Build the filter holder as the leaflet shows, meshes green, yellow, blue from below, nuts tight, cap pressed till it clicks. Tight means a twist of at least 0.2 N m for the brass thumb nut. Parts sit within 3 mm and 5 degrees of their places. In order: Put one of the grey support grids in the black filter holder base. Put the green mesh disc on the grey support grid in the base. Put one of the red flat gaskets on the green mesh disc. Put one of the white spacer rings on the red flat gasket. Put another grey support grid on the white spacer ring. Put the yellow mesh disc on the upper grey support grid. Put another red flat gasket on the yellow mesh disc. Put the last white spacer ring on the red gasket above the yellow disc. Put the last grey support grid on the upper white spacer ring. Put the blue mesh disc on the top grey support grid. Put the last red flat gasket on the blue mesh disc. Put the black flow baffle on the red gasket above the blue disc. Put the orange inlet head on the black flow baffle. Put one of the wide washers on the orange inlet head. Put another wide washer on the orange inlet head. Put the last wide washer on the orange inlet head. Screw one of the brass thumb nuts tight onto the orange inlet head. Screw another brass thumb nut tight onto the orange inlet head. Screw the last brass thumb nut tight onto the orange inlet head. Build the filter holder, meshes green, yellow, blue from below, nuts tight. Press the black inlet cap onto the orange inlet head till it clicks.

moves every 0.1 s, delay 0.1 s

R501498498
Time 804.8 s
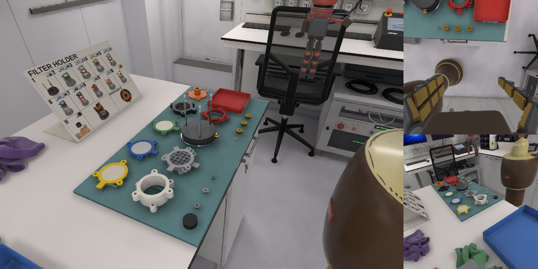C536 R592584458500600500534500594132e613447381

B501496499
B502487497
B503475494
B505464491
B506455489
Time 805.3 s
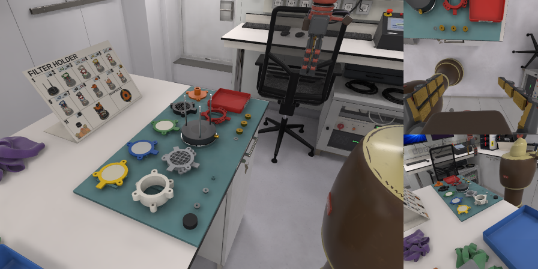C536 R595583465500600500536500593132e614447387

B507450488
R501499500 B507448488
B507450489
B506456490
B505464491
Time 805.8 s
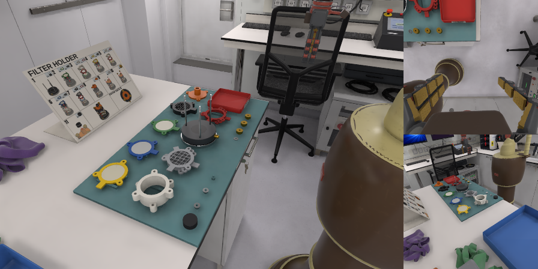C536 R608584495500600499540501592132e623447413

B503475494
B501488497
hold
hold
hold
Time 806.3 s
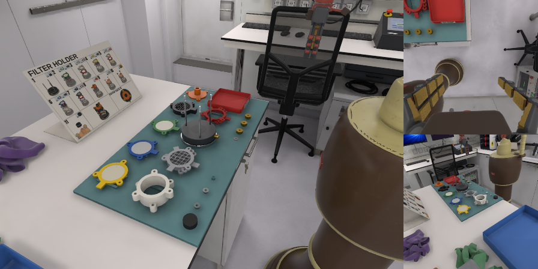C536 R612583503500600500541500591132e627446423

hold
hold
hold
hold
hold
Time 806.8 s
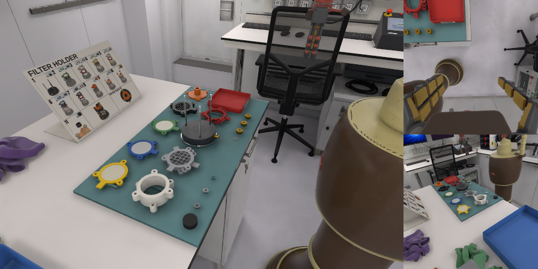C536 R612584504500600499541501591132e627447425

hold
R494499495
R487501492
R476502486
R467502481500501500500
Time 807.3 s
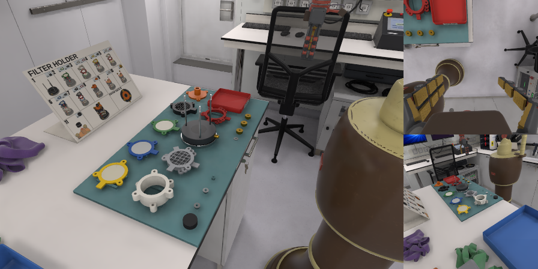C536 R609584502500600500541500591132e625447424

R460503476
R456503474500501501500
R454504474500502501500
R454504474
R454504474500501501500
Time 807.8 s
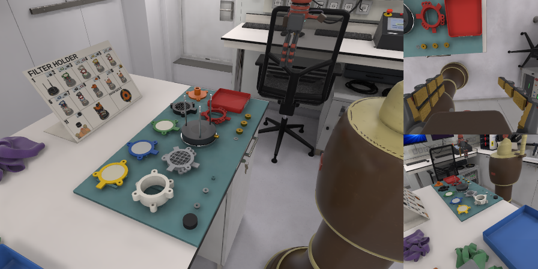C536 R584587489501600500544500590132e617446419

R454504475500501501500
R454504474499502501500
R454503474
R453503474500501502500
R453504474500501501500
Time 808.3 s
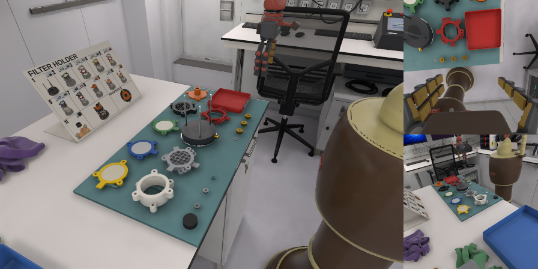C536 R561590476501600500546500589132e606448416

R454504474500502501500
R454504475
R454504475499501502500
R453503475499501502500
R454504475500502501500
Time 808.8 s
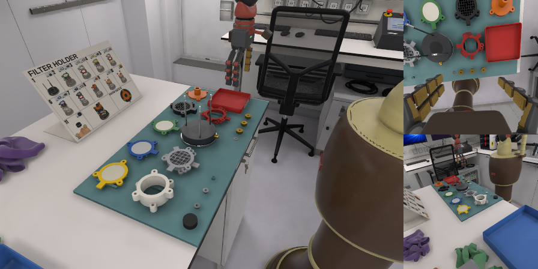C536 R532593461501600500549499587132e593451413

R455504475
R456504476499501501500
R459503478499501501500
R465503481500501501500
R470502484500501502500
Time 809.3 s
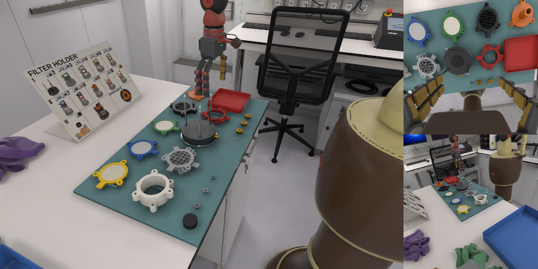C536 R508596448501600500551499586132e579457410

R476501487
R482500490
R488500494
R492500496
R495499498
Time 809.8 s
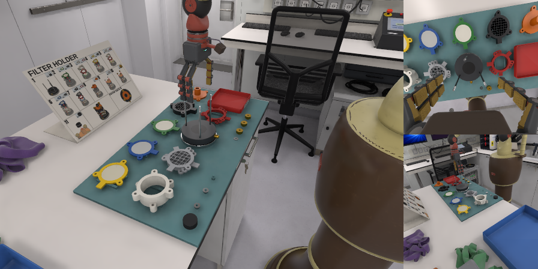C536 R497597443500600501552499585132e572461408

R498499499
hold
hold
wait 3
R502497501
R503497501
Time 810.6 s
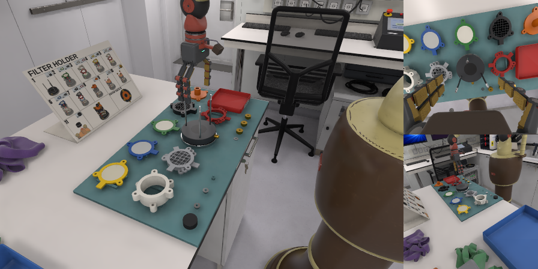C536 R496597442500600500552500585132e571462408

hold
hold
hold
hold
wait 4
R499497494500502500472
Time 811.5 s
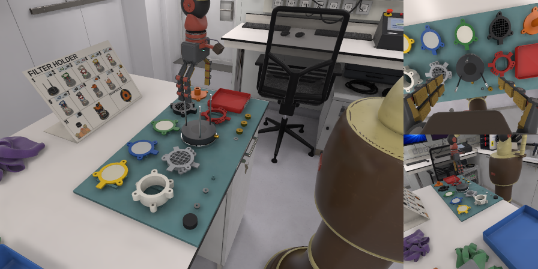C536 R496597442500600500552500585132e571462408

R496497486500505500500
R492497474500515500500
R488497464500526500500
R486496459500534500500
R485496458499537501500
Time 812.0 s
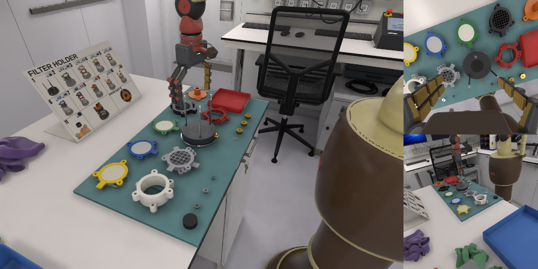C536 R492596431500600501570499571130e569461402

R487497461499534501500
R489498467499530500500
R491502474499527500500
R493508478499524501500
R495518482500524501500
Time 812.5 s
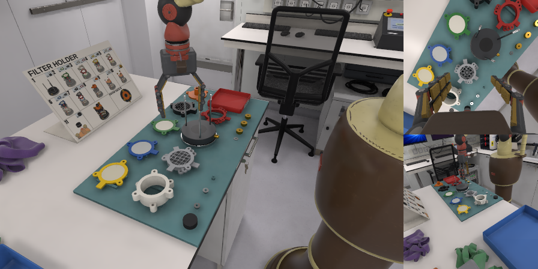C536 R484596412501600501599499517104e565462394

R497526487500527501500
R499533491499531501500
R500537496499534501500
R502538498500530500500
R502534500500523501500
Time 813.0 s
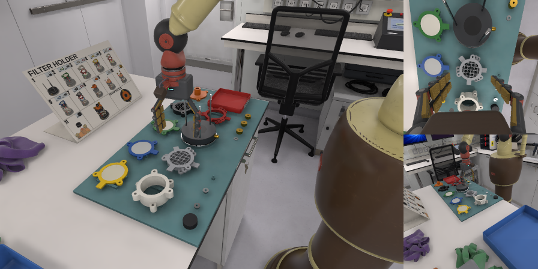C536 R482612405501600500593499462104e558471392

R501527500500513501500
R502521500500505501500
R502514500
R502509501500500501500
R502505501
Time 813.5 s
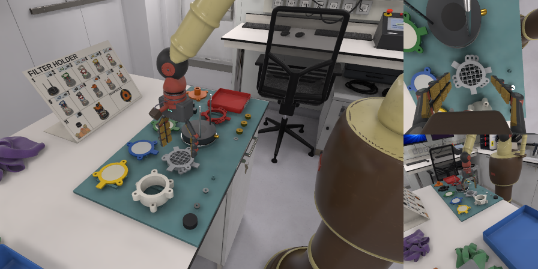C536 R482627404501600500581499442104e552479393

R502502500
R501499500
hold
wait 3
R502503501
R502508501
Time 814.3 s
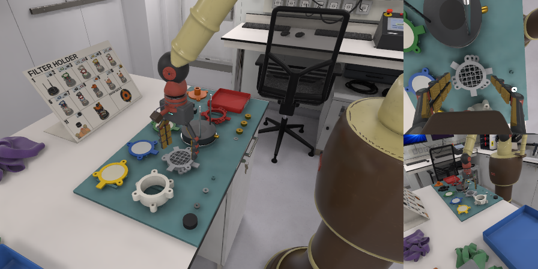C536 R482629404500600500581500442104e551481393

R503510501
R502509501
R503507501
R502504501
R502501501
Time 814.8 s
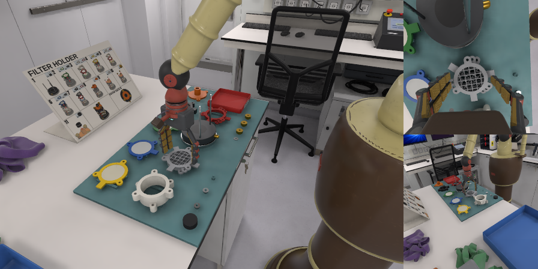C536 R482635405501600500581499442104e549484394

R502500500
hold
R501499500
hold
hold
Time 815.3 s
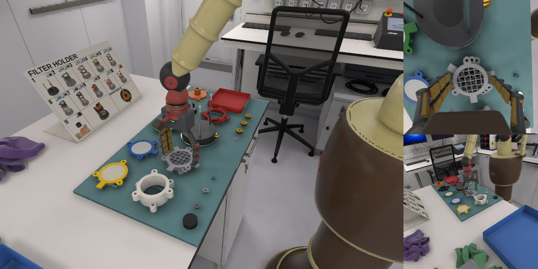C536 R483636405500600500581500442104e549485394

R501498501500500500477
hold
hold
hold
hold
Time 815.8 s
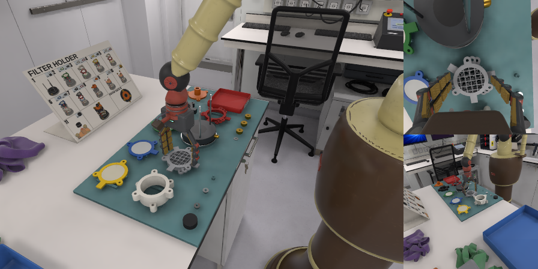C536 R482636405501600500581500442101e548485394

hold
hold
hold
hold
hold
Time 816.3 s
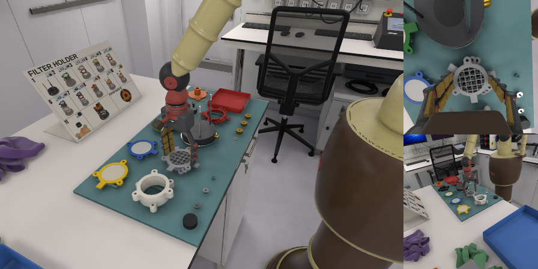C536 R482636405500600500581500442090e548485394

R502497500
R502492500
R501484501
R501472501500497500500
R502462500500491500500
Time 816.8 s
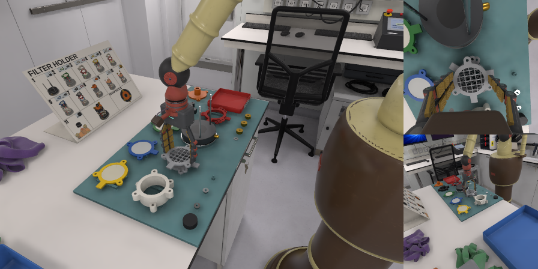C536 R482631405500600500582500442090e550483393

R501454500500479500500
R502450501500468499500
R501450503500464499500
R502454505500465499500
R504460508500468499500
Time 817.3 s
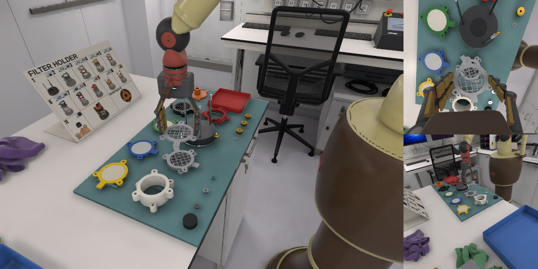C536 R483607405500600501599500489090e560468392

R505466512500472499500
R507475517499476499500
R509483521499477499500
R512491528500475500500
R515496534500472500500
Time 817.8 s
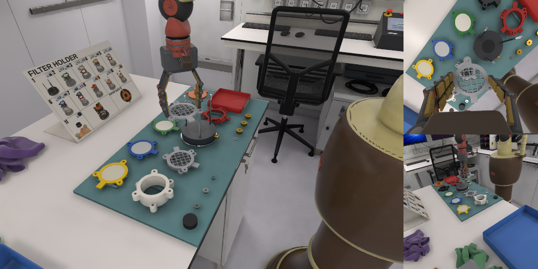C536 R486593414500600500592500539090e567460394

R517498538500469500500
R517498539501468500500
R515498536501473500500
R513499530501480500500
R510502523501488500500
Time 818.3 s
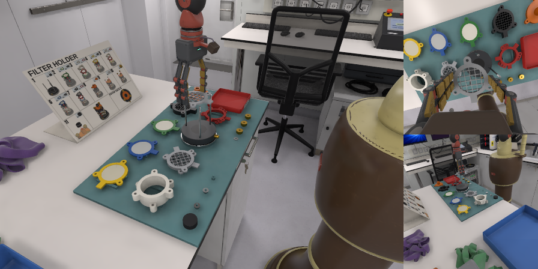C536 R493593432500600499562501579090e572459402

R508504518
R506505512500499500500
R504504507
R502503503501500500500
R502501501
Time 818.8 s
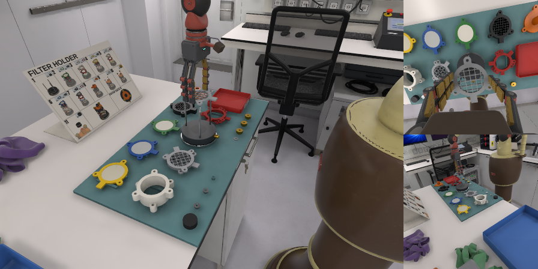C536 R496596441500600500553500585090e572461407

R502500500
hold
hold
R501499500
R502502500
R502503500
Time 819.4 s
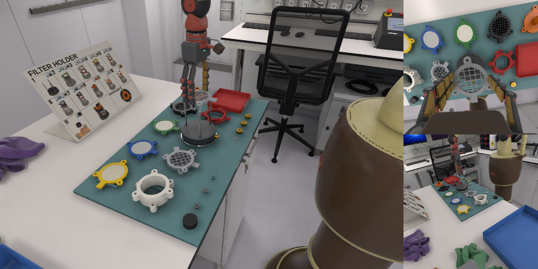C536 R496597441500600500553500585090e572461407

R502503501
R501503501
R501504500
R502504500
R502503500
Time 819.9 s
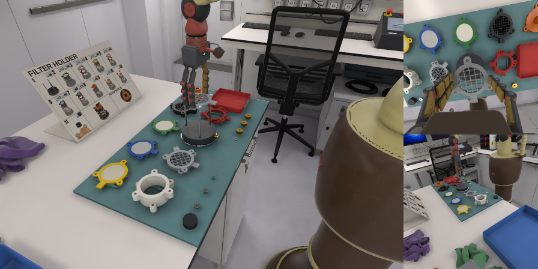C536 R496600441500600500553500585090e570463407

R502503501
R502503501
R501503500
R501503500
R502503500
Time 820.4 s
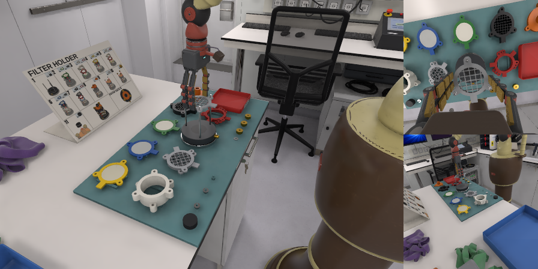C536 R496603441500600500553500585090e569464408

R502503500
R502502500
hold
R501499501
hold
hold
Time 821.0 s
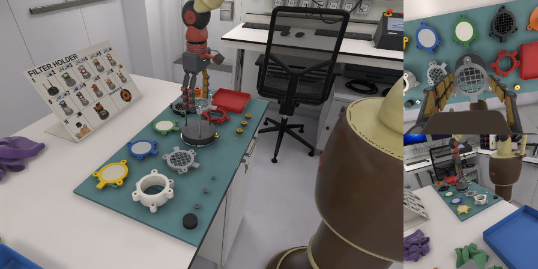C536 R496604441500600500553500585090e569465408

R502505500
R502513500
R502524500
R501530501
R501533500
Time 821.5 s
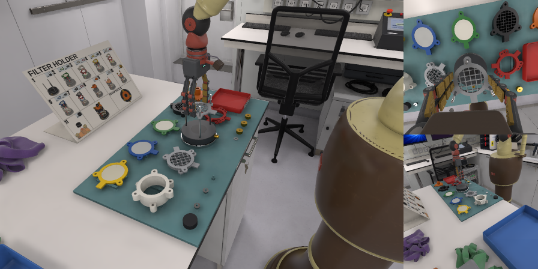C536 R496611441500600500553500585090e566468410

R501530500
R502525500
R502520500
R502514500
R502509500
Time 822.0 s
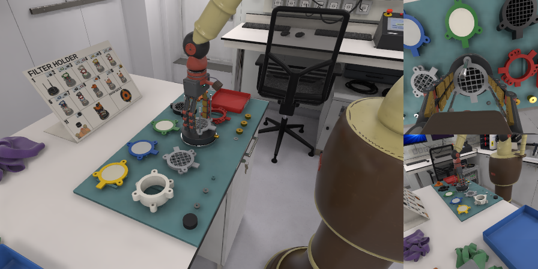C536 R496627441500600500553499585090e560478412

R502504501
R501501501
hold
hold
hold
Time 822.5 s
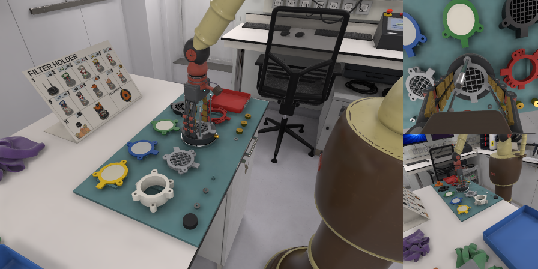C536 R496630441500600501553500585090e558480413

R502498500500500500514
hold
hold
hold
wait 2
R501495500
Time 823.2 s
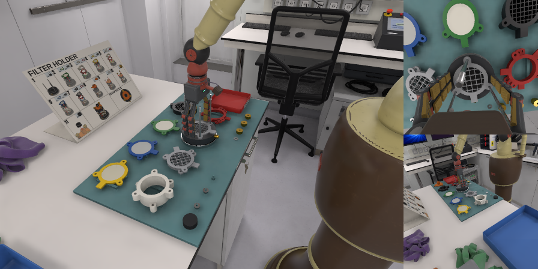C536 R497630441500600501553499585104e558480413

R501488500
R501475500
R502463500
R502455500
R502450501
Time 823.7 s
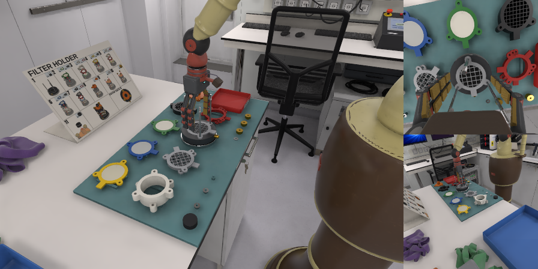C536 R496621441500600501553499585104e562474411

R501450501
R501456501
R495464503
R485472508
R473483514
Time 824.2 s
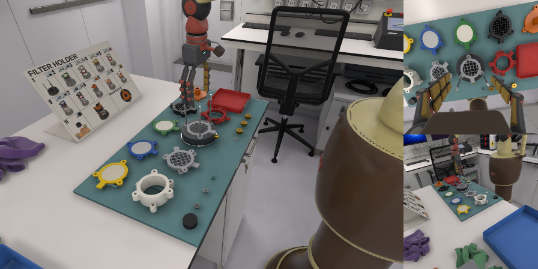C536 R496597441499600501553500585104e571461407

R461492519
R456497521
R458499521
R464501518
R470505515
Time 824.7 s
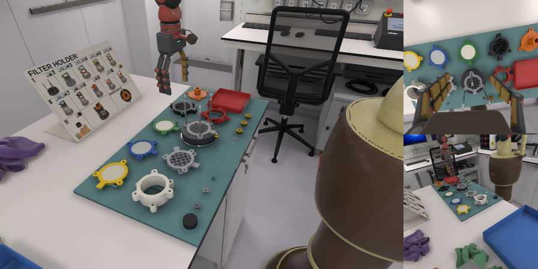C536 R477592450501600500553499585104e559472413

R477516512
R483530509
R490542506
R496547503
R500545501
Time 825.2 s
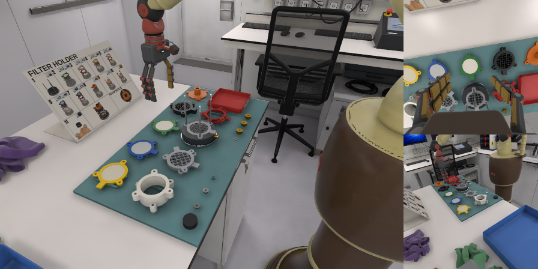C536 R462605457501600500553499585104e548489418

R502540500
R503534500
R503528500
R502520500
R502514500
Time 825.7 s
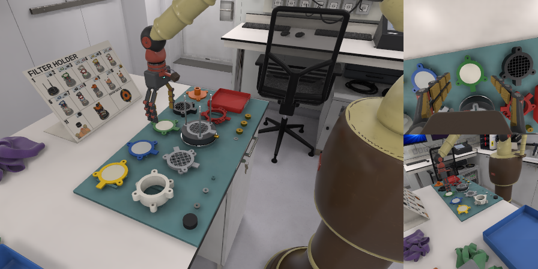C536 R462625457501600500553499585104e543501420

R502508500
R502504500
R501501500
hold
hold
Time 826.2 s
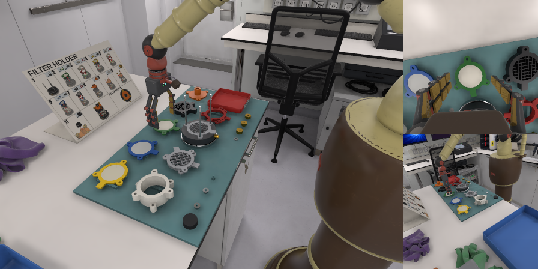C536 R461632457500600500553500585104e542504421

hold
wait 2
R502504500
R502510500
R502512500
R501509501
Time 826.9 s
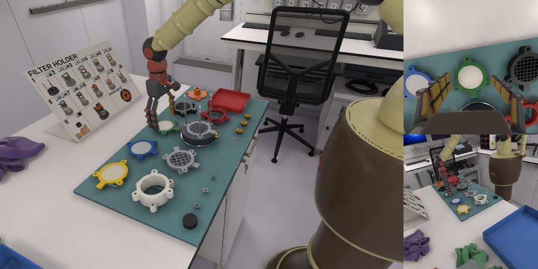C536 R462635457500600500553500585104e542506421

R501506500
R501502500
hold
hold
R502498500499499500477
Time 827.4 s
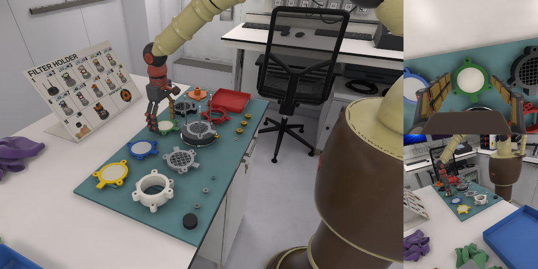C536 R461638457500600500553499585104e541508421

hold
R502499501500500500500
hold
hold
hold
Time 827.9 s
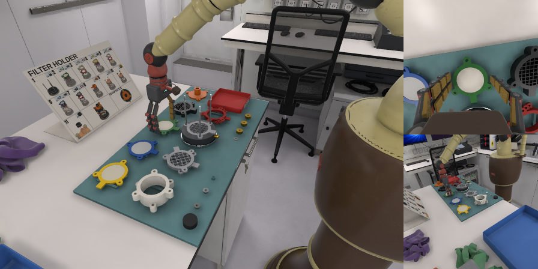C536 R461638457501600500552500585098e541509421

hold
R501498500
hold
hold
R502494500
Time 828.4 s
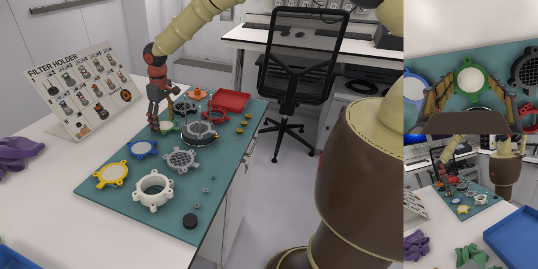C536 R461638457501600500552500585090e541509421

R502488500
R501478500
R502467500
R502457500
R501451500
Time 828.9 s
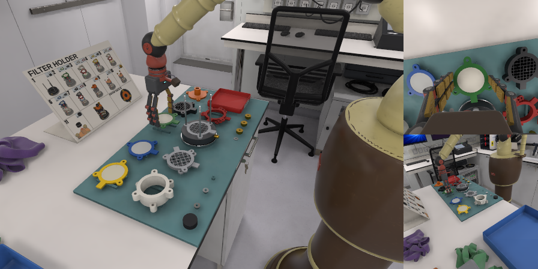C536 R461628457500600500552500585090e543502420

R502449500
R502449500
R505453499
R509459497
R514467495
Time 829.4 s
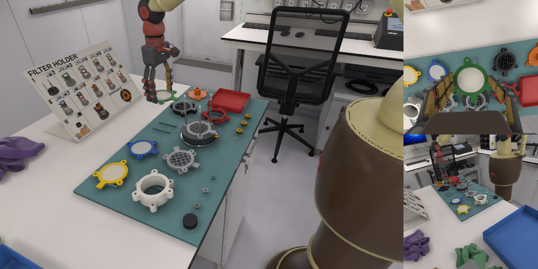C536 R463602456500600500552500585090e549487418

R519475493
R525484490
R531491487
R536496484
R539498483
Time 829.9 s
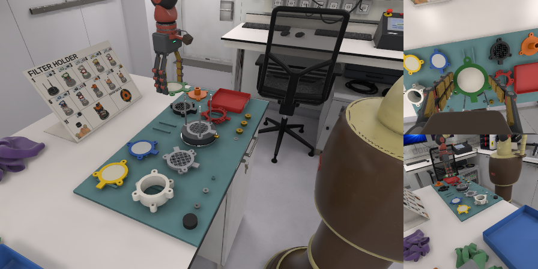C536 R475593451500600500552500585090e558473413

R539498483
R535499485
R528501488
R522503491
R516504494
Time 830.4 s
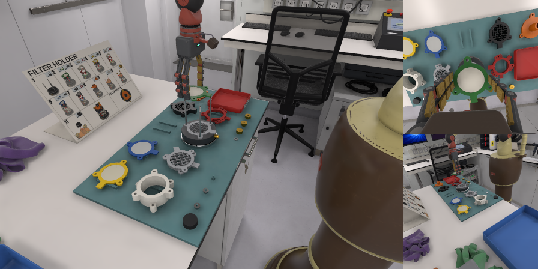C536 R493594442500600500552500585090e570462408

R511505496
R506504498
R503503499
R502501500
hold
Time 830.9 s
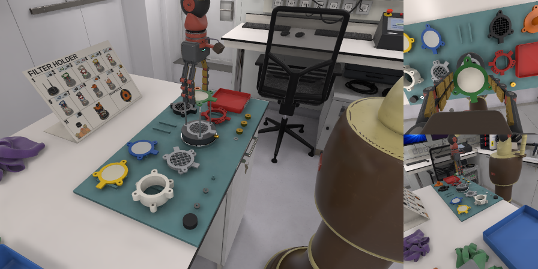C536 R496597441501600500552500585090e571461407

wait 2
R502499501
R502500501
R502502500
R502503500
R502504500
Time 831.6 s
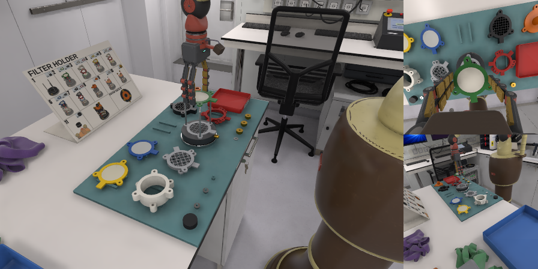C536 R497598441500600500552500585090e571462407

R501504500
R501504500
R502503501
R502503501500500501500
R502504500
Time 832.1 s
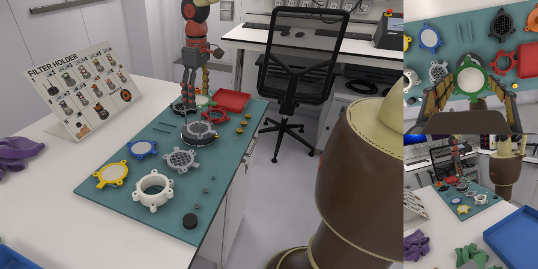C536 R496601441501600500552500585090e570463408

R502504500
R501503500
R501503501
R501504501
hold
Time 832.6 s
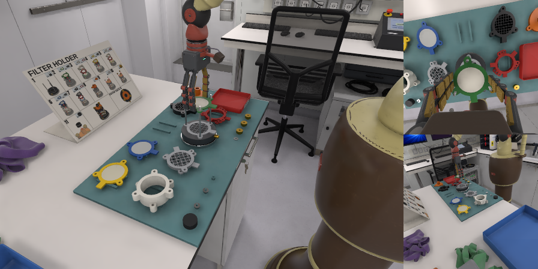C536 R497604441500600500552500585090e569464408

R502499500
hold
hold
R501505500
R501513500
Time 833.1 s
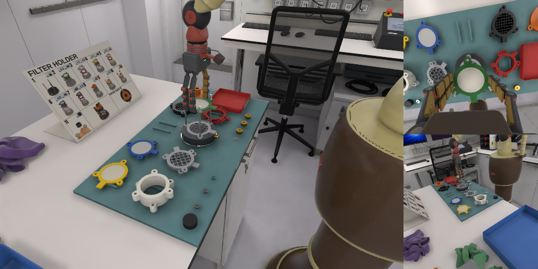C536 R497604441500600500552500585090e569465408

R501523500
R501529501
R502532501
R502529500
R502523500
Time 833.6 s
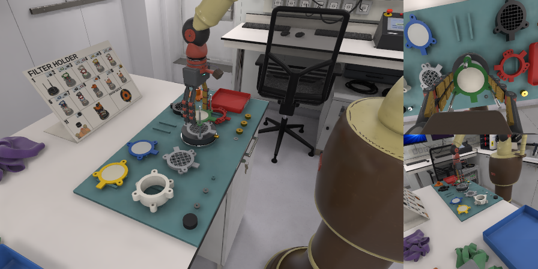C536 R496618441501600500552500585090e563473411

R502518500
R502512500
R502508500
R502504500
R501502500
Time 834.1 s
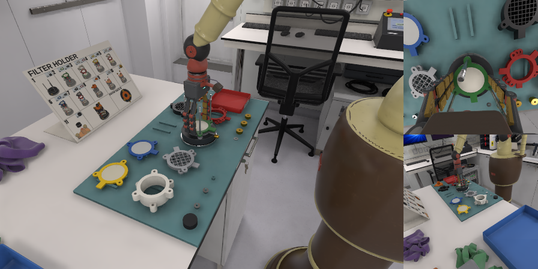C536 R497628441500600500552500585090e559478413

R501499501
hold
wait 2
R501498500500500500514
hold
hold
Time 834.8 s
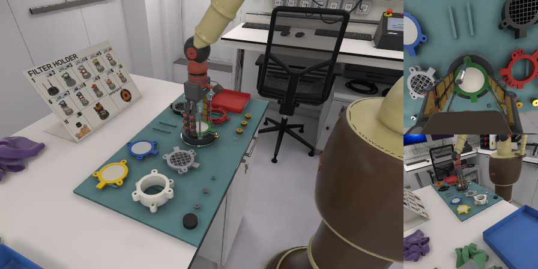C536 R497629441500600500552500585090e559479413

hold
hold
hold
R502495500
R502488500
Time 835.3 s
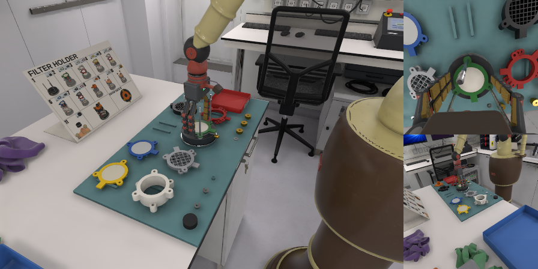C536 R497629441500600500552500585104e559479413

R501476501
R501464501
R502455500
R502452500
R501453501
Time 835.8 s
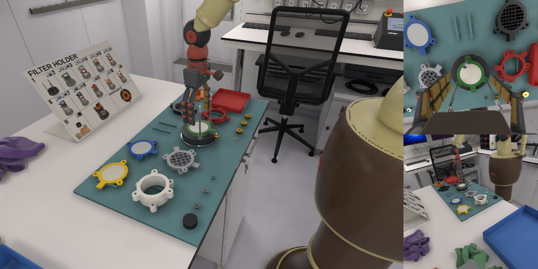C536 R497615441500600500552500585104e565470410

R501458501
R504465506500504499500
R509473516500510499500
R516483528499520500500
R522491540499531500500
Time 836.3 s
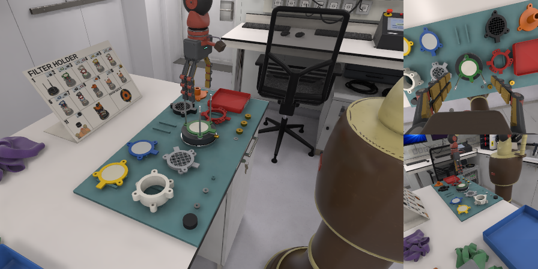C536 R498594444500600501558500581104e574460408

R525497545500537500500
R525499544500538500500
R522501539501534500500
R519504533501530499500
R516514525501529499500
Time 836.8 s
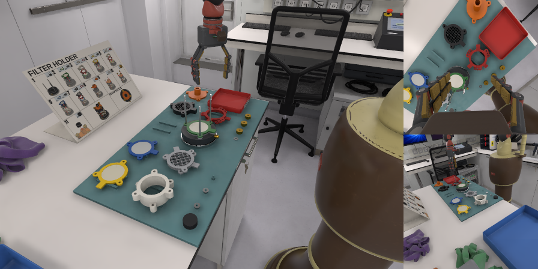C536 R510593466499600499595501530104e579460418

R512527518501530500500
R508538512501533500500
R504544507501536500500
R502545502501534500500
R501541498501527501500
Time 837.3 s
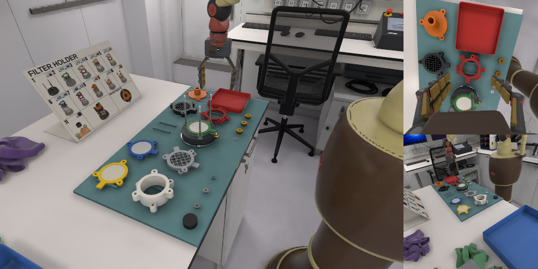C536 R515609477501600500595499468104e576469427

R501533497501518501500
R502527497500509501500
R501520498
R500514499501500500500
R500508499
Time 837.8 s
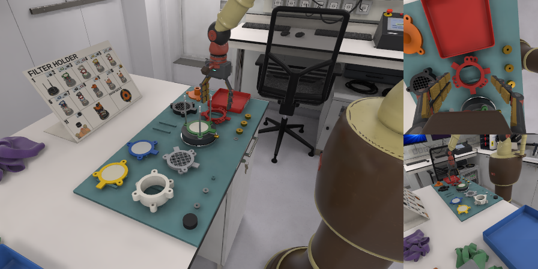C536 R516627477500600499581499441104e571479432

R501504498
R501501498
hold
R501499499
hold
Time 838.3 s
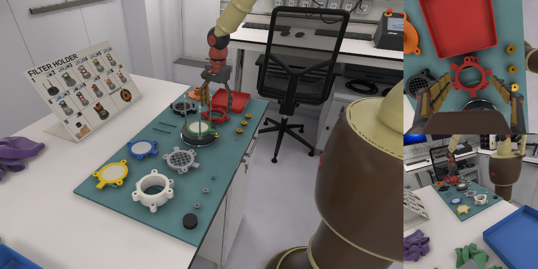C536 R516630476500600500581500442104e569481433

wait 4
R500498498
hold
hold
R501498499
hold
R501499499
R501505499
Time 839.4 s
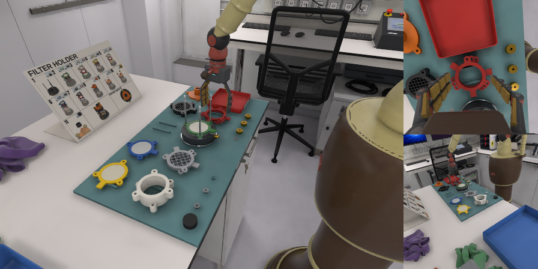C536 R515630476500600500581500442104e569481432

R501510499
R501511499
R500509499
R501505499
R501502499
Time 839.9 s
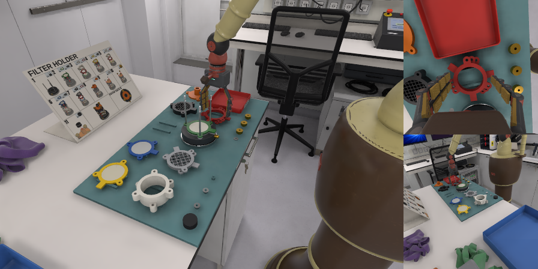C536 R515635476501600500581499442104e567485434

hold
hold
R500498500
hold
hold
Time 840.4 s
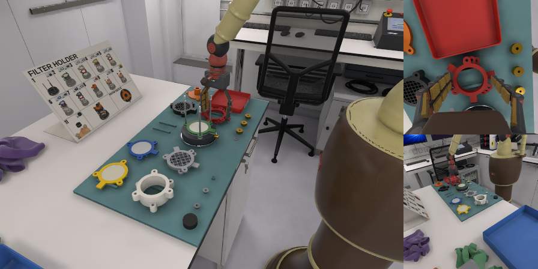C536 R515636476500600500581500442104e567485434

hold
R501498499500500501477
hold
R501498499500500500500
hold
hold
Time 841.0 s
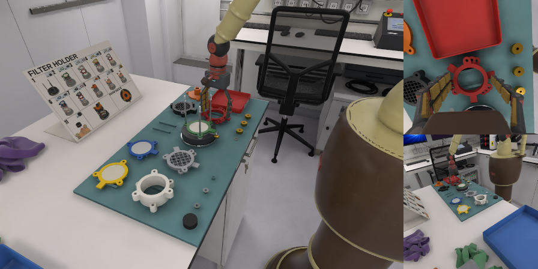C536 R515636476500600500581500442104e567485434

hold
hold
hold
hold
hold
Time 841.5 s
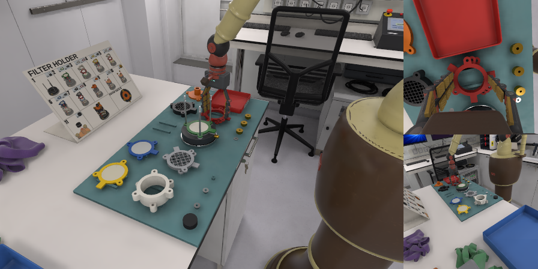C536 R515636476500600500581500442089e567485434

R501495499
R501488499
R501477499500498500500
R501467499500495500500
R501458499500486500500
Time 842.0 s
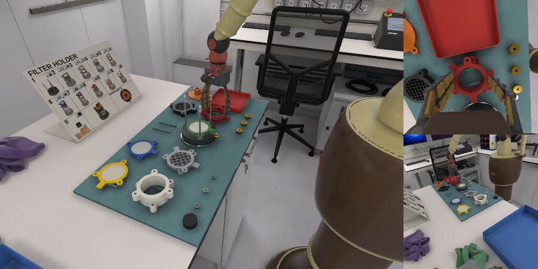C536 R515631476500600500582500443089e569482433

R501451499500473499500
R501449498499465499500
R499450497499464499500
R498456494500466499500
R496463490500470499500
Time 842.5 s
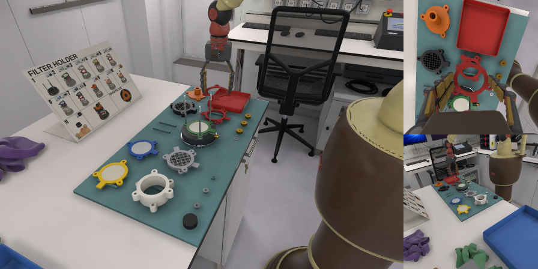C536 R515607476499600500599501488089e577467426

R493471485499474499500
R490480481499477500500
R487488475500476500500
R485494468500473500500
R482497463500470500500
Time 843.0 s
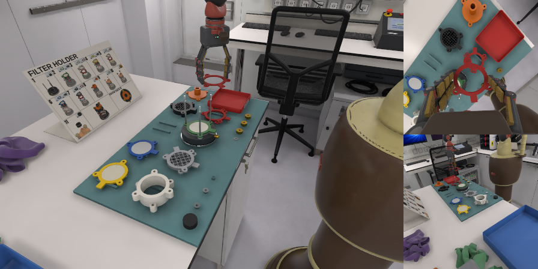C536 R510593467500600500592500539089e579460418

R481498462500467500500
R482499464499470500500
R485499468499477500500
R488501474499485500500
R491503480499492501500
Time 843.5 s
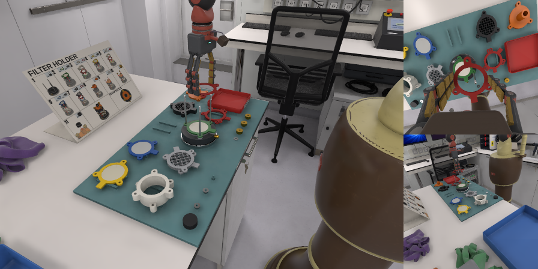C536 R500593448501600500558499581089e575460409

R494504487
R497504492
R499504497
R501503499
R501501500500500500500
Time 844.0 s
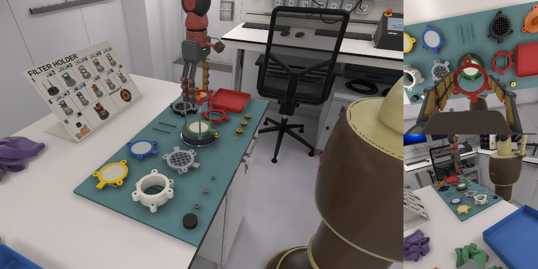C536 R496596441500600500552500585089e572461407

hold
hold
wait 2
R503499501
R503499502
hold
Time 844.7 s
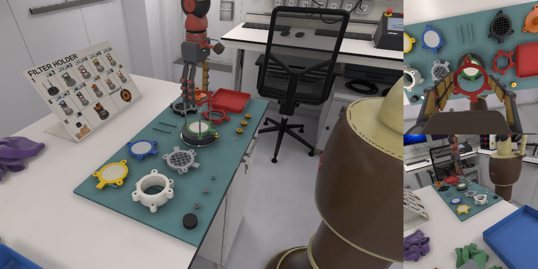C536 R496597441500600500552500585089e572461407

hold
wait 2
R501499500500500501500
R501501500
R502503501500500501500
R502504501
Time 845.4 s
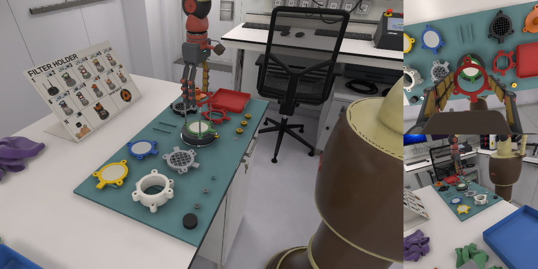C536 R496598441499600500552501585089e572461407

R501504500
R501503500
R501503500
R502504500
R502504500
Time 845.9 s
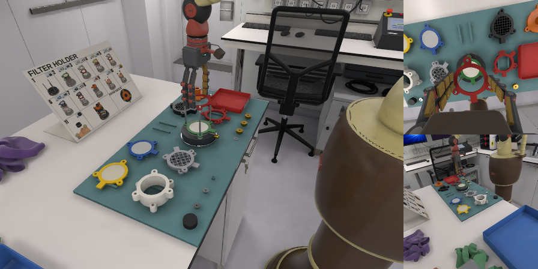C536 R496601441499600500552501585089e571463408

R502504501
R501503501
R501503501
R501504500
R502503500
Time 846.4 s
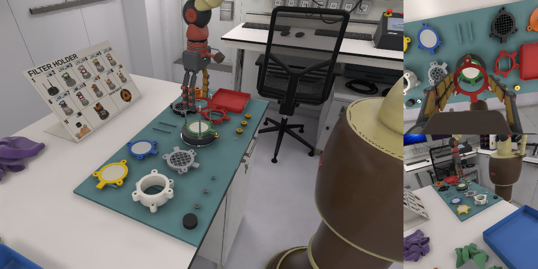C536 R496604441499600500552501585089e569464408

hold
hold
R502505500
R502513500
R501522500
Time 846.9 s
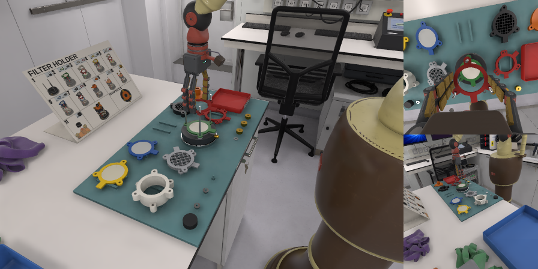C536 R497606441499600500552501585089e569465409

R501528500
R502530500
R502527501
R502522501
R502517500
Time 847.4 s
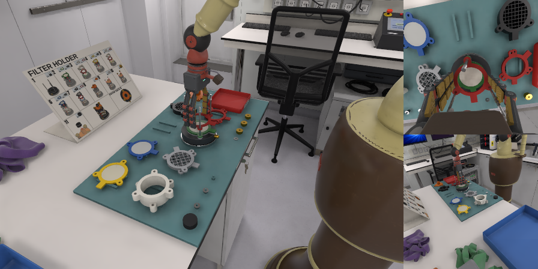C536 R496622441499600500553501585089e562474412

R502512499
R501507500
R501503500
R501501500
R501500501
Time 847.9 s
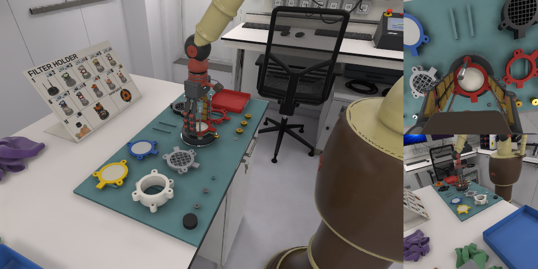C536 R496628441499600500553501585089e560478413

hold
hold
hold
R502499500500500500515
hold
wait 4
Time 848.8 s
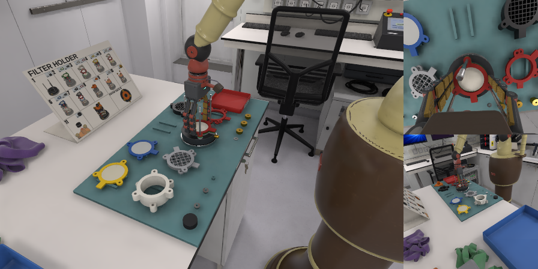C536 R497628441499600500553501585095e560478413

hold
hold
R501494501
R501486501
R501475500
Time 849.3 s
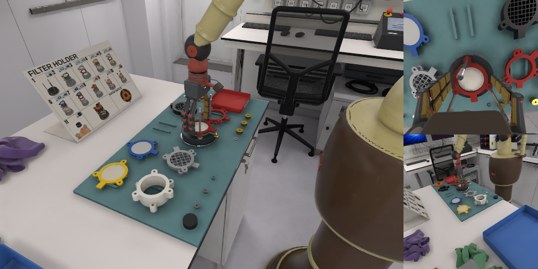C536 R496627441499600500553501585104e560478413

R502462500
R502454500
R501451500
R501454500
R500459500
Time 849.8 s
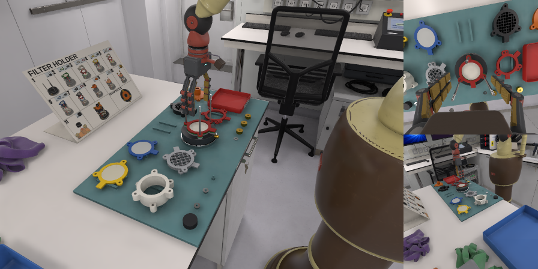C536 R497605441498600500552501585104e568466409

R497468493500498499500
R492477480500496500500
R486486466500491500500
R482493455500486499500
R479498449500483499500
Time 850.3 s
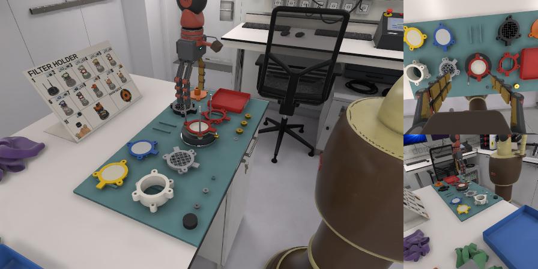C536 R492592430499600500543500590104e572459402

R479499449500482500500
R480498450499481500500
R480498450499481500500
R480498451499481500500
R480499450499481500500
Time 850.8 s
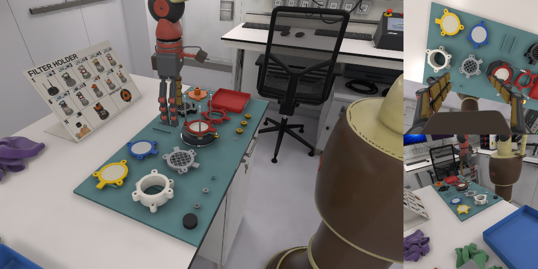C536 R479593401500600501510499600104e565461390

R480498451499482501500
R481498454499483501500
R483501459499484500500
R486508464499486500500
R489519472499486501500
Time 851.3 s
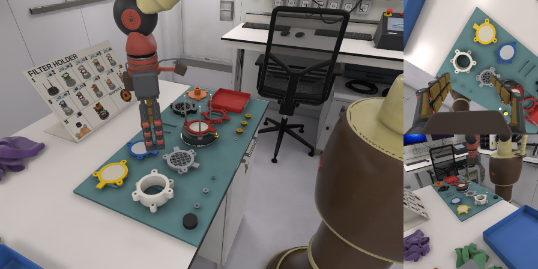C536 R468594376501600500477500597104e558466378

R493532481499485501500
R497540490500486501500
R500541496500489500500
R501535499499493501500
R502529501499496501500
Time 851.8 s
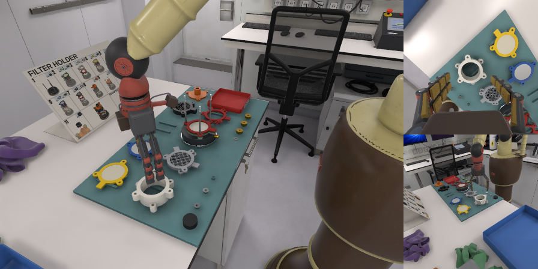C536 R465613368501600500454500589104e549478373

R503521501
R503515501
R502509501
R502505501
R501501500
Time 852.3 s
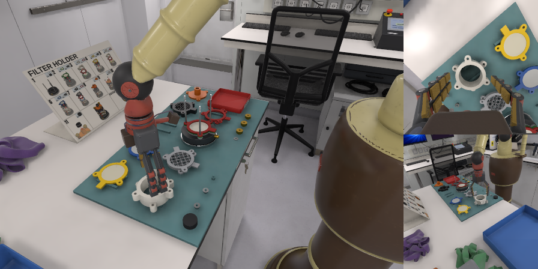C536 R465623368500600500452500588104e545484373

hold
hold
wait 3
R502503501
R502509501
R501513500
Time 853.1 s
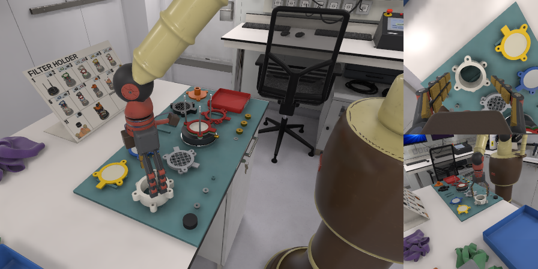C536 R465624368500600500452500588104e545485373

R501512500
R502509500
R502505500
R502502500
hold
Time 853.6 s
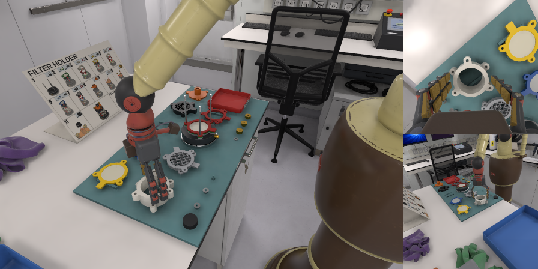C536 R465631368500600500452500588104e542489373

hold
R501499501
hold
hold
R502498500500501500477
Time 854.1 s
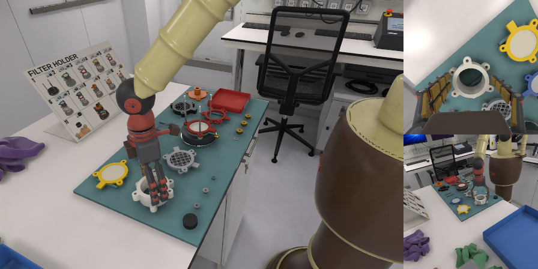C536 R465631368500600500452500588104e542490373

hold
hold
hold
hold
hold
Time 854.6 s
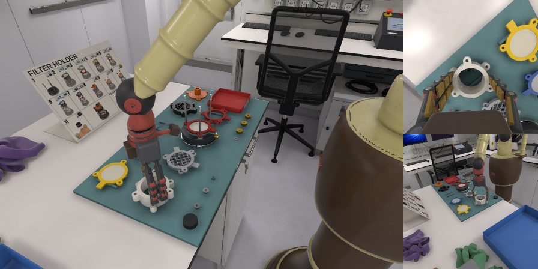C536 R465631368500600500453500588090e542490373

hold
hold
R501497501
R501491501
R501482500
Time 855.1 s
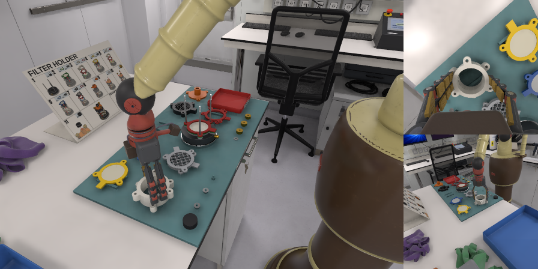C536 R465631368500600500453500588089e542490373

R502468500500501501500
R502457500500503500500
R502449501500508500500
R502447502500513499500
R503448506500515499500
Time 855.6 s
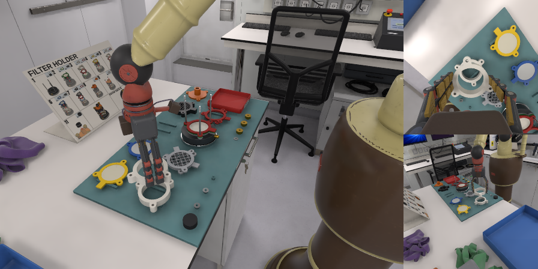C536 R465611368499600500461500592089e549478373

R504452510500515499500
R508463517500514500500
R511473524500513500500
R516485533500513499500
R519493540500515499500
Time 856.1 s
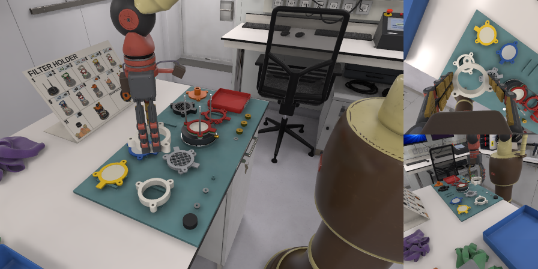C536 R469592377500600500486500599089e558466377

R521498546500516500500
R522498549500517500500
R524498550501517500500
R523497550501517500500
R523498549501517499500
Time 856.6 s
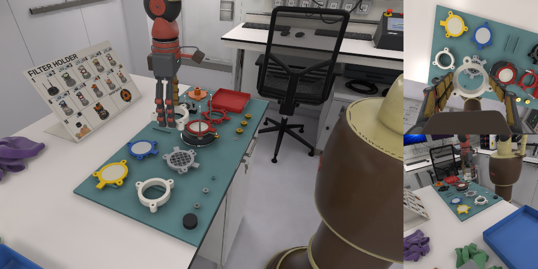C536 R480591403499600499518501598089e565461388

R523499549501517499500
R522499547501517500500
R521498545500516500500
R519498540500512500500
R517499534501508500500
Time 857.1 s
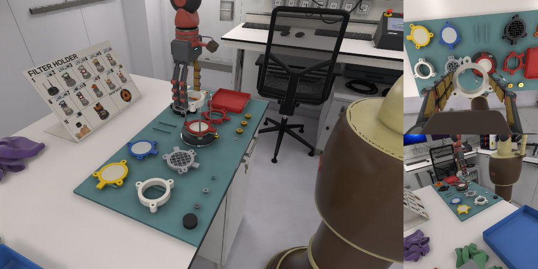C536 R491591428500600499547501588089e571459400

R513501528501504500500
R510503522501502499500
R507504514
R505505508
R503503503
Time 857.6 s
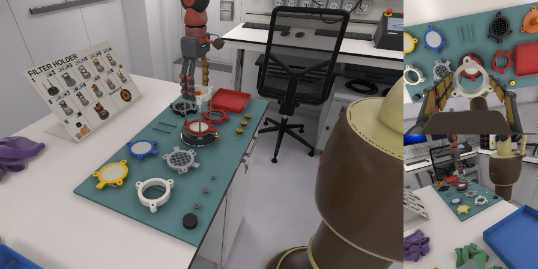C536 R496594440500600500553500585089e573460406

R502501501
R502499500
R502499500
hold
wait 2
R501499501
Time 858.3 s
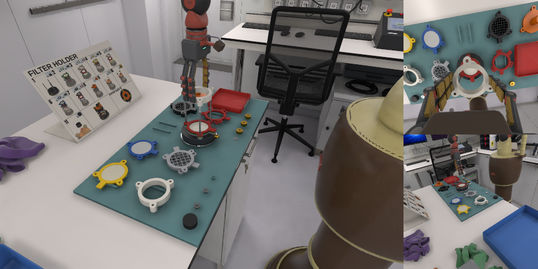C536 R497595441501600500553500585089e572461407

R501501501
R501503501
R502503500500500501500
R502503500
R502504500
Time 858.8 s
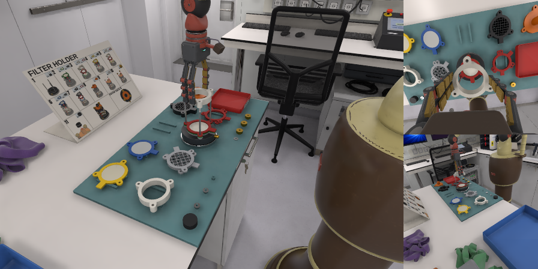C536 R496597441500600500553500585089e572461407

R502504500
R501504501
R501504501
R502504500
R502503500
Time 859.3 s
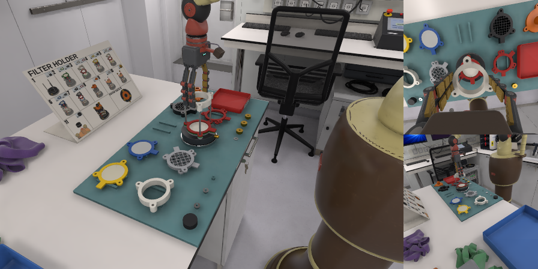C536 R496600441500600500553500585089e571463408

R502503500
R501503500
R501502501
hold
hold
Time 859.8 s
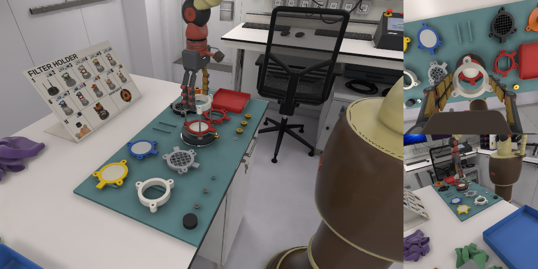C536 R496603441500600500553500585089e569464408

R502498500
hold
R501501500
R501507500
R502516500
R502525501
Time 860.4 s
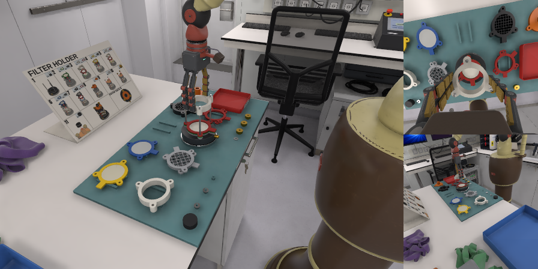C536 R496604441500600500553500585089e569465408

R502529501
R501527500
R501523500
R502518500
R502513500
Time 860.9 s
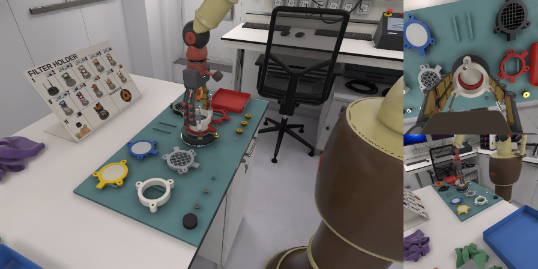C536 R496619441500600500553500585089e563473411

R502509500
R502505500
R501502501
hold
hold
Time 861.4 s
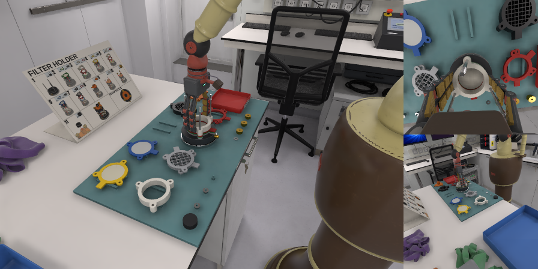C536 R497625441500600500553500585089e561476412

R501498500
hold
hold
R502498500500500500515
hold
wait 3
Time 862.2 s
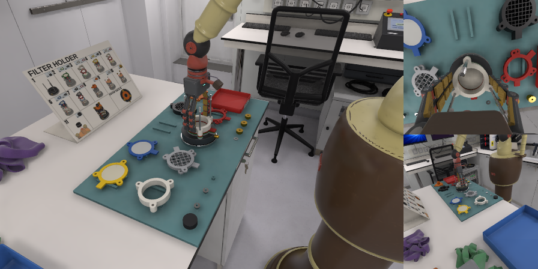C536 R497625441500600500553500585098e561476412

R501499501
R501495501
R501487500
R502475500
R503464500
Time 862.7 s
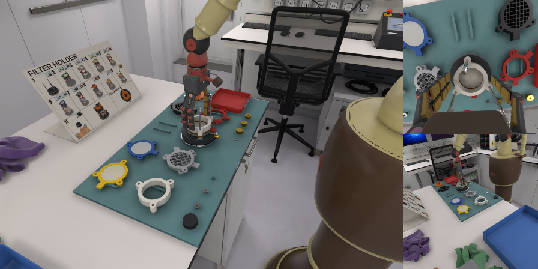C536 R496621441500600500553500585104e561475412

R502457500
R501454501
R500456500
R500462497499498499500
R496472488499489499500
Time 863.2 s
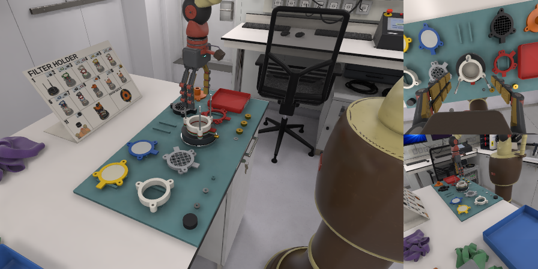C536 R496599441499600500552500585104e570463408

R491482475500475499500
R487490464500463500500
R485495458500455500500
R485498457500452500500
R485498459500453500500
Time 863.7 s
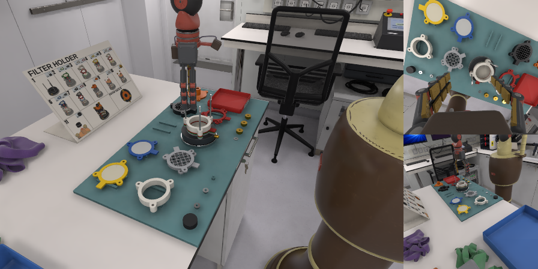C536 R490592424500600501493499600104e571459399

R487501464499456500500
R490507469499461500500
R493517476499461500500
R495529483499458500500
R497538489499455500500
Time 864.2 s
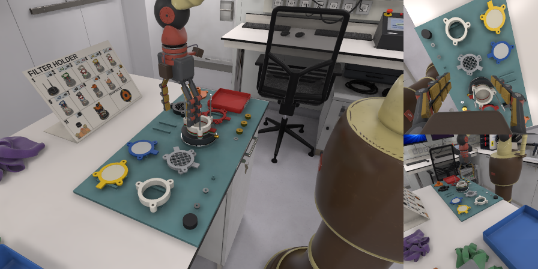C536 R483598406501600500422500563104e565462391

R499542494499453501500
R501542498499455501500
R501538500500462501500
R502532500500473501500
R503527500500486501500
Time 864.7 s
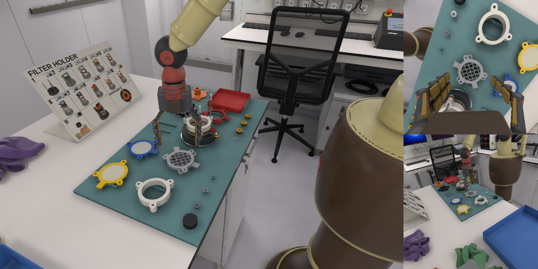C536 R482621404501600500401501488104e555475392

R502520500
R501513500500500501500
R501508500
R502504501
R502501501
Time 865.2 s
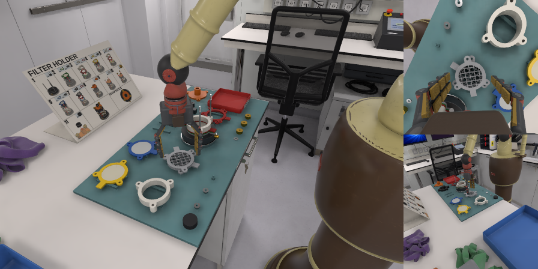C536 R482631403500600500402500481104e551481392

hold
hold
hold
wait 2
R502504500
R502510500
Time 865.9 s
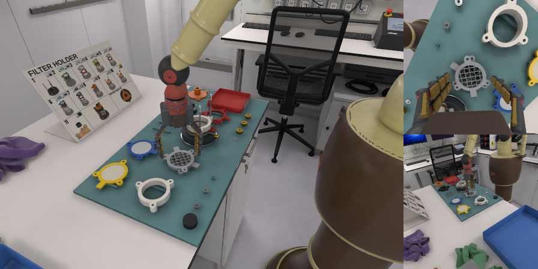C536 R482631404500600500402500481104e550482392

R502512500
R501509500
R501505500
R501501500
R502499500
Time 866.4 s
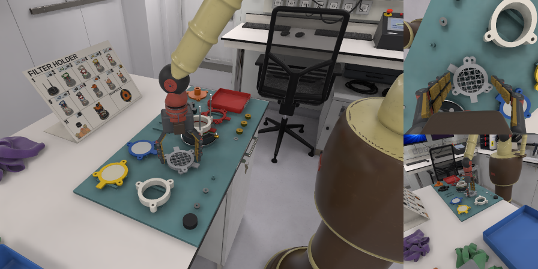C536 R482637403500600500402500481104e548485393

hold
hold
hold
R501498501500500500477
hold
hold
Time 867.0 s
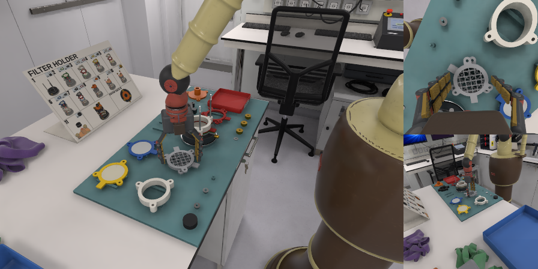C536 R482637403500600500402500481104e548486393

hold
hold
hold
hold
hold
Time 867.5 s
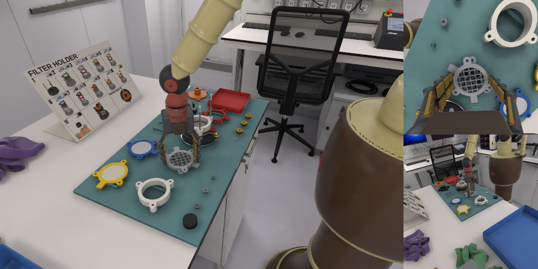C536 R482637403500600500402500481090e548486393

hold
hold
R501495500
R501488500
R502477501500502500500
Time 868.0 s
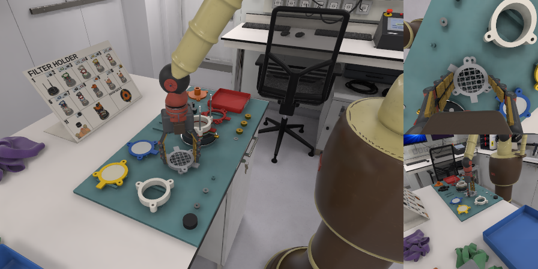C536 R482636403500600500402500481090e548485393

R502465501500507500500
R502458500500519500500
R501455500500534500500
R502455501499544500500
R501454503499547500500
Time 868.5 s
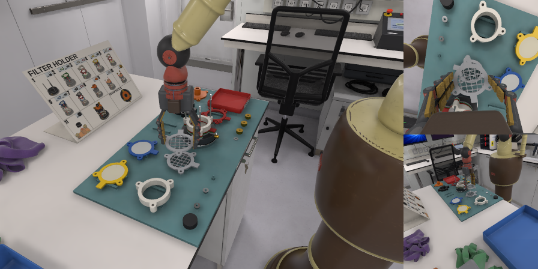C536 R482616403499600500402499519090e556474391

R503456506500546499500
R505460509500544499500
R506466513500540500500
R508475519500535500500
R511485526499534499500
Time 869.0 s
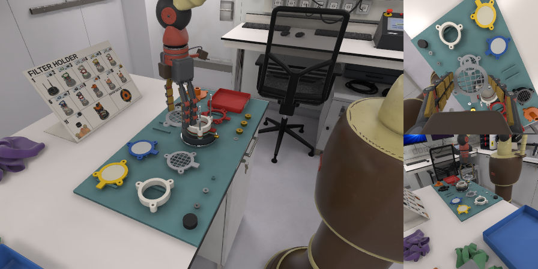C536 R484596408499600500447499585090e566462391

R513493532499537500500
R515497537500541500500
R517498539501544500500
R516498538501543500500
R515498535500537500500
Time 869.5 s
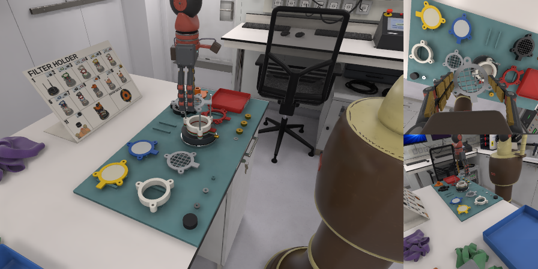C536 R491593426500600500521500598090e571460399

R513500530500526500500
R511503525501514500500
R508505518501505499500
R505505511
R503504505500500500500
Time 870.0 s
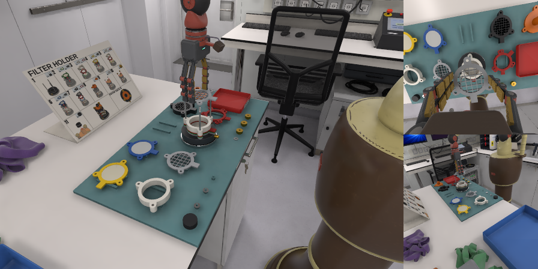C536 R496595440500600500552500585090e572461406

R503503502
hold
R502499500
hold
hold
R501499500
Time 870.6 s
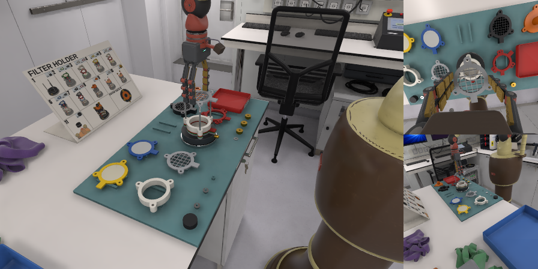C536 R497597441500600500552500585090e572461407

R501500500500501500500
R501501501
R501502501
R502503500
R502504500
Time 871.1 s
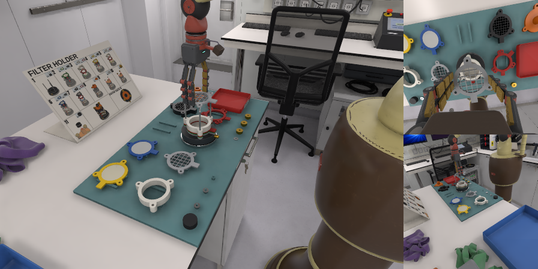C536 R496598441500600500553500585090e571462407

R502504500
R501504500
R501503501
R502503501
R502503500
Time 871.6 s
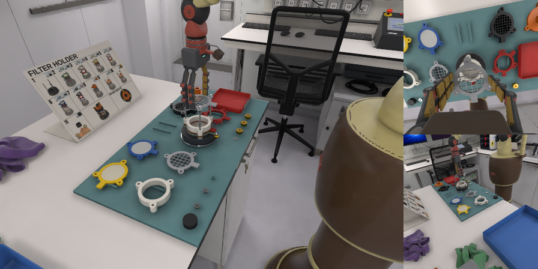C536 R496601441500600500553500585090e570464408

R502504500
R501504500
R501504501
R501502501
hold
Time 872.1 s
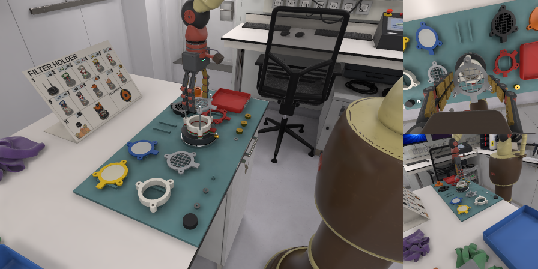C536 R496604441500600500553500585090e569465408

R502498500
hold
hold
R501505500
R501513500
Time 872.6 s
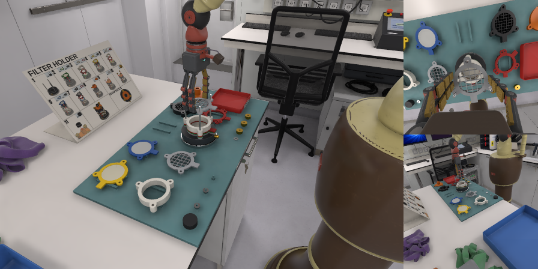C536 R496605441500600500553500585090e569465408

R501522500
R501526501
R502525501
R502519500
R502513500
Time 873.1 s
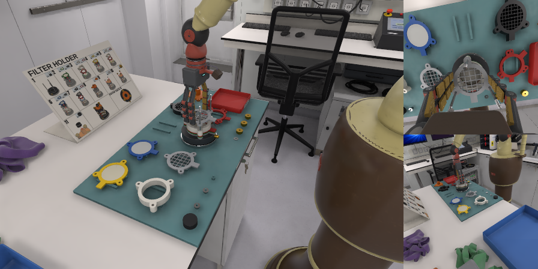C536 R496618441501600500553500585090e563472411

R502508500
R502504500
R502502500
hold
hold
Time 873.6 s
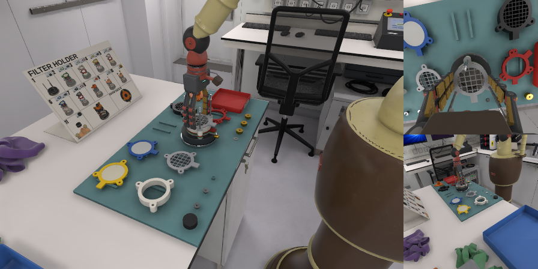C536 R496622441500600500553500585090e562475412

hold
R501499501500500501514
hold
R502499500500500500500
hold
R501498500
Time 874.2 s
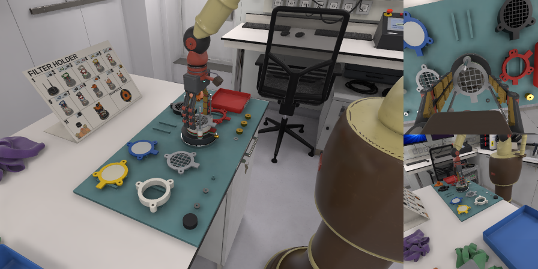C536 R496622441500600500553500585099e562475412

hold
R502494500
R502487500
R501476501
R501465501
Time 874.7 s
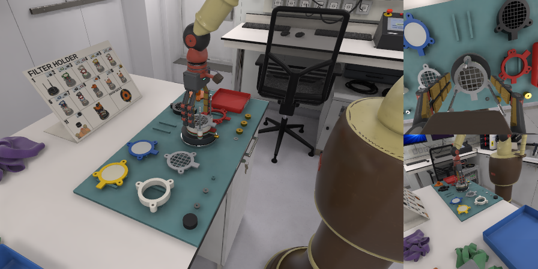C536 R496619441500600500553500585104e563473411

R502458500
R501456500
R499460499
R495467497500501499500
R486476490500505499500
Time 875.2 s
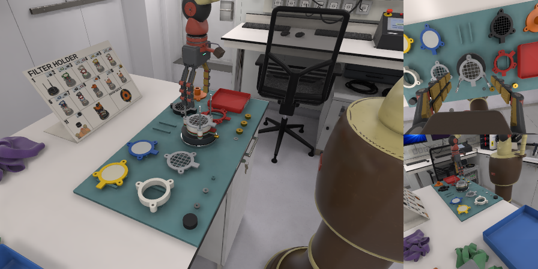C536 R496598440499600500553500585104e571463407

R474486480500510500500
R464493472500516500500
R459497468500520500500
R459499468500522500500
R459498468499523501500
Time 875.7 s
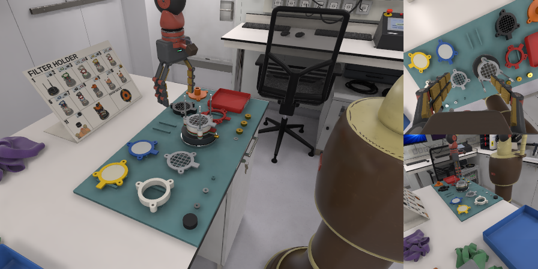C536 R478593427501600501574499567104e564465401

R459498468499523501500
R459497469500523501500
R459498469500523501500
R459499468500523502500
R460499469500523502500
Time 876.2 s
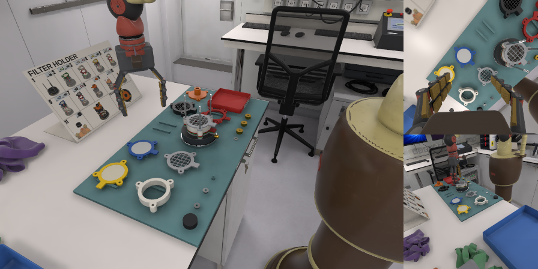C536 R454592409501600501596499529104e550476394

R461498470499522501500
R464500473499520501500
R469505476500519502500
R476516480500518502500
R483531486500519501500
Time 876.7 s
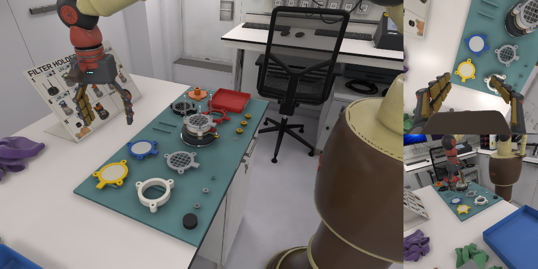C536 R434595394501600501599499489104e536492387

R490543492499521501500
R496548497499521502500
R501545500500518502500
R503539501500512501500
R503533501500507501500
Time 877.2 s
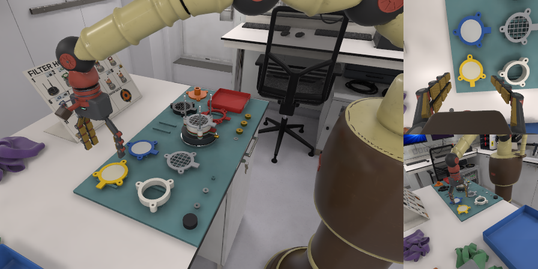C536 R429616390501600500590499456104e529510385

R503527501
R503520501500501501500
R502513501
R502508501
R502504501
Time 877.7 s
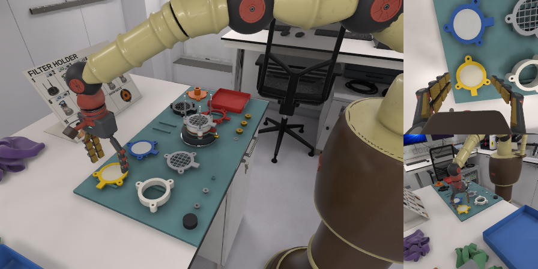C536 R429631390500600500587500450104e527519385

hold
hold
hold
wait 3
R503504500
R504510499
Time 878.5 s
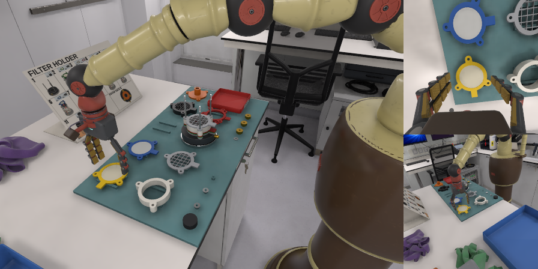C536 R429632390500600500587500450104e527520385

R504512499
R503508500
R503504501
R502501501
hold
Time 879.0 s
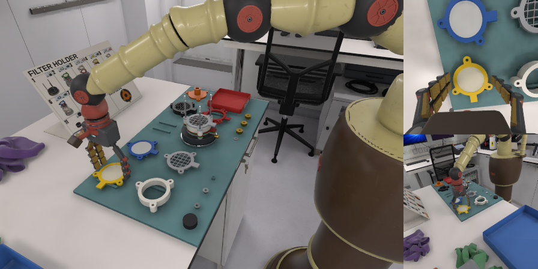C536 R430638390500600500587500450104e526523385

hold
hold
R503498500500500500477
hold
hold
hold
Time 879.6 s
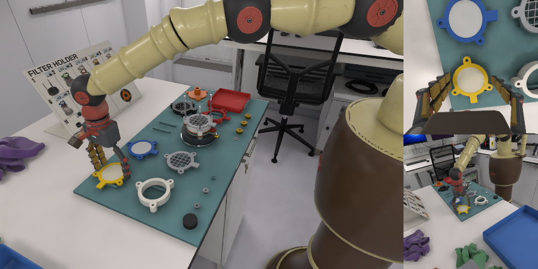C536 R430638390500600500587500450104e526524385

hold
hold
hold
hold
hold
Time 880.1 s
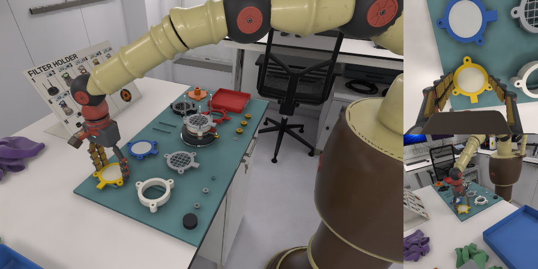C536 R430638390500600500587500450090e526524385

hold
R502494501
R502488501
R502476500500499501500
R502464500500498500500
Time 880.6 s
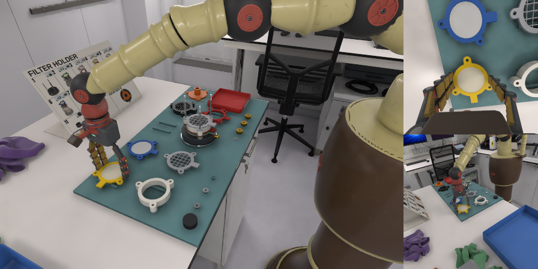C536 R430637390500600500587500450090e526522385

R502454500500493500500
R503449501500486499500
R503446501500481499500
R504446502500479499500
R508450505500479499500
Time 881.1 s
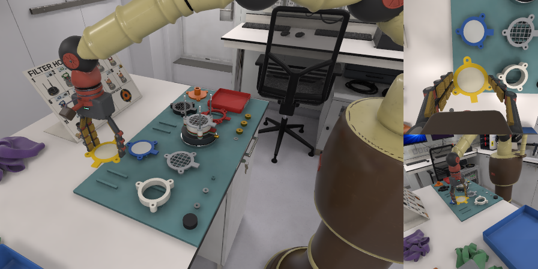C536 R430613390499600500595501468090e530506385

R513457510500481499500
R520468515500482500500
R528480520500482500500
R535490525500481499500
R540496530500479499500
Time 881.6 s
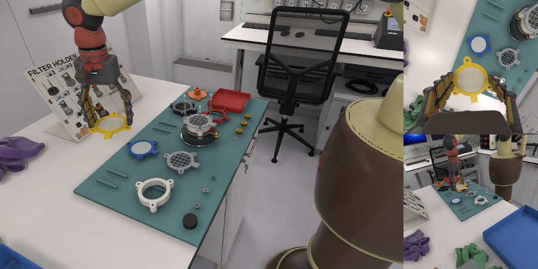C536 R438594396499600500600501505090e539488387

R542498531500478499500
R544498532500478499500
R544498532500477499500
R544498532500477499500
R543498532500477499500
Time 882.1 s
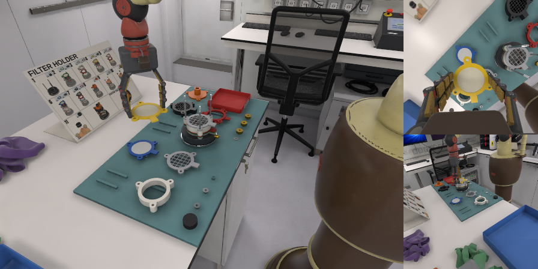C536 R460593413499600500589501545090e553473395

R543498532501477499500
R542498531501478499500
R540498530500480499500
R536498527500484499500
R531499523500488499500
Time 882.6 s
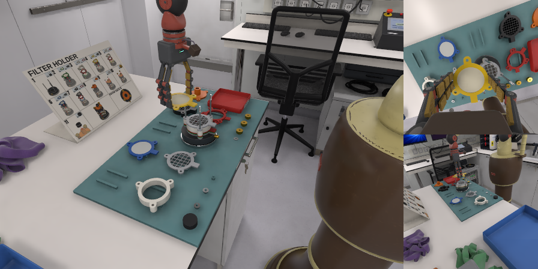C536 R483593430499600500563501578090e566464402

R526500519501493499500
R521503515501497500500
R516504511
R511505507
R505504503
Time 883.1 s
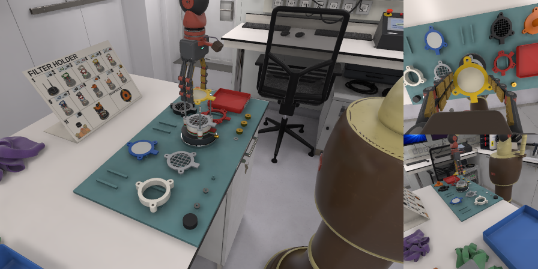C536 R495595440499600500552500585090e572461406

R503503501
hold
R502499500
hold
hold
R501500501
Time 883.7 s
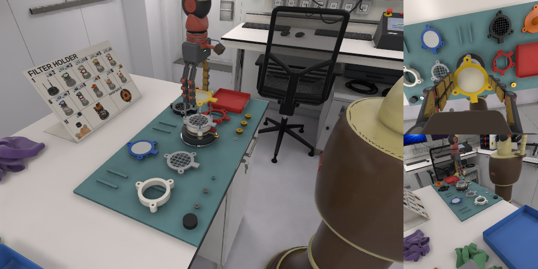C536 R497597441500600500553500585090e572461407

R501502501
R501503500
R502503500
R502503500
R502503500
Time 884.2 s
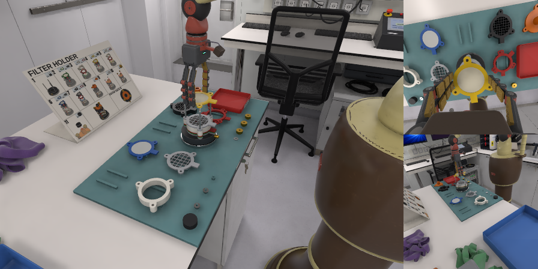C536 R496599441500600500553500585090e571462407

R501503500
R501503501
R502504501
R502503500
R502503500
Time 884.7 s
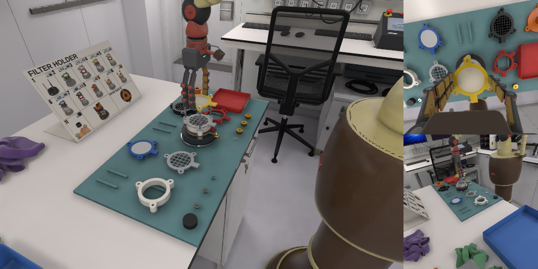C536 R496602441500600500553500585090e570464408

R501503500
R501503500
R501503501
R502502501
hold
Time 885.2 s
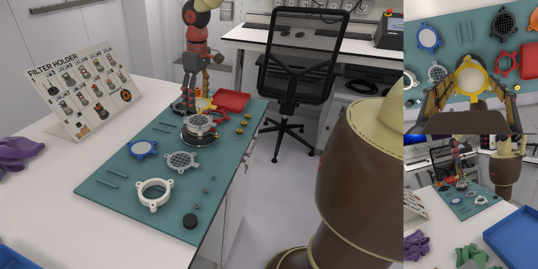C536 R496604441500600500553500585090e569465408

hold
R502505500
R501512500
R501520500
R501524500
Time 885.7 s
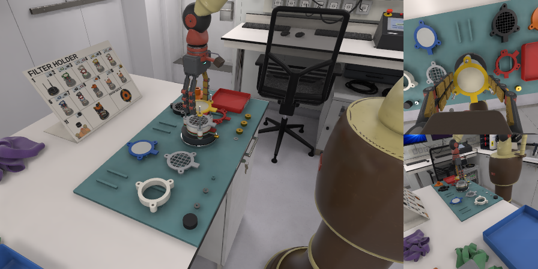C536 R497607441500600500553500585090e567467409

R502523500
R502518500
R501511501
R502507500
R502504500
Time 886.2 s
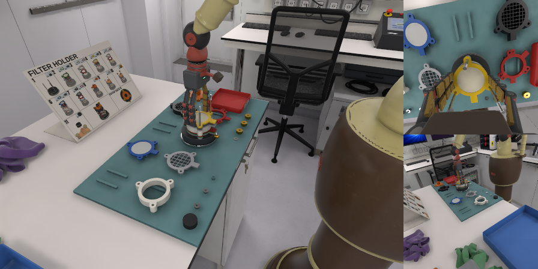C536 R496619441500600500553500585090e563473411

R502502500
hold
hold
R501499501500500500514
hold
hold
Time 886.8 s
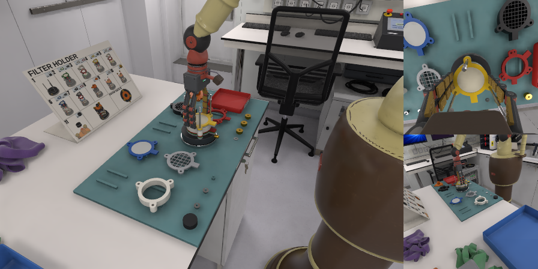C536 R496621441500600500553500585090e562474411

hold
R502498500
hold
R502497500
R501491500
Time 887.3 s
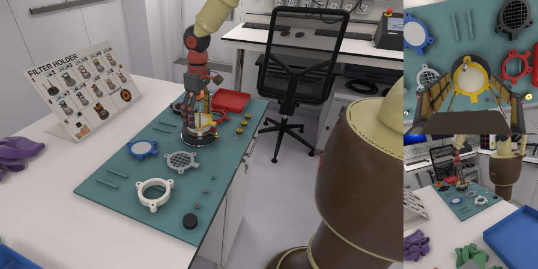C536 R497621441500600500553500585104e562474411

R501483500
R501471501
R502461501
R501456501
R502458501
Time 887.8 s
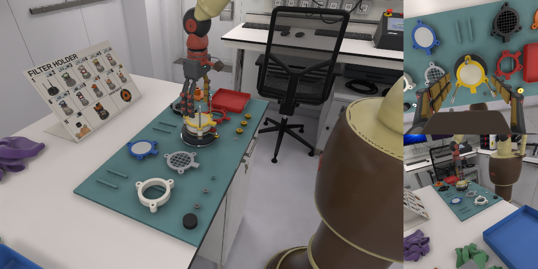C536 R496607441499600501552500585104e567467409

R504465506499497499500
R507472513500490499500
R513483525500475499500
R519491534500462500500
R523496539500455500500
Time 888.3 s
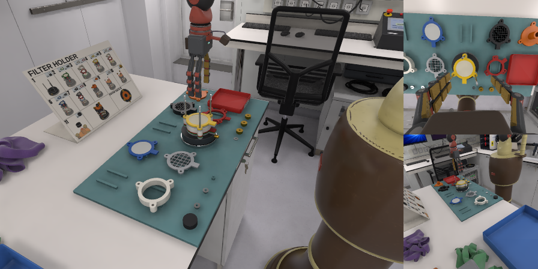C536 R500593448500600500528500596104e575460409

R523498540500453500500
R521499537500454499500
R519501534501457499500
R516508528501461500500
R513517522501463500500
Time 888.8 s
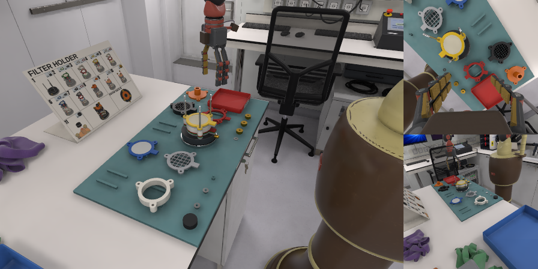C536 R511593469500600499446500584104e579460418

R510528515501460500500
R506537510501455500500
R504541504501453500500
R502542500501454500500
R501538499500461500500
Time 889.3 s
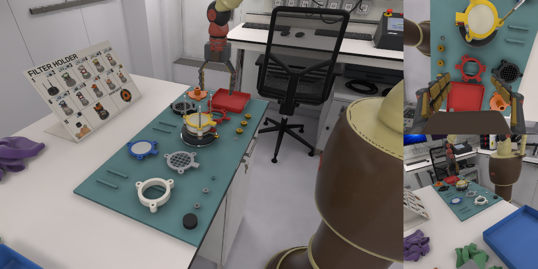C536 R515612476500600500402500517104e575469427

R501534498500471500500
R502527498501484501500
R501521498501494501500
R501514499
R501510499
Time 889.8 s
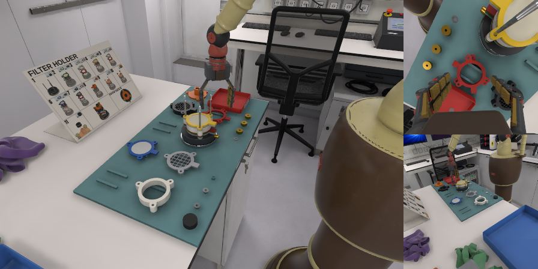C536 R515628476500600500402500480104e570480432

R501505499
R500502499
hold
R501499498
hold
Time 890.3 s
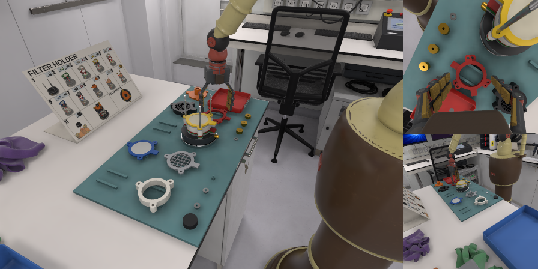C536 R515631476500600500402500480104e569482432

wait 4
R500498499
R500498498
hold
hold
hold
R501504498
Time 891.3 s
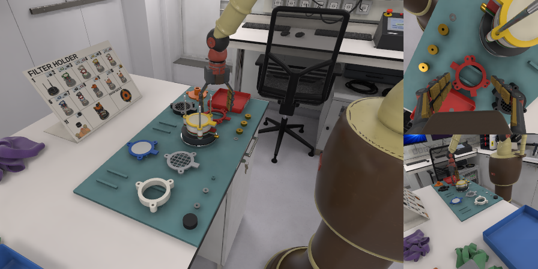C536 R515631475500600500402500480104e569482432

R501510497
R501512497
R501509499
R501505499
R500502499
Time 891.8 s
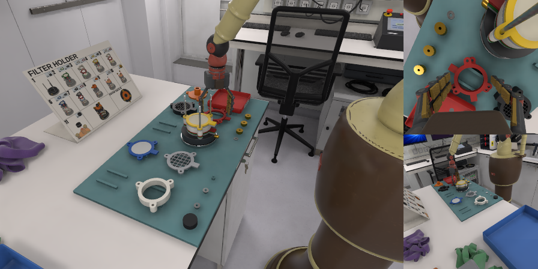C536 R515636475500600500402500480104e567485433

hold
hold
hold
R501498500500500500477
hold
hold
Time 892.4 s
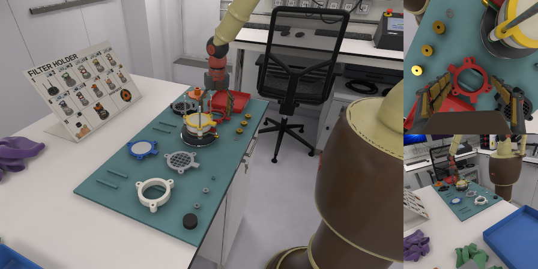C536 R515637475500600500402500480104e567486433

hold
hold
hold
hold
hold
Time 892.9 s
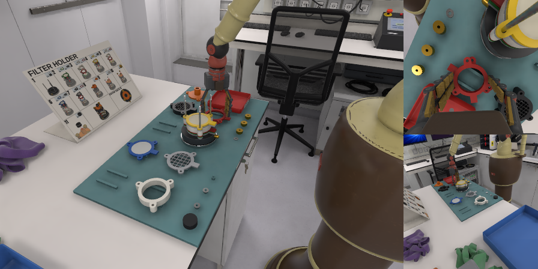C536 R515637475500600500402500480089e567486433

hold
hold
R501495499
R501488499500500500490
R501477499500503500500
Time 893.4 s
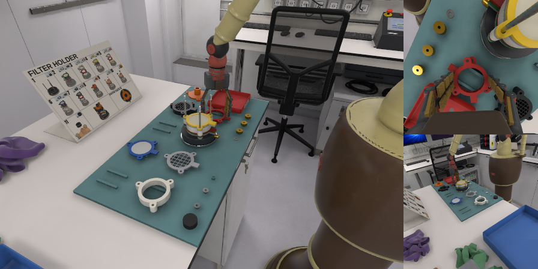C536 R515637475500600500402500480089e567486433

R501466499500508500500
R501459499500519500500
R501455499500534500500
R501455498500544500500
R500455498500547500500
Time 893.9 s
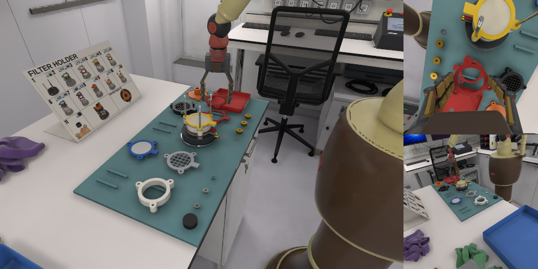C536 R515617474499600500402499519089e573474429

R498457496499546500500
R497460493499544500500
R494466489500540499500
R492473483500536499500
R489483477499535500500
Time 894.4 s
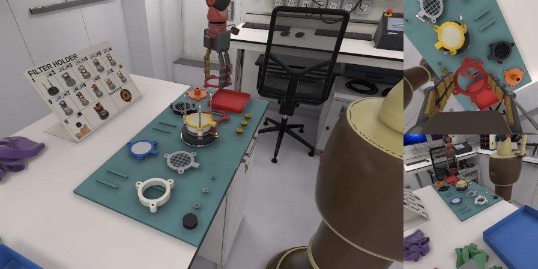C536 R513596471500600500448500585089e579462421

R485491471499538500500
R483496466500542500500
R481498463500545500500
R482499464500542501500
R484499467500535501500
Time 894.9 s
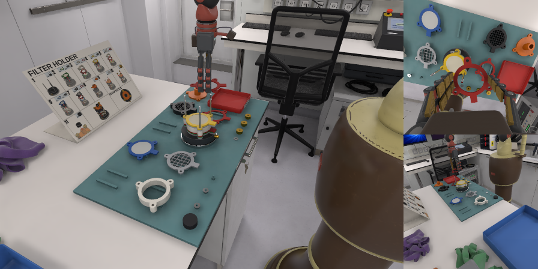C536 R503593454500600501523499597089e577460413

R487500473499525501500
R490502479499513501500
R494505486499505500500
R497506491
R499504496
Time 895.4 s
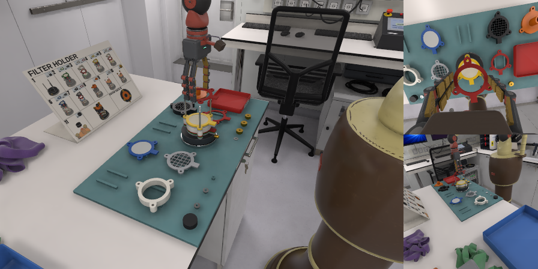C536 R497595441501600500552500585089e573461407

R500502499
R502501500500500501500
hold
hold
hold
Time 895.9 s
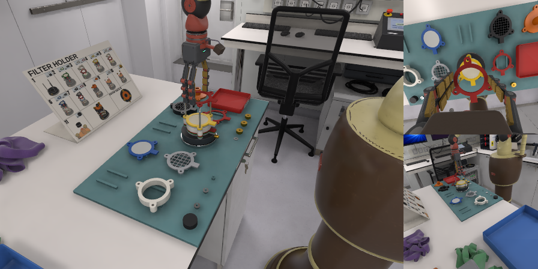C536 R496597441500600500552500585089e572461407

R501498501
hold
hold
R502498501
R502498502
hold
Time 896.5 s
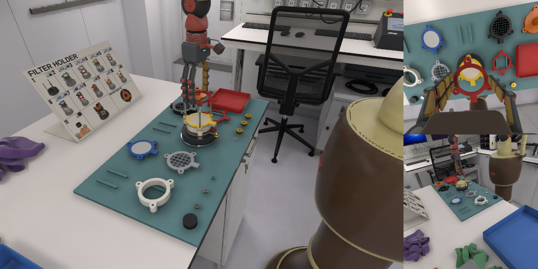C536 R496597441500600500552500585089e572461407

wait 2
R502499500
R501500500
R501501500
R501502500
R502504500
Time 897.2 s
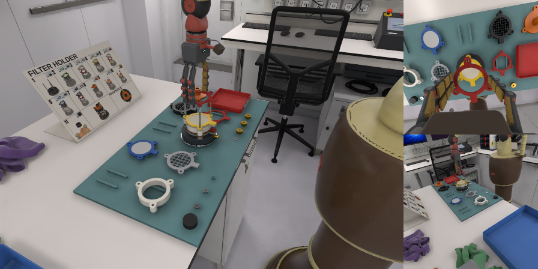C536 R496597441500600500552500585089e571462407

R502504501
R502504501
R501504500
R501504500
R501503501
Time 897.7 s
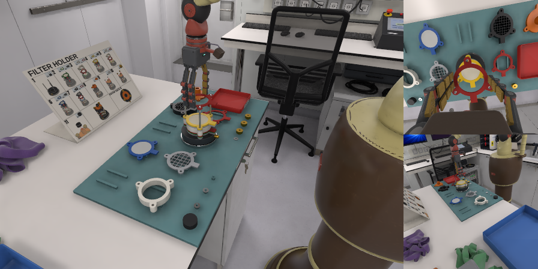C536 R496601441500600500552500585089e570463408

R502503501
R502504500
R502504500
R501504500
R501502500
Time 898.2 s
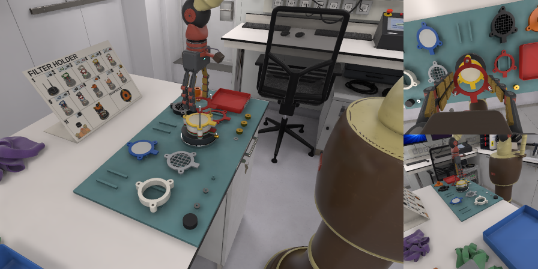C536 R496604441500600500552500585089e569465408

hold
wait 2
R502499501
hold
R502499501
hold
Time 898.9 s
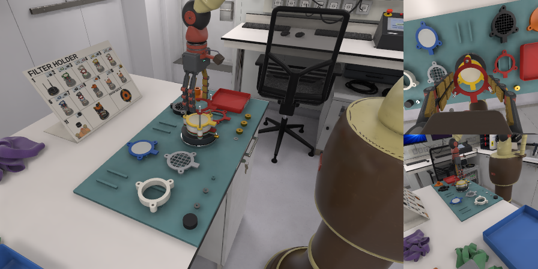C536 R496605441500600500552500585089e569465409

hold
R502505500
R502512500
R502519500
R501522501
R501521501
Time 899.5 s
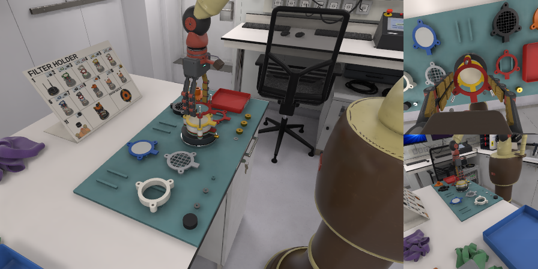C536 R496610441500600500552500585089e566468410

R502516500
R502510500
R502507500
R502504500
hold
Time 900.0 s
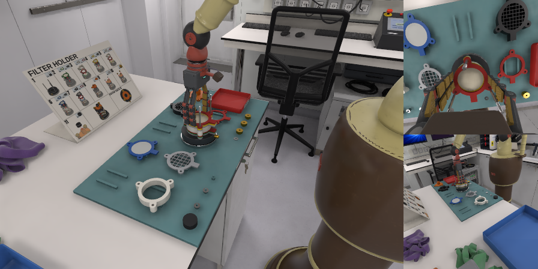C536 R496619441500600500552500585089e563473411

R501500501
hold
hold
R502500501500500500515
hold
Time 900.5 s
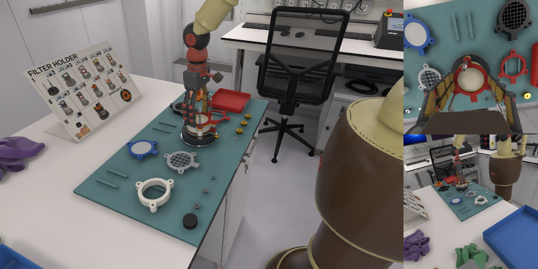C536 R496619441500600500552500585089e563474412

hold
hold
R502499500
hold
hold
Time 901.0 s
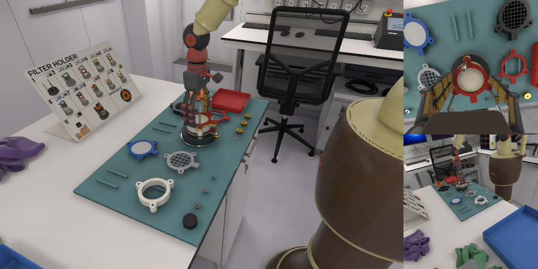C536 R497620441500600499552500585096e562474412

hold
R501497500
R501491501
R501483501
R502470500
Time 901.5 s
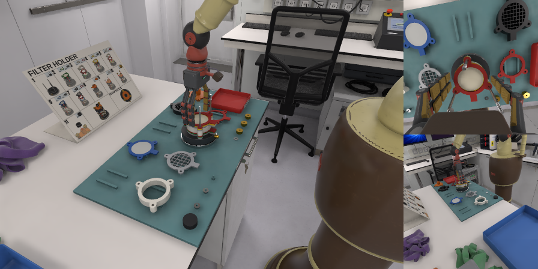C536 R496618441500600500552500585104e563473411

R502461500
R501457501
R501461499500500500500
R498468493
R493475485
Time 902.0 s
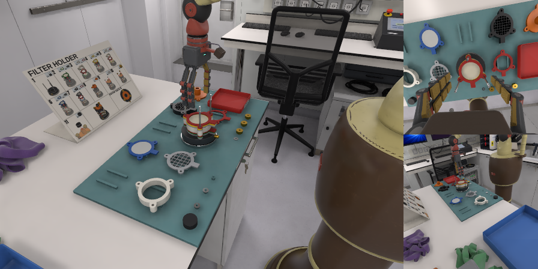C536 R497598440499600500552500585104e571463408

R487484471
R482492458
R481497451
R481498450
R480498451
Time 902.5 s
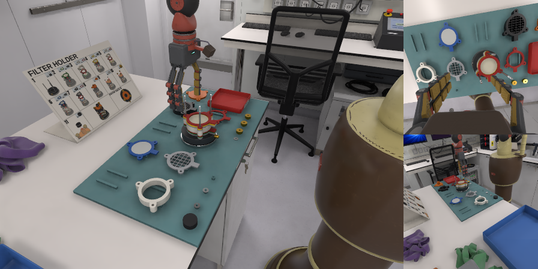C536 R488593420500600500552500585104e570460398

R480498452
R480498452
R481499451
R481498451
R481499452
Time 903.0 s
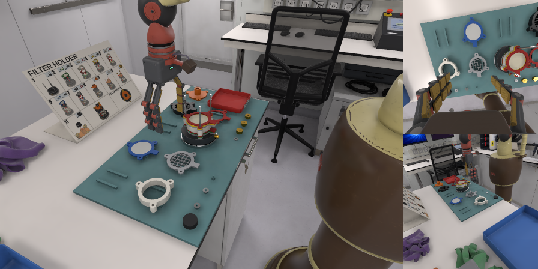C536 R476593393501600501552499585104e563463386

R482499457
R485504462
R488515470
R492527478
R496538487
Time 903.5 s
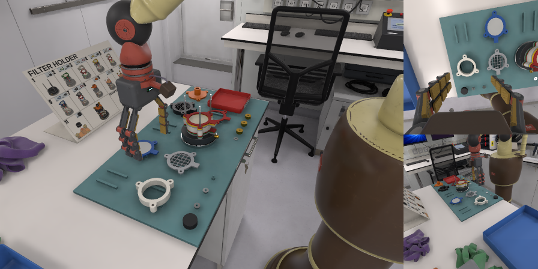C536 R467598372501600500552499585104e556469376

R498544494
R501543498
R502537500
R502530501
R503525501
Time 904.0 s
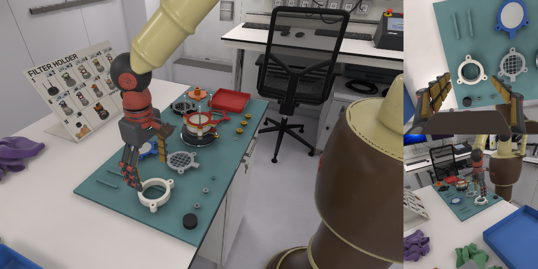C536 R465620369501600500552500585104e547481374

R502517501
R502511501
R501506500
R502503500
hold
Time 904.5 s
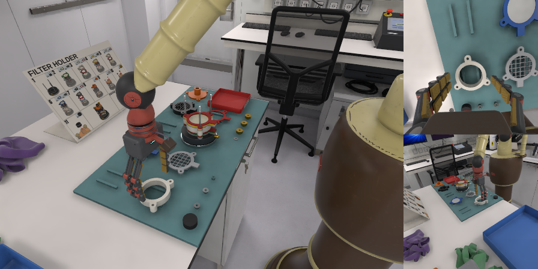C536 R465628369500600500552500585104e543487373

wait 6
R501497500
hold
hold
hold
R501504501
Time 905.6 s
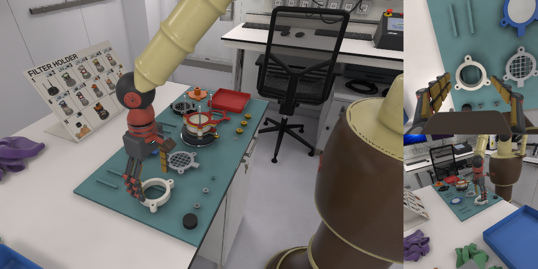C536 R465628368500600500552500585104e543487373

R501509501
R501512501
R500511501
R501509501
R501505501
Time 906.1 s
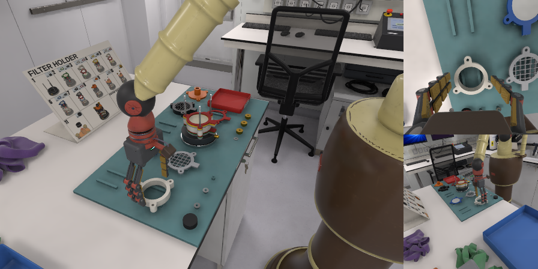C536 R465634369500600500552500585104e541491373

R502502501
hold
R502499500
hold
hold
hold
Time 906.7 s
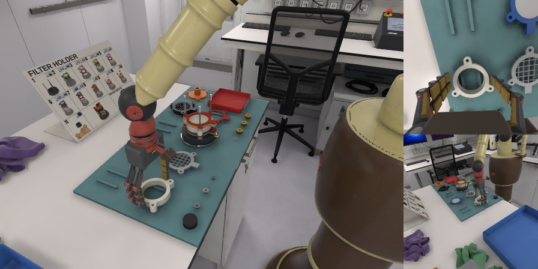C536 R465636369500600500552500585104e541493373

R501498501500500500477
hold
hold
R502498500
hold
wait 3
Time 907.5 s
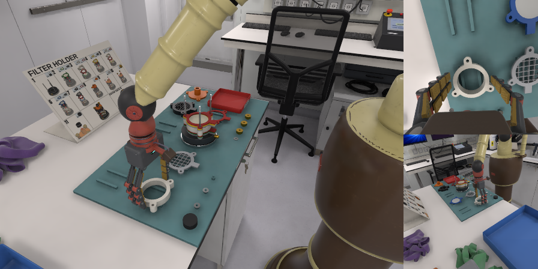C536 R465636369500600500552500585104e541493373

hold
hold
hold
hold
R502494501
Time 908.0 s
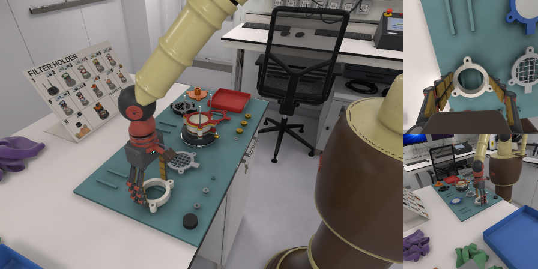C536 R465636369500600500552500585089e541493373

R502487501
R501475500
R501461500
R501451501
R502445501
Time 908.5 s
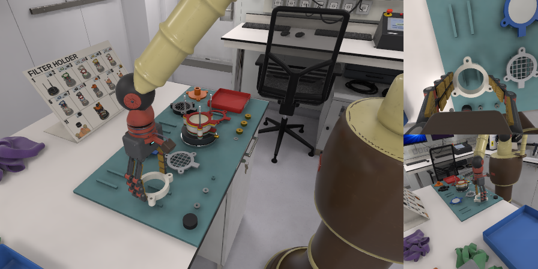C536 R465627369500600500552500585089e544486374

R502444502
R503446504
R504451510
R507459516
R512472525
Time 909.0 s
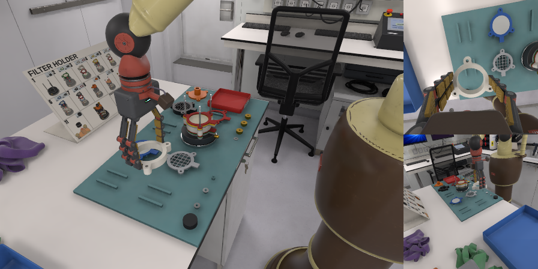C536 R466599371499600500552500585089e554470375

R516485534
R519494541
R521497547
R524497550
R525498551
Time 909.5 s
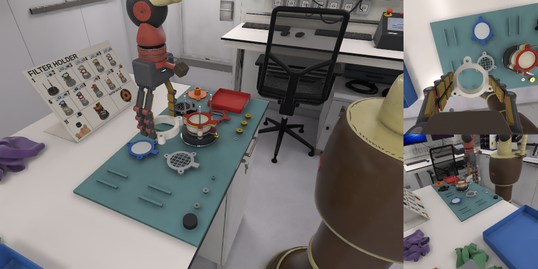C536 R474591390500600499552501585089e562463384

R524498551
R524498551
R523498550
R522498548
R520498544
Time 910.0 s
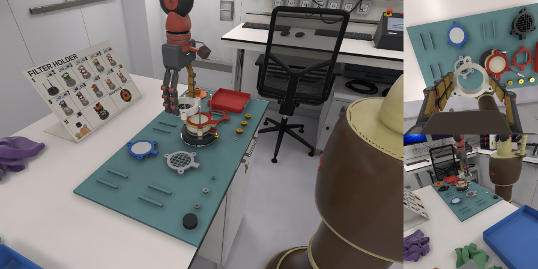C536 R486591418500600499552501585089e569460396

R519498539
R516500532
R513502526
R509504519
R506505512
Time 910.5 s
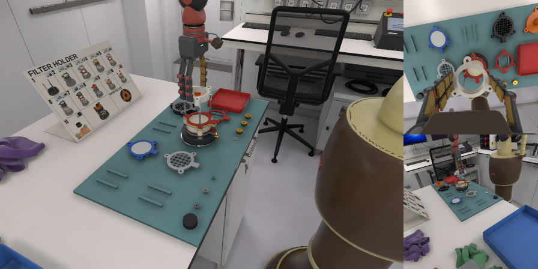C536 R495592436500600499552501585089e573459405

R504505506
R502503502
R502501500
R502499500
hold
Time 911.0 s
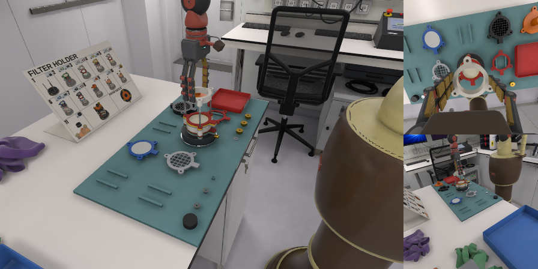C536 R496595441500600500552500585089e572461407

hold
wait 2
R501499500
R501500500500499500500
R501502500
R501503501
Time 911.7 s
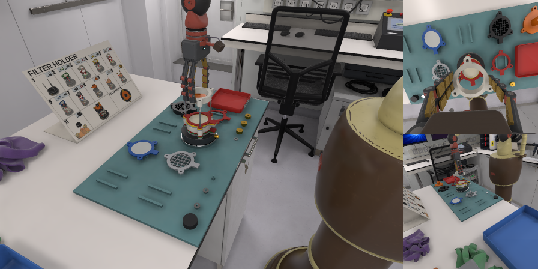C536 R496595441500600500552500586089e572461407

R502504501
R502504500
R502504500
R502504500
R502503501
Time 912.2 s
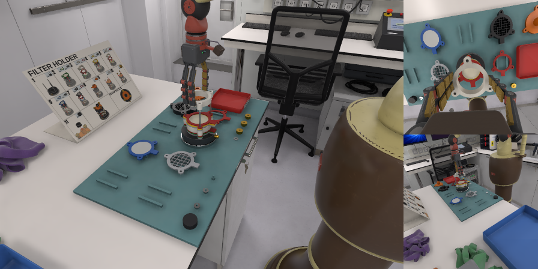C536 R496598441500600500552500586089e571462407

R502503501
R501503500
R501503500
R501503500
R502502501
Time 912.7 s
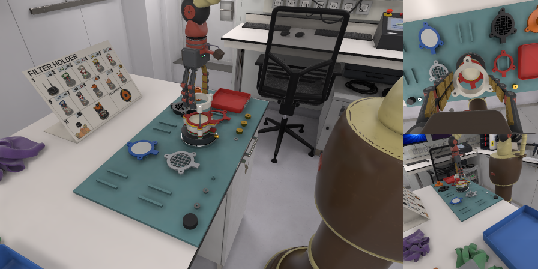C536 R496601441500600500552500586089e570464408

hold
hold
R501498500
hold
hold
R502504500
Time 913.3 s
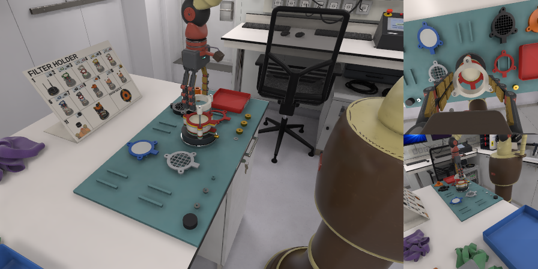C536 R496602441500600500552500586089e569464408

R502510500
R502517501
R501520501
R501519500
R501515500
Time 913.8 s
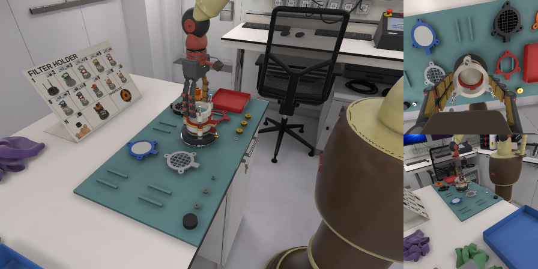C536 R496610441501600500552500586089e566468410

R502510500
R502505501
R502502501
R501501500
R501500500
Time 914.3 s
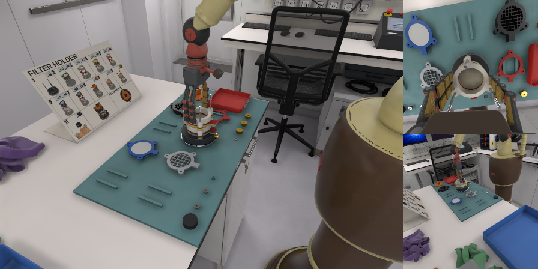C536 R496616441500600500552500586089e564471411

hold
hold
R502499500500500500515
hold
hold
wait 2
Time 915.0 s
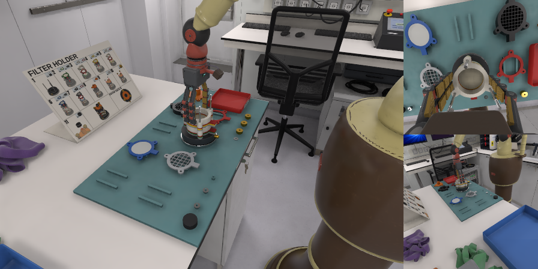C536 R496616441500600500552500586093e564472411

R501498501
R501494501
R501487500
R502476500
R502464500
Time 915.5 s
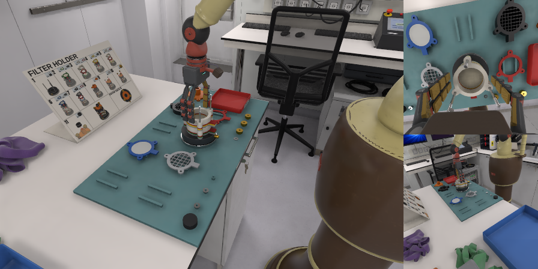C536 R496614441500600500552500586104e565470410

R501459500
R501461499
R498469492
R491478479
R486487465
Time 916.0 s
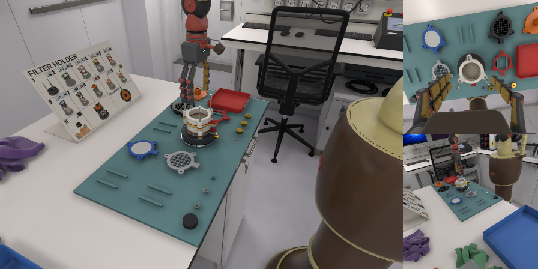C536 R496595439500600500552500586104e572461406

R482494455
R483498453
R485498457
R487501464
R489507471499501501500
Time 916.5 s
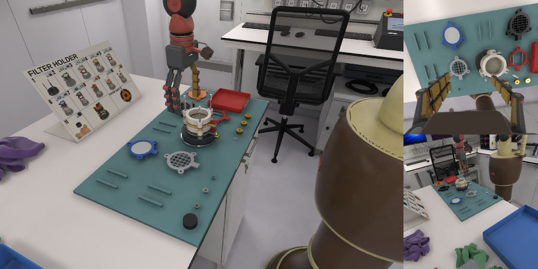C536 R487593417501600501552499586104e569460395

R492518478
R494530484
R497541489
R499546495
R501545498
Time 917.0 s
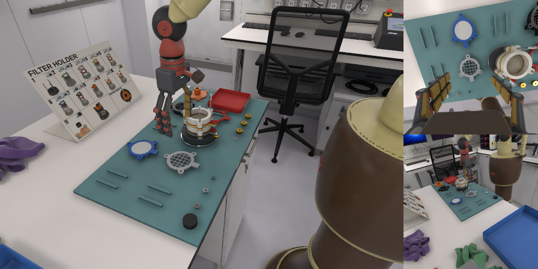C536 R482606405501600500553499585104e560468391

R502540500
R503534501
R502526501
R502519501
R502513500
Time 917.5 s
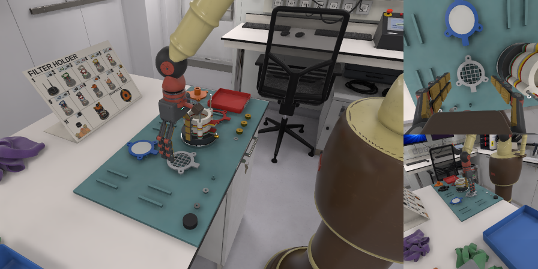C536 R481627404501600500553500585104e552480393

R502508500
R501504501
R502501501
hold
hold
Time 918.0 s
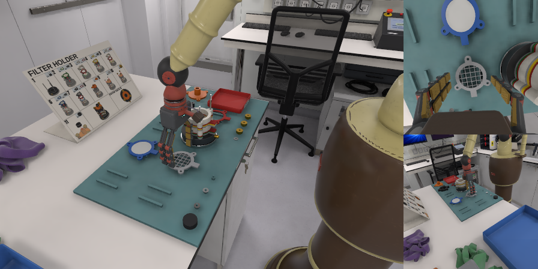C536 R481632404500600500552500585104e550483393

hold
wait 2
R501505500
R501511501
R502512501
R501508501
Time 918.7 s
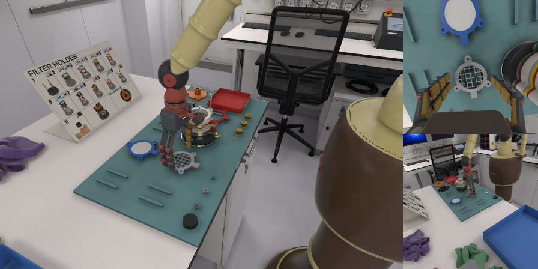C536 R481634404500600500553500585104e548485393

R501505500
R502502500
hold
hold
R501498501
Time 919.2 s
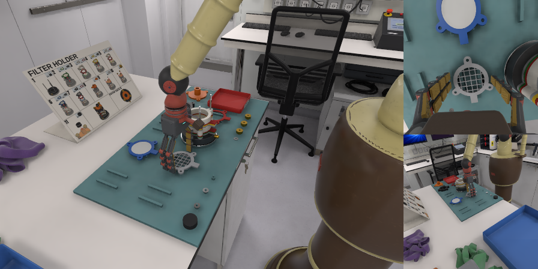C536 R481638404500600500553500585104e547487394

hold
R501499501500500500477
hold
hold
hold
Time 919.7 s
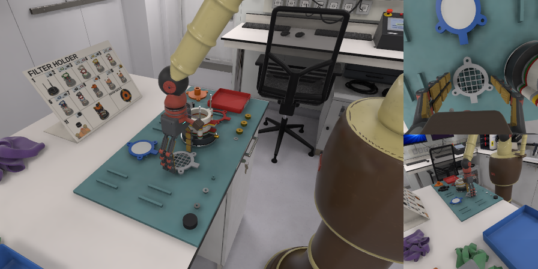C536 R481639405500600500552500585102e547487394

hold
hold
hold
hold
R502497500
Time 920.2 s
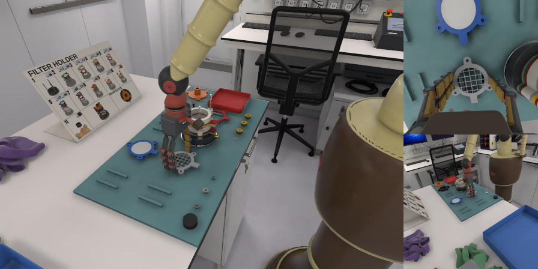C536 R481638405500600500552500585090e547487394

R502491500
R501483500
R501472501
R502462501
R502454501
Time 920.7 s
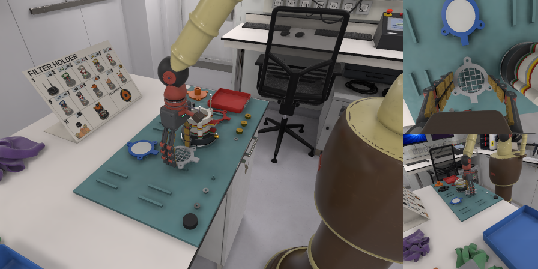C536 R481630405499600500552500585090e550483393

R502450500
R501449501
R502451503
R504456507
R505463511
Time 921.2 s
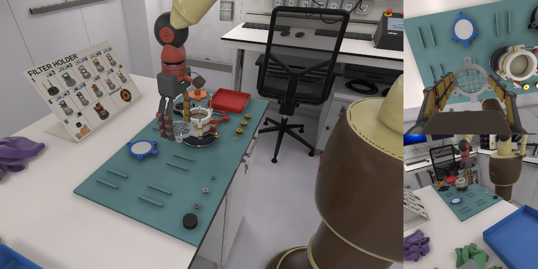C536 R482604405499600500552500585090e561467391

R507472516
R510481521
R513488528
R516494535
R517498539
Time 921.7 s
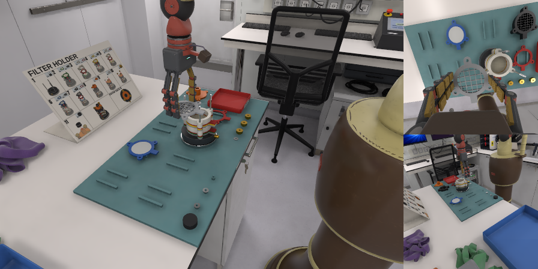C536 R486593417500600500552500585090e568461395

R518499540
R517499536
R515499531
R512501524
R509504519
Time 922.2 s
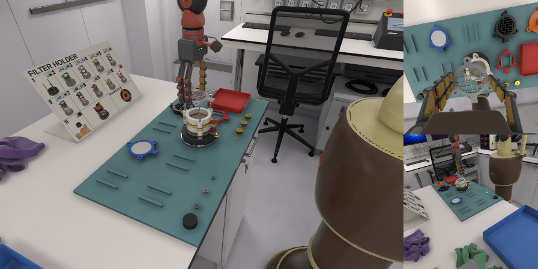C536 R494594436500600499552501585090e572460404

R506505513
R504505507
R503504503
R502502501
hold
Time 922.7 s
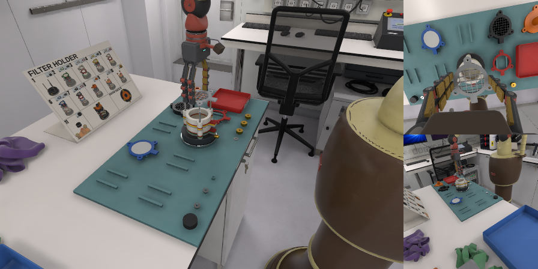C536 R496597441500600500552500585090e572461407

hold
hold
R502501500
R502503500
R501504500
R501503500
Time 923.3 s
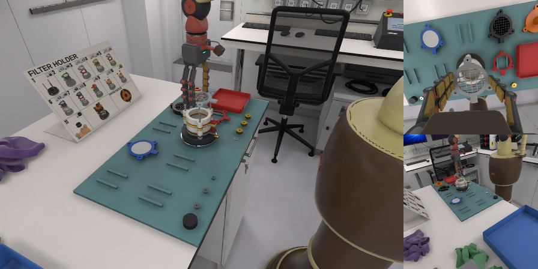C536 R496598441500600500552500585090e571462407

R502503500
R502503501
R502503501
R501503501
R501503500
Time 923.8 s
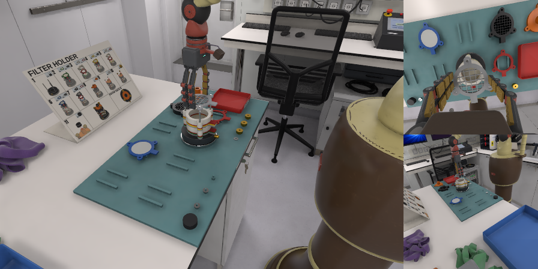C536 R496601441500600500552500585090e570463408

R501503500
R502503500
R502503500
R502504500
R501503501
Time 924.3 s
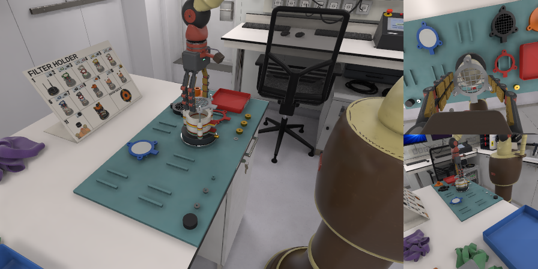C536 R496604441500600500552500585090e569465408

R501501501
hold
hold
hold
R502505500
R502511500
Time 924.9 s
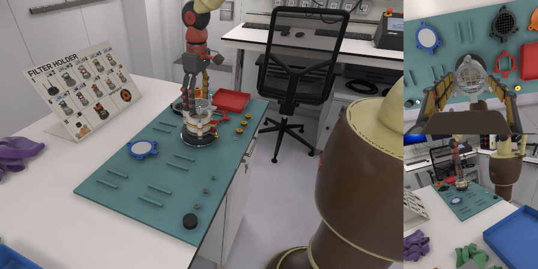C536 R496605441500600500552500585090e569465408

R501515500
R501514501
R502510500
R502506500
R502503500
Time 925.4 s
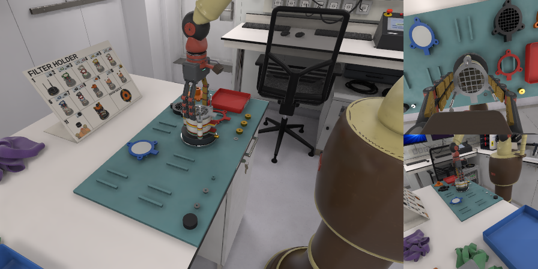C536 R496613441500600500552500585090e565469410

hold
R501499501
hold
hold
R501499500500500500514
hold
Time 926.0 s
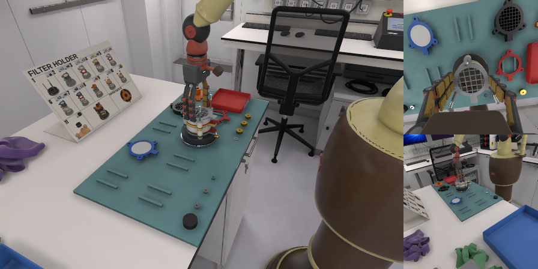C536 R496614441500600500553500585090e565470410

hold
hold
hold
hold
hold
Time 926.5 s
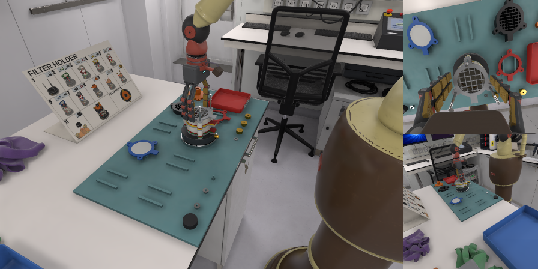C536 R496614441500600500553500585103e565470410

hold
R501497501
R501491501
R502483501
R502471500
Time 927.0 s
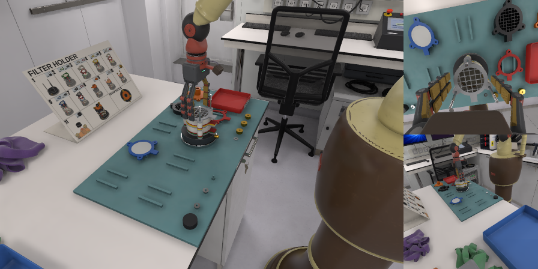C536 R496612441500600500552500585104e565470410

R502463500
R499462499
R495468498
R480478493
R466488487
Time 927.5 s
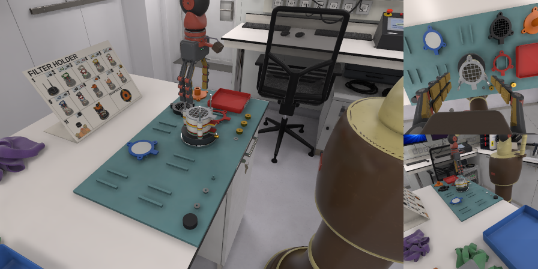C536 R495596440500600500552500585104e571461407

R455495483
R451497481
R452498480
R454498481
R457498483
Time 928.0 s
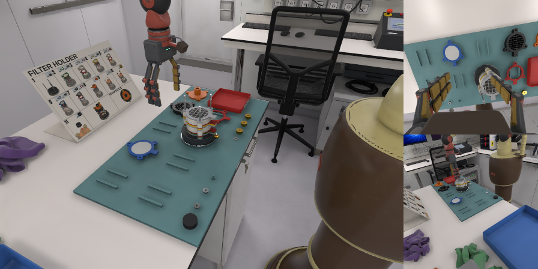C536 R468593430501600500552499585104e558470403

R461498485
R466504487
R472511489
R480524492
R486536495
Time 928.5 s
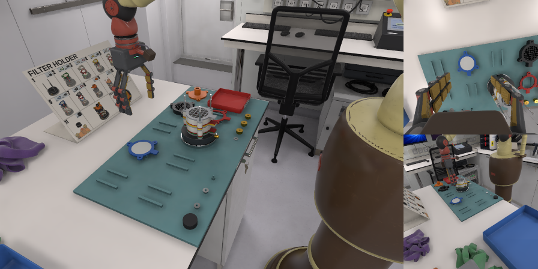C536 R448597422501600500552499585104e544484400

R493545497
R498546499
R502543500
R503537500
R503529501
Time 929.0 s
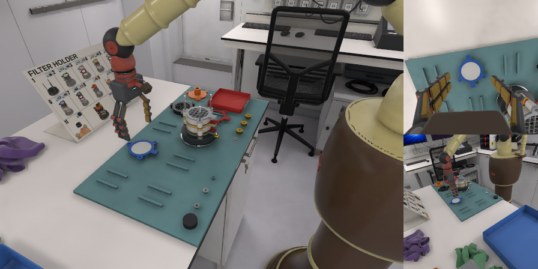C536 R445621421501600500552499585104e536500401

R502523501
R502517501
R502512500
R502505500
R502501500
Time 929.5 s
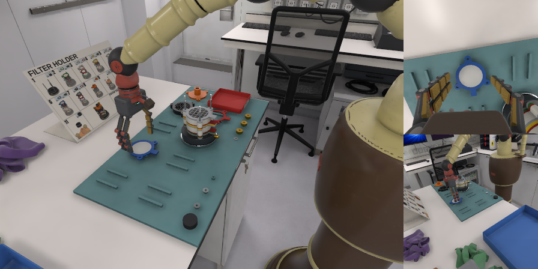C536 R445631421501600500552500585104e534507401

hold
R502499501
hold
hold
hold
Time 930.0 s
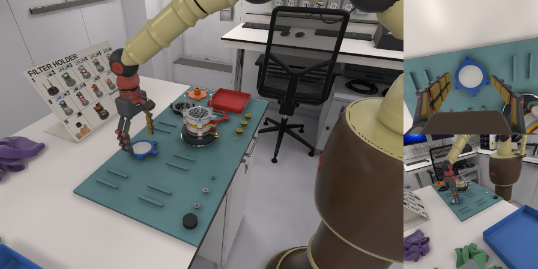C536 R445632421500600500552500585104e534508401

R501504500
R501510500
R502512500
R502509501
R502505501
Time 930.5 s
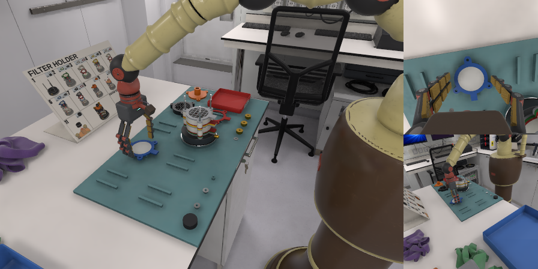C536 R445637421500600500552500585104e533511402

R502502501
R502499500
hold
hold
hold
R501498501500500501477
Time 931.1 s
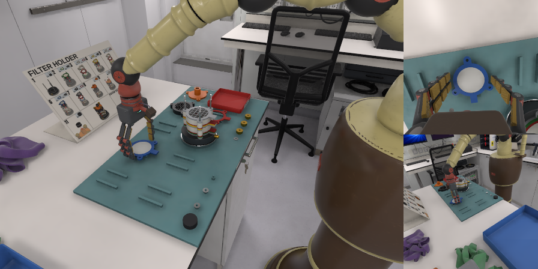C536 R445639421500600500552500585104e533512402

hold
hold
R502498500
hold
hold
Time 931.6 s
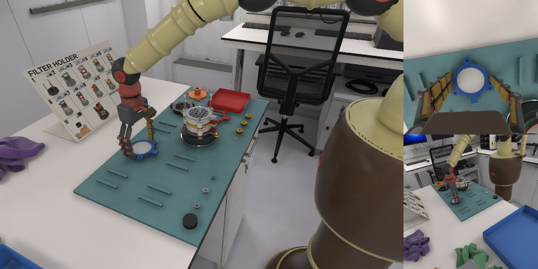C536 R445639421500600500552500585098e533512402

hold
hold
hold
hold
R502497500
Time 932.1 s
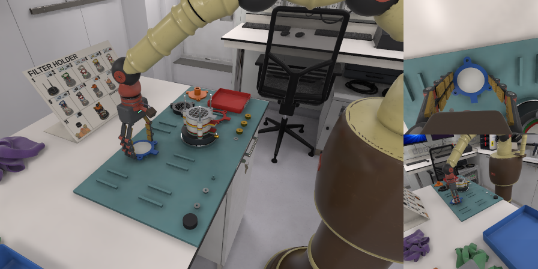C536 R445639421500600500552500585090e533512402

R502491500
R502483500
R502470501
R502459501
R502450501
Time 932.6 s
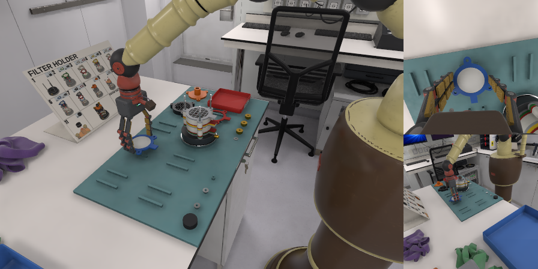C536 R445632421499600500552500585090e534507401

R502448500
R502447501
R505450502
R509455504500500499500
R514462505
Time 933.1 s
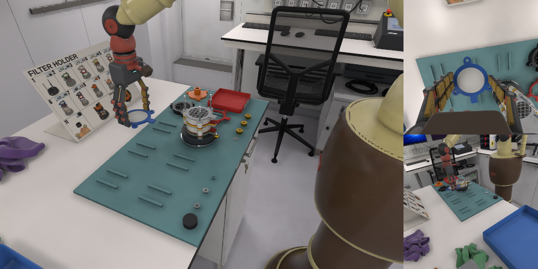C536 R446603422499600500552500585090e541491400

R521473507
R527483510
R535491514
R542496517
R547498518
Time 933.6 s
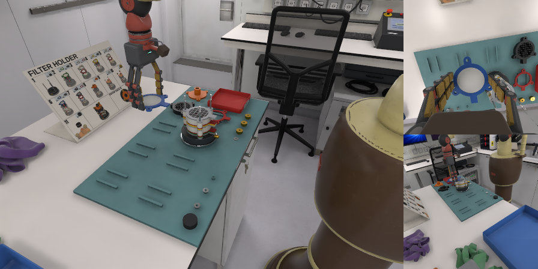C536 R460593427499600500552500585090e551477401

R549498518
R548498517
R545498516
R539499515
R533500513
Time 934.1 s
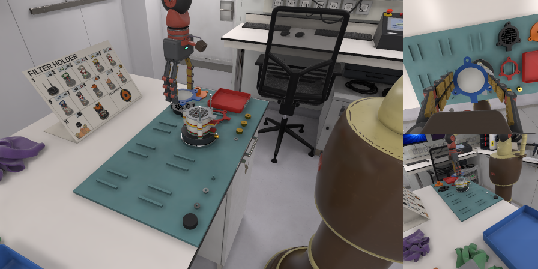C536 R485593436499600500552500585090e566464405

R527502510
R521504508
R514504506
R508504503
R505504501
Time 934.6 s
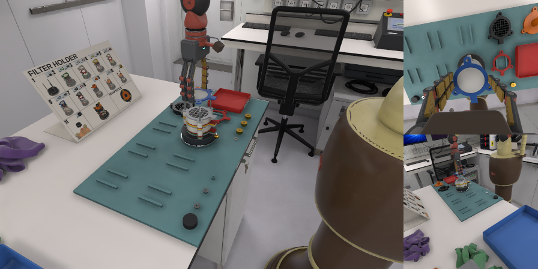C536 R496596441500600500552500585090e572461407

R503502500
hold
hold
R502499500
R501501501
R501503501
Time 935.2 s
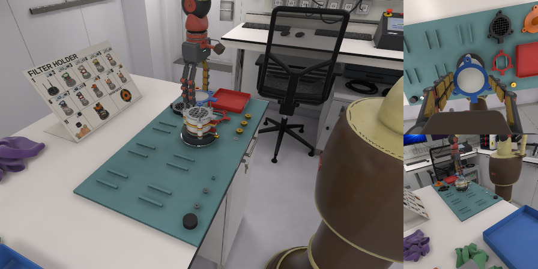C536 R497597441500600500552500585090e572461407

R501503501
R502503500
R502503500
R502504500
R501504501
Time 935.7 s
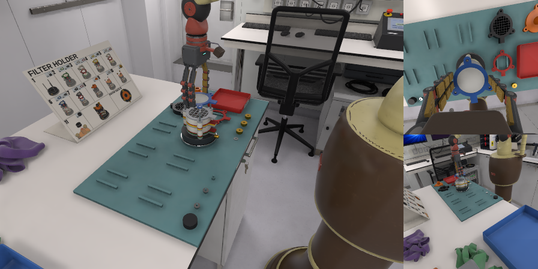C536 R496600441500600500552500585090e571463407

R501503501
R502503500
R502503500
R502503500
R501503500
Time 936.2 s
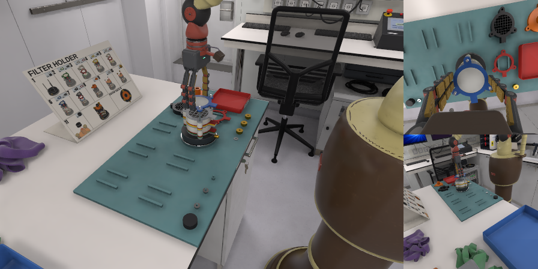C536 R496602441500600500552500585090e570464408

R501503500
R501503501
R502501501
hold
hold
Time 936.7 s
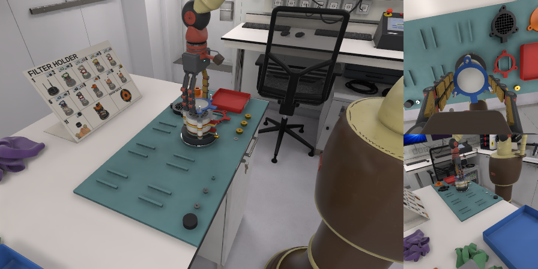C536 R496605441500600500552500585090e569465408

R502504500
R501510500
R501513500
R501512500
R502508500
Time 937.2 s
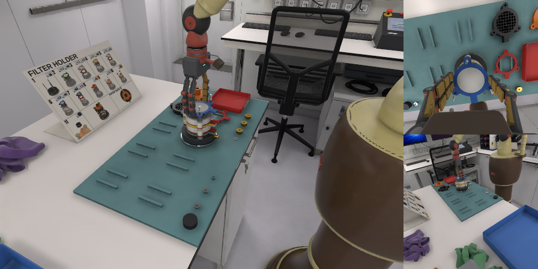C536 R496609441500600500552500585090e567467409

R502504501
R502502501
R501501500
R501500500
hold
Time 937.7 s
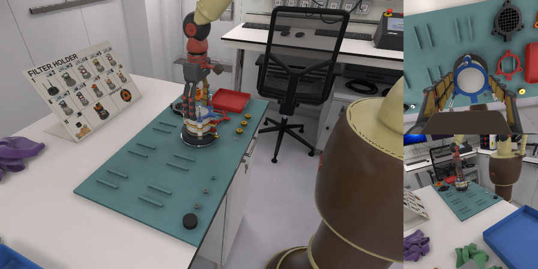C536 R496612441500600500552500585090e566469410

hold
R502499501500500500514
hold
hold
R501499500
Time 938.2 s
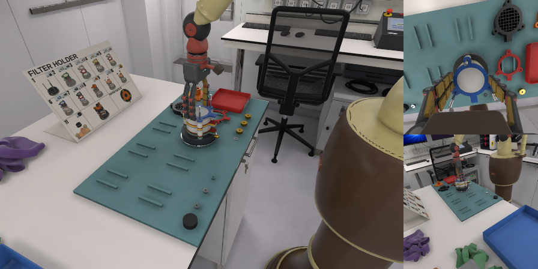C536 R497613441500600500552500585093e566469410

hold
hold
R502494500
R502487500
R501477501
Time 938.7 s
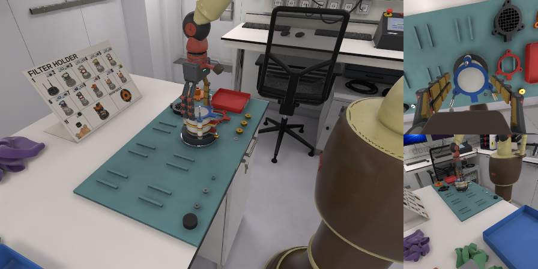C536 R496612441500600500552500585104e566469410

R501468501
R503464502
R505466505
R509474515
R515484529
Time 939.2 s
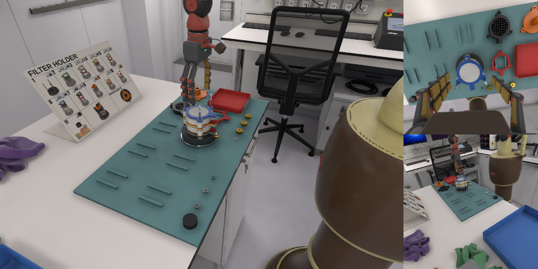C536 R497595442499600500552500585104e572461407

R521493540
R523497545
R523499542
R521499537
R518502531
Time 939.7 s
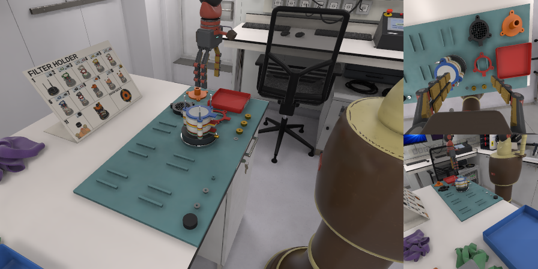C536 R508593464499600499552501585104e578460416

R514510525
R510522519
R508534514
R505542508
R503545503
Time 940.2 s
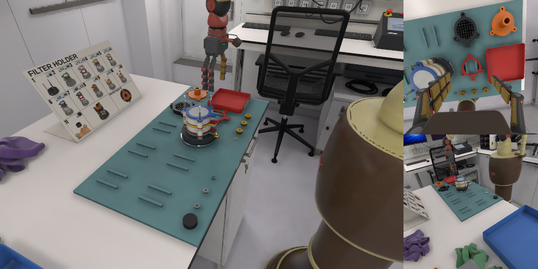C536 R514605476500600499552501585104e577466425

R502543500
R502538498
R502531497
R500524498
R501518499
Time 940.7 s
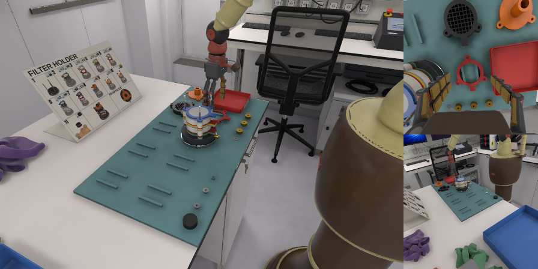C536 R514626476500600500552500585104e571478431

R501513499
R501508499
R500503499
R501501499
R501499499
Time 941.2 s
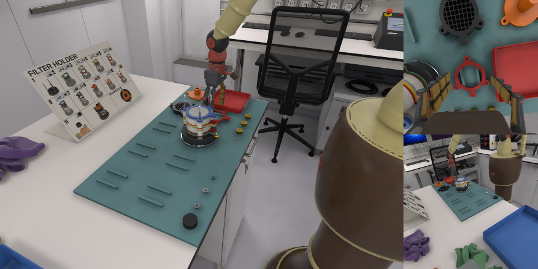C536 R514632476500600500552500585104e568483433

hold
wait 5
R500498498
hold
hold
hold
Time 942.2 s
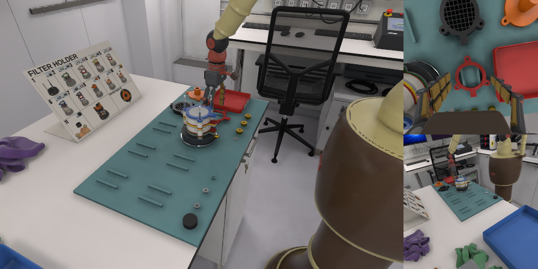C536 R514633476500600500552500585104e568483433

R500505498
R500511498
R500512498
R499508499
R501505499
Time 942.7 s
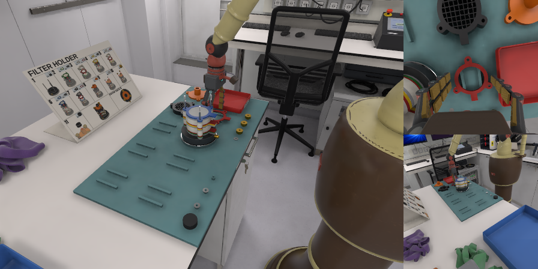C536 R514637476500600500552500585104e567486434

R502502499
hold
hold
hold
R500499499500500500477
hold
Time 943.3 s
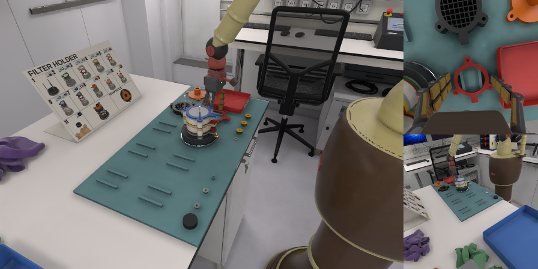C536 R514639476500600500552500585104e566487434

hold
hold
hold
hold
hold
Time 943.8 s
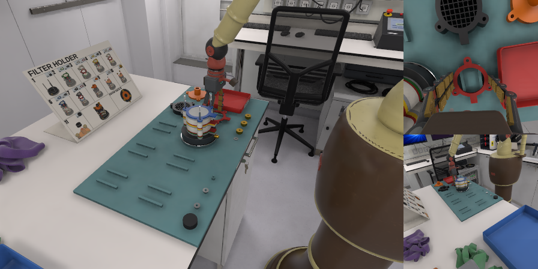C536 R514639476500600500552500585090e566487434

hold
R501497499
R501491499
R501484500500500500490
R501473499
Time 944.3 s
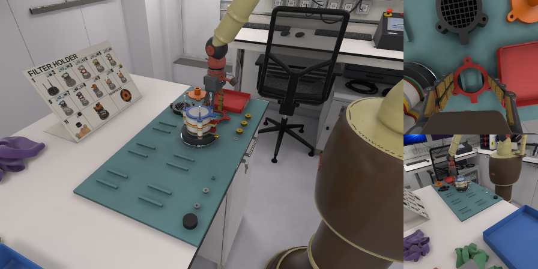C536 R514638476500600500552500585089e566487434

R501463499
R501453499
R501449499
R500449499
R499451497
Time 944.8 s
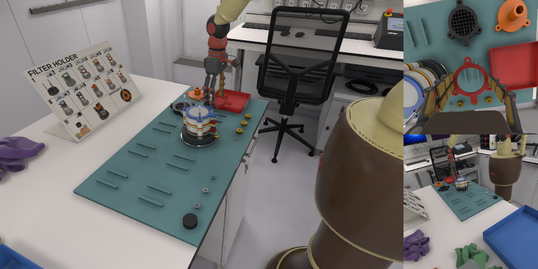C536 R514617476499600501552500585089e573473428

R497457493
R495463490
R494472484
R492480479
R488488473
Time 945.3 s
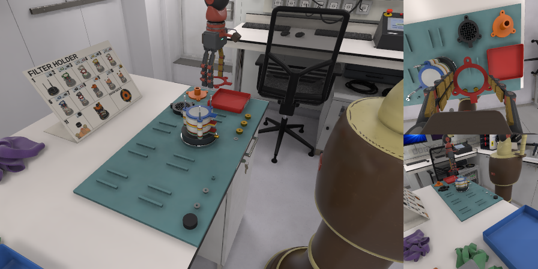C536 R512597473499600500552500585089e579462421

R484494467
R482498462
R482499461
R484499465
R487499470
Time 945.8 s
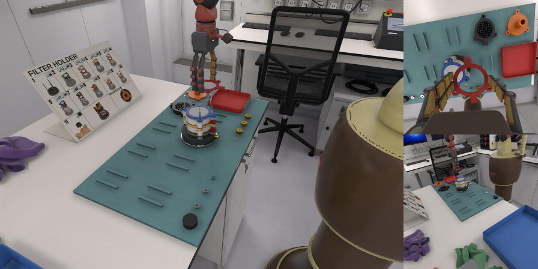C536 R503594453500600501552499585089e576460412

R490501476
R493504482
R496506489
R498505494
R500503498
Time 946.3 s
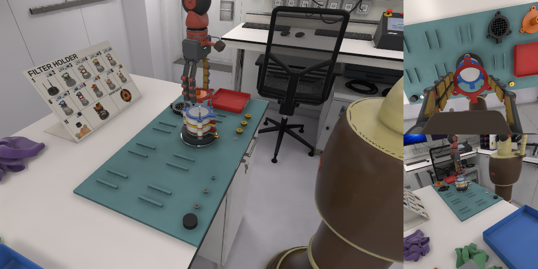C536 R497596441500600500552500585089e572461407

R501501500
R502500500
hold
hold
hold
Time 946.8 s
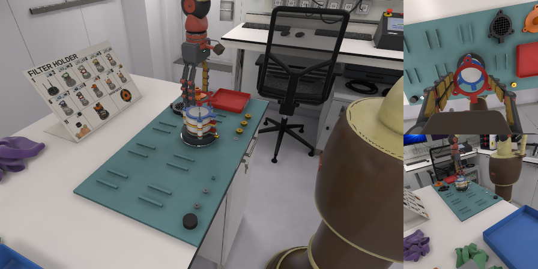C536 R496597440500600500552500585089e572462407

hold
hold
R502498502
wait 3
R502499500501500500500
R502500500502499501500
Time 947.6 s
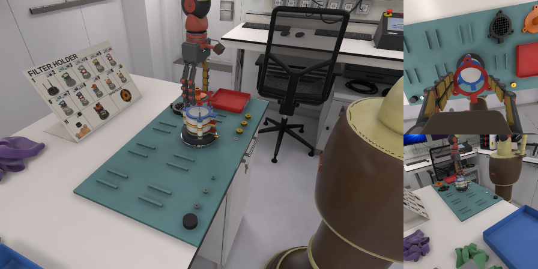C536 R496597441500600500552500585089e572462407

R501501500
R501502501
R501502501
R501503501
R501503500
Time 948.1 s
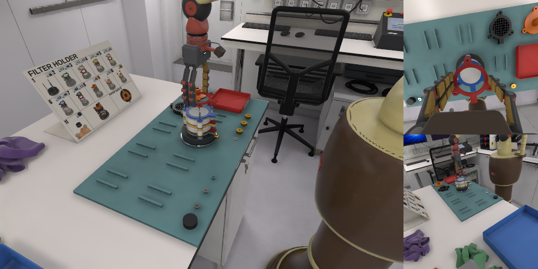C536 R497599441499600502552499586089e571462407

R502503500
R502503500
R502504500
R502504500
R502503501
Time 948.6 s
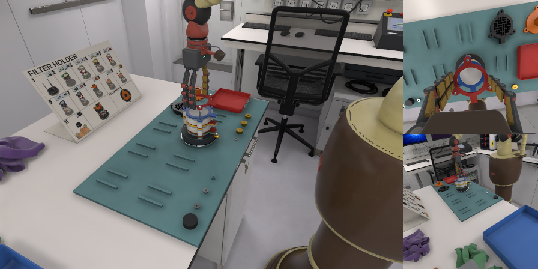C536 R497602441499600502552499586089e570463407

R501503501
R501503500
R502504500
R502503500
R502502500
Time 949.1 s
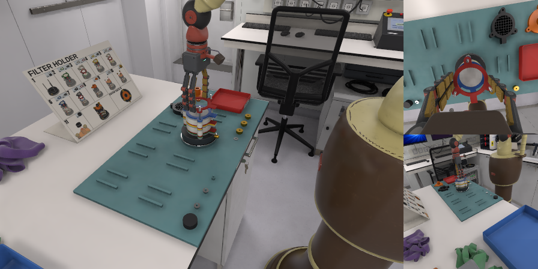C536 R496604441499600502552499586089e569465408

hold
hold
hold
R502504501
R502510501
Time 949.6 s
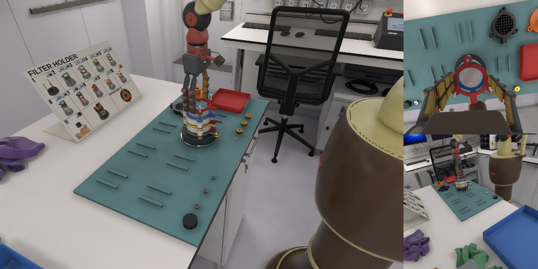C536 R496605441499600502552499586089e569465408

R501512500
R501509500
R502505500
R502501500
hold
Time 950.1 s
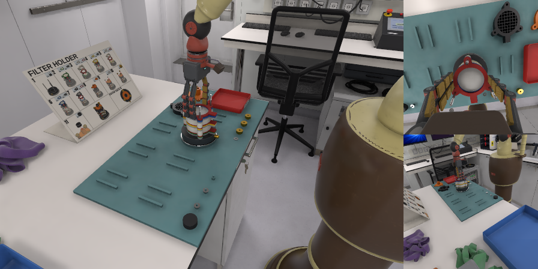C536 R497611441499600502552499586089e567468409

hold
R501499501
hold
hold
R502499500501500500500
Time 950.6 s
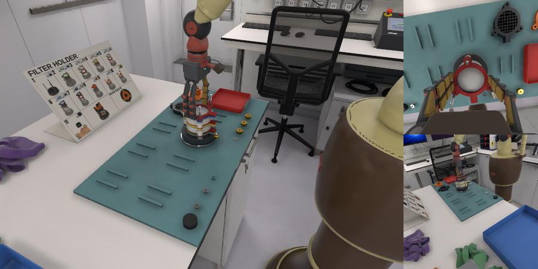C536 R497611441499600502552499586089e566468409

R502499500501500500515
hold
hold
hold
hold
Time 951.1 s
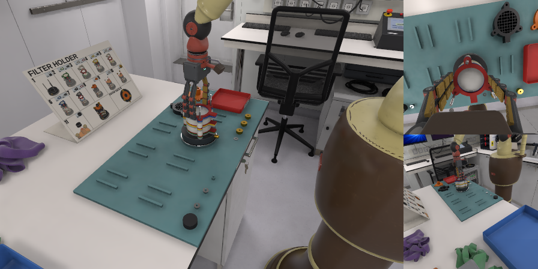C536 R497611441499600502552498586092e566468409

hold
hold
hold
R501494501
R501487501
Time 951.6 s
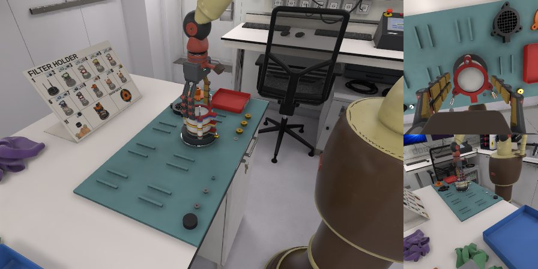C536 R497611441499600502552498586104e566468409

R501478500
R502469500
R501466503
R499468508
R495477519
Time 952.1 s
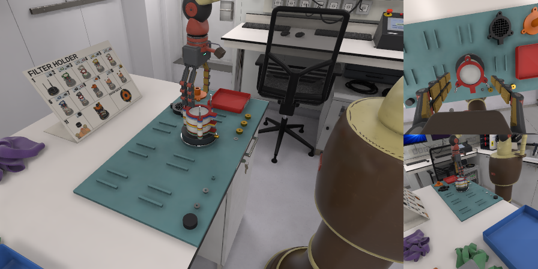C536 R496598441499600503552498586104e571462407

R489486534
R486495544499501499500
R483498549
R484499550
R485498549
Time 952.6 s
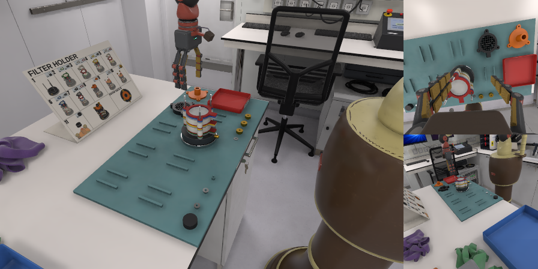C536 R488593462500600501552499585104e568467416

R486497546500500501500
R487498541
R489502536
R490508530501501500500
R492518524
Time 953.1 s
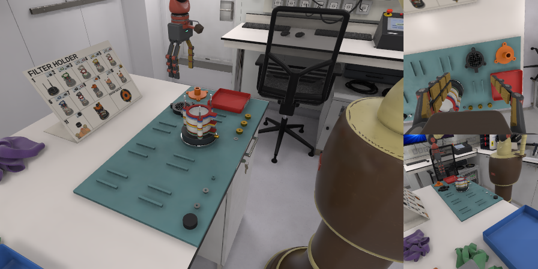C536 R481593484500600500552500585104e561480429

R494530517
R497539510
R500544504500500501500
R501543500
R502538498
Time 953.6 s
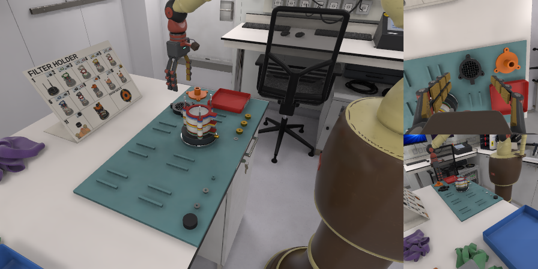C536 R478613493501600499553500585104e555495437

R501531498
R501525498
R501520498
R501513499
R501508498
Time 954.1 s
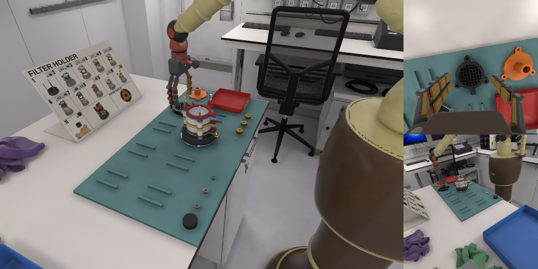C536 R478629493500600500553500585104e552505439

R501503499
hold
hold
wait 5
R501498498
R501498497
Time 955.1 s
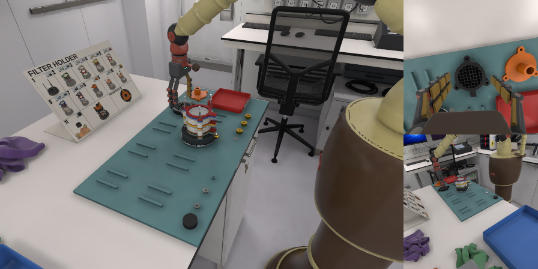C536 R478631493500600500553500585104e552507439

hold
hold
hold
R501503499
R500509499
R500512498
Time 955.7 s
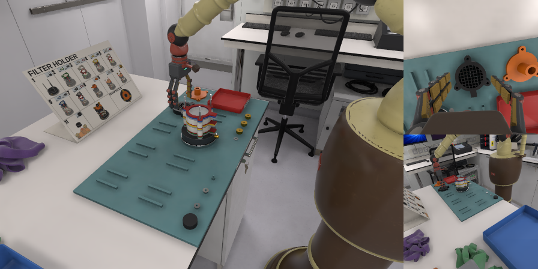C536 R478632492500600500553500585104e552507439

R500512498
R501509499
R502505499
R502502499
R502501498
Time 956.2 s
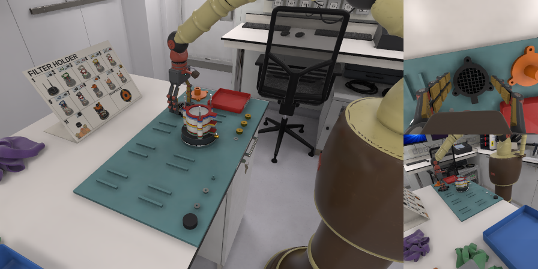C536 R477638492500600500553500585104e551512440

hold
hold
hold
R500498499500500500477
hold
R501498499
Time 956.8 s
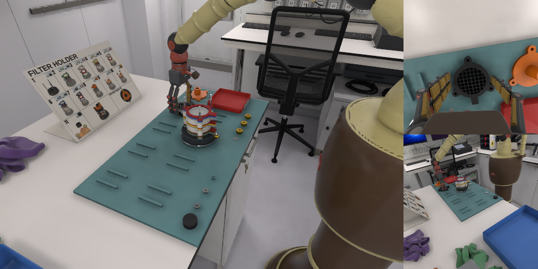C536 R477639492500600500553500585104e551512440

hold
hold
hold
hold
hold
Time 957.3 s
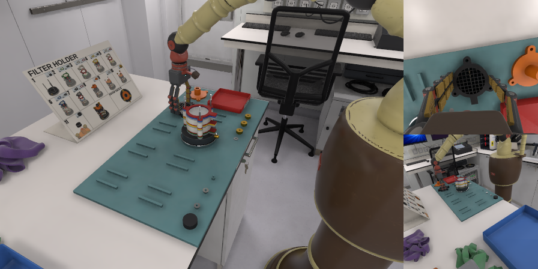C536 R478638492500600500553500585091e551512440

hold
hold
R501495499
R501488499
R501476499
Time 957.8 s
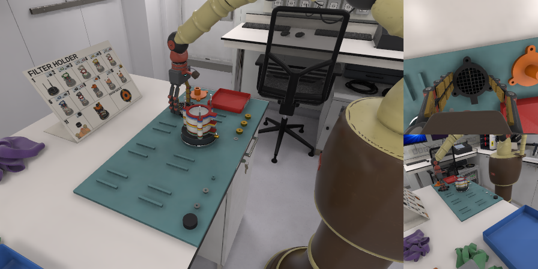C536 R478638492500600500553500585090e551512440

R502463499
R502453499
R501447499
R501445499
R501446498
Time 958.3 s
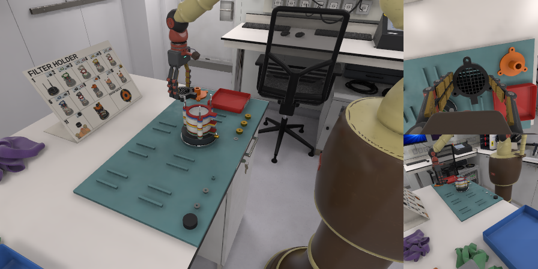C536 R478616492499600500553500585090e554499437

R502450494
R503455490
R506463484
R509475478
R512485470
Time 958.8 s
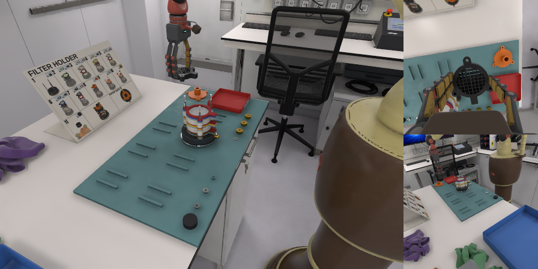C536 R480593487499600500553500585090e560483432

R514492461
R517496454
R519497451
R519498451
R518498454
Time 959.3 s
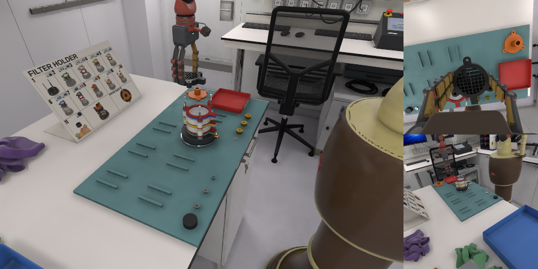C536 R488591464499600501553500585090e567469419

R516498459
R514499465
R512501471
R510502477
R507504484
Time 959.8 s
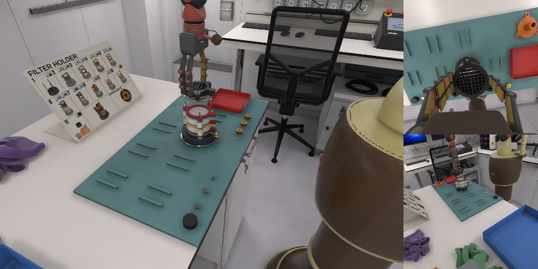C536 R495592444500600501553500585090e572461408

R505505491
R503504496
R502502499
R502500500
hold
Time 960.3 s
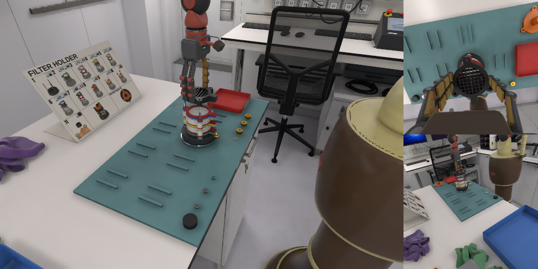C536 R496595440500600500553500585090e573460406

hold
hold
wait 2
R502499502
hold
hold
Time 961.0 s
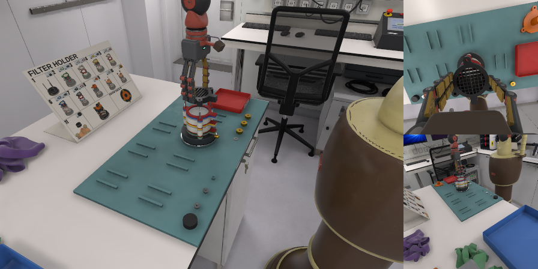C536 R496595441500600500553500585090e573461406

hold
hold
R501499500
R501500500
R502502501
R502503501
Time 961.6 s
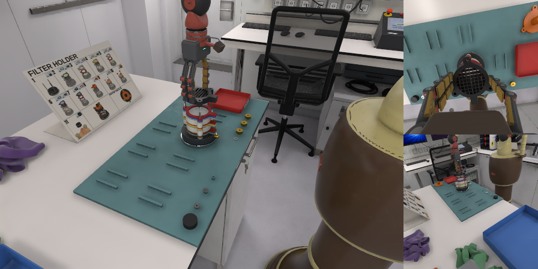C536 R496596441500600500553500585090e572461407

R502504500
R502503500
R502503500
R502503500
R501503500
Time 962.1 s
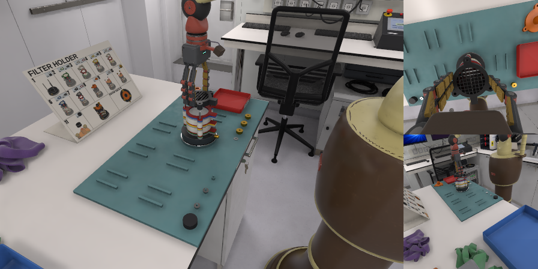C536 R497599441500600500553500585090e571462407

R501503501
R501504501
R502504500
R502503500
R502501500
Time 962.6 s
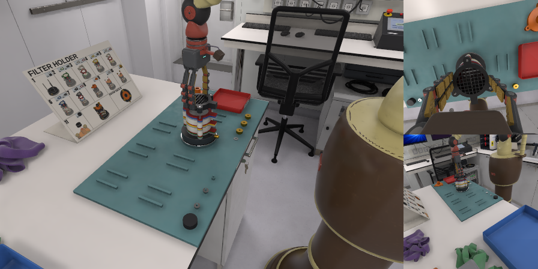C536 R497602441500600500553500585090e570464408

hold
hold
R501504501
R501509501
R502510500
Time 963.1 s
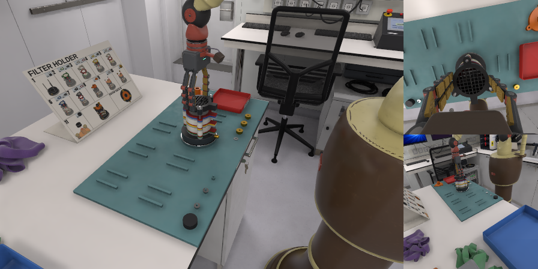C536 R497604441500600500553500585090e569464408

R501507500
R502504500
R502502500
hold
hold
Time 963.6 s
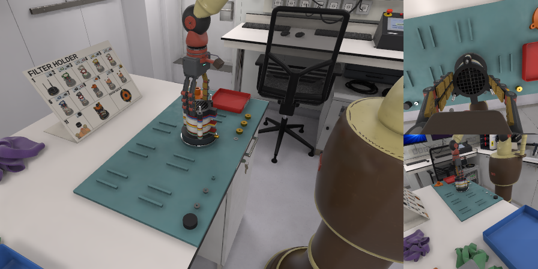C536 R497608441500600500553500585090e567467409

hold
R501498501500501500514
hold
hold
R502498500
hold
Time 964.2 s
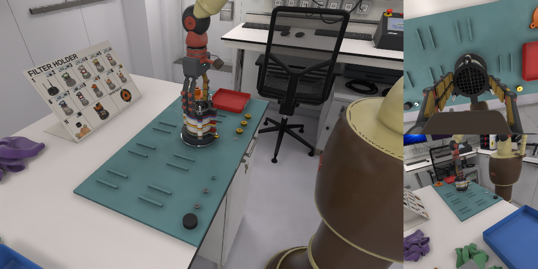C536 R496608441500600500553500584092e567467409

hold
hold
hold
R501494501
R501487500
R502479500
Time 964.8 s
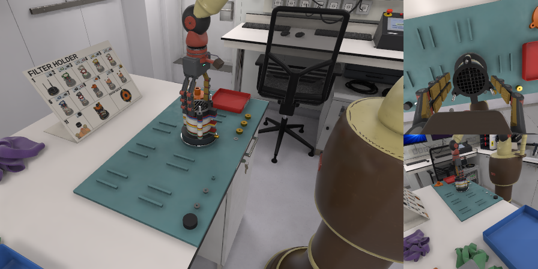C536 R496607441500600500553500585104e568467409

R502471500
R502469507
R501474518
R500484532
R499493545
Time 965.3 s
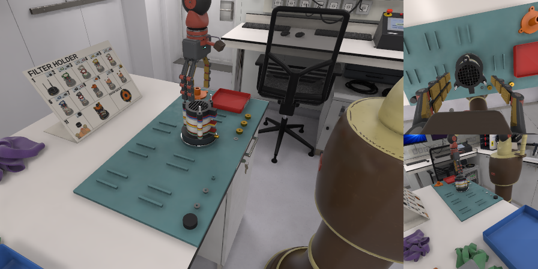C536 R497595443500600500553500585104e573461408

R500498553
R500499554
R500497553
R501498553
R501498553
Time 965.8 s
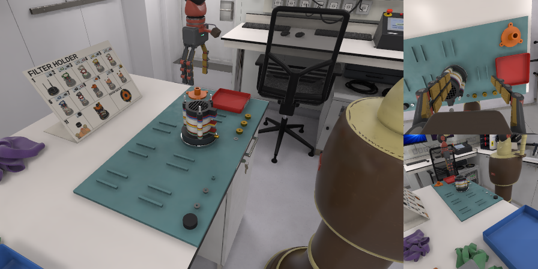C536 R495593469500600499553501585104e570468422

R500499552
R499498553
R499499553501499500500
R500499551
R500499549
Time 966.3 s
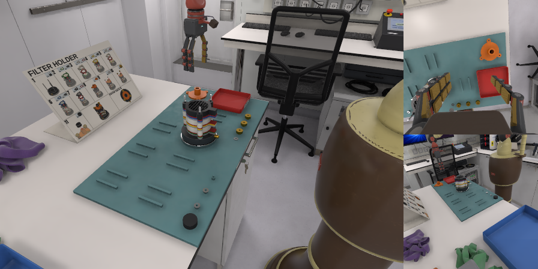C536 R495593501500600499553501585104e568480438

R500500545
R500505538
R500517529
R499531520
R500541512
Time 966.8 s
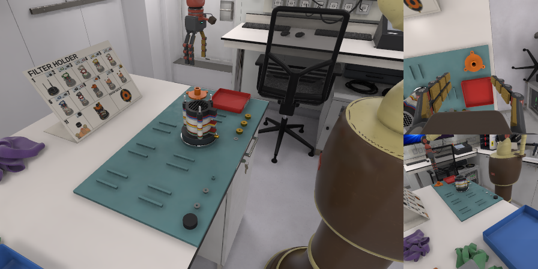C536 R494596525500600499552501585104e565498452

R500544505
R501542500
R501538497
R501530497
R501524497
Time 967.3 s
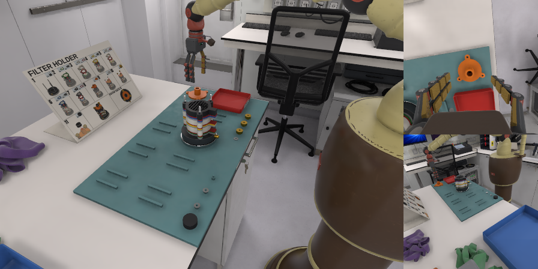C536 R494620529501600499553500585104e562514457

R501518498
R501513497
R501506498
R501502498
R501500498
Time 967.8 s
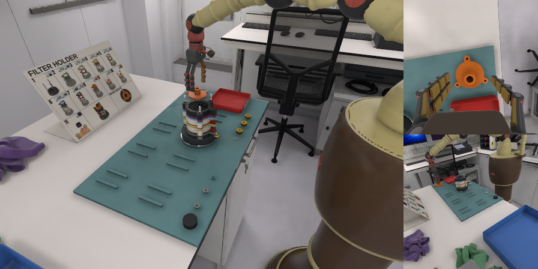C536 R494630529500600500553500585104e561520458

hold
hold
R501498498
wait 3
R501504497
R501511497
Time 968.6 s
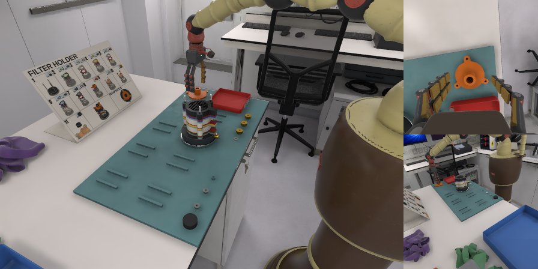C536 R494630529500600500553500585104e561520458

R501516497
R500515497
R501512497
R502507497
R501502498
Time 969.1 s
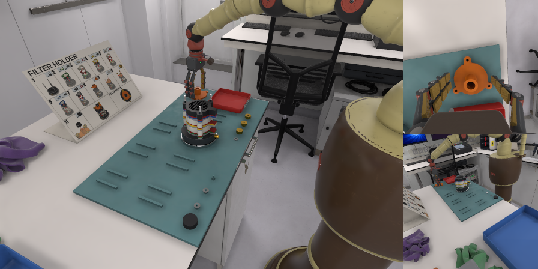C536 R494639528500600499553500585104e561526458

R501501498
hold
hold
hold
R502497498500500500477
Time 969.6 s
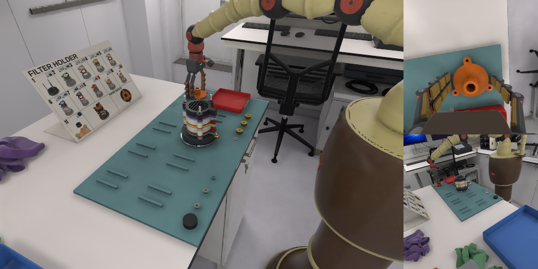C536 R494640528500600500553500585104e560527458

hold
R501498498
hold
hold
hold
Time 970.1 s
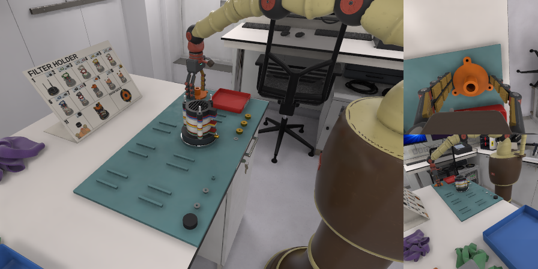C536 R494640528500600500553500585097e560528458

hold
hold
hold
hold
R501493498
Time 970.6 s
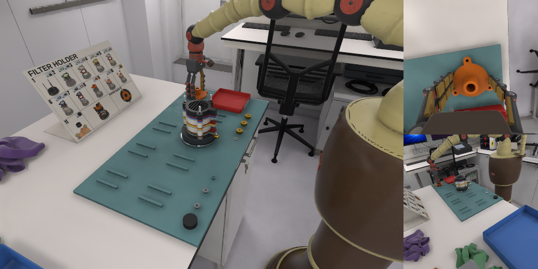C536 R494640528500600500553500585090e560527458

R502486498
R501474498
R501462498
R501451498
R502445498500500500500
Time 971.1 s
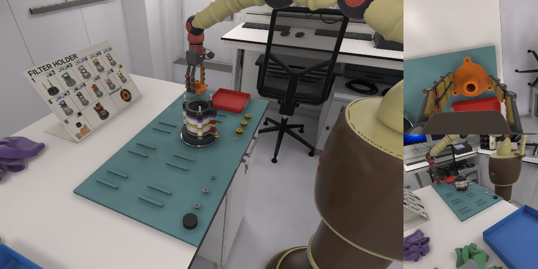C536 R494628528500600500553500585090e561520457

R501444497
R501444496
R501448491
R502454484
R502466475
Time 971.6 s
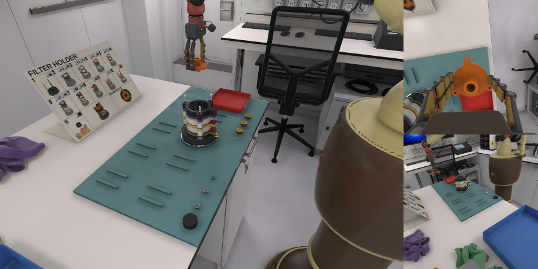C536 R494600526499600500552500585090e565501453

R502479466
R502490457
R501495450
R502497446
R503497444
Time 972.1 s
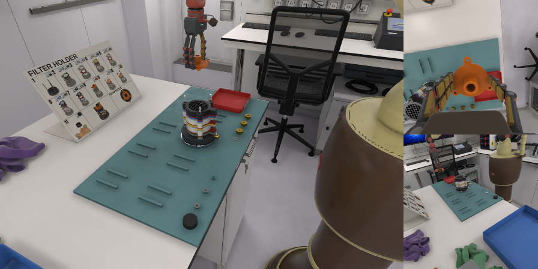C536 R495593505500600501553500585090e567483441

R503497444
R503498444
R502498444
R502498444
R502498446
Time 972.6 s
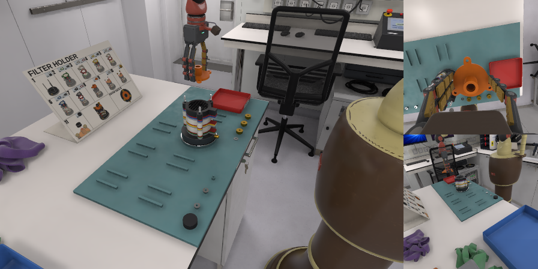C536 R496593474500600501553499585090e570469424

R503498448
R503497453
R502498459
R502500467
R502503474
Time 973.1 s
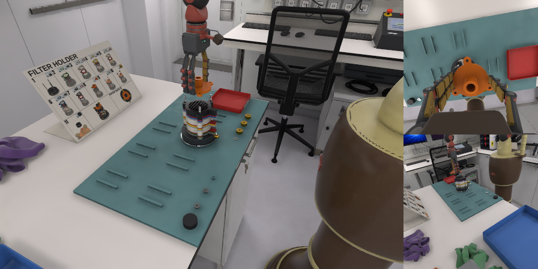C536 R496593448500600501553499585090e573461411

R502504482
R501504489
R502504495
R502503498
R502501500
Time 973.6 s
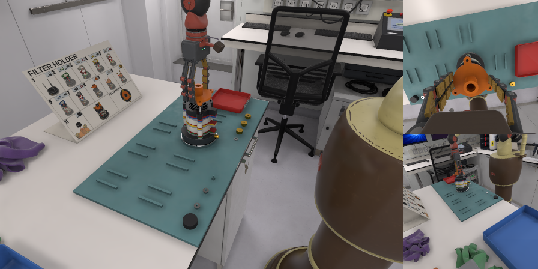C536 R496596441500600500553500585090e572461407

hold
hold
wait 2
R501499500
R501501500
R501503500
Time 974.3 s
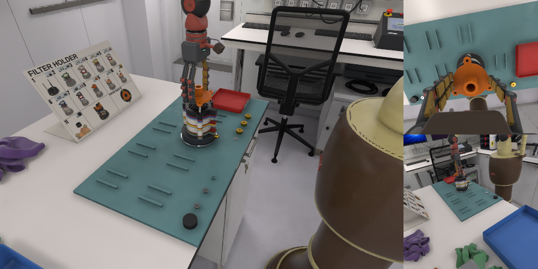C536 R496597441500600500553500585090e572461407

R502503500
R502503500
R502504500
R502504501
R501504501
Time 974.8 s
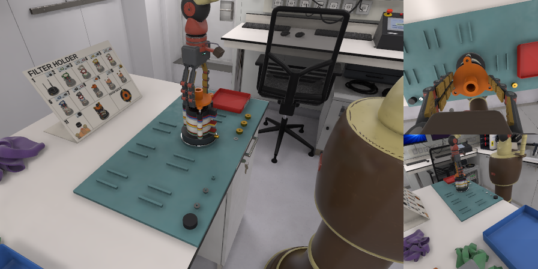C536 R496600441500600500553500585090e571463407

R501503501
R501503500
R502503500
R502504500
R502503500
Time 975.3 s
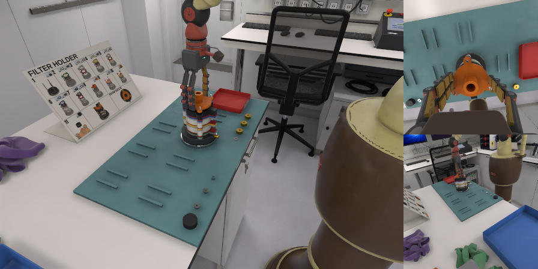C536 R496603441500600500553500585090e569464408

R501502500
hold
hold
R502498501
hold
hold
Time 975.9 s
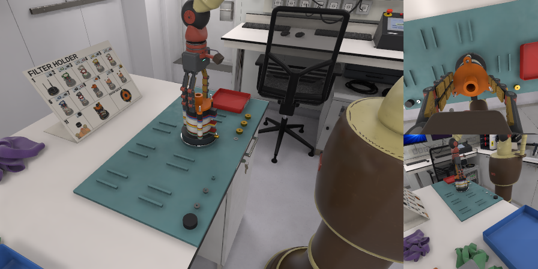C536 R496604441500600500553500585090e569465408

R501499500
R501500500
hold
hold
hold
R502498500500500501514
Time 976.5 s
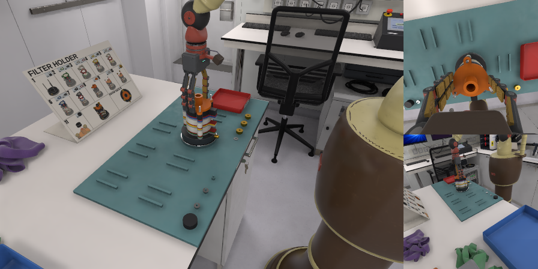C536 R496605441500600500553500585090e568465408

hold
R502498501500500500500
hold
hold
hold
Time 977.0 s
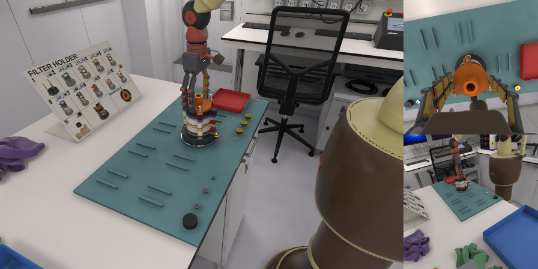C536 R496605441500600500553500585098e569465408

R501498500
R502493500
R502486500
R502479500
R502476500
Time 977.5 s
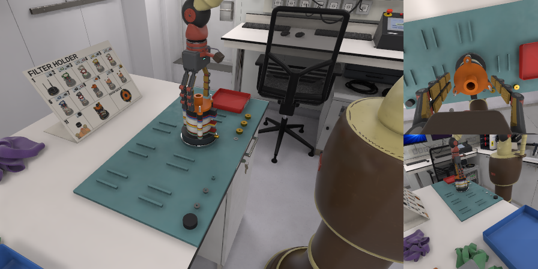C536 R496602441500600500553500585104e570464408

R501478501
R501482501
R501486501
R501490500
R501494500
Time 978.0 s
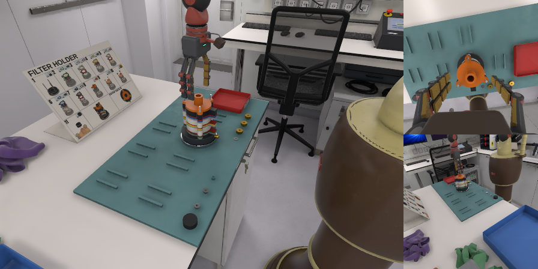C536 R496592441500600500553500585104e574459406

R501496500
R502497501
hold
hold
hold
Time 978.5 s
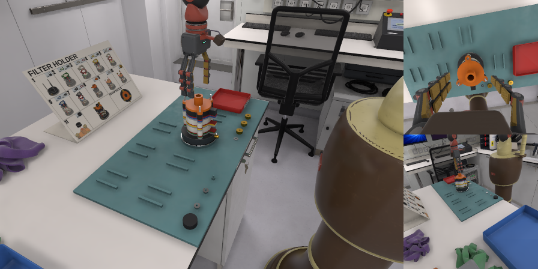C536 R496591441500600500553500585104e574459406

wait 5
R502498492500500500460
R503498483500500500460
R504498470500500500460
R505498460
R506499451
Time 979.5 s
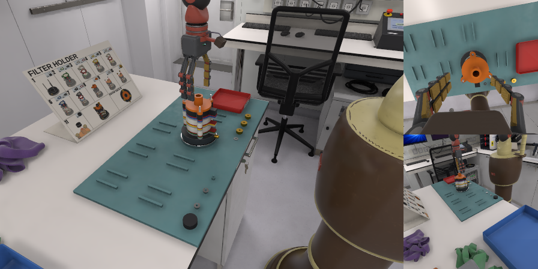C536 R497591434500600500553500585104e575457402

R507499447499500500460
R507498446499500500460
R506498446499500500460
R506498447499499500460
R507499448499499500464
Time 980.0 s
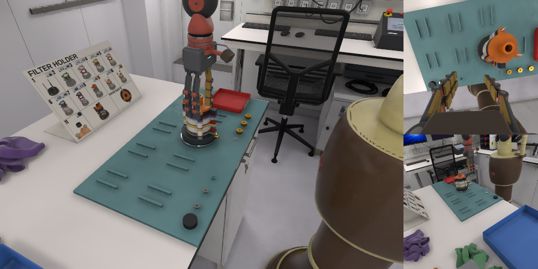C536 R500591405500600501553499585066e579453389

R506498452
R506500457
R505504464
R504512470
R503525478
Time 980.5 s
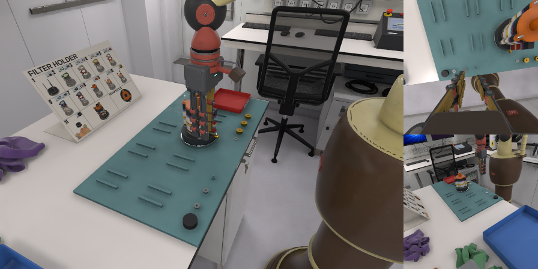C536 R502592379500600501552499585030e580452378

R502537485
R502546491
R502548497
R503544500
R502537501
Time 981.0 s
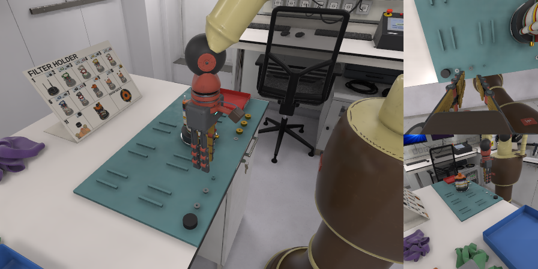C536 R503613371501600501552499585030e569462375

R502530501
R502525501
R502518501
R501511501
R501505501
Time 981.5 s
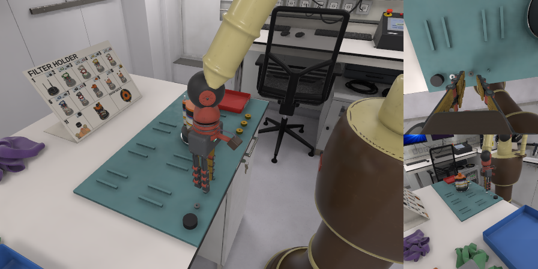C536 R503629372501600500552499585030e560472375

R501502500
R501500500
hold
hold
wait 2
R502504501
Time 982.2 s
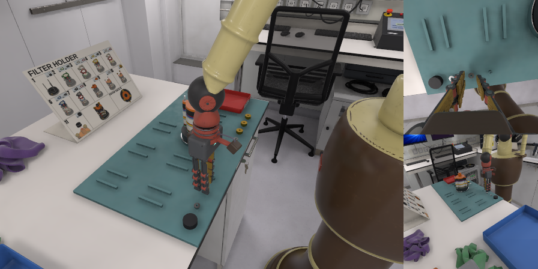C536 R503632372500600500552500585030e559473375

R502510501
R502512502
R501508502
R501504501
R502502500
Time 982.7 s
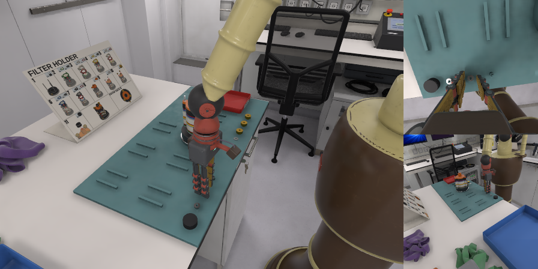C536 R503637372500600500552500585030e556477375

hold
hold
R501498501
hold
R501498501500500500481
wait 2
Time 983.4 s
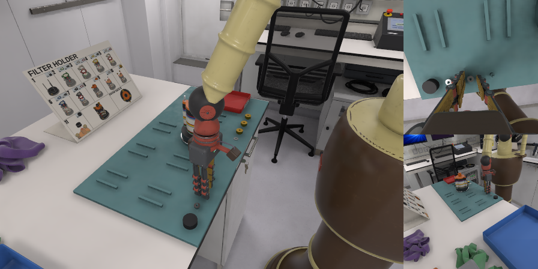C536 R503638372500600500552500585030e556477375

hold
hold
hold
hold
R501498500500500500493
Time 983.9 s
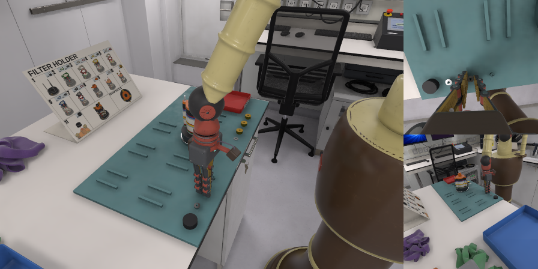C536 R503638372500600500552500585016e556477375

R501497500
R502491501500500501504
R502482501
R502469501
R501457500
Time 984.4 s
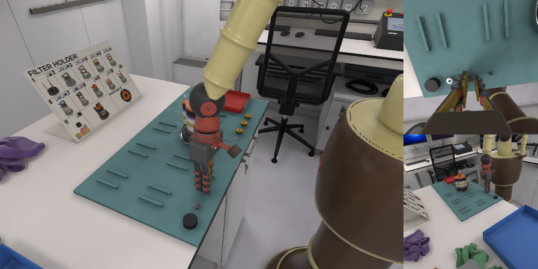C536 R503634372499600500552500585015e558475375

R501449500
R501445501
R501445503
R500447506
R498454512
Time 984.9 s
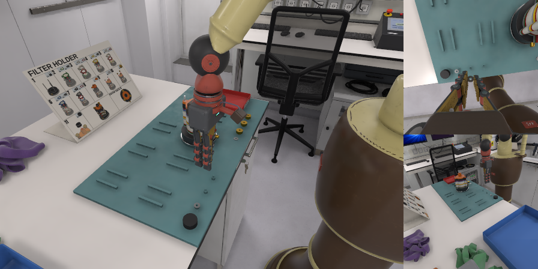C536 R503608372499600500552501585015e573459376

R496463519
R494476529
R492488538
R490495546
R489498551
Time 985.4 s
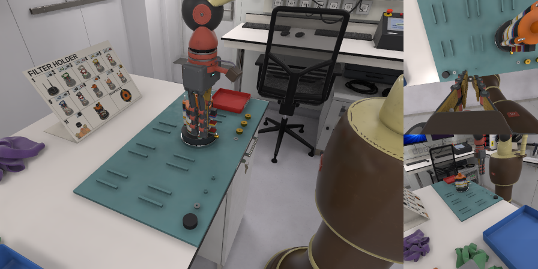C536 R500592382499600500552501585015e579452381

R489498554
R490498554
R489498554501500500500
R489498553
R489499552
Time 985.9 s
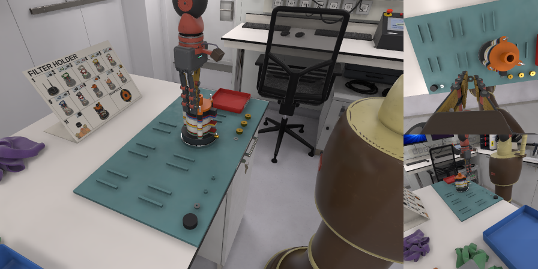C536 R493591414500600499552501585015e573457394

R490499550
R491499545
R493500538
R494503530
R496505522
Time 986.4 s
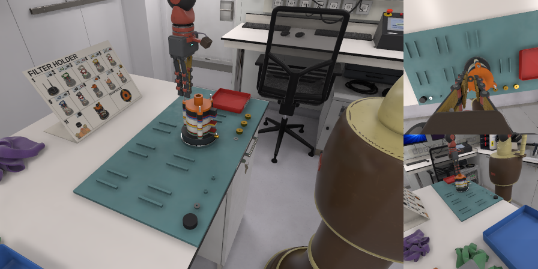C536 R487592439500600499552501585015e568463406

R498507514
R499507507
R501506502
R502502501
R502499500
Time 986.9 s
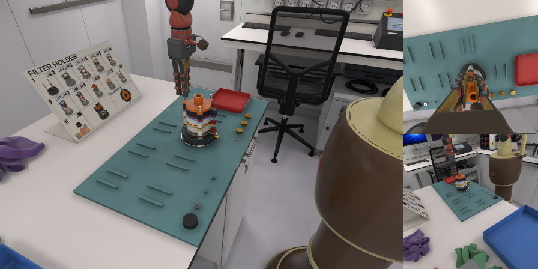C536 R485596446500600500552500585015e565467410

hold
hold
R501499501
hold
R501501500
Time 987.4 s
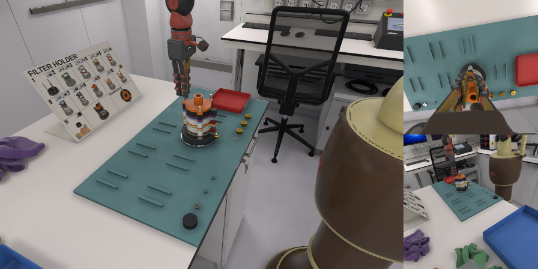C536 R485596446500600500552500585015e565467410

R501502500
R502503500
R502503500
R502504500
R501504500
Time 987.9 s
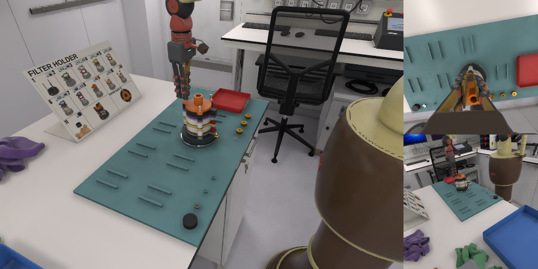C536 R485599446500600500552500585015e564468411

R501504501
R501504501
R502504500
R502502500
R502500500
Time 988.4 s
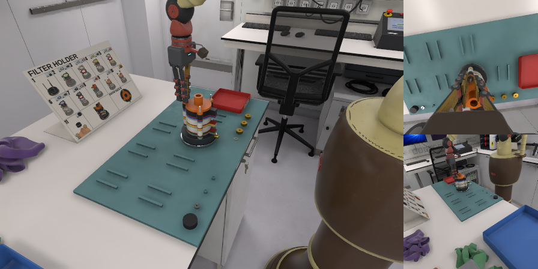C536 R485602446500600500552500585015e563470411

hold
hold
R501499500500500500515
hold
hold
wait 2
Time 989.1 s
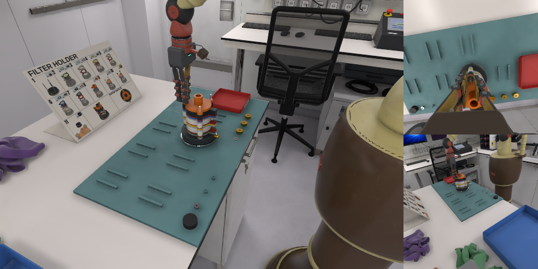C536 R485602446500600500552500585016e563470411

hold
hold
hold
R502497501
R502491501
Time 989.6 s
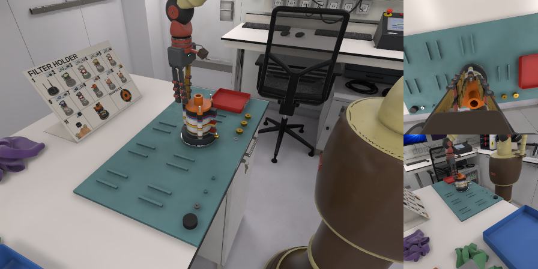C536 R485602446500600500552500585029e563470411

R501483500
R502474499
R503469496
R504473484500497500500
R506482469500493500500
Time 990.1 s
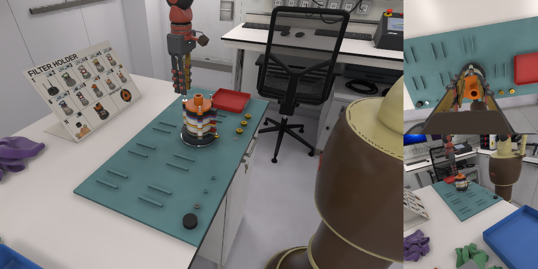C536 R485591445500600500552500586030e566465409

R506491456500488500500
R507496449500483500500
R509499446500480499500
R509498446499479499500
R509498447499479500500
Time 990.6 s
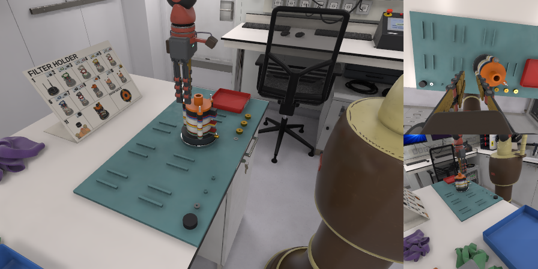C536 R488588419500600501525499597030e571458397

R508498448499479500500
R509498447499479500500
R509499446499479500500
R508499446499479500500
R508499447499479499500
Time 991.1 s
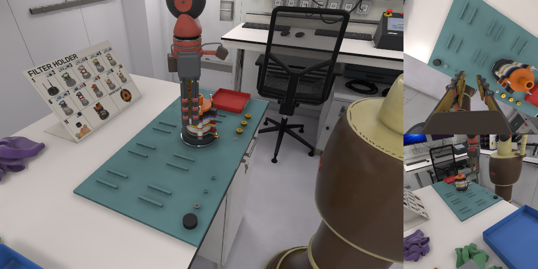C536 R492588389499600501485499599030e576454384

R508498451499481500500
R507499455499482500500
R507506461499483500500
R506517468499484500500
R504532477499483500500
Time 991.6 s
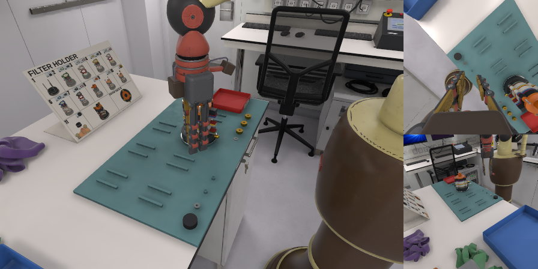C536 R495589365500600501455499589030e577453373

R502544486499481500500
R502549494499480500500
R502549499499481500500
R502544501499486500500
R502538501499491501500
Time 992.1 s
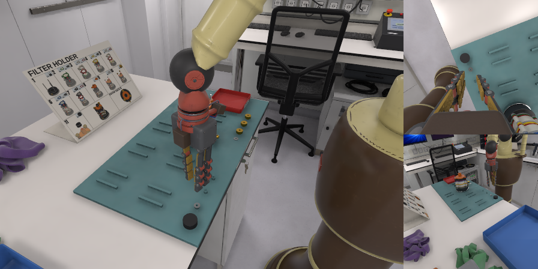C536 R496615358501600500425500566030e565465368

R502530501
R502524501500498501500
R501518501
R501512501
R501506501
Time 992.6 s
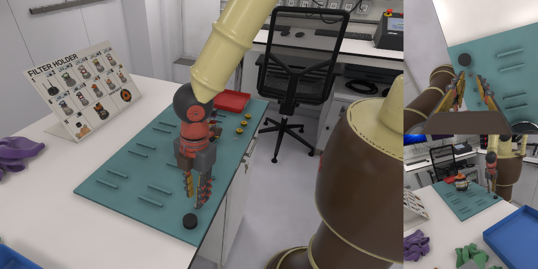C536 R496630358500600500421500561030e557475367

R502502501
hold
hold
R501498500
hold
hold
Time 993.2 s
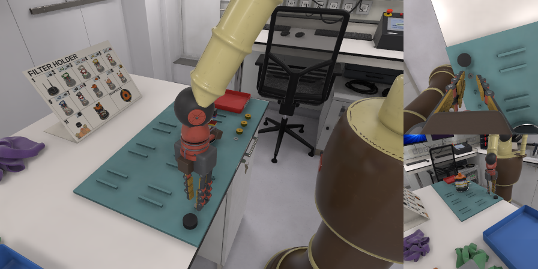C536 R496632358500600500421500561030e556476367

hold
R501504501
R502510501
R502511501
R501508500
R501504500
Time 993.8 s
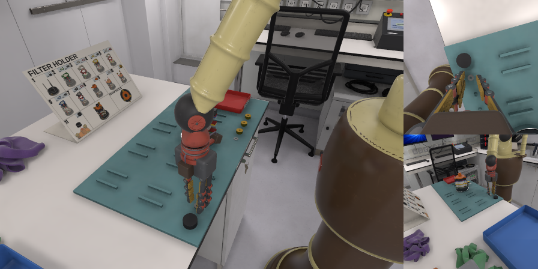C536 R496636358500600500421500561030e554479367

R502502500
R502500501
hold
hold
hold
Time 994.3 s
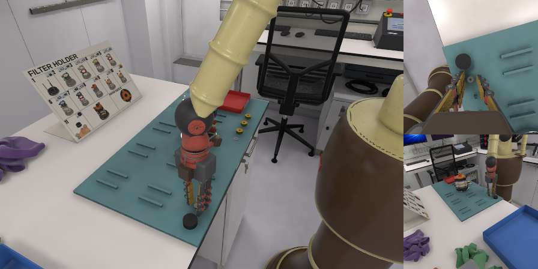C536 R496638358500600500421500561030e553480367

R502498500500500500480
hold
hold
hold
hold
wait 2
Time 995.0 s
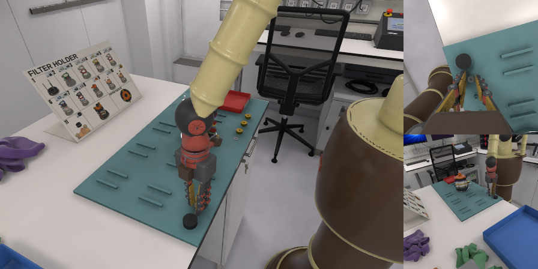C536 R496638358500600500421500561020e553480367

hold
hold
R501498501500500500494
R501495501
R501488500
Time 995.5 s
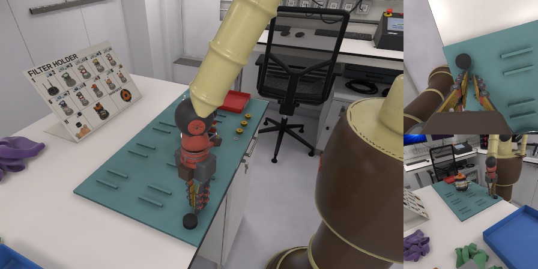C536 R496638358500600500421500561015e553480367

R502477500
R502465501
R501455501
R501449501
R500446500500502500500
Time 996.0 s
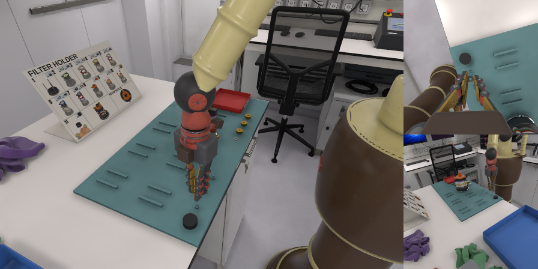C536 R497621358499600500421500561015e560471368

R501447500500504499500
R501450503500506499500
R502456507500507499500
R502465514500508499500
R504478524500508500500
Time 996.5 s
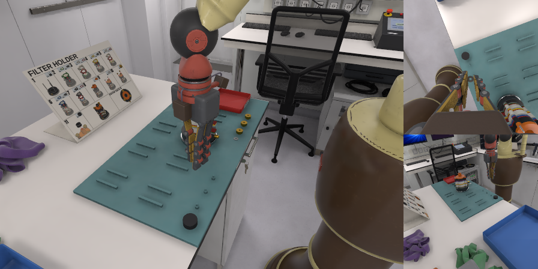C536 R497595360500600500427500568015e574456370

R505489535500509500500
R507496545500510500500
R508498551500510500500
R508498553501511500500
R509498553501511500500
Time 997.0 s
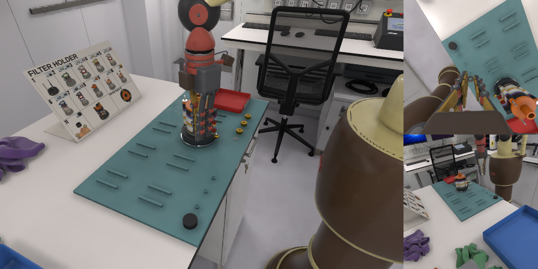C536 R499591382500600499440501580015e579452379

R509499552501511500500
R508499553501511500500
R508498553501511500500
R508498553501511500500
R508499553502511500500
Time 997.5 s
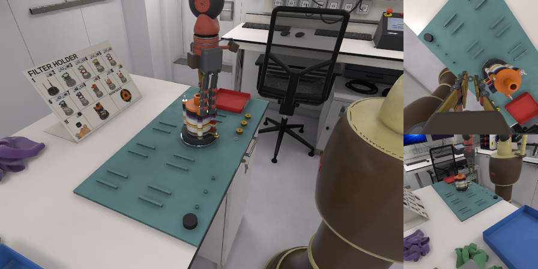C536 R503591411500600499458501591015e580452391

R508499552502511500500
R508498550501510500500
R508498546501509499500
R507500540501507500500
R505502533501504500500
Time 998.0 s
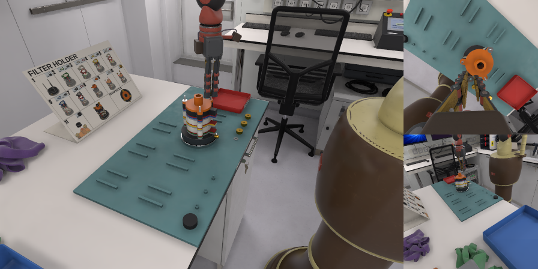C536 R507591438500600499476501597015e580454403

R504505526
R503506518
R503507510
R502506504
R501503501
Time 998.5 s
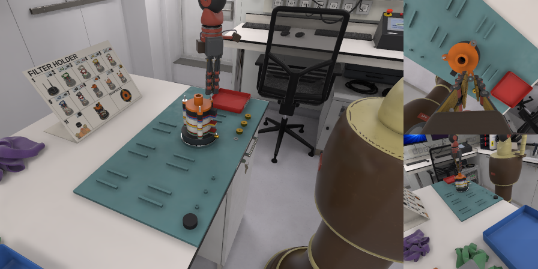C536 R508595448500600500478500598015e579458409

R501501500
hold
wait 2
R501499500
R501500499
R501501499
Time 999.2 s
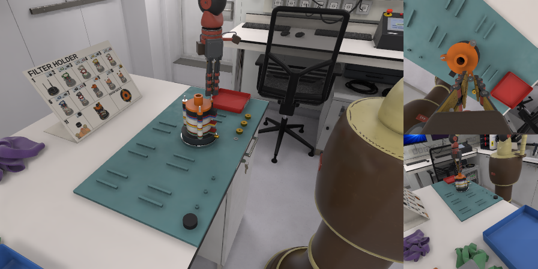C536 R508596449500600500478500598015e578458410

R502502500
R502503500
R502503500
R501503500
R501503500
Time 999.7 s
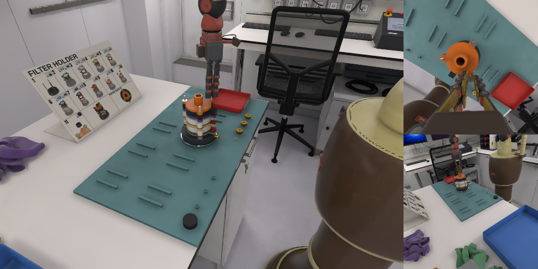C536 R508599448500600500478500598015e577459410

R501503500
R501503500
R502503500
R502503500
R502502500
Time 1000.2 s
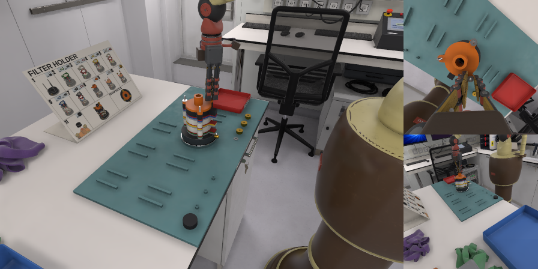C536 R508601448500600500478500598015e576461411

R501500500
hold
hold
R501498500500501500514
R501498500500501500512
hold
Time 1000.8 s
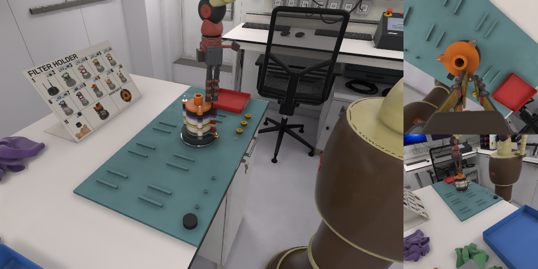C536 R508602448500600500479500598015e576461411

R502499500
hold
hold
hold
hold
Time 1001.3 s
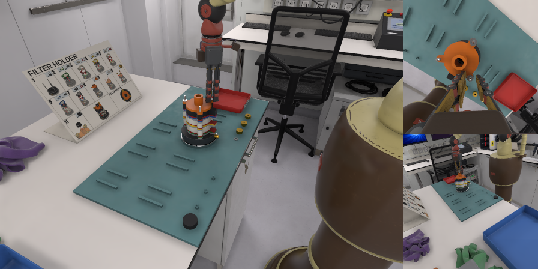C536 R508602449500600500479500598027e576461411

R501495500
R501488500
R501481500
R502478500
R502480500
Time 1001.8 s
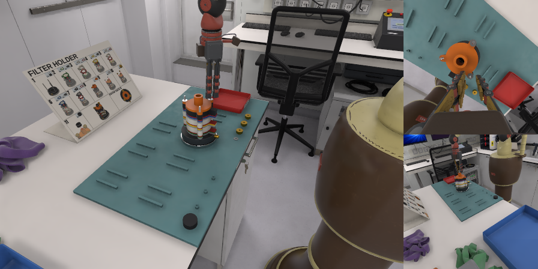C536 R508597448500600500479500598027e578459410

R501485500
R500490500
R501494500
R501496500
hold
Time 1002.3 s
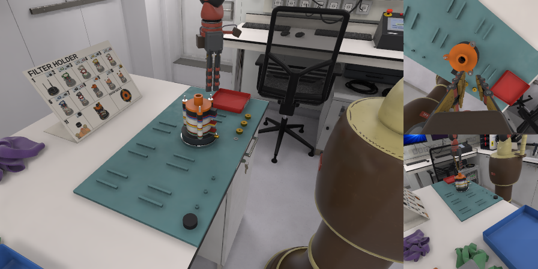C536 R508591448500600500479500598027e580456408

hold
hold
R508498496500501501485
R514498491500502501500
R523498484500505500500
R528498480500508500500
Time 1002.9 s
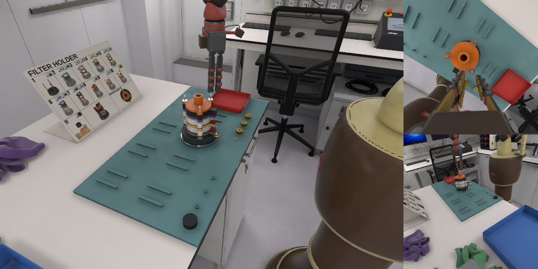C536 R511591447500600500480500598027e583454407

R528498480500508500500
R524496483500507500500
R520494486499506499500
R517491489499505499500
R513487492499503500500
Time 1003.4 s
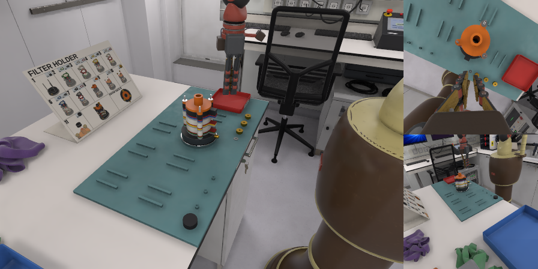C536 R523590437499600501493499600012e592449401

R510484494500502500500
R507485497
R503488499
R502492500
R501495500
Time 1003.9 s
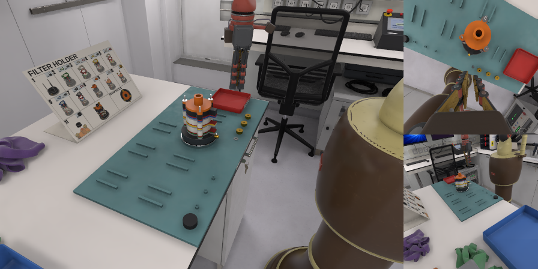C536 R528583434499600501497499600012e599445397

hold
hold
hold
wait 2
R501499501
R501503501e496507502
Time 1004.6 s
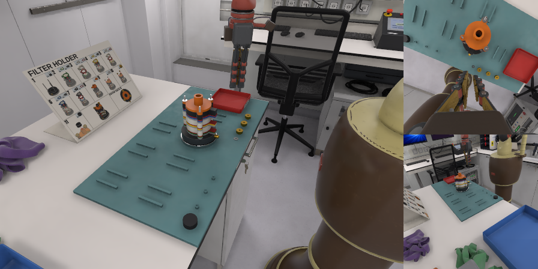C536 R528582434500600500497500600012e599444397

R501509500e497513502
R502514500e497518502
R502518500e497521502
R502522500e495523503
R501523500e494524503
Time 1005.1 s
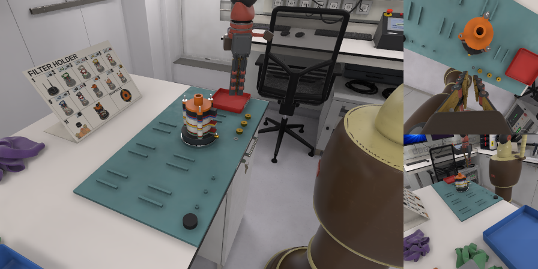C536 R528590434500600500497500600012e599451397

R501522500e495523503
R502520500e496522502
R502517500e497521502
R501517501e497521502
R501518501e497522502
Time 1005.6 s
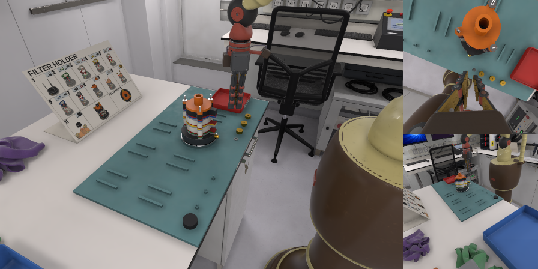C536 R528602434500600500497500600012e598462397

R501519500e497522502
R501520500e496522502
R501518500e497521502
R502517500e498521501
R502517500e498521501
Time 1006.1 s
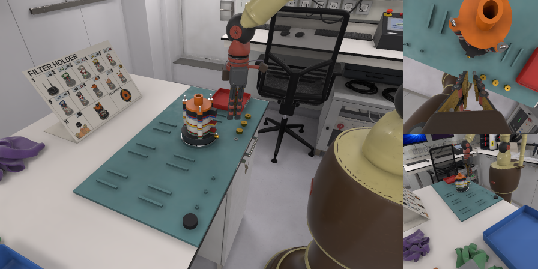C536 R528613434500600500497500600012e598474397

R502519500e496522502
R501518500e496521502
R501517500e496521502
R501516500e497520502
R501517500e497520502
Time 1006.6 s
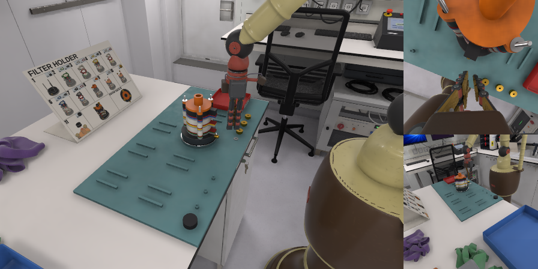C536 R528624434500600500497500600012e598484397

R501517501e497520502
R502517501e497520502
R502515500e498519501
R501512500e499518500
R501506500e499514500
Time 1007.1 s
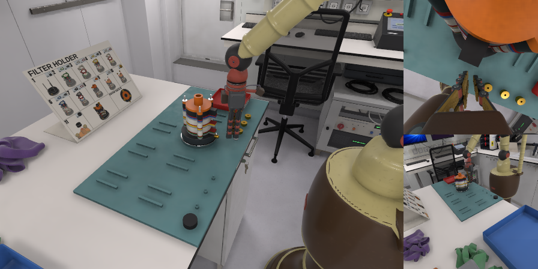C536 R528634434500600500497500600012e598494397

R501501500
hold
hold
hold
hold
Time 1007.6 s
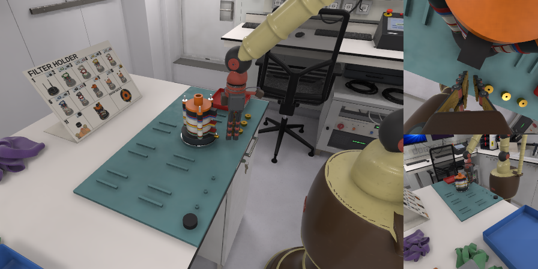C536 R528635434500600500497500600012e599497397

R501504501
R501508502
R501509502499500500500
R501507501
R501504500
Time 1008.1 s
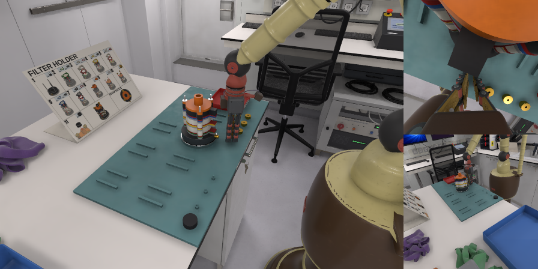C536 R528638434500600500497500600012e597498398

R501502500
hold
hold
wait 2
R503499500500501500500
R504499501500504500500
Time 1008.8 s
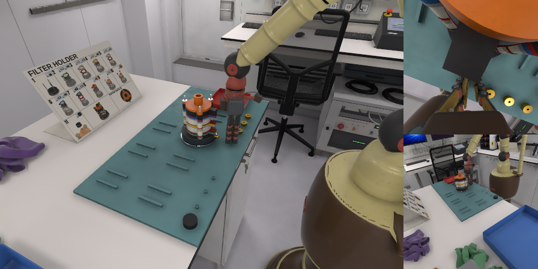C536 R528639434500600500498500600012e596499399

R508499501500505500500
R513499501
R516499500
R517499500
R514499500
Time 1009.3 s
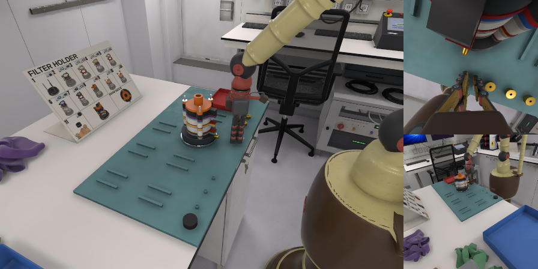C536 R533639434500600500502500600012e599498398

R509499500
R505499500
hold
R502499500
hold
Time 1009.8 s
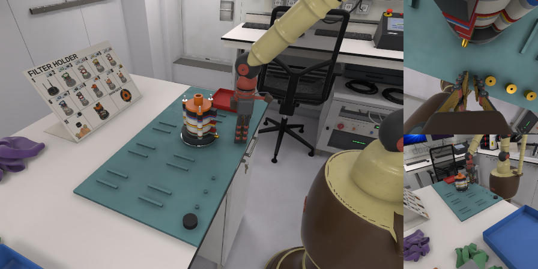C536 R536639434500600500502500600012e602497397

hold
R503499500500499500500
R506499500500496500500
R509500500500495500500
R510499500
R511499500
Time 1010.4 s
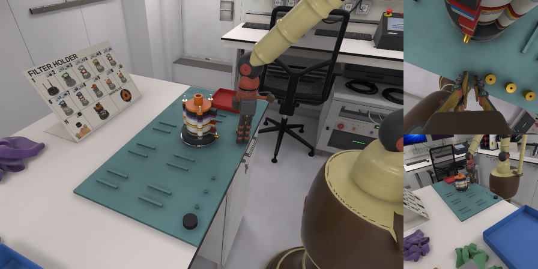C536 R538639434500600500497500600012e603497397

R509499500
R506500500
R503499500
hold
R500499500
R499499500
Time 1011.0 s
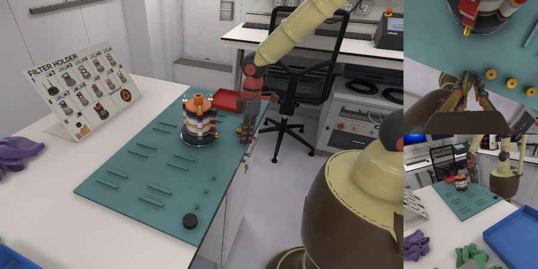C536 R541639434500600500497500600012e605496396

hold
hold
hold
R501494500500500500510
R501489500501499500500
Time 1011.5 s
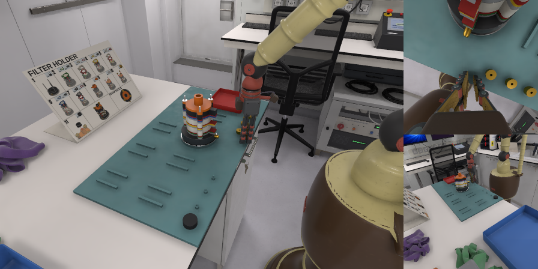C536 R541639434500600500497500600012e604496396

R502487501501493501500
R504489501502486503500
R507493502503478505500
R508496502505470507500
R508498502507466507500
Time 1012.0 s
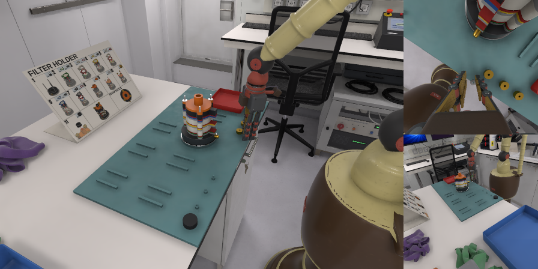C536 R542635435494600503471495596022e610494393

R508498503508466506500
R507498503509467506500
R507498502509467505500
R508498502509470504500
R507498502509475503500
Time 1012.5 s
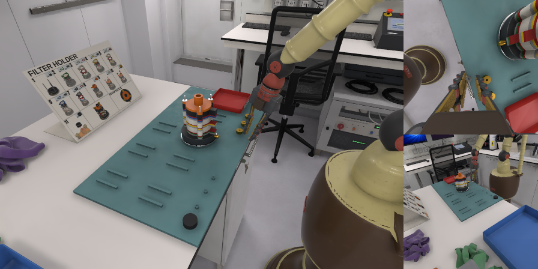C536 R546634436479597510422477558022e620492388

R506498501506485502500
R504499501503493501500
hold
R501499500
hold
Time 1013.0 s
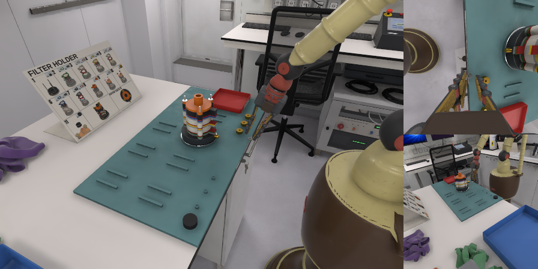C536 R548634437474596513413471539022e624493385

hold
hold
hold
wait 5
R502503500
R502508500500499500500
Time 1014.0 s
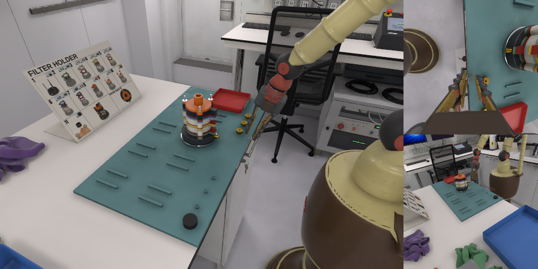C536 R548634437474596513413471540022e624493385

R501510501499498500500
R500509501499498501500
R500507501
R500504500500499500500
R500502500
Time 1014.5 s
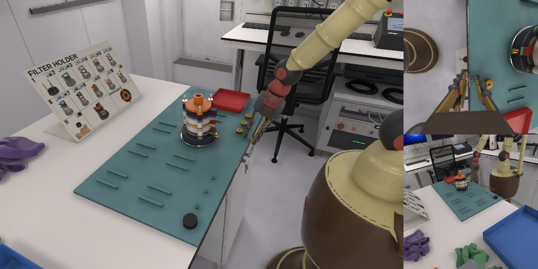C536 R547640437473596511412471538022e621494388

R501501500
hold
hold
R501500500500500500491
hold
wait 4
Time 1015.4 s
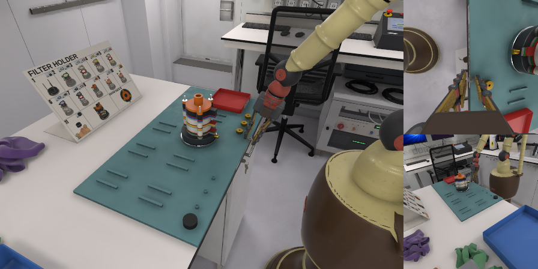C536 R547640437473596511412471537022e620495389

hold
hold
hold
hold
R503493500
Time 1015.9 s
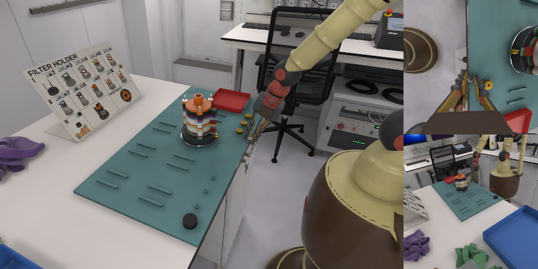C536 R547640437473596511412470537015e620495388

R503485500
R501472500
R501462500
R501455500
R501469500
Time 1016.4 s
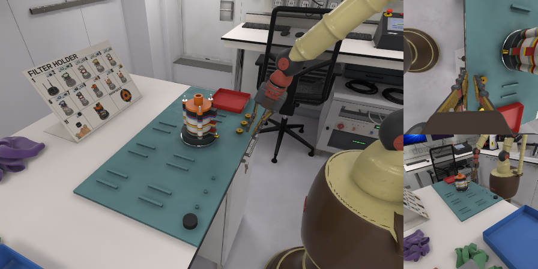C536 R547630437473596511412471537014e627492383

R501488500
R500499501
R501499501
hold
R502498499
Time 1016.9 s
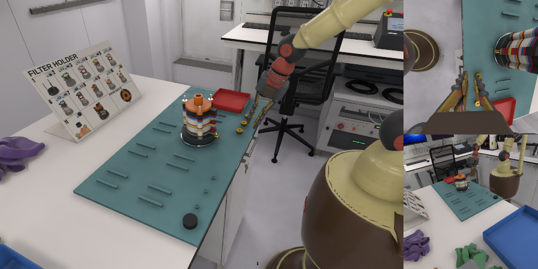C536 R547622437473596511412471537014e631490380

hold
hold
hold
hold
hold
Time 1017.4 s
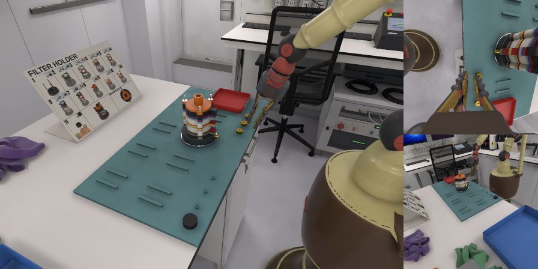C536 R547622437473596511412471537014e631490380

hold
hold
hold
hold
hold
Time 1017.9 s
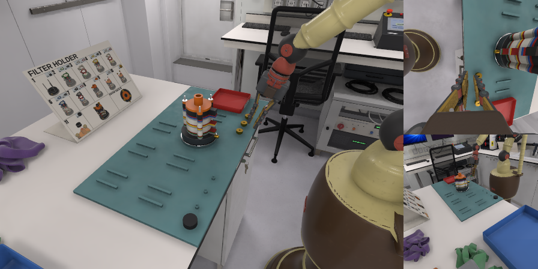C536 R547622437473596511412471537014e631490380

hold
hold
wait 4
R497498504497507499520
R493498508494515497500
R490500511492523494500
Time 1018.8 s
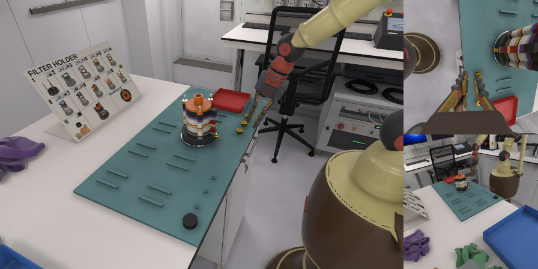C536 R546622438475596510415473544014e630490381

R489501511491530492500
R489501511491532492500
R490502511492532492500
R492505509494529492500
R493507508496525493500
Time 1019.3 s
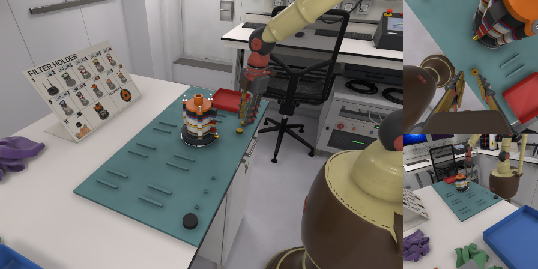C536 R540623444494600503450494586034e615491392

R495510506498515496500
R496511504499505499500
R499510502500501500500
R501507500
R500504500
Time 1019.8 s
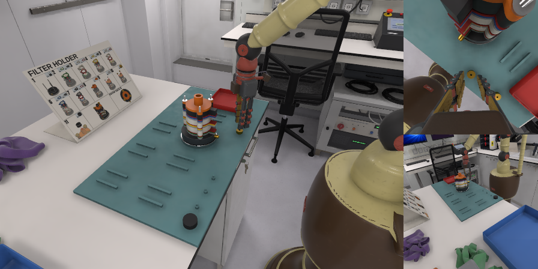C536 R537629447500600500467500594034e605495399

R500502500
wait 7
R501499499
hold
hold
hold
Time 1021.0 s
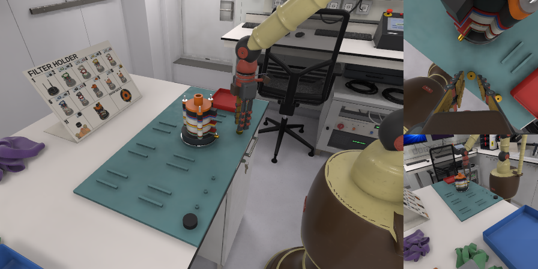C536 R537631446500600500466500594034e604496399

R501503500
R501508500
R501511500
R501510500
R501508500
R501505500
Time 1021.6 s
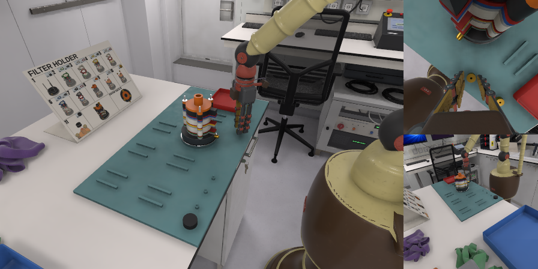C536 R537635446500600500466500594034e602497401

R501502500
R501501500
hold
hold
hold
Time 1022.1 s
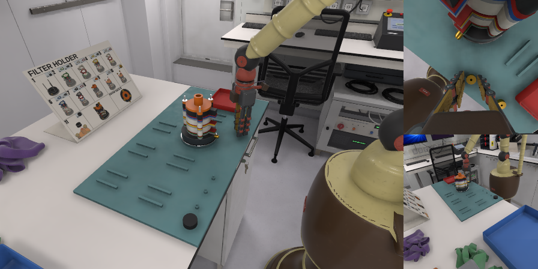C536 R537637447500600500466500594033e601498402

R501498500500500500485
hold
hold
hold
hold
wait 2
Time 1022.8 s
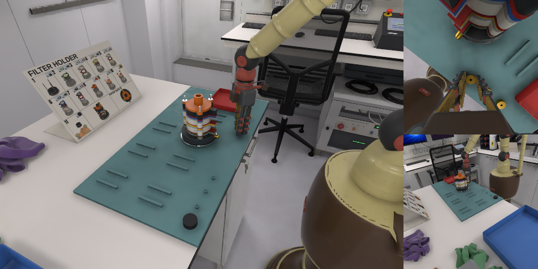C536 R537637447500600500466500594025e601498402

R501499500500500500492
R501496500
R501490500
R502482499
R503476499
R504473499
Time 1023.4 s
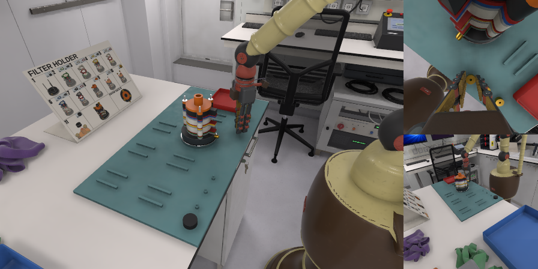C536 R537634447500600500466500594024e603496400

R506474498
R508478497
R509482497
R507486498
R506490498
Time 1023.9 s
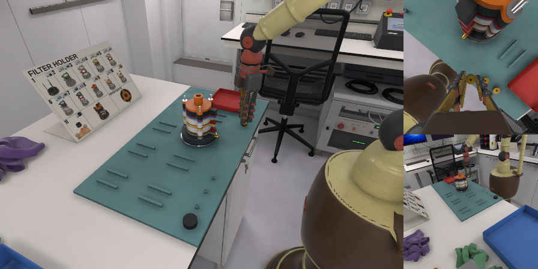C536 R540622445500600501466499594024e611492395

R504493499
hold
R502497500
hold
hold
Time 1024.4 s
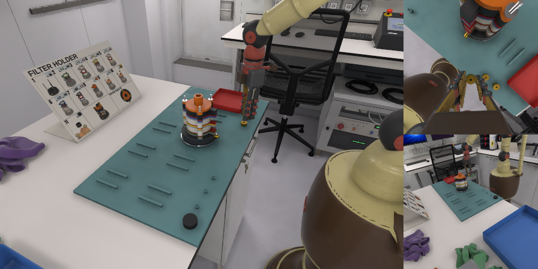C536 R542619445500600500466500594024e613491394

hold
B500502500
B499509500
B497520500
B496530499
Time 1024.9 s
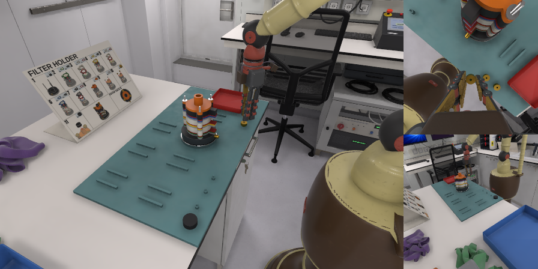C536 R541619444500600500466500594024e612491392

B495538499
B493545500
B492551500
B492555499
B492558499
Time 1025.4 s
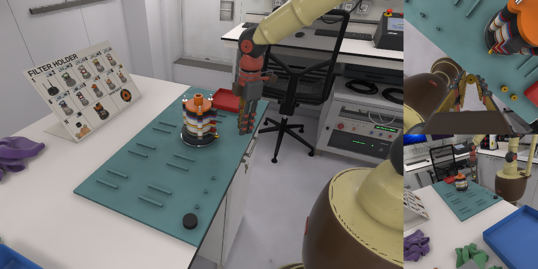C536 R535619420500600500467500594024e606491371

B492558499
B492556499
B493552500
B494547500
B494539499
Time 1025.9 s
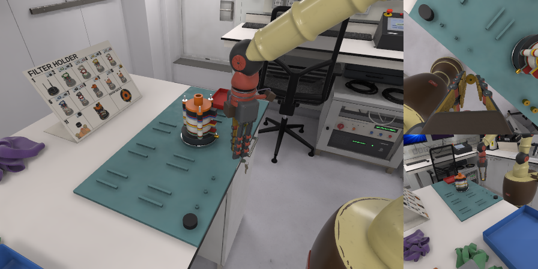C536 R527619393500600501467499594024e597491342

R502499502499500500500 B495531499
B497521500
B499511500
hold
hold
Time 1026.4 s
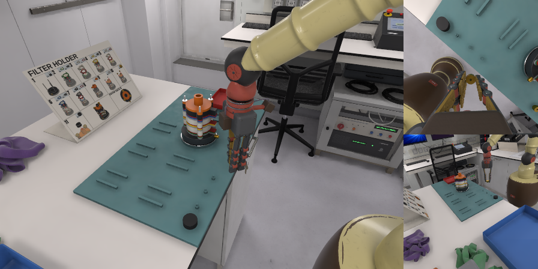C536 R523619379500600500467500594024e593491328

R501498499
hold
hold
hold
hold
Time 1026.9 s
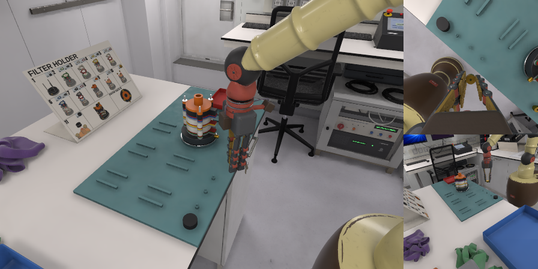C536 R522619379500600500467500594024e593491327

R502499501
R507498504
R515498508
R525498515
R535499522
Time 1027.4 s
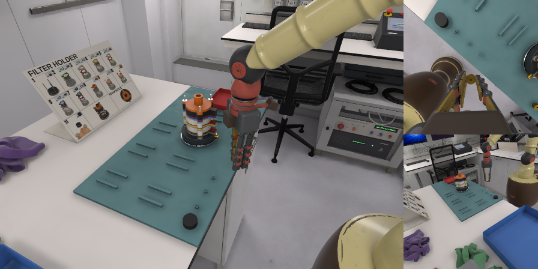C536 R527619382500600500467500594024e594491327

R543498529
R550499533501501499500
R552499534501505499500
R553499534501509499500
R553498535501516498500
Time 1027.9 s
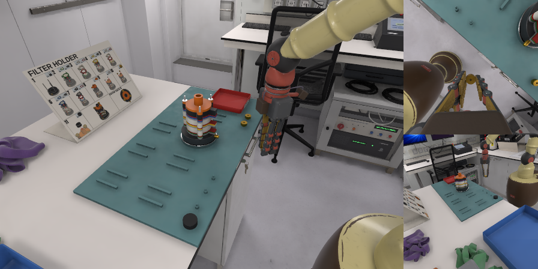C536 R551619398499600499472500596024e602490329

R553498535501523498500
R552499534501528498500
R552500534501530499500
R552504534501531499500
R552509533501531498500
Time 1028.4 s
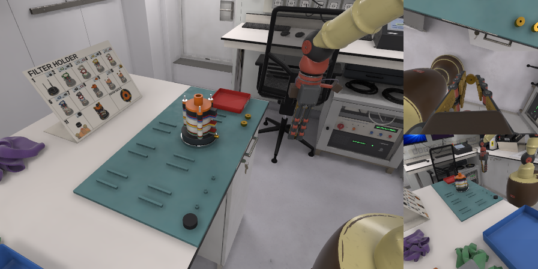C536 R580619418499600499519501598024e607491335

R549518531501531498500
R544528528501530499500
R537538523501530499500
R530545519501530499500
R521552513501530499500
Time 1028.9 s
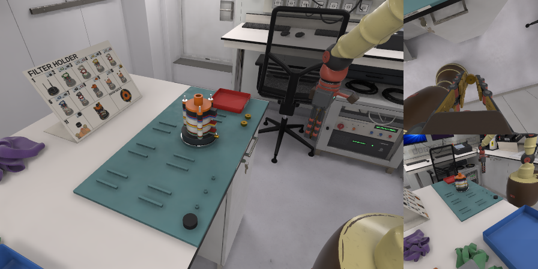C536 R603635433499600499569501572024e611497352

R513557508502531499500
R507560503501531499500
R503560500501531499500
R500561499501531499500
R499561499502530500500
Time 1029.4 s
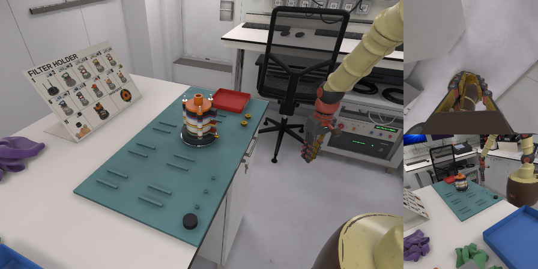C536 R609664437500600499596500528024e612512373

R499561498502530500500
R500561499502531500500
R500561499501531500500
R499561498501531500500
R499561499502531500500
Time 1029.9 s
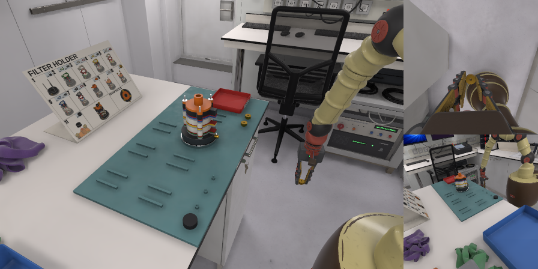C536 R609701437500600499594499465024e611535392

R499561498502531500500
R500561499501531500500
R500561498501531501500
R499561499502530500500
R499561499502530500500
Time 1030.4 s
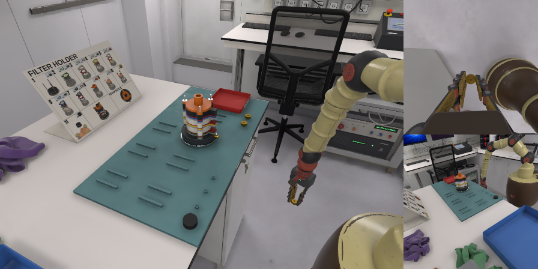C536 R609736437500600499559499419024e611563405

R499561499502529500500
R499561499502526500500
R499560499501520500500
R499559499501513500500
R499555499502507500500
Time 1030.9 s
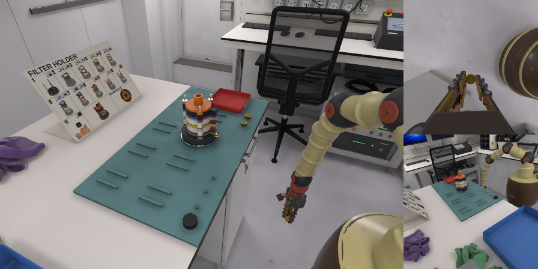C536 R609770437500600498517498402024e610596410

R499551499
R500544500
R500538499
R499530500
R499524499
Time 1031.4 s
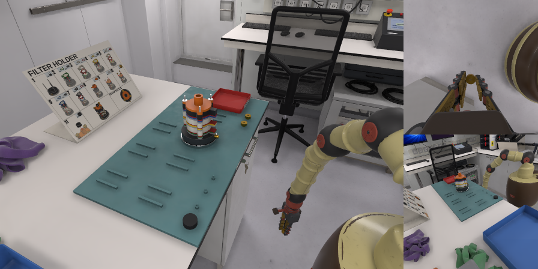C536 R609795436500600499514499401024e611623408

R499517500
R500512499
R500506500
R500503499
hold
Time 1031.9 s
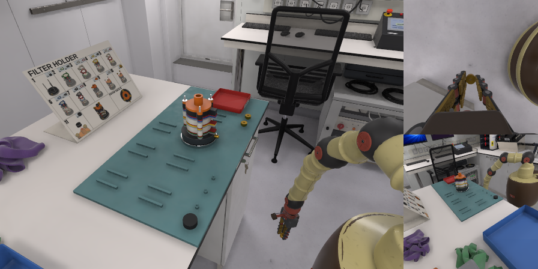C536 R608803437500600500514500401024e611634405

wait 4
R499498499
hold
R500498499
hold
hold
hold
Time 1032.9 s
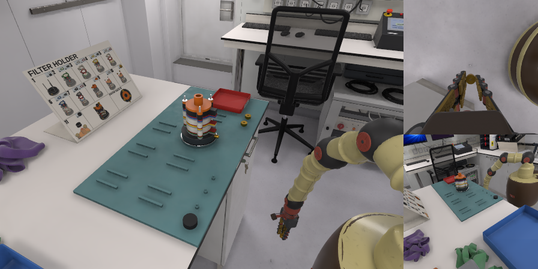C536 R608803436500600500514500401024e610634405

R500501499
R500506499e500510501
R500512499e500515501
R500517500e501520500
R500520501e501525499
R500523500e501528498
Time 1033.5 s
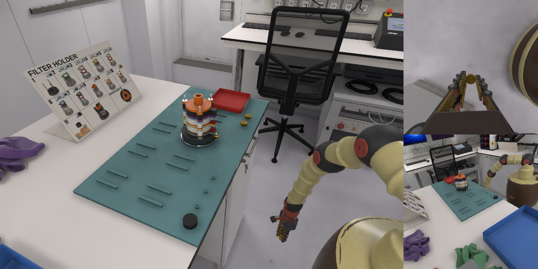C536 R608809436500600500514500401024e610640405

R500523499e501527499
R500521500e501525500
R500519500e501523500
R500519500e501523500
R500520499e501524500
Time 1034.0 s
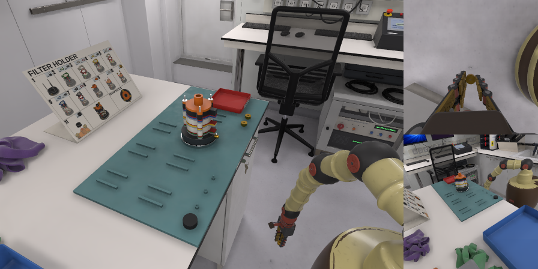C536 R608823436500600500514500401024e610653405

R501520499e501524500
R501519499e501523500
R500518500e500523500
R500518499e500522499
R500516499e500520500
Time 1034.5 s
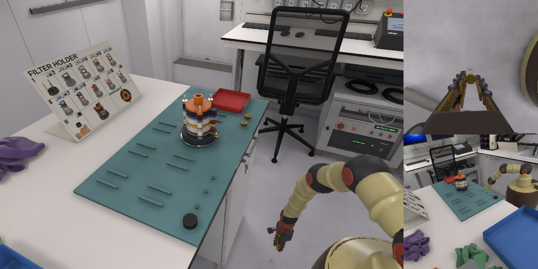C536 R608834436500600500514500401024e610665405

R500516500e500520500
R500515500e500520500
R500515499e500519500
R500515500e500519500
R500515500e500519500
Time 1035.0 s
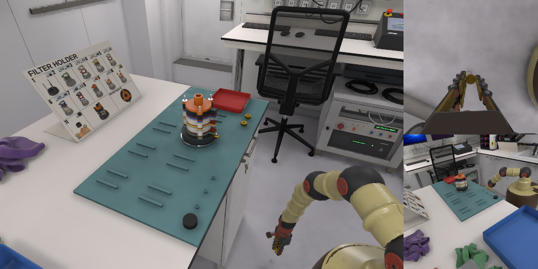C536 R608844436500600500514500401024e610675405

R500513500e500517500
R500509500e500512501
R500504500e500507502
Re501504500
Re500502500
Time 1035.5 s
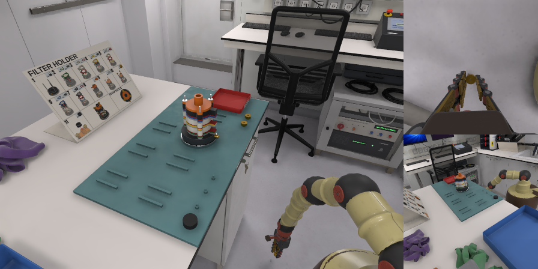C536 R608851436500600500514500401024e610681406

hold
hold
R506501499500491500500
R513505498500479500500
R517509497500467501500
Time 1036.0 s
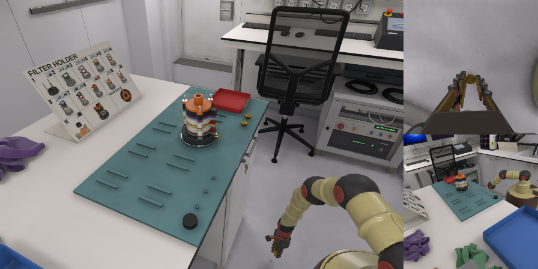C536 R609851436500600500519500402024e611682406

R518511498500458500500
R516514498500454500500
R513516498501454500500
R509517498501456500500
R505517499501460500500
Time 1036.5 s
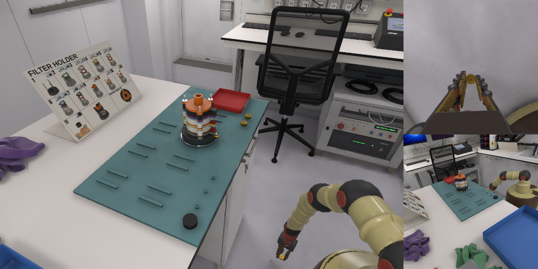C536 R618859435499600499582500442024e618690403

R503514500501473500500
R501509500501488500500
R500504500500496500500
R500502500
hold
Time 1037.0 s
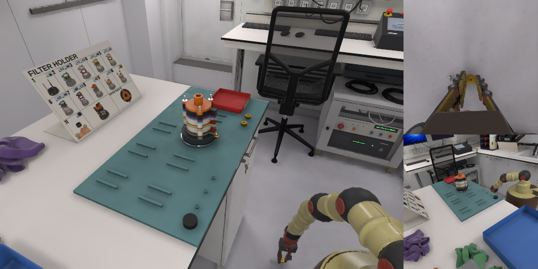C536 R619866435499600500598500481024e619699399

hold
hold
R500500499
R500502499
R500503499
R500503500
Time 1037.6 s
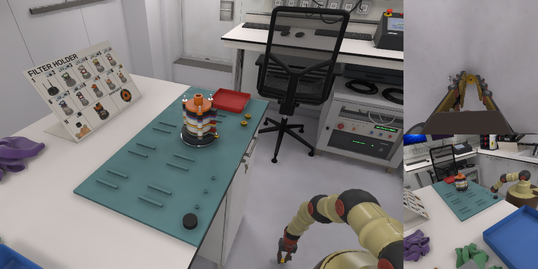C536 R619867435499600500598500481024e619700399

R500503501501500500500
R500503501
R500503499
R500503500
R500503500
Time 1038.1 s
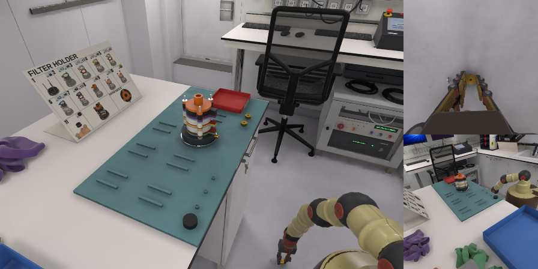C536 R619870435499600500598500481024e619704397

R500498500
hold
hold
hold
hold
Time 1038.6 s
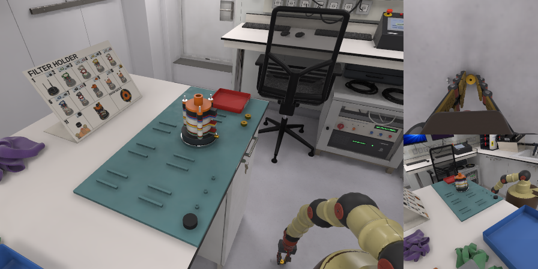C536 R619871435500600500598500481024e619704397

hold
R500498500500500500514
R500498500500500500509
hold
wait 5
R500494500
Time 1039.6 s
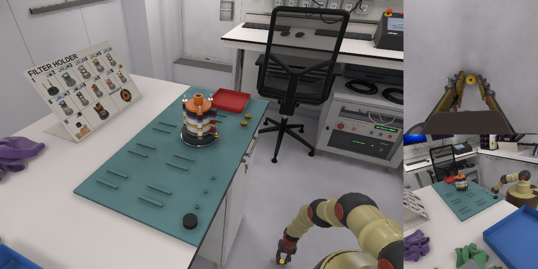C536 R619870435500600500598500481033e619704397

R500488500
R498484500
R495484500
R488488501
R479494503
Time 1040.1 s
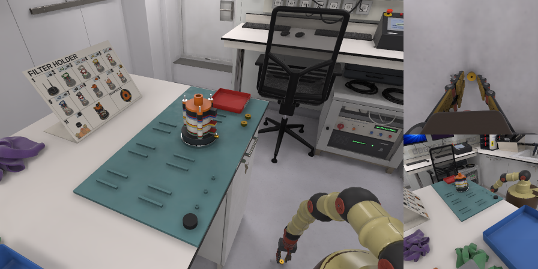C536 R618865435500600500598500481033e618697400

R474499502
R476499503
R482498503
R487498502
R491499500
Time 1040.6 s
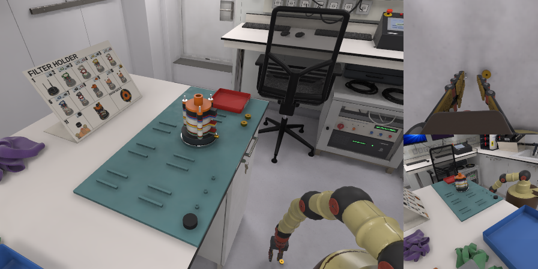C536 R607864437500600500598500481033e610697401

R495499500
R498498500
R499498500
hold
hold
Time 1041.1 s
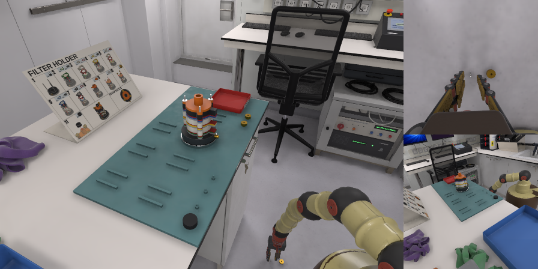C536 R604864437500600500598500481033e608697400

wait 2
R501502500501498499482
R501506500501497499500
R501509500500498500500
R500509501
R500507500500499500500
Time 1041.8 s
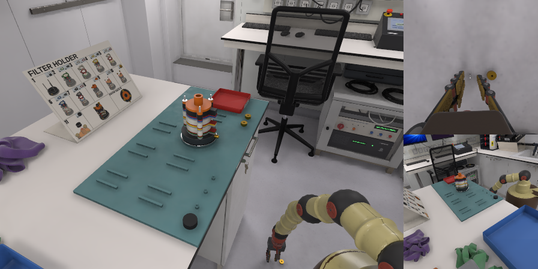C536 R604867437500600500599500484033e608701399

R500505499
R500502501
R500501500
hold
hold
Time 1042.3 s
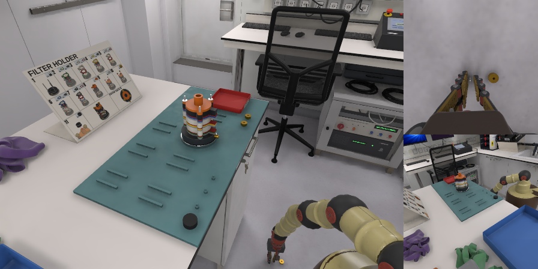C536 R604871437500600500599500485015e608705396

hold
R500498500501500500485
hold
hold
hold
hold
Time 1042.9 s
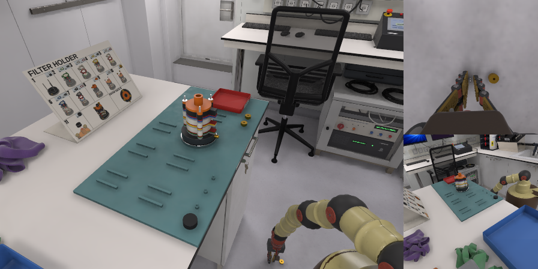C536 R604871437500600501599500485011e608705396

hold
hold
hold
hold
hold
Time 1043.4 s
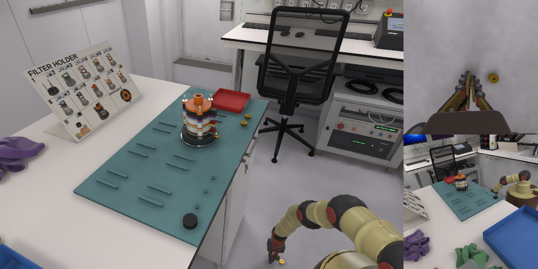C536 R604871437500600501599500485001e608705396

R499498500
hold
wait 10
R500497500
R500493500e501498498
R500488500e501493498
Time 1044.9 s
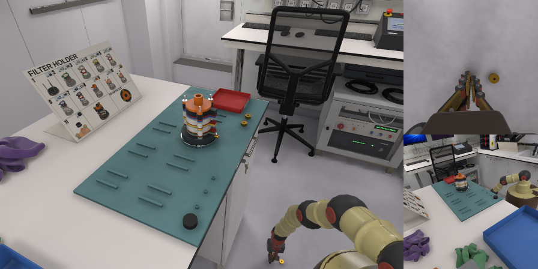C536 R604871437500600501599500485001e608705396

R500482501e501487498
R500478500e501482500
R500473500e500477502
R500471500e500474503
R500473500e501477501
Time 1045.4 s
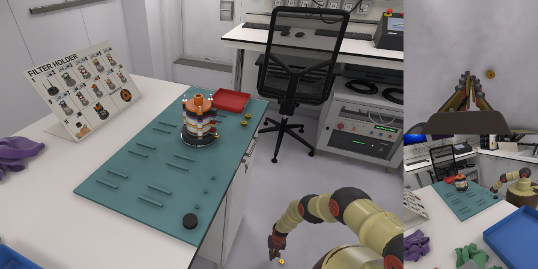C536 R604861437500600501599500485001e608695397

R500476499499500500500e501481498
R500478499e501483498
R500477500e501481499
R500477500e501481499
R500476501e501480499
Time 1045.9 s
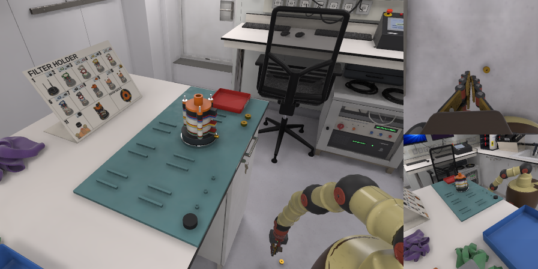C536 R604848437500600500599500485001e608682397

R500477500e501481499
R500479500e501483498
R501479499e501483499
R501479499e501482499
R500479500e500483499
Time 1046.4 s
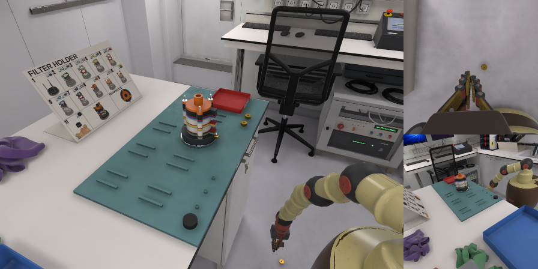C536 R604837437500600500599500485001e608671397

R500480500e500484498
R500480500e500484498
R500479499e500483499
R500479499e500483499
R500481500e500486498
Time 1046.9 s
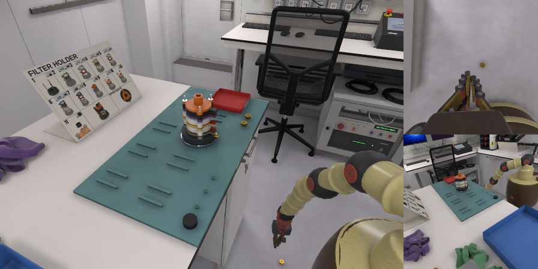C536 R604828437500600500599500485001e608661397

R500486500e501492495
R500491499e501497494
Re500500496
hold
hold
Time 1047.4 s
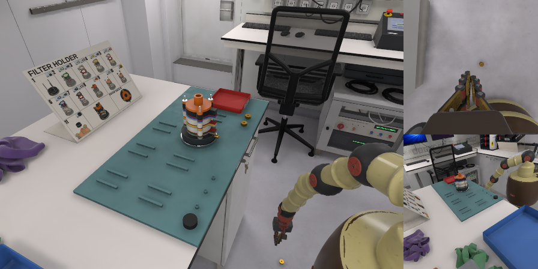C536 R604821437500600500599500485001e608656396

hold
hold
R500491499
R500482499
R500469500
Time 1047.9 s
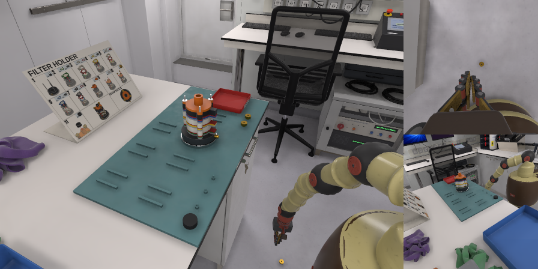C536 R604821437500600500599500485001e608654397

R501459499
R501448500e498443527
R500441500
R500435501
R500432498
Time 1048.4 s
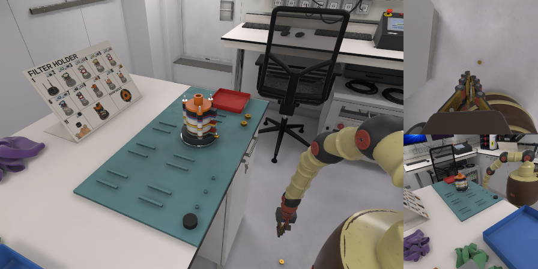C536 R604797438500600502599500485001e607626408

R500428499
R501425499
R501424499
R501423500
R500423500
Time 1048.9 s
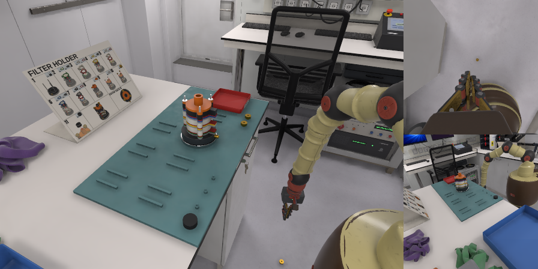C536 R604758437500600501599500485001e607587412

R500423499
R501423499
R501423500
R501423500
R501423500
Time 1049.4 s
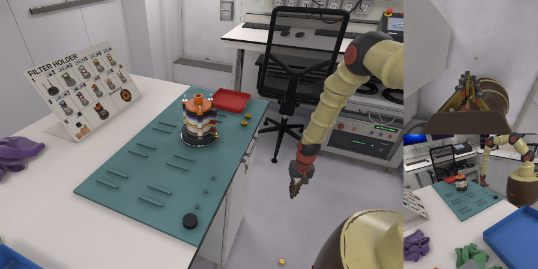C536 R604721437500600501599500485001e608548403

R500422500
R500422500
R501422500
R501423499
R499423499
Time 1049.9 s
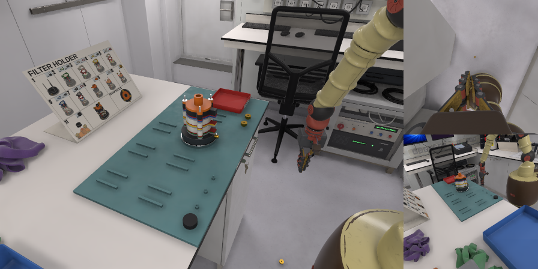C536 R604675437500600501599500485001e609516383

R497423498
R491426494
R483432489
R471443482
R460456475
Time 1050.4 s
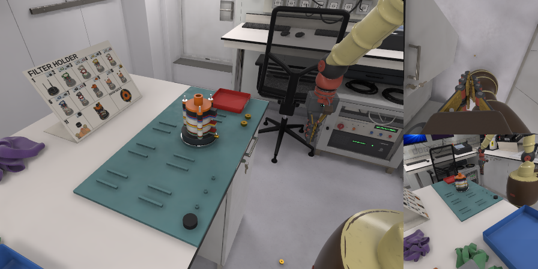C536 R600636434500600501599500485001e610494358

R449470469
R442483464
R437492461
R435496460
R435497460500502503500
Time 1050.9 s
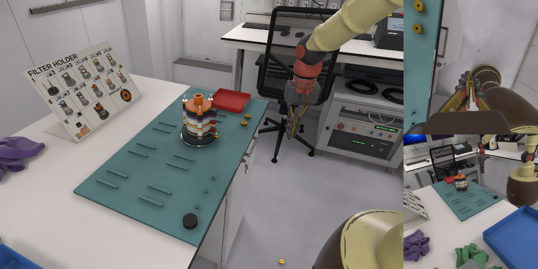C536 R572622417502600501599498485001e603488341

R435498460501505505500
R433498463501507506500
R430498468501508507500
R428498476501508507500
R427498484500508507500
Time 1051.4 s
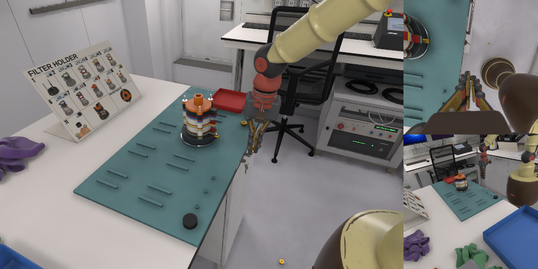C536 R536622397496600504597504476001e594488334

R430498494500508507500
R435498503501508507500
R442498508501507506500
R448498509501506506500
R455500508501504505500
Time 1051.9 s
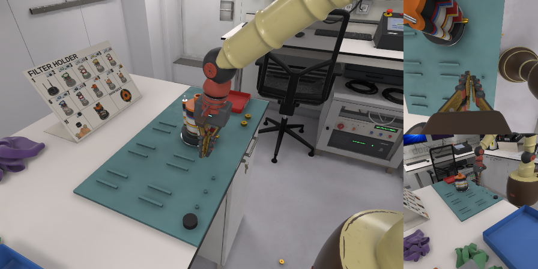C536 R500622395488599507592513462001e578493339

R462502507
R470507505500501502500
R478512504
R487512503
R494510501
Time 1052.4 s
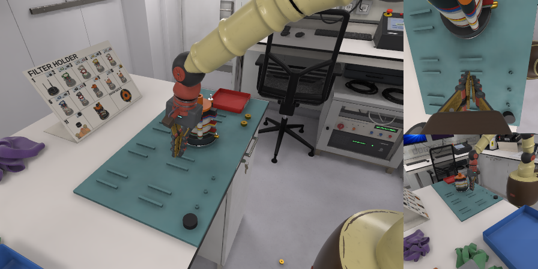C536 R481626398485599508589517458001e566500344

R499505500
hold
hold
hold
hold
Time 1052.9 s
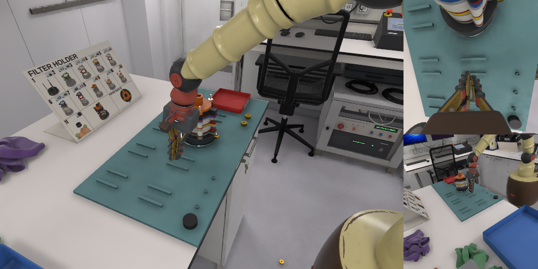C536 R479629399484598508589518458001e564502346

R501500500
hold
hold
hold
R501499499
R501501499
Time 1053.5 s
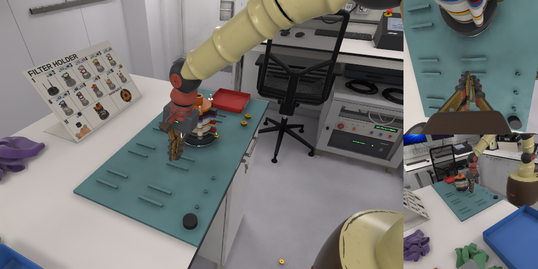C536 R479629399484598508589518458001e563502346

hold
hold
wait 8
R501499500
R501501502
R500503503
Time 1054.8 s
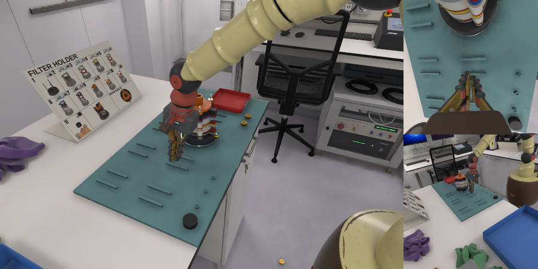C536 R479630399484598508589518458001e563502346

R500504502
R501504500
R501503500
R501503500
R501502500
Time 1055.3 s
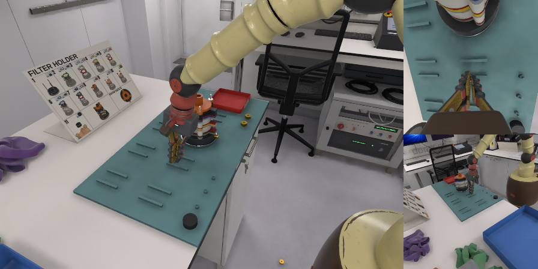C536 R479633400484598508589518458001e562504347

R501502499
R501502499
R501502500
R501501500
R501501500
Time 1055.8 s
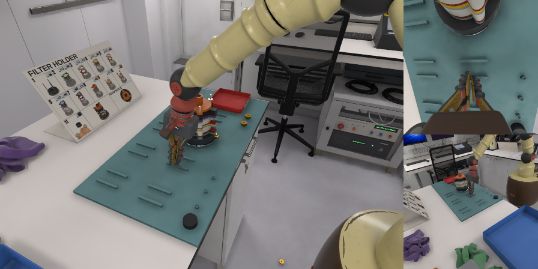C536 R479635400484598508589518458001e561504347

R501501499
R501501499
R501501499
R501498500
hold
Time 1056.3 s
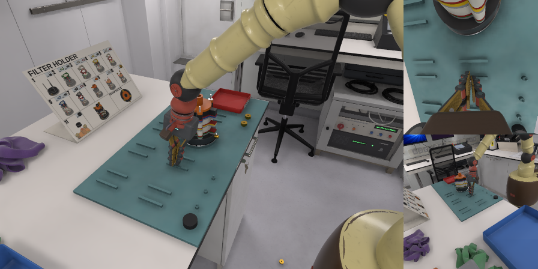C536 R479636400484598508589518458001e561505348

hold
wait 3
R502499499500500500534
hold
hold
hold
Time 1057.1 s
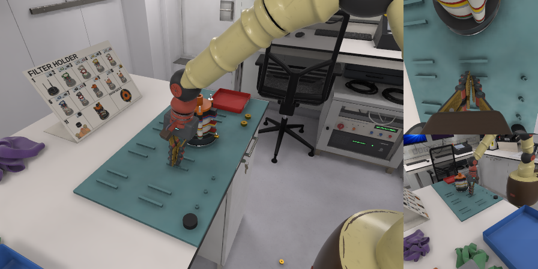C536 R479636400484598508589518458001e561505348

hold
hold
R501498500
hold
hold
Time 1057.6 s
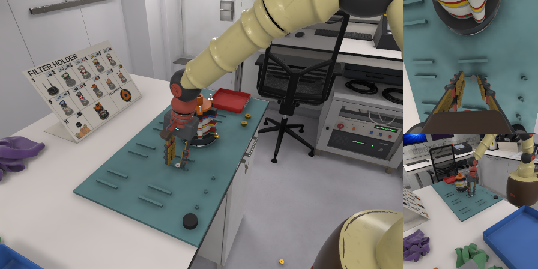C536 R479636400484598508589518458038e561505348

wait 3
R501497500
R501494500500499500500
R501492500501492499500
R501494499502479496500
R501496499503468494500
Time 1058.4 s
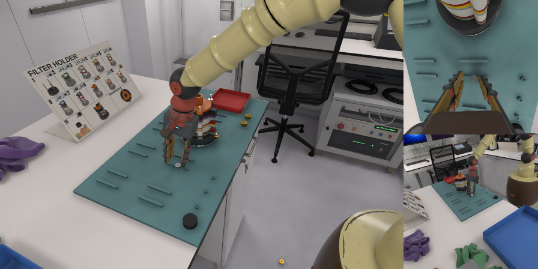C536 R479634400485599507591517463040e561504347

R501497500503465494500
R501497500502464495500
R502497500502464495500
R502497500501464495500
R502497499501464495500
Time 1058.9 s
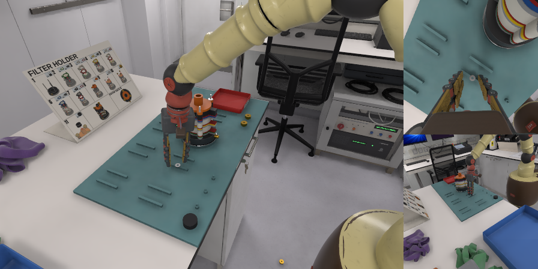C536 R479633400491599504596508527040e559506349

R502497499501465495500
R501496499500465496500
R502497499499467496500
R502498500499471496500
R501497500499479498500
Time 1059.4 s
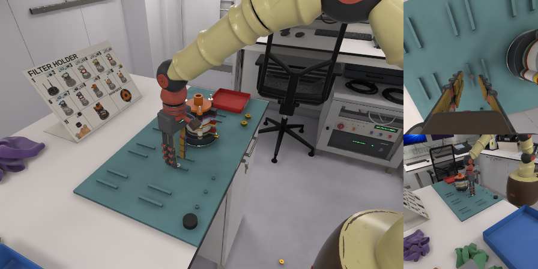C536 R480632399498600501559501581040e557507350

R501497499500490499500
hold
hold
hold
R501505500500501500490
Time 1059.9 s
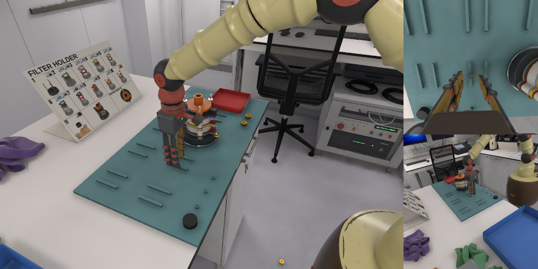C536 R480632399500600500542500591040e556508350

R501511499
R502512499
R502508499
R502504500500500501500
R501502500
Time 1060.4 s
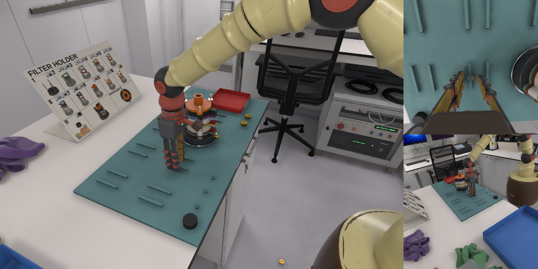C536 R480637399501600500543500590034e554510351

hold
hold
hold
R501498499500500500481
hold
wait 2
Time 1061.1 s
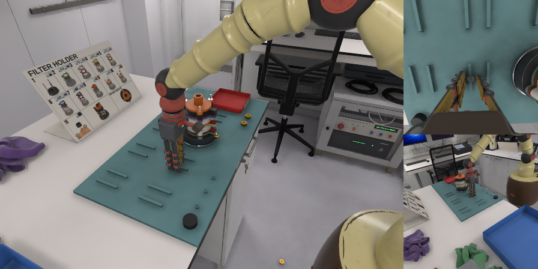C536 R480638399500600500543500590030e554510351

hold
hold
hold
hold
R501494500500500500494
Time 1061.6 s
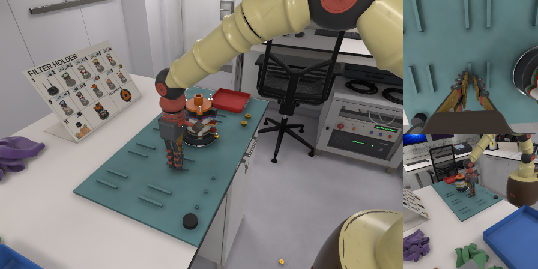C536 R480638399500600500543500590015e554510351

R501487500
R501475500
R502463500
R502453499500501500500
R501446500500503500500
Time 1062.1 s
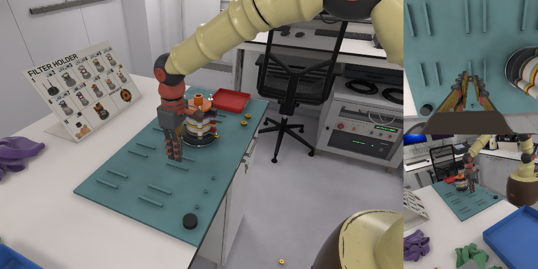C536 R480626399500600500543500590015e557506349

R501445501500503499500
R502447502499503499500
R504454505
R507460510500502500500
R511470515500502500500
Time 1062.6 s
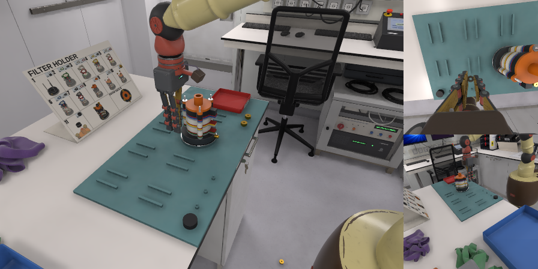C536 R481599400500600500547500588015e565498345

R514480519500502500500
R518491525500502500500
R522496532500502500500
R525498535500502499500
R524499534500502499500
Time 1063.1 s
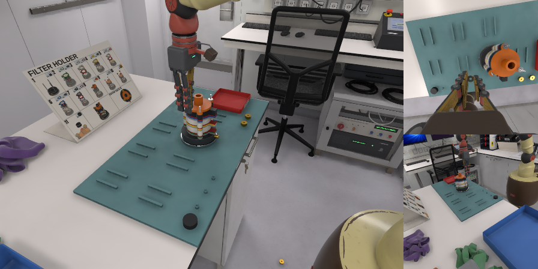C536 R490592414499600500551501586015e569497349

R520501528501502500500
R516505521
R511507514
R506508507
R503506502
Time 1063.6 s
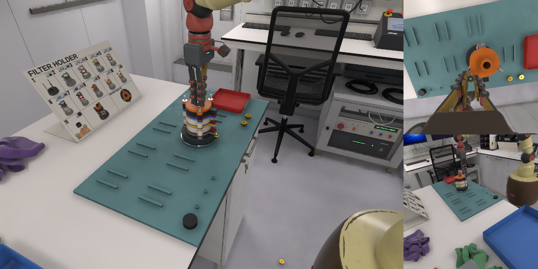C536 R498594427500600500553500585015e571498355

R502503500
R501500499
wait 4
R501498498
R501498497
hold
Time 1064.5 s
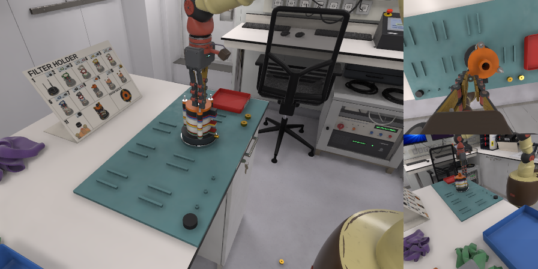C536 R499596428500600500553500585015e571499356

hold
hold
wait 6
R499498498
R499499498
R500501498
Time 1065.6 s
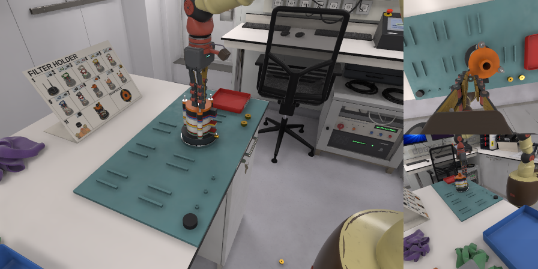C536 R499596427500600500553500585015e571499355

R500503498
R501504498
R501504499
R501503499
R501504498
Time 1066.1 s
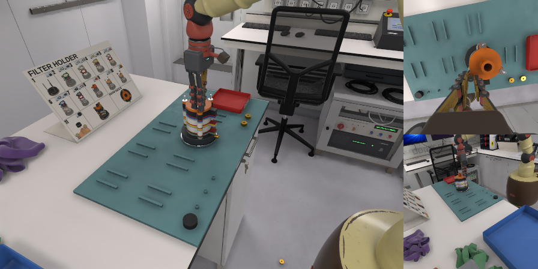C536 R498599427500600500553500585015e571499356

R501504498
R501503499
R501503499
R501502498
R501500498
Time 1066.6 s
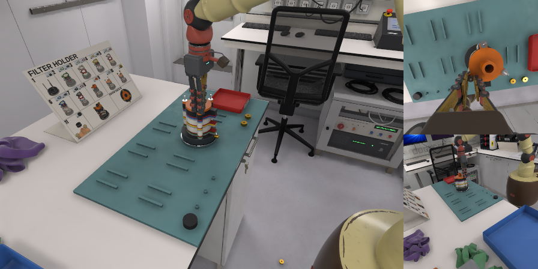C536 R498602427500600500553500585015e570500356

hold
hold
R501498499500500500519
hold
hold
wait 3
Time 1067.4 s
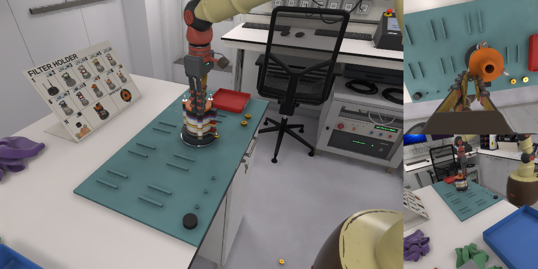C536 R498602427500600500553500585019e570500356

hold
hold
R501496499
R501489499
R501482498
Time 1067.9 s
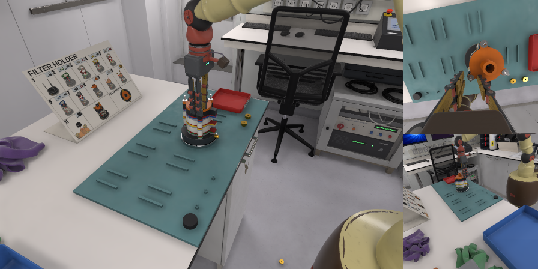C536 R498602427500600500553500585034e570500356

R501477498
R501479498
R501484499
R500490499
R500493499
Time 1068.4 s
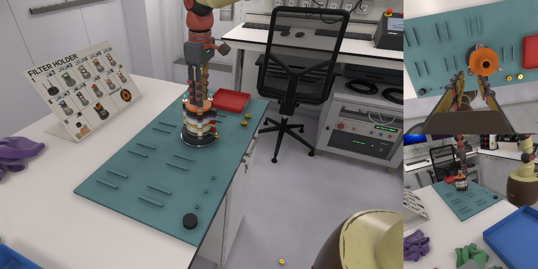C536 R498592427500600500553500585034e572498355

hold
hold
hold
R509498499
R518498500
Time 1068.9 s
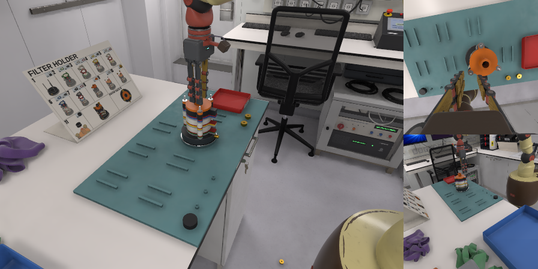C536 R498591427500600500553500585034e572498355

R530497501
R541497501
R555498502
R565498503
R570498503
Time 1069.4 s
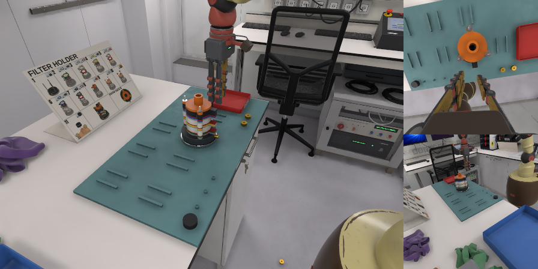C536 R517591428499600500553500585034e583492350

R572498503
R573499503
R573498503500499498500
R574500503
R574501504500499499500
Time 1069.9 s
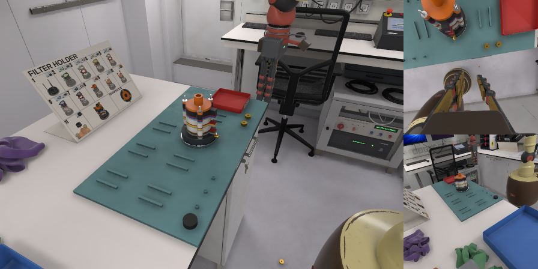C536 R556591431499600500552500585034e600486342

R573507504500499499500
R571513503500499498500
R566523503500499498500
R560530502500499498500
R552541502500499498500
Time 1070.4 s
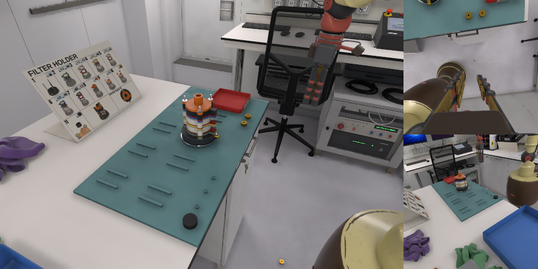C536 R595598433498600500551501586034e611485339

R545550502
R535558501500499499500
R526564500
R516569499501499499500
R509571499501498499500
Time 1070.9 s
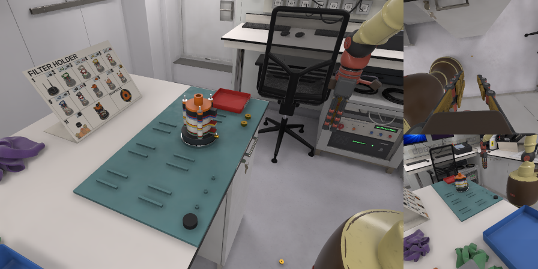C536 R617627434499600499549502587034e616492353

R504572499
R501573499501499499500
R500573499502499499500
R500572499
R499572499501499500500
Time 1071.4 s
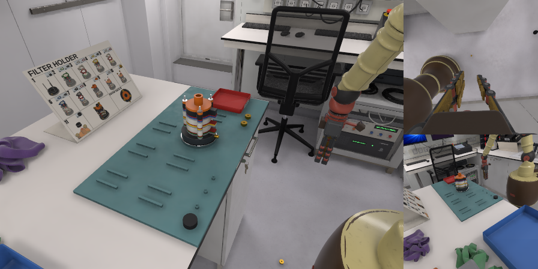C536 R620663435500600499548501588034e618511377

R499573499501498500500
R499573499
R499573499502499500500
R500573499
R500573498501499500500
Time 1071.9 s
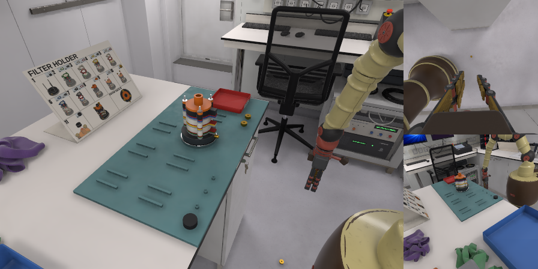C536 R619707435500600499546501589034e619540398

R499573499
R499573499502499500500
R499573499502499500500
R499573499502499500500
R499573499
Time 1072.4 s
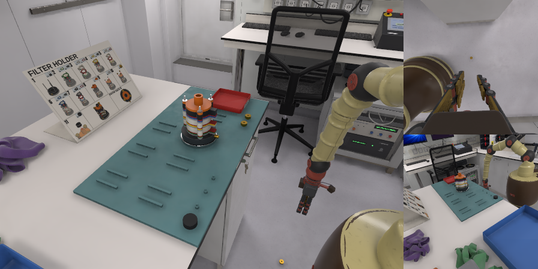C536 R620747435500600499544501590034e619577410

R500573499501499500500
R500571499
R499568499502499500500
R499562499
R499555499
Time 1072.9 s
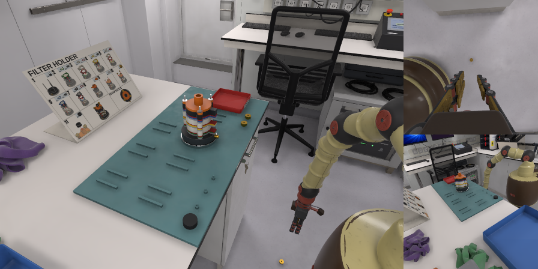C536 R620787435500600498543501590034e619616409

R500545499
R500536499
R499526500
R499518499
R500510500
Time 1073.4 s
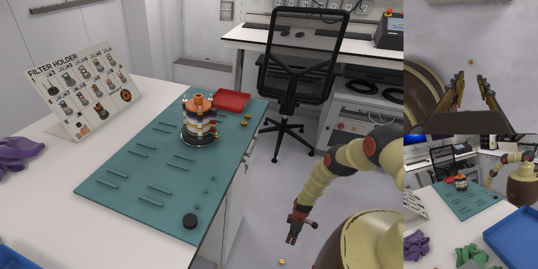C536 R619810434500600499543501590034e619642402

R500504500
R500501500
hold
hold
hold
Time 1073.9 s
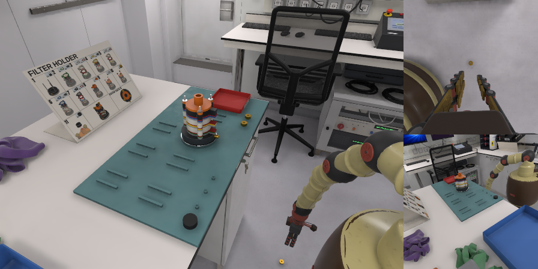C536 R619814434500600500543500590034e619646400

hold
hold
R499498500
hold
R500498500
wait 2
R500499500
R500503500e500507501
R500509499e500512501
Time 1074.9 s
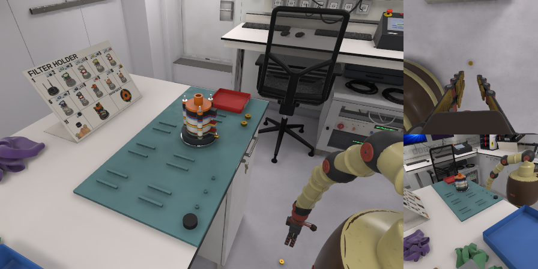C536 R619814435500600500543500590034e619646400

R500514498e500518501
R500518500e500522500
R500523500e500527498
R500527499e500532496
R500524500e500529497
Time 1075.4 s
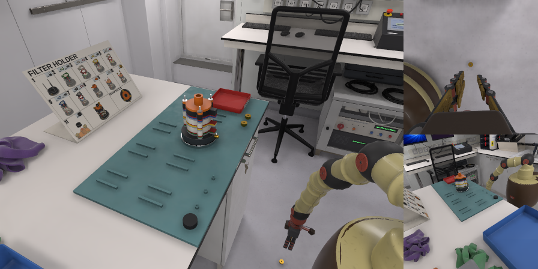C536 R619822435500600500543500590034e619656400

R500520500e500524499
R500519500e500522500
R500519499e500523500
R500520499e500523499
R501519500e500523499
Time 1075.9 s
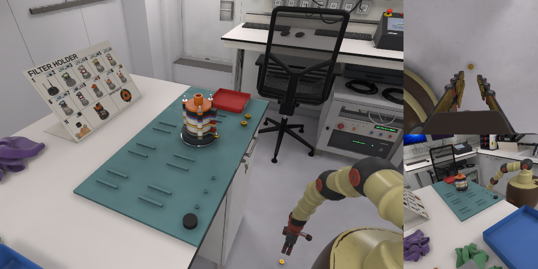C536 R619837435500600500543500590034e618669400

R501518500e501522500
R500517500e500521500
R500518500e500522499
R500518499e500522499
R500517500e500521499
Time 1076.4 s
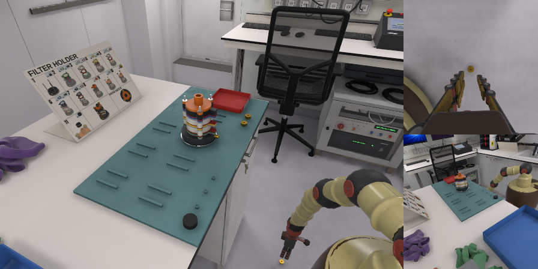C536 R619848435500600500543500590034e619680400

R500516500e500520500
R500516500e500520500
R500517499e500520499
R500516500e500520499
R500515500e500518500
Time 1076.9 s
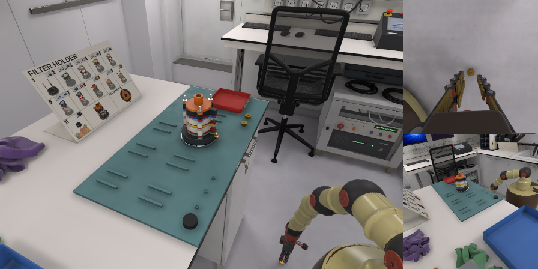C536 R619858435500600500543500590034e619690400

R500510500e501513503
R500505499e501507503
hold
hold
hold
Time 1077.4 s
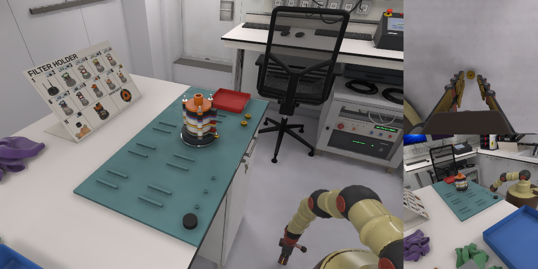C536 R619864434500600500543500590034e619695401

hold
R499504500
R499509501
R500511500
R500510501
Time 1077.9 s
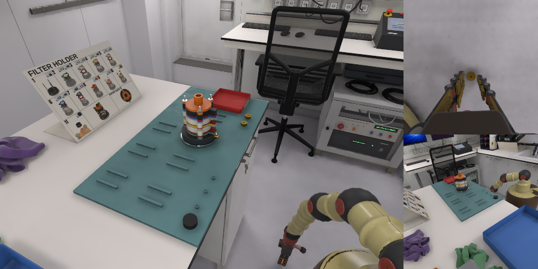C536 R619867435500600500543500590034e618698400

R500508500
R500505500
R500502501
R500501500
hold
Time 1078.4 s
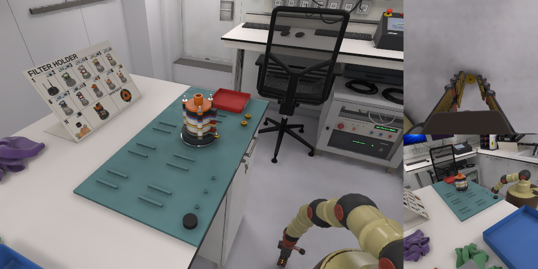C536 R619871435500600500543500590034e618704397

hold
hold
R500498499500500500485
hold
hold
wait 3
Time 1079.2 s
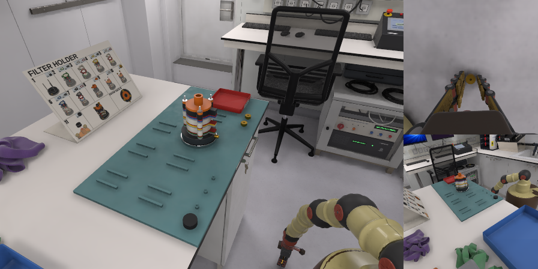C536 R619871435500600500543500590030e618704397

hold
hold
R500499500500500500492
hold
hold
hold
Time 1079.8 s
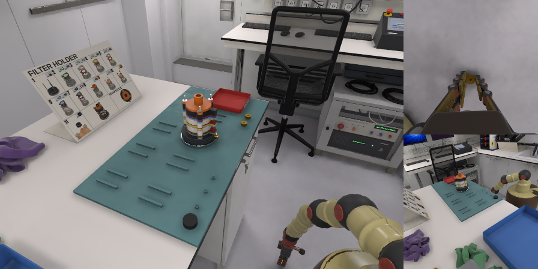C536 R619871435500600500543500590024e618704397

hold
hold
R500497500
R500493500
R500488500500500500504e500492498
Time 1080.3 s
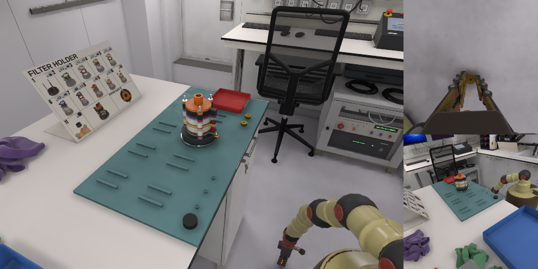C536 R619870435500600500543500590024e618704397

R500482501e500487496
R500477501e500482497
R500474499e500477500
R500470499e500472503
R500471500e500474502
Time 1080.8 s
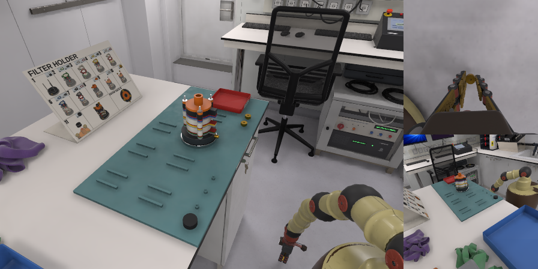C536 R619859435500600500543500590024e618694397

R500474500e500478500
R500476500e500480499
R500476500e500480499
R500477500e500481498
R500477500e500481498
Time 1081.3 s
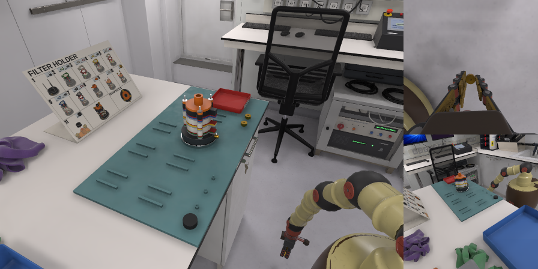C536 R619846435500600500543500590024e618680398

R500477500e500481499
R500477500e500481499
R500477499e500480500
R500477499e500481499
R500478500e500482498
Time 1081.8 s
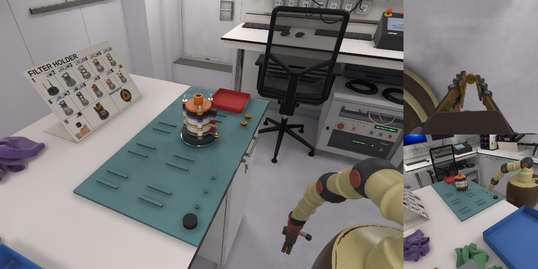C536 R619836435500600500543500590024e618668398

R500479500e500483498
R500479499e501483499
R500478499e501482499
R500480500e500484498
R500485500e500491495
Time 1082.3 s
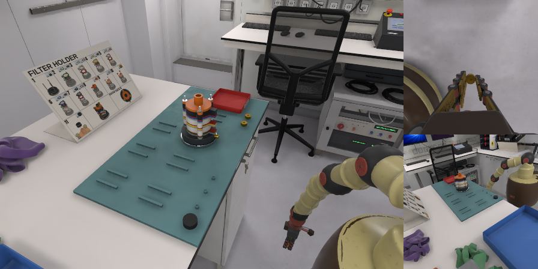C536 R619823435500600500543500590024e618658398

R500491499e500496495
Re500500497
hold
hold
hold
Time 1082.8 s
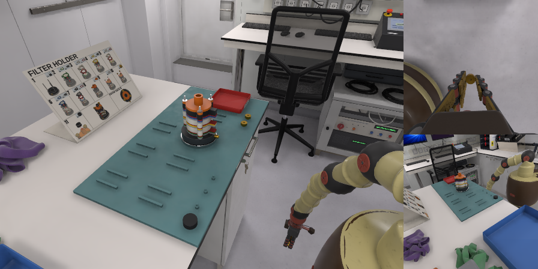C536 R619821435500600500543500590024e618655396

R500490499
R500480499
R501467501
R501457500
R500447500e501443527
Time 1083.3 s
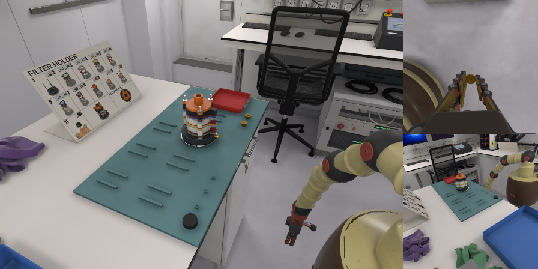C536 R619811435500600500543499590024e618645401

R500440500
R500434500
R500432499
R501428499
R501424500
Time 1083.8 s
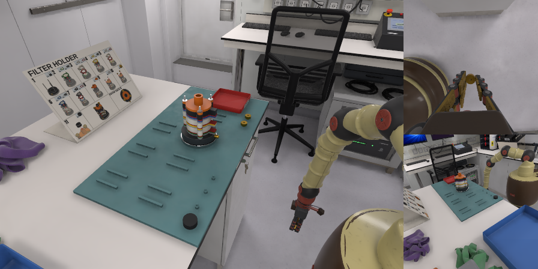C536 R619781435500600501543499590024e619610412

R500420500
R500417499
R501416499499497500500
R501415499499491500500
R501415500499484500500
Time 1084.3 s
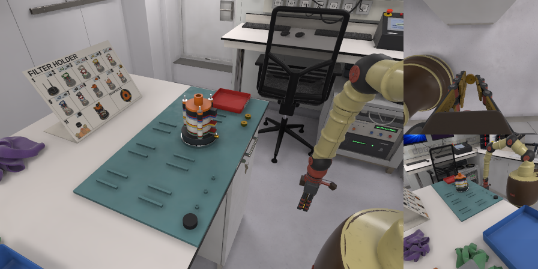C536 R619734434500600501539499592024e619567409

R501415500498479500500
R501415500498476500500
R500415500498474500500
R500415499499473500500
R501415499499473500500
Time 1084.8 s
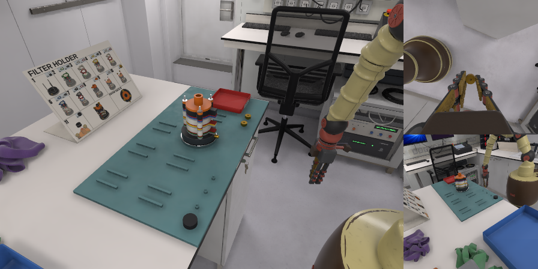C536 R619692434500600501503499600024e618527392

R501415500499474500500
R501415500498474500500
R500415500498473500500
R498414501499473500500
R494415501499474500500
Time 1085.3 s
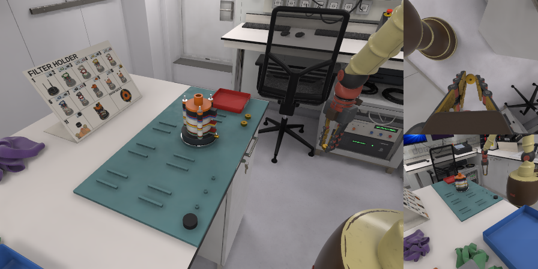C536 R619643434500600501450499586024e617498365

R487419501499475500500
R478425502499475500500
R469433503499476500500
R460442504499478500500
R450453504499478501500
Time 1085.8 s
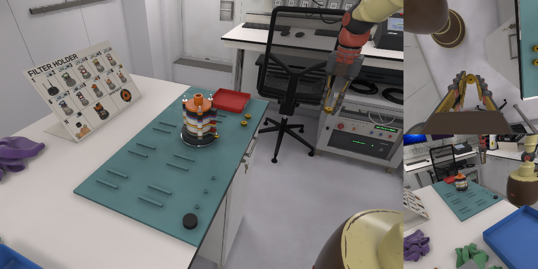C536 R607603435501600501416500555024e614485343

R441462505499477501500
R431472506500476501500
R422481507500475501500
R418490506500474501500
R416495506500473501500
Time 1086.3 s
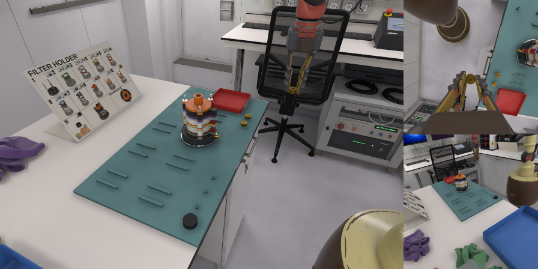C536 R571588438501600500401501514024e605485343

R416497506500473502500
R416497506500475502500
R417498506500478502500
R419498506500482502500
R424498505500488502500
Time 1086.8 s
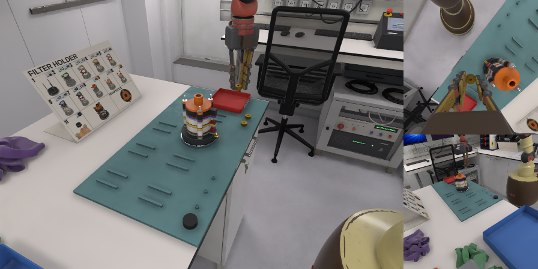C536 R526588442501600500405501469024e586493356

R430498504501494502500
R439498504
R449499503
R459502502500500501500
R469506501
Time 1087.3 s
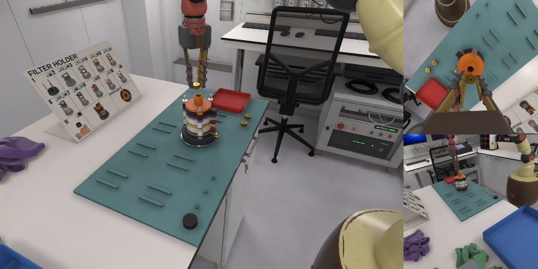C536 R495588445500600500408501461024e566506367

R481509500
R491509499
R497505498
R500502498
hold
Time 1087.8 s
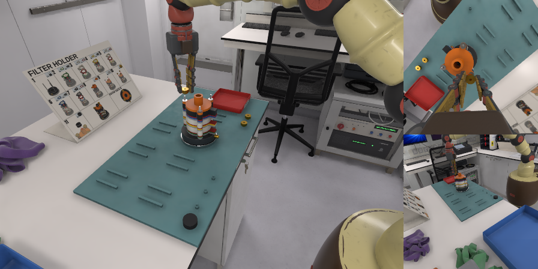C536 R485593446500600500408500461024e559513370

hold
hold
hold
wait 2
R501498497
hold
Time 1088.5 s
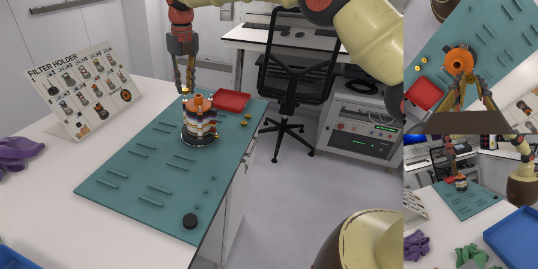C536 R485593446500600500408500461024e559513370

hold
R501497498
hold
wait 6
R501498499
R500498501
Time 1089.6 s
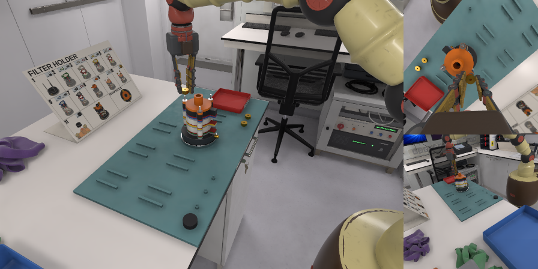C536 R485593445500600500408500461024e559513370

R499500501
R499502499
R500503498
R501503498
R502503498
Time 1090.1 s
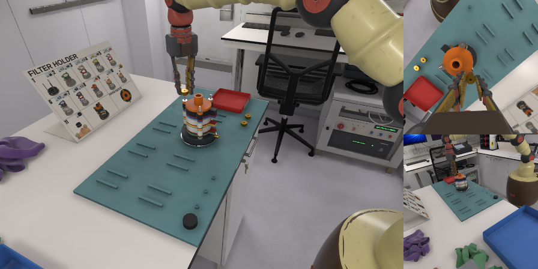C536 R484595446500600500408500461024e558514371

R501503498
R501503499
R501505498
R501504498
R501503498
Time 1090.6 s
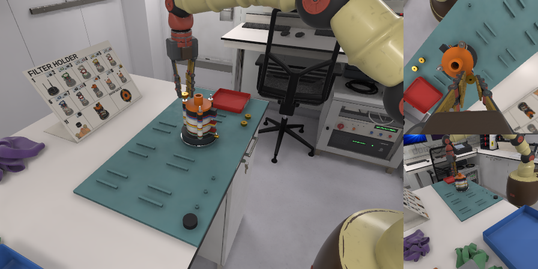C536 R484598446500600500408500461024e558514371

R501502498
R501503498
hold
R501498498
hold
hold
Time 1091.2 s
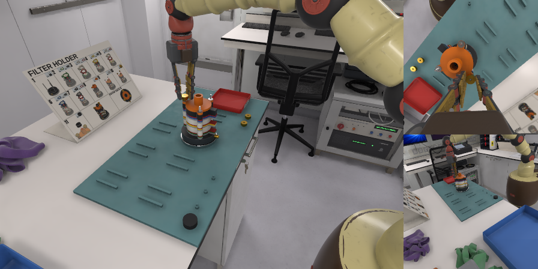C536 R484599446500600500408500461024e558515371

hold
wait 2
R502498499500524500505
R502498499500548500500
R502498499500556500500
R502498498500557500500
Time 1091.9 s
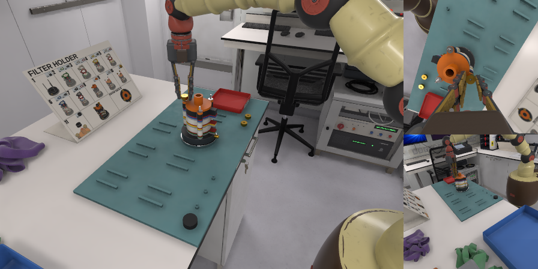C536 R484599446500600500400500506024e558515371

R502498498500557500500
R502498498501557500500
R502498498501557500500
R502498498500557500500
R502498498500557500500
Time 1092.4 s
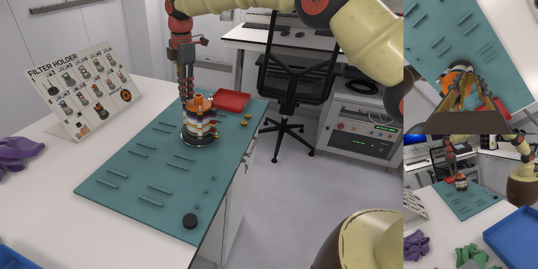C536 R484599446500600500458500591024e558514371

R502498498500557500500
R502498498500558500500
R502498498500558500500
R502498498501557500500
R502498498501557500500
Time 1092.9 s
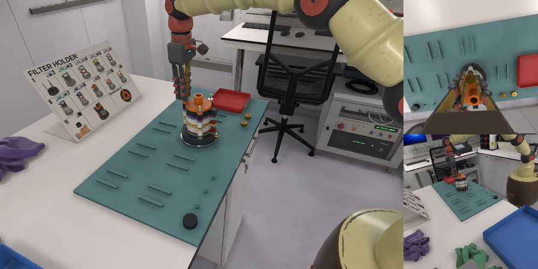C536 R484599446500600500561500580024e558515371

R501498498501557500500
R501498498500557500500
R501498498500557501500
R501498498501557501500
R501498498501557500500
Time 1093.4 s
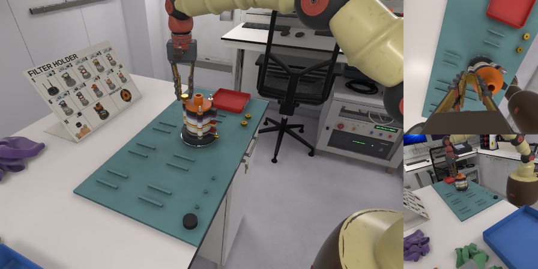C536 R485599446500600500600500495024e558515371

R501498498500557500500
R501498498500557501500
R501498498501557501500
R501498498501557500500
R501498498501557500500
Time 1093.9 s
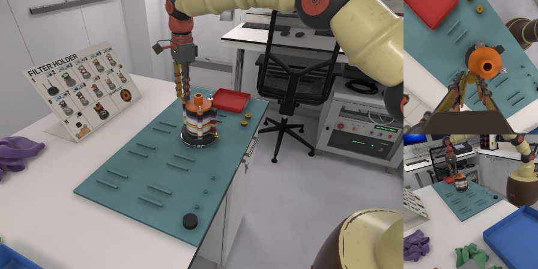C536 R485599446500600500532500405024e558515371

R501498498501557500500
R501498498500553500500
R501498498500532500500
R501498498501511500500
hold
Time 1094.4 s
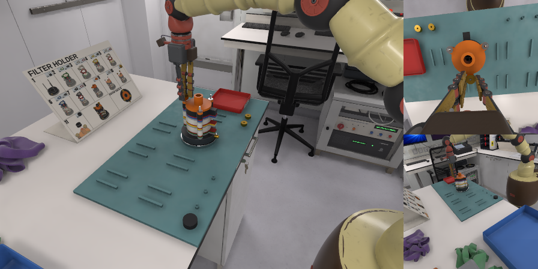C536 R484599446500600500452500412024e558515371

R501498498500500500500
hold
R501498499500500500515
R501498498500499500509
R501498498500495500500
R501498498500475500500
R501498499500454500500
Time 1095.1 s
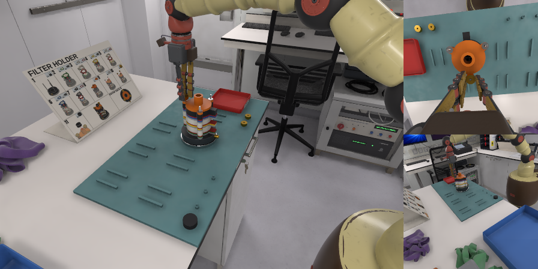C536 R484599446500600500454500411024e558515371

R501498499500445500500
R501499499500443500500
R501498498500442500500
R501498498500442499500
R501498498500443499500
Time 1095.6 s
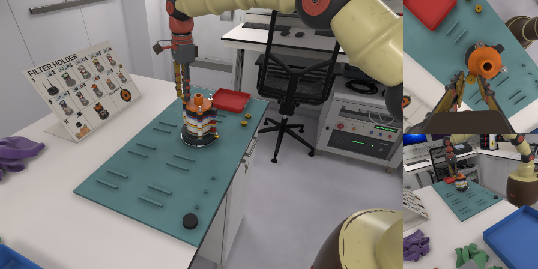C536 R485599446500600500549500413033e558515371

R500498498500443500500
R501498499500443500500
R501498499500443499500
R501498498500443499500
R500498498499442500500
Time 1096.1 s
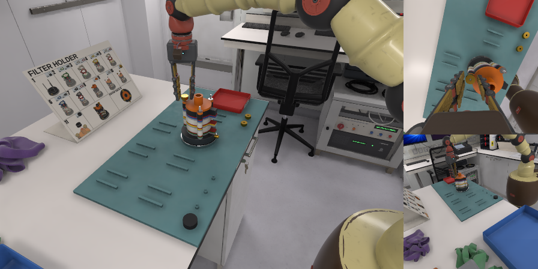C536 R485599446500600500600500503033e558515371

R501498498499442500500
R501498499500443500500
R501498498500443500500
R501498498500443500500
R501498498500443500500
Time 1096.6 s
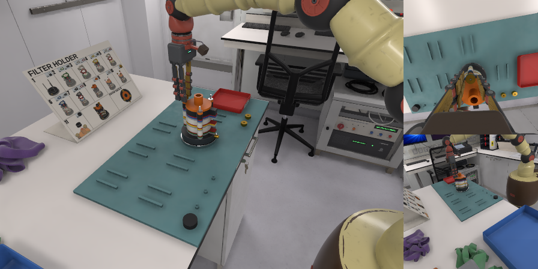C536 R485599446500600500552500585033e558515371

R501498499500443500500
R500498499500443500500
R500498498500442500500
R501498498501442500500
R501498498501443500500
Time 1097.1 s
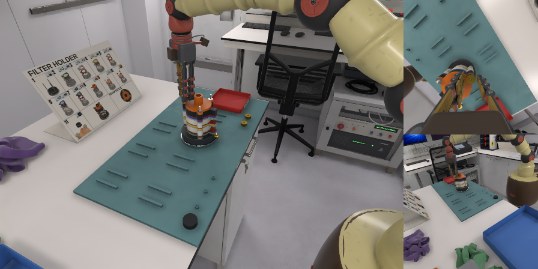C536 R484599446500600499440500580033e558515371

R501498498500443500500
R501498498500443500500
R501499499500443500500
R501498498500446500500
R501498498500467500500
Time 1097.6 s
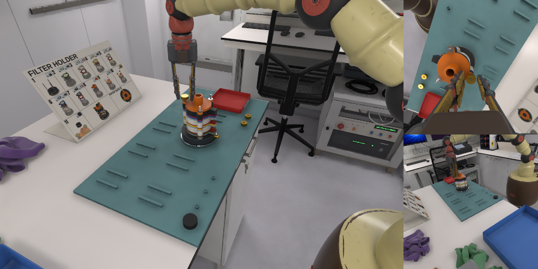C536 R485599446500600500401500484033e558515371

R500498498500489500500
hold
hold
R501498499500501500488
hold
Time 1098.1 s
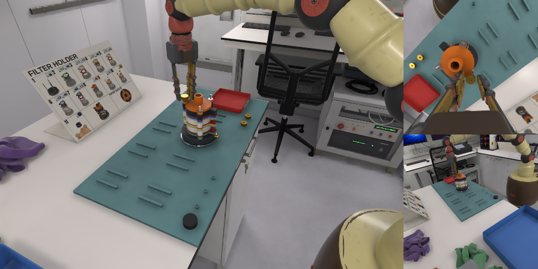C536 R484600446500600500411500455033e558515371

R501498498501501500500
R501498498501505500500
R501497498500525500500
R501498498500546500500
R501499499500555500500
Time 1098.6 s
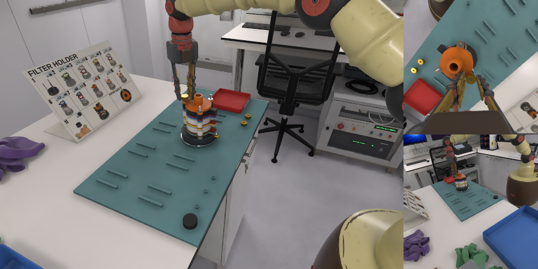C536 R485599446500600500404500472027e558515371

R501499499500557500500
R501499499501558500500
R502499499501558500495
R502499499500557500500
R502499499500557500500
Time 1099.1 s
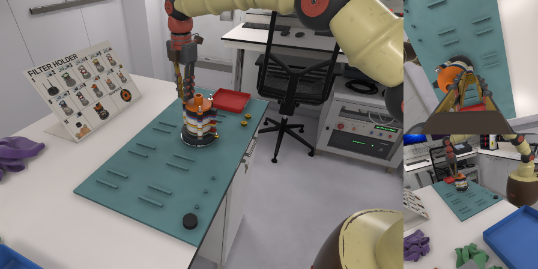C536 R484599446500600500429500571024e558515371

R502499498500557500500
R502499498501557500500
R502499498501558500500
R502499498500558500500
R502499498500557500500
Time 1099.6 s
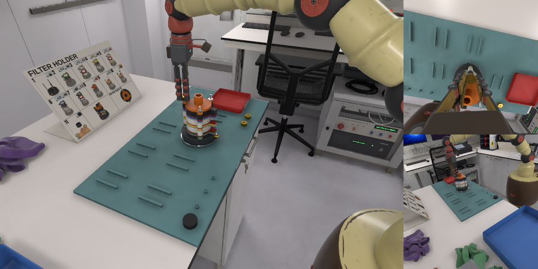C536 R484599446500600500530500595024e558515371

R501499498500557500500
R501499498501557500500
R501499498501557500500
R501499498501558501500
R501499498500558501500
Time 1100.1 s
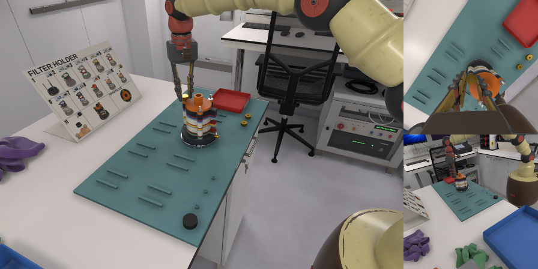C536 R484599446500600500598500518024e558516371

R501499498500557500500
R501499498500557500500
R501499498501557500500
R500499498501558500500
R500499498501558501500
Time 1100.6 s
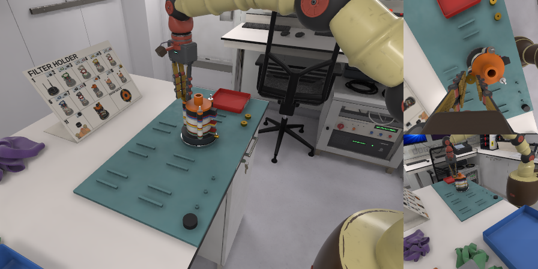C536 R485599446500600500562500421024e558516371

R501499499501557501500
R501499499500557501500
R501499499500553500500
R501499499501533500500
R501499499501512500500
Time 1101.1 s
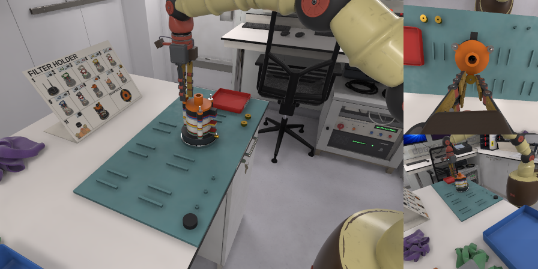C536 R484600446500600500461500408024e558516371

hold
R501499499500500500500
hold
R501499499500500500514
R501499499500499500509
R501499499500495500500
R501499499500475500500
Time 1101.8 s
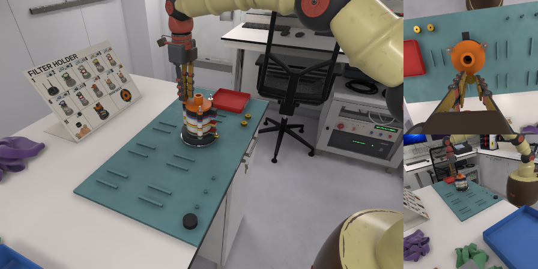C536 R484600446500600500451500413024e558516371

R501499499500454500500
R501498499500444500500
R501497498500443500500
R501497497500443500500
R500498497500442500500
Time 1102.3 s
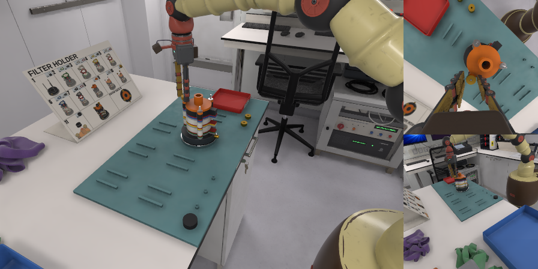C536 R485600446500600500539500408033e558515371

R500498498500442499500
R501498499500443499500
R501498499500443500500
R501498499500443500500
R501498498500442500500
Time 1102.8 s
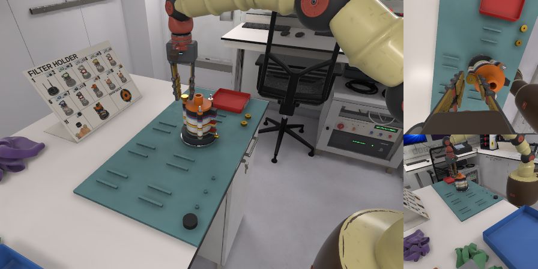C536 R484600446500600500600500492033e558515371

R501498498500442500500
R501498498500443499500
R501498498500443499500
R500498498500443500500
R501498499500443500500
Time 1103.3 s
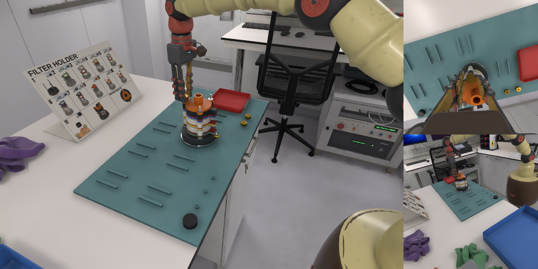C536 R484600446500600500553500585033e558515371

R501498499500442500500
R501498498500442499500
R501498498500443499500
R500498498500443500500
R501498499500443500500
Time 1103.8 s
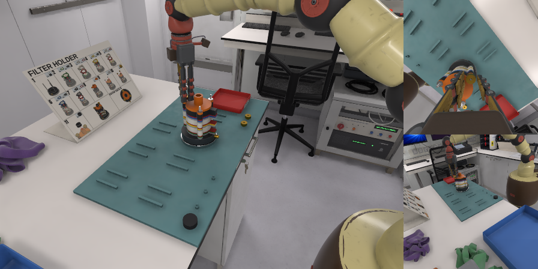C536 R485600446500600500458500591033e558516371

R501498498500443500500
R501499498500442500500
R501499498500442500500
R501498498500443500500
R500497499500447500500
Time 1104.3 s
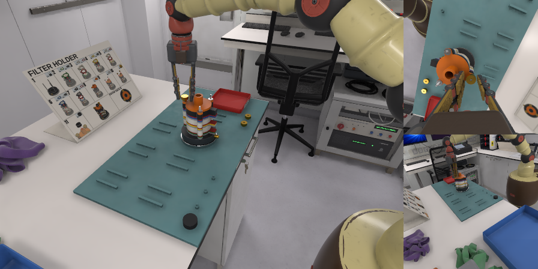C536 R485600446500600500400500494033e558515371

R500498499500467500500
R501498498500488500500
hold
R501498498
R501499498500501500488
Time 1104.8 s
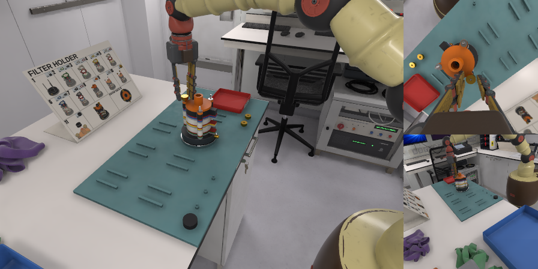C536 R485600446500600500411500455033e558515371

hold
R500498499500501500500
hold
R501498498501505500500
R501498498501525500500
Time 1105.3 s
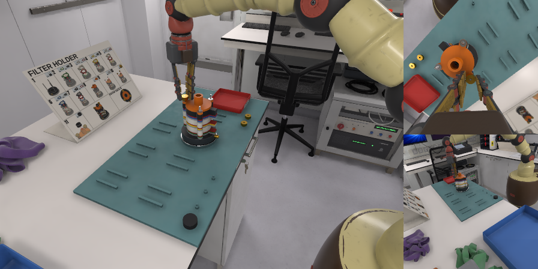C536 R484600446500600500410500457025e558516371

R502498498500547500500
R501498498500556500495
R501498498500557500500
R501498498500557500500
R501498498500558501500
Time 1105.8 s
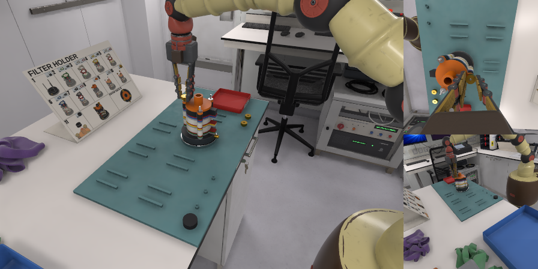C536 R484600446500600500410500544024e558516371

R501498498501558501500
R501498498501557500500
R501498498500557500500
R501498498500558501500
R501498498500558501500
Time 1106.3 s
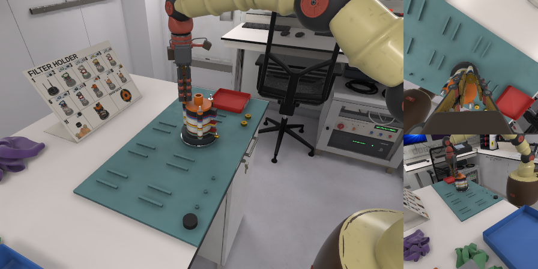C536 R485600446500600500498500600024e558516371

R500498498500557500500
R500498498500557500500
R500498498501558501500
R500498498501558501500
R500498498501557500500
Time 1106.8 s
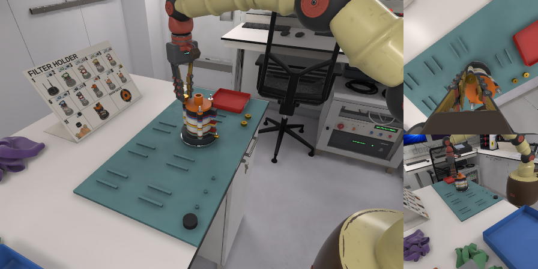C536 R485600446500600500588500548024e558516371

R500498499500557500500
R500498499501557501500
R501498499501558501500
R501498499501558501500
R501498499501557501500
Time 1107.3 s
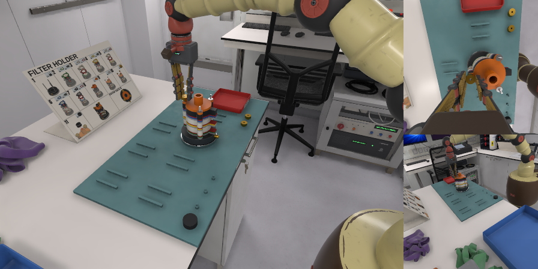C536 R484600446500600500589500454024e558516371

R501498499501557501500
R501498499501558500500
R501498499501558500500
R501498499501557500500
R501498499501553501500
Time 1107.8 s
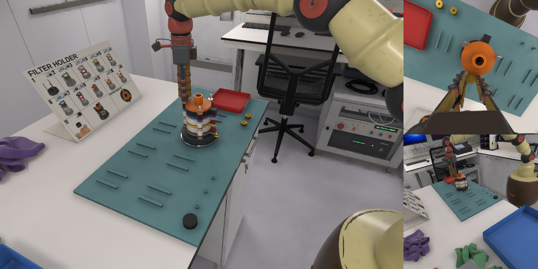C536 R484600446500600500489500401024e558516371

R501498499501533500500
R501498498501512500500
hold
hold
R502498499500499500515
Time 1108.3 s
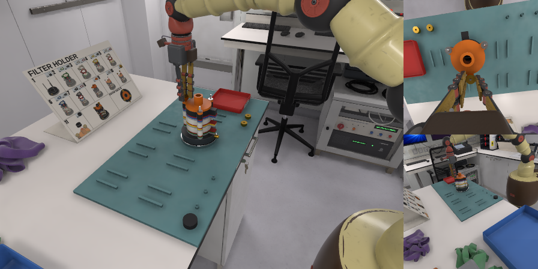C536 R484600446500600500450500413024e558515371

R502498499500495500509
R501498499500475499500
R501498498500454499500
R501498498500444500500
R501498498500442500500
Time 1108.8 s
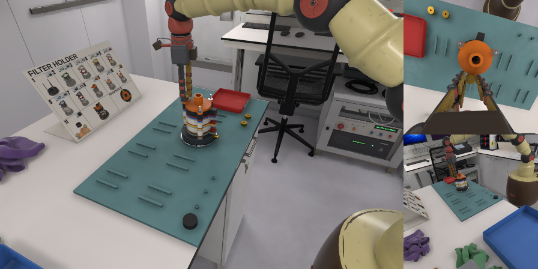C536 R484600446500600500495500400029e558516371

R501498498500442500500
R500499498500442500500
R501499499500443500500
R501498499500443499500
R501498498500443499500
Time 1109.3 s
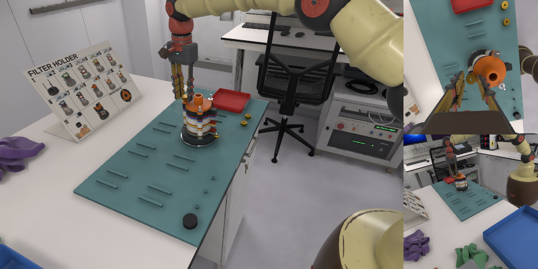C536 R484600446500600500587500450033e558516371

R501498498500442500500
R501498498500442500500
R501498498500443500500
R501498498500443499500
R501498499500443499500
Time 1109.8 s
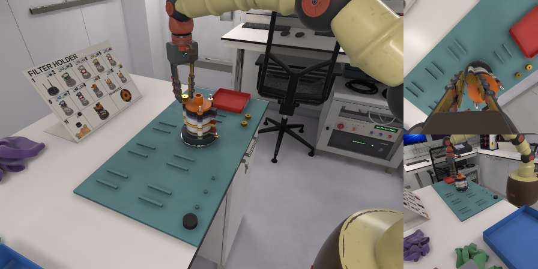C536 R485600446500600500584500554033e558515371

R500498499500442500500
R501498499500442500500
R501498498500443500500
R501498498500443499500
R500498498500443499500
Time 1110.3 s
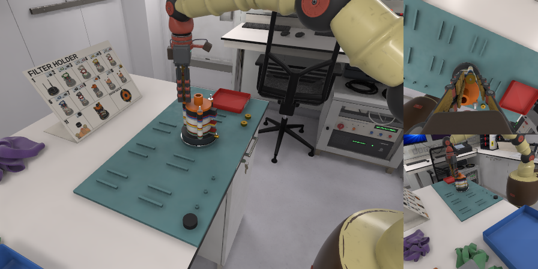C536 R484600446500600500501500600033e558515371

R500498498500443500500
R501498498500442500500
R502498499500442500500
R501498498500443500500
R500498498500443500500
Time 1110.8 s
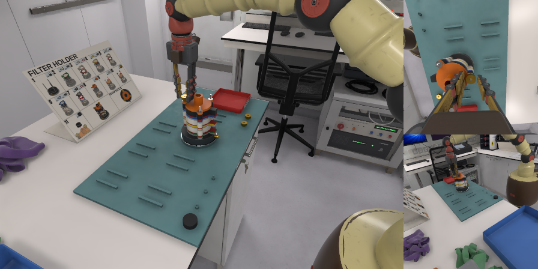C536 R485600446500600500407500537033e558516371

R500498498500442500500
R501498498500446500500
R501498499500467500500
R501498499500489500500
hold
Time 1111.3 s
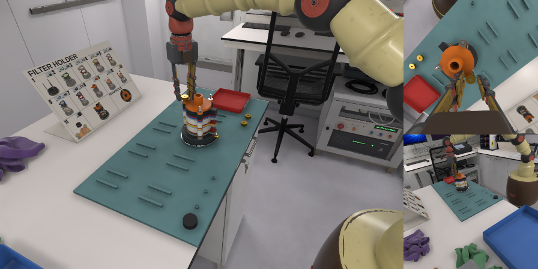C536 R484600446500600500410500456033e558516371

hold
R501498498500501500483
hold
R501498498501501500500
R501498498501505500500
R501498498500525500500
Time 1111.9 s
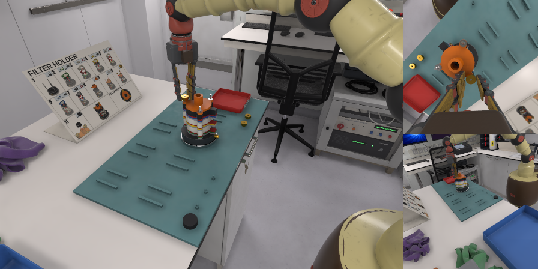C536 R484600446500600500410500456030e558516371

R501498498500546500500
R501498498500556500500
R501498498500558500500
R501498498501557500500
R501498498501557500490
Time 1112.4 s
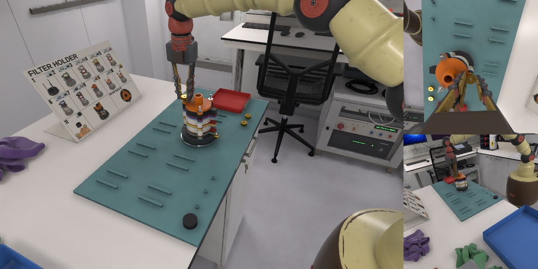C536 R484600446500600500406500535024e558516371

R501498498500558501500
R501498498500558501500
R501498498501557501500
R501498498501557500500
R501498498501557500500
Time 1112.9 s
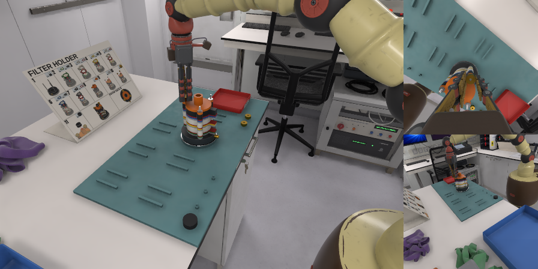C536 R484600446500600500477500597024e558516371

R501498498501557500500
R501498498501558500500
R501498498501558501500
R501498498501557501500
R501498498500557500500
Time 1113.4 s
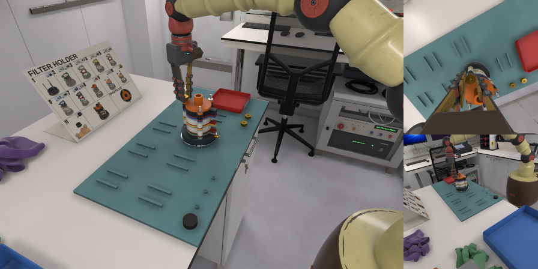C536 R484600446500600500582500557024e558516371

R500498498500557500500
R500498498500557500500
R501498498501558501500
R501498498501558501500
R501498498501557501500
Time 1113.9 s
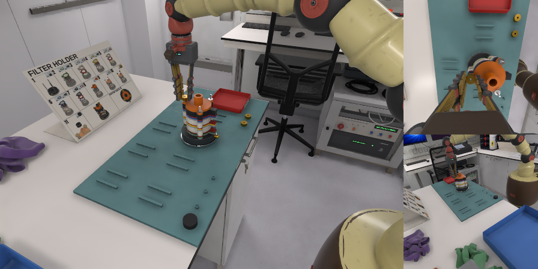C536 R484600446500600500589500454024e558516371

R501498498501557501500
R501498498501557501500
R501498499501558501500
R501498499501558500500
R501498498501553500500
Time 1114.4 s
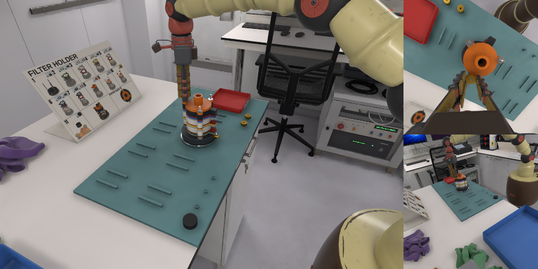C536 R484600446500600500500500400024e558516371

R501498498501533500500
hold
R501498498500502500500
hold
hold
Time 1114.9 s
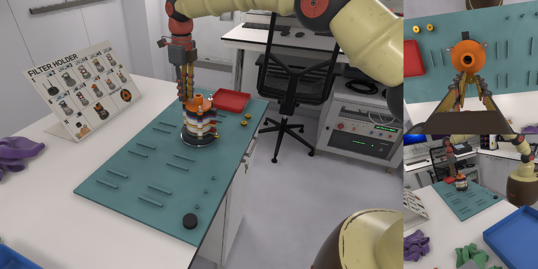C536 R484600446500600500451500413024e558516371

R501498498500499500514
R501498498500495500509
R501498498500475500500
R501498498500454500500
R501498498500444500500
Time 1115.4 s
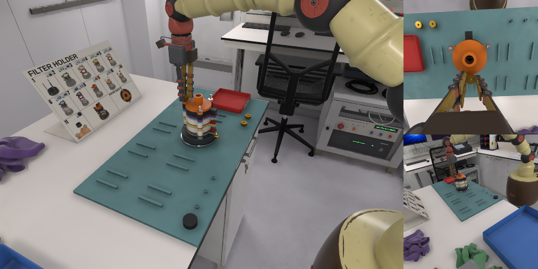C536 R484600446500600500458500409024e558516371

R501498499500442500500
R501499499500443499500
R501499499500443499500
R500498498500442500500
R501497498500442500500
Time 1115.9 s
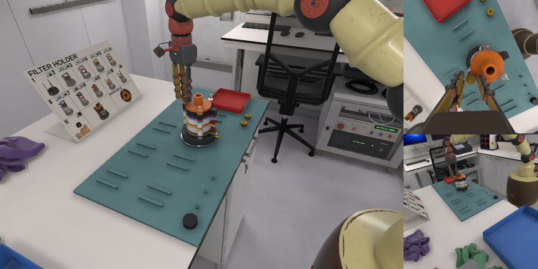C536 R484601446500600500566500425033e558516371

R501498498500443500500
R501498498500443499500
R501498499500443499500
R500498499500443500500
R501499498499442500500
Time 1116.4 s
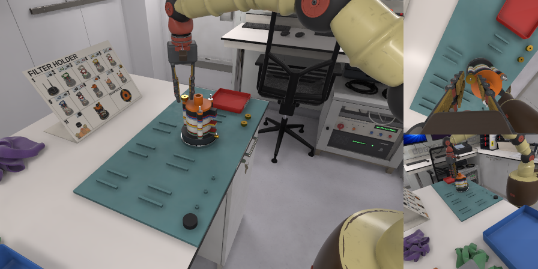C536 R484600446500600500597500525033e558516371

R501498498500442499500
R501498499500443500500
R501498498500443500500
R501498498500443500500
R500498498500442499500
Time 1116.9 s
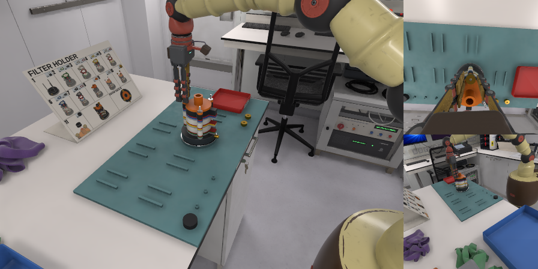C536 R485600446500600500523500597033e558516371

R500498498500442499500
R501498498500443500500
R501498499500443500500
R501498499500443500500
R501498498500442500500
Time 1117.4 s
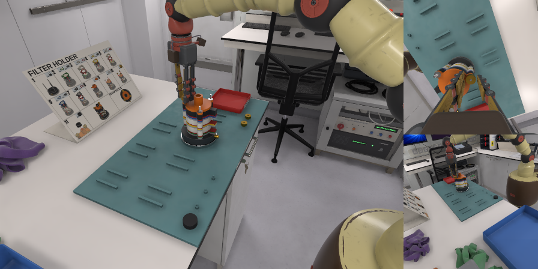C536 R484600446500600500424500565033e558516371

R501498498500442500500
R501498498500443500500
R501498498500447500500
R501498499500467500500
R501498499500488500500
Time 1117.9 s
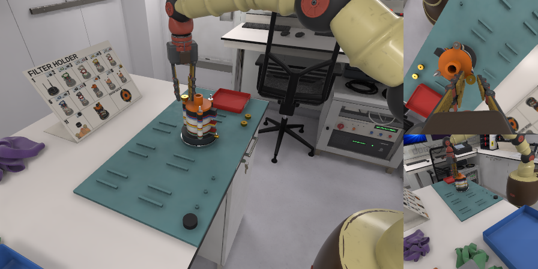C536 R484600446500600500407500465033e558516371

hold
R500498498
hold
hold
R501498498500501500478
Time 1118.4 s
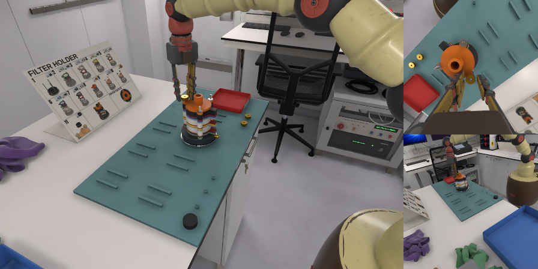C536 R484600446500600500411500455033e558516371

hold
R501498498500501500500
R501498499500505500500
R501498499501525500500
R501498498501546500500
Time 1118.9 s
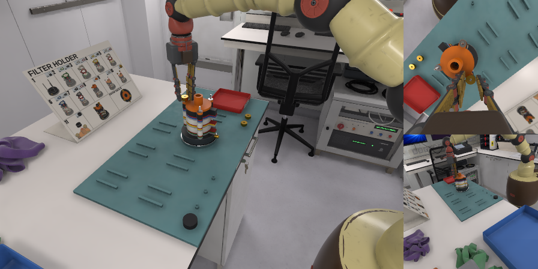C536 R484600446500600500410500457028e558516371

R501498498501556500500
R501498498500558500500
R501498498500558501500
R501498498500557501500
R501498498501557501500
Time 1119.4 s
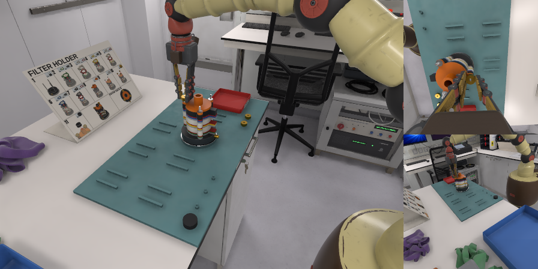C536 R484600446500600500416500554024e558516371

R501498498501557500500
R501498498500558500500
R501498498501558501500
R501498498501557501500
R501498498501557501500
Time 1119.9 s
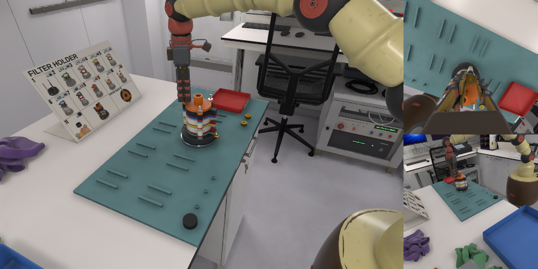C536 R484600446500600500509500600024e558516371

R501498498500558500500
R501498498500558500500
R501498498500557500500
R501498498501557501500
R501498498501557501500
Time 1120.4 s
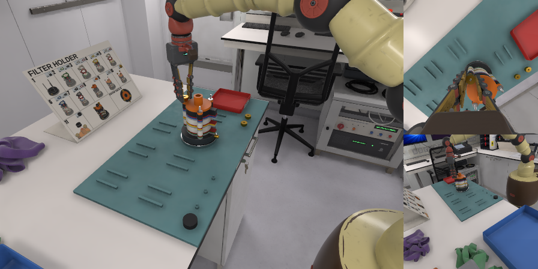C536 R484600446500600500592500539024e558516371

R500499498500558500500
R500499498500559500500
R501499499500497500500
hold
R501498499
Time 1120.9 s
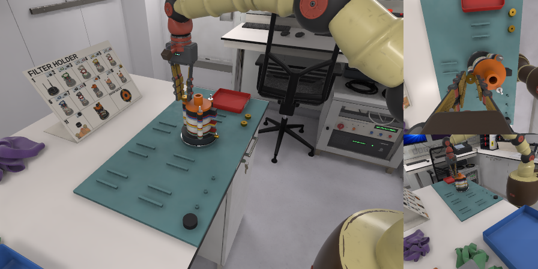C536 R484601446501600500594499465024e557516371

hold
hold
R501498498500499500515
R501498498500500500510
hold
hold
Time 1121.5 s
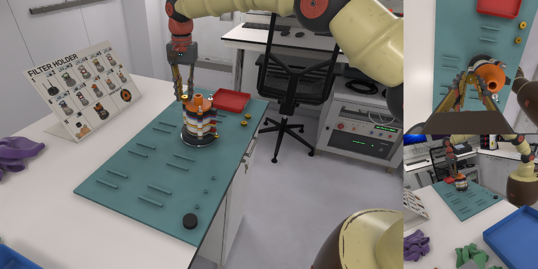C536 R484601446500600500597500477024e558516371

hold
hold
hold
R500493499
R500486499
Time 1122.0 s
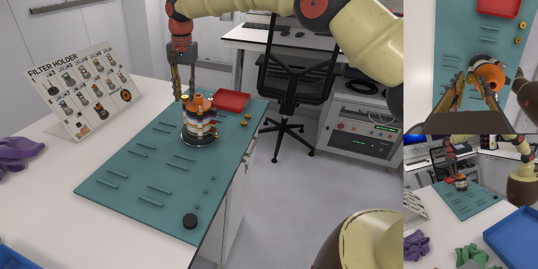C536 R485600446500600500597500477034e558516371

R502477498501499500500
R505471498
R516473501500494500500
R530482505500487500500
R543490509500479500500
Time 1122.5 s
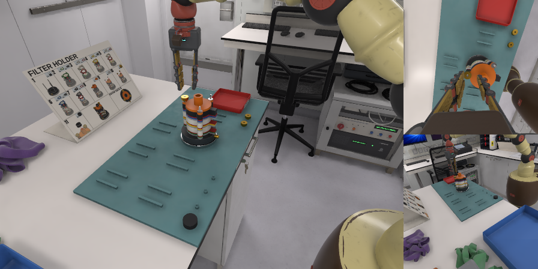C536 R489589447500600500599500484034e560513370

R550495511499471500500
R552498511499467499500
R552498511500467499500
R551499510500467499500
R550498510500468499500
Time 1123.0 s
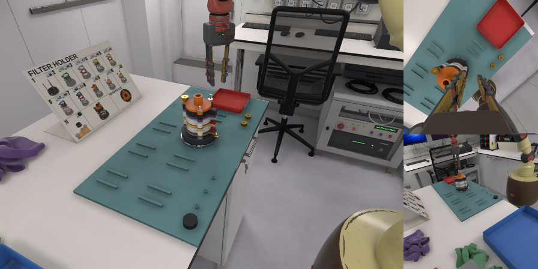C536 R516588454500600500592500539034e575504368

R546499509500471499500
R541499508500474499500
R533506506501476499500
R527516504500477499500
R520530503500474499500
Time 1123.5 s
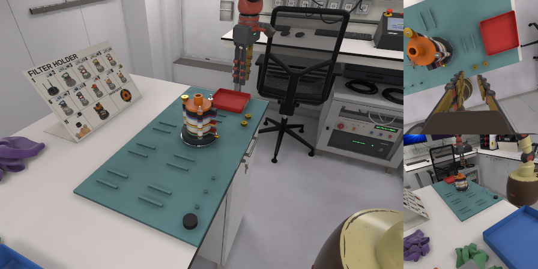C536 R538590459500600500560500580034e586499367

R513541502500471500500
R508546501500470500500
R503545499501470500500
R501541498501475500500
R501536498501482500500
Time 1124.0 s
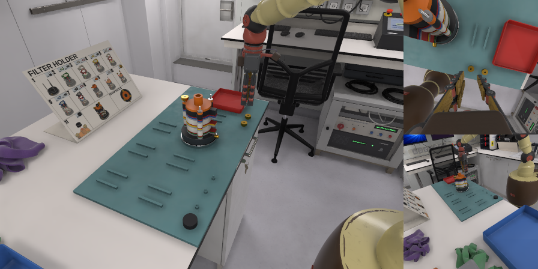C536 R543614460500600500510500599034e586504372

R501530498501490500500
R501524498
R500517498500499500500
R500511499
R500506499
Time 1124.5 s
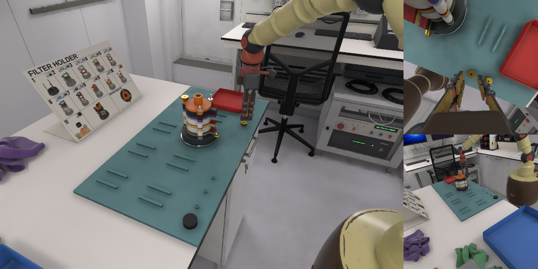C536 R543629460500600500497500600034e584509376

R501502498
R501500498
hold
hold
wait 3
R500502500
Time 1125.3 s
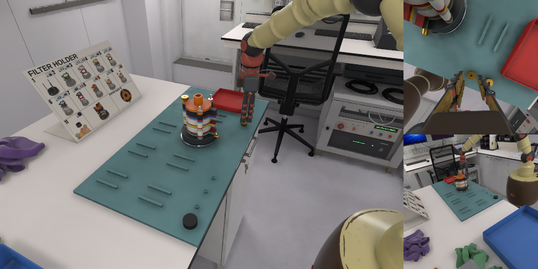C536 R543631460500600500497500600034e584510377

R500507500
R500511500
R500511500
R500508499
R500504498
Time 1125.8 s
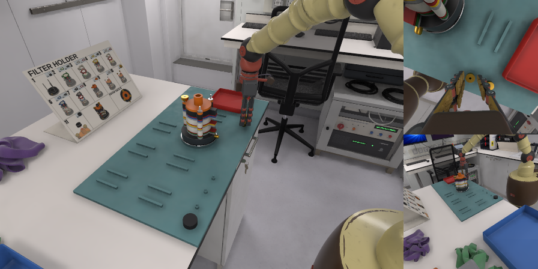C536 R543636461500600500497500600034e583513379

R501501498
R501501498
hold
hold
hold
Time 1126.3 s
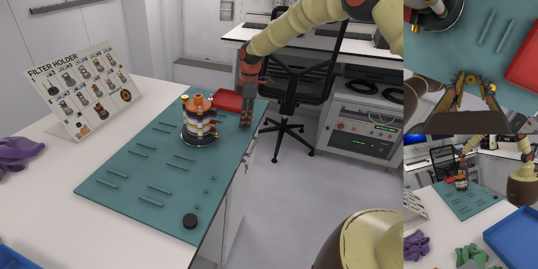C536 R543638461500600500497500600034e583513380

hold
hold
R500498499501500500485
hold
R501498498500500500500
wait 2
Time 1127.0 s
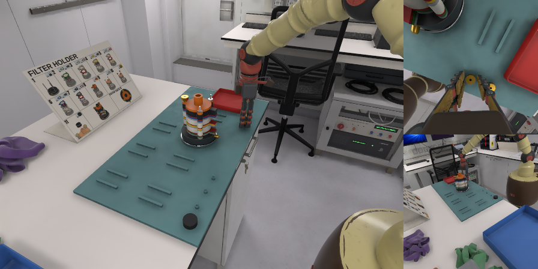C536 R543637461500600501497499600030e582513380

hold
hold
hold
R500494499500500500492
R500488499
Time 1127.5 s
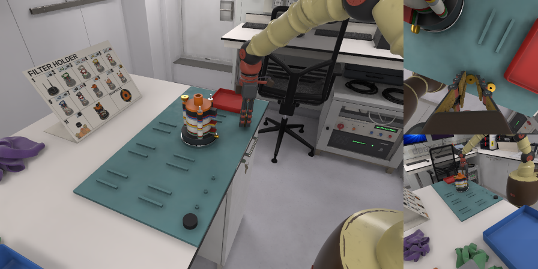C536 R543637461500600500497500600024e583513380

R501477499500498500500
R501466498500495500500
R501456498500485500500
R500449498500470500500
R500447498500461499500
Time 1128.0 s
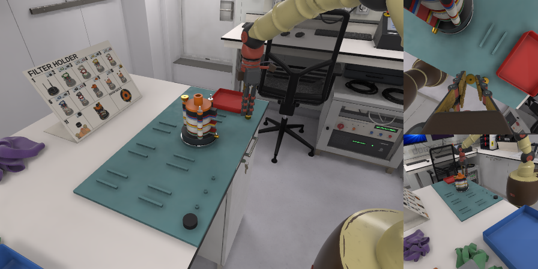C536 R543621461500600501480499598024e585508375

R500447499500458499500
R497451498499460499500
R494455497499463500500
R489463494499467500500
R484471493500472500500
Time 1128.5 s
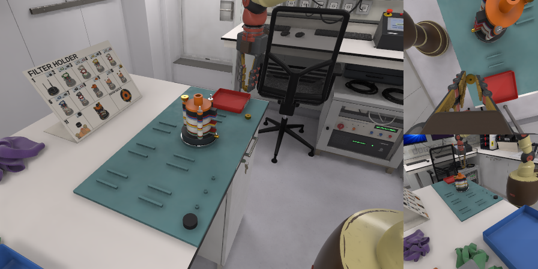C536 R541595460500600500419500558024e587500369

R478481490500473499500
R471489488500472500500
R465496486500469500500
R461498485500465500500
R462499485500467500500
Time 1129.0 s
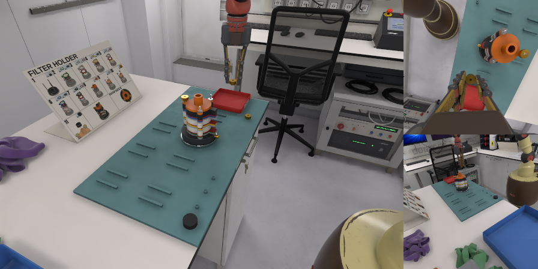C536 R525589454501600500400501506024e582500367

R466499486500473501500
R473501488500481501500
R480505490500491501500
R486507493500497501500
R492507496
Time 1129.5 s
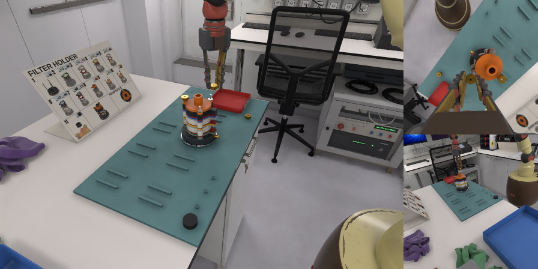C536 R509591449500600501405500469024e574503366

R497505498
R500503498
hold
hold
hold
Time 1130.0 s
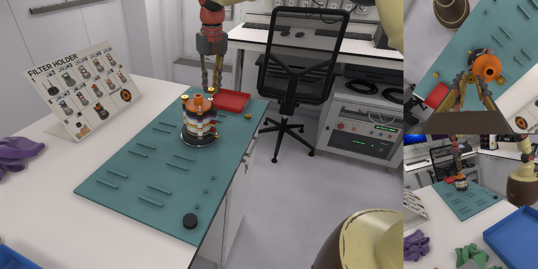C536 R508594448500600500405500469024e572504366

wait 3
R501499498
R501502498
R501503499
R500504499
R500504499
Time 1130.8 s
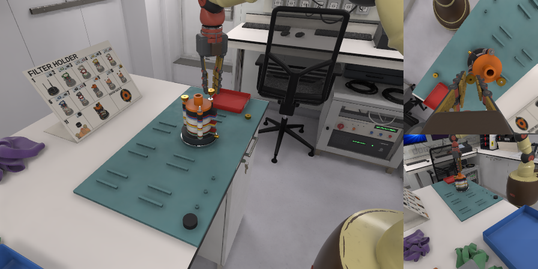C536 R508595448500600500405500469024e572504367

R501504498
R501503498
R501503498
R501503498
R501503498
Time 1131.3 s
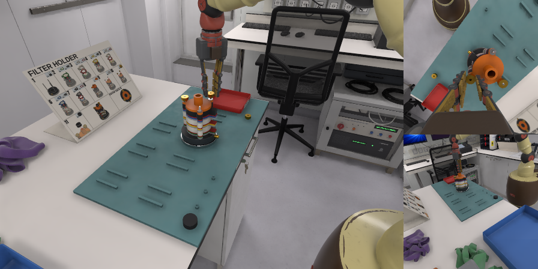C536 R508598448500600500405500469024e572505367

R501502499
R501501499
R501498499
hold
hold
hold
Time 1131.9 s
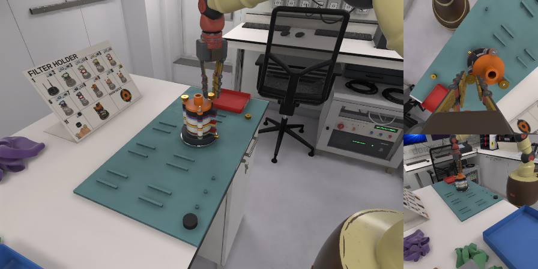C536 R508599448500600500405500469024e572505367

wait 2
R500498499500524500505
R500498498500548500500
R500498498500556500500
R501498498500557500500
R501498498501557500500
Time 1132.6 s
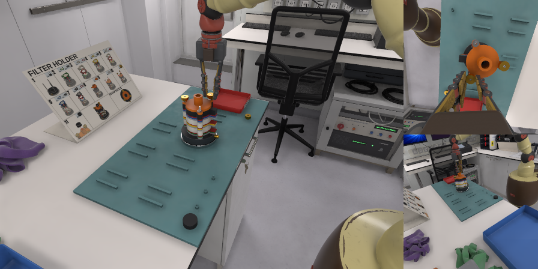C536 R507599448500600500406500535024e571506368

R501498498501557500500
R501498498500557501500
R501498498500557501500
R501498497500557500500
R501498497500557500500
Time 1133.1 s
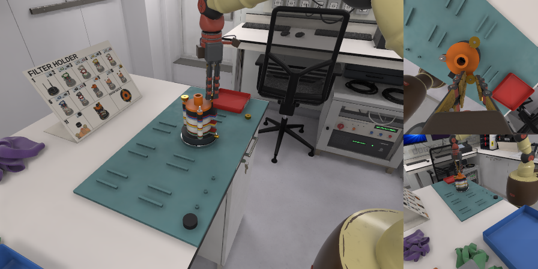C536 R507599448500600500487500599024e572505367

R501499497501557500500
R501499497501557500500
R501499497500557501500
R500499497500557501500
R500499497500557500500
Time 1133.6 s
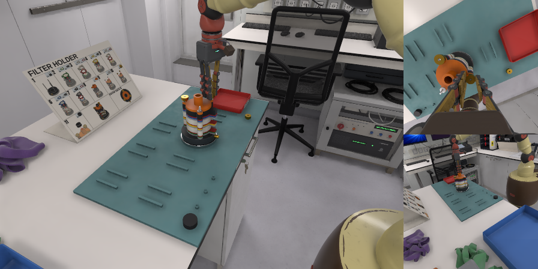C536 R508599448500600501582500558024e572505367

R500499497500557500500
R500499497500557501500
R500499497500557501500
R500499497500557501500
R500499497500557501500
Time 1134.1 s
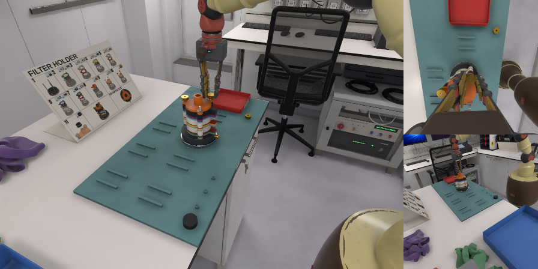C536 R508599448500600500593500464024e572506367

R500499497500557501500
R500499498500557501500
R500499498500557501500
R500499498501558500500
R500499498501558500500
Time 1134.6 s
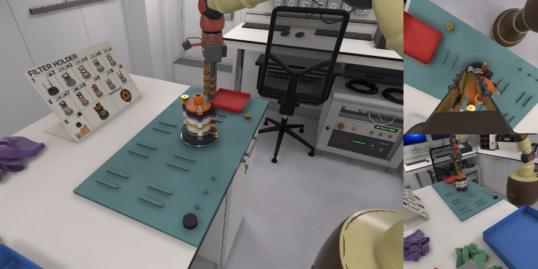C536 R508599448500600500512500401024e572506367

R500499498500553501500
R500499498500533501500
hold
hold
R500499498500500500500
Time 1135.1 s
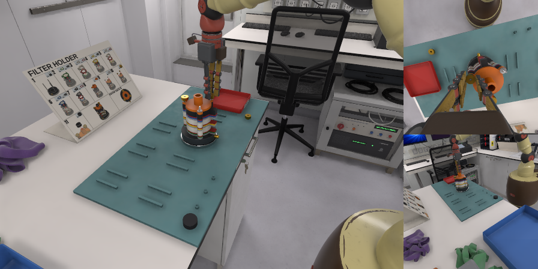C536 R508599448500600500443500418024e572506367

hold
R500499498500500500515
R500499498500499500509
R500499498500495500500
R500498498500475500500
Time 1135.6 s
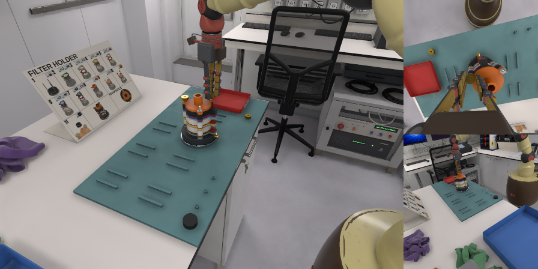C536 R507599448500600500444500417028e571506367

R501497499500454500500
R502497499500445500500
R502498499500443500500
R501498498500442500500
R500498498500442500500
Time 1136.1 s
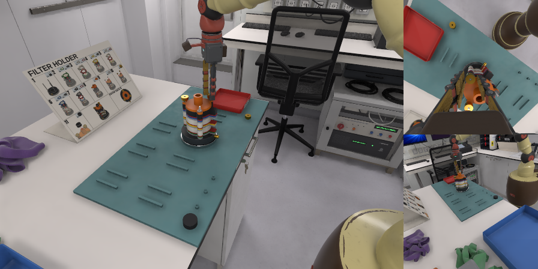C536 R508599448500600500530500404033e572506367

R500498498500443499500
R501498499500443499500
R501498499500443500500
R501498499500443500500
R501498498500443500500
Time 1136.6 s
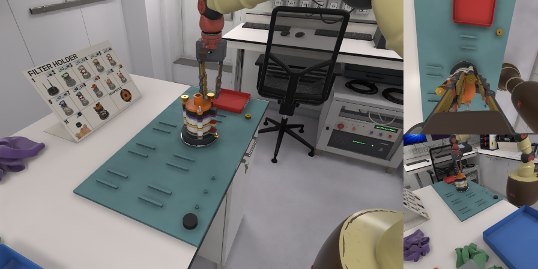C536 R507599448500600500598500482033e572506367

R501498498500442499500
R501498498500442499500
R500499499500443500500
R500499499500443500500
R501498498500443499500
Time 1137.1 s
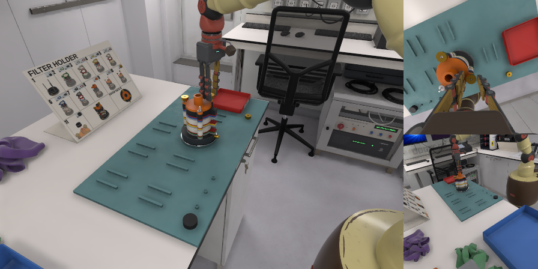C536 R507599448500600500561500579033e572505367

R501497498500443499500
R500498498500443500500
R501498499500443500500
R501498499500442500500
R501498498500442499500
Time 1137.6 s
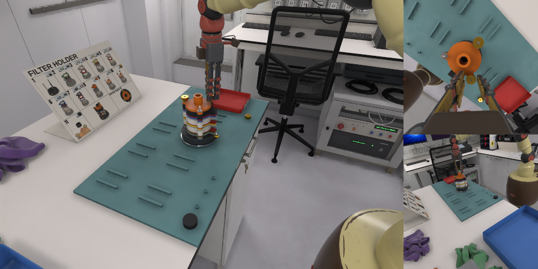C536 R508599448500600500469500595033e572506367

R501499498500443499500
R500498498500443500500
R500498499500443500500
R501498499500443500500
R501498498500447500500
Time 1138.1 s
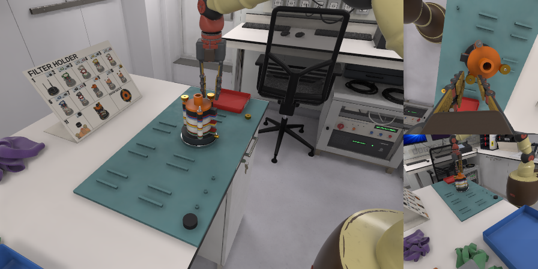C536 R507599448500600500401500516033e571506367

R501498498500467500500
R501498498500488500500
hold
hold
R500498499500501500488
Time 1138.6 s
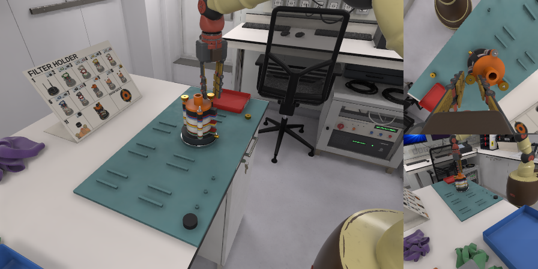C536 R508599448500600500406500465033e572506367

hold
R501498498500501500500
R501498498500506500500
R501498498500525500500
R500498498501546500500
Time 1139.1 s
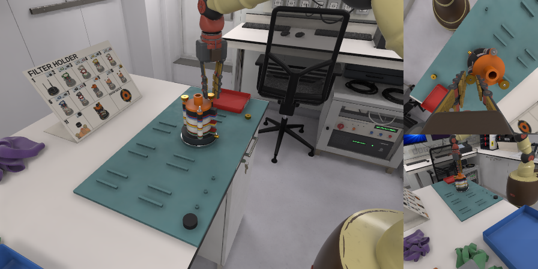C536 R508599448500600500404500474025e571506368

R500498498501556500500
R500498498500557501495
R501498498500557501500
R501498498500557501500
R501498498500557500500
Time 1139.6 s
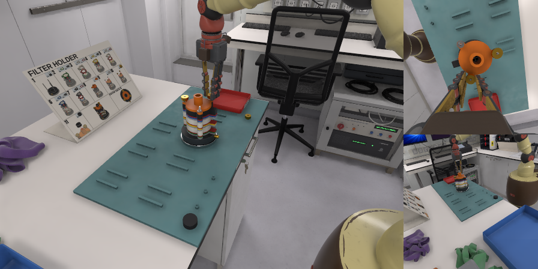C536 R508599448500600500429500570024e571506367

R501498498500558500500
R501498497501558500500
R501498497501557501500
R500498497500557501500
R500498497500557501500
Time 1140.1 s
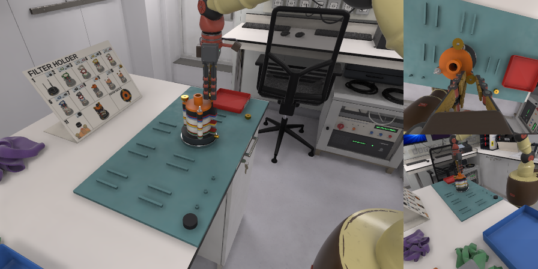C536 R508599448500600501529499596024e572505367

R500498497500557500500
R500498497500558500500
R500498497500558501500
R500498497500557501500
R500498497500557501500
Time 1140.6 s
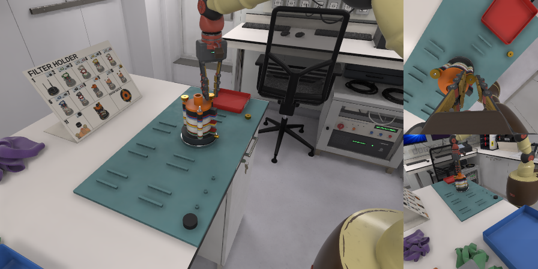C536 R508600448500600500598500518024e571506367

R500498497500557501500
R500498497500557501500
R500498498500558501500
R500498498500558501500
R500498498501557501500
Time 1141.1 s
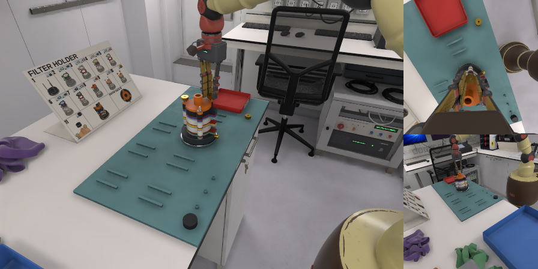C536 R508600448500600500561500421024e571506367

R500498498501557501500
R500498498501557501500
R500498498500557501500
R500498498500554500500
R500498498500534500500
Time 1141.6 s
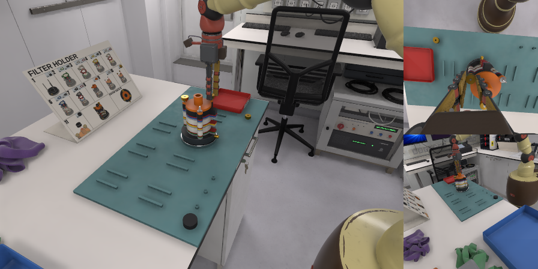C536 R508600448500600500459500409024e572506367

hold
hold
hold
R500498498501500500515
R500498498500495500509
R500498498500475500500
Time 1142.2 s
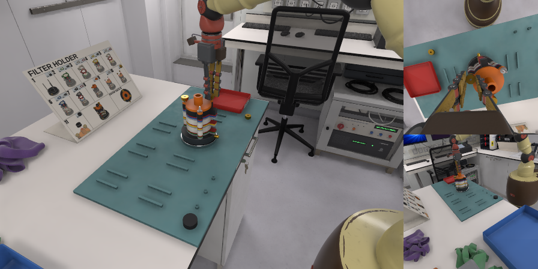C536 R508600448500600500442500419024e571506367

R500498498500453500500
R500498498500443500500
R501498499500442500500
R501498499500443500500
R502498499500443500500
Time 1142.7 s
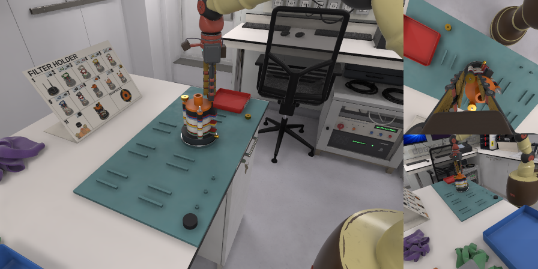C536 R507600448500600500519500402033e571506367

R501498498500443499500
R501498498500442499500
R500499498499442500500
R501499499499443500500
R501498499500443500500
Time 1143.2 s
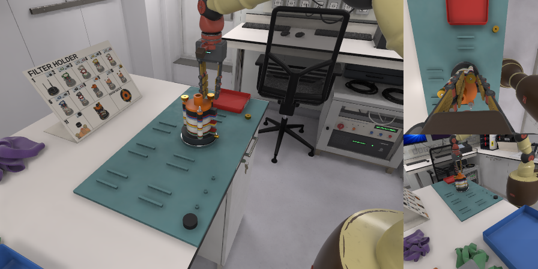C536 R507600448500600500592500461033e571506367

R501497499500443500500
R501498498500443499500
R501498498500442499500
R500498498500442500500
R500498499500443500500
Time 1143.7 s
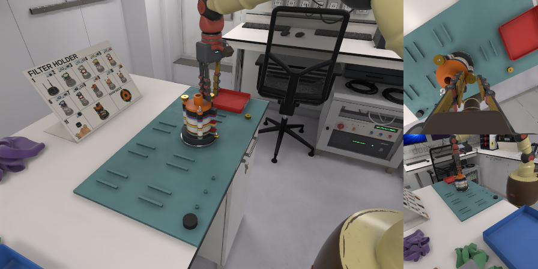C536 R508600448500600500569500572033e571506368

R501498499500443500500
R501498498500443500500
R501498498500443500500
R501498498500442500500
R500498499500442500500
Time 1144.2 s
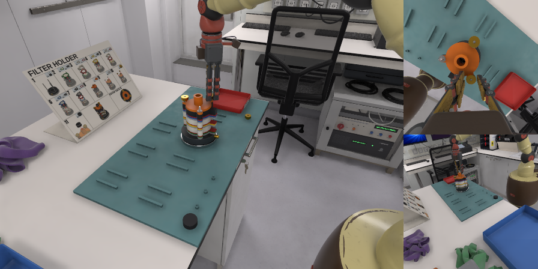C536 R508600448500600500469500595033e572506367

R500498499500443500500
R501499498500443500500
R501498498500443500500
R501498498500443500500
R500498498500446500500
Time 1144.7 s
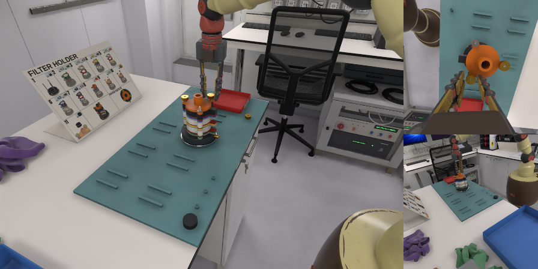C536 R508600448500600500401500516033e571506368

R500498498500467500500
R501498499501489500500
hold
R501498498500500500500
hold
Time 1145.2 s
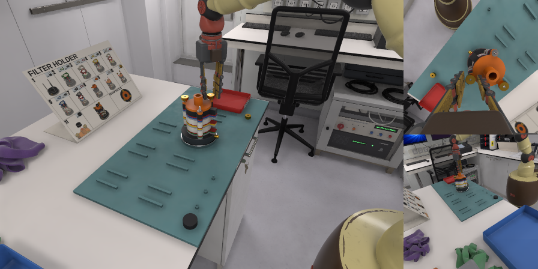C536 R508600448500600500406500465033e572506367

R500498499500500500488
R501498499500501500500
R501498498
R501498498500501500500
R500498498500505500500
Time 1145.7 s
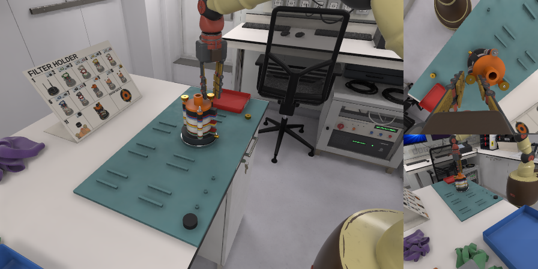C536 R508600448500600500406500466033e571506368

R500498498501525500500
R501498499501546500500
R501498499500555500500
R501499498500557501500
R501499498501557500500
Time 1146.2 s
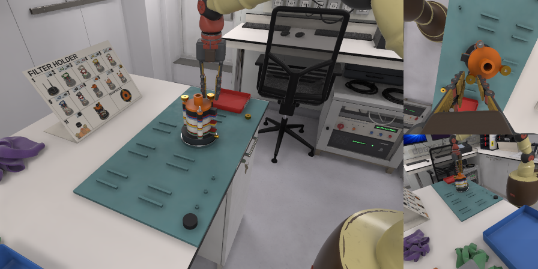C536 R508600448500600500403500523028e571506368

R501499498500557500500
R501499498500557500500
R501499498500558500495
R501499498500558500500
R501499497501557501500
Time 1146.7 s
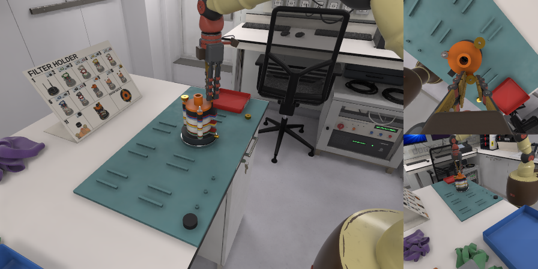C536 R507600448500600500476500597024e571506368

R501499497501557501500
R501499497500557500500
R501499497500557500500
R501499497500558500500
R500499497500558501500
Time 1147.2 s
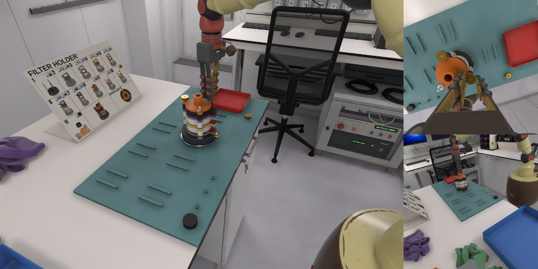C536 R508600448500600500567499575024e571506367

R500499497500557501500
R500499497500557501500
R500499497500557501500
R500499497500557501500
R500499497500557501500
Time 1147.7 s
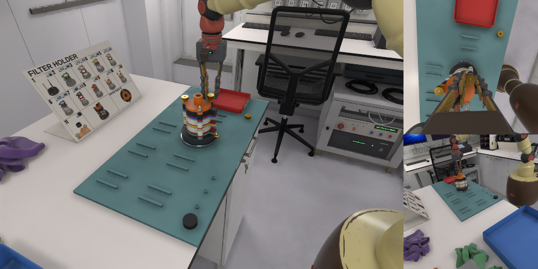C536 R508600448500600500597500475024e571506367

R500499498500558500500
R500499498500558500500
R500499498500557501500
R500499498501557501500
R500499498501557500500
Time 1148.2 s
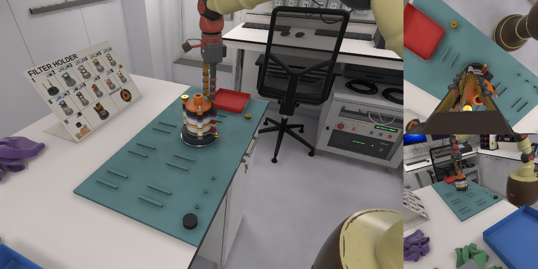C536 R508600448500600500512500401024e571506368

R500499498500553500500
R500499498500534501500
hold
hold
R500498498500500500500
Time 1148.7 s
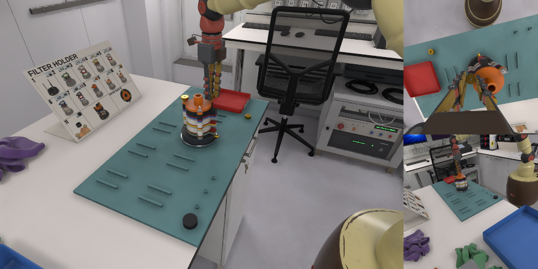C536 R508600448500600500443500418024e571506368

hold
R500498498500500500515
R500498498500499500509
R500498498500495500500
R500498498500475500500
R500498498500453500500
R500498499500443500500
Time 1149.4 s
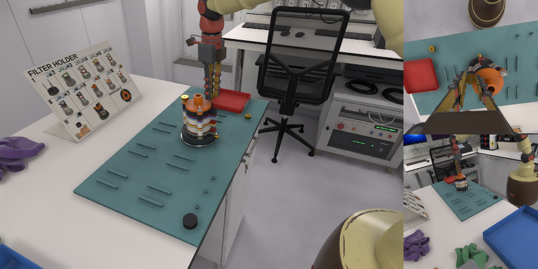C536 R508600448500600500456500410026e571506368

R500498500500442500500
R501498499500442500500
R502498498500443500500
R502497498500443500500
R501498498500443500500
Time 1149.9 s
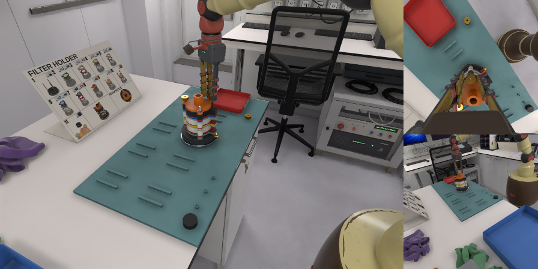C536 R507600448500600500559500419033e571506367

R500498499500442500500
R500499499500442499500
R501498498500443499500
R501498498500443499500
R501498498499443500500
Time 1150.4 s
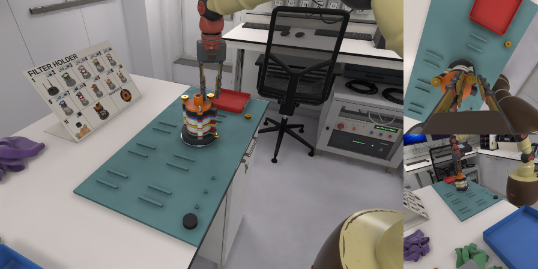C536 R507600448500600500599500515033e571506367

R503499495499442499500
R504499496500442500500
R501496498500442500500
R500499499500442500500
R499500500500443500500
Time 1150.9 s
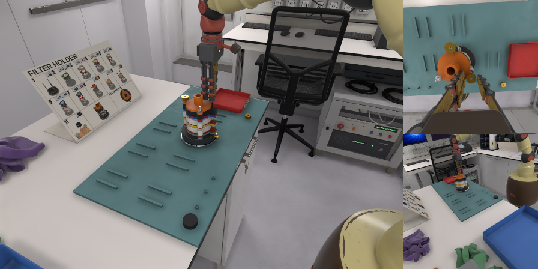C536 R508600448500600500533500595033e572506367

R500499499500443500500
R501498498500443500500
R501497498500443500500
R501497498500442500500
R500498499500442500500
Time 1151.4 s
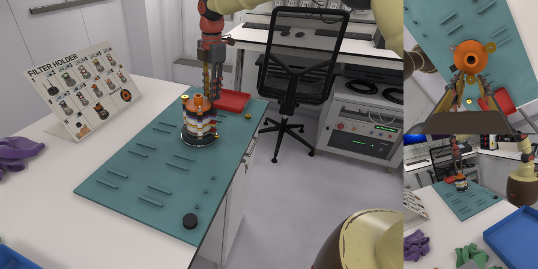C536 R508600448500600500431500573033e571506368

R500499499500443500500
R501498498500443500500
R501498498500447500500
R501498498500467500500
R501498498500488500500
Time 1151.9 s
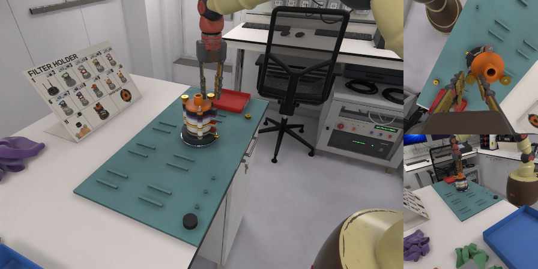C536 R508600448500600500403500475033e571506368

hold
hold
R501498499501501500483
hold
R500498498500502500500
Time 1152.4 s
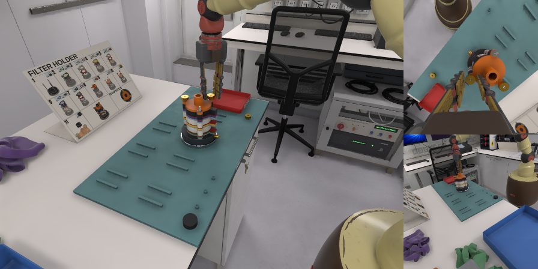C536 R508600448500600500406500465033e571506368

R500498498500506500500
R500499499500525500500
R501498499500546501500
R501498498501555501500
R500498497501557500500
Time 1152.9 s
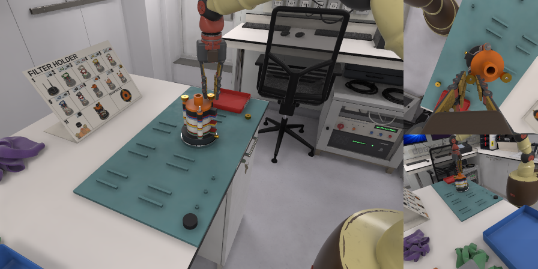C536 R508600448500600500400500502024e571506368

R500498497500557500500
R500498497500558501500
R500498497500558501490
R500498497500557501500
R500498497500557501500
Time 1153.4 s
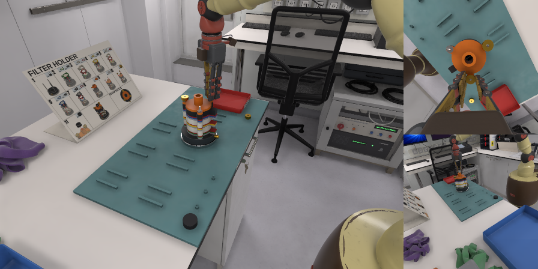C536 R508600448500600500455500590024e571506367

R500498497500558501500
R500498497500558501500
R500498498500557501500
R500498498500557500500
R499498498501558500500
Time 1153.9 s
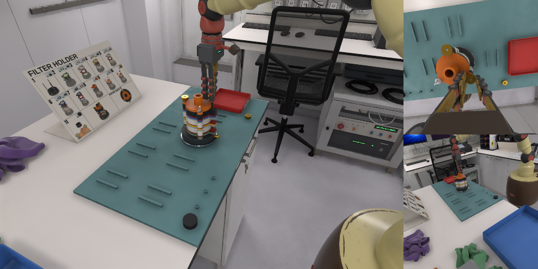C536 R508600448500600500558500581023e571506368

R499498498501558501500
R499498498501557501500
R500498498500557501500
R500498498500557501500
R500498498501557501500
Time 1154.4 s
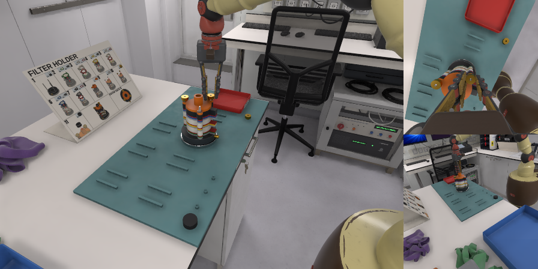C536 R508600448500600500599500485023e571506368

R500498498501558501500
R500498498501558501500
R500498498501557501500
R500498498501557501500
R500498498501558501500
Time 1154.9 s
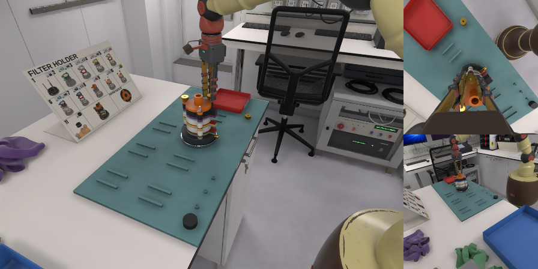C536 R508600448501600500533500406023e571506368

R500498498501558501500
R500498498501553501500
R500498498501533500500
hold
R500498498500502500500
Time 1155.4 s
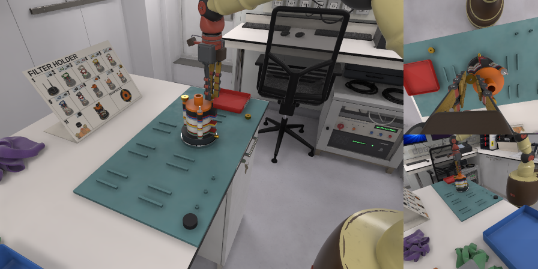C536 R508600448500600500443500418023e571506368

hold
R500498498500499500515
R500498498500499500509
R500498498500495500500
R500498498500475500500
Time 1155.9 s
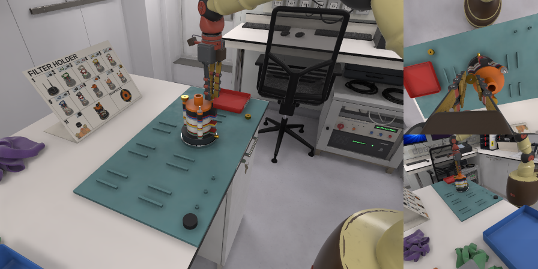C536 R508600448500600500442500419023e571506368

R500498498500453500500
R501498498500444500500
R502498499500442500500
R502498499500442500500
R501499498500443500500
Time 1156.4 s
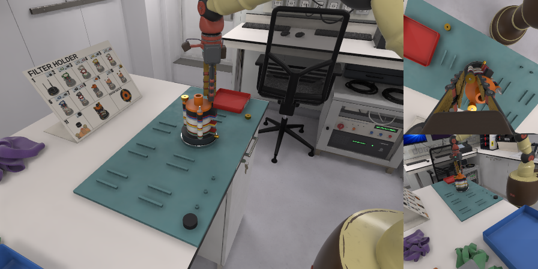C536 R507600448500600500519500402033e571506368

R500499498500443499500
R500498498500443499500
R501498499500443500500
R501498499500442500500
R501498498500442500500
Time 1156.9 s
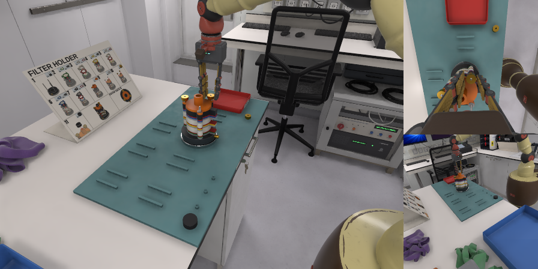C536 R507600448500600500596500471033e571506367

R501498498500443499500
R501498498500443499500
R503499496499442499500
R505500495499442499500
R503501496500442500500
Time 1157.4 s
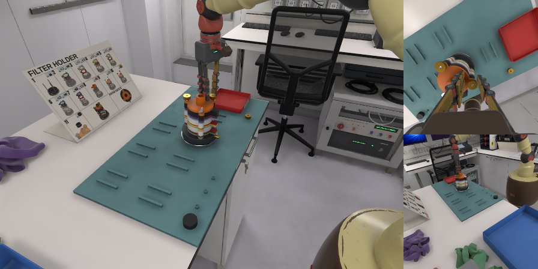C536 R507600449500600500570500571033e571506368

R500498498500442500500
R499499499500442500500
R499499500500442500500
R501498499500442500500
R501497498501443500500
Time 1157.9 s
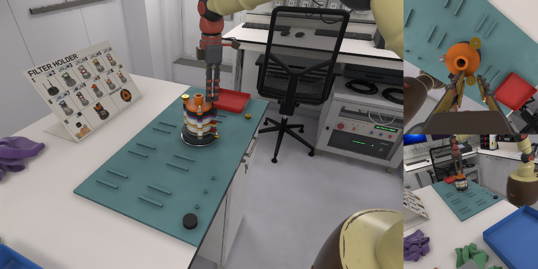C536 R507601448500600500468500595033e571506368

R501497498501443500500
R501498498500442500500
R501499499500442499500
R501499499500443499500
R500498498500447500500
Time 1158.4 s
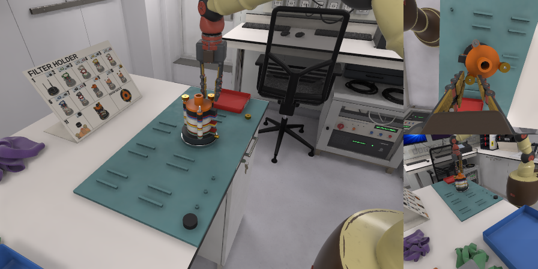C536 R508600448500600500401500515033e571506368

R500497498500467500500
R501497498500488500500
hold
hold
R501499499500501500478
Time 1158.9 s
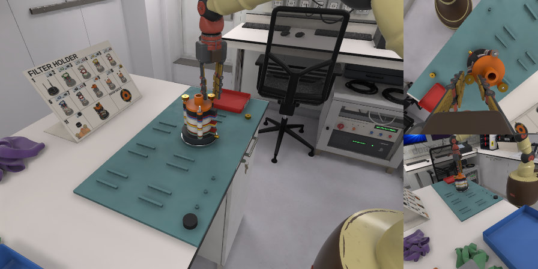C536 R507600448500600500407500464033e571506367

R501498498500502500500
R501498498
R501498498500505500500
R501498499500525500500
R500498499501546501500
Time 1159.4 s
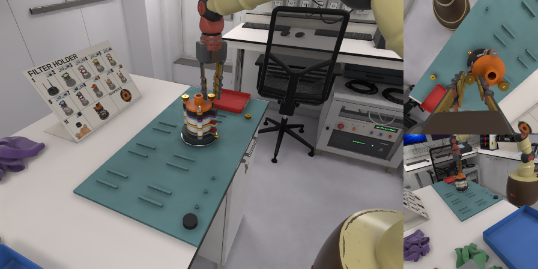C536 R508600448500600500404500473027e571506368

R499498498501556501500
R499498498500558501500
R499498498500558501500
R499498497500558501500
R499498497500558501500
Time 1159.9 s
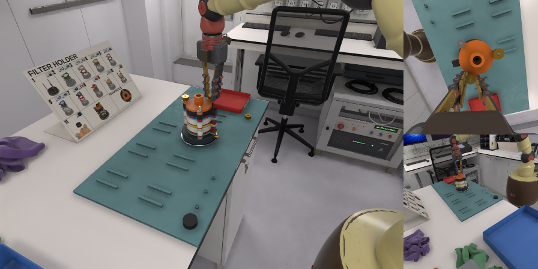C536 R508600448500600500429500570024e571506368

R499498497500558501500
R499498497501558501500
R498498497501558501500
R498498497501558501500
R498498497501558501500
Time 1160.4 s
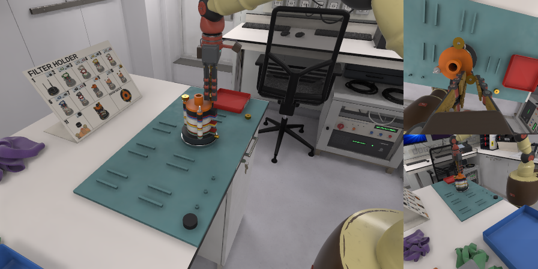C536 R508600448501600500529500596024e571506368

R498498497501558501500
R498498497501557501500
R498498497501557501500
R498498498500558501500
R498498498500558501500
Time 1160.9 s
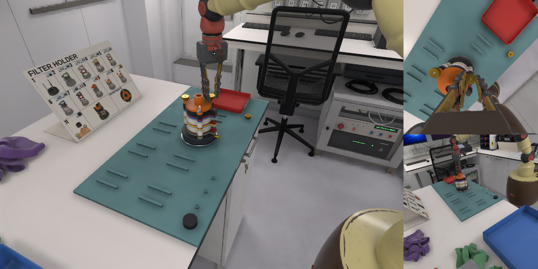C536 R508601448501600500598499519024e571506368

R498498498501558501500
R498498498501558501500
R498498498501558501500
R498498498501558501500
R498498498501558501500
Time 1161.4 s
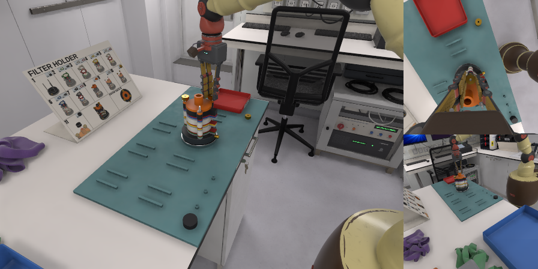C536 R508601448501600500562499421024e571506368

R498498498501558501500
R499498498501559501500
R501498498501559501500
R502498498500495500500
hold
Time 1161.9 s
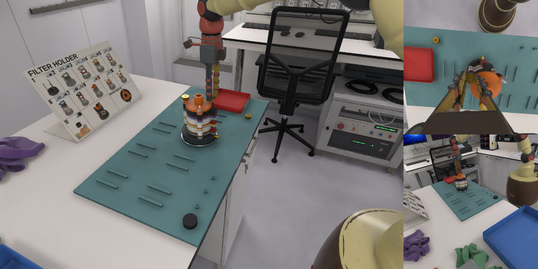C536 R508601448500600500469500405024e571506368

hold
hold
hold
R501498498500500500500
hold
hold
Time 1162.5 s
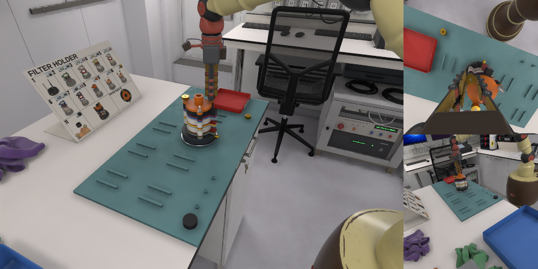C536 R508601448501600500495500400024e571506368

hold
R500498498500500500515
R500498498500500500510
hold
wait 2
R501498499
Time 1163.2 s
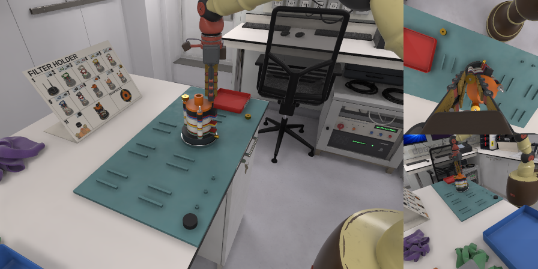C536 R508601448501600500495500400027e571506368

hold
R501493499
R500485498
R500477499500498501500
R503471500500497500500
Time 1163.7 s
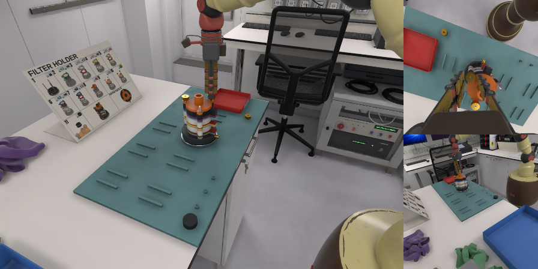C536 R508597448501600500495500400034e571506368

R513474506500488500500
R525482514500474500500
R533491519500462500500
R535496520500454500500
R534498519499451500500
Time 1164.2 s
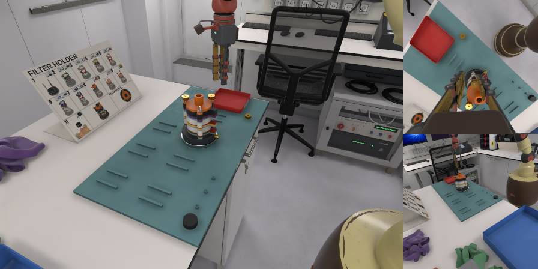C536 R519588455500600500540500408034e576503368

R534498519500450499500
R534499519500450499500
R534499519500450500500
R533500519500452500500
R531503517500455499500
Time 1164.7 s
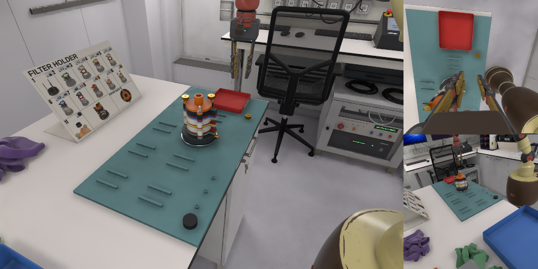C536 R535588466500600500595500470034e584503373

R525512513500456499500
R519523510501454500500
R513532506501452500500
R508535503501451500500
R504537500500451500500
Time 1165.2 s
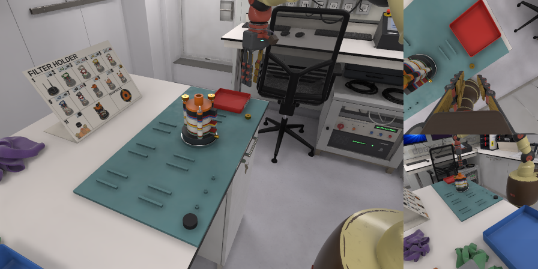C536 R548600474499600500579500562034e588507378

R501538499500450500500
R500537499501455500500
R501536498501463500500
R501530498501475500500
R501525498501488500500
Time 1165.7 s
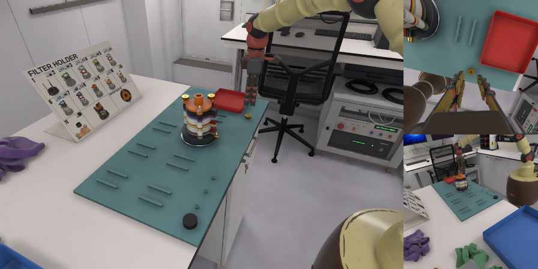C536 R549621474500600500510500600034e587513383

R500518499501496500500
R500513498
R500507498
R501503498
hold
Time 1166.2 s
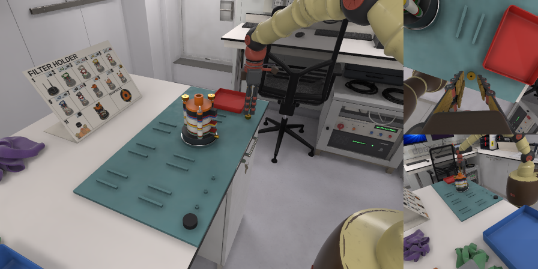C536 R548630474500600500503500600034e585516385

hold
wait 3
R501503499
R501508500
R501511500
R501511500
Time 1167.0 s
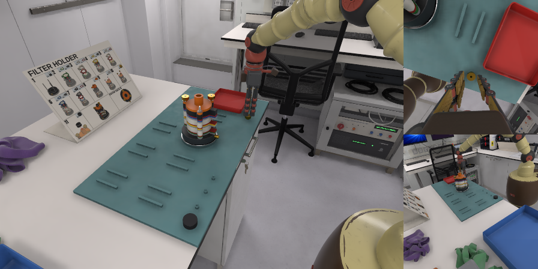C536 R549633474500600500503500600034e585517386

R501508498
R501504498500500500500
R500501498
R500501499
hold
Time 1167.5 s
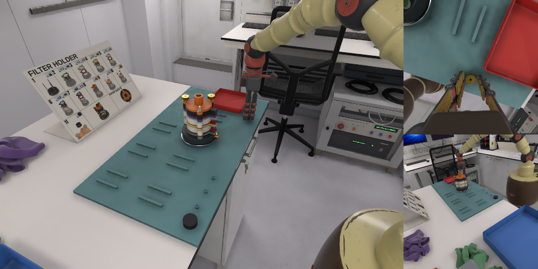C536 R549637474500600500503500600034e585519388

hold
hold
R501498498500500500485
hold
hold
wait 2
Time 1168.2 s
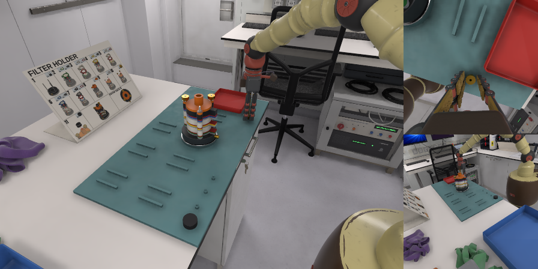C536 R549638474500600500503500600029e585520388

hold
hold
R500498499500500500492
R500494499
R501487498
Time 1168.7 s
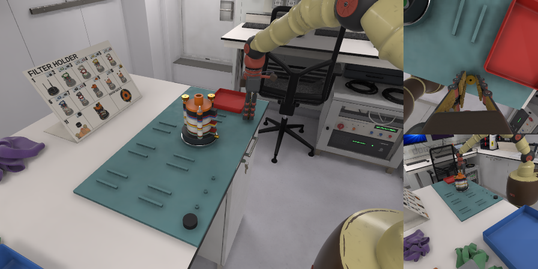C536 R549638475500600500503500600024e585520388

R501475498500499500500
R501463498500496500500
R501453499500489500500
R501448499500479500500
R500445499500471500500
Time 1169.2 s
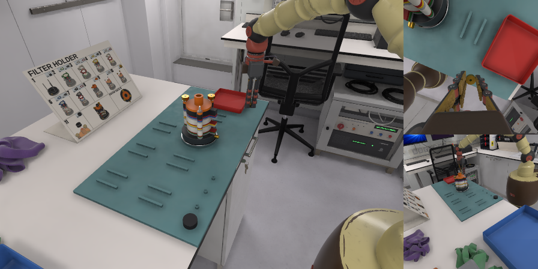C536 R549620474500600500491500600024e586514384

R499445498500467500500
R496448496499468500500
R493453491499470499500
R487463487500473499500
R481475481500475500500
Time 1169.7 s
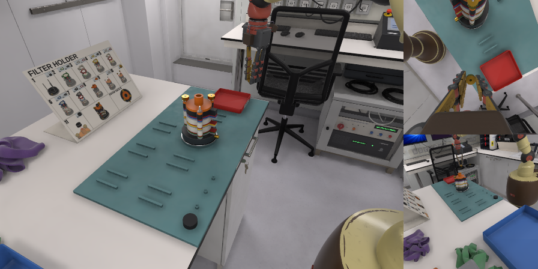C536 R546593472500600500437500578024e588506377

R475486475500475500500
R468494468500472500500
R464497464500468500500
R462497463499466500500
R462498462499466501500
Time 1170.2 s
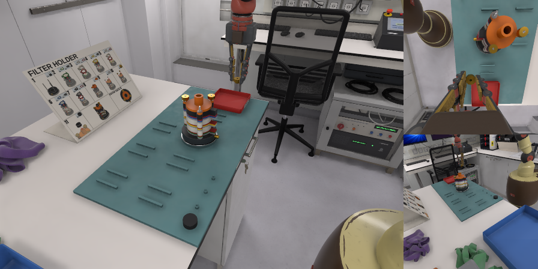C536 R530589457501600501406500534024e583501368

R462499462499466501500
R462498463500467501500
R464498464500469500500
R467499467499473500500
R471498472499480501500
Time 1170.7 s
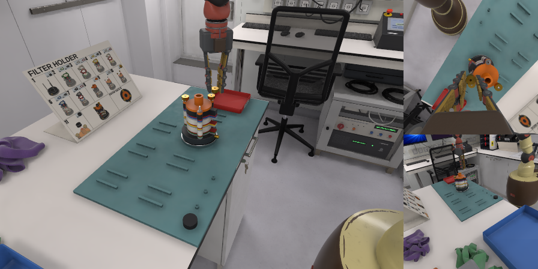C536 R509589437501600501404501472024e576498359

R477500477500488501500
R482504481500494501500
R488506487
R494507492
R498506496500500500500
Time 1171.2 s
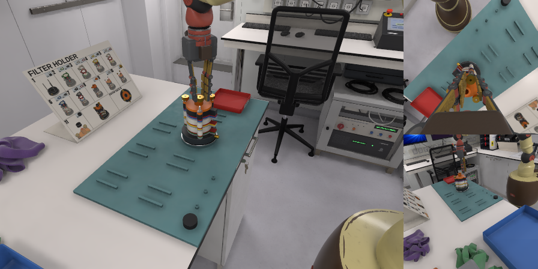C536 R498592427500600500410500457024e572499355

R500504498
hold
hold
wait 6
R501499498
R502499498
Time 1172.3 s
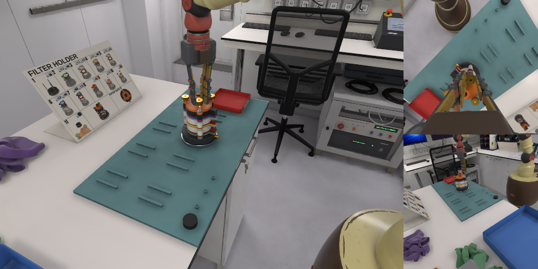C536 R498594427500600500410500457024e571499355

R502499498
R502501498
R501503499
R501503499
R501503499
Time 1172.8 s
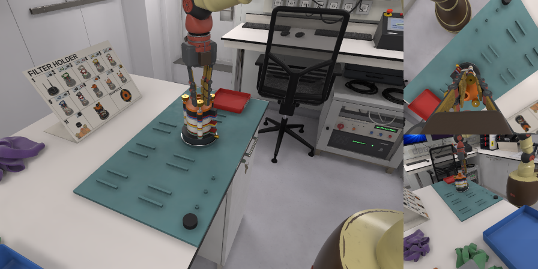C536 R498595427500600500410500457024e571499355

R501503499
R500503499
R500504498
R501504498
R501503498
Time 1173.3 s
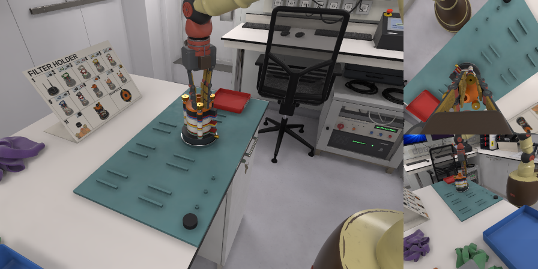C536 R498598427500600500410500457024e571500356

R501502498
hold
R501498498
hold
hold
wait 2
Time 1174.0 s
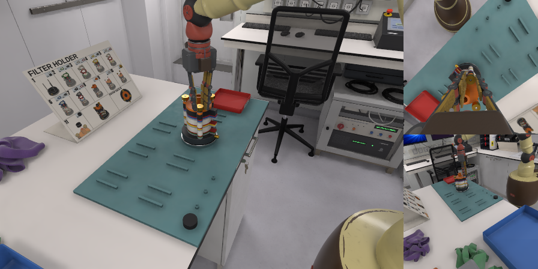C536 R498599427500600500410500457024e571500356

hold
R500498498500524500505
R500498498500548500500
R500498498500556500500
R500498498500557501500
R500498498500557501500
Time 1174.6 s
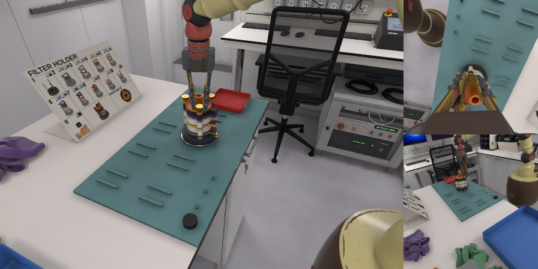C536 R498599427500600500403500523024e570500356

R501498499500557500500
R501498498500557500500
R501498498500557500500
R501498498500557501500
R501498498500557501500
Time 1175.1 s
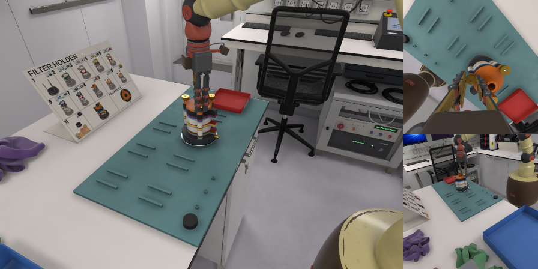C536 R498599427500600500475500597024e570500356

R501498498500557500500
R501498498500557500500
R501498498500557500500
R501498498500558501500
R500498498500558501500
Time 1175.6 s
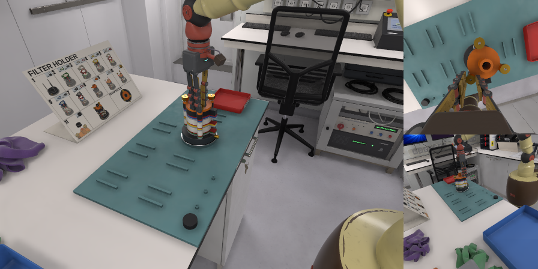C536 R498599427500600500566500575024e570500356

R500498498500557501500
R500498498500557500500
R500498498500557501500
R500498498500557501500
R500498498500557501500
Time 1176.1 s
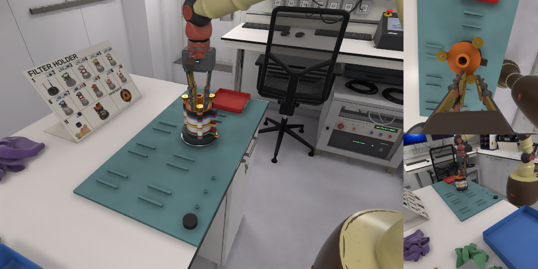C536 R498599427500600500594500466024e570500356

R500498498500557501500
R500498498500557501500
R501498498500557501500
R501498498500557501500
R501498498500557500500
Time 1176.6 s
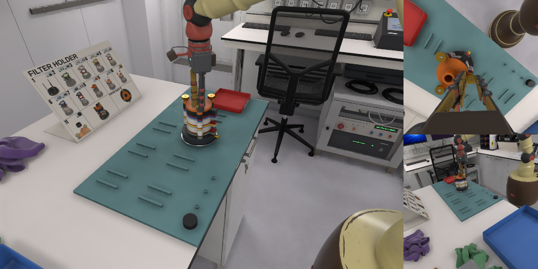C536 R498599427500600500514500401024e570500356

R500498498500553500500
R501498498500533500500
R501498498500512500500
hold
hold
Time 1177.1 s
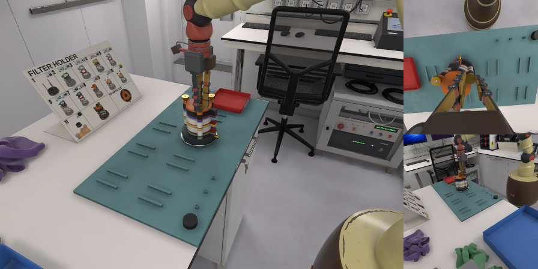C536 R498599427500600500453499412024e571500356

R501499498500499500515
R501499498500495500509
R501499498500475500500
R500498498500454500500
R500498499501444500500
R500498499501443500500
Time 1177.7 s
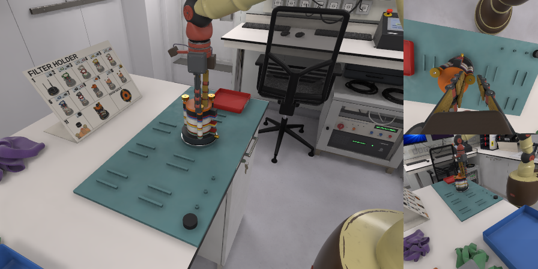C536 R498599427500600499488499401037e570500356

R501498499500443500500
R501498499500443500500
R501499499500443499500
R500498499500442499500
R500498499500442500500
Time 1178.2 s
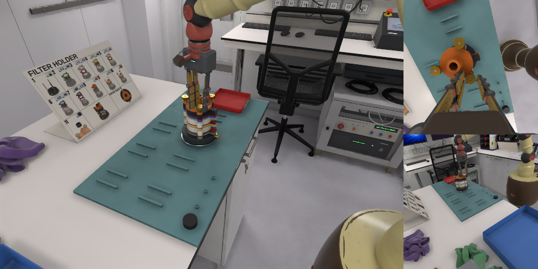C536 R498599427500600500576500435033e570500356

R501498498500443500500
R502498498500443500500
R501498499500443500500
R500498499500443500500
R500498499500443500500
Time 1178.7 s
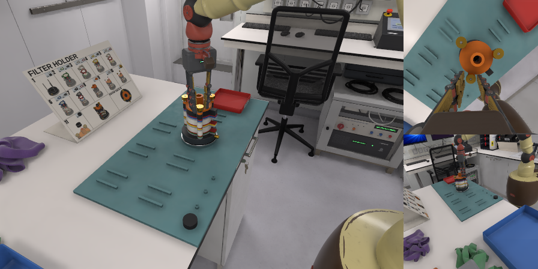C536 R498599427500600500588500547033e570500356

R501499499500443500500
R501499499500443499500
R501498498500443499500
R501498498500442500500
R501498499500442500500
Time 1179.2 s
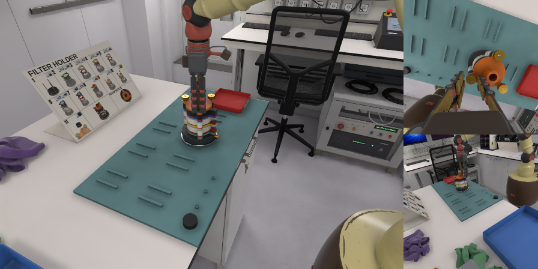C536 R498599427500600500499500600033e570501356

R501498499500443500500
R500498499500443500500
R501498498500443500500
R501498498500443500500
R501498499500443500500
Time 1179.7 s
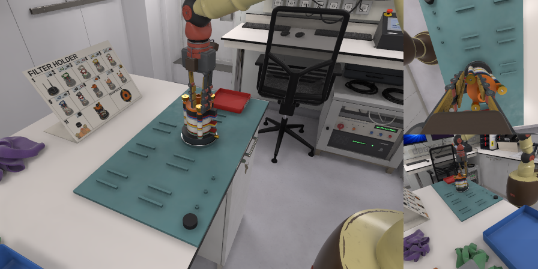C536 R498599427500600500411500545033e570501356

R500499499500443500500
R500499499500447500500
R501498498500467500500
R501498498500488500500
hold
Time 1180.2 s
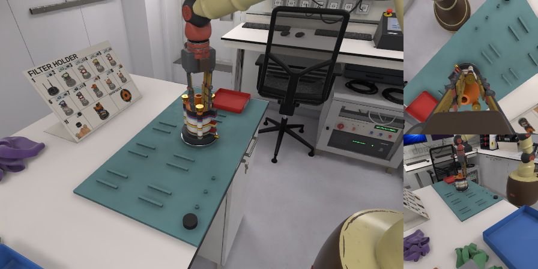C536 R498600427500600500410500455033e570501356

R501498499
hold
hold
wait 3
R501498499500501501488
hold
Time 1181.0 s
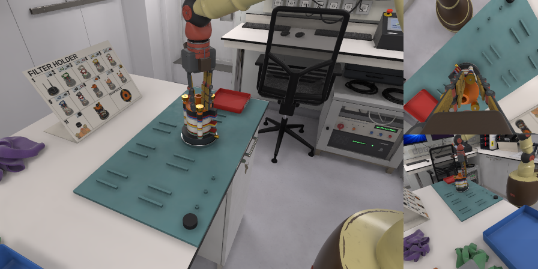C536 R498599427500600500411500454033e570501356

R501499499500501500500
R500499499500505500500
R500498499500525500500
R501498499501546500500
R501498499501555500500
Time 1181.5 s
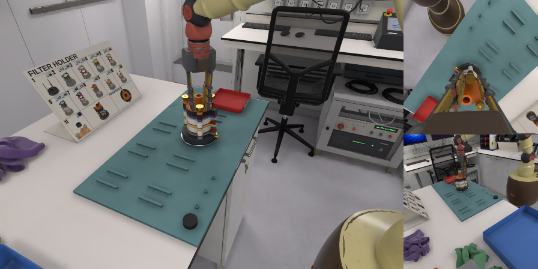C536 R498599427500600500402500480031e570501356

R501498498500557500500
R500498498500557501500
R501498498500557501500
R500498498500557500495
R500498498500557500500
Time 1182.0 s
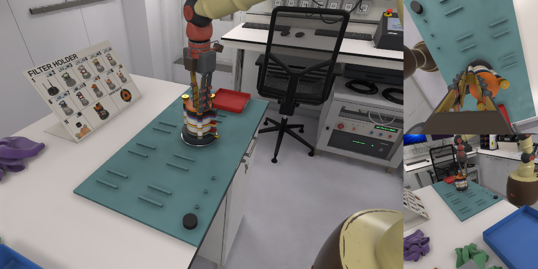C536 R498600427500600500436500577024e570500356

R500498498500557500500
R500498499500558501500
R500498499500558501500
R500498499500557501500
R500498498500557500500
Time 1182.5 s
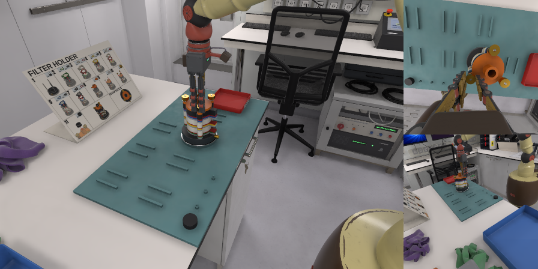C536 R498600427500600500538500592024e570501356

R500498499500557500500
R500498499501557501500
R500498499501558501500
R500498499501558501500
R500498499500557501500
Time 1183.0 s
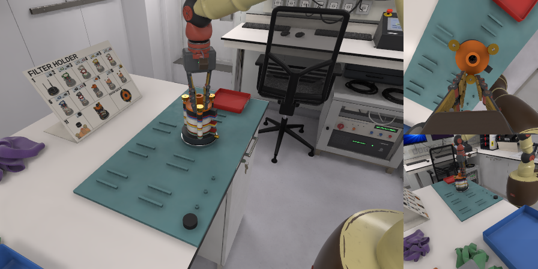C536 R498600427500600500600500509024e570501356

R500498499500557501500
R500498499500557501500
R500498499501557500500
R500498499501557500500
R500498499501558501500
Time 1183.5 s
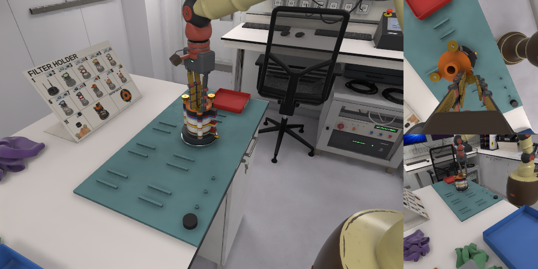C536 R498600427501600500554499416024e570501357

R501498499501558501500
R501498499501557501500
R501498499501553500500
R501498499501533500500
R501498499500512500500
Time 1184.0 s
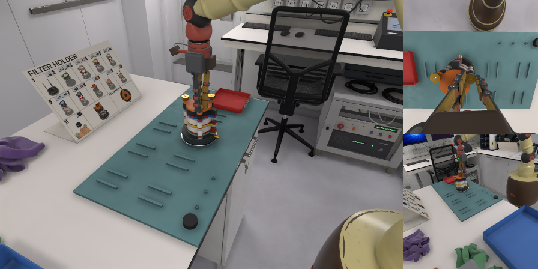C536 R498600427500600500457500410024e570501356

hold
hold
R501498499501499500514
R501498499501495500509
R501498499500475500500
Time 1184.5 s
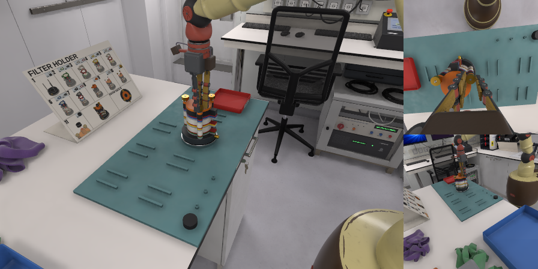C536 R498600427500600500454500411024e570501356

R501498499500454500500
R501499499500444500500
R501499498500443500500
R500498498500443500500
R500498498500442500500
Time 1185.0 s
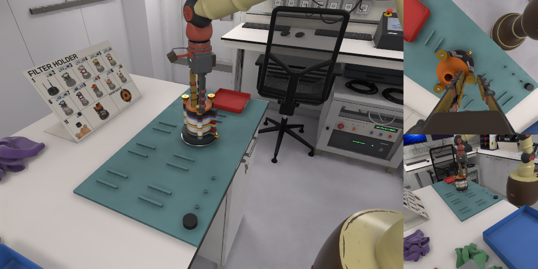C536 R498600427500600500541500409033e570501356

R501498499500442500500
R501498499500443500500
R501498499500443500500
R501498499500443500500
R501499499500443500500
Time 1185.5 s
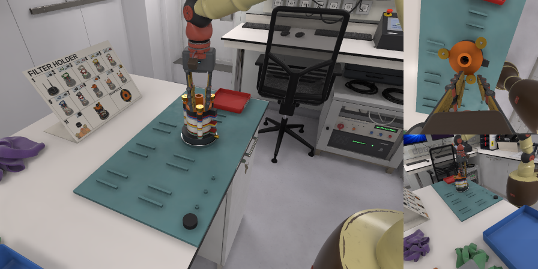C536 R498600427499600500599501484033e570501356

R501498499501443500500
R501498498501442500500
R501498498500442499500
R501499499500443499500
R500499499500443500500
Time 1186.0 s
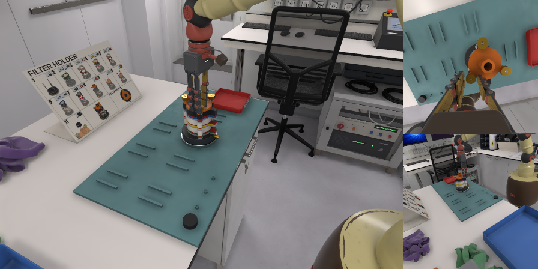C536 R498600427500600500551500586033e570501356

R500498499500443500500
R501498498500443500500
R501498498500443500500
R501498499500442500500
R501498499500442500500
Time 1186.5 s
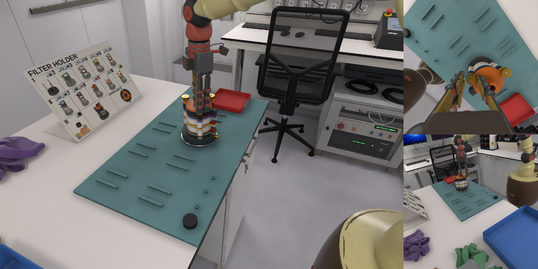C536 R498600427500600500447500585033e570501356

R501498499500443500500
R501498499500443500500
R500498498501443500500
R500499498500443500500
R501498498500447500500
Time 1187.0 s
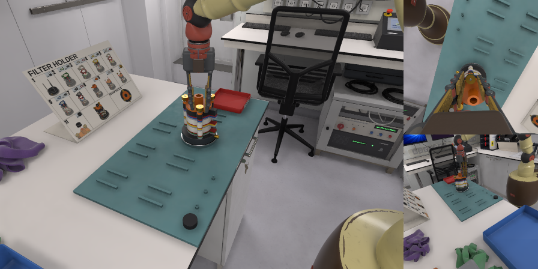C536 R498600427500600500400500493033e570501356

R501498499500467500500
R501498499500488500500
hold
hold
R501498499500501500488
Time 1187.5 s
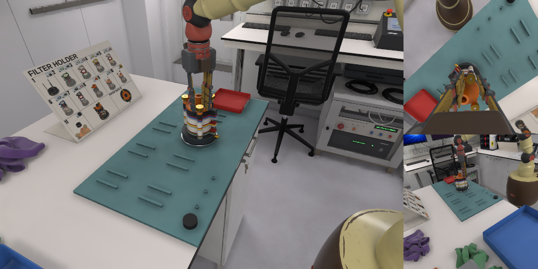C536 R498600427500600500412500453033e570501356

hold
R501498498500501500500
R501498498500506501500
R501498498501525501500
R501498499501546500500
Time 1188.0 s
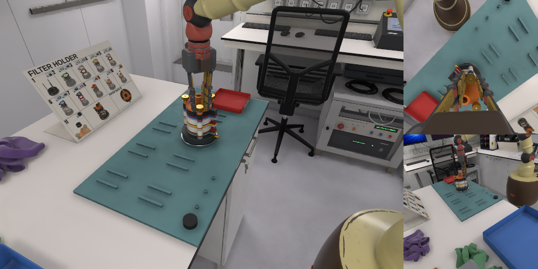C536 R498600427499600500408499462025e570501356

R501499499500556500500
R501499499500557500500
R501499499500557500495
R501499499500557500500
R501499499500558500500
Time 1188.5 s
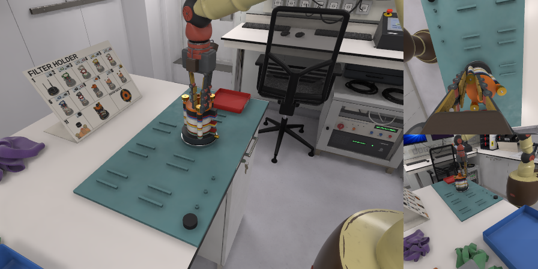C536 R498600427500600500421500561024e570501356

R501499499500558501500
R501499498500557501500
R501499498500557500500
R501499498500557500500
R501499498500557500500
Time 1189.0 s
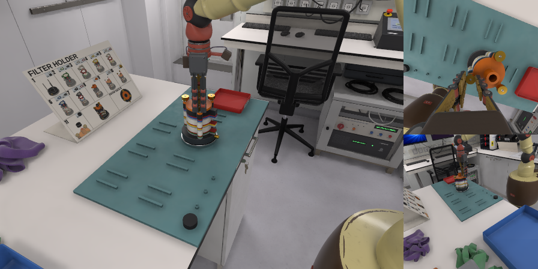C536 R498600427500600500517500598024e570501356

R501499498500558500500
R500499498500558500500
R500499498500557501500
R500499498500557501500
R500499498500557500500
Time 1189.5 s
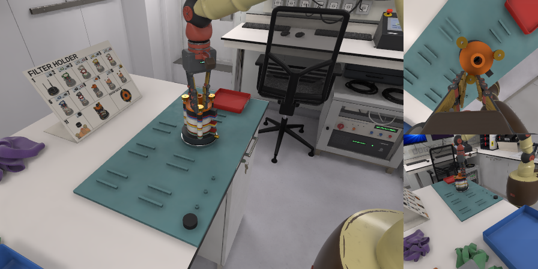C536 R498600427500600500595500530024e570501356

R500499499500557500500
R500499499501558501500
R500499499501558501500
R500499499500557500500
R500499499500557501500
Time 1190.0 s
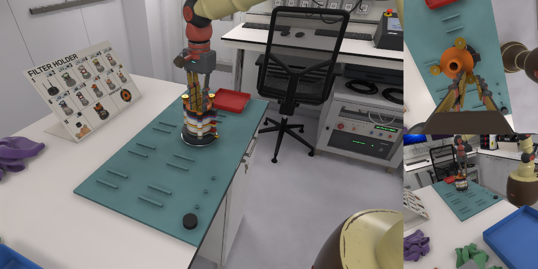C536 R498600427500600500571500429024e570501356

R500499499501558501500
R500499499501558500500
R500499499500557500500
R500499499500553501500
R501499499501533501500
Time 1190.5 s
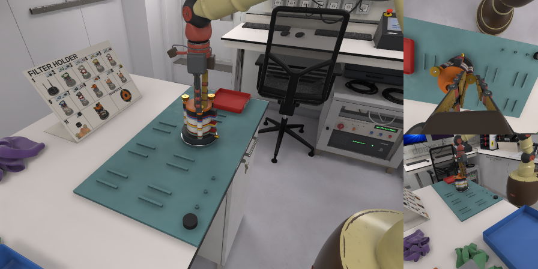C536 R498600427500600500471500404024e570501357

R501499499500512500500
R501499499500502500500
hold
R501499499500500500514
R501499499500499500509
R501499499500495500500
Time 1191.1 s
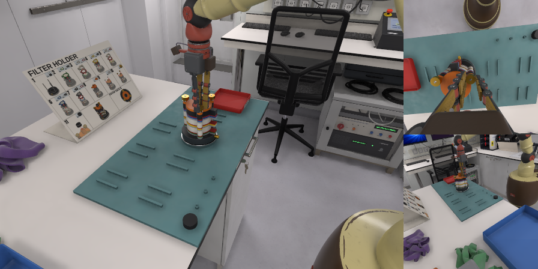C536 R498600427500600500452500412024e570501357

R501499499500475500500
R501498499500454500500
R501497499500444500500
R501497498500442500500
R501498498500442500500
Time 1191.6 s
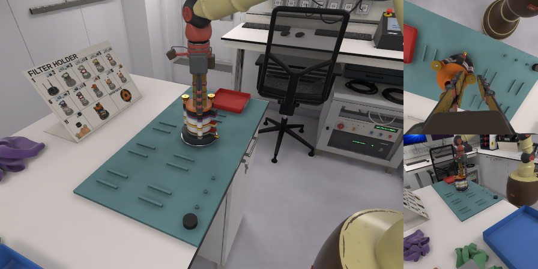C536 R498600427500600500509500400033e570501357

R501498499500443500500
R500498499500443500500
R500498499500443500500
R501499499500443500500
R501498499500442500500
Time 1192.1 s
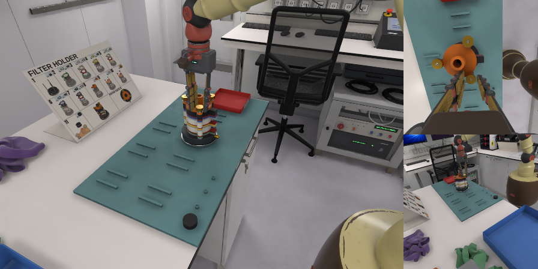C536 R498600427500600500593500462033e570501356

R501498499500442500500
R501498498500443500500
R501499498500443500500
R501498499500443500500
R501498499500443500500
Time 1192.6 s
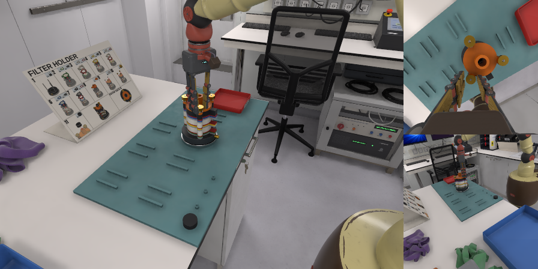C536 R498600427499600500576500565033e570501356

R500498499500442500500
R501498499501442499500
R501498499501443500500
R501498498500443500500
R501499498500443500500
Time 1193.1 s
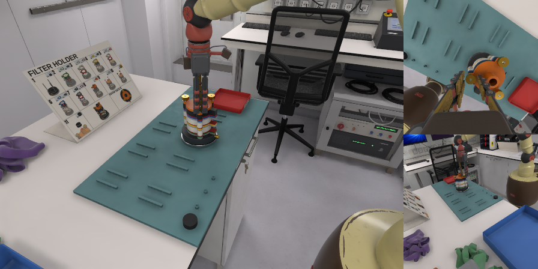C536 R498600427500600500477500597033e570501356

R500499499500443500500
R500498499500442500500
R501498499500442500500
R501498498501443500500
R501498498501443500500
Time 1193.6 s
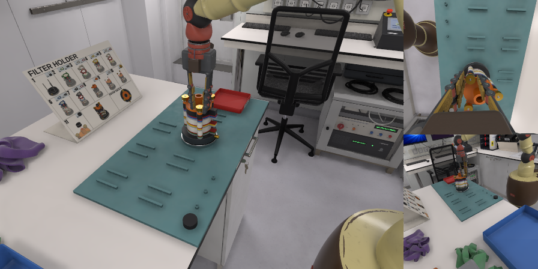C536 R498600427500600500403500524033e570501357

R501498498500447500500
R501498499500467500500
R501498499500488500500
R501498499
hold
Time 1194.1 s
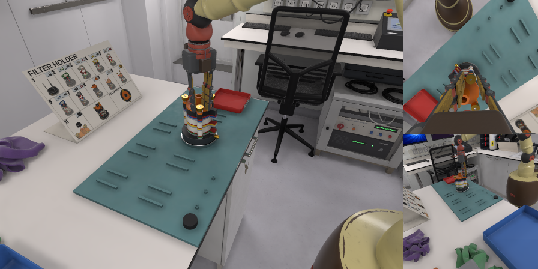C536 R498600427500600500412500453033e570501356

R500499499500501500483
hold
hold
R501498498500501500500
R501498498500505500500
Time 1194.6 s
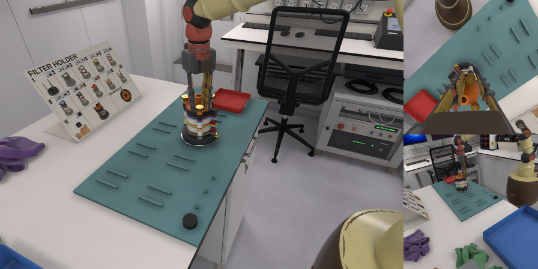C536 R498600427500600500411500454033e570501357

R501498499501525500500
R501498499501546500500
R501498499500556500500
R501498499500558500500
R501498498500558500490
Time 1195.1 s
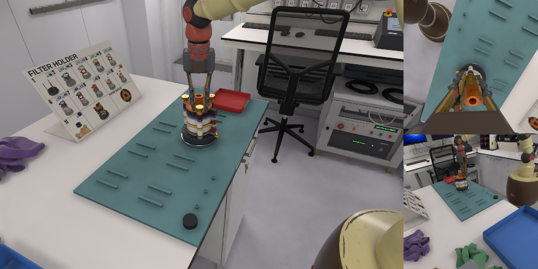C536 R498600427500600500401500511024e570501356

R501498498500557501500
R501498498500557501500
R501498498500558500500
R501498498500558500500
R501498498500557500500
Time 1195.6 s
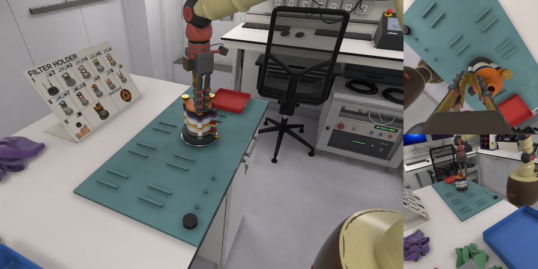C536 R498600427500600500464500593024e570501356

R501498498500557500500
R501498498501558500500
R500498498501558500500
R500498498500557500500
R500498498500557500500
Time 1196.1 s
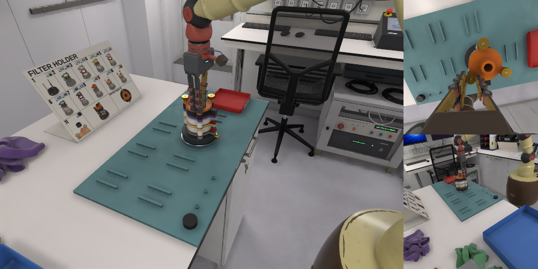C536 R498600427500600500566500575024e570501356

R500498498501557500500
R500498498501557500500
R500498499501558501500
R500498499500558501500
R500498499500557501500
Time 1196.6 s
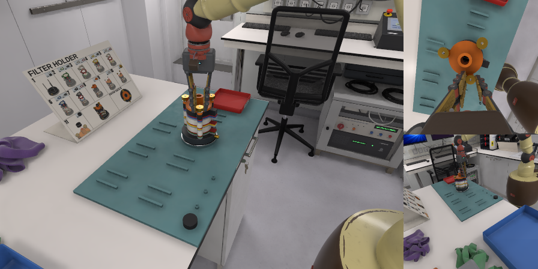C536 R498600427500600500597500476024e570501356

R500498499501557501500
R500498499501558500500
R500498499501558501500
R500498499501557501500
R501498499501557501500
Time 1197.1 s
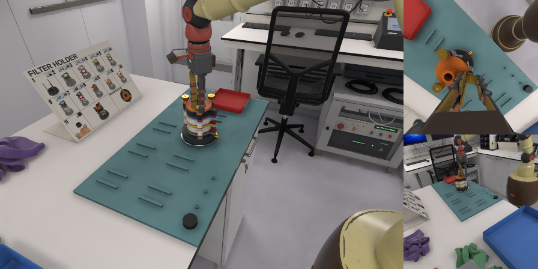C536 R498600427500600500534500406024e570501357

R501498499501554500500
R501498499501533500500
R501498499501511500500
R501498499500502500500
hold
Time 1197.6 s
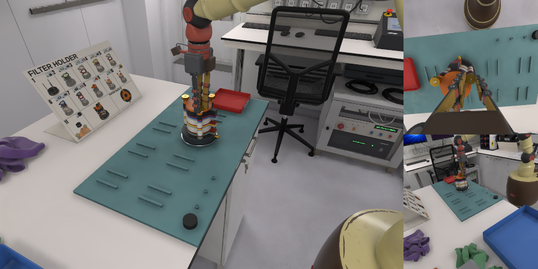C536 R498600427500600500453500412024e570501356

hold
R501498499500499500514
R501498499500495500509
R501498499500475500500
R501498499500454500500
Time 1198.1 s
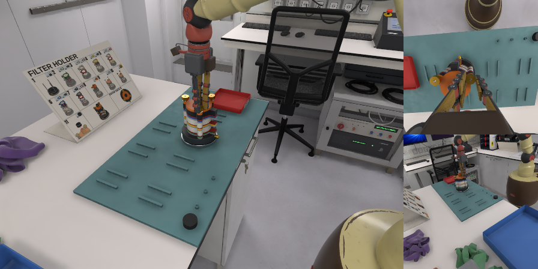C536 R498600427500600500460500409024e570501356

R501498499500445500500
R501499498500443500500
R501499498500442500500
R501498499500442500500
R500498499500443500500
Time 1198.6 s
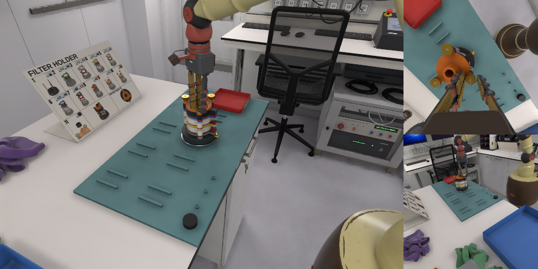C536 R498601427500600500560500420033e570501356

R500498499500443500500
R501498498500443500500
R501498498500443500500
R501498499500442500500
R501499499500442500500
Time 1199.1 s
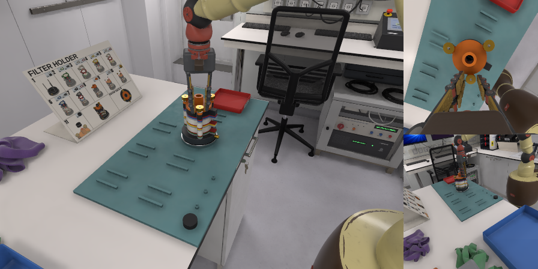C536 R498600427500600500599500515033e570501356

R501499499500443500500
R501498499501443500500
R501498499501443500500
R501498498500443499500
R501498498500442499500
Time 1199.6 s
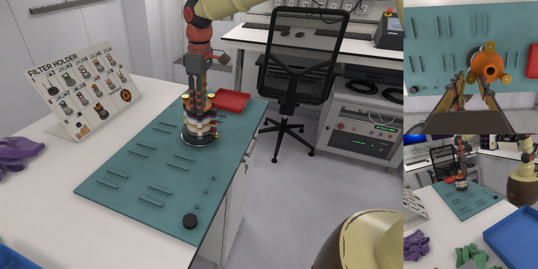C536 R498600427500600500532500595033e570501356

R500498499500442500500
R500498499500443500500
R501498499500443500500
R501499498500443500500
R501499498500443500500
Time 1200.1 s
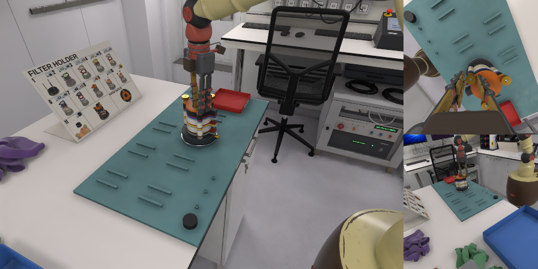C536 R498600427500600500431500572033e570501356

R501498499500442500500
R501498499500442500500
R501498499500443500500
R500498498500447500500
R500498498500467500500
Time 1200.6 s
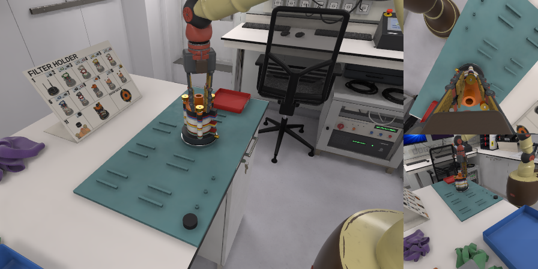C536 R498601427500600500402500482033e570501357

R501498499500488500500
hold
hold
R501499498501501500478
R501499498501502500500
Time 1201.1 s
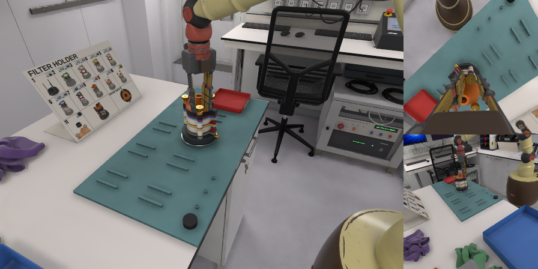C536 R498600427500600500411500454033e570501357

hold
R500498499500505500500
R500498499500525501500
R501498499500546501500
R501498499500555500500
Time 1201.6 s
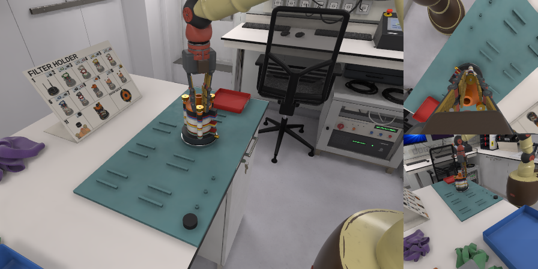C536 R498601427500600500402500480024e570501356

R501498499500557500500
R501498499500558500500
R501498499500558500500
R501498498500557500500
R501498498500557500500
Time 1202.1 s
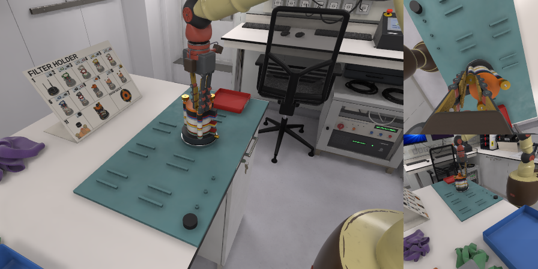C536 R498601427500600500436500577023e570501356

R501498498501557501500
R501498498501558501500
R501498498500558500500
R501498498500557500500
R501498498500557500500
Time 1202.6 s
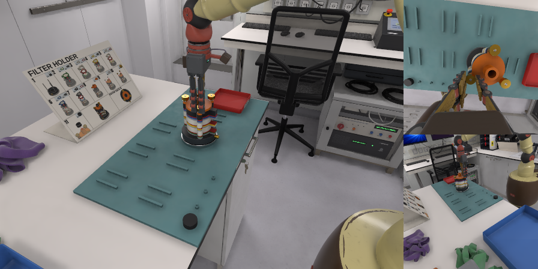C536 R498601427500600500539500592023e570501356

R501498498500558500500
R500498498500558501500
R500498498500558501500
R500498498500558500500
R500498498500558500500
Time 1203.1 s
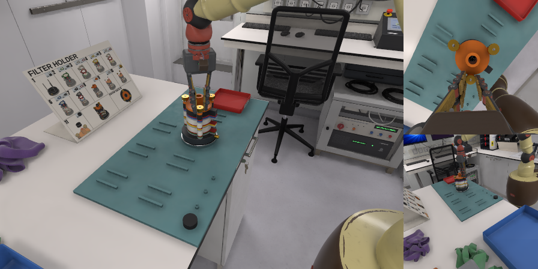C536 R498601427500600500600500509023e570501356

R500498499501558501500
R500498499501555501500
R500498499500541501500
R500498499500527501500
R500498499501521500500
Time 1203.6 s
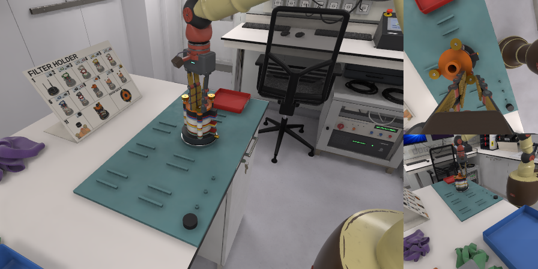C536 R498601427500600500567500426023e570501357

R500498499501520500500
R500498499500520500500
R501498499500519501500
R501498499500519501500
R501498499501520500500
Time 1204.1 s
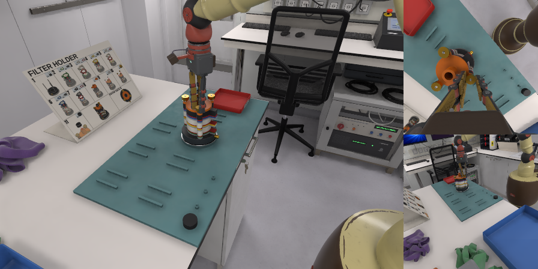C536 R498601427500600500536500407023e570501357

R501498499501520500500
R501498499500519500500
R501498499500519500500
R501498499500522500500
R501498499501536501500
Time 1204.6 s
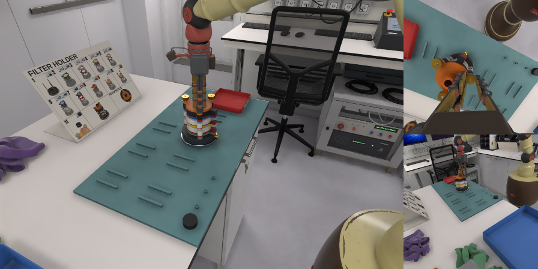C536 R498601427500600500505500400023e570501357

R501498499501546501500
R501498499500533500500
hold
hold
hold
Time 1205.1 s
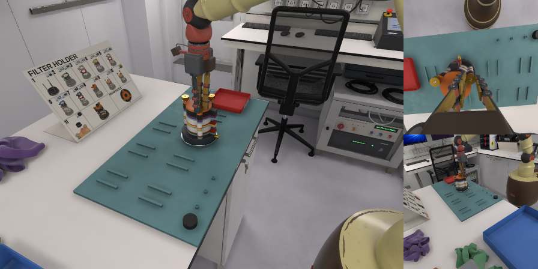C536 R498601427500600500453500412023e570501356

R501498499500500500514
R501498499500500500509
R501498499500499500500
R501498499500495500500
R501498499500474500500
R501499498500453500500
R500499498500443500500
R500498499500441500500
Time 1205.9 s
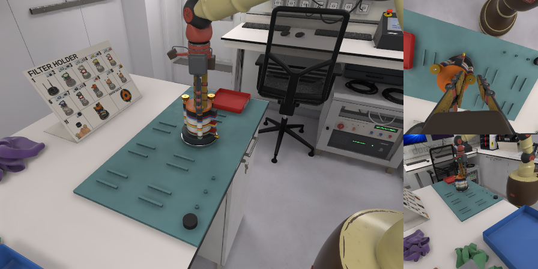C536 R498601427500600500500500400033e570501356

R501498499500441500500
R501498499500442500500
R500499498500442500500
R500499498500441500500
R501498498500441500500
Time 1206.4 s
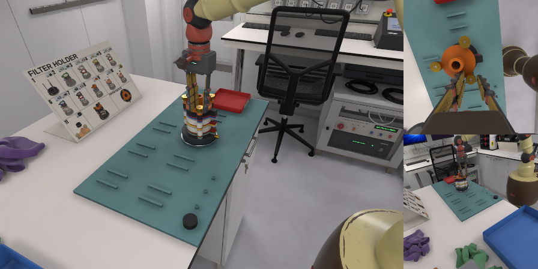C536 R498601427500600500584500446033e570501357

R501497499500441500500
R501498499501441500500
R501499499501442500500
R501498498500442499500
R501498499500445499500
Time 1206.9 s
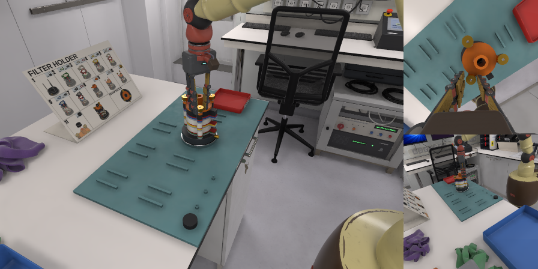C536 R498601427499600500579500561033e570501356

R501498499500466500500
R501499499500488500500
hold
hold
R501498498500501500478
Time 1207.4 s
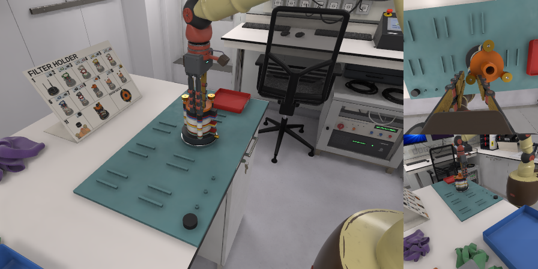C536 R498601427500600500547500588033e570501356

R501498498500502500500
hold
R501498499500505500500
R500498499500525500500
R500498499501547500500
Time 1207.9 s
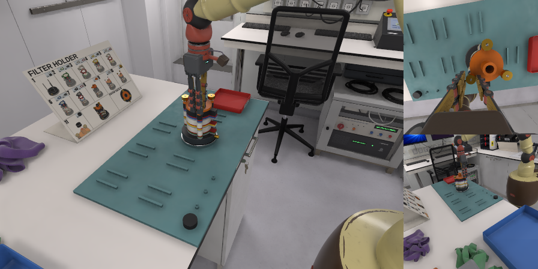C536 R498601427500600500555500583025e570501356

R500498498501557501500
R501499498500559501500
R501499499500559501500
R500499499500557500500
R501498499500493500500
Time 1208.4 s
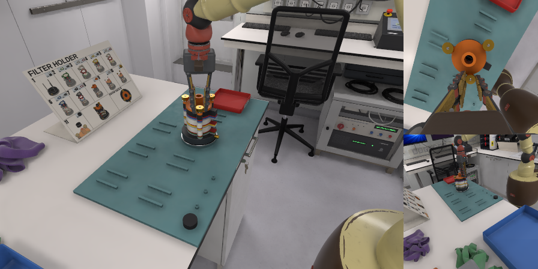C536 R498601427500600500600500493024e570501356

hold
hold
hold
hold
R501498498500506500500
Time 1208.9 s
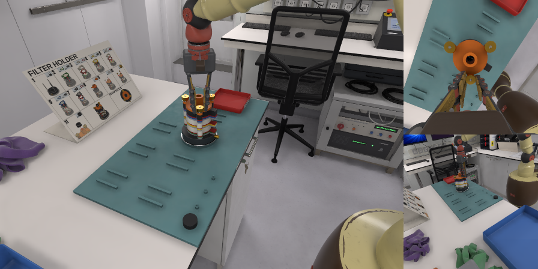C536 R498601427500600500600500509024e570501356

R501498498500514500500
R501498498500518500500
R501498498500518500500
R501498498500518500500
R501498498500518500500
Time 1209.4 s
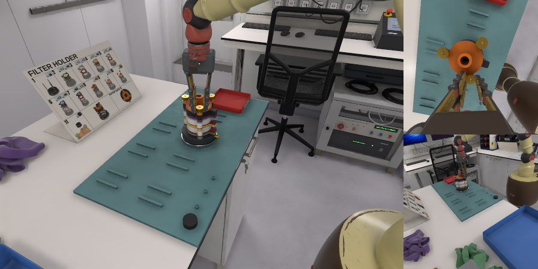C536 R498601427500600500599500486024e570501356

R501498498501518500500
R501498499501516500500
R501498499500510500500
hold
R501498499500502500500
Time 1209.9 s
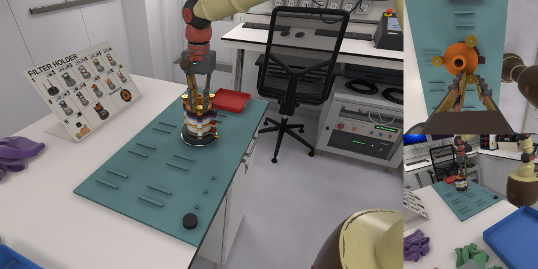C536 R498601427500600500592500460024e570501356

hold
R501498499500501500515
R501498499500501500509
hold
hold
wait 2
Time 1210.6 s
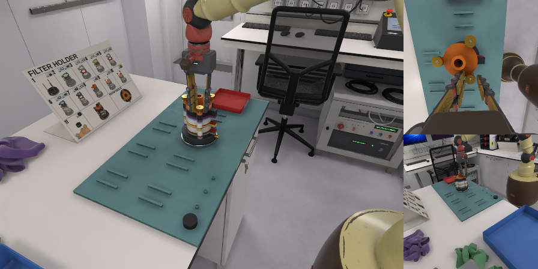C536 R498601427500600500591500459033e570501356

R501497498
R501491498
R501484499
R501478499500501500500
R502477501500502500500
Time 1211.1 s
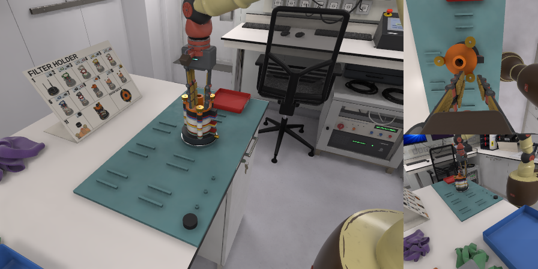C536 R498597427500600500591500459033e571500356

R505480507500502500500
R508486514500503500500
R512492523500504500500
R515496530500504500500
R516498530501504500500
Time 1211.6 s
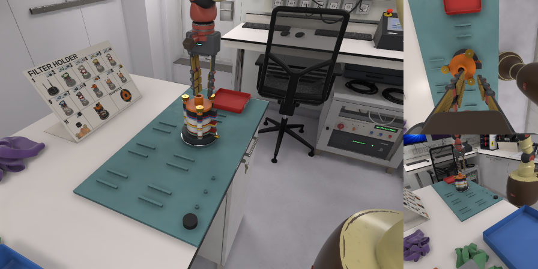C536 R502589435500600500589500454033e572500358

R515501526501504500500
R512505519501503500500
R508509513500503500500
R504509507
R502507502
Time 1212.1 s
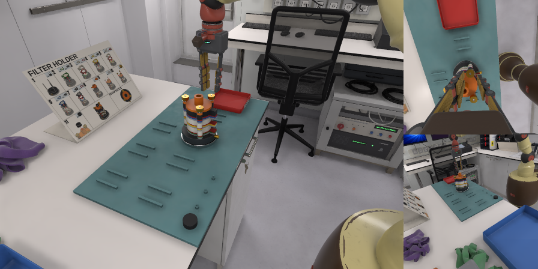C536 R508592447500600499586500448033e572504366

R501505498501500500500
R501502497
hold
hold
hold
R500504499
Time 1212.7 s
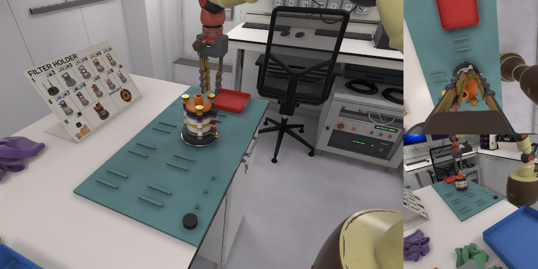C536 R508595448500600500585500448033e572504367

R501510499
R501511499
R501507499
R501504498
R501502498
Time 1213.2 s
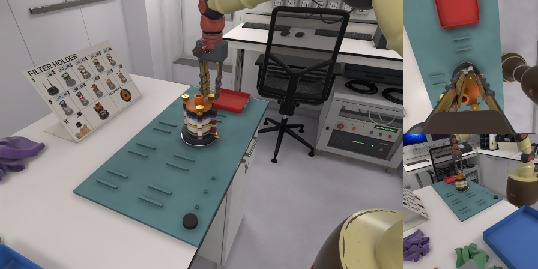C536 R508600448500600500585500448033e572506367

hold
hold
hold
R500498498500500500476
hold
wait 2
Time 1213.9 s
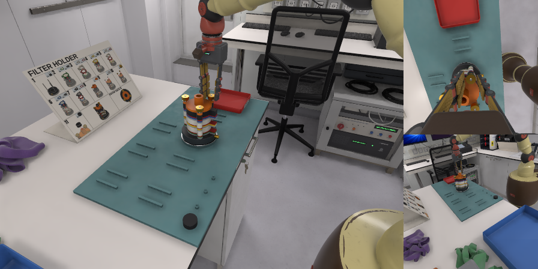C536 R508601448500600500585500448032e572506368

hold
R501498499
hold
hold
R501498499500504500500
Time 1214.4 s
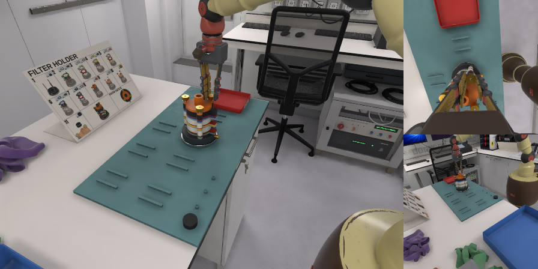C536 R508601448500600500585500448024e572506368

R501498499500511500500
R500498499501516500500
R500498499501518500500
R500498498500518501500
R500498498500518501500
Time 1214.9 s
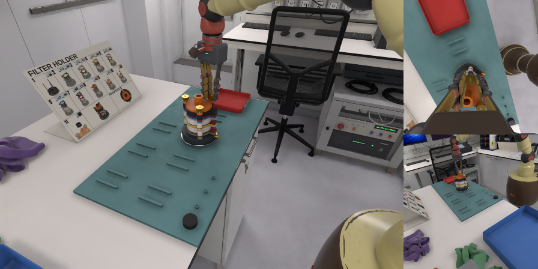C536 R508601448500600500571500430024e572506368

R500498498500518500500
R500498498500518500500
R501498498501514500500
R501498499501508500500
hold
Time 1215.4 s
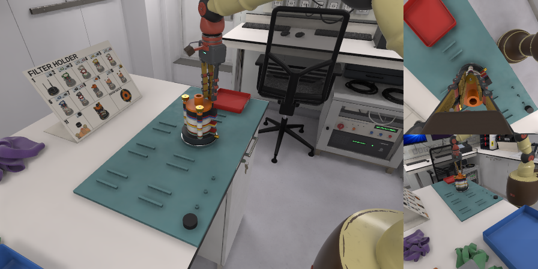C536 R508601448500600500549500413024e572506367

hold
R501498499500506500500
R501498499500510500500
R501498498500508500500
hold
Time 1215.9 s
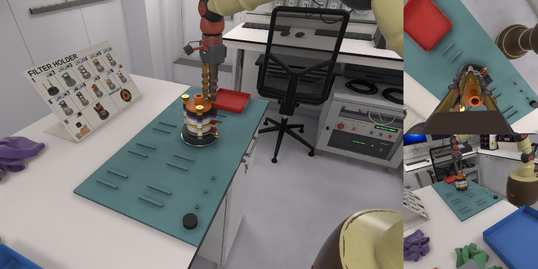C536 R508601448500600500541500409024e571506368

hold
hold
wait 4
R501498498500506500500
R501498498500511500500
R500498497500509500500
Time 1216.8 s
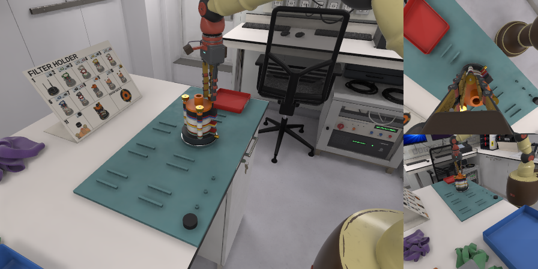C536 R508601448500600500534500406024e572506368

R500498497
hold
hold
R500498498500504501500
R500498498500507501500
R501498498500505500500
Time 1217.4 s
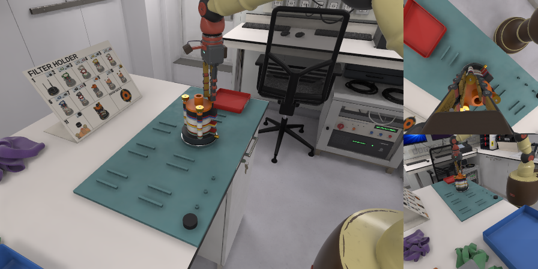C536 R508601448500600500528500404024e572506367

hold
hold
R501498497500501500515
R501498497500501500509
hold
hold
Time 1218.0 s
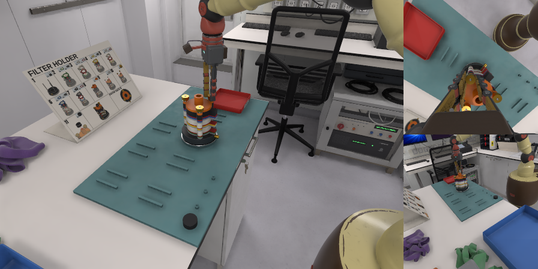C536 R508601448500600500523500403024e572506367

hold
hold
R500495500
R500488499
R500480498500499500500
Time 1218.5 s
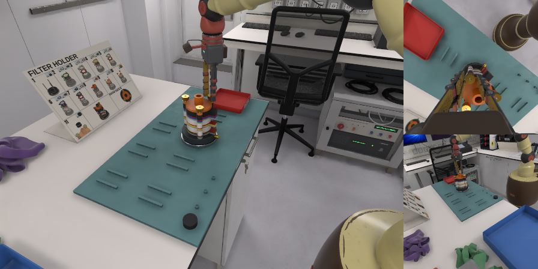C536 R508600448500600500523500403033e572506367

R500476498500497500500
R496478498500494500500
R488483498500492500500
R478489497500490500500
R469494497500488500500
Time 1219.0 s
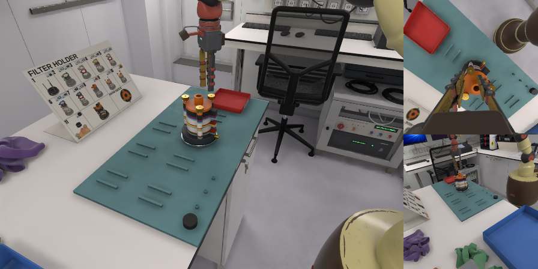C536 R504590448500600500532500405033e571505367

R466498497500487500500
R467499496500487500500
R474502496501489500500
R481507497501491501500
R489509498500494501500
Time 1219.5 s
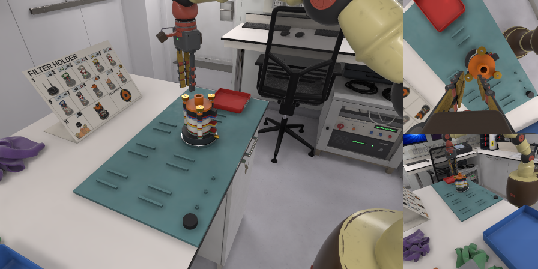C536 R487591447501600500553500415033e561512370

R495509498500497501500
R498506498500498501500
R500503498
R501501498
hold
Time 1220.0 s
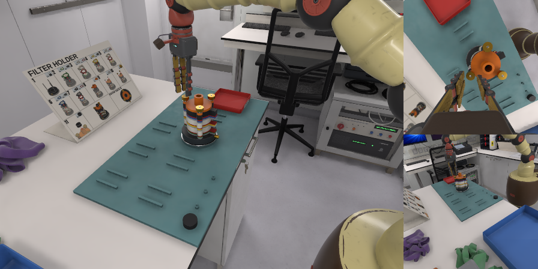C536 R485595446500600500557500418033e558515371

hold
hold
R501504498
R501509498
R501510499
R501507499
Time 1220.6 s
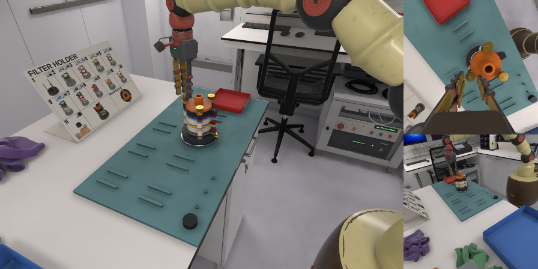C536 R485598446500600500557500418033e558515371

R501504498
R501501498
hold
R501499498
hold
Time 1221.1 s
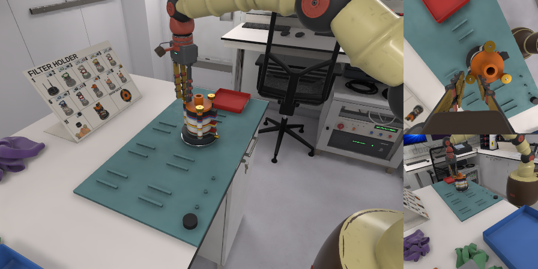C536 R485601446500600500557500418033e558516371

hold
R500498499500500500476
hold
R501498498
hold
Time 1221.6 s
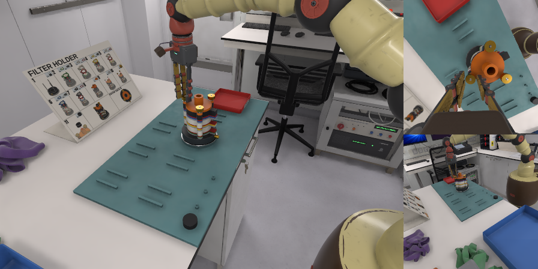C536 R485601447500600500557500418029e558516371

hold
hold
hold
hold
R501498498501501500500
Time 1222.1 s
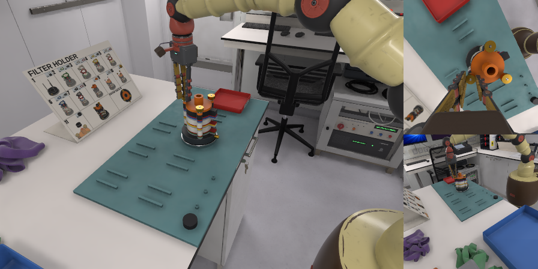C536 R485601447500600500557500418024e558516371

R501498498501507500500
R501498498500515500500
R501498498500518500500
R501498498500518500500
R501498498500518500500
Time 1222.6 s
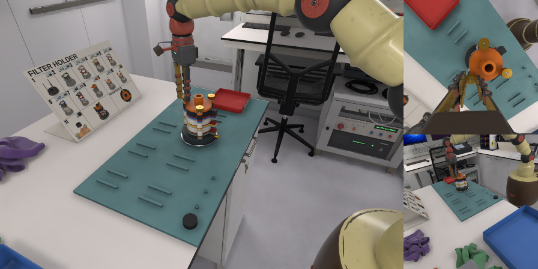C536 R485601447500600500540500408024e558516371

R501498498500518500500
R501498498500518500500
R501498497500517500500
R501498498500511500500
hold
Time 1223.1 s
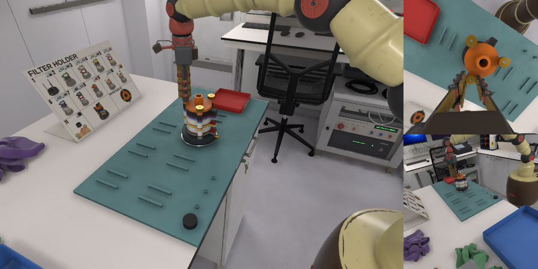C536 R485601447500600500511500401024e558516371

hold
R502498498500501500528
hold
hold
hold
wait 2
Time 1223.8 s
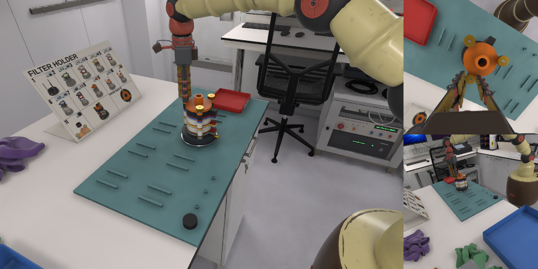C536 R485601446500600500509500400030e558516371

R500498499
hold
R500497498
R501491498
R501483498
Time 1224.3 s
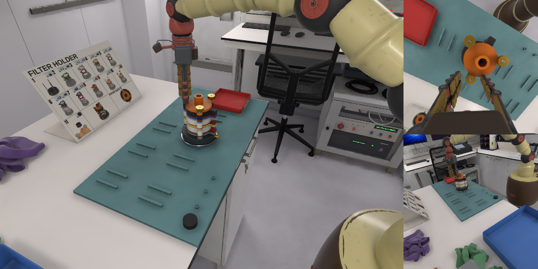C536 R485601446500600500509500400052e558516371

R501475496
R502471492500499500500
R502476479500495500500
R503484465500489500500
R503492453500481500500
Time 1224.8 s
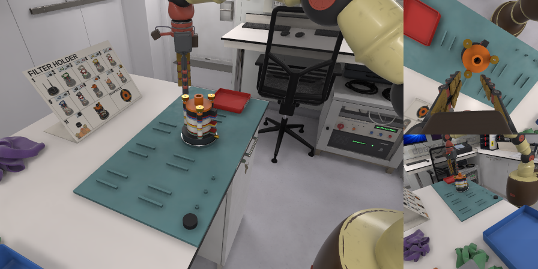C536 R485590443500600500512500401052e560511368

R504495447500473500500
R505498445500469500500
R505498446500468499500
R504499446499468499500
R504499446499468499500
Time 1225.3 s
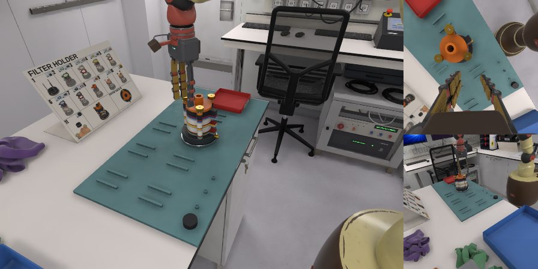C536 R487588415500600501558501418052e568498349

R504498446499468500500
R504498447499468500500
R505498447499468499500
R505498447499468499500
R504498447499468500500
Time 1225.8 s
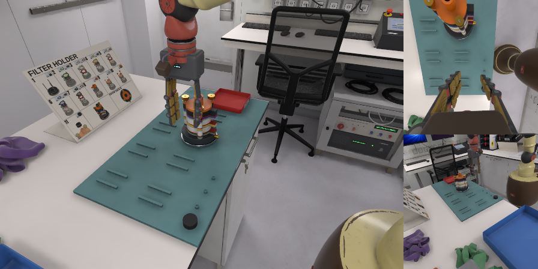C536 R489588385500600501594501467052e577490334

R504499447499469500500
R505499449499470499500
R505499453499471499500
R504506459499473500500
R503516467499475500500
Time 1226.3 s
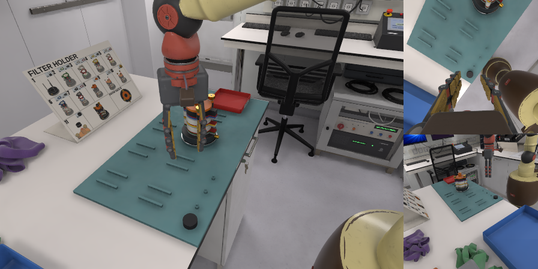C536 R491588359500600501598500520052e585486322

R502531477499473499500
R501543486499471499500
R501549494499471500500
R502547498499474501500
R503541500499481501500
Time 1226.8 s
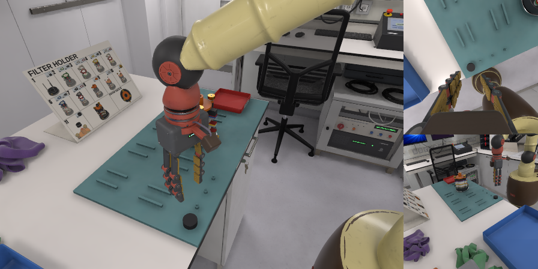C536 R491604345501600501575499566052e581489321

R502535501500488500500
R501528501500494500500
R501523500
R502516501
R502511501500500501500
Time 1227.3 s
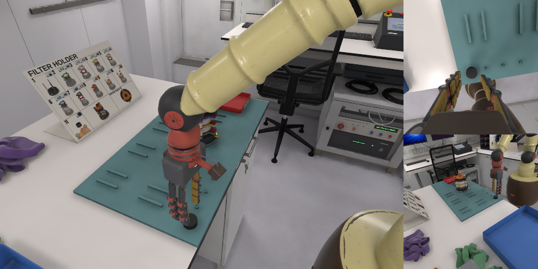C536 R491626345501600500555499584052e572494323

R502506500
R501502500
hold
hold
R502499501
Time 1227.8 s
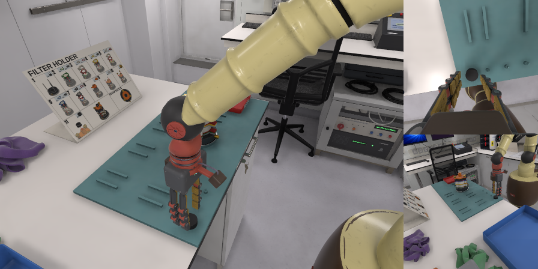C536 R491630345500600500554500584052e571495324

hold
hold
R501498500
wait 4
R502498502
R502499503
hold
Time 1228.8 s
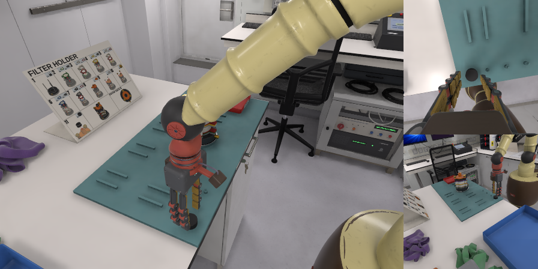C536 R492630345500600500555500584052e571495324

hold
hold
R502503501
R503507502
R503510502
R502510501
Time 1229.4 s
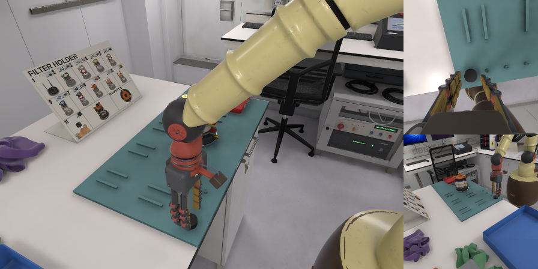C536 R492632346500600500555500584052e570496324

R502508500
R502505500
R501502500
R501500501
R501499501
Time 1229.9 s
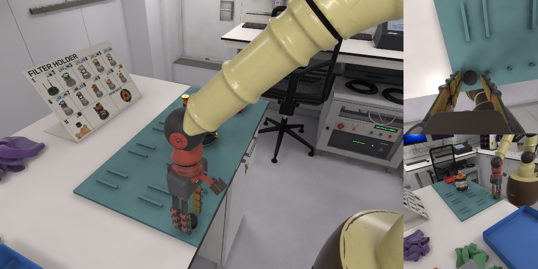C536 R492637346500600500555500584052e568497325

hold
hold
R501498500500500500478
hold
hold
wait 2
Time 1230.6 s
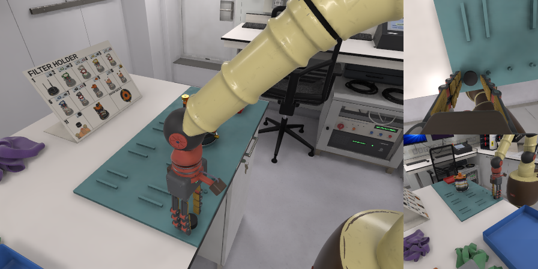C536 R492637346500600500555499584052e567497325

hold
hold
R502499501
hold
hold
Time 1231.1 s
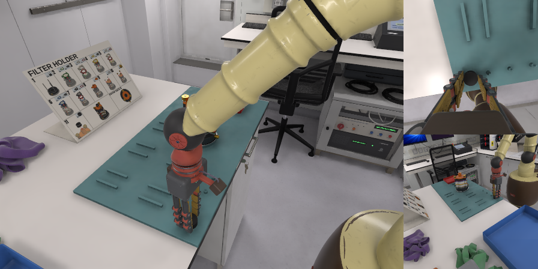C536 R492637346500600500555499584037e567497325

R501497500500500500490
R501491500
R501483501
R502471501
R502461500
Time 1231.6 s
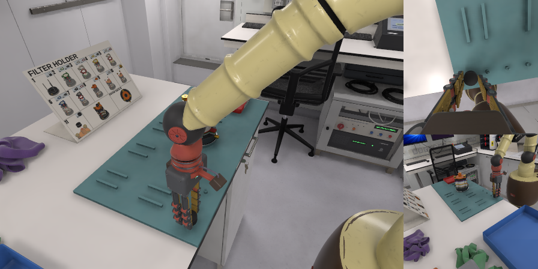C536 R492632346500600501555499584038e569496324

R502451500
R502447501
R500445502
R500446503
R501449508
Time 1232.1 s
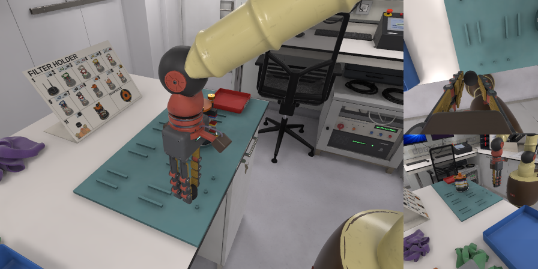C536 R492605346500600501554500584037e581489321

R502454514
R502465523
R503478532
R503490542
R503497549
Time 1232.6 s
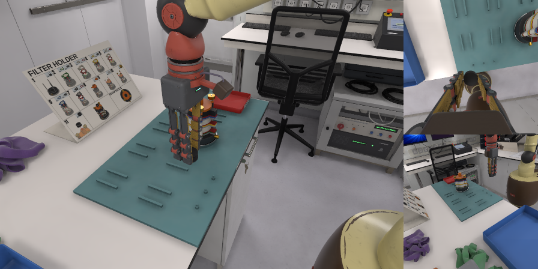C536 R493587358500600500554500584037e587485322

R504499553
R505499554
R505498554
R505498553
R505499553
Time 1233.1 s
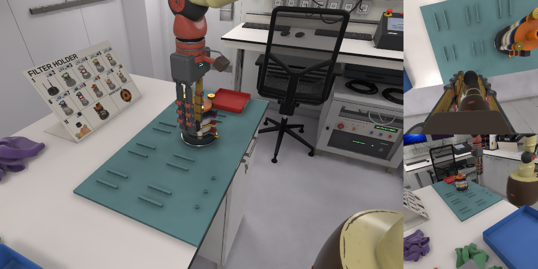C536 R494587384500600499554500584037e581488332

R504499554
R504499554
R504499552
R504498550
R504498548
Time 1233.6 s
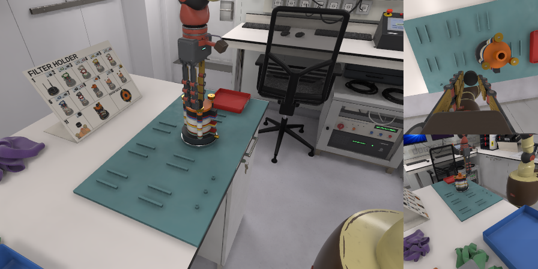C536 R496587416500600499554500584037e574494347

R503499543
R503500536
R502501528
R502503522
R501504514
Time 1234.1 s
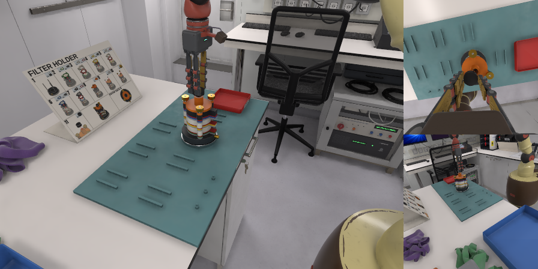C536 R497588436500600500554500584037e569502361

R501506507
R501504502
R501502499
hold
hold
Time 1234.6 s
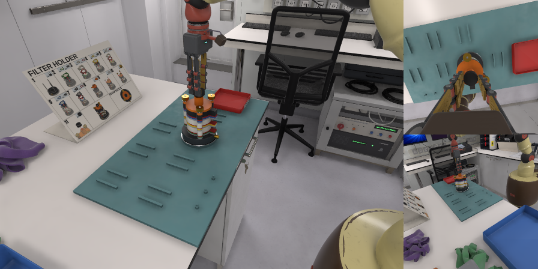C536 R497591441500600500554500584037e568505364

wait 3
R500498497
hold
R500498497
hold
hold
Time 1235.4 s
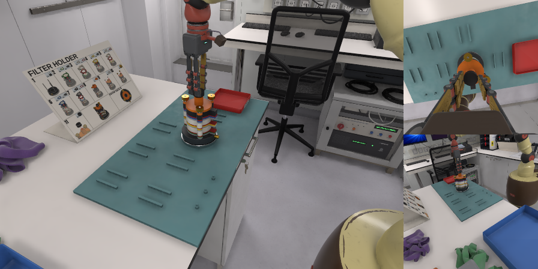C536 R497591440500600500554500584037e568505364

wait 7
R500499499
R500500499
R501502499
R501503498
R501503498
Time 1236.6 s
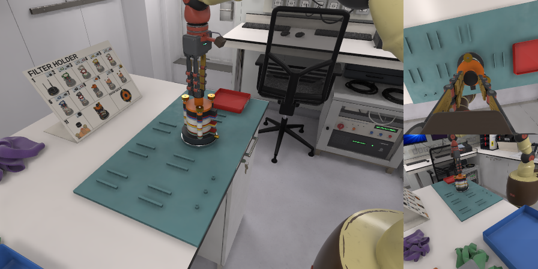C536 R497592441500600500554500584037e568505364

R501502498
R501502498
R501502499
R501503499
R501503498
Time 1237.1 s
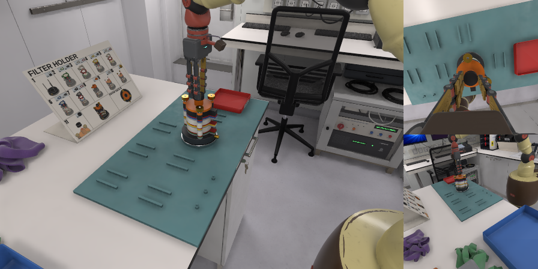C536 R497594441500600500554500584037e567505364

R500503498
R501498498
hold
hold
hold
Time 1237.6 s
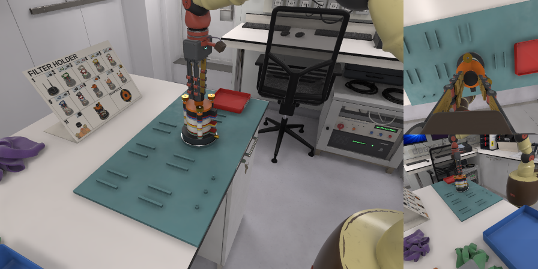C536 R497595441500600500554500584037e567505364

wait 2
R500501499
R500503499
R500505498
R500507498
hold
R500507499
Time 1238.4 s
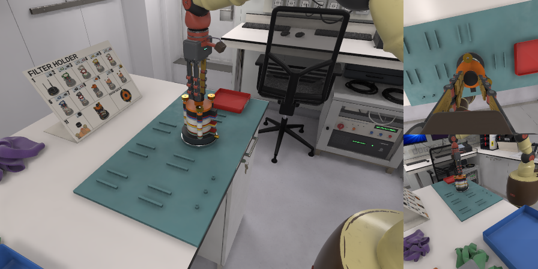C536 R497595441500600501554499584037e567506364

R500507499499501500500
hold
R501508499499500500500
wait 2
R500505499
R500502499
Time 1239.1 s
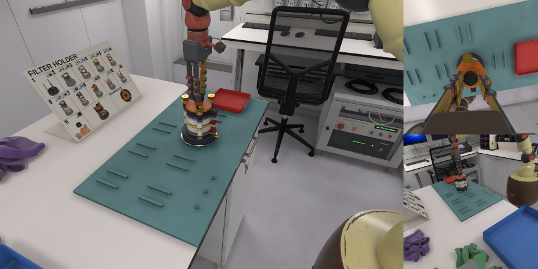C536 R497595441500600501555499584037e567506365

R500499499
R501497499
R501496499
hold
hold
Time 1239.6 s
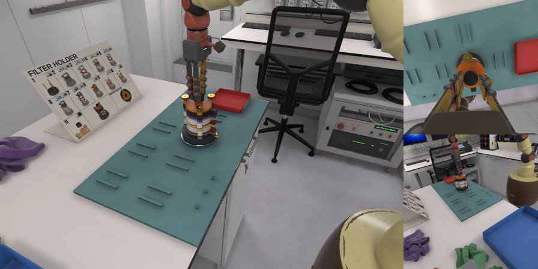C536 R497595441501600500555499584037e567506364

R501498498500500500500
hold
hold
hold
R501498498500500500527
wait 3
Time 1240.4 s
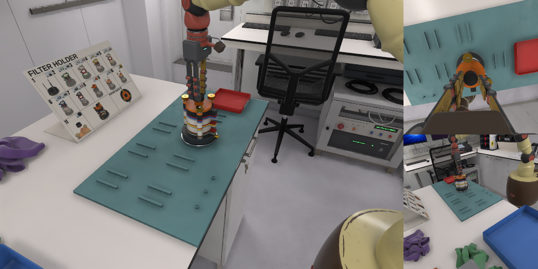C536 R497595441501600500555499584039e567506364

hold
R501498499
hold
hold
R501495498
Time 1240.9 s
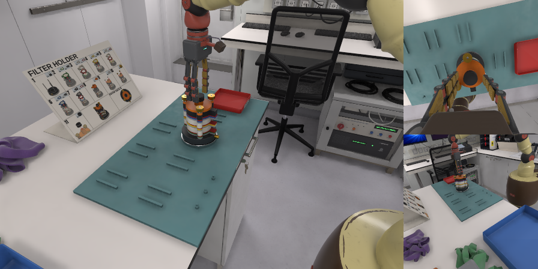C536 R497595441501600500555499584064e567506364

R500487498500500501500
R500479499
R501471499
R502468497
R504470493
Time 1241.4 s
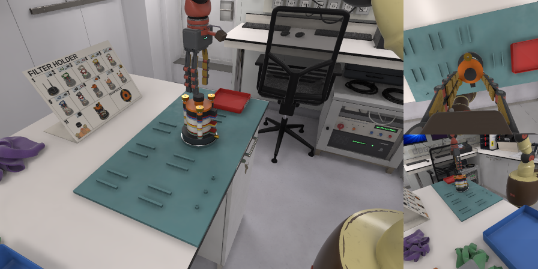C536 R497586441500600500555500584064e568504363

R508473490
R512476487
R515479484
R518481480
R518483479
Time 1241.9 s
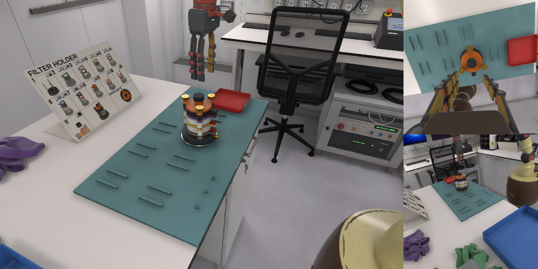C536 R503573435500600500555500584064e574498358

R516486481
R513489485
R509492490
R506495493
R504496495
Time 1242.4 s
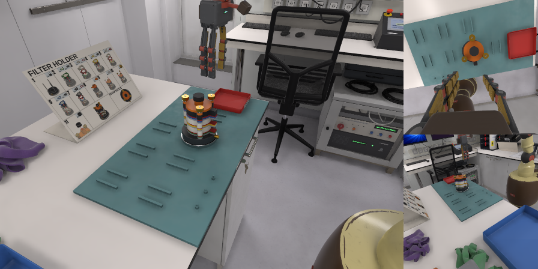C536 R510568427500600500555500584064e581491349

R503497497
R502497498
hold
R501498498
hold
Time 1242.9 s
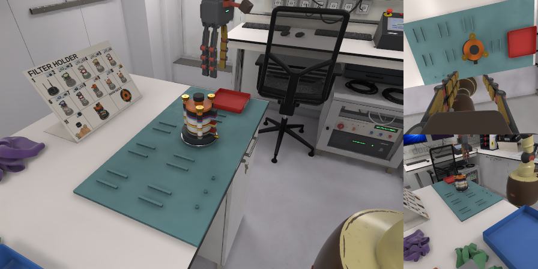C536 R511567426500600500555500584064e582491348

hold
hold
hold
hold
hold
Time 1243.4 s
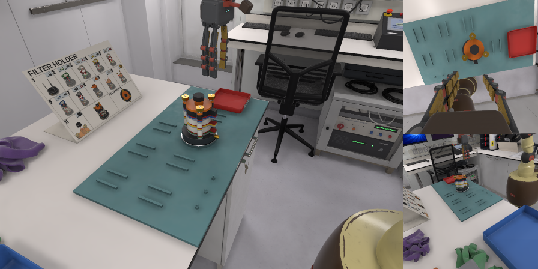C536 R511567426500600500555500584064e582491348

done
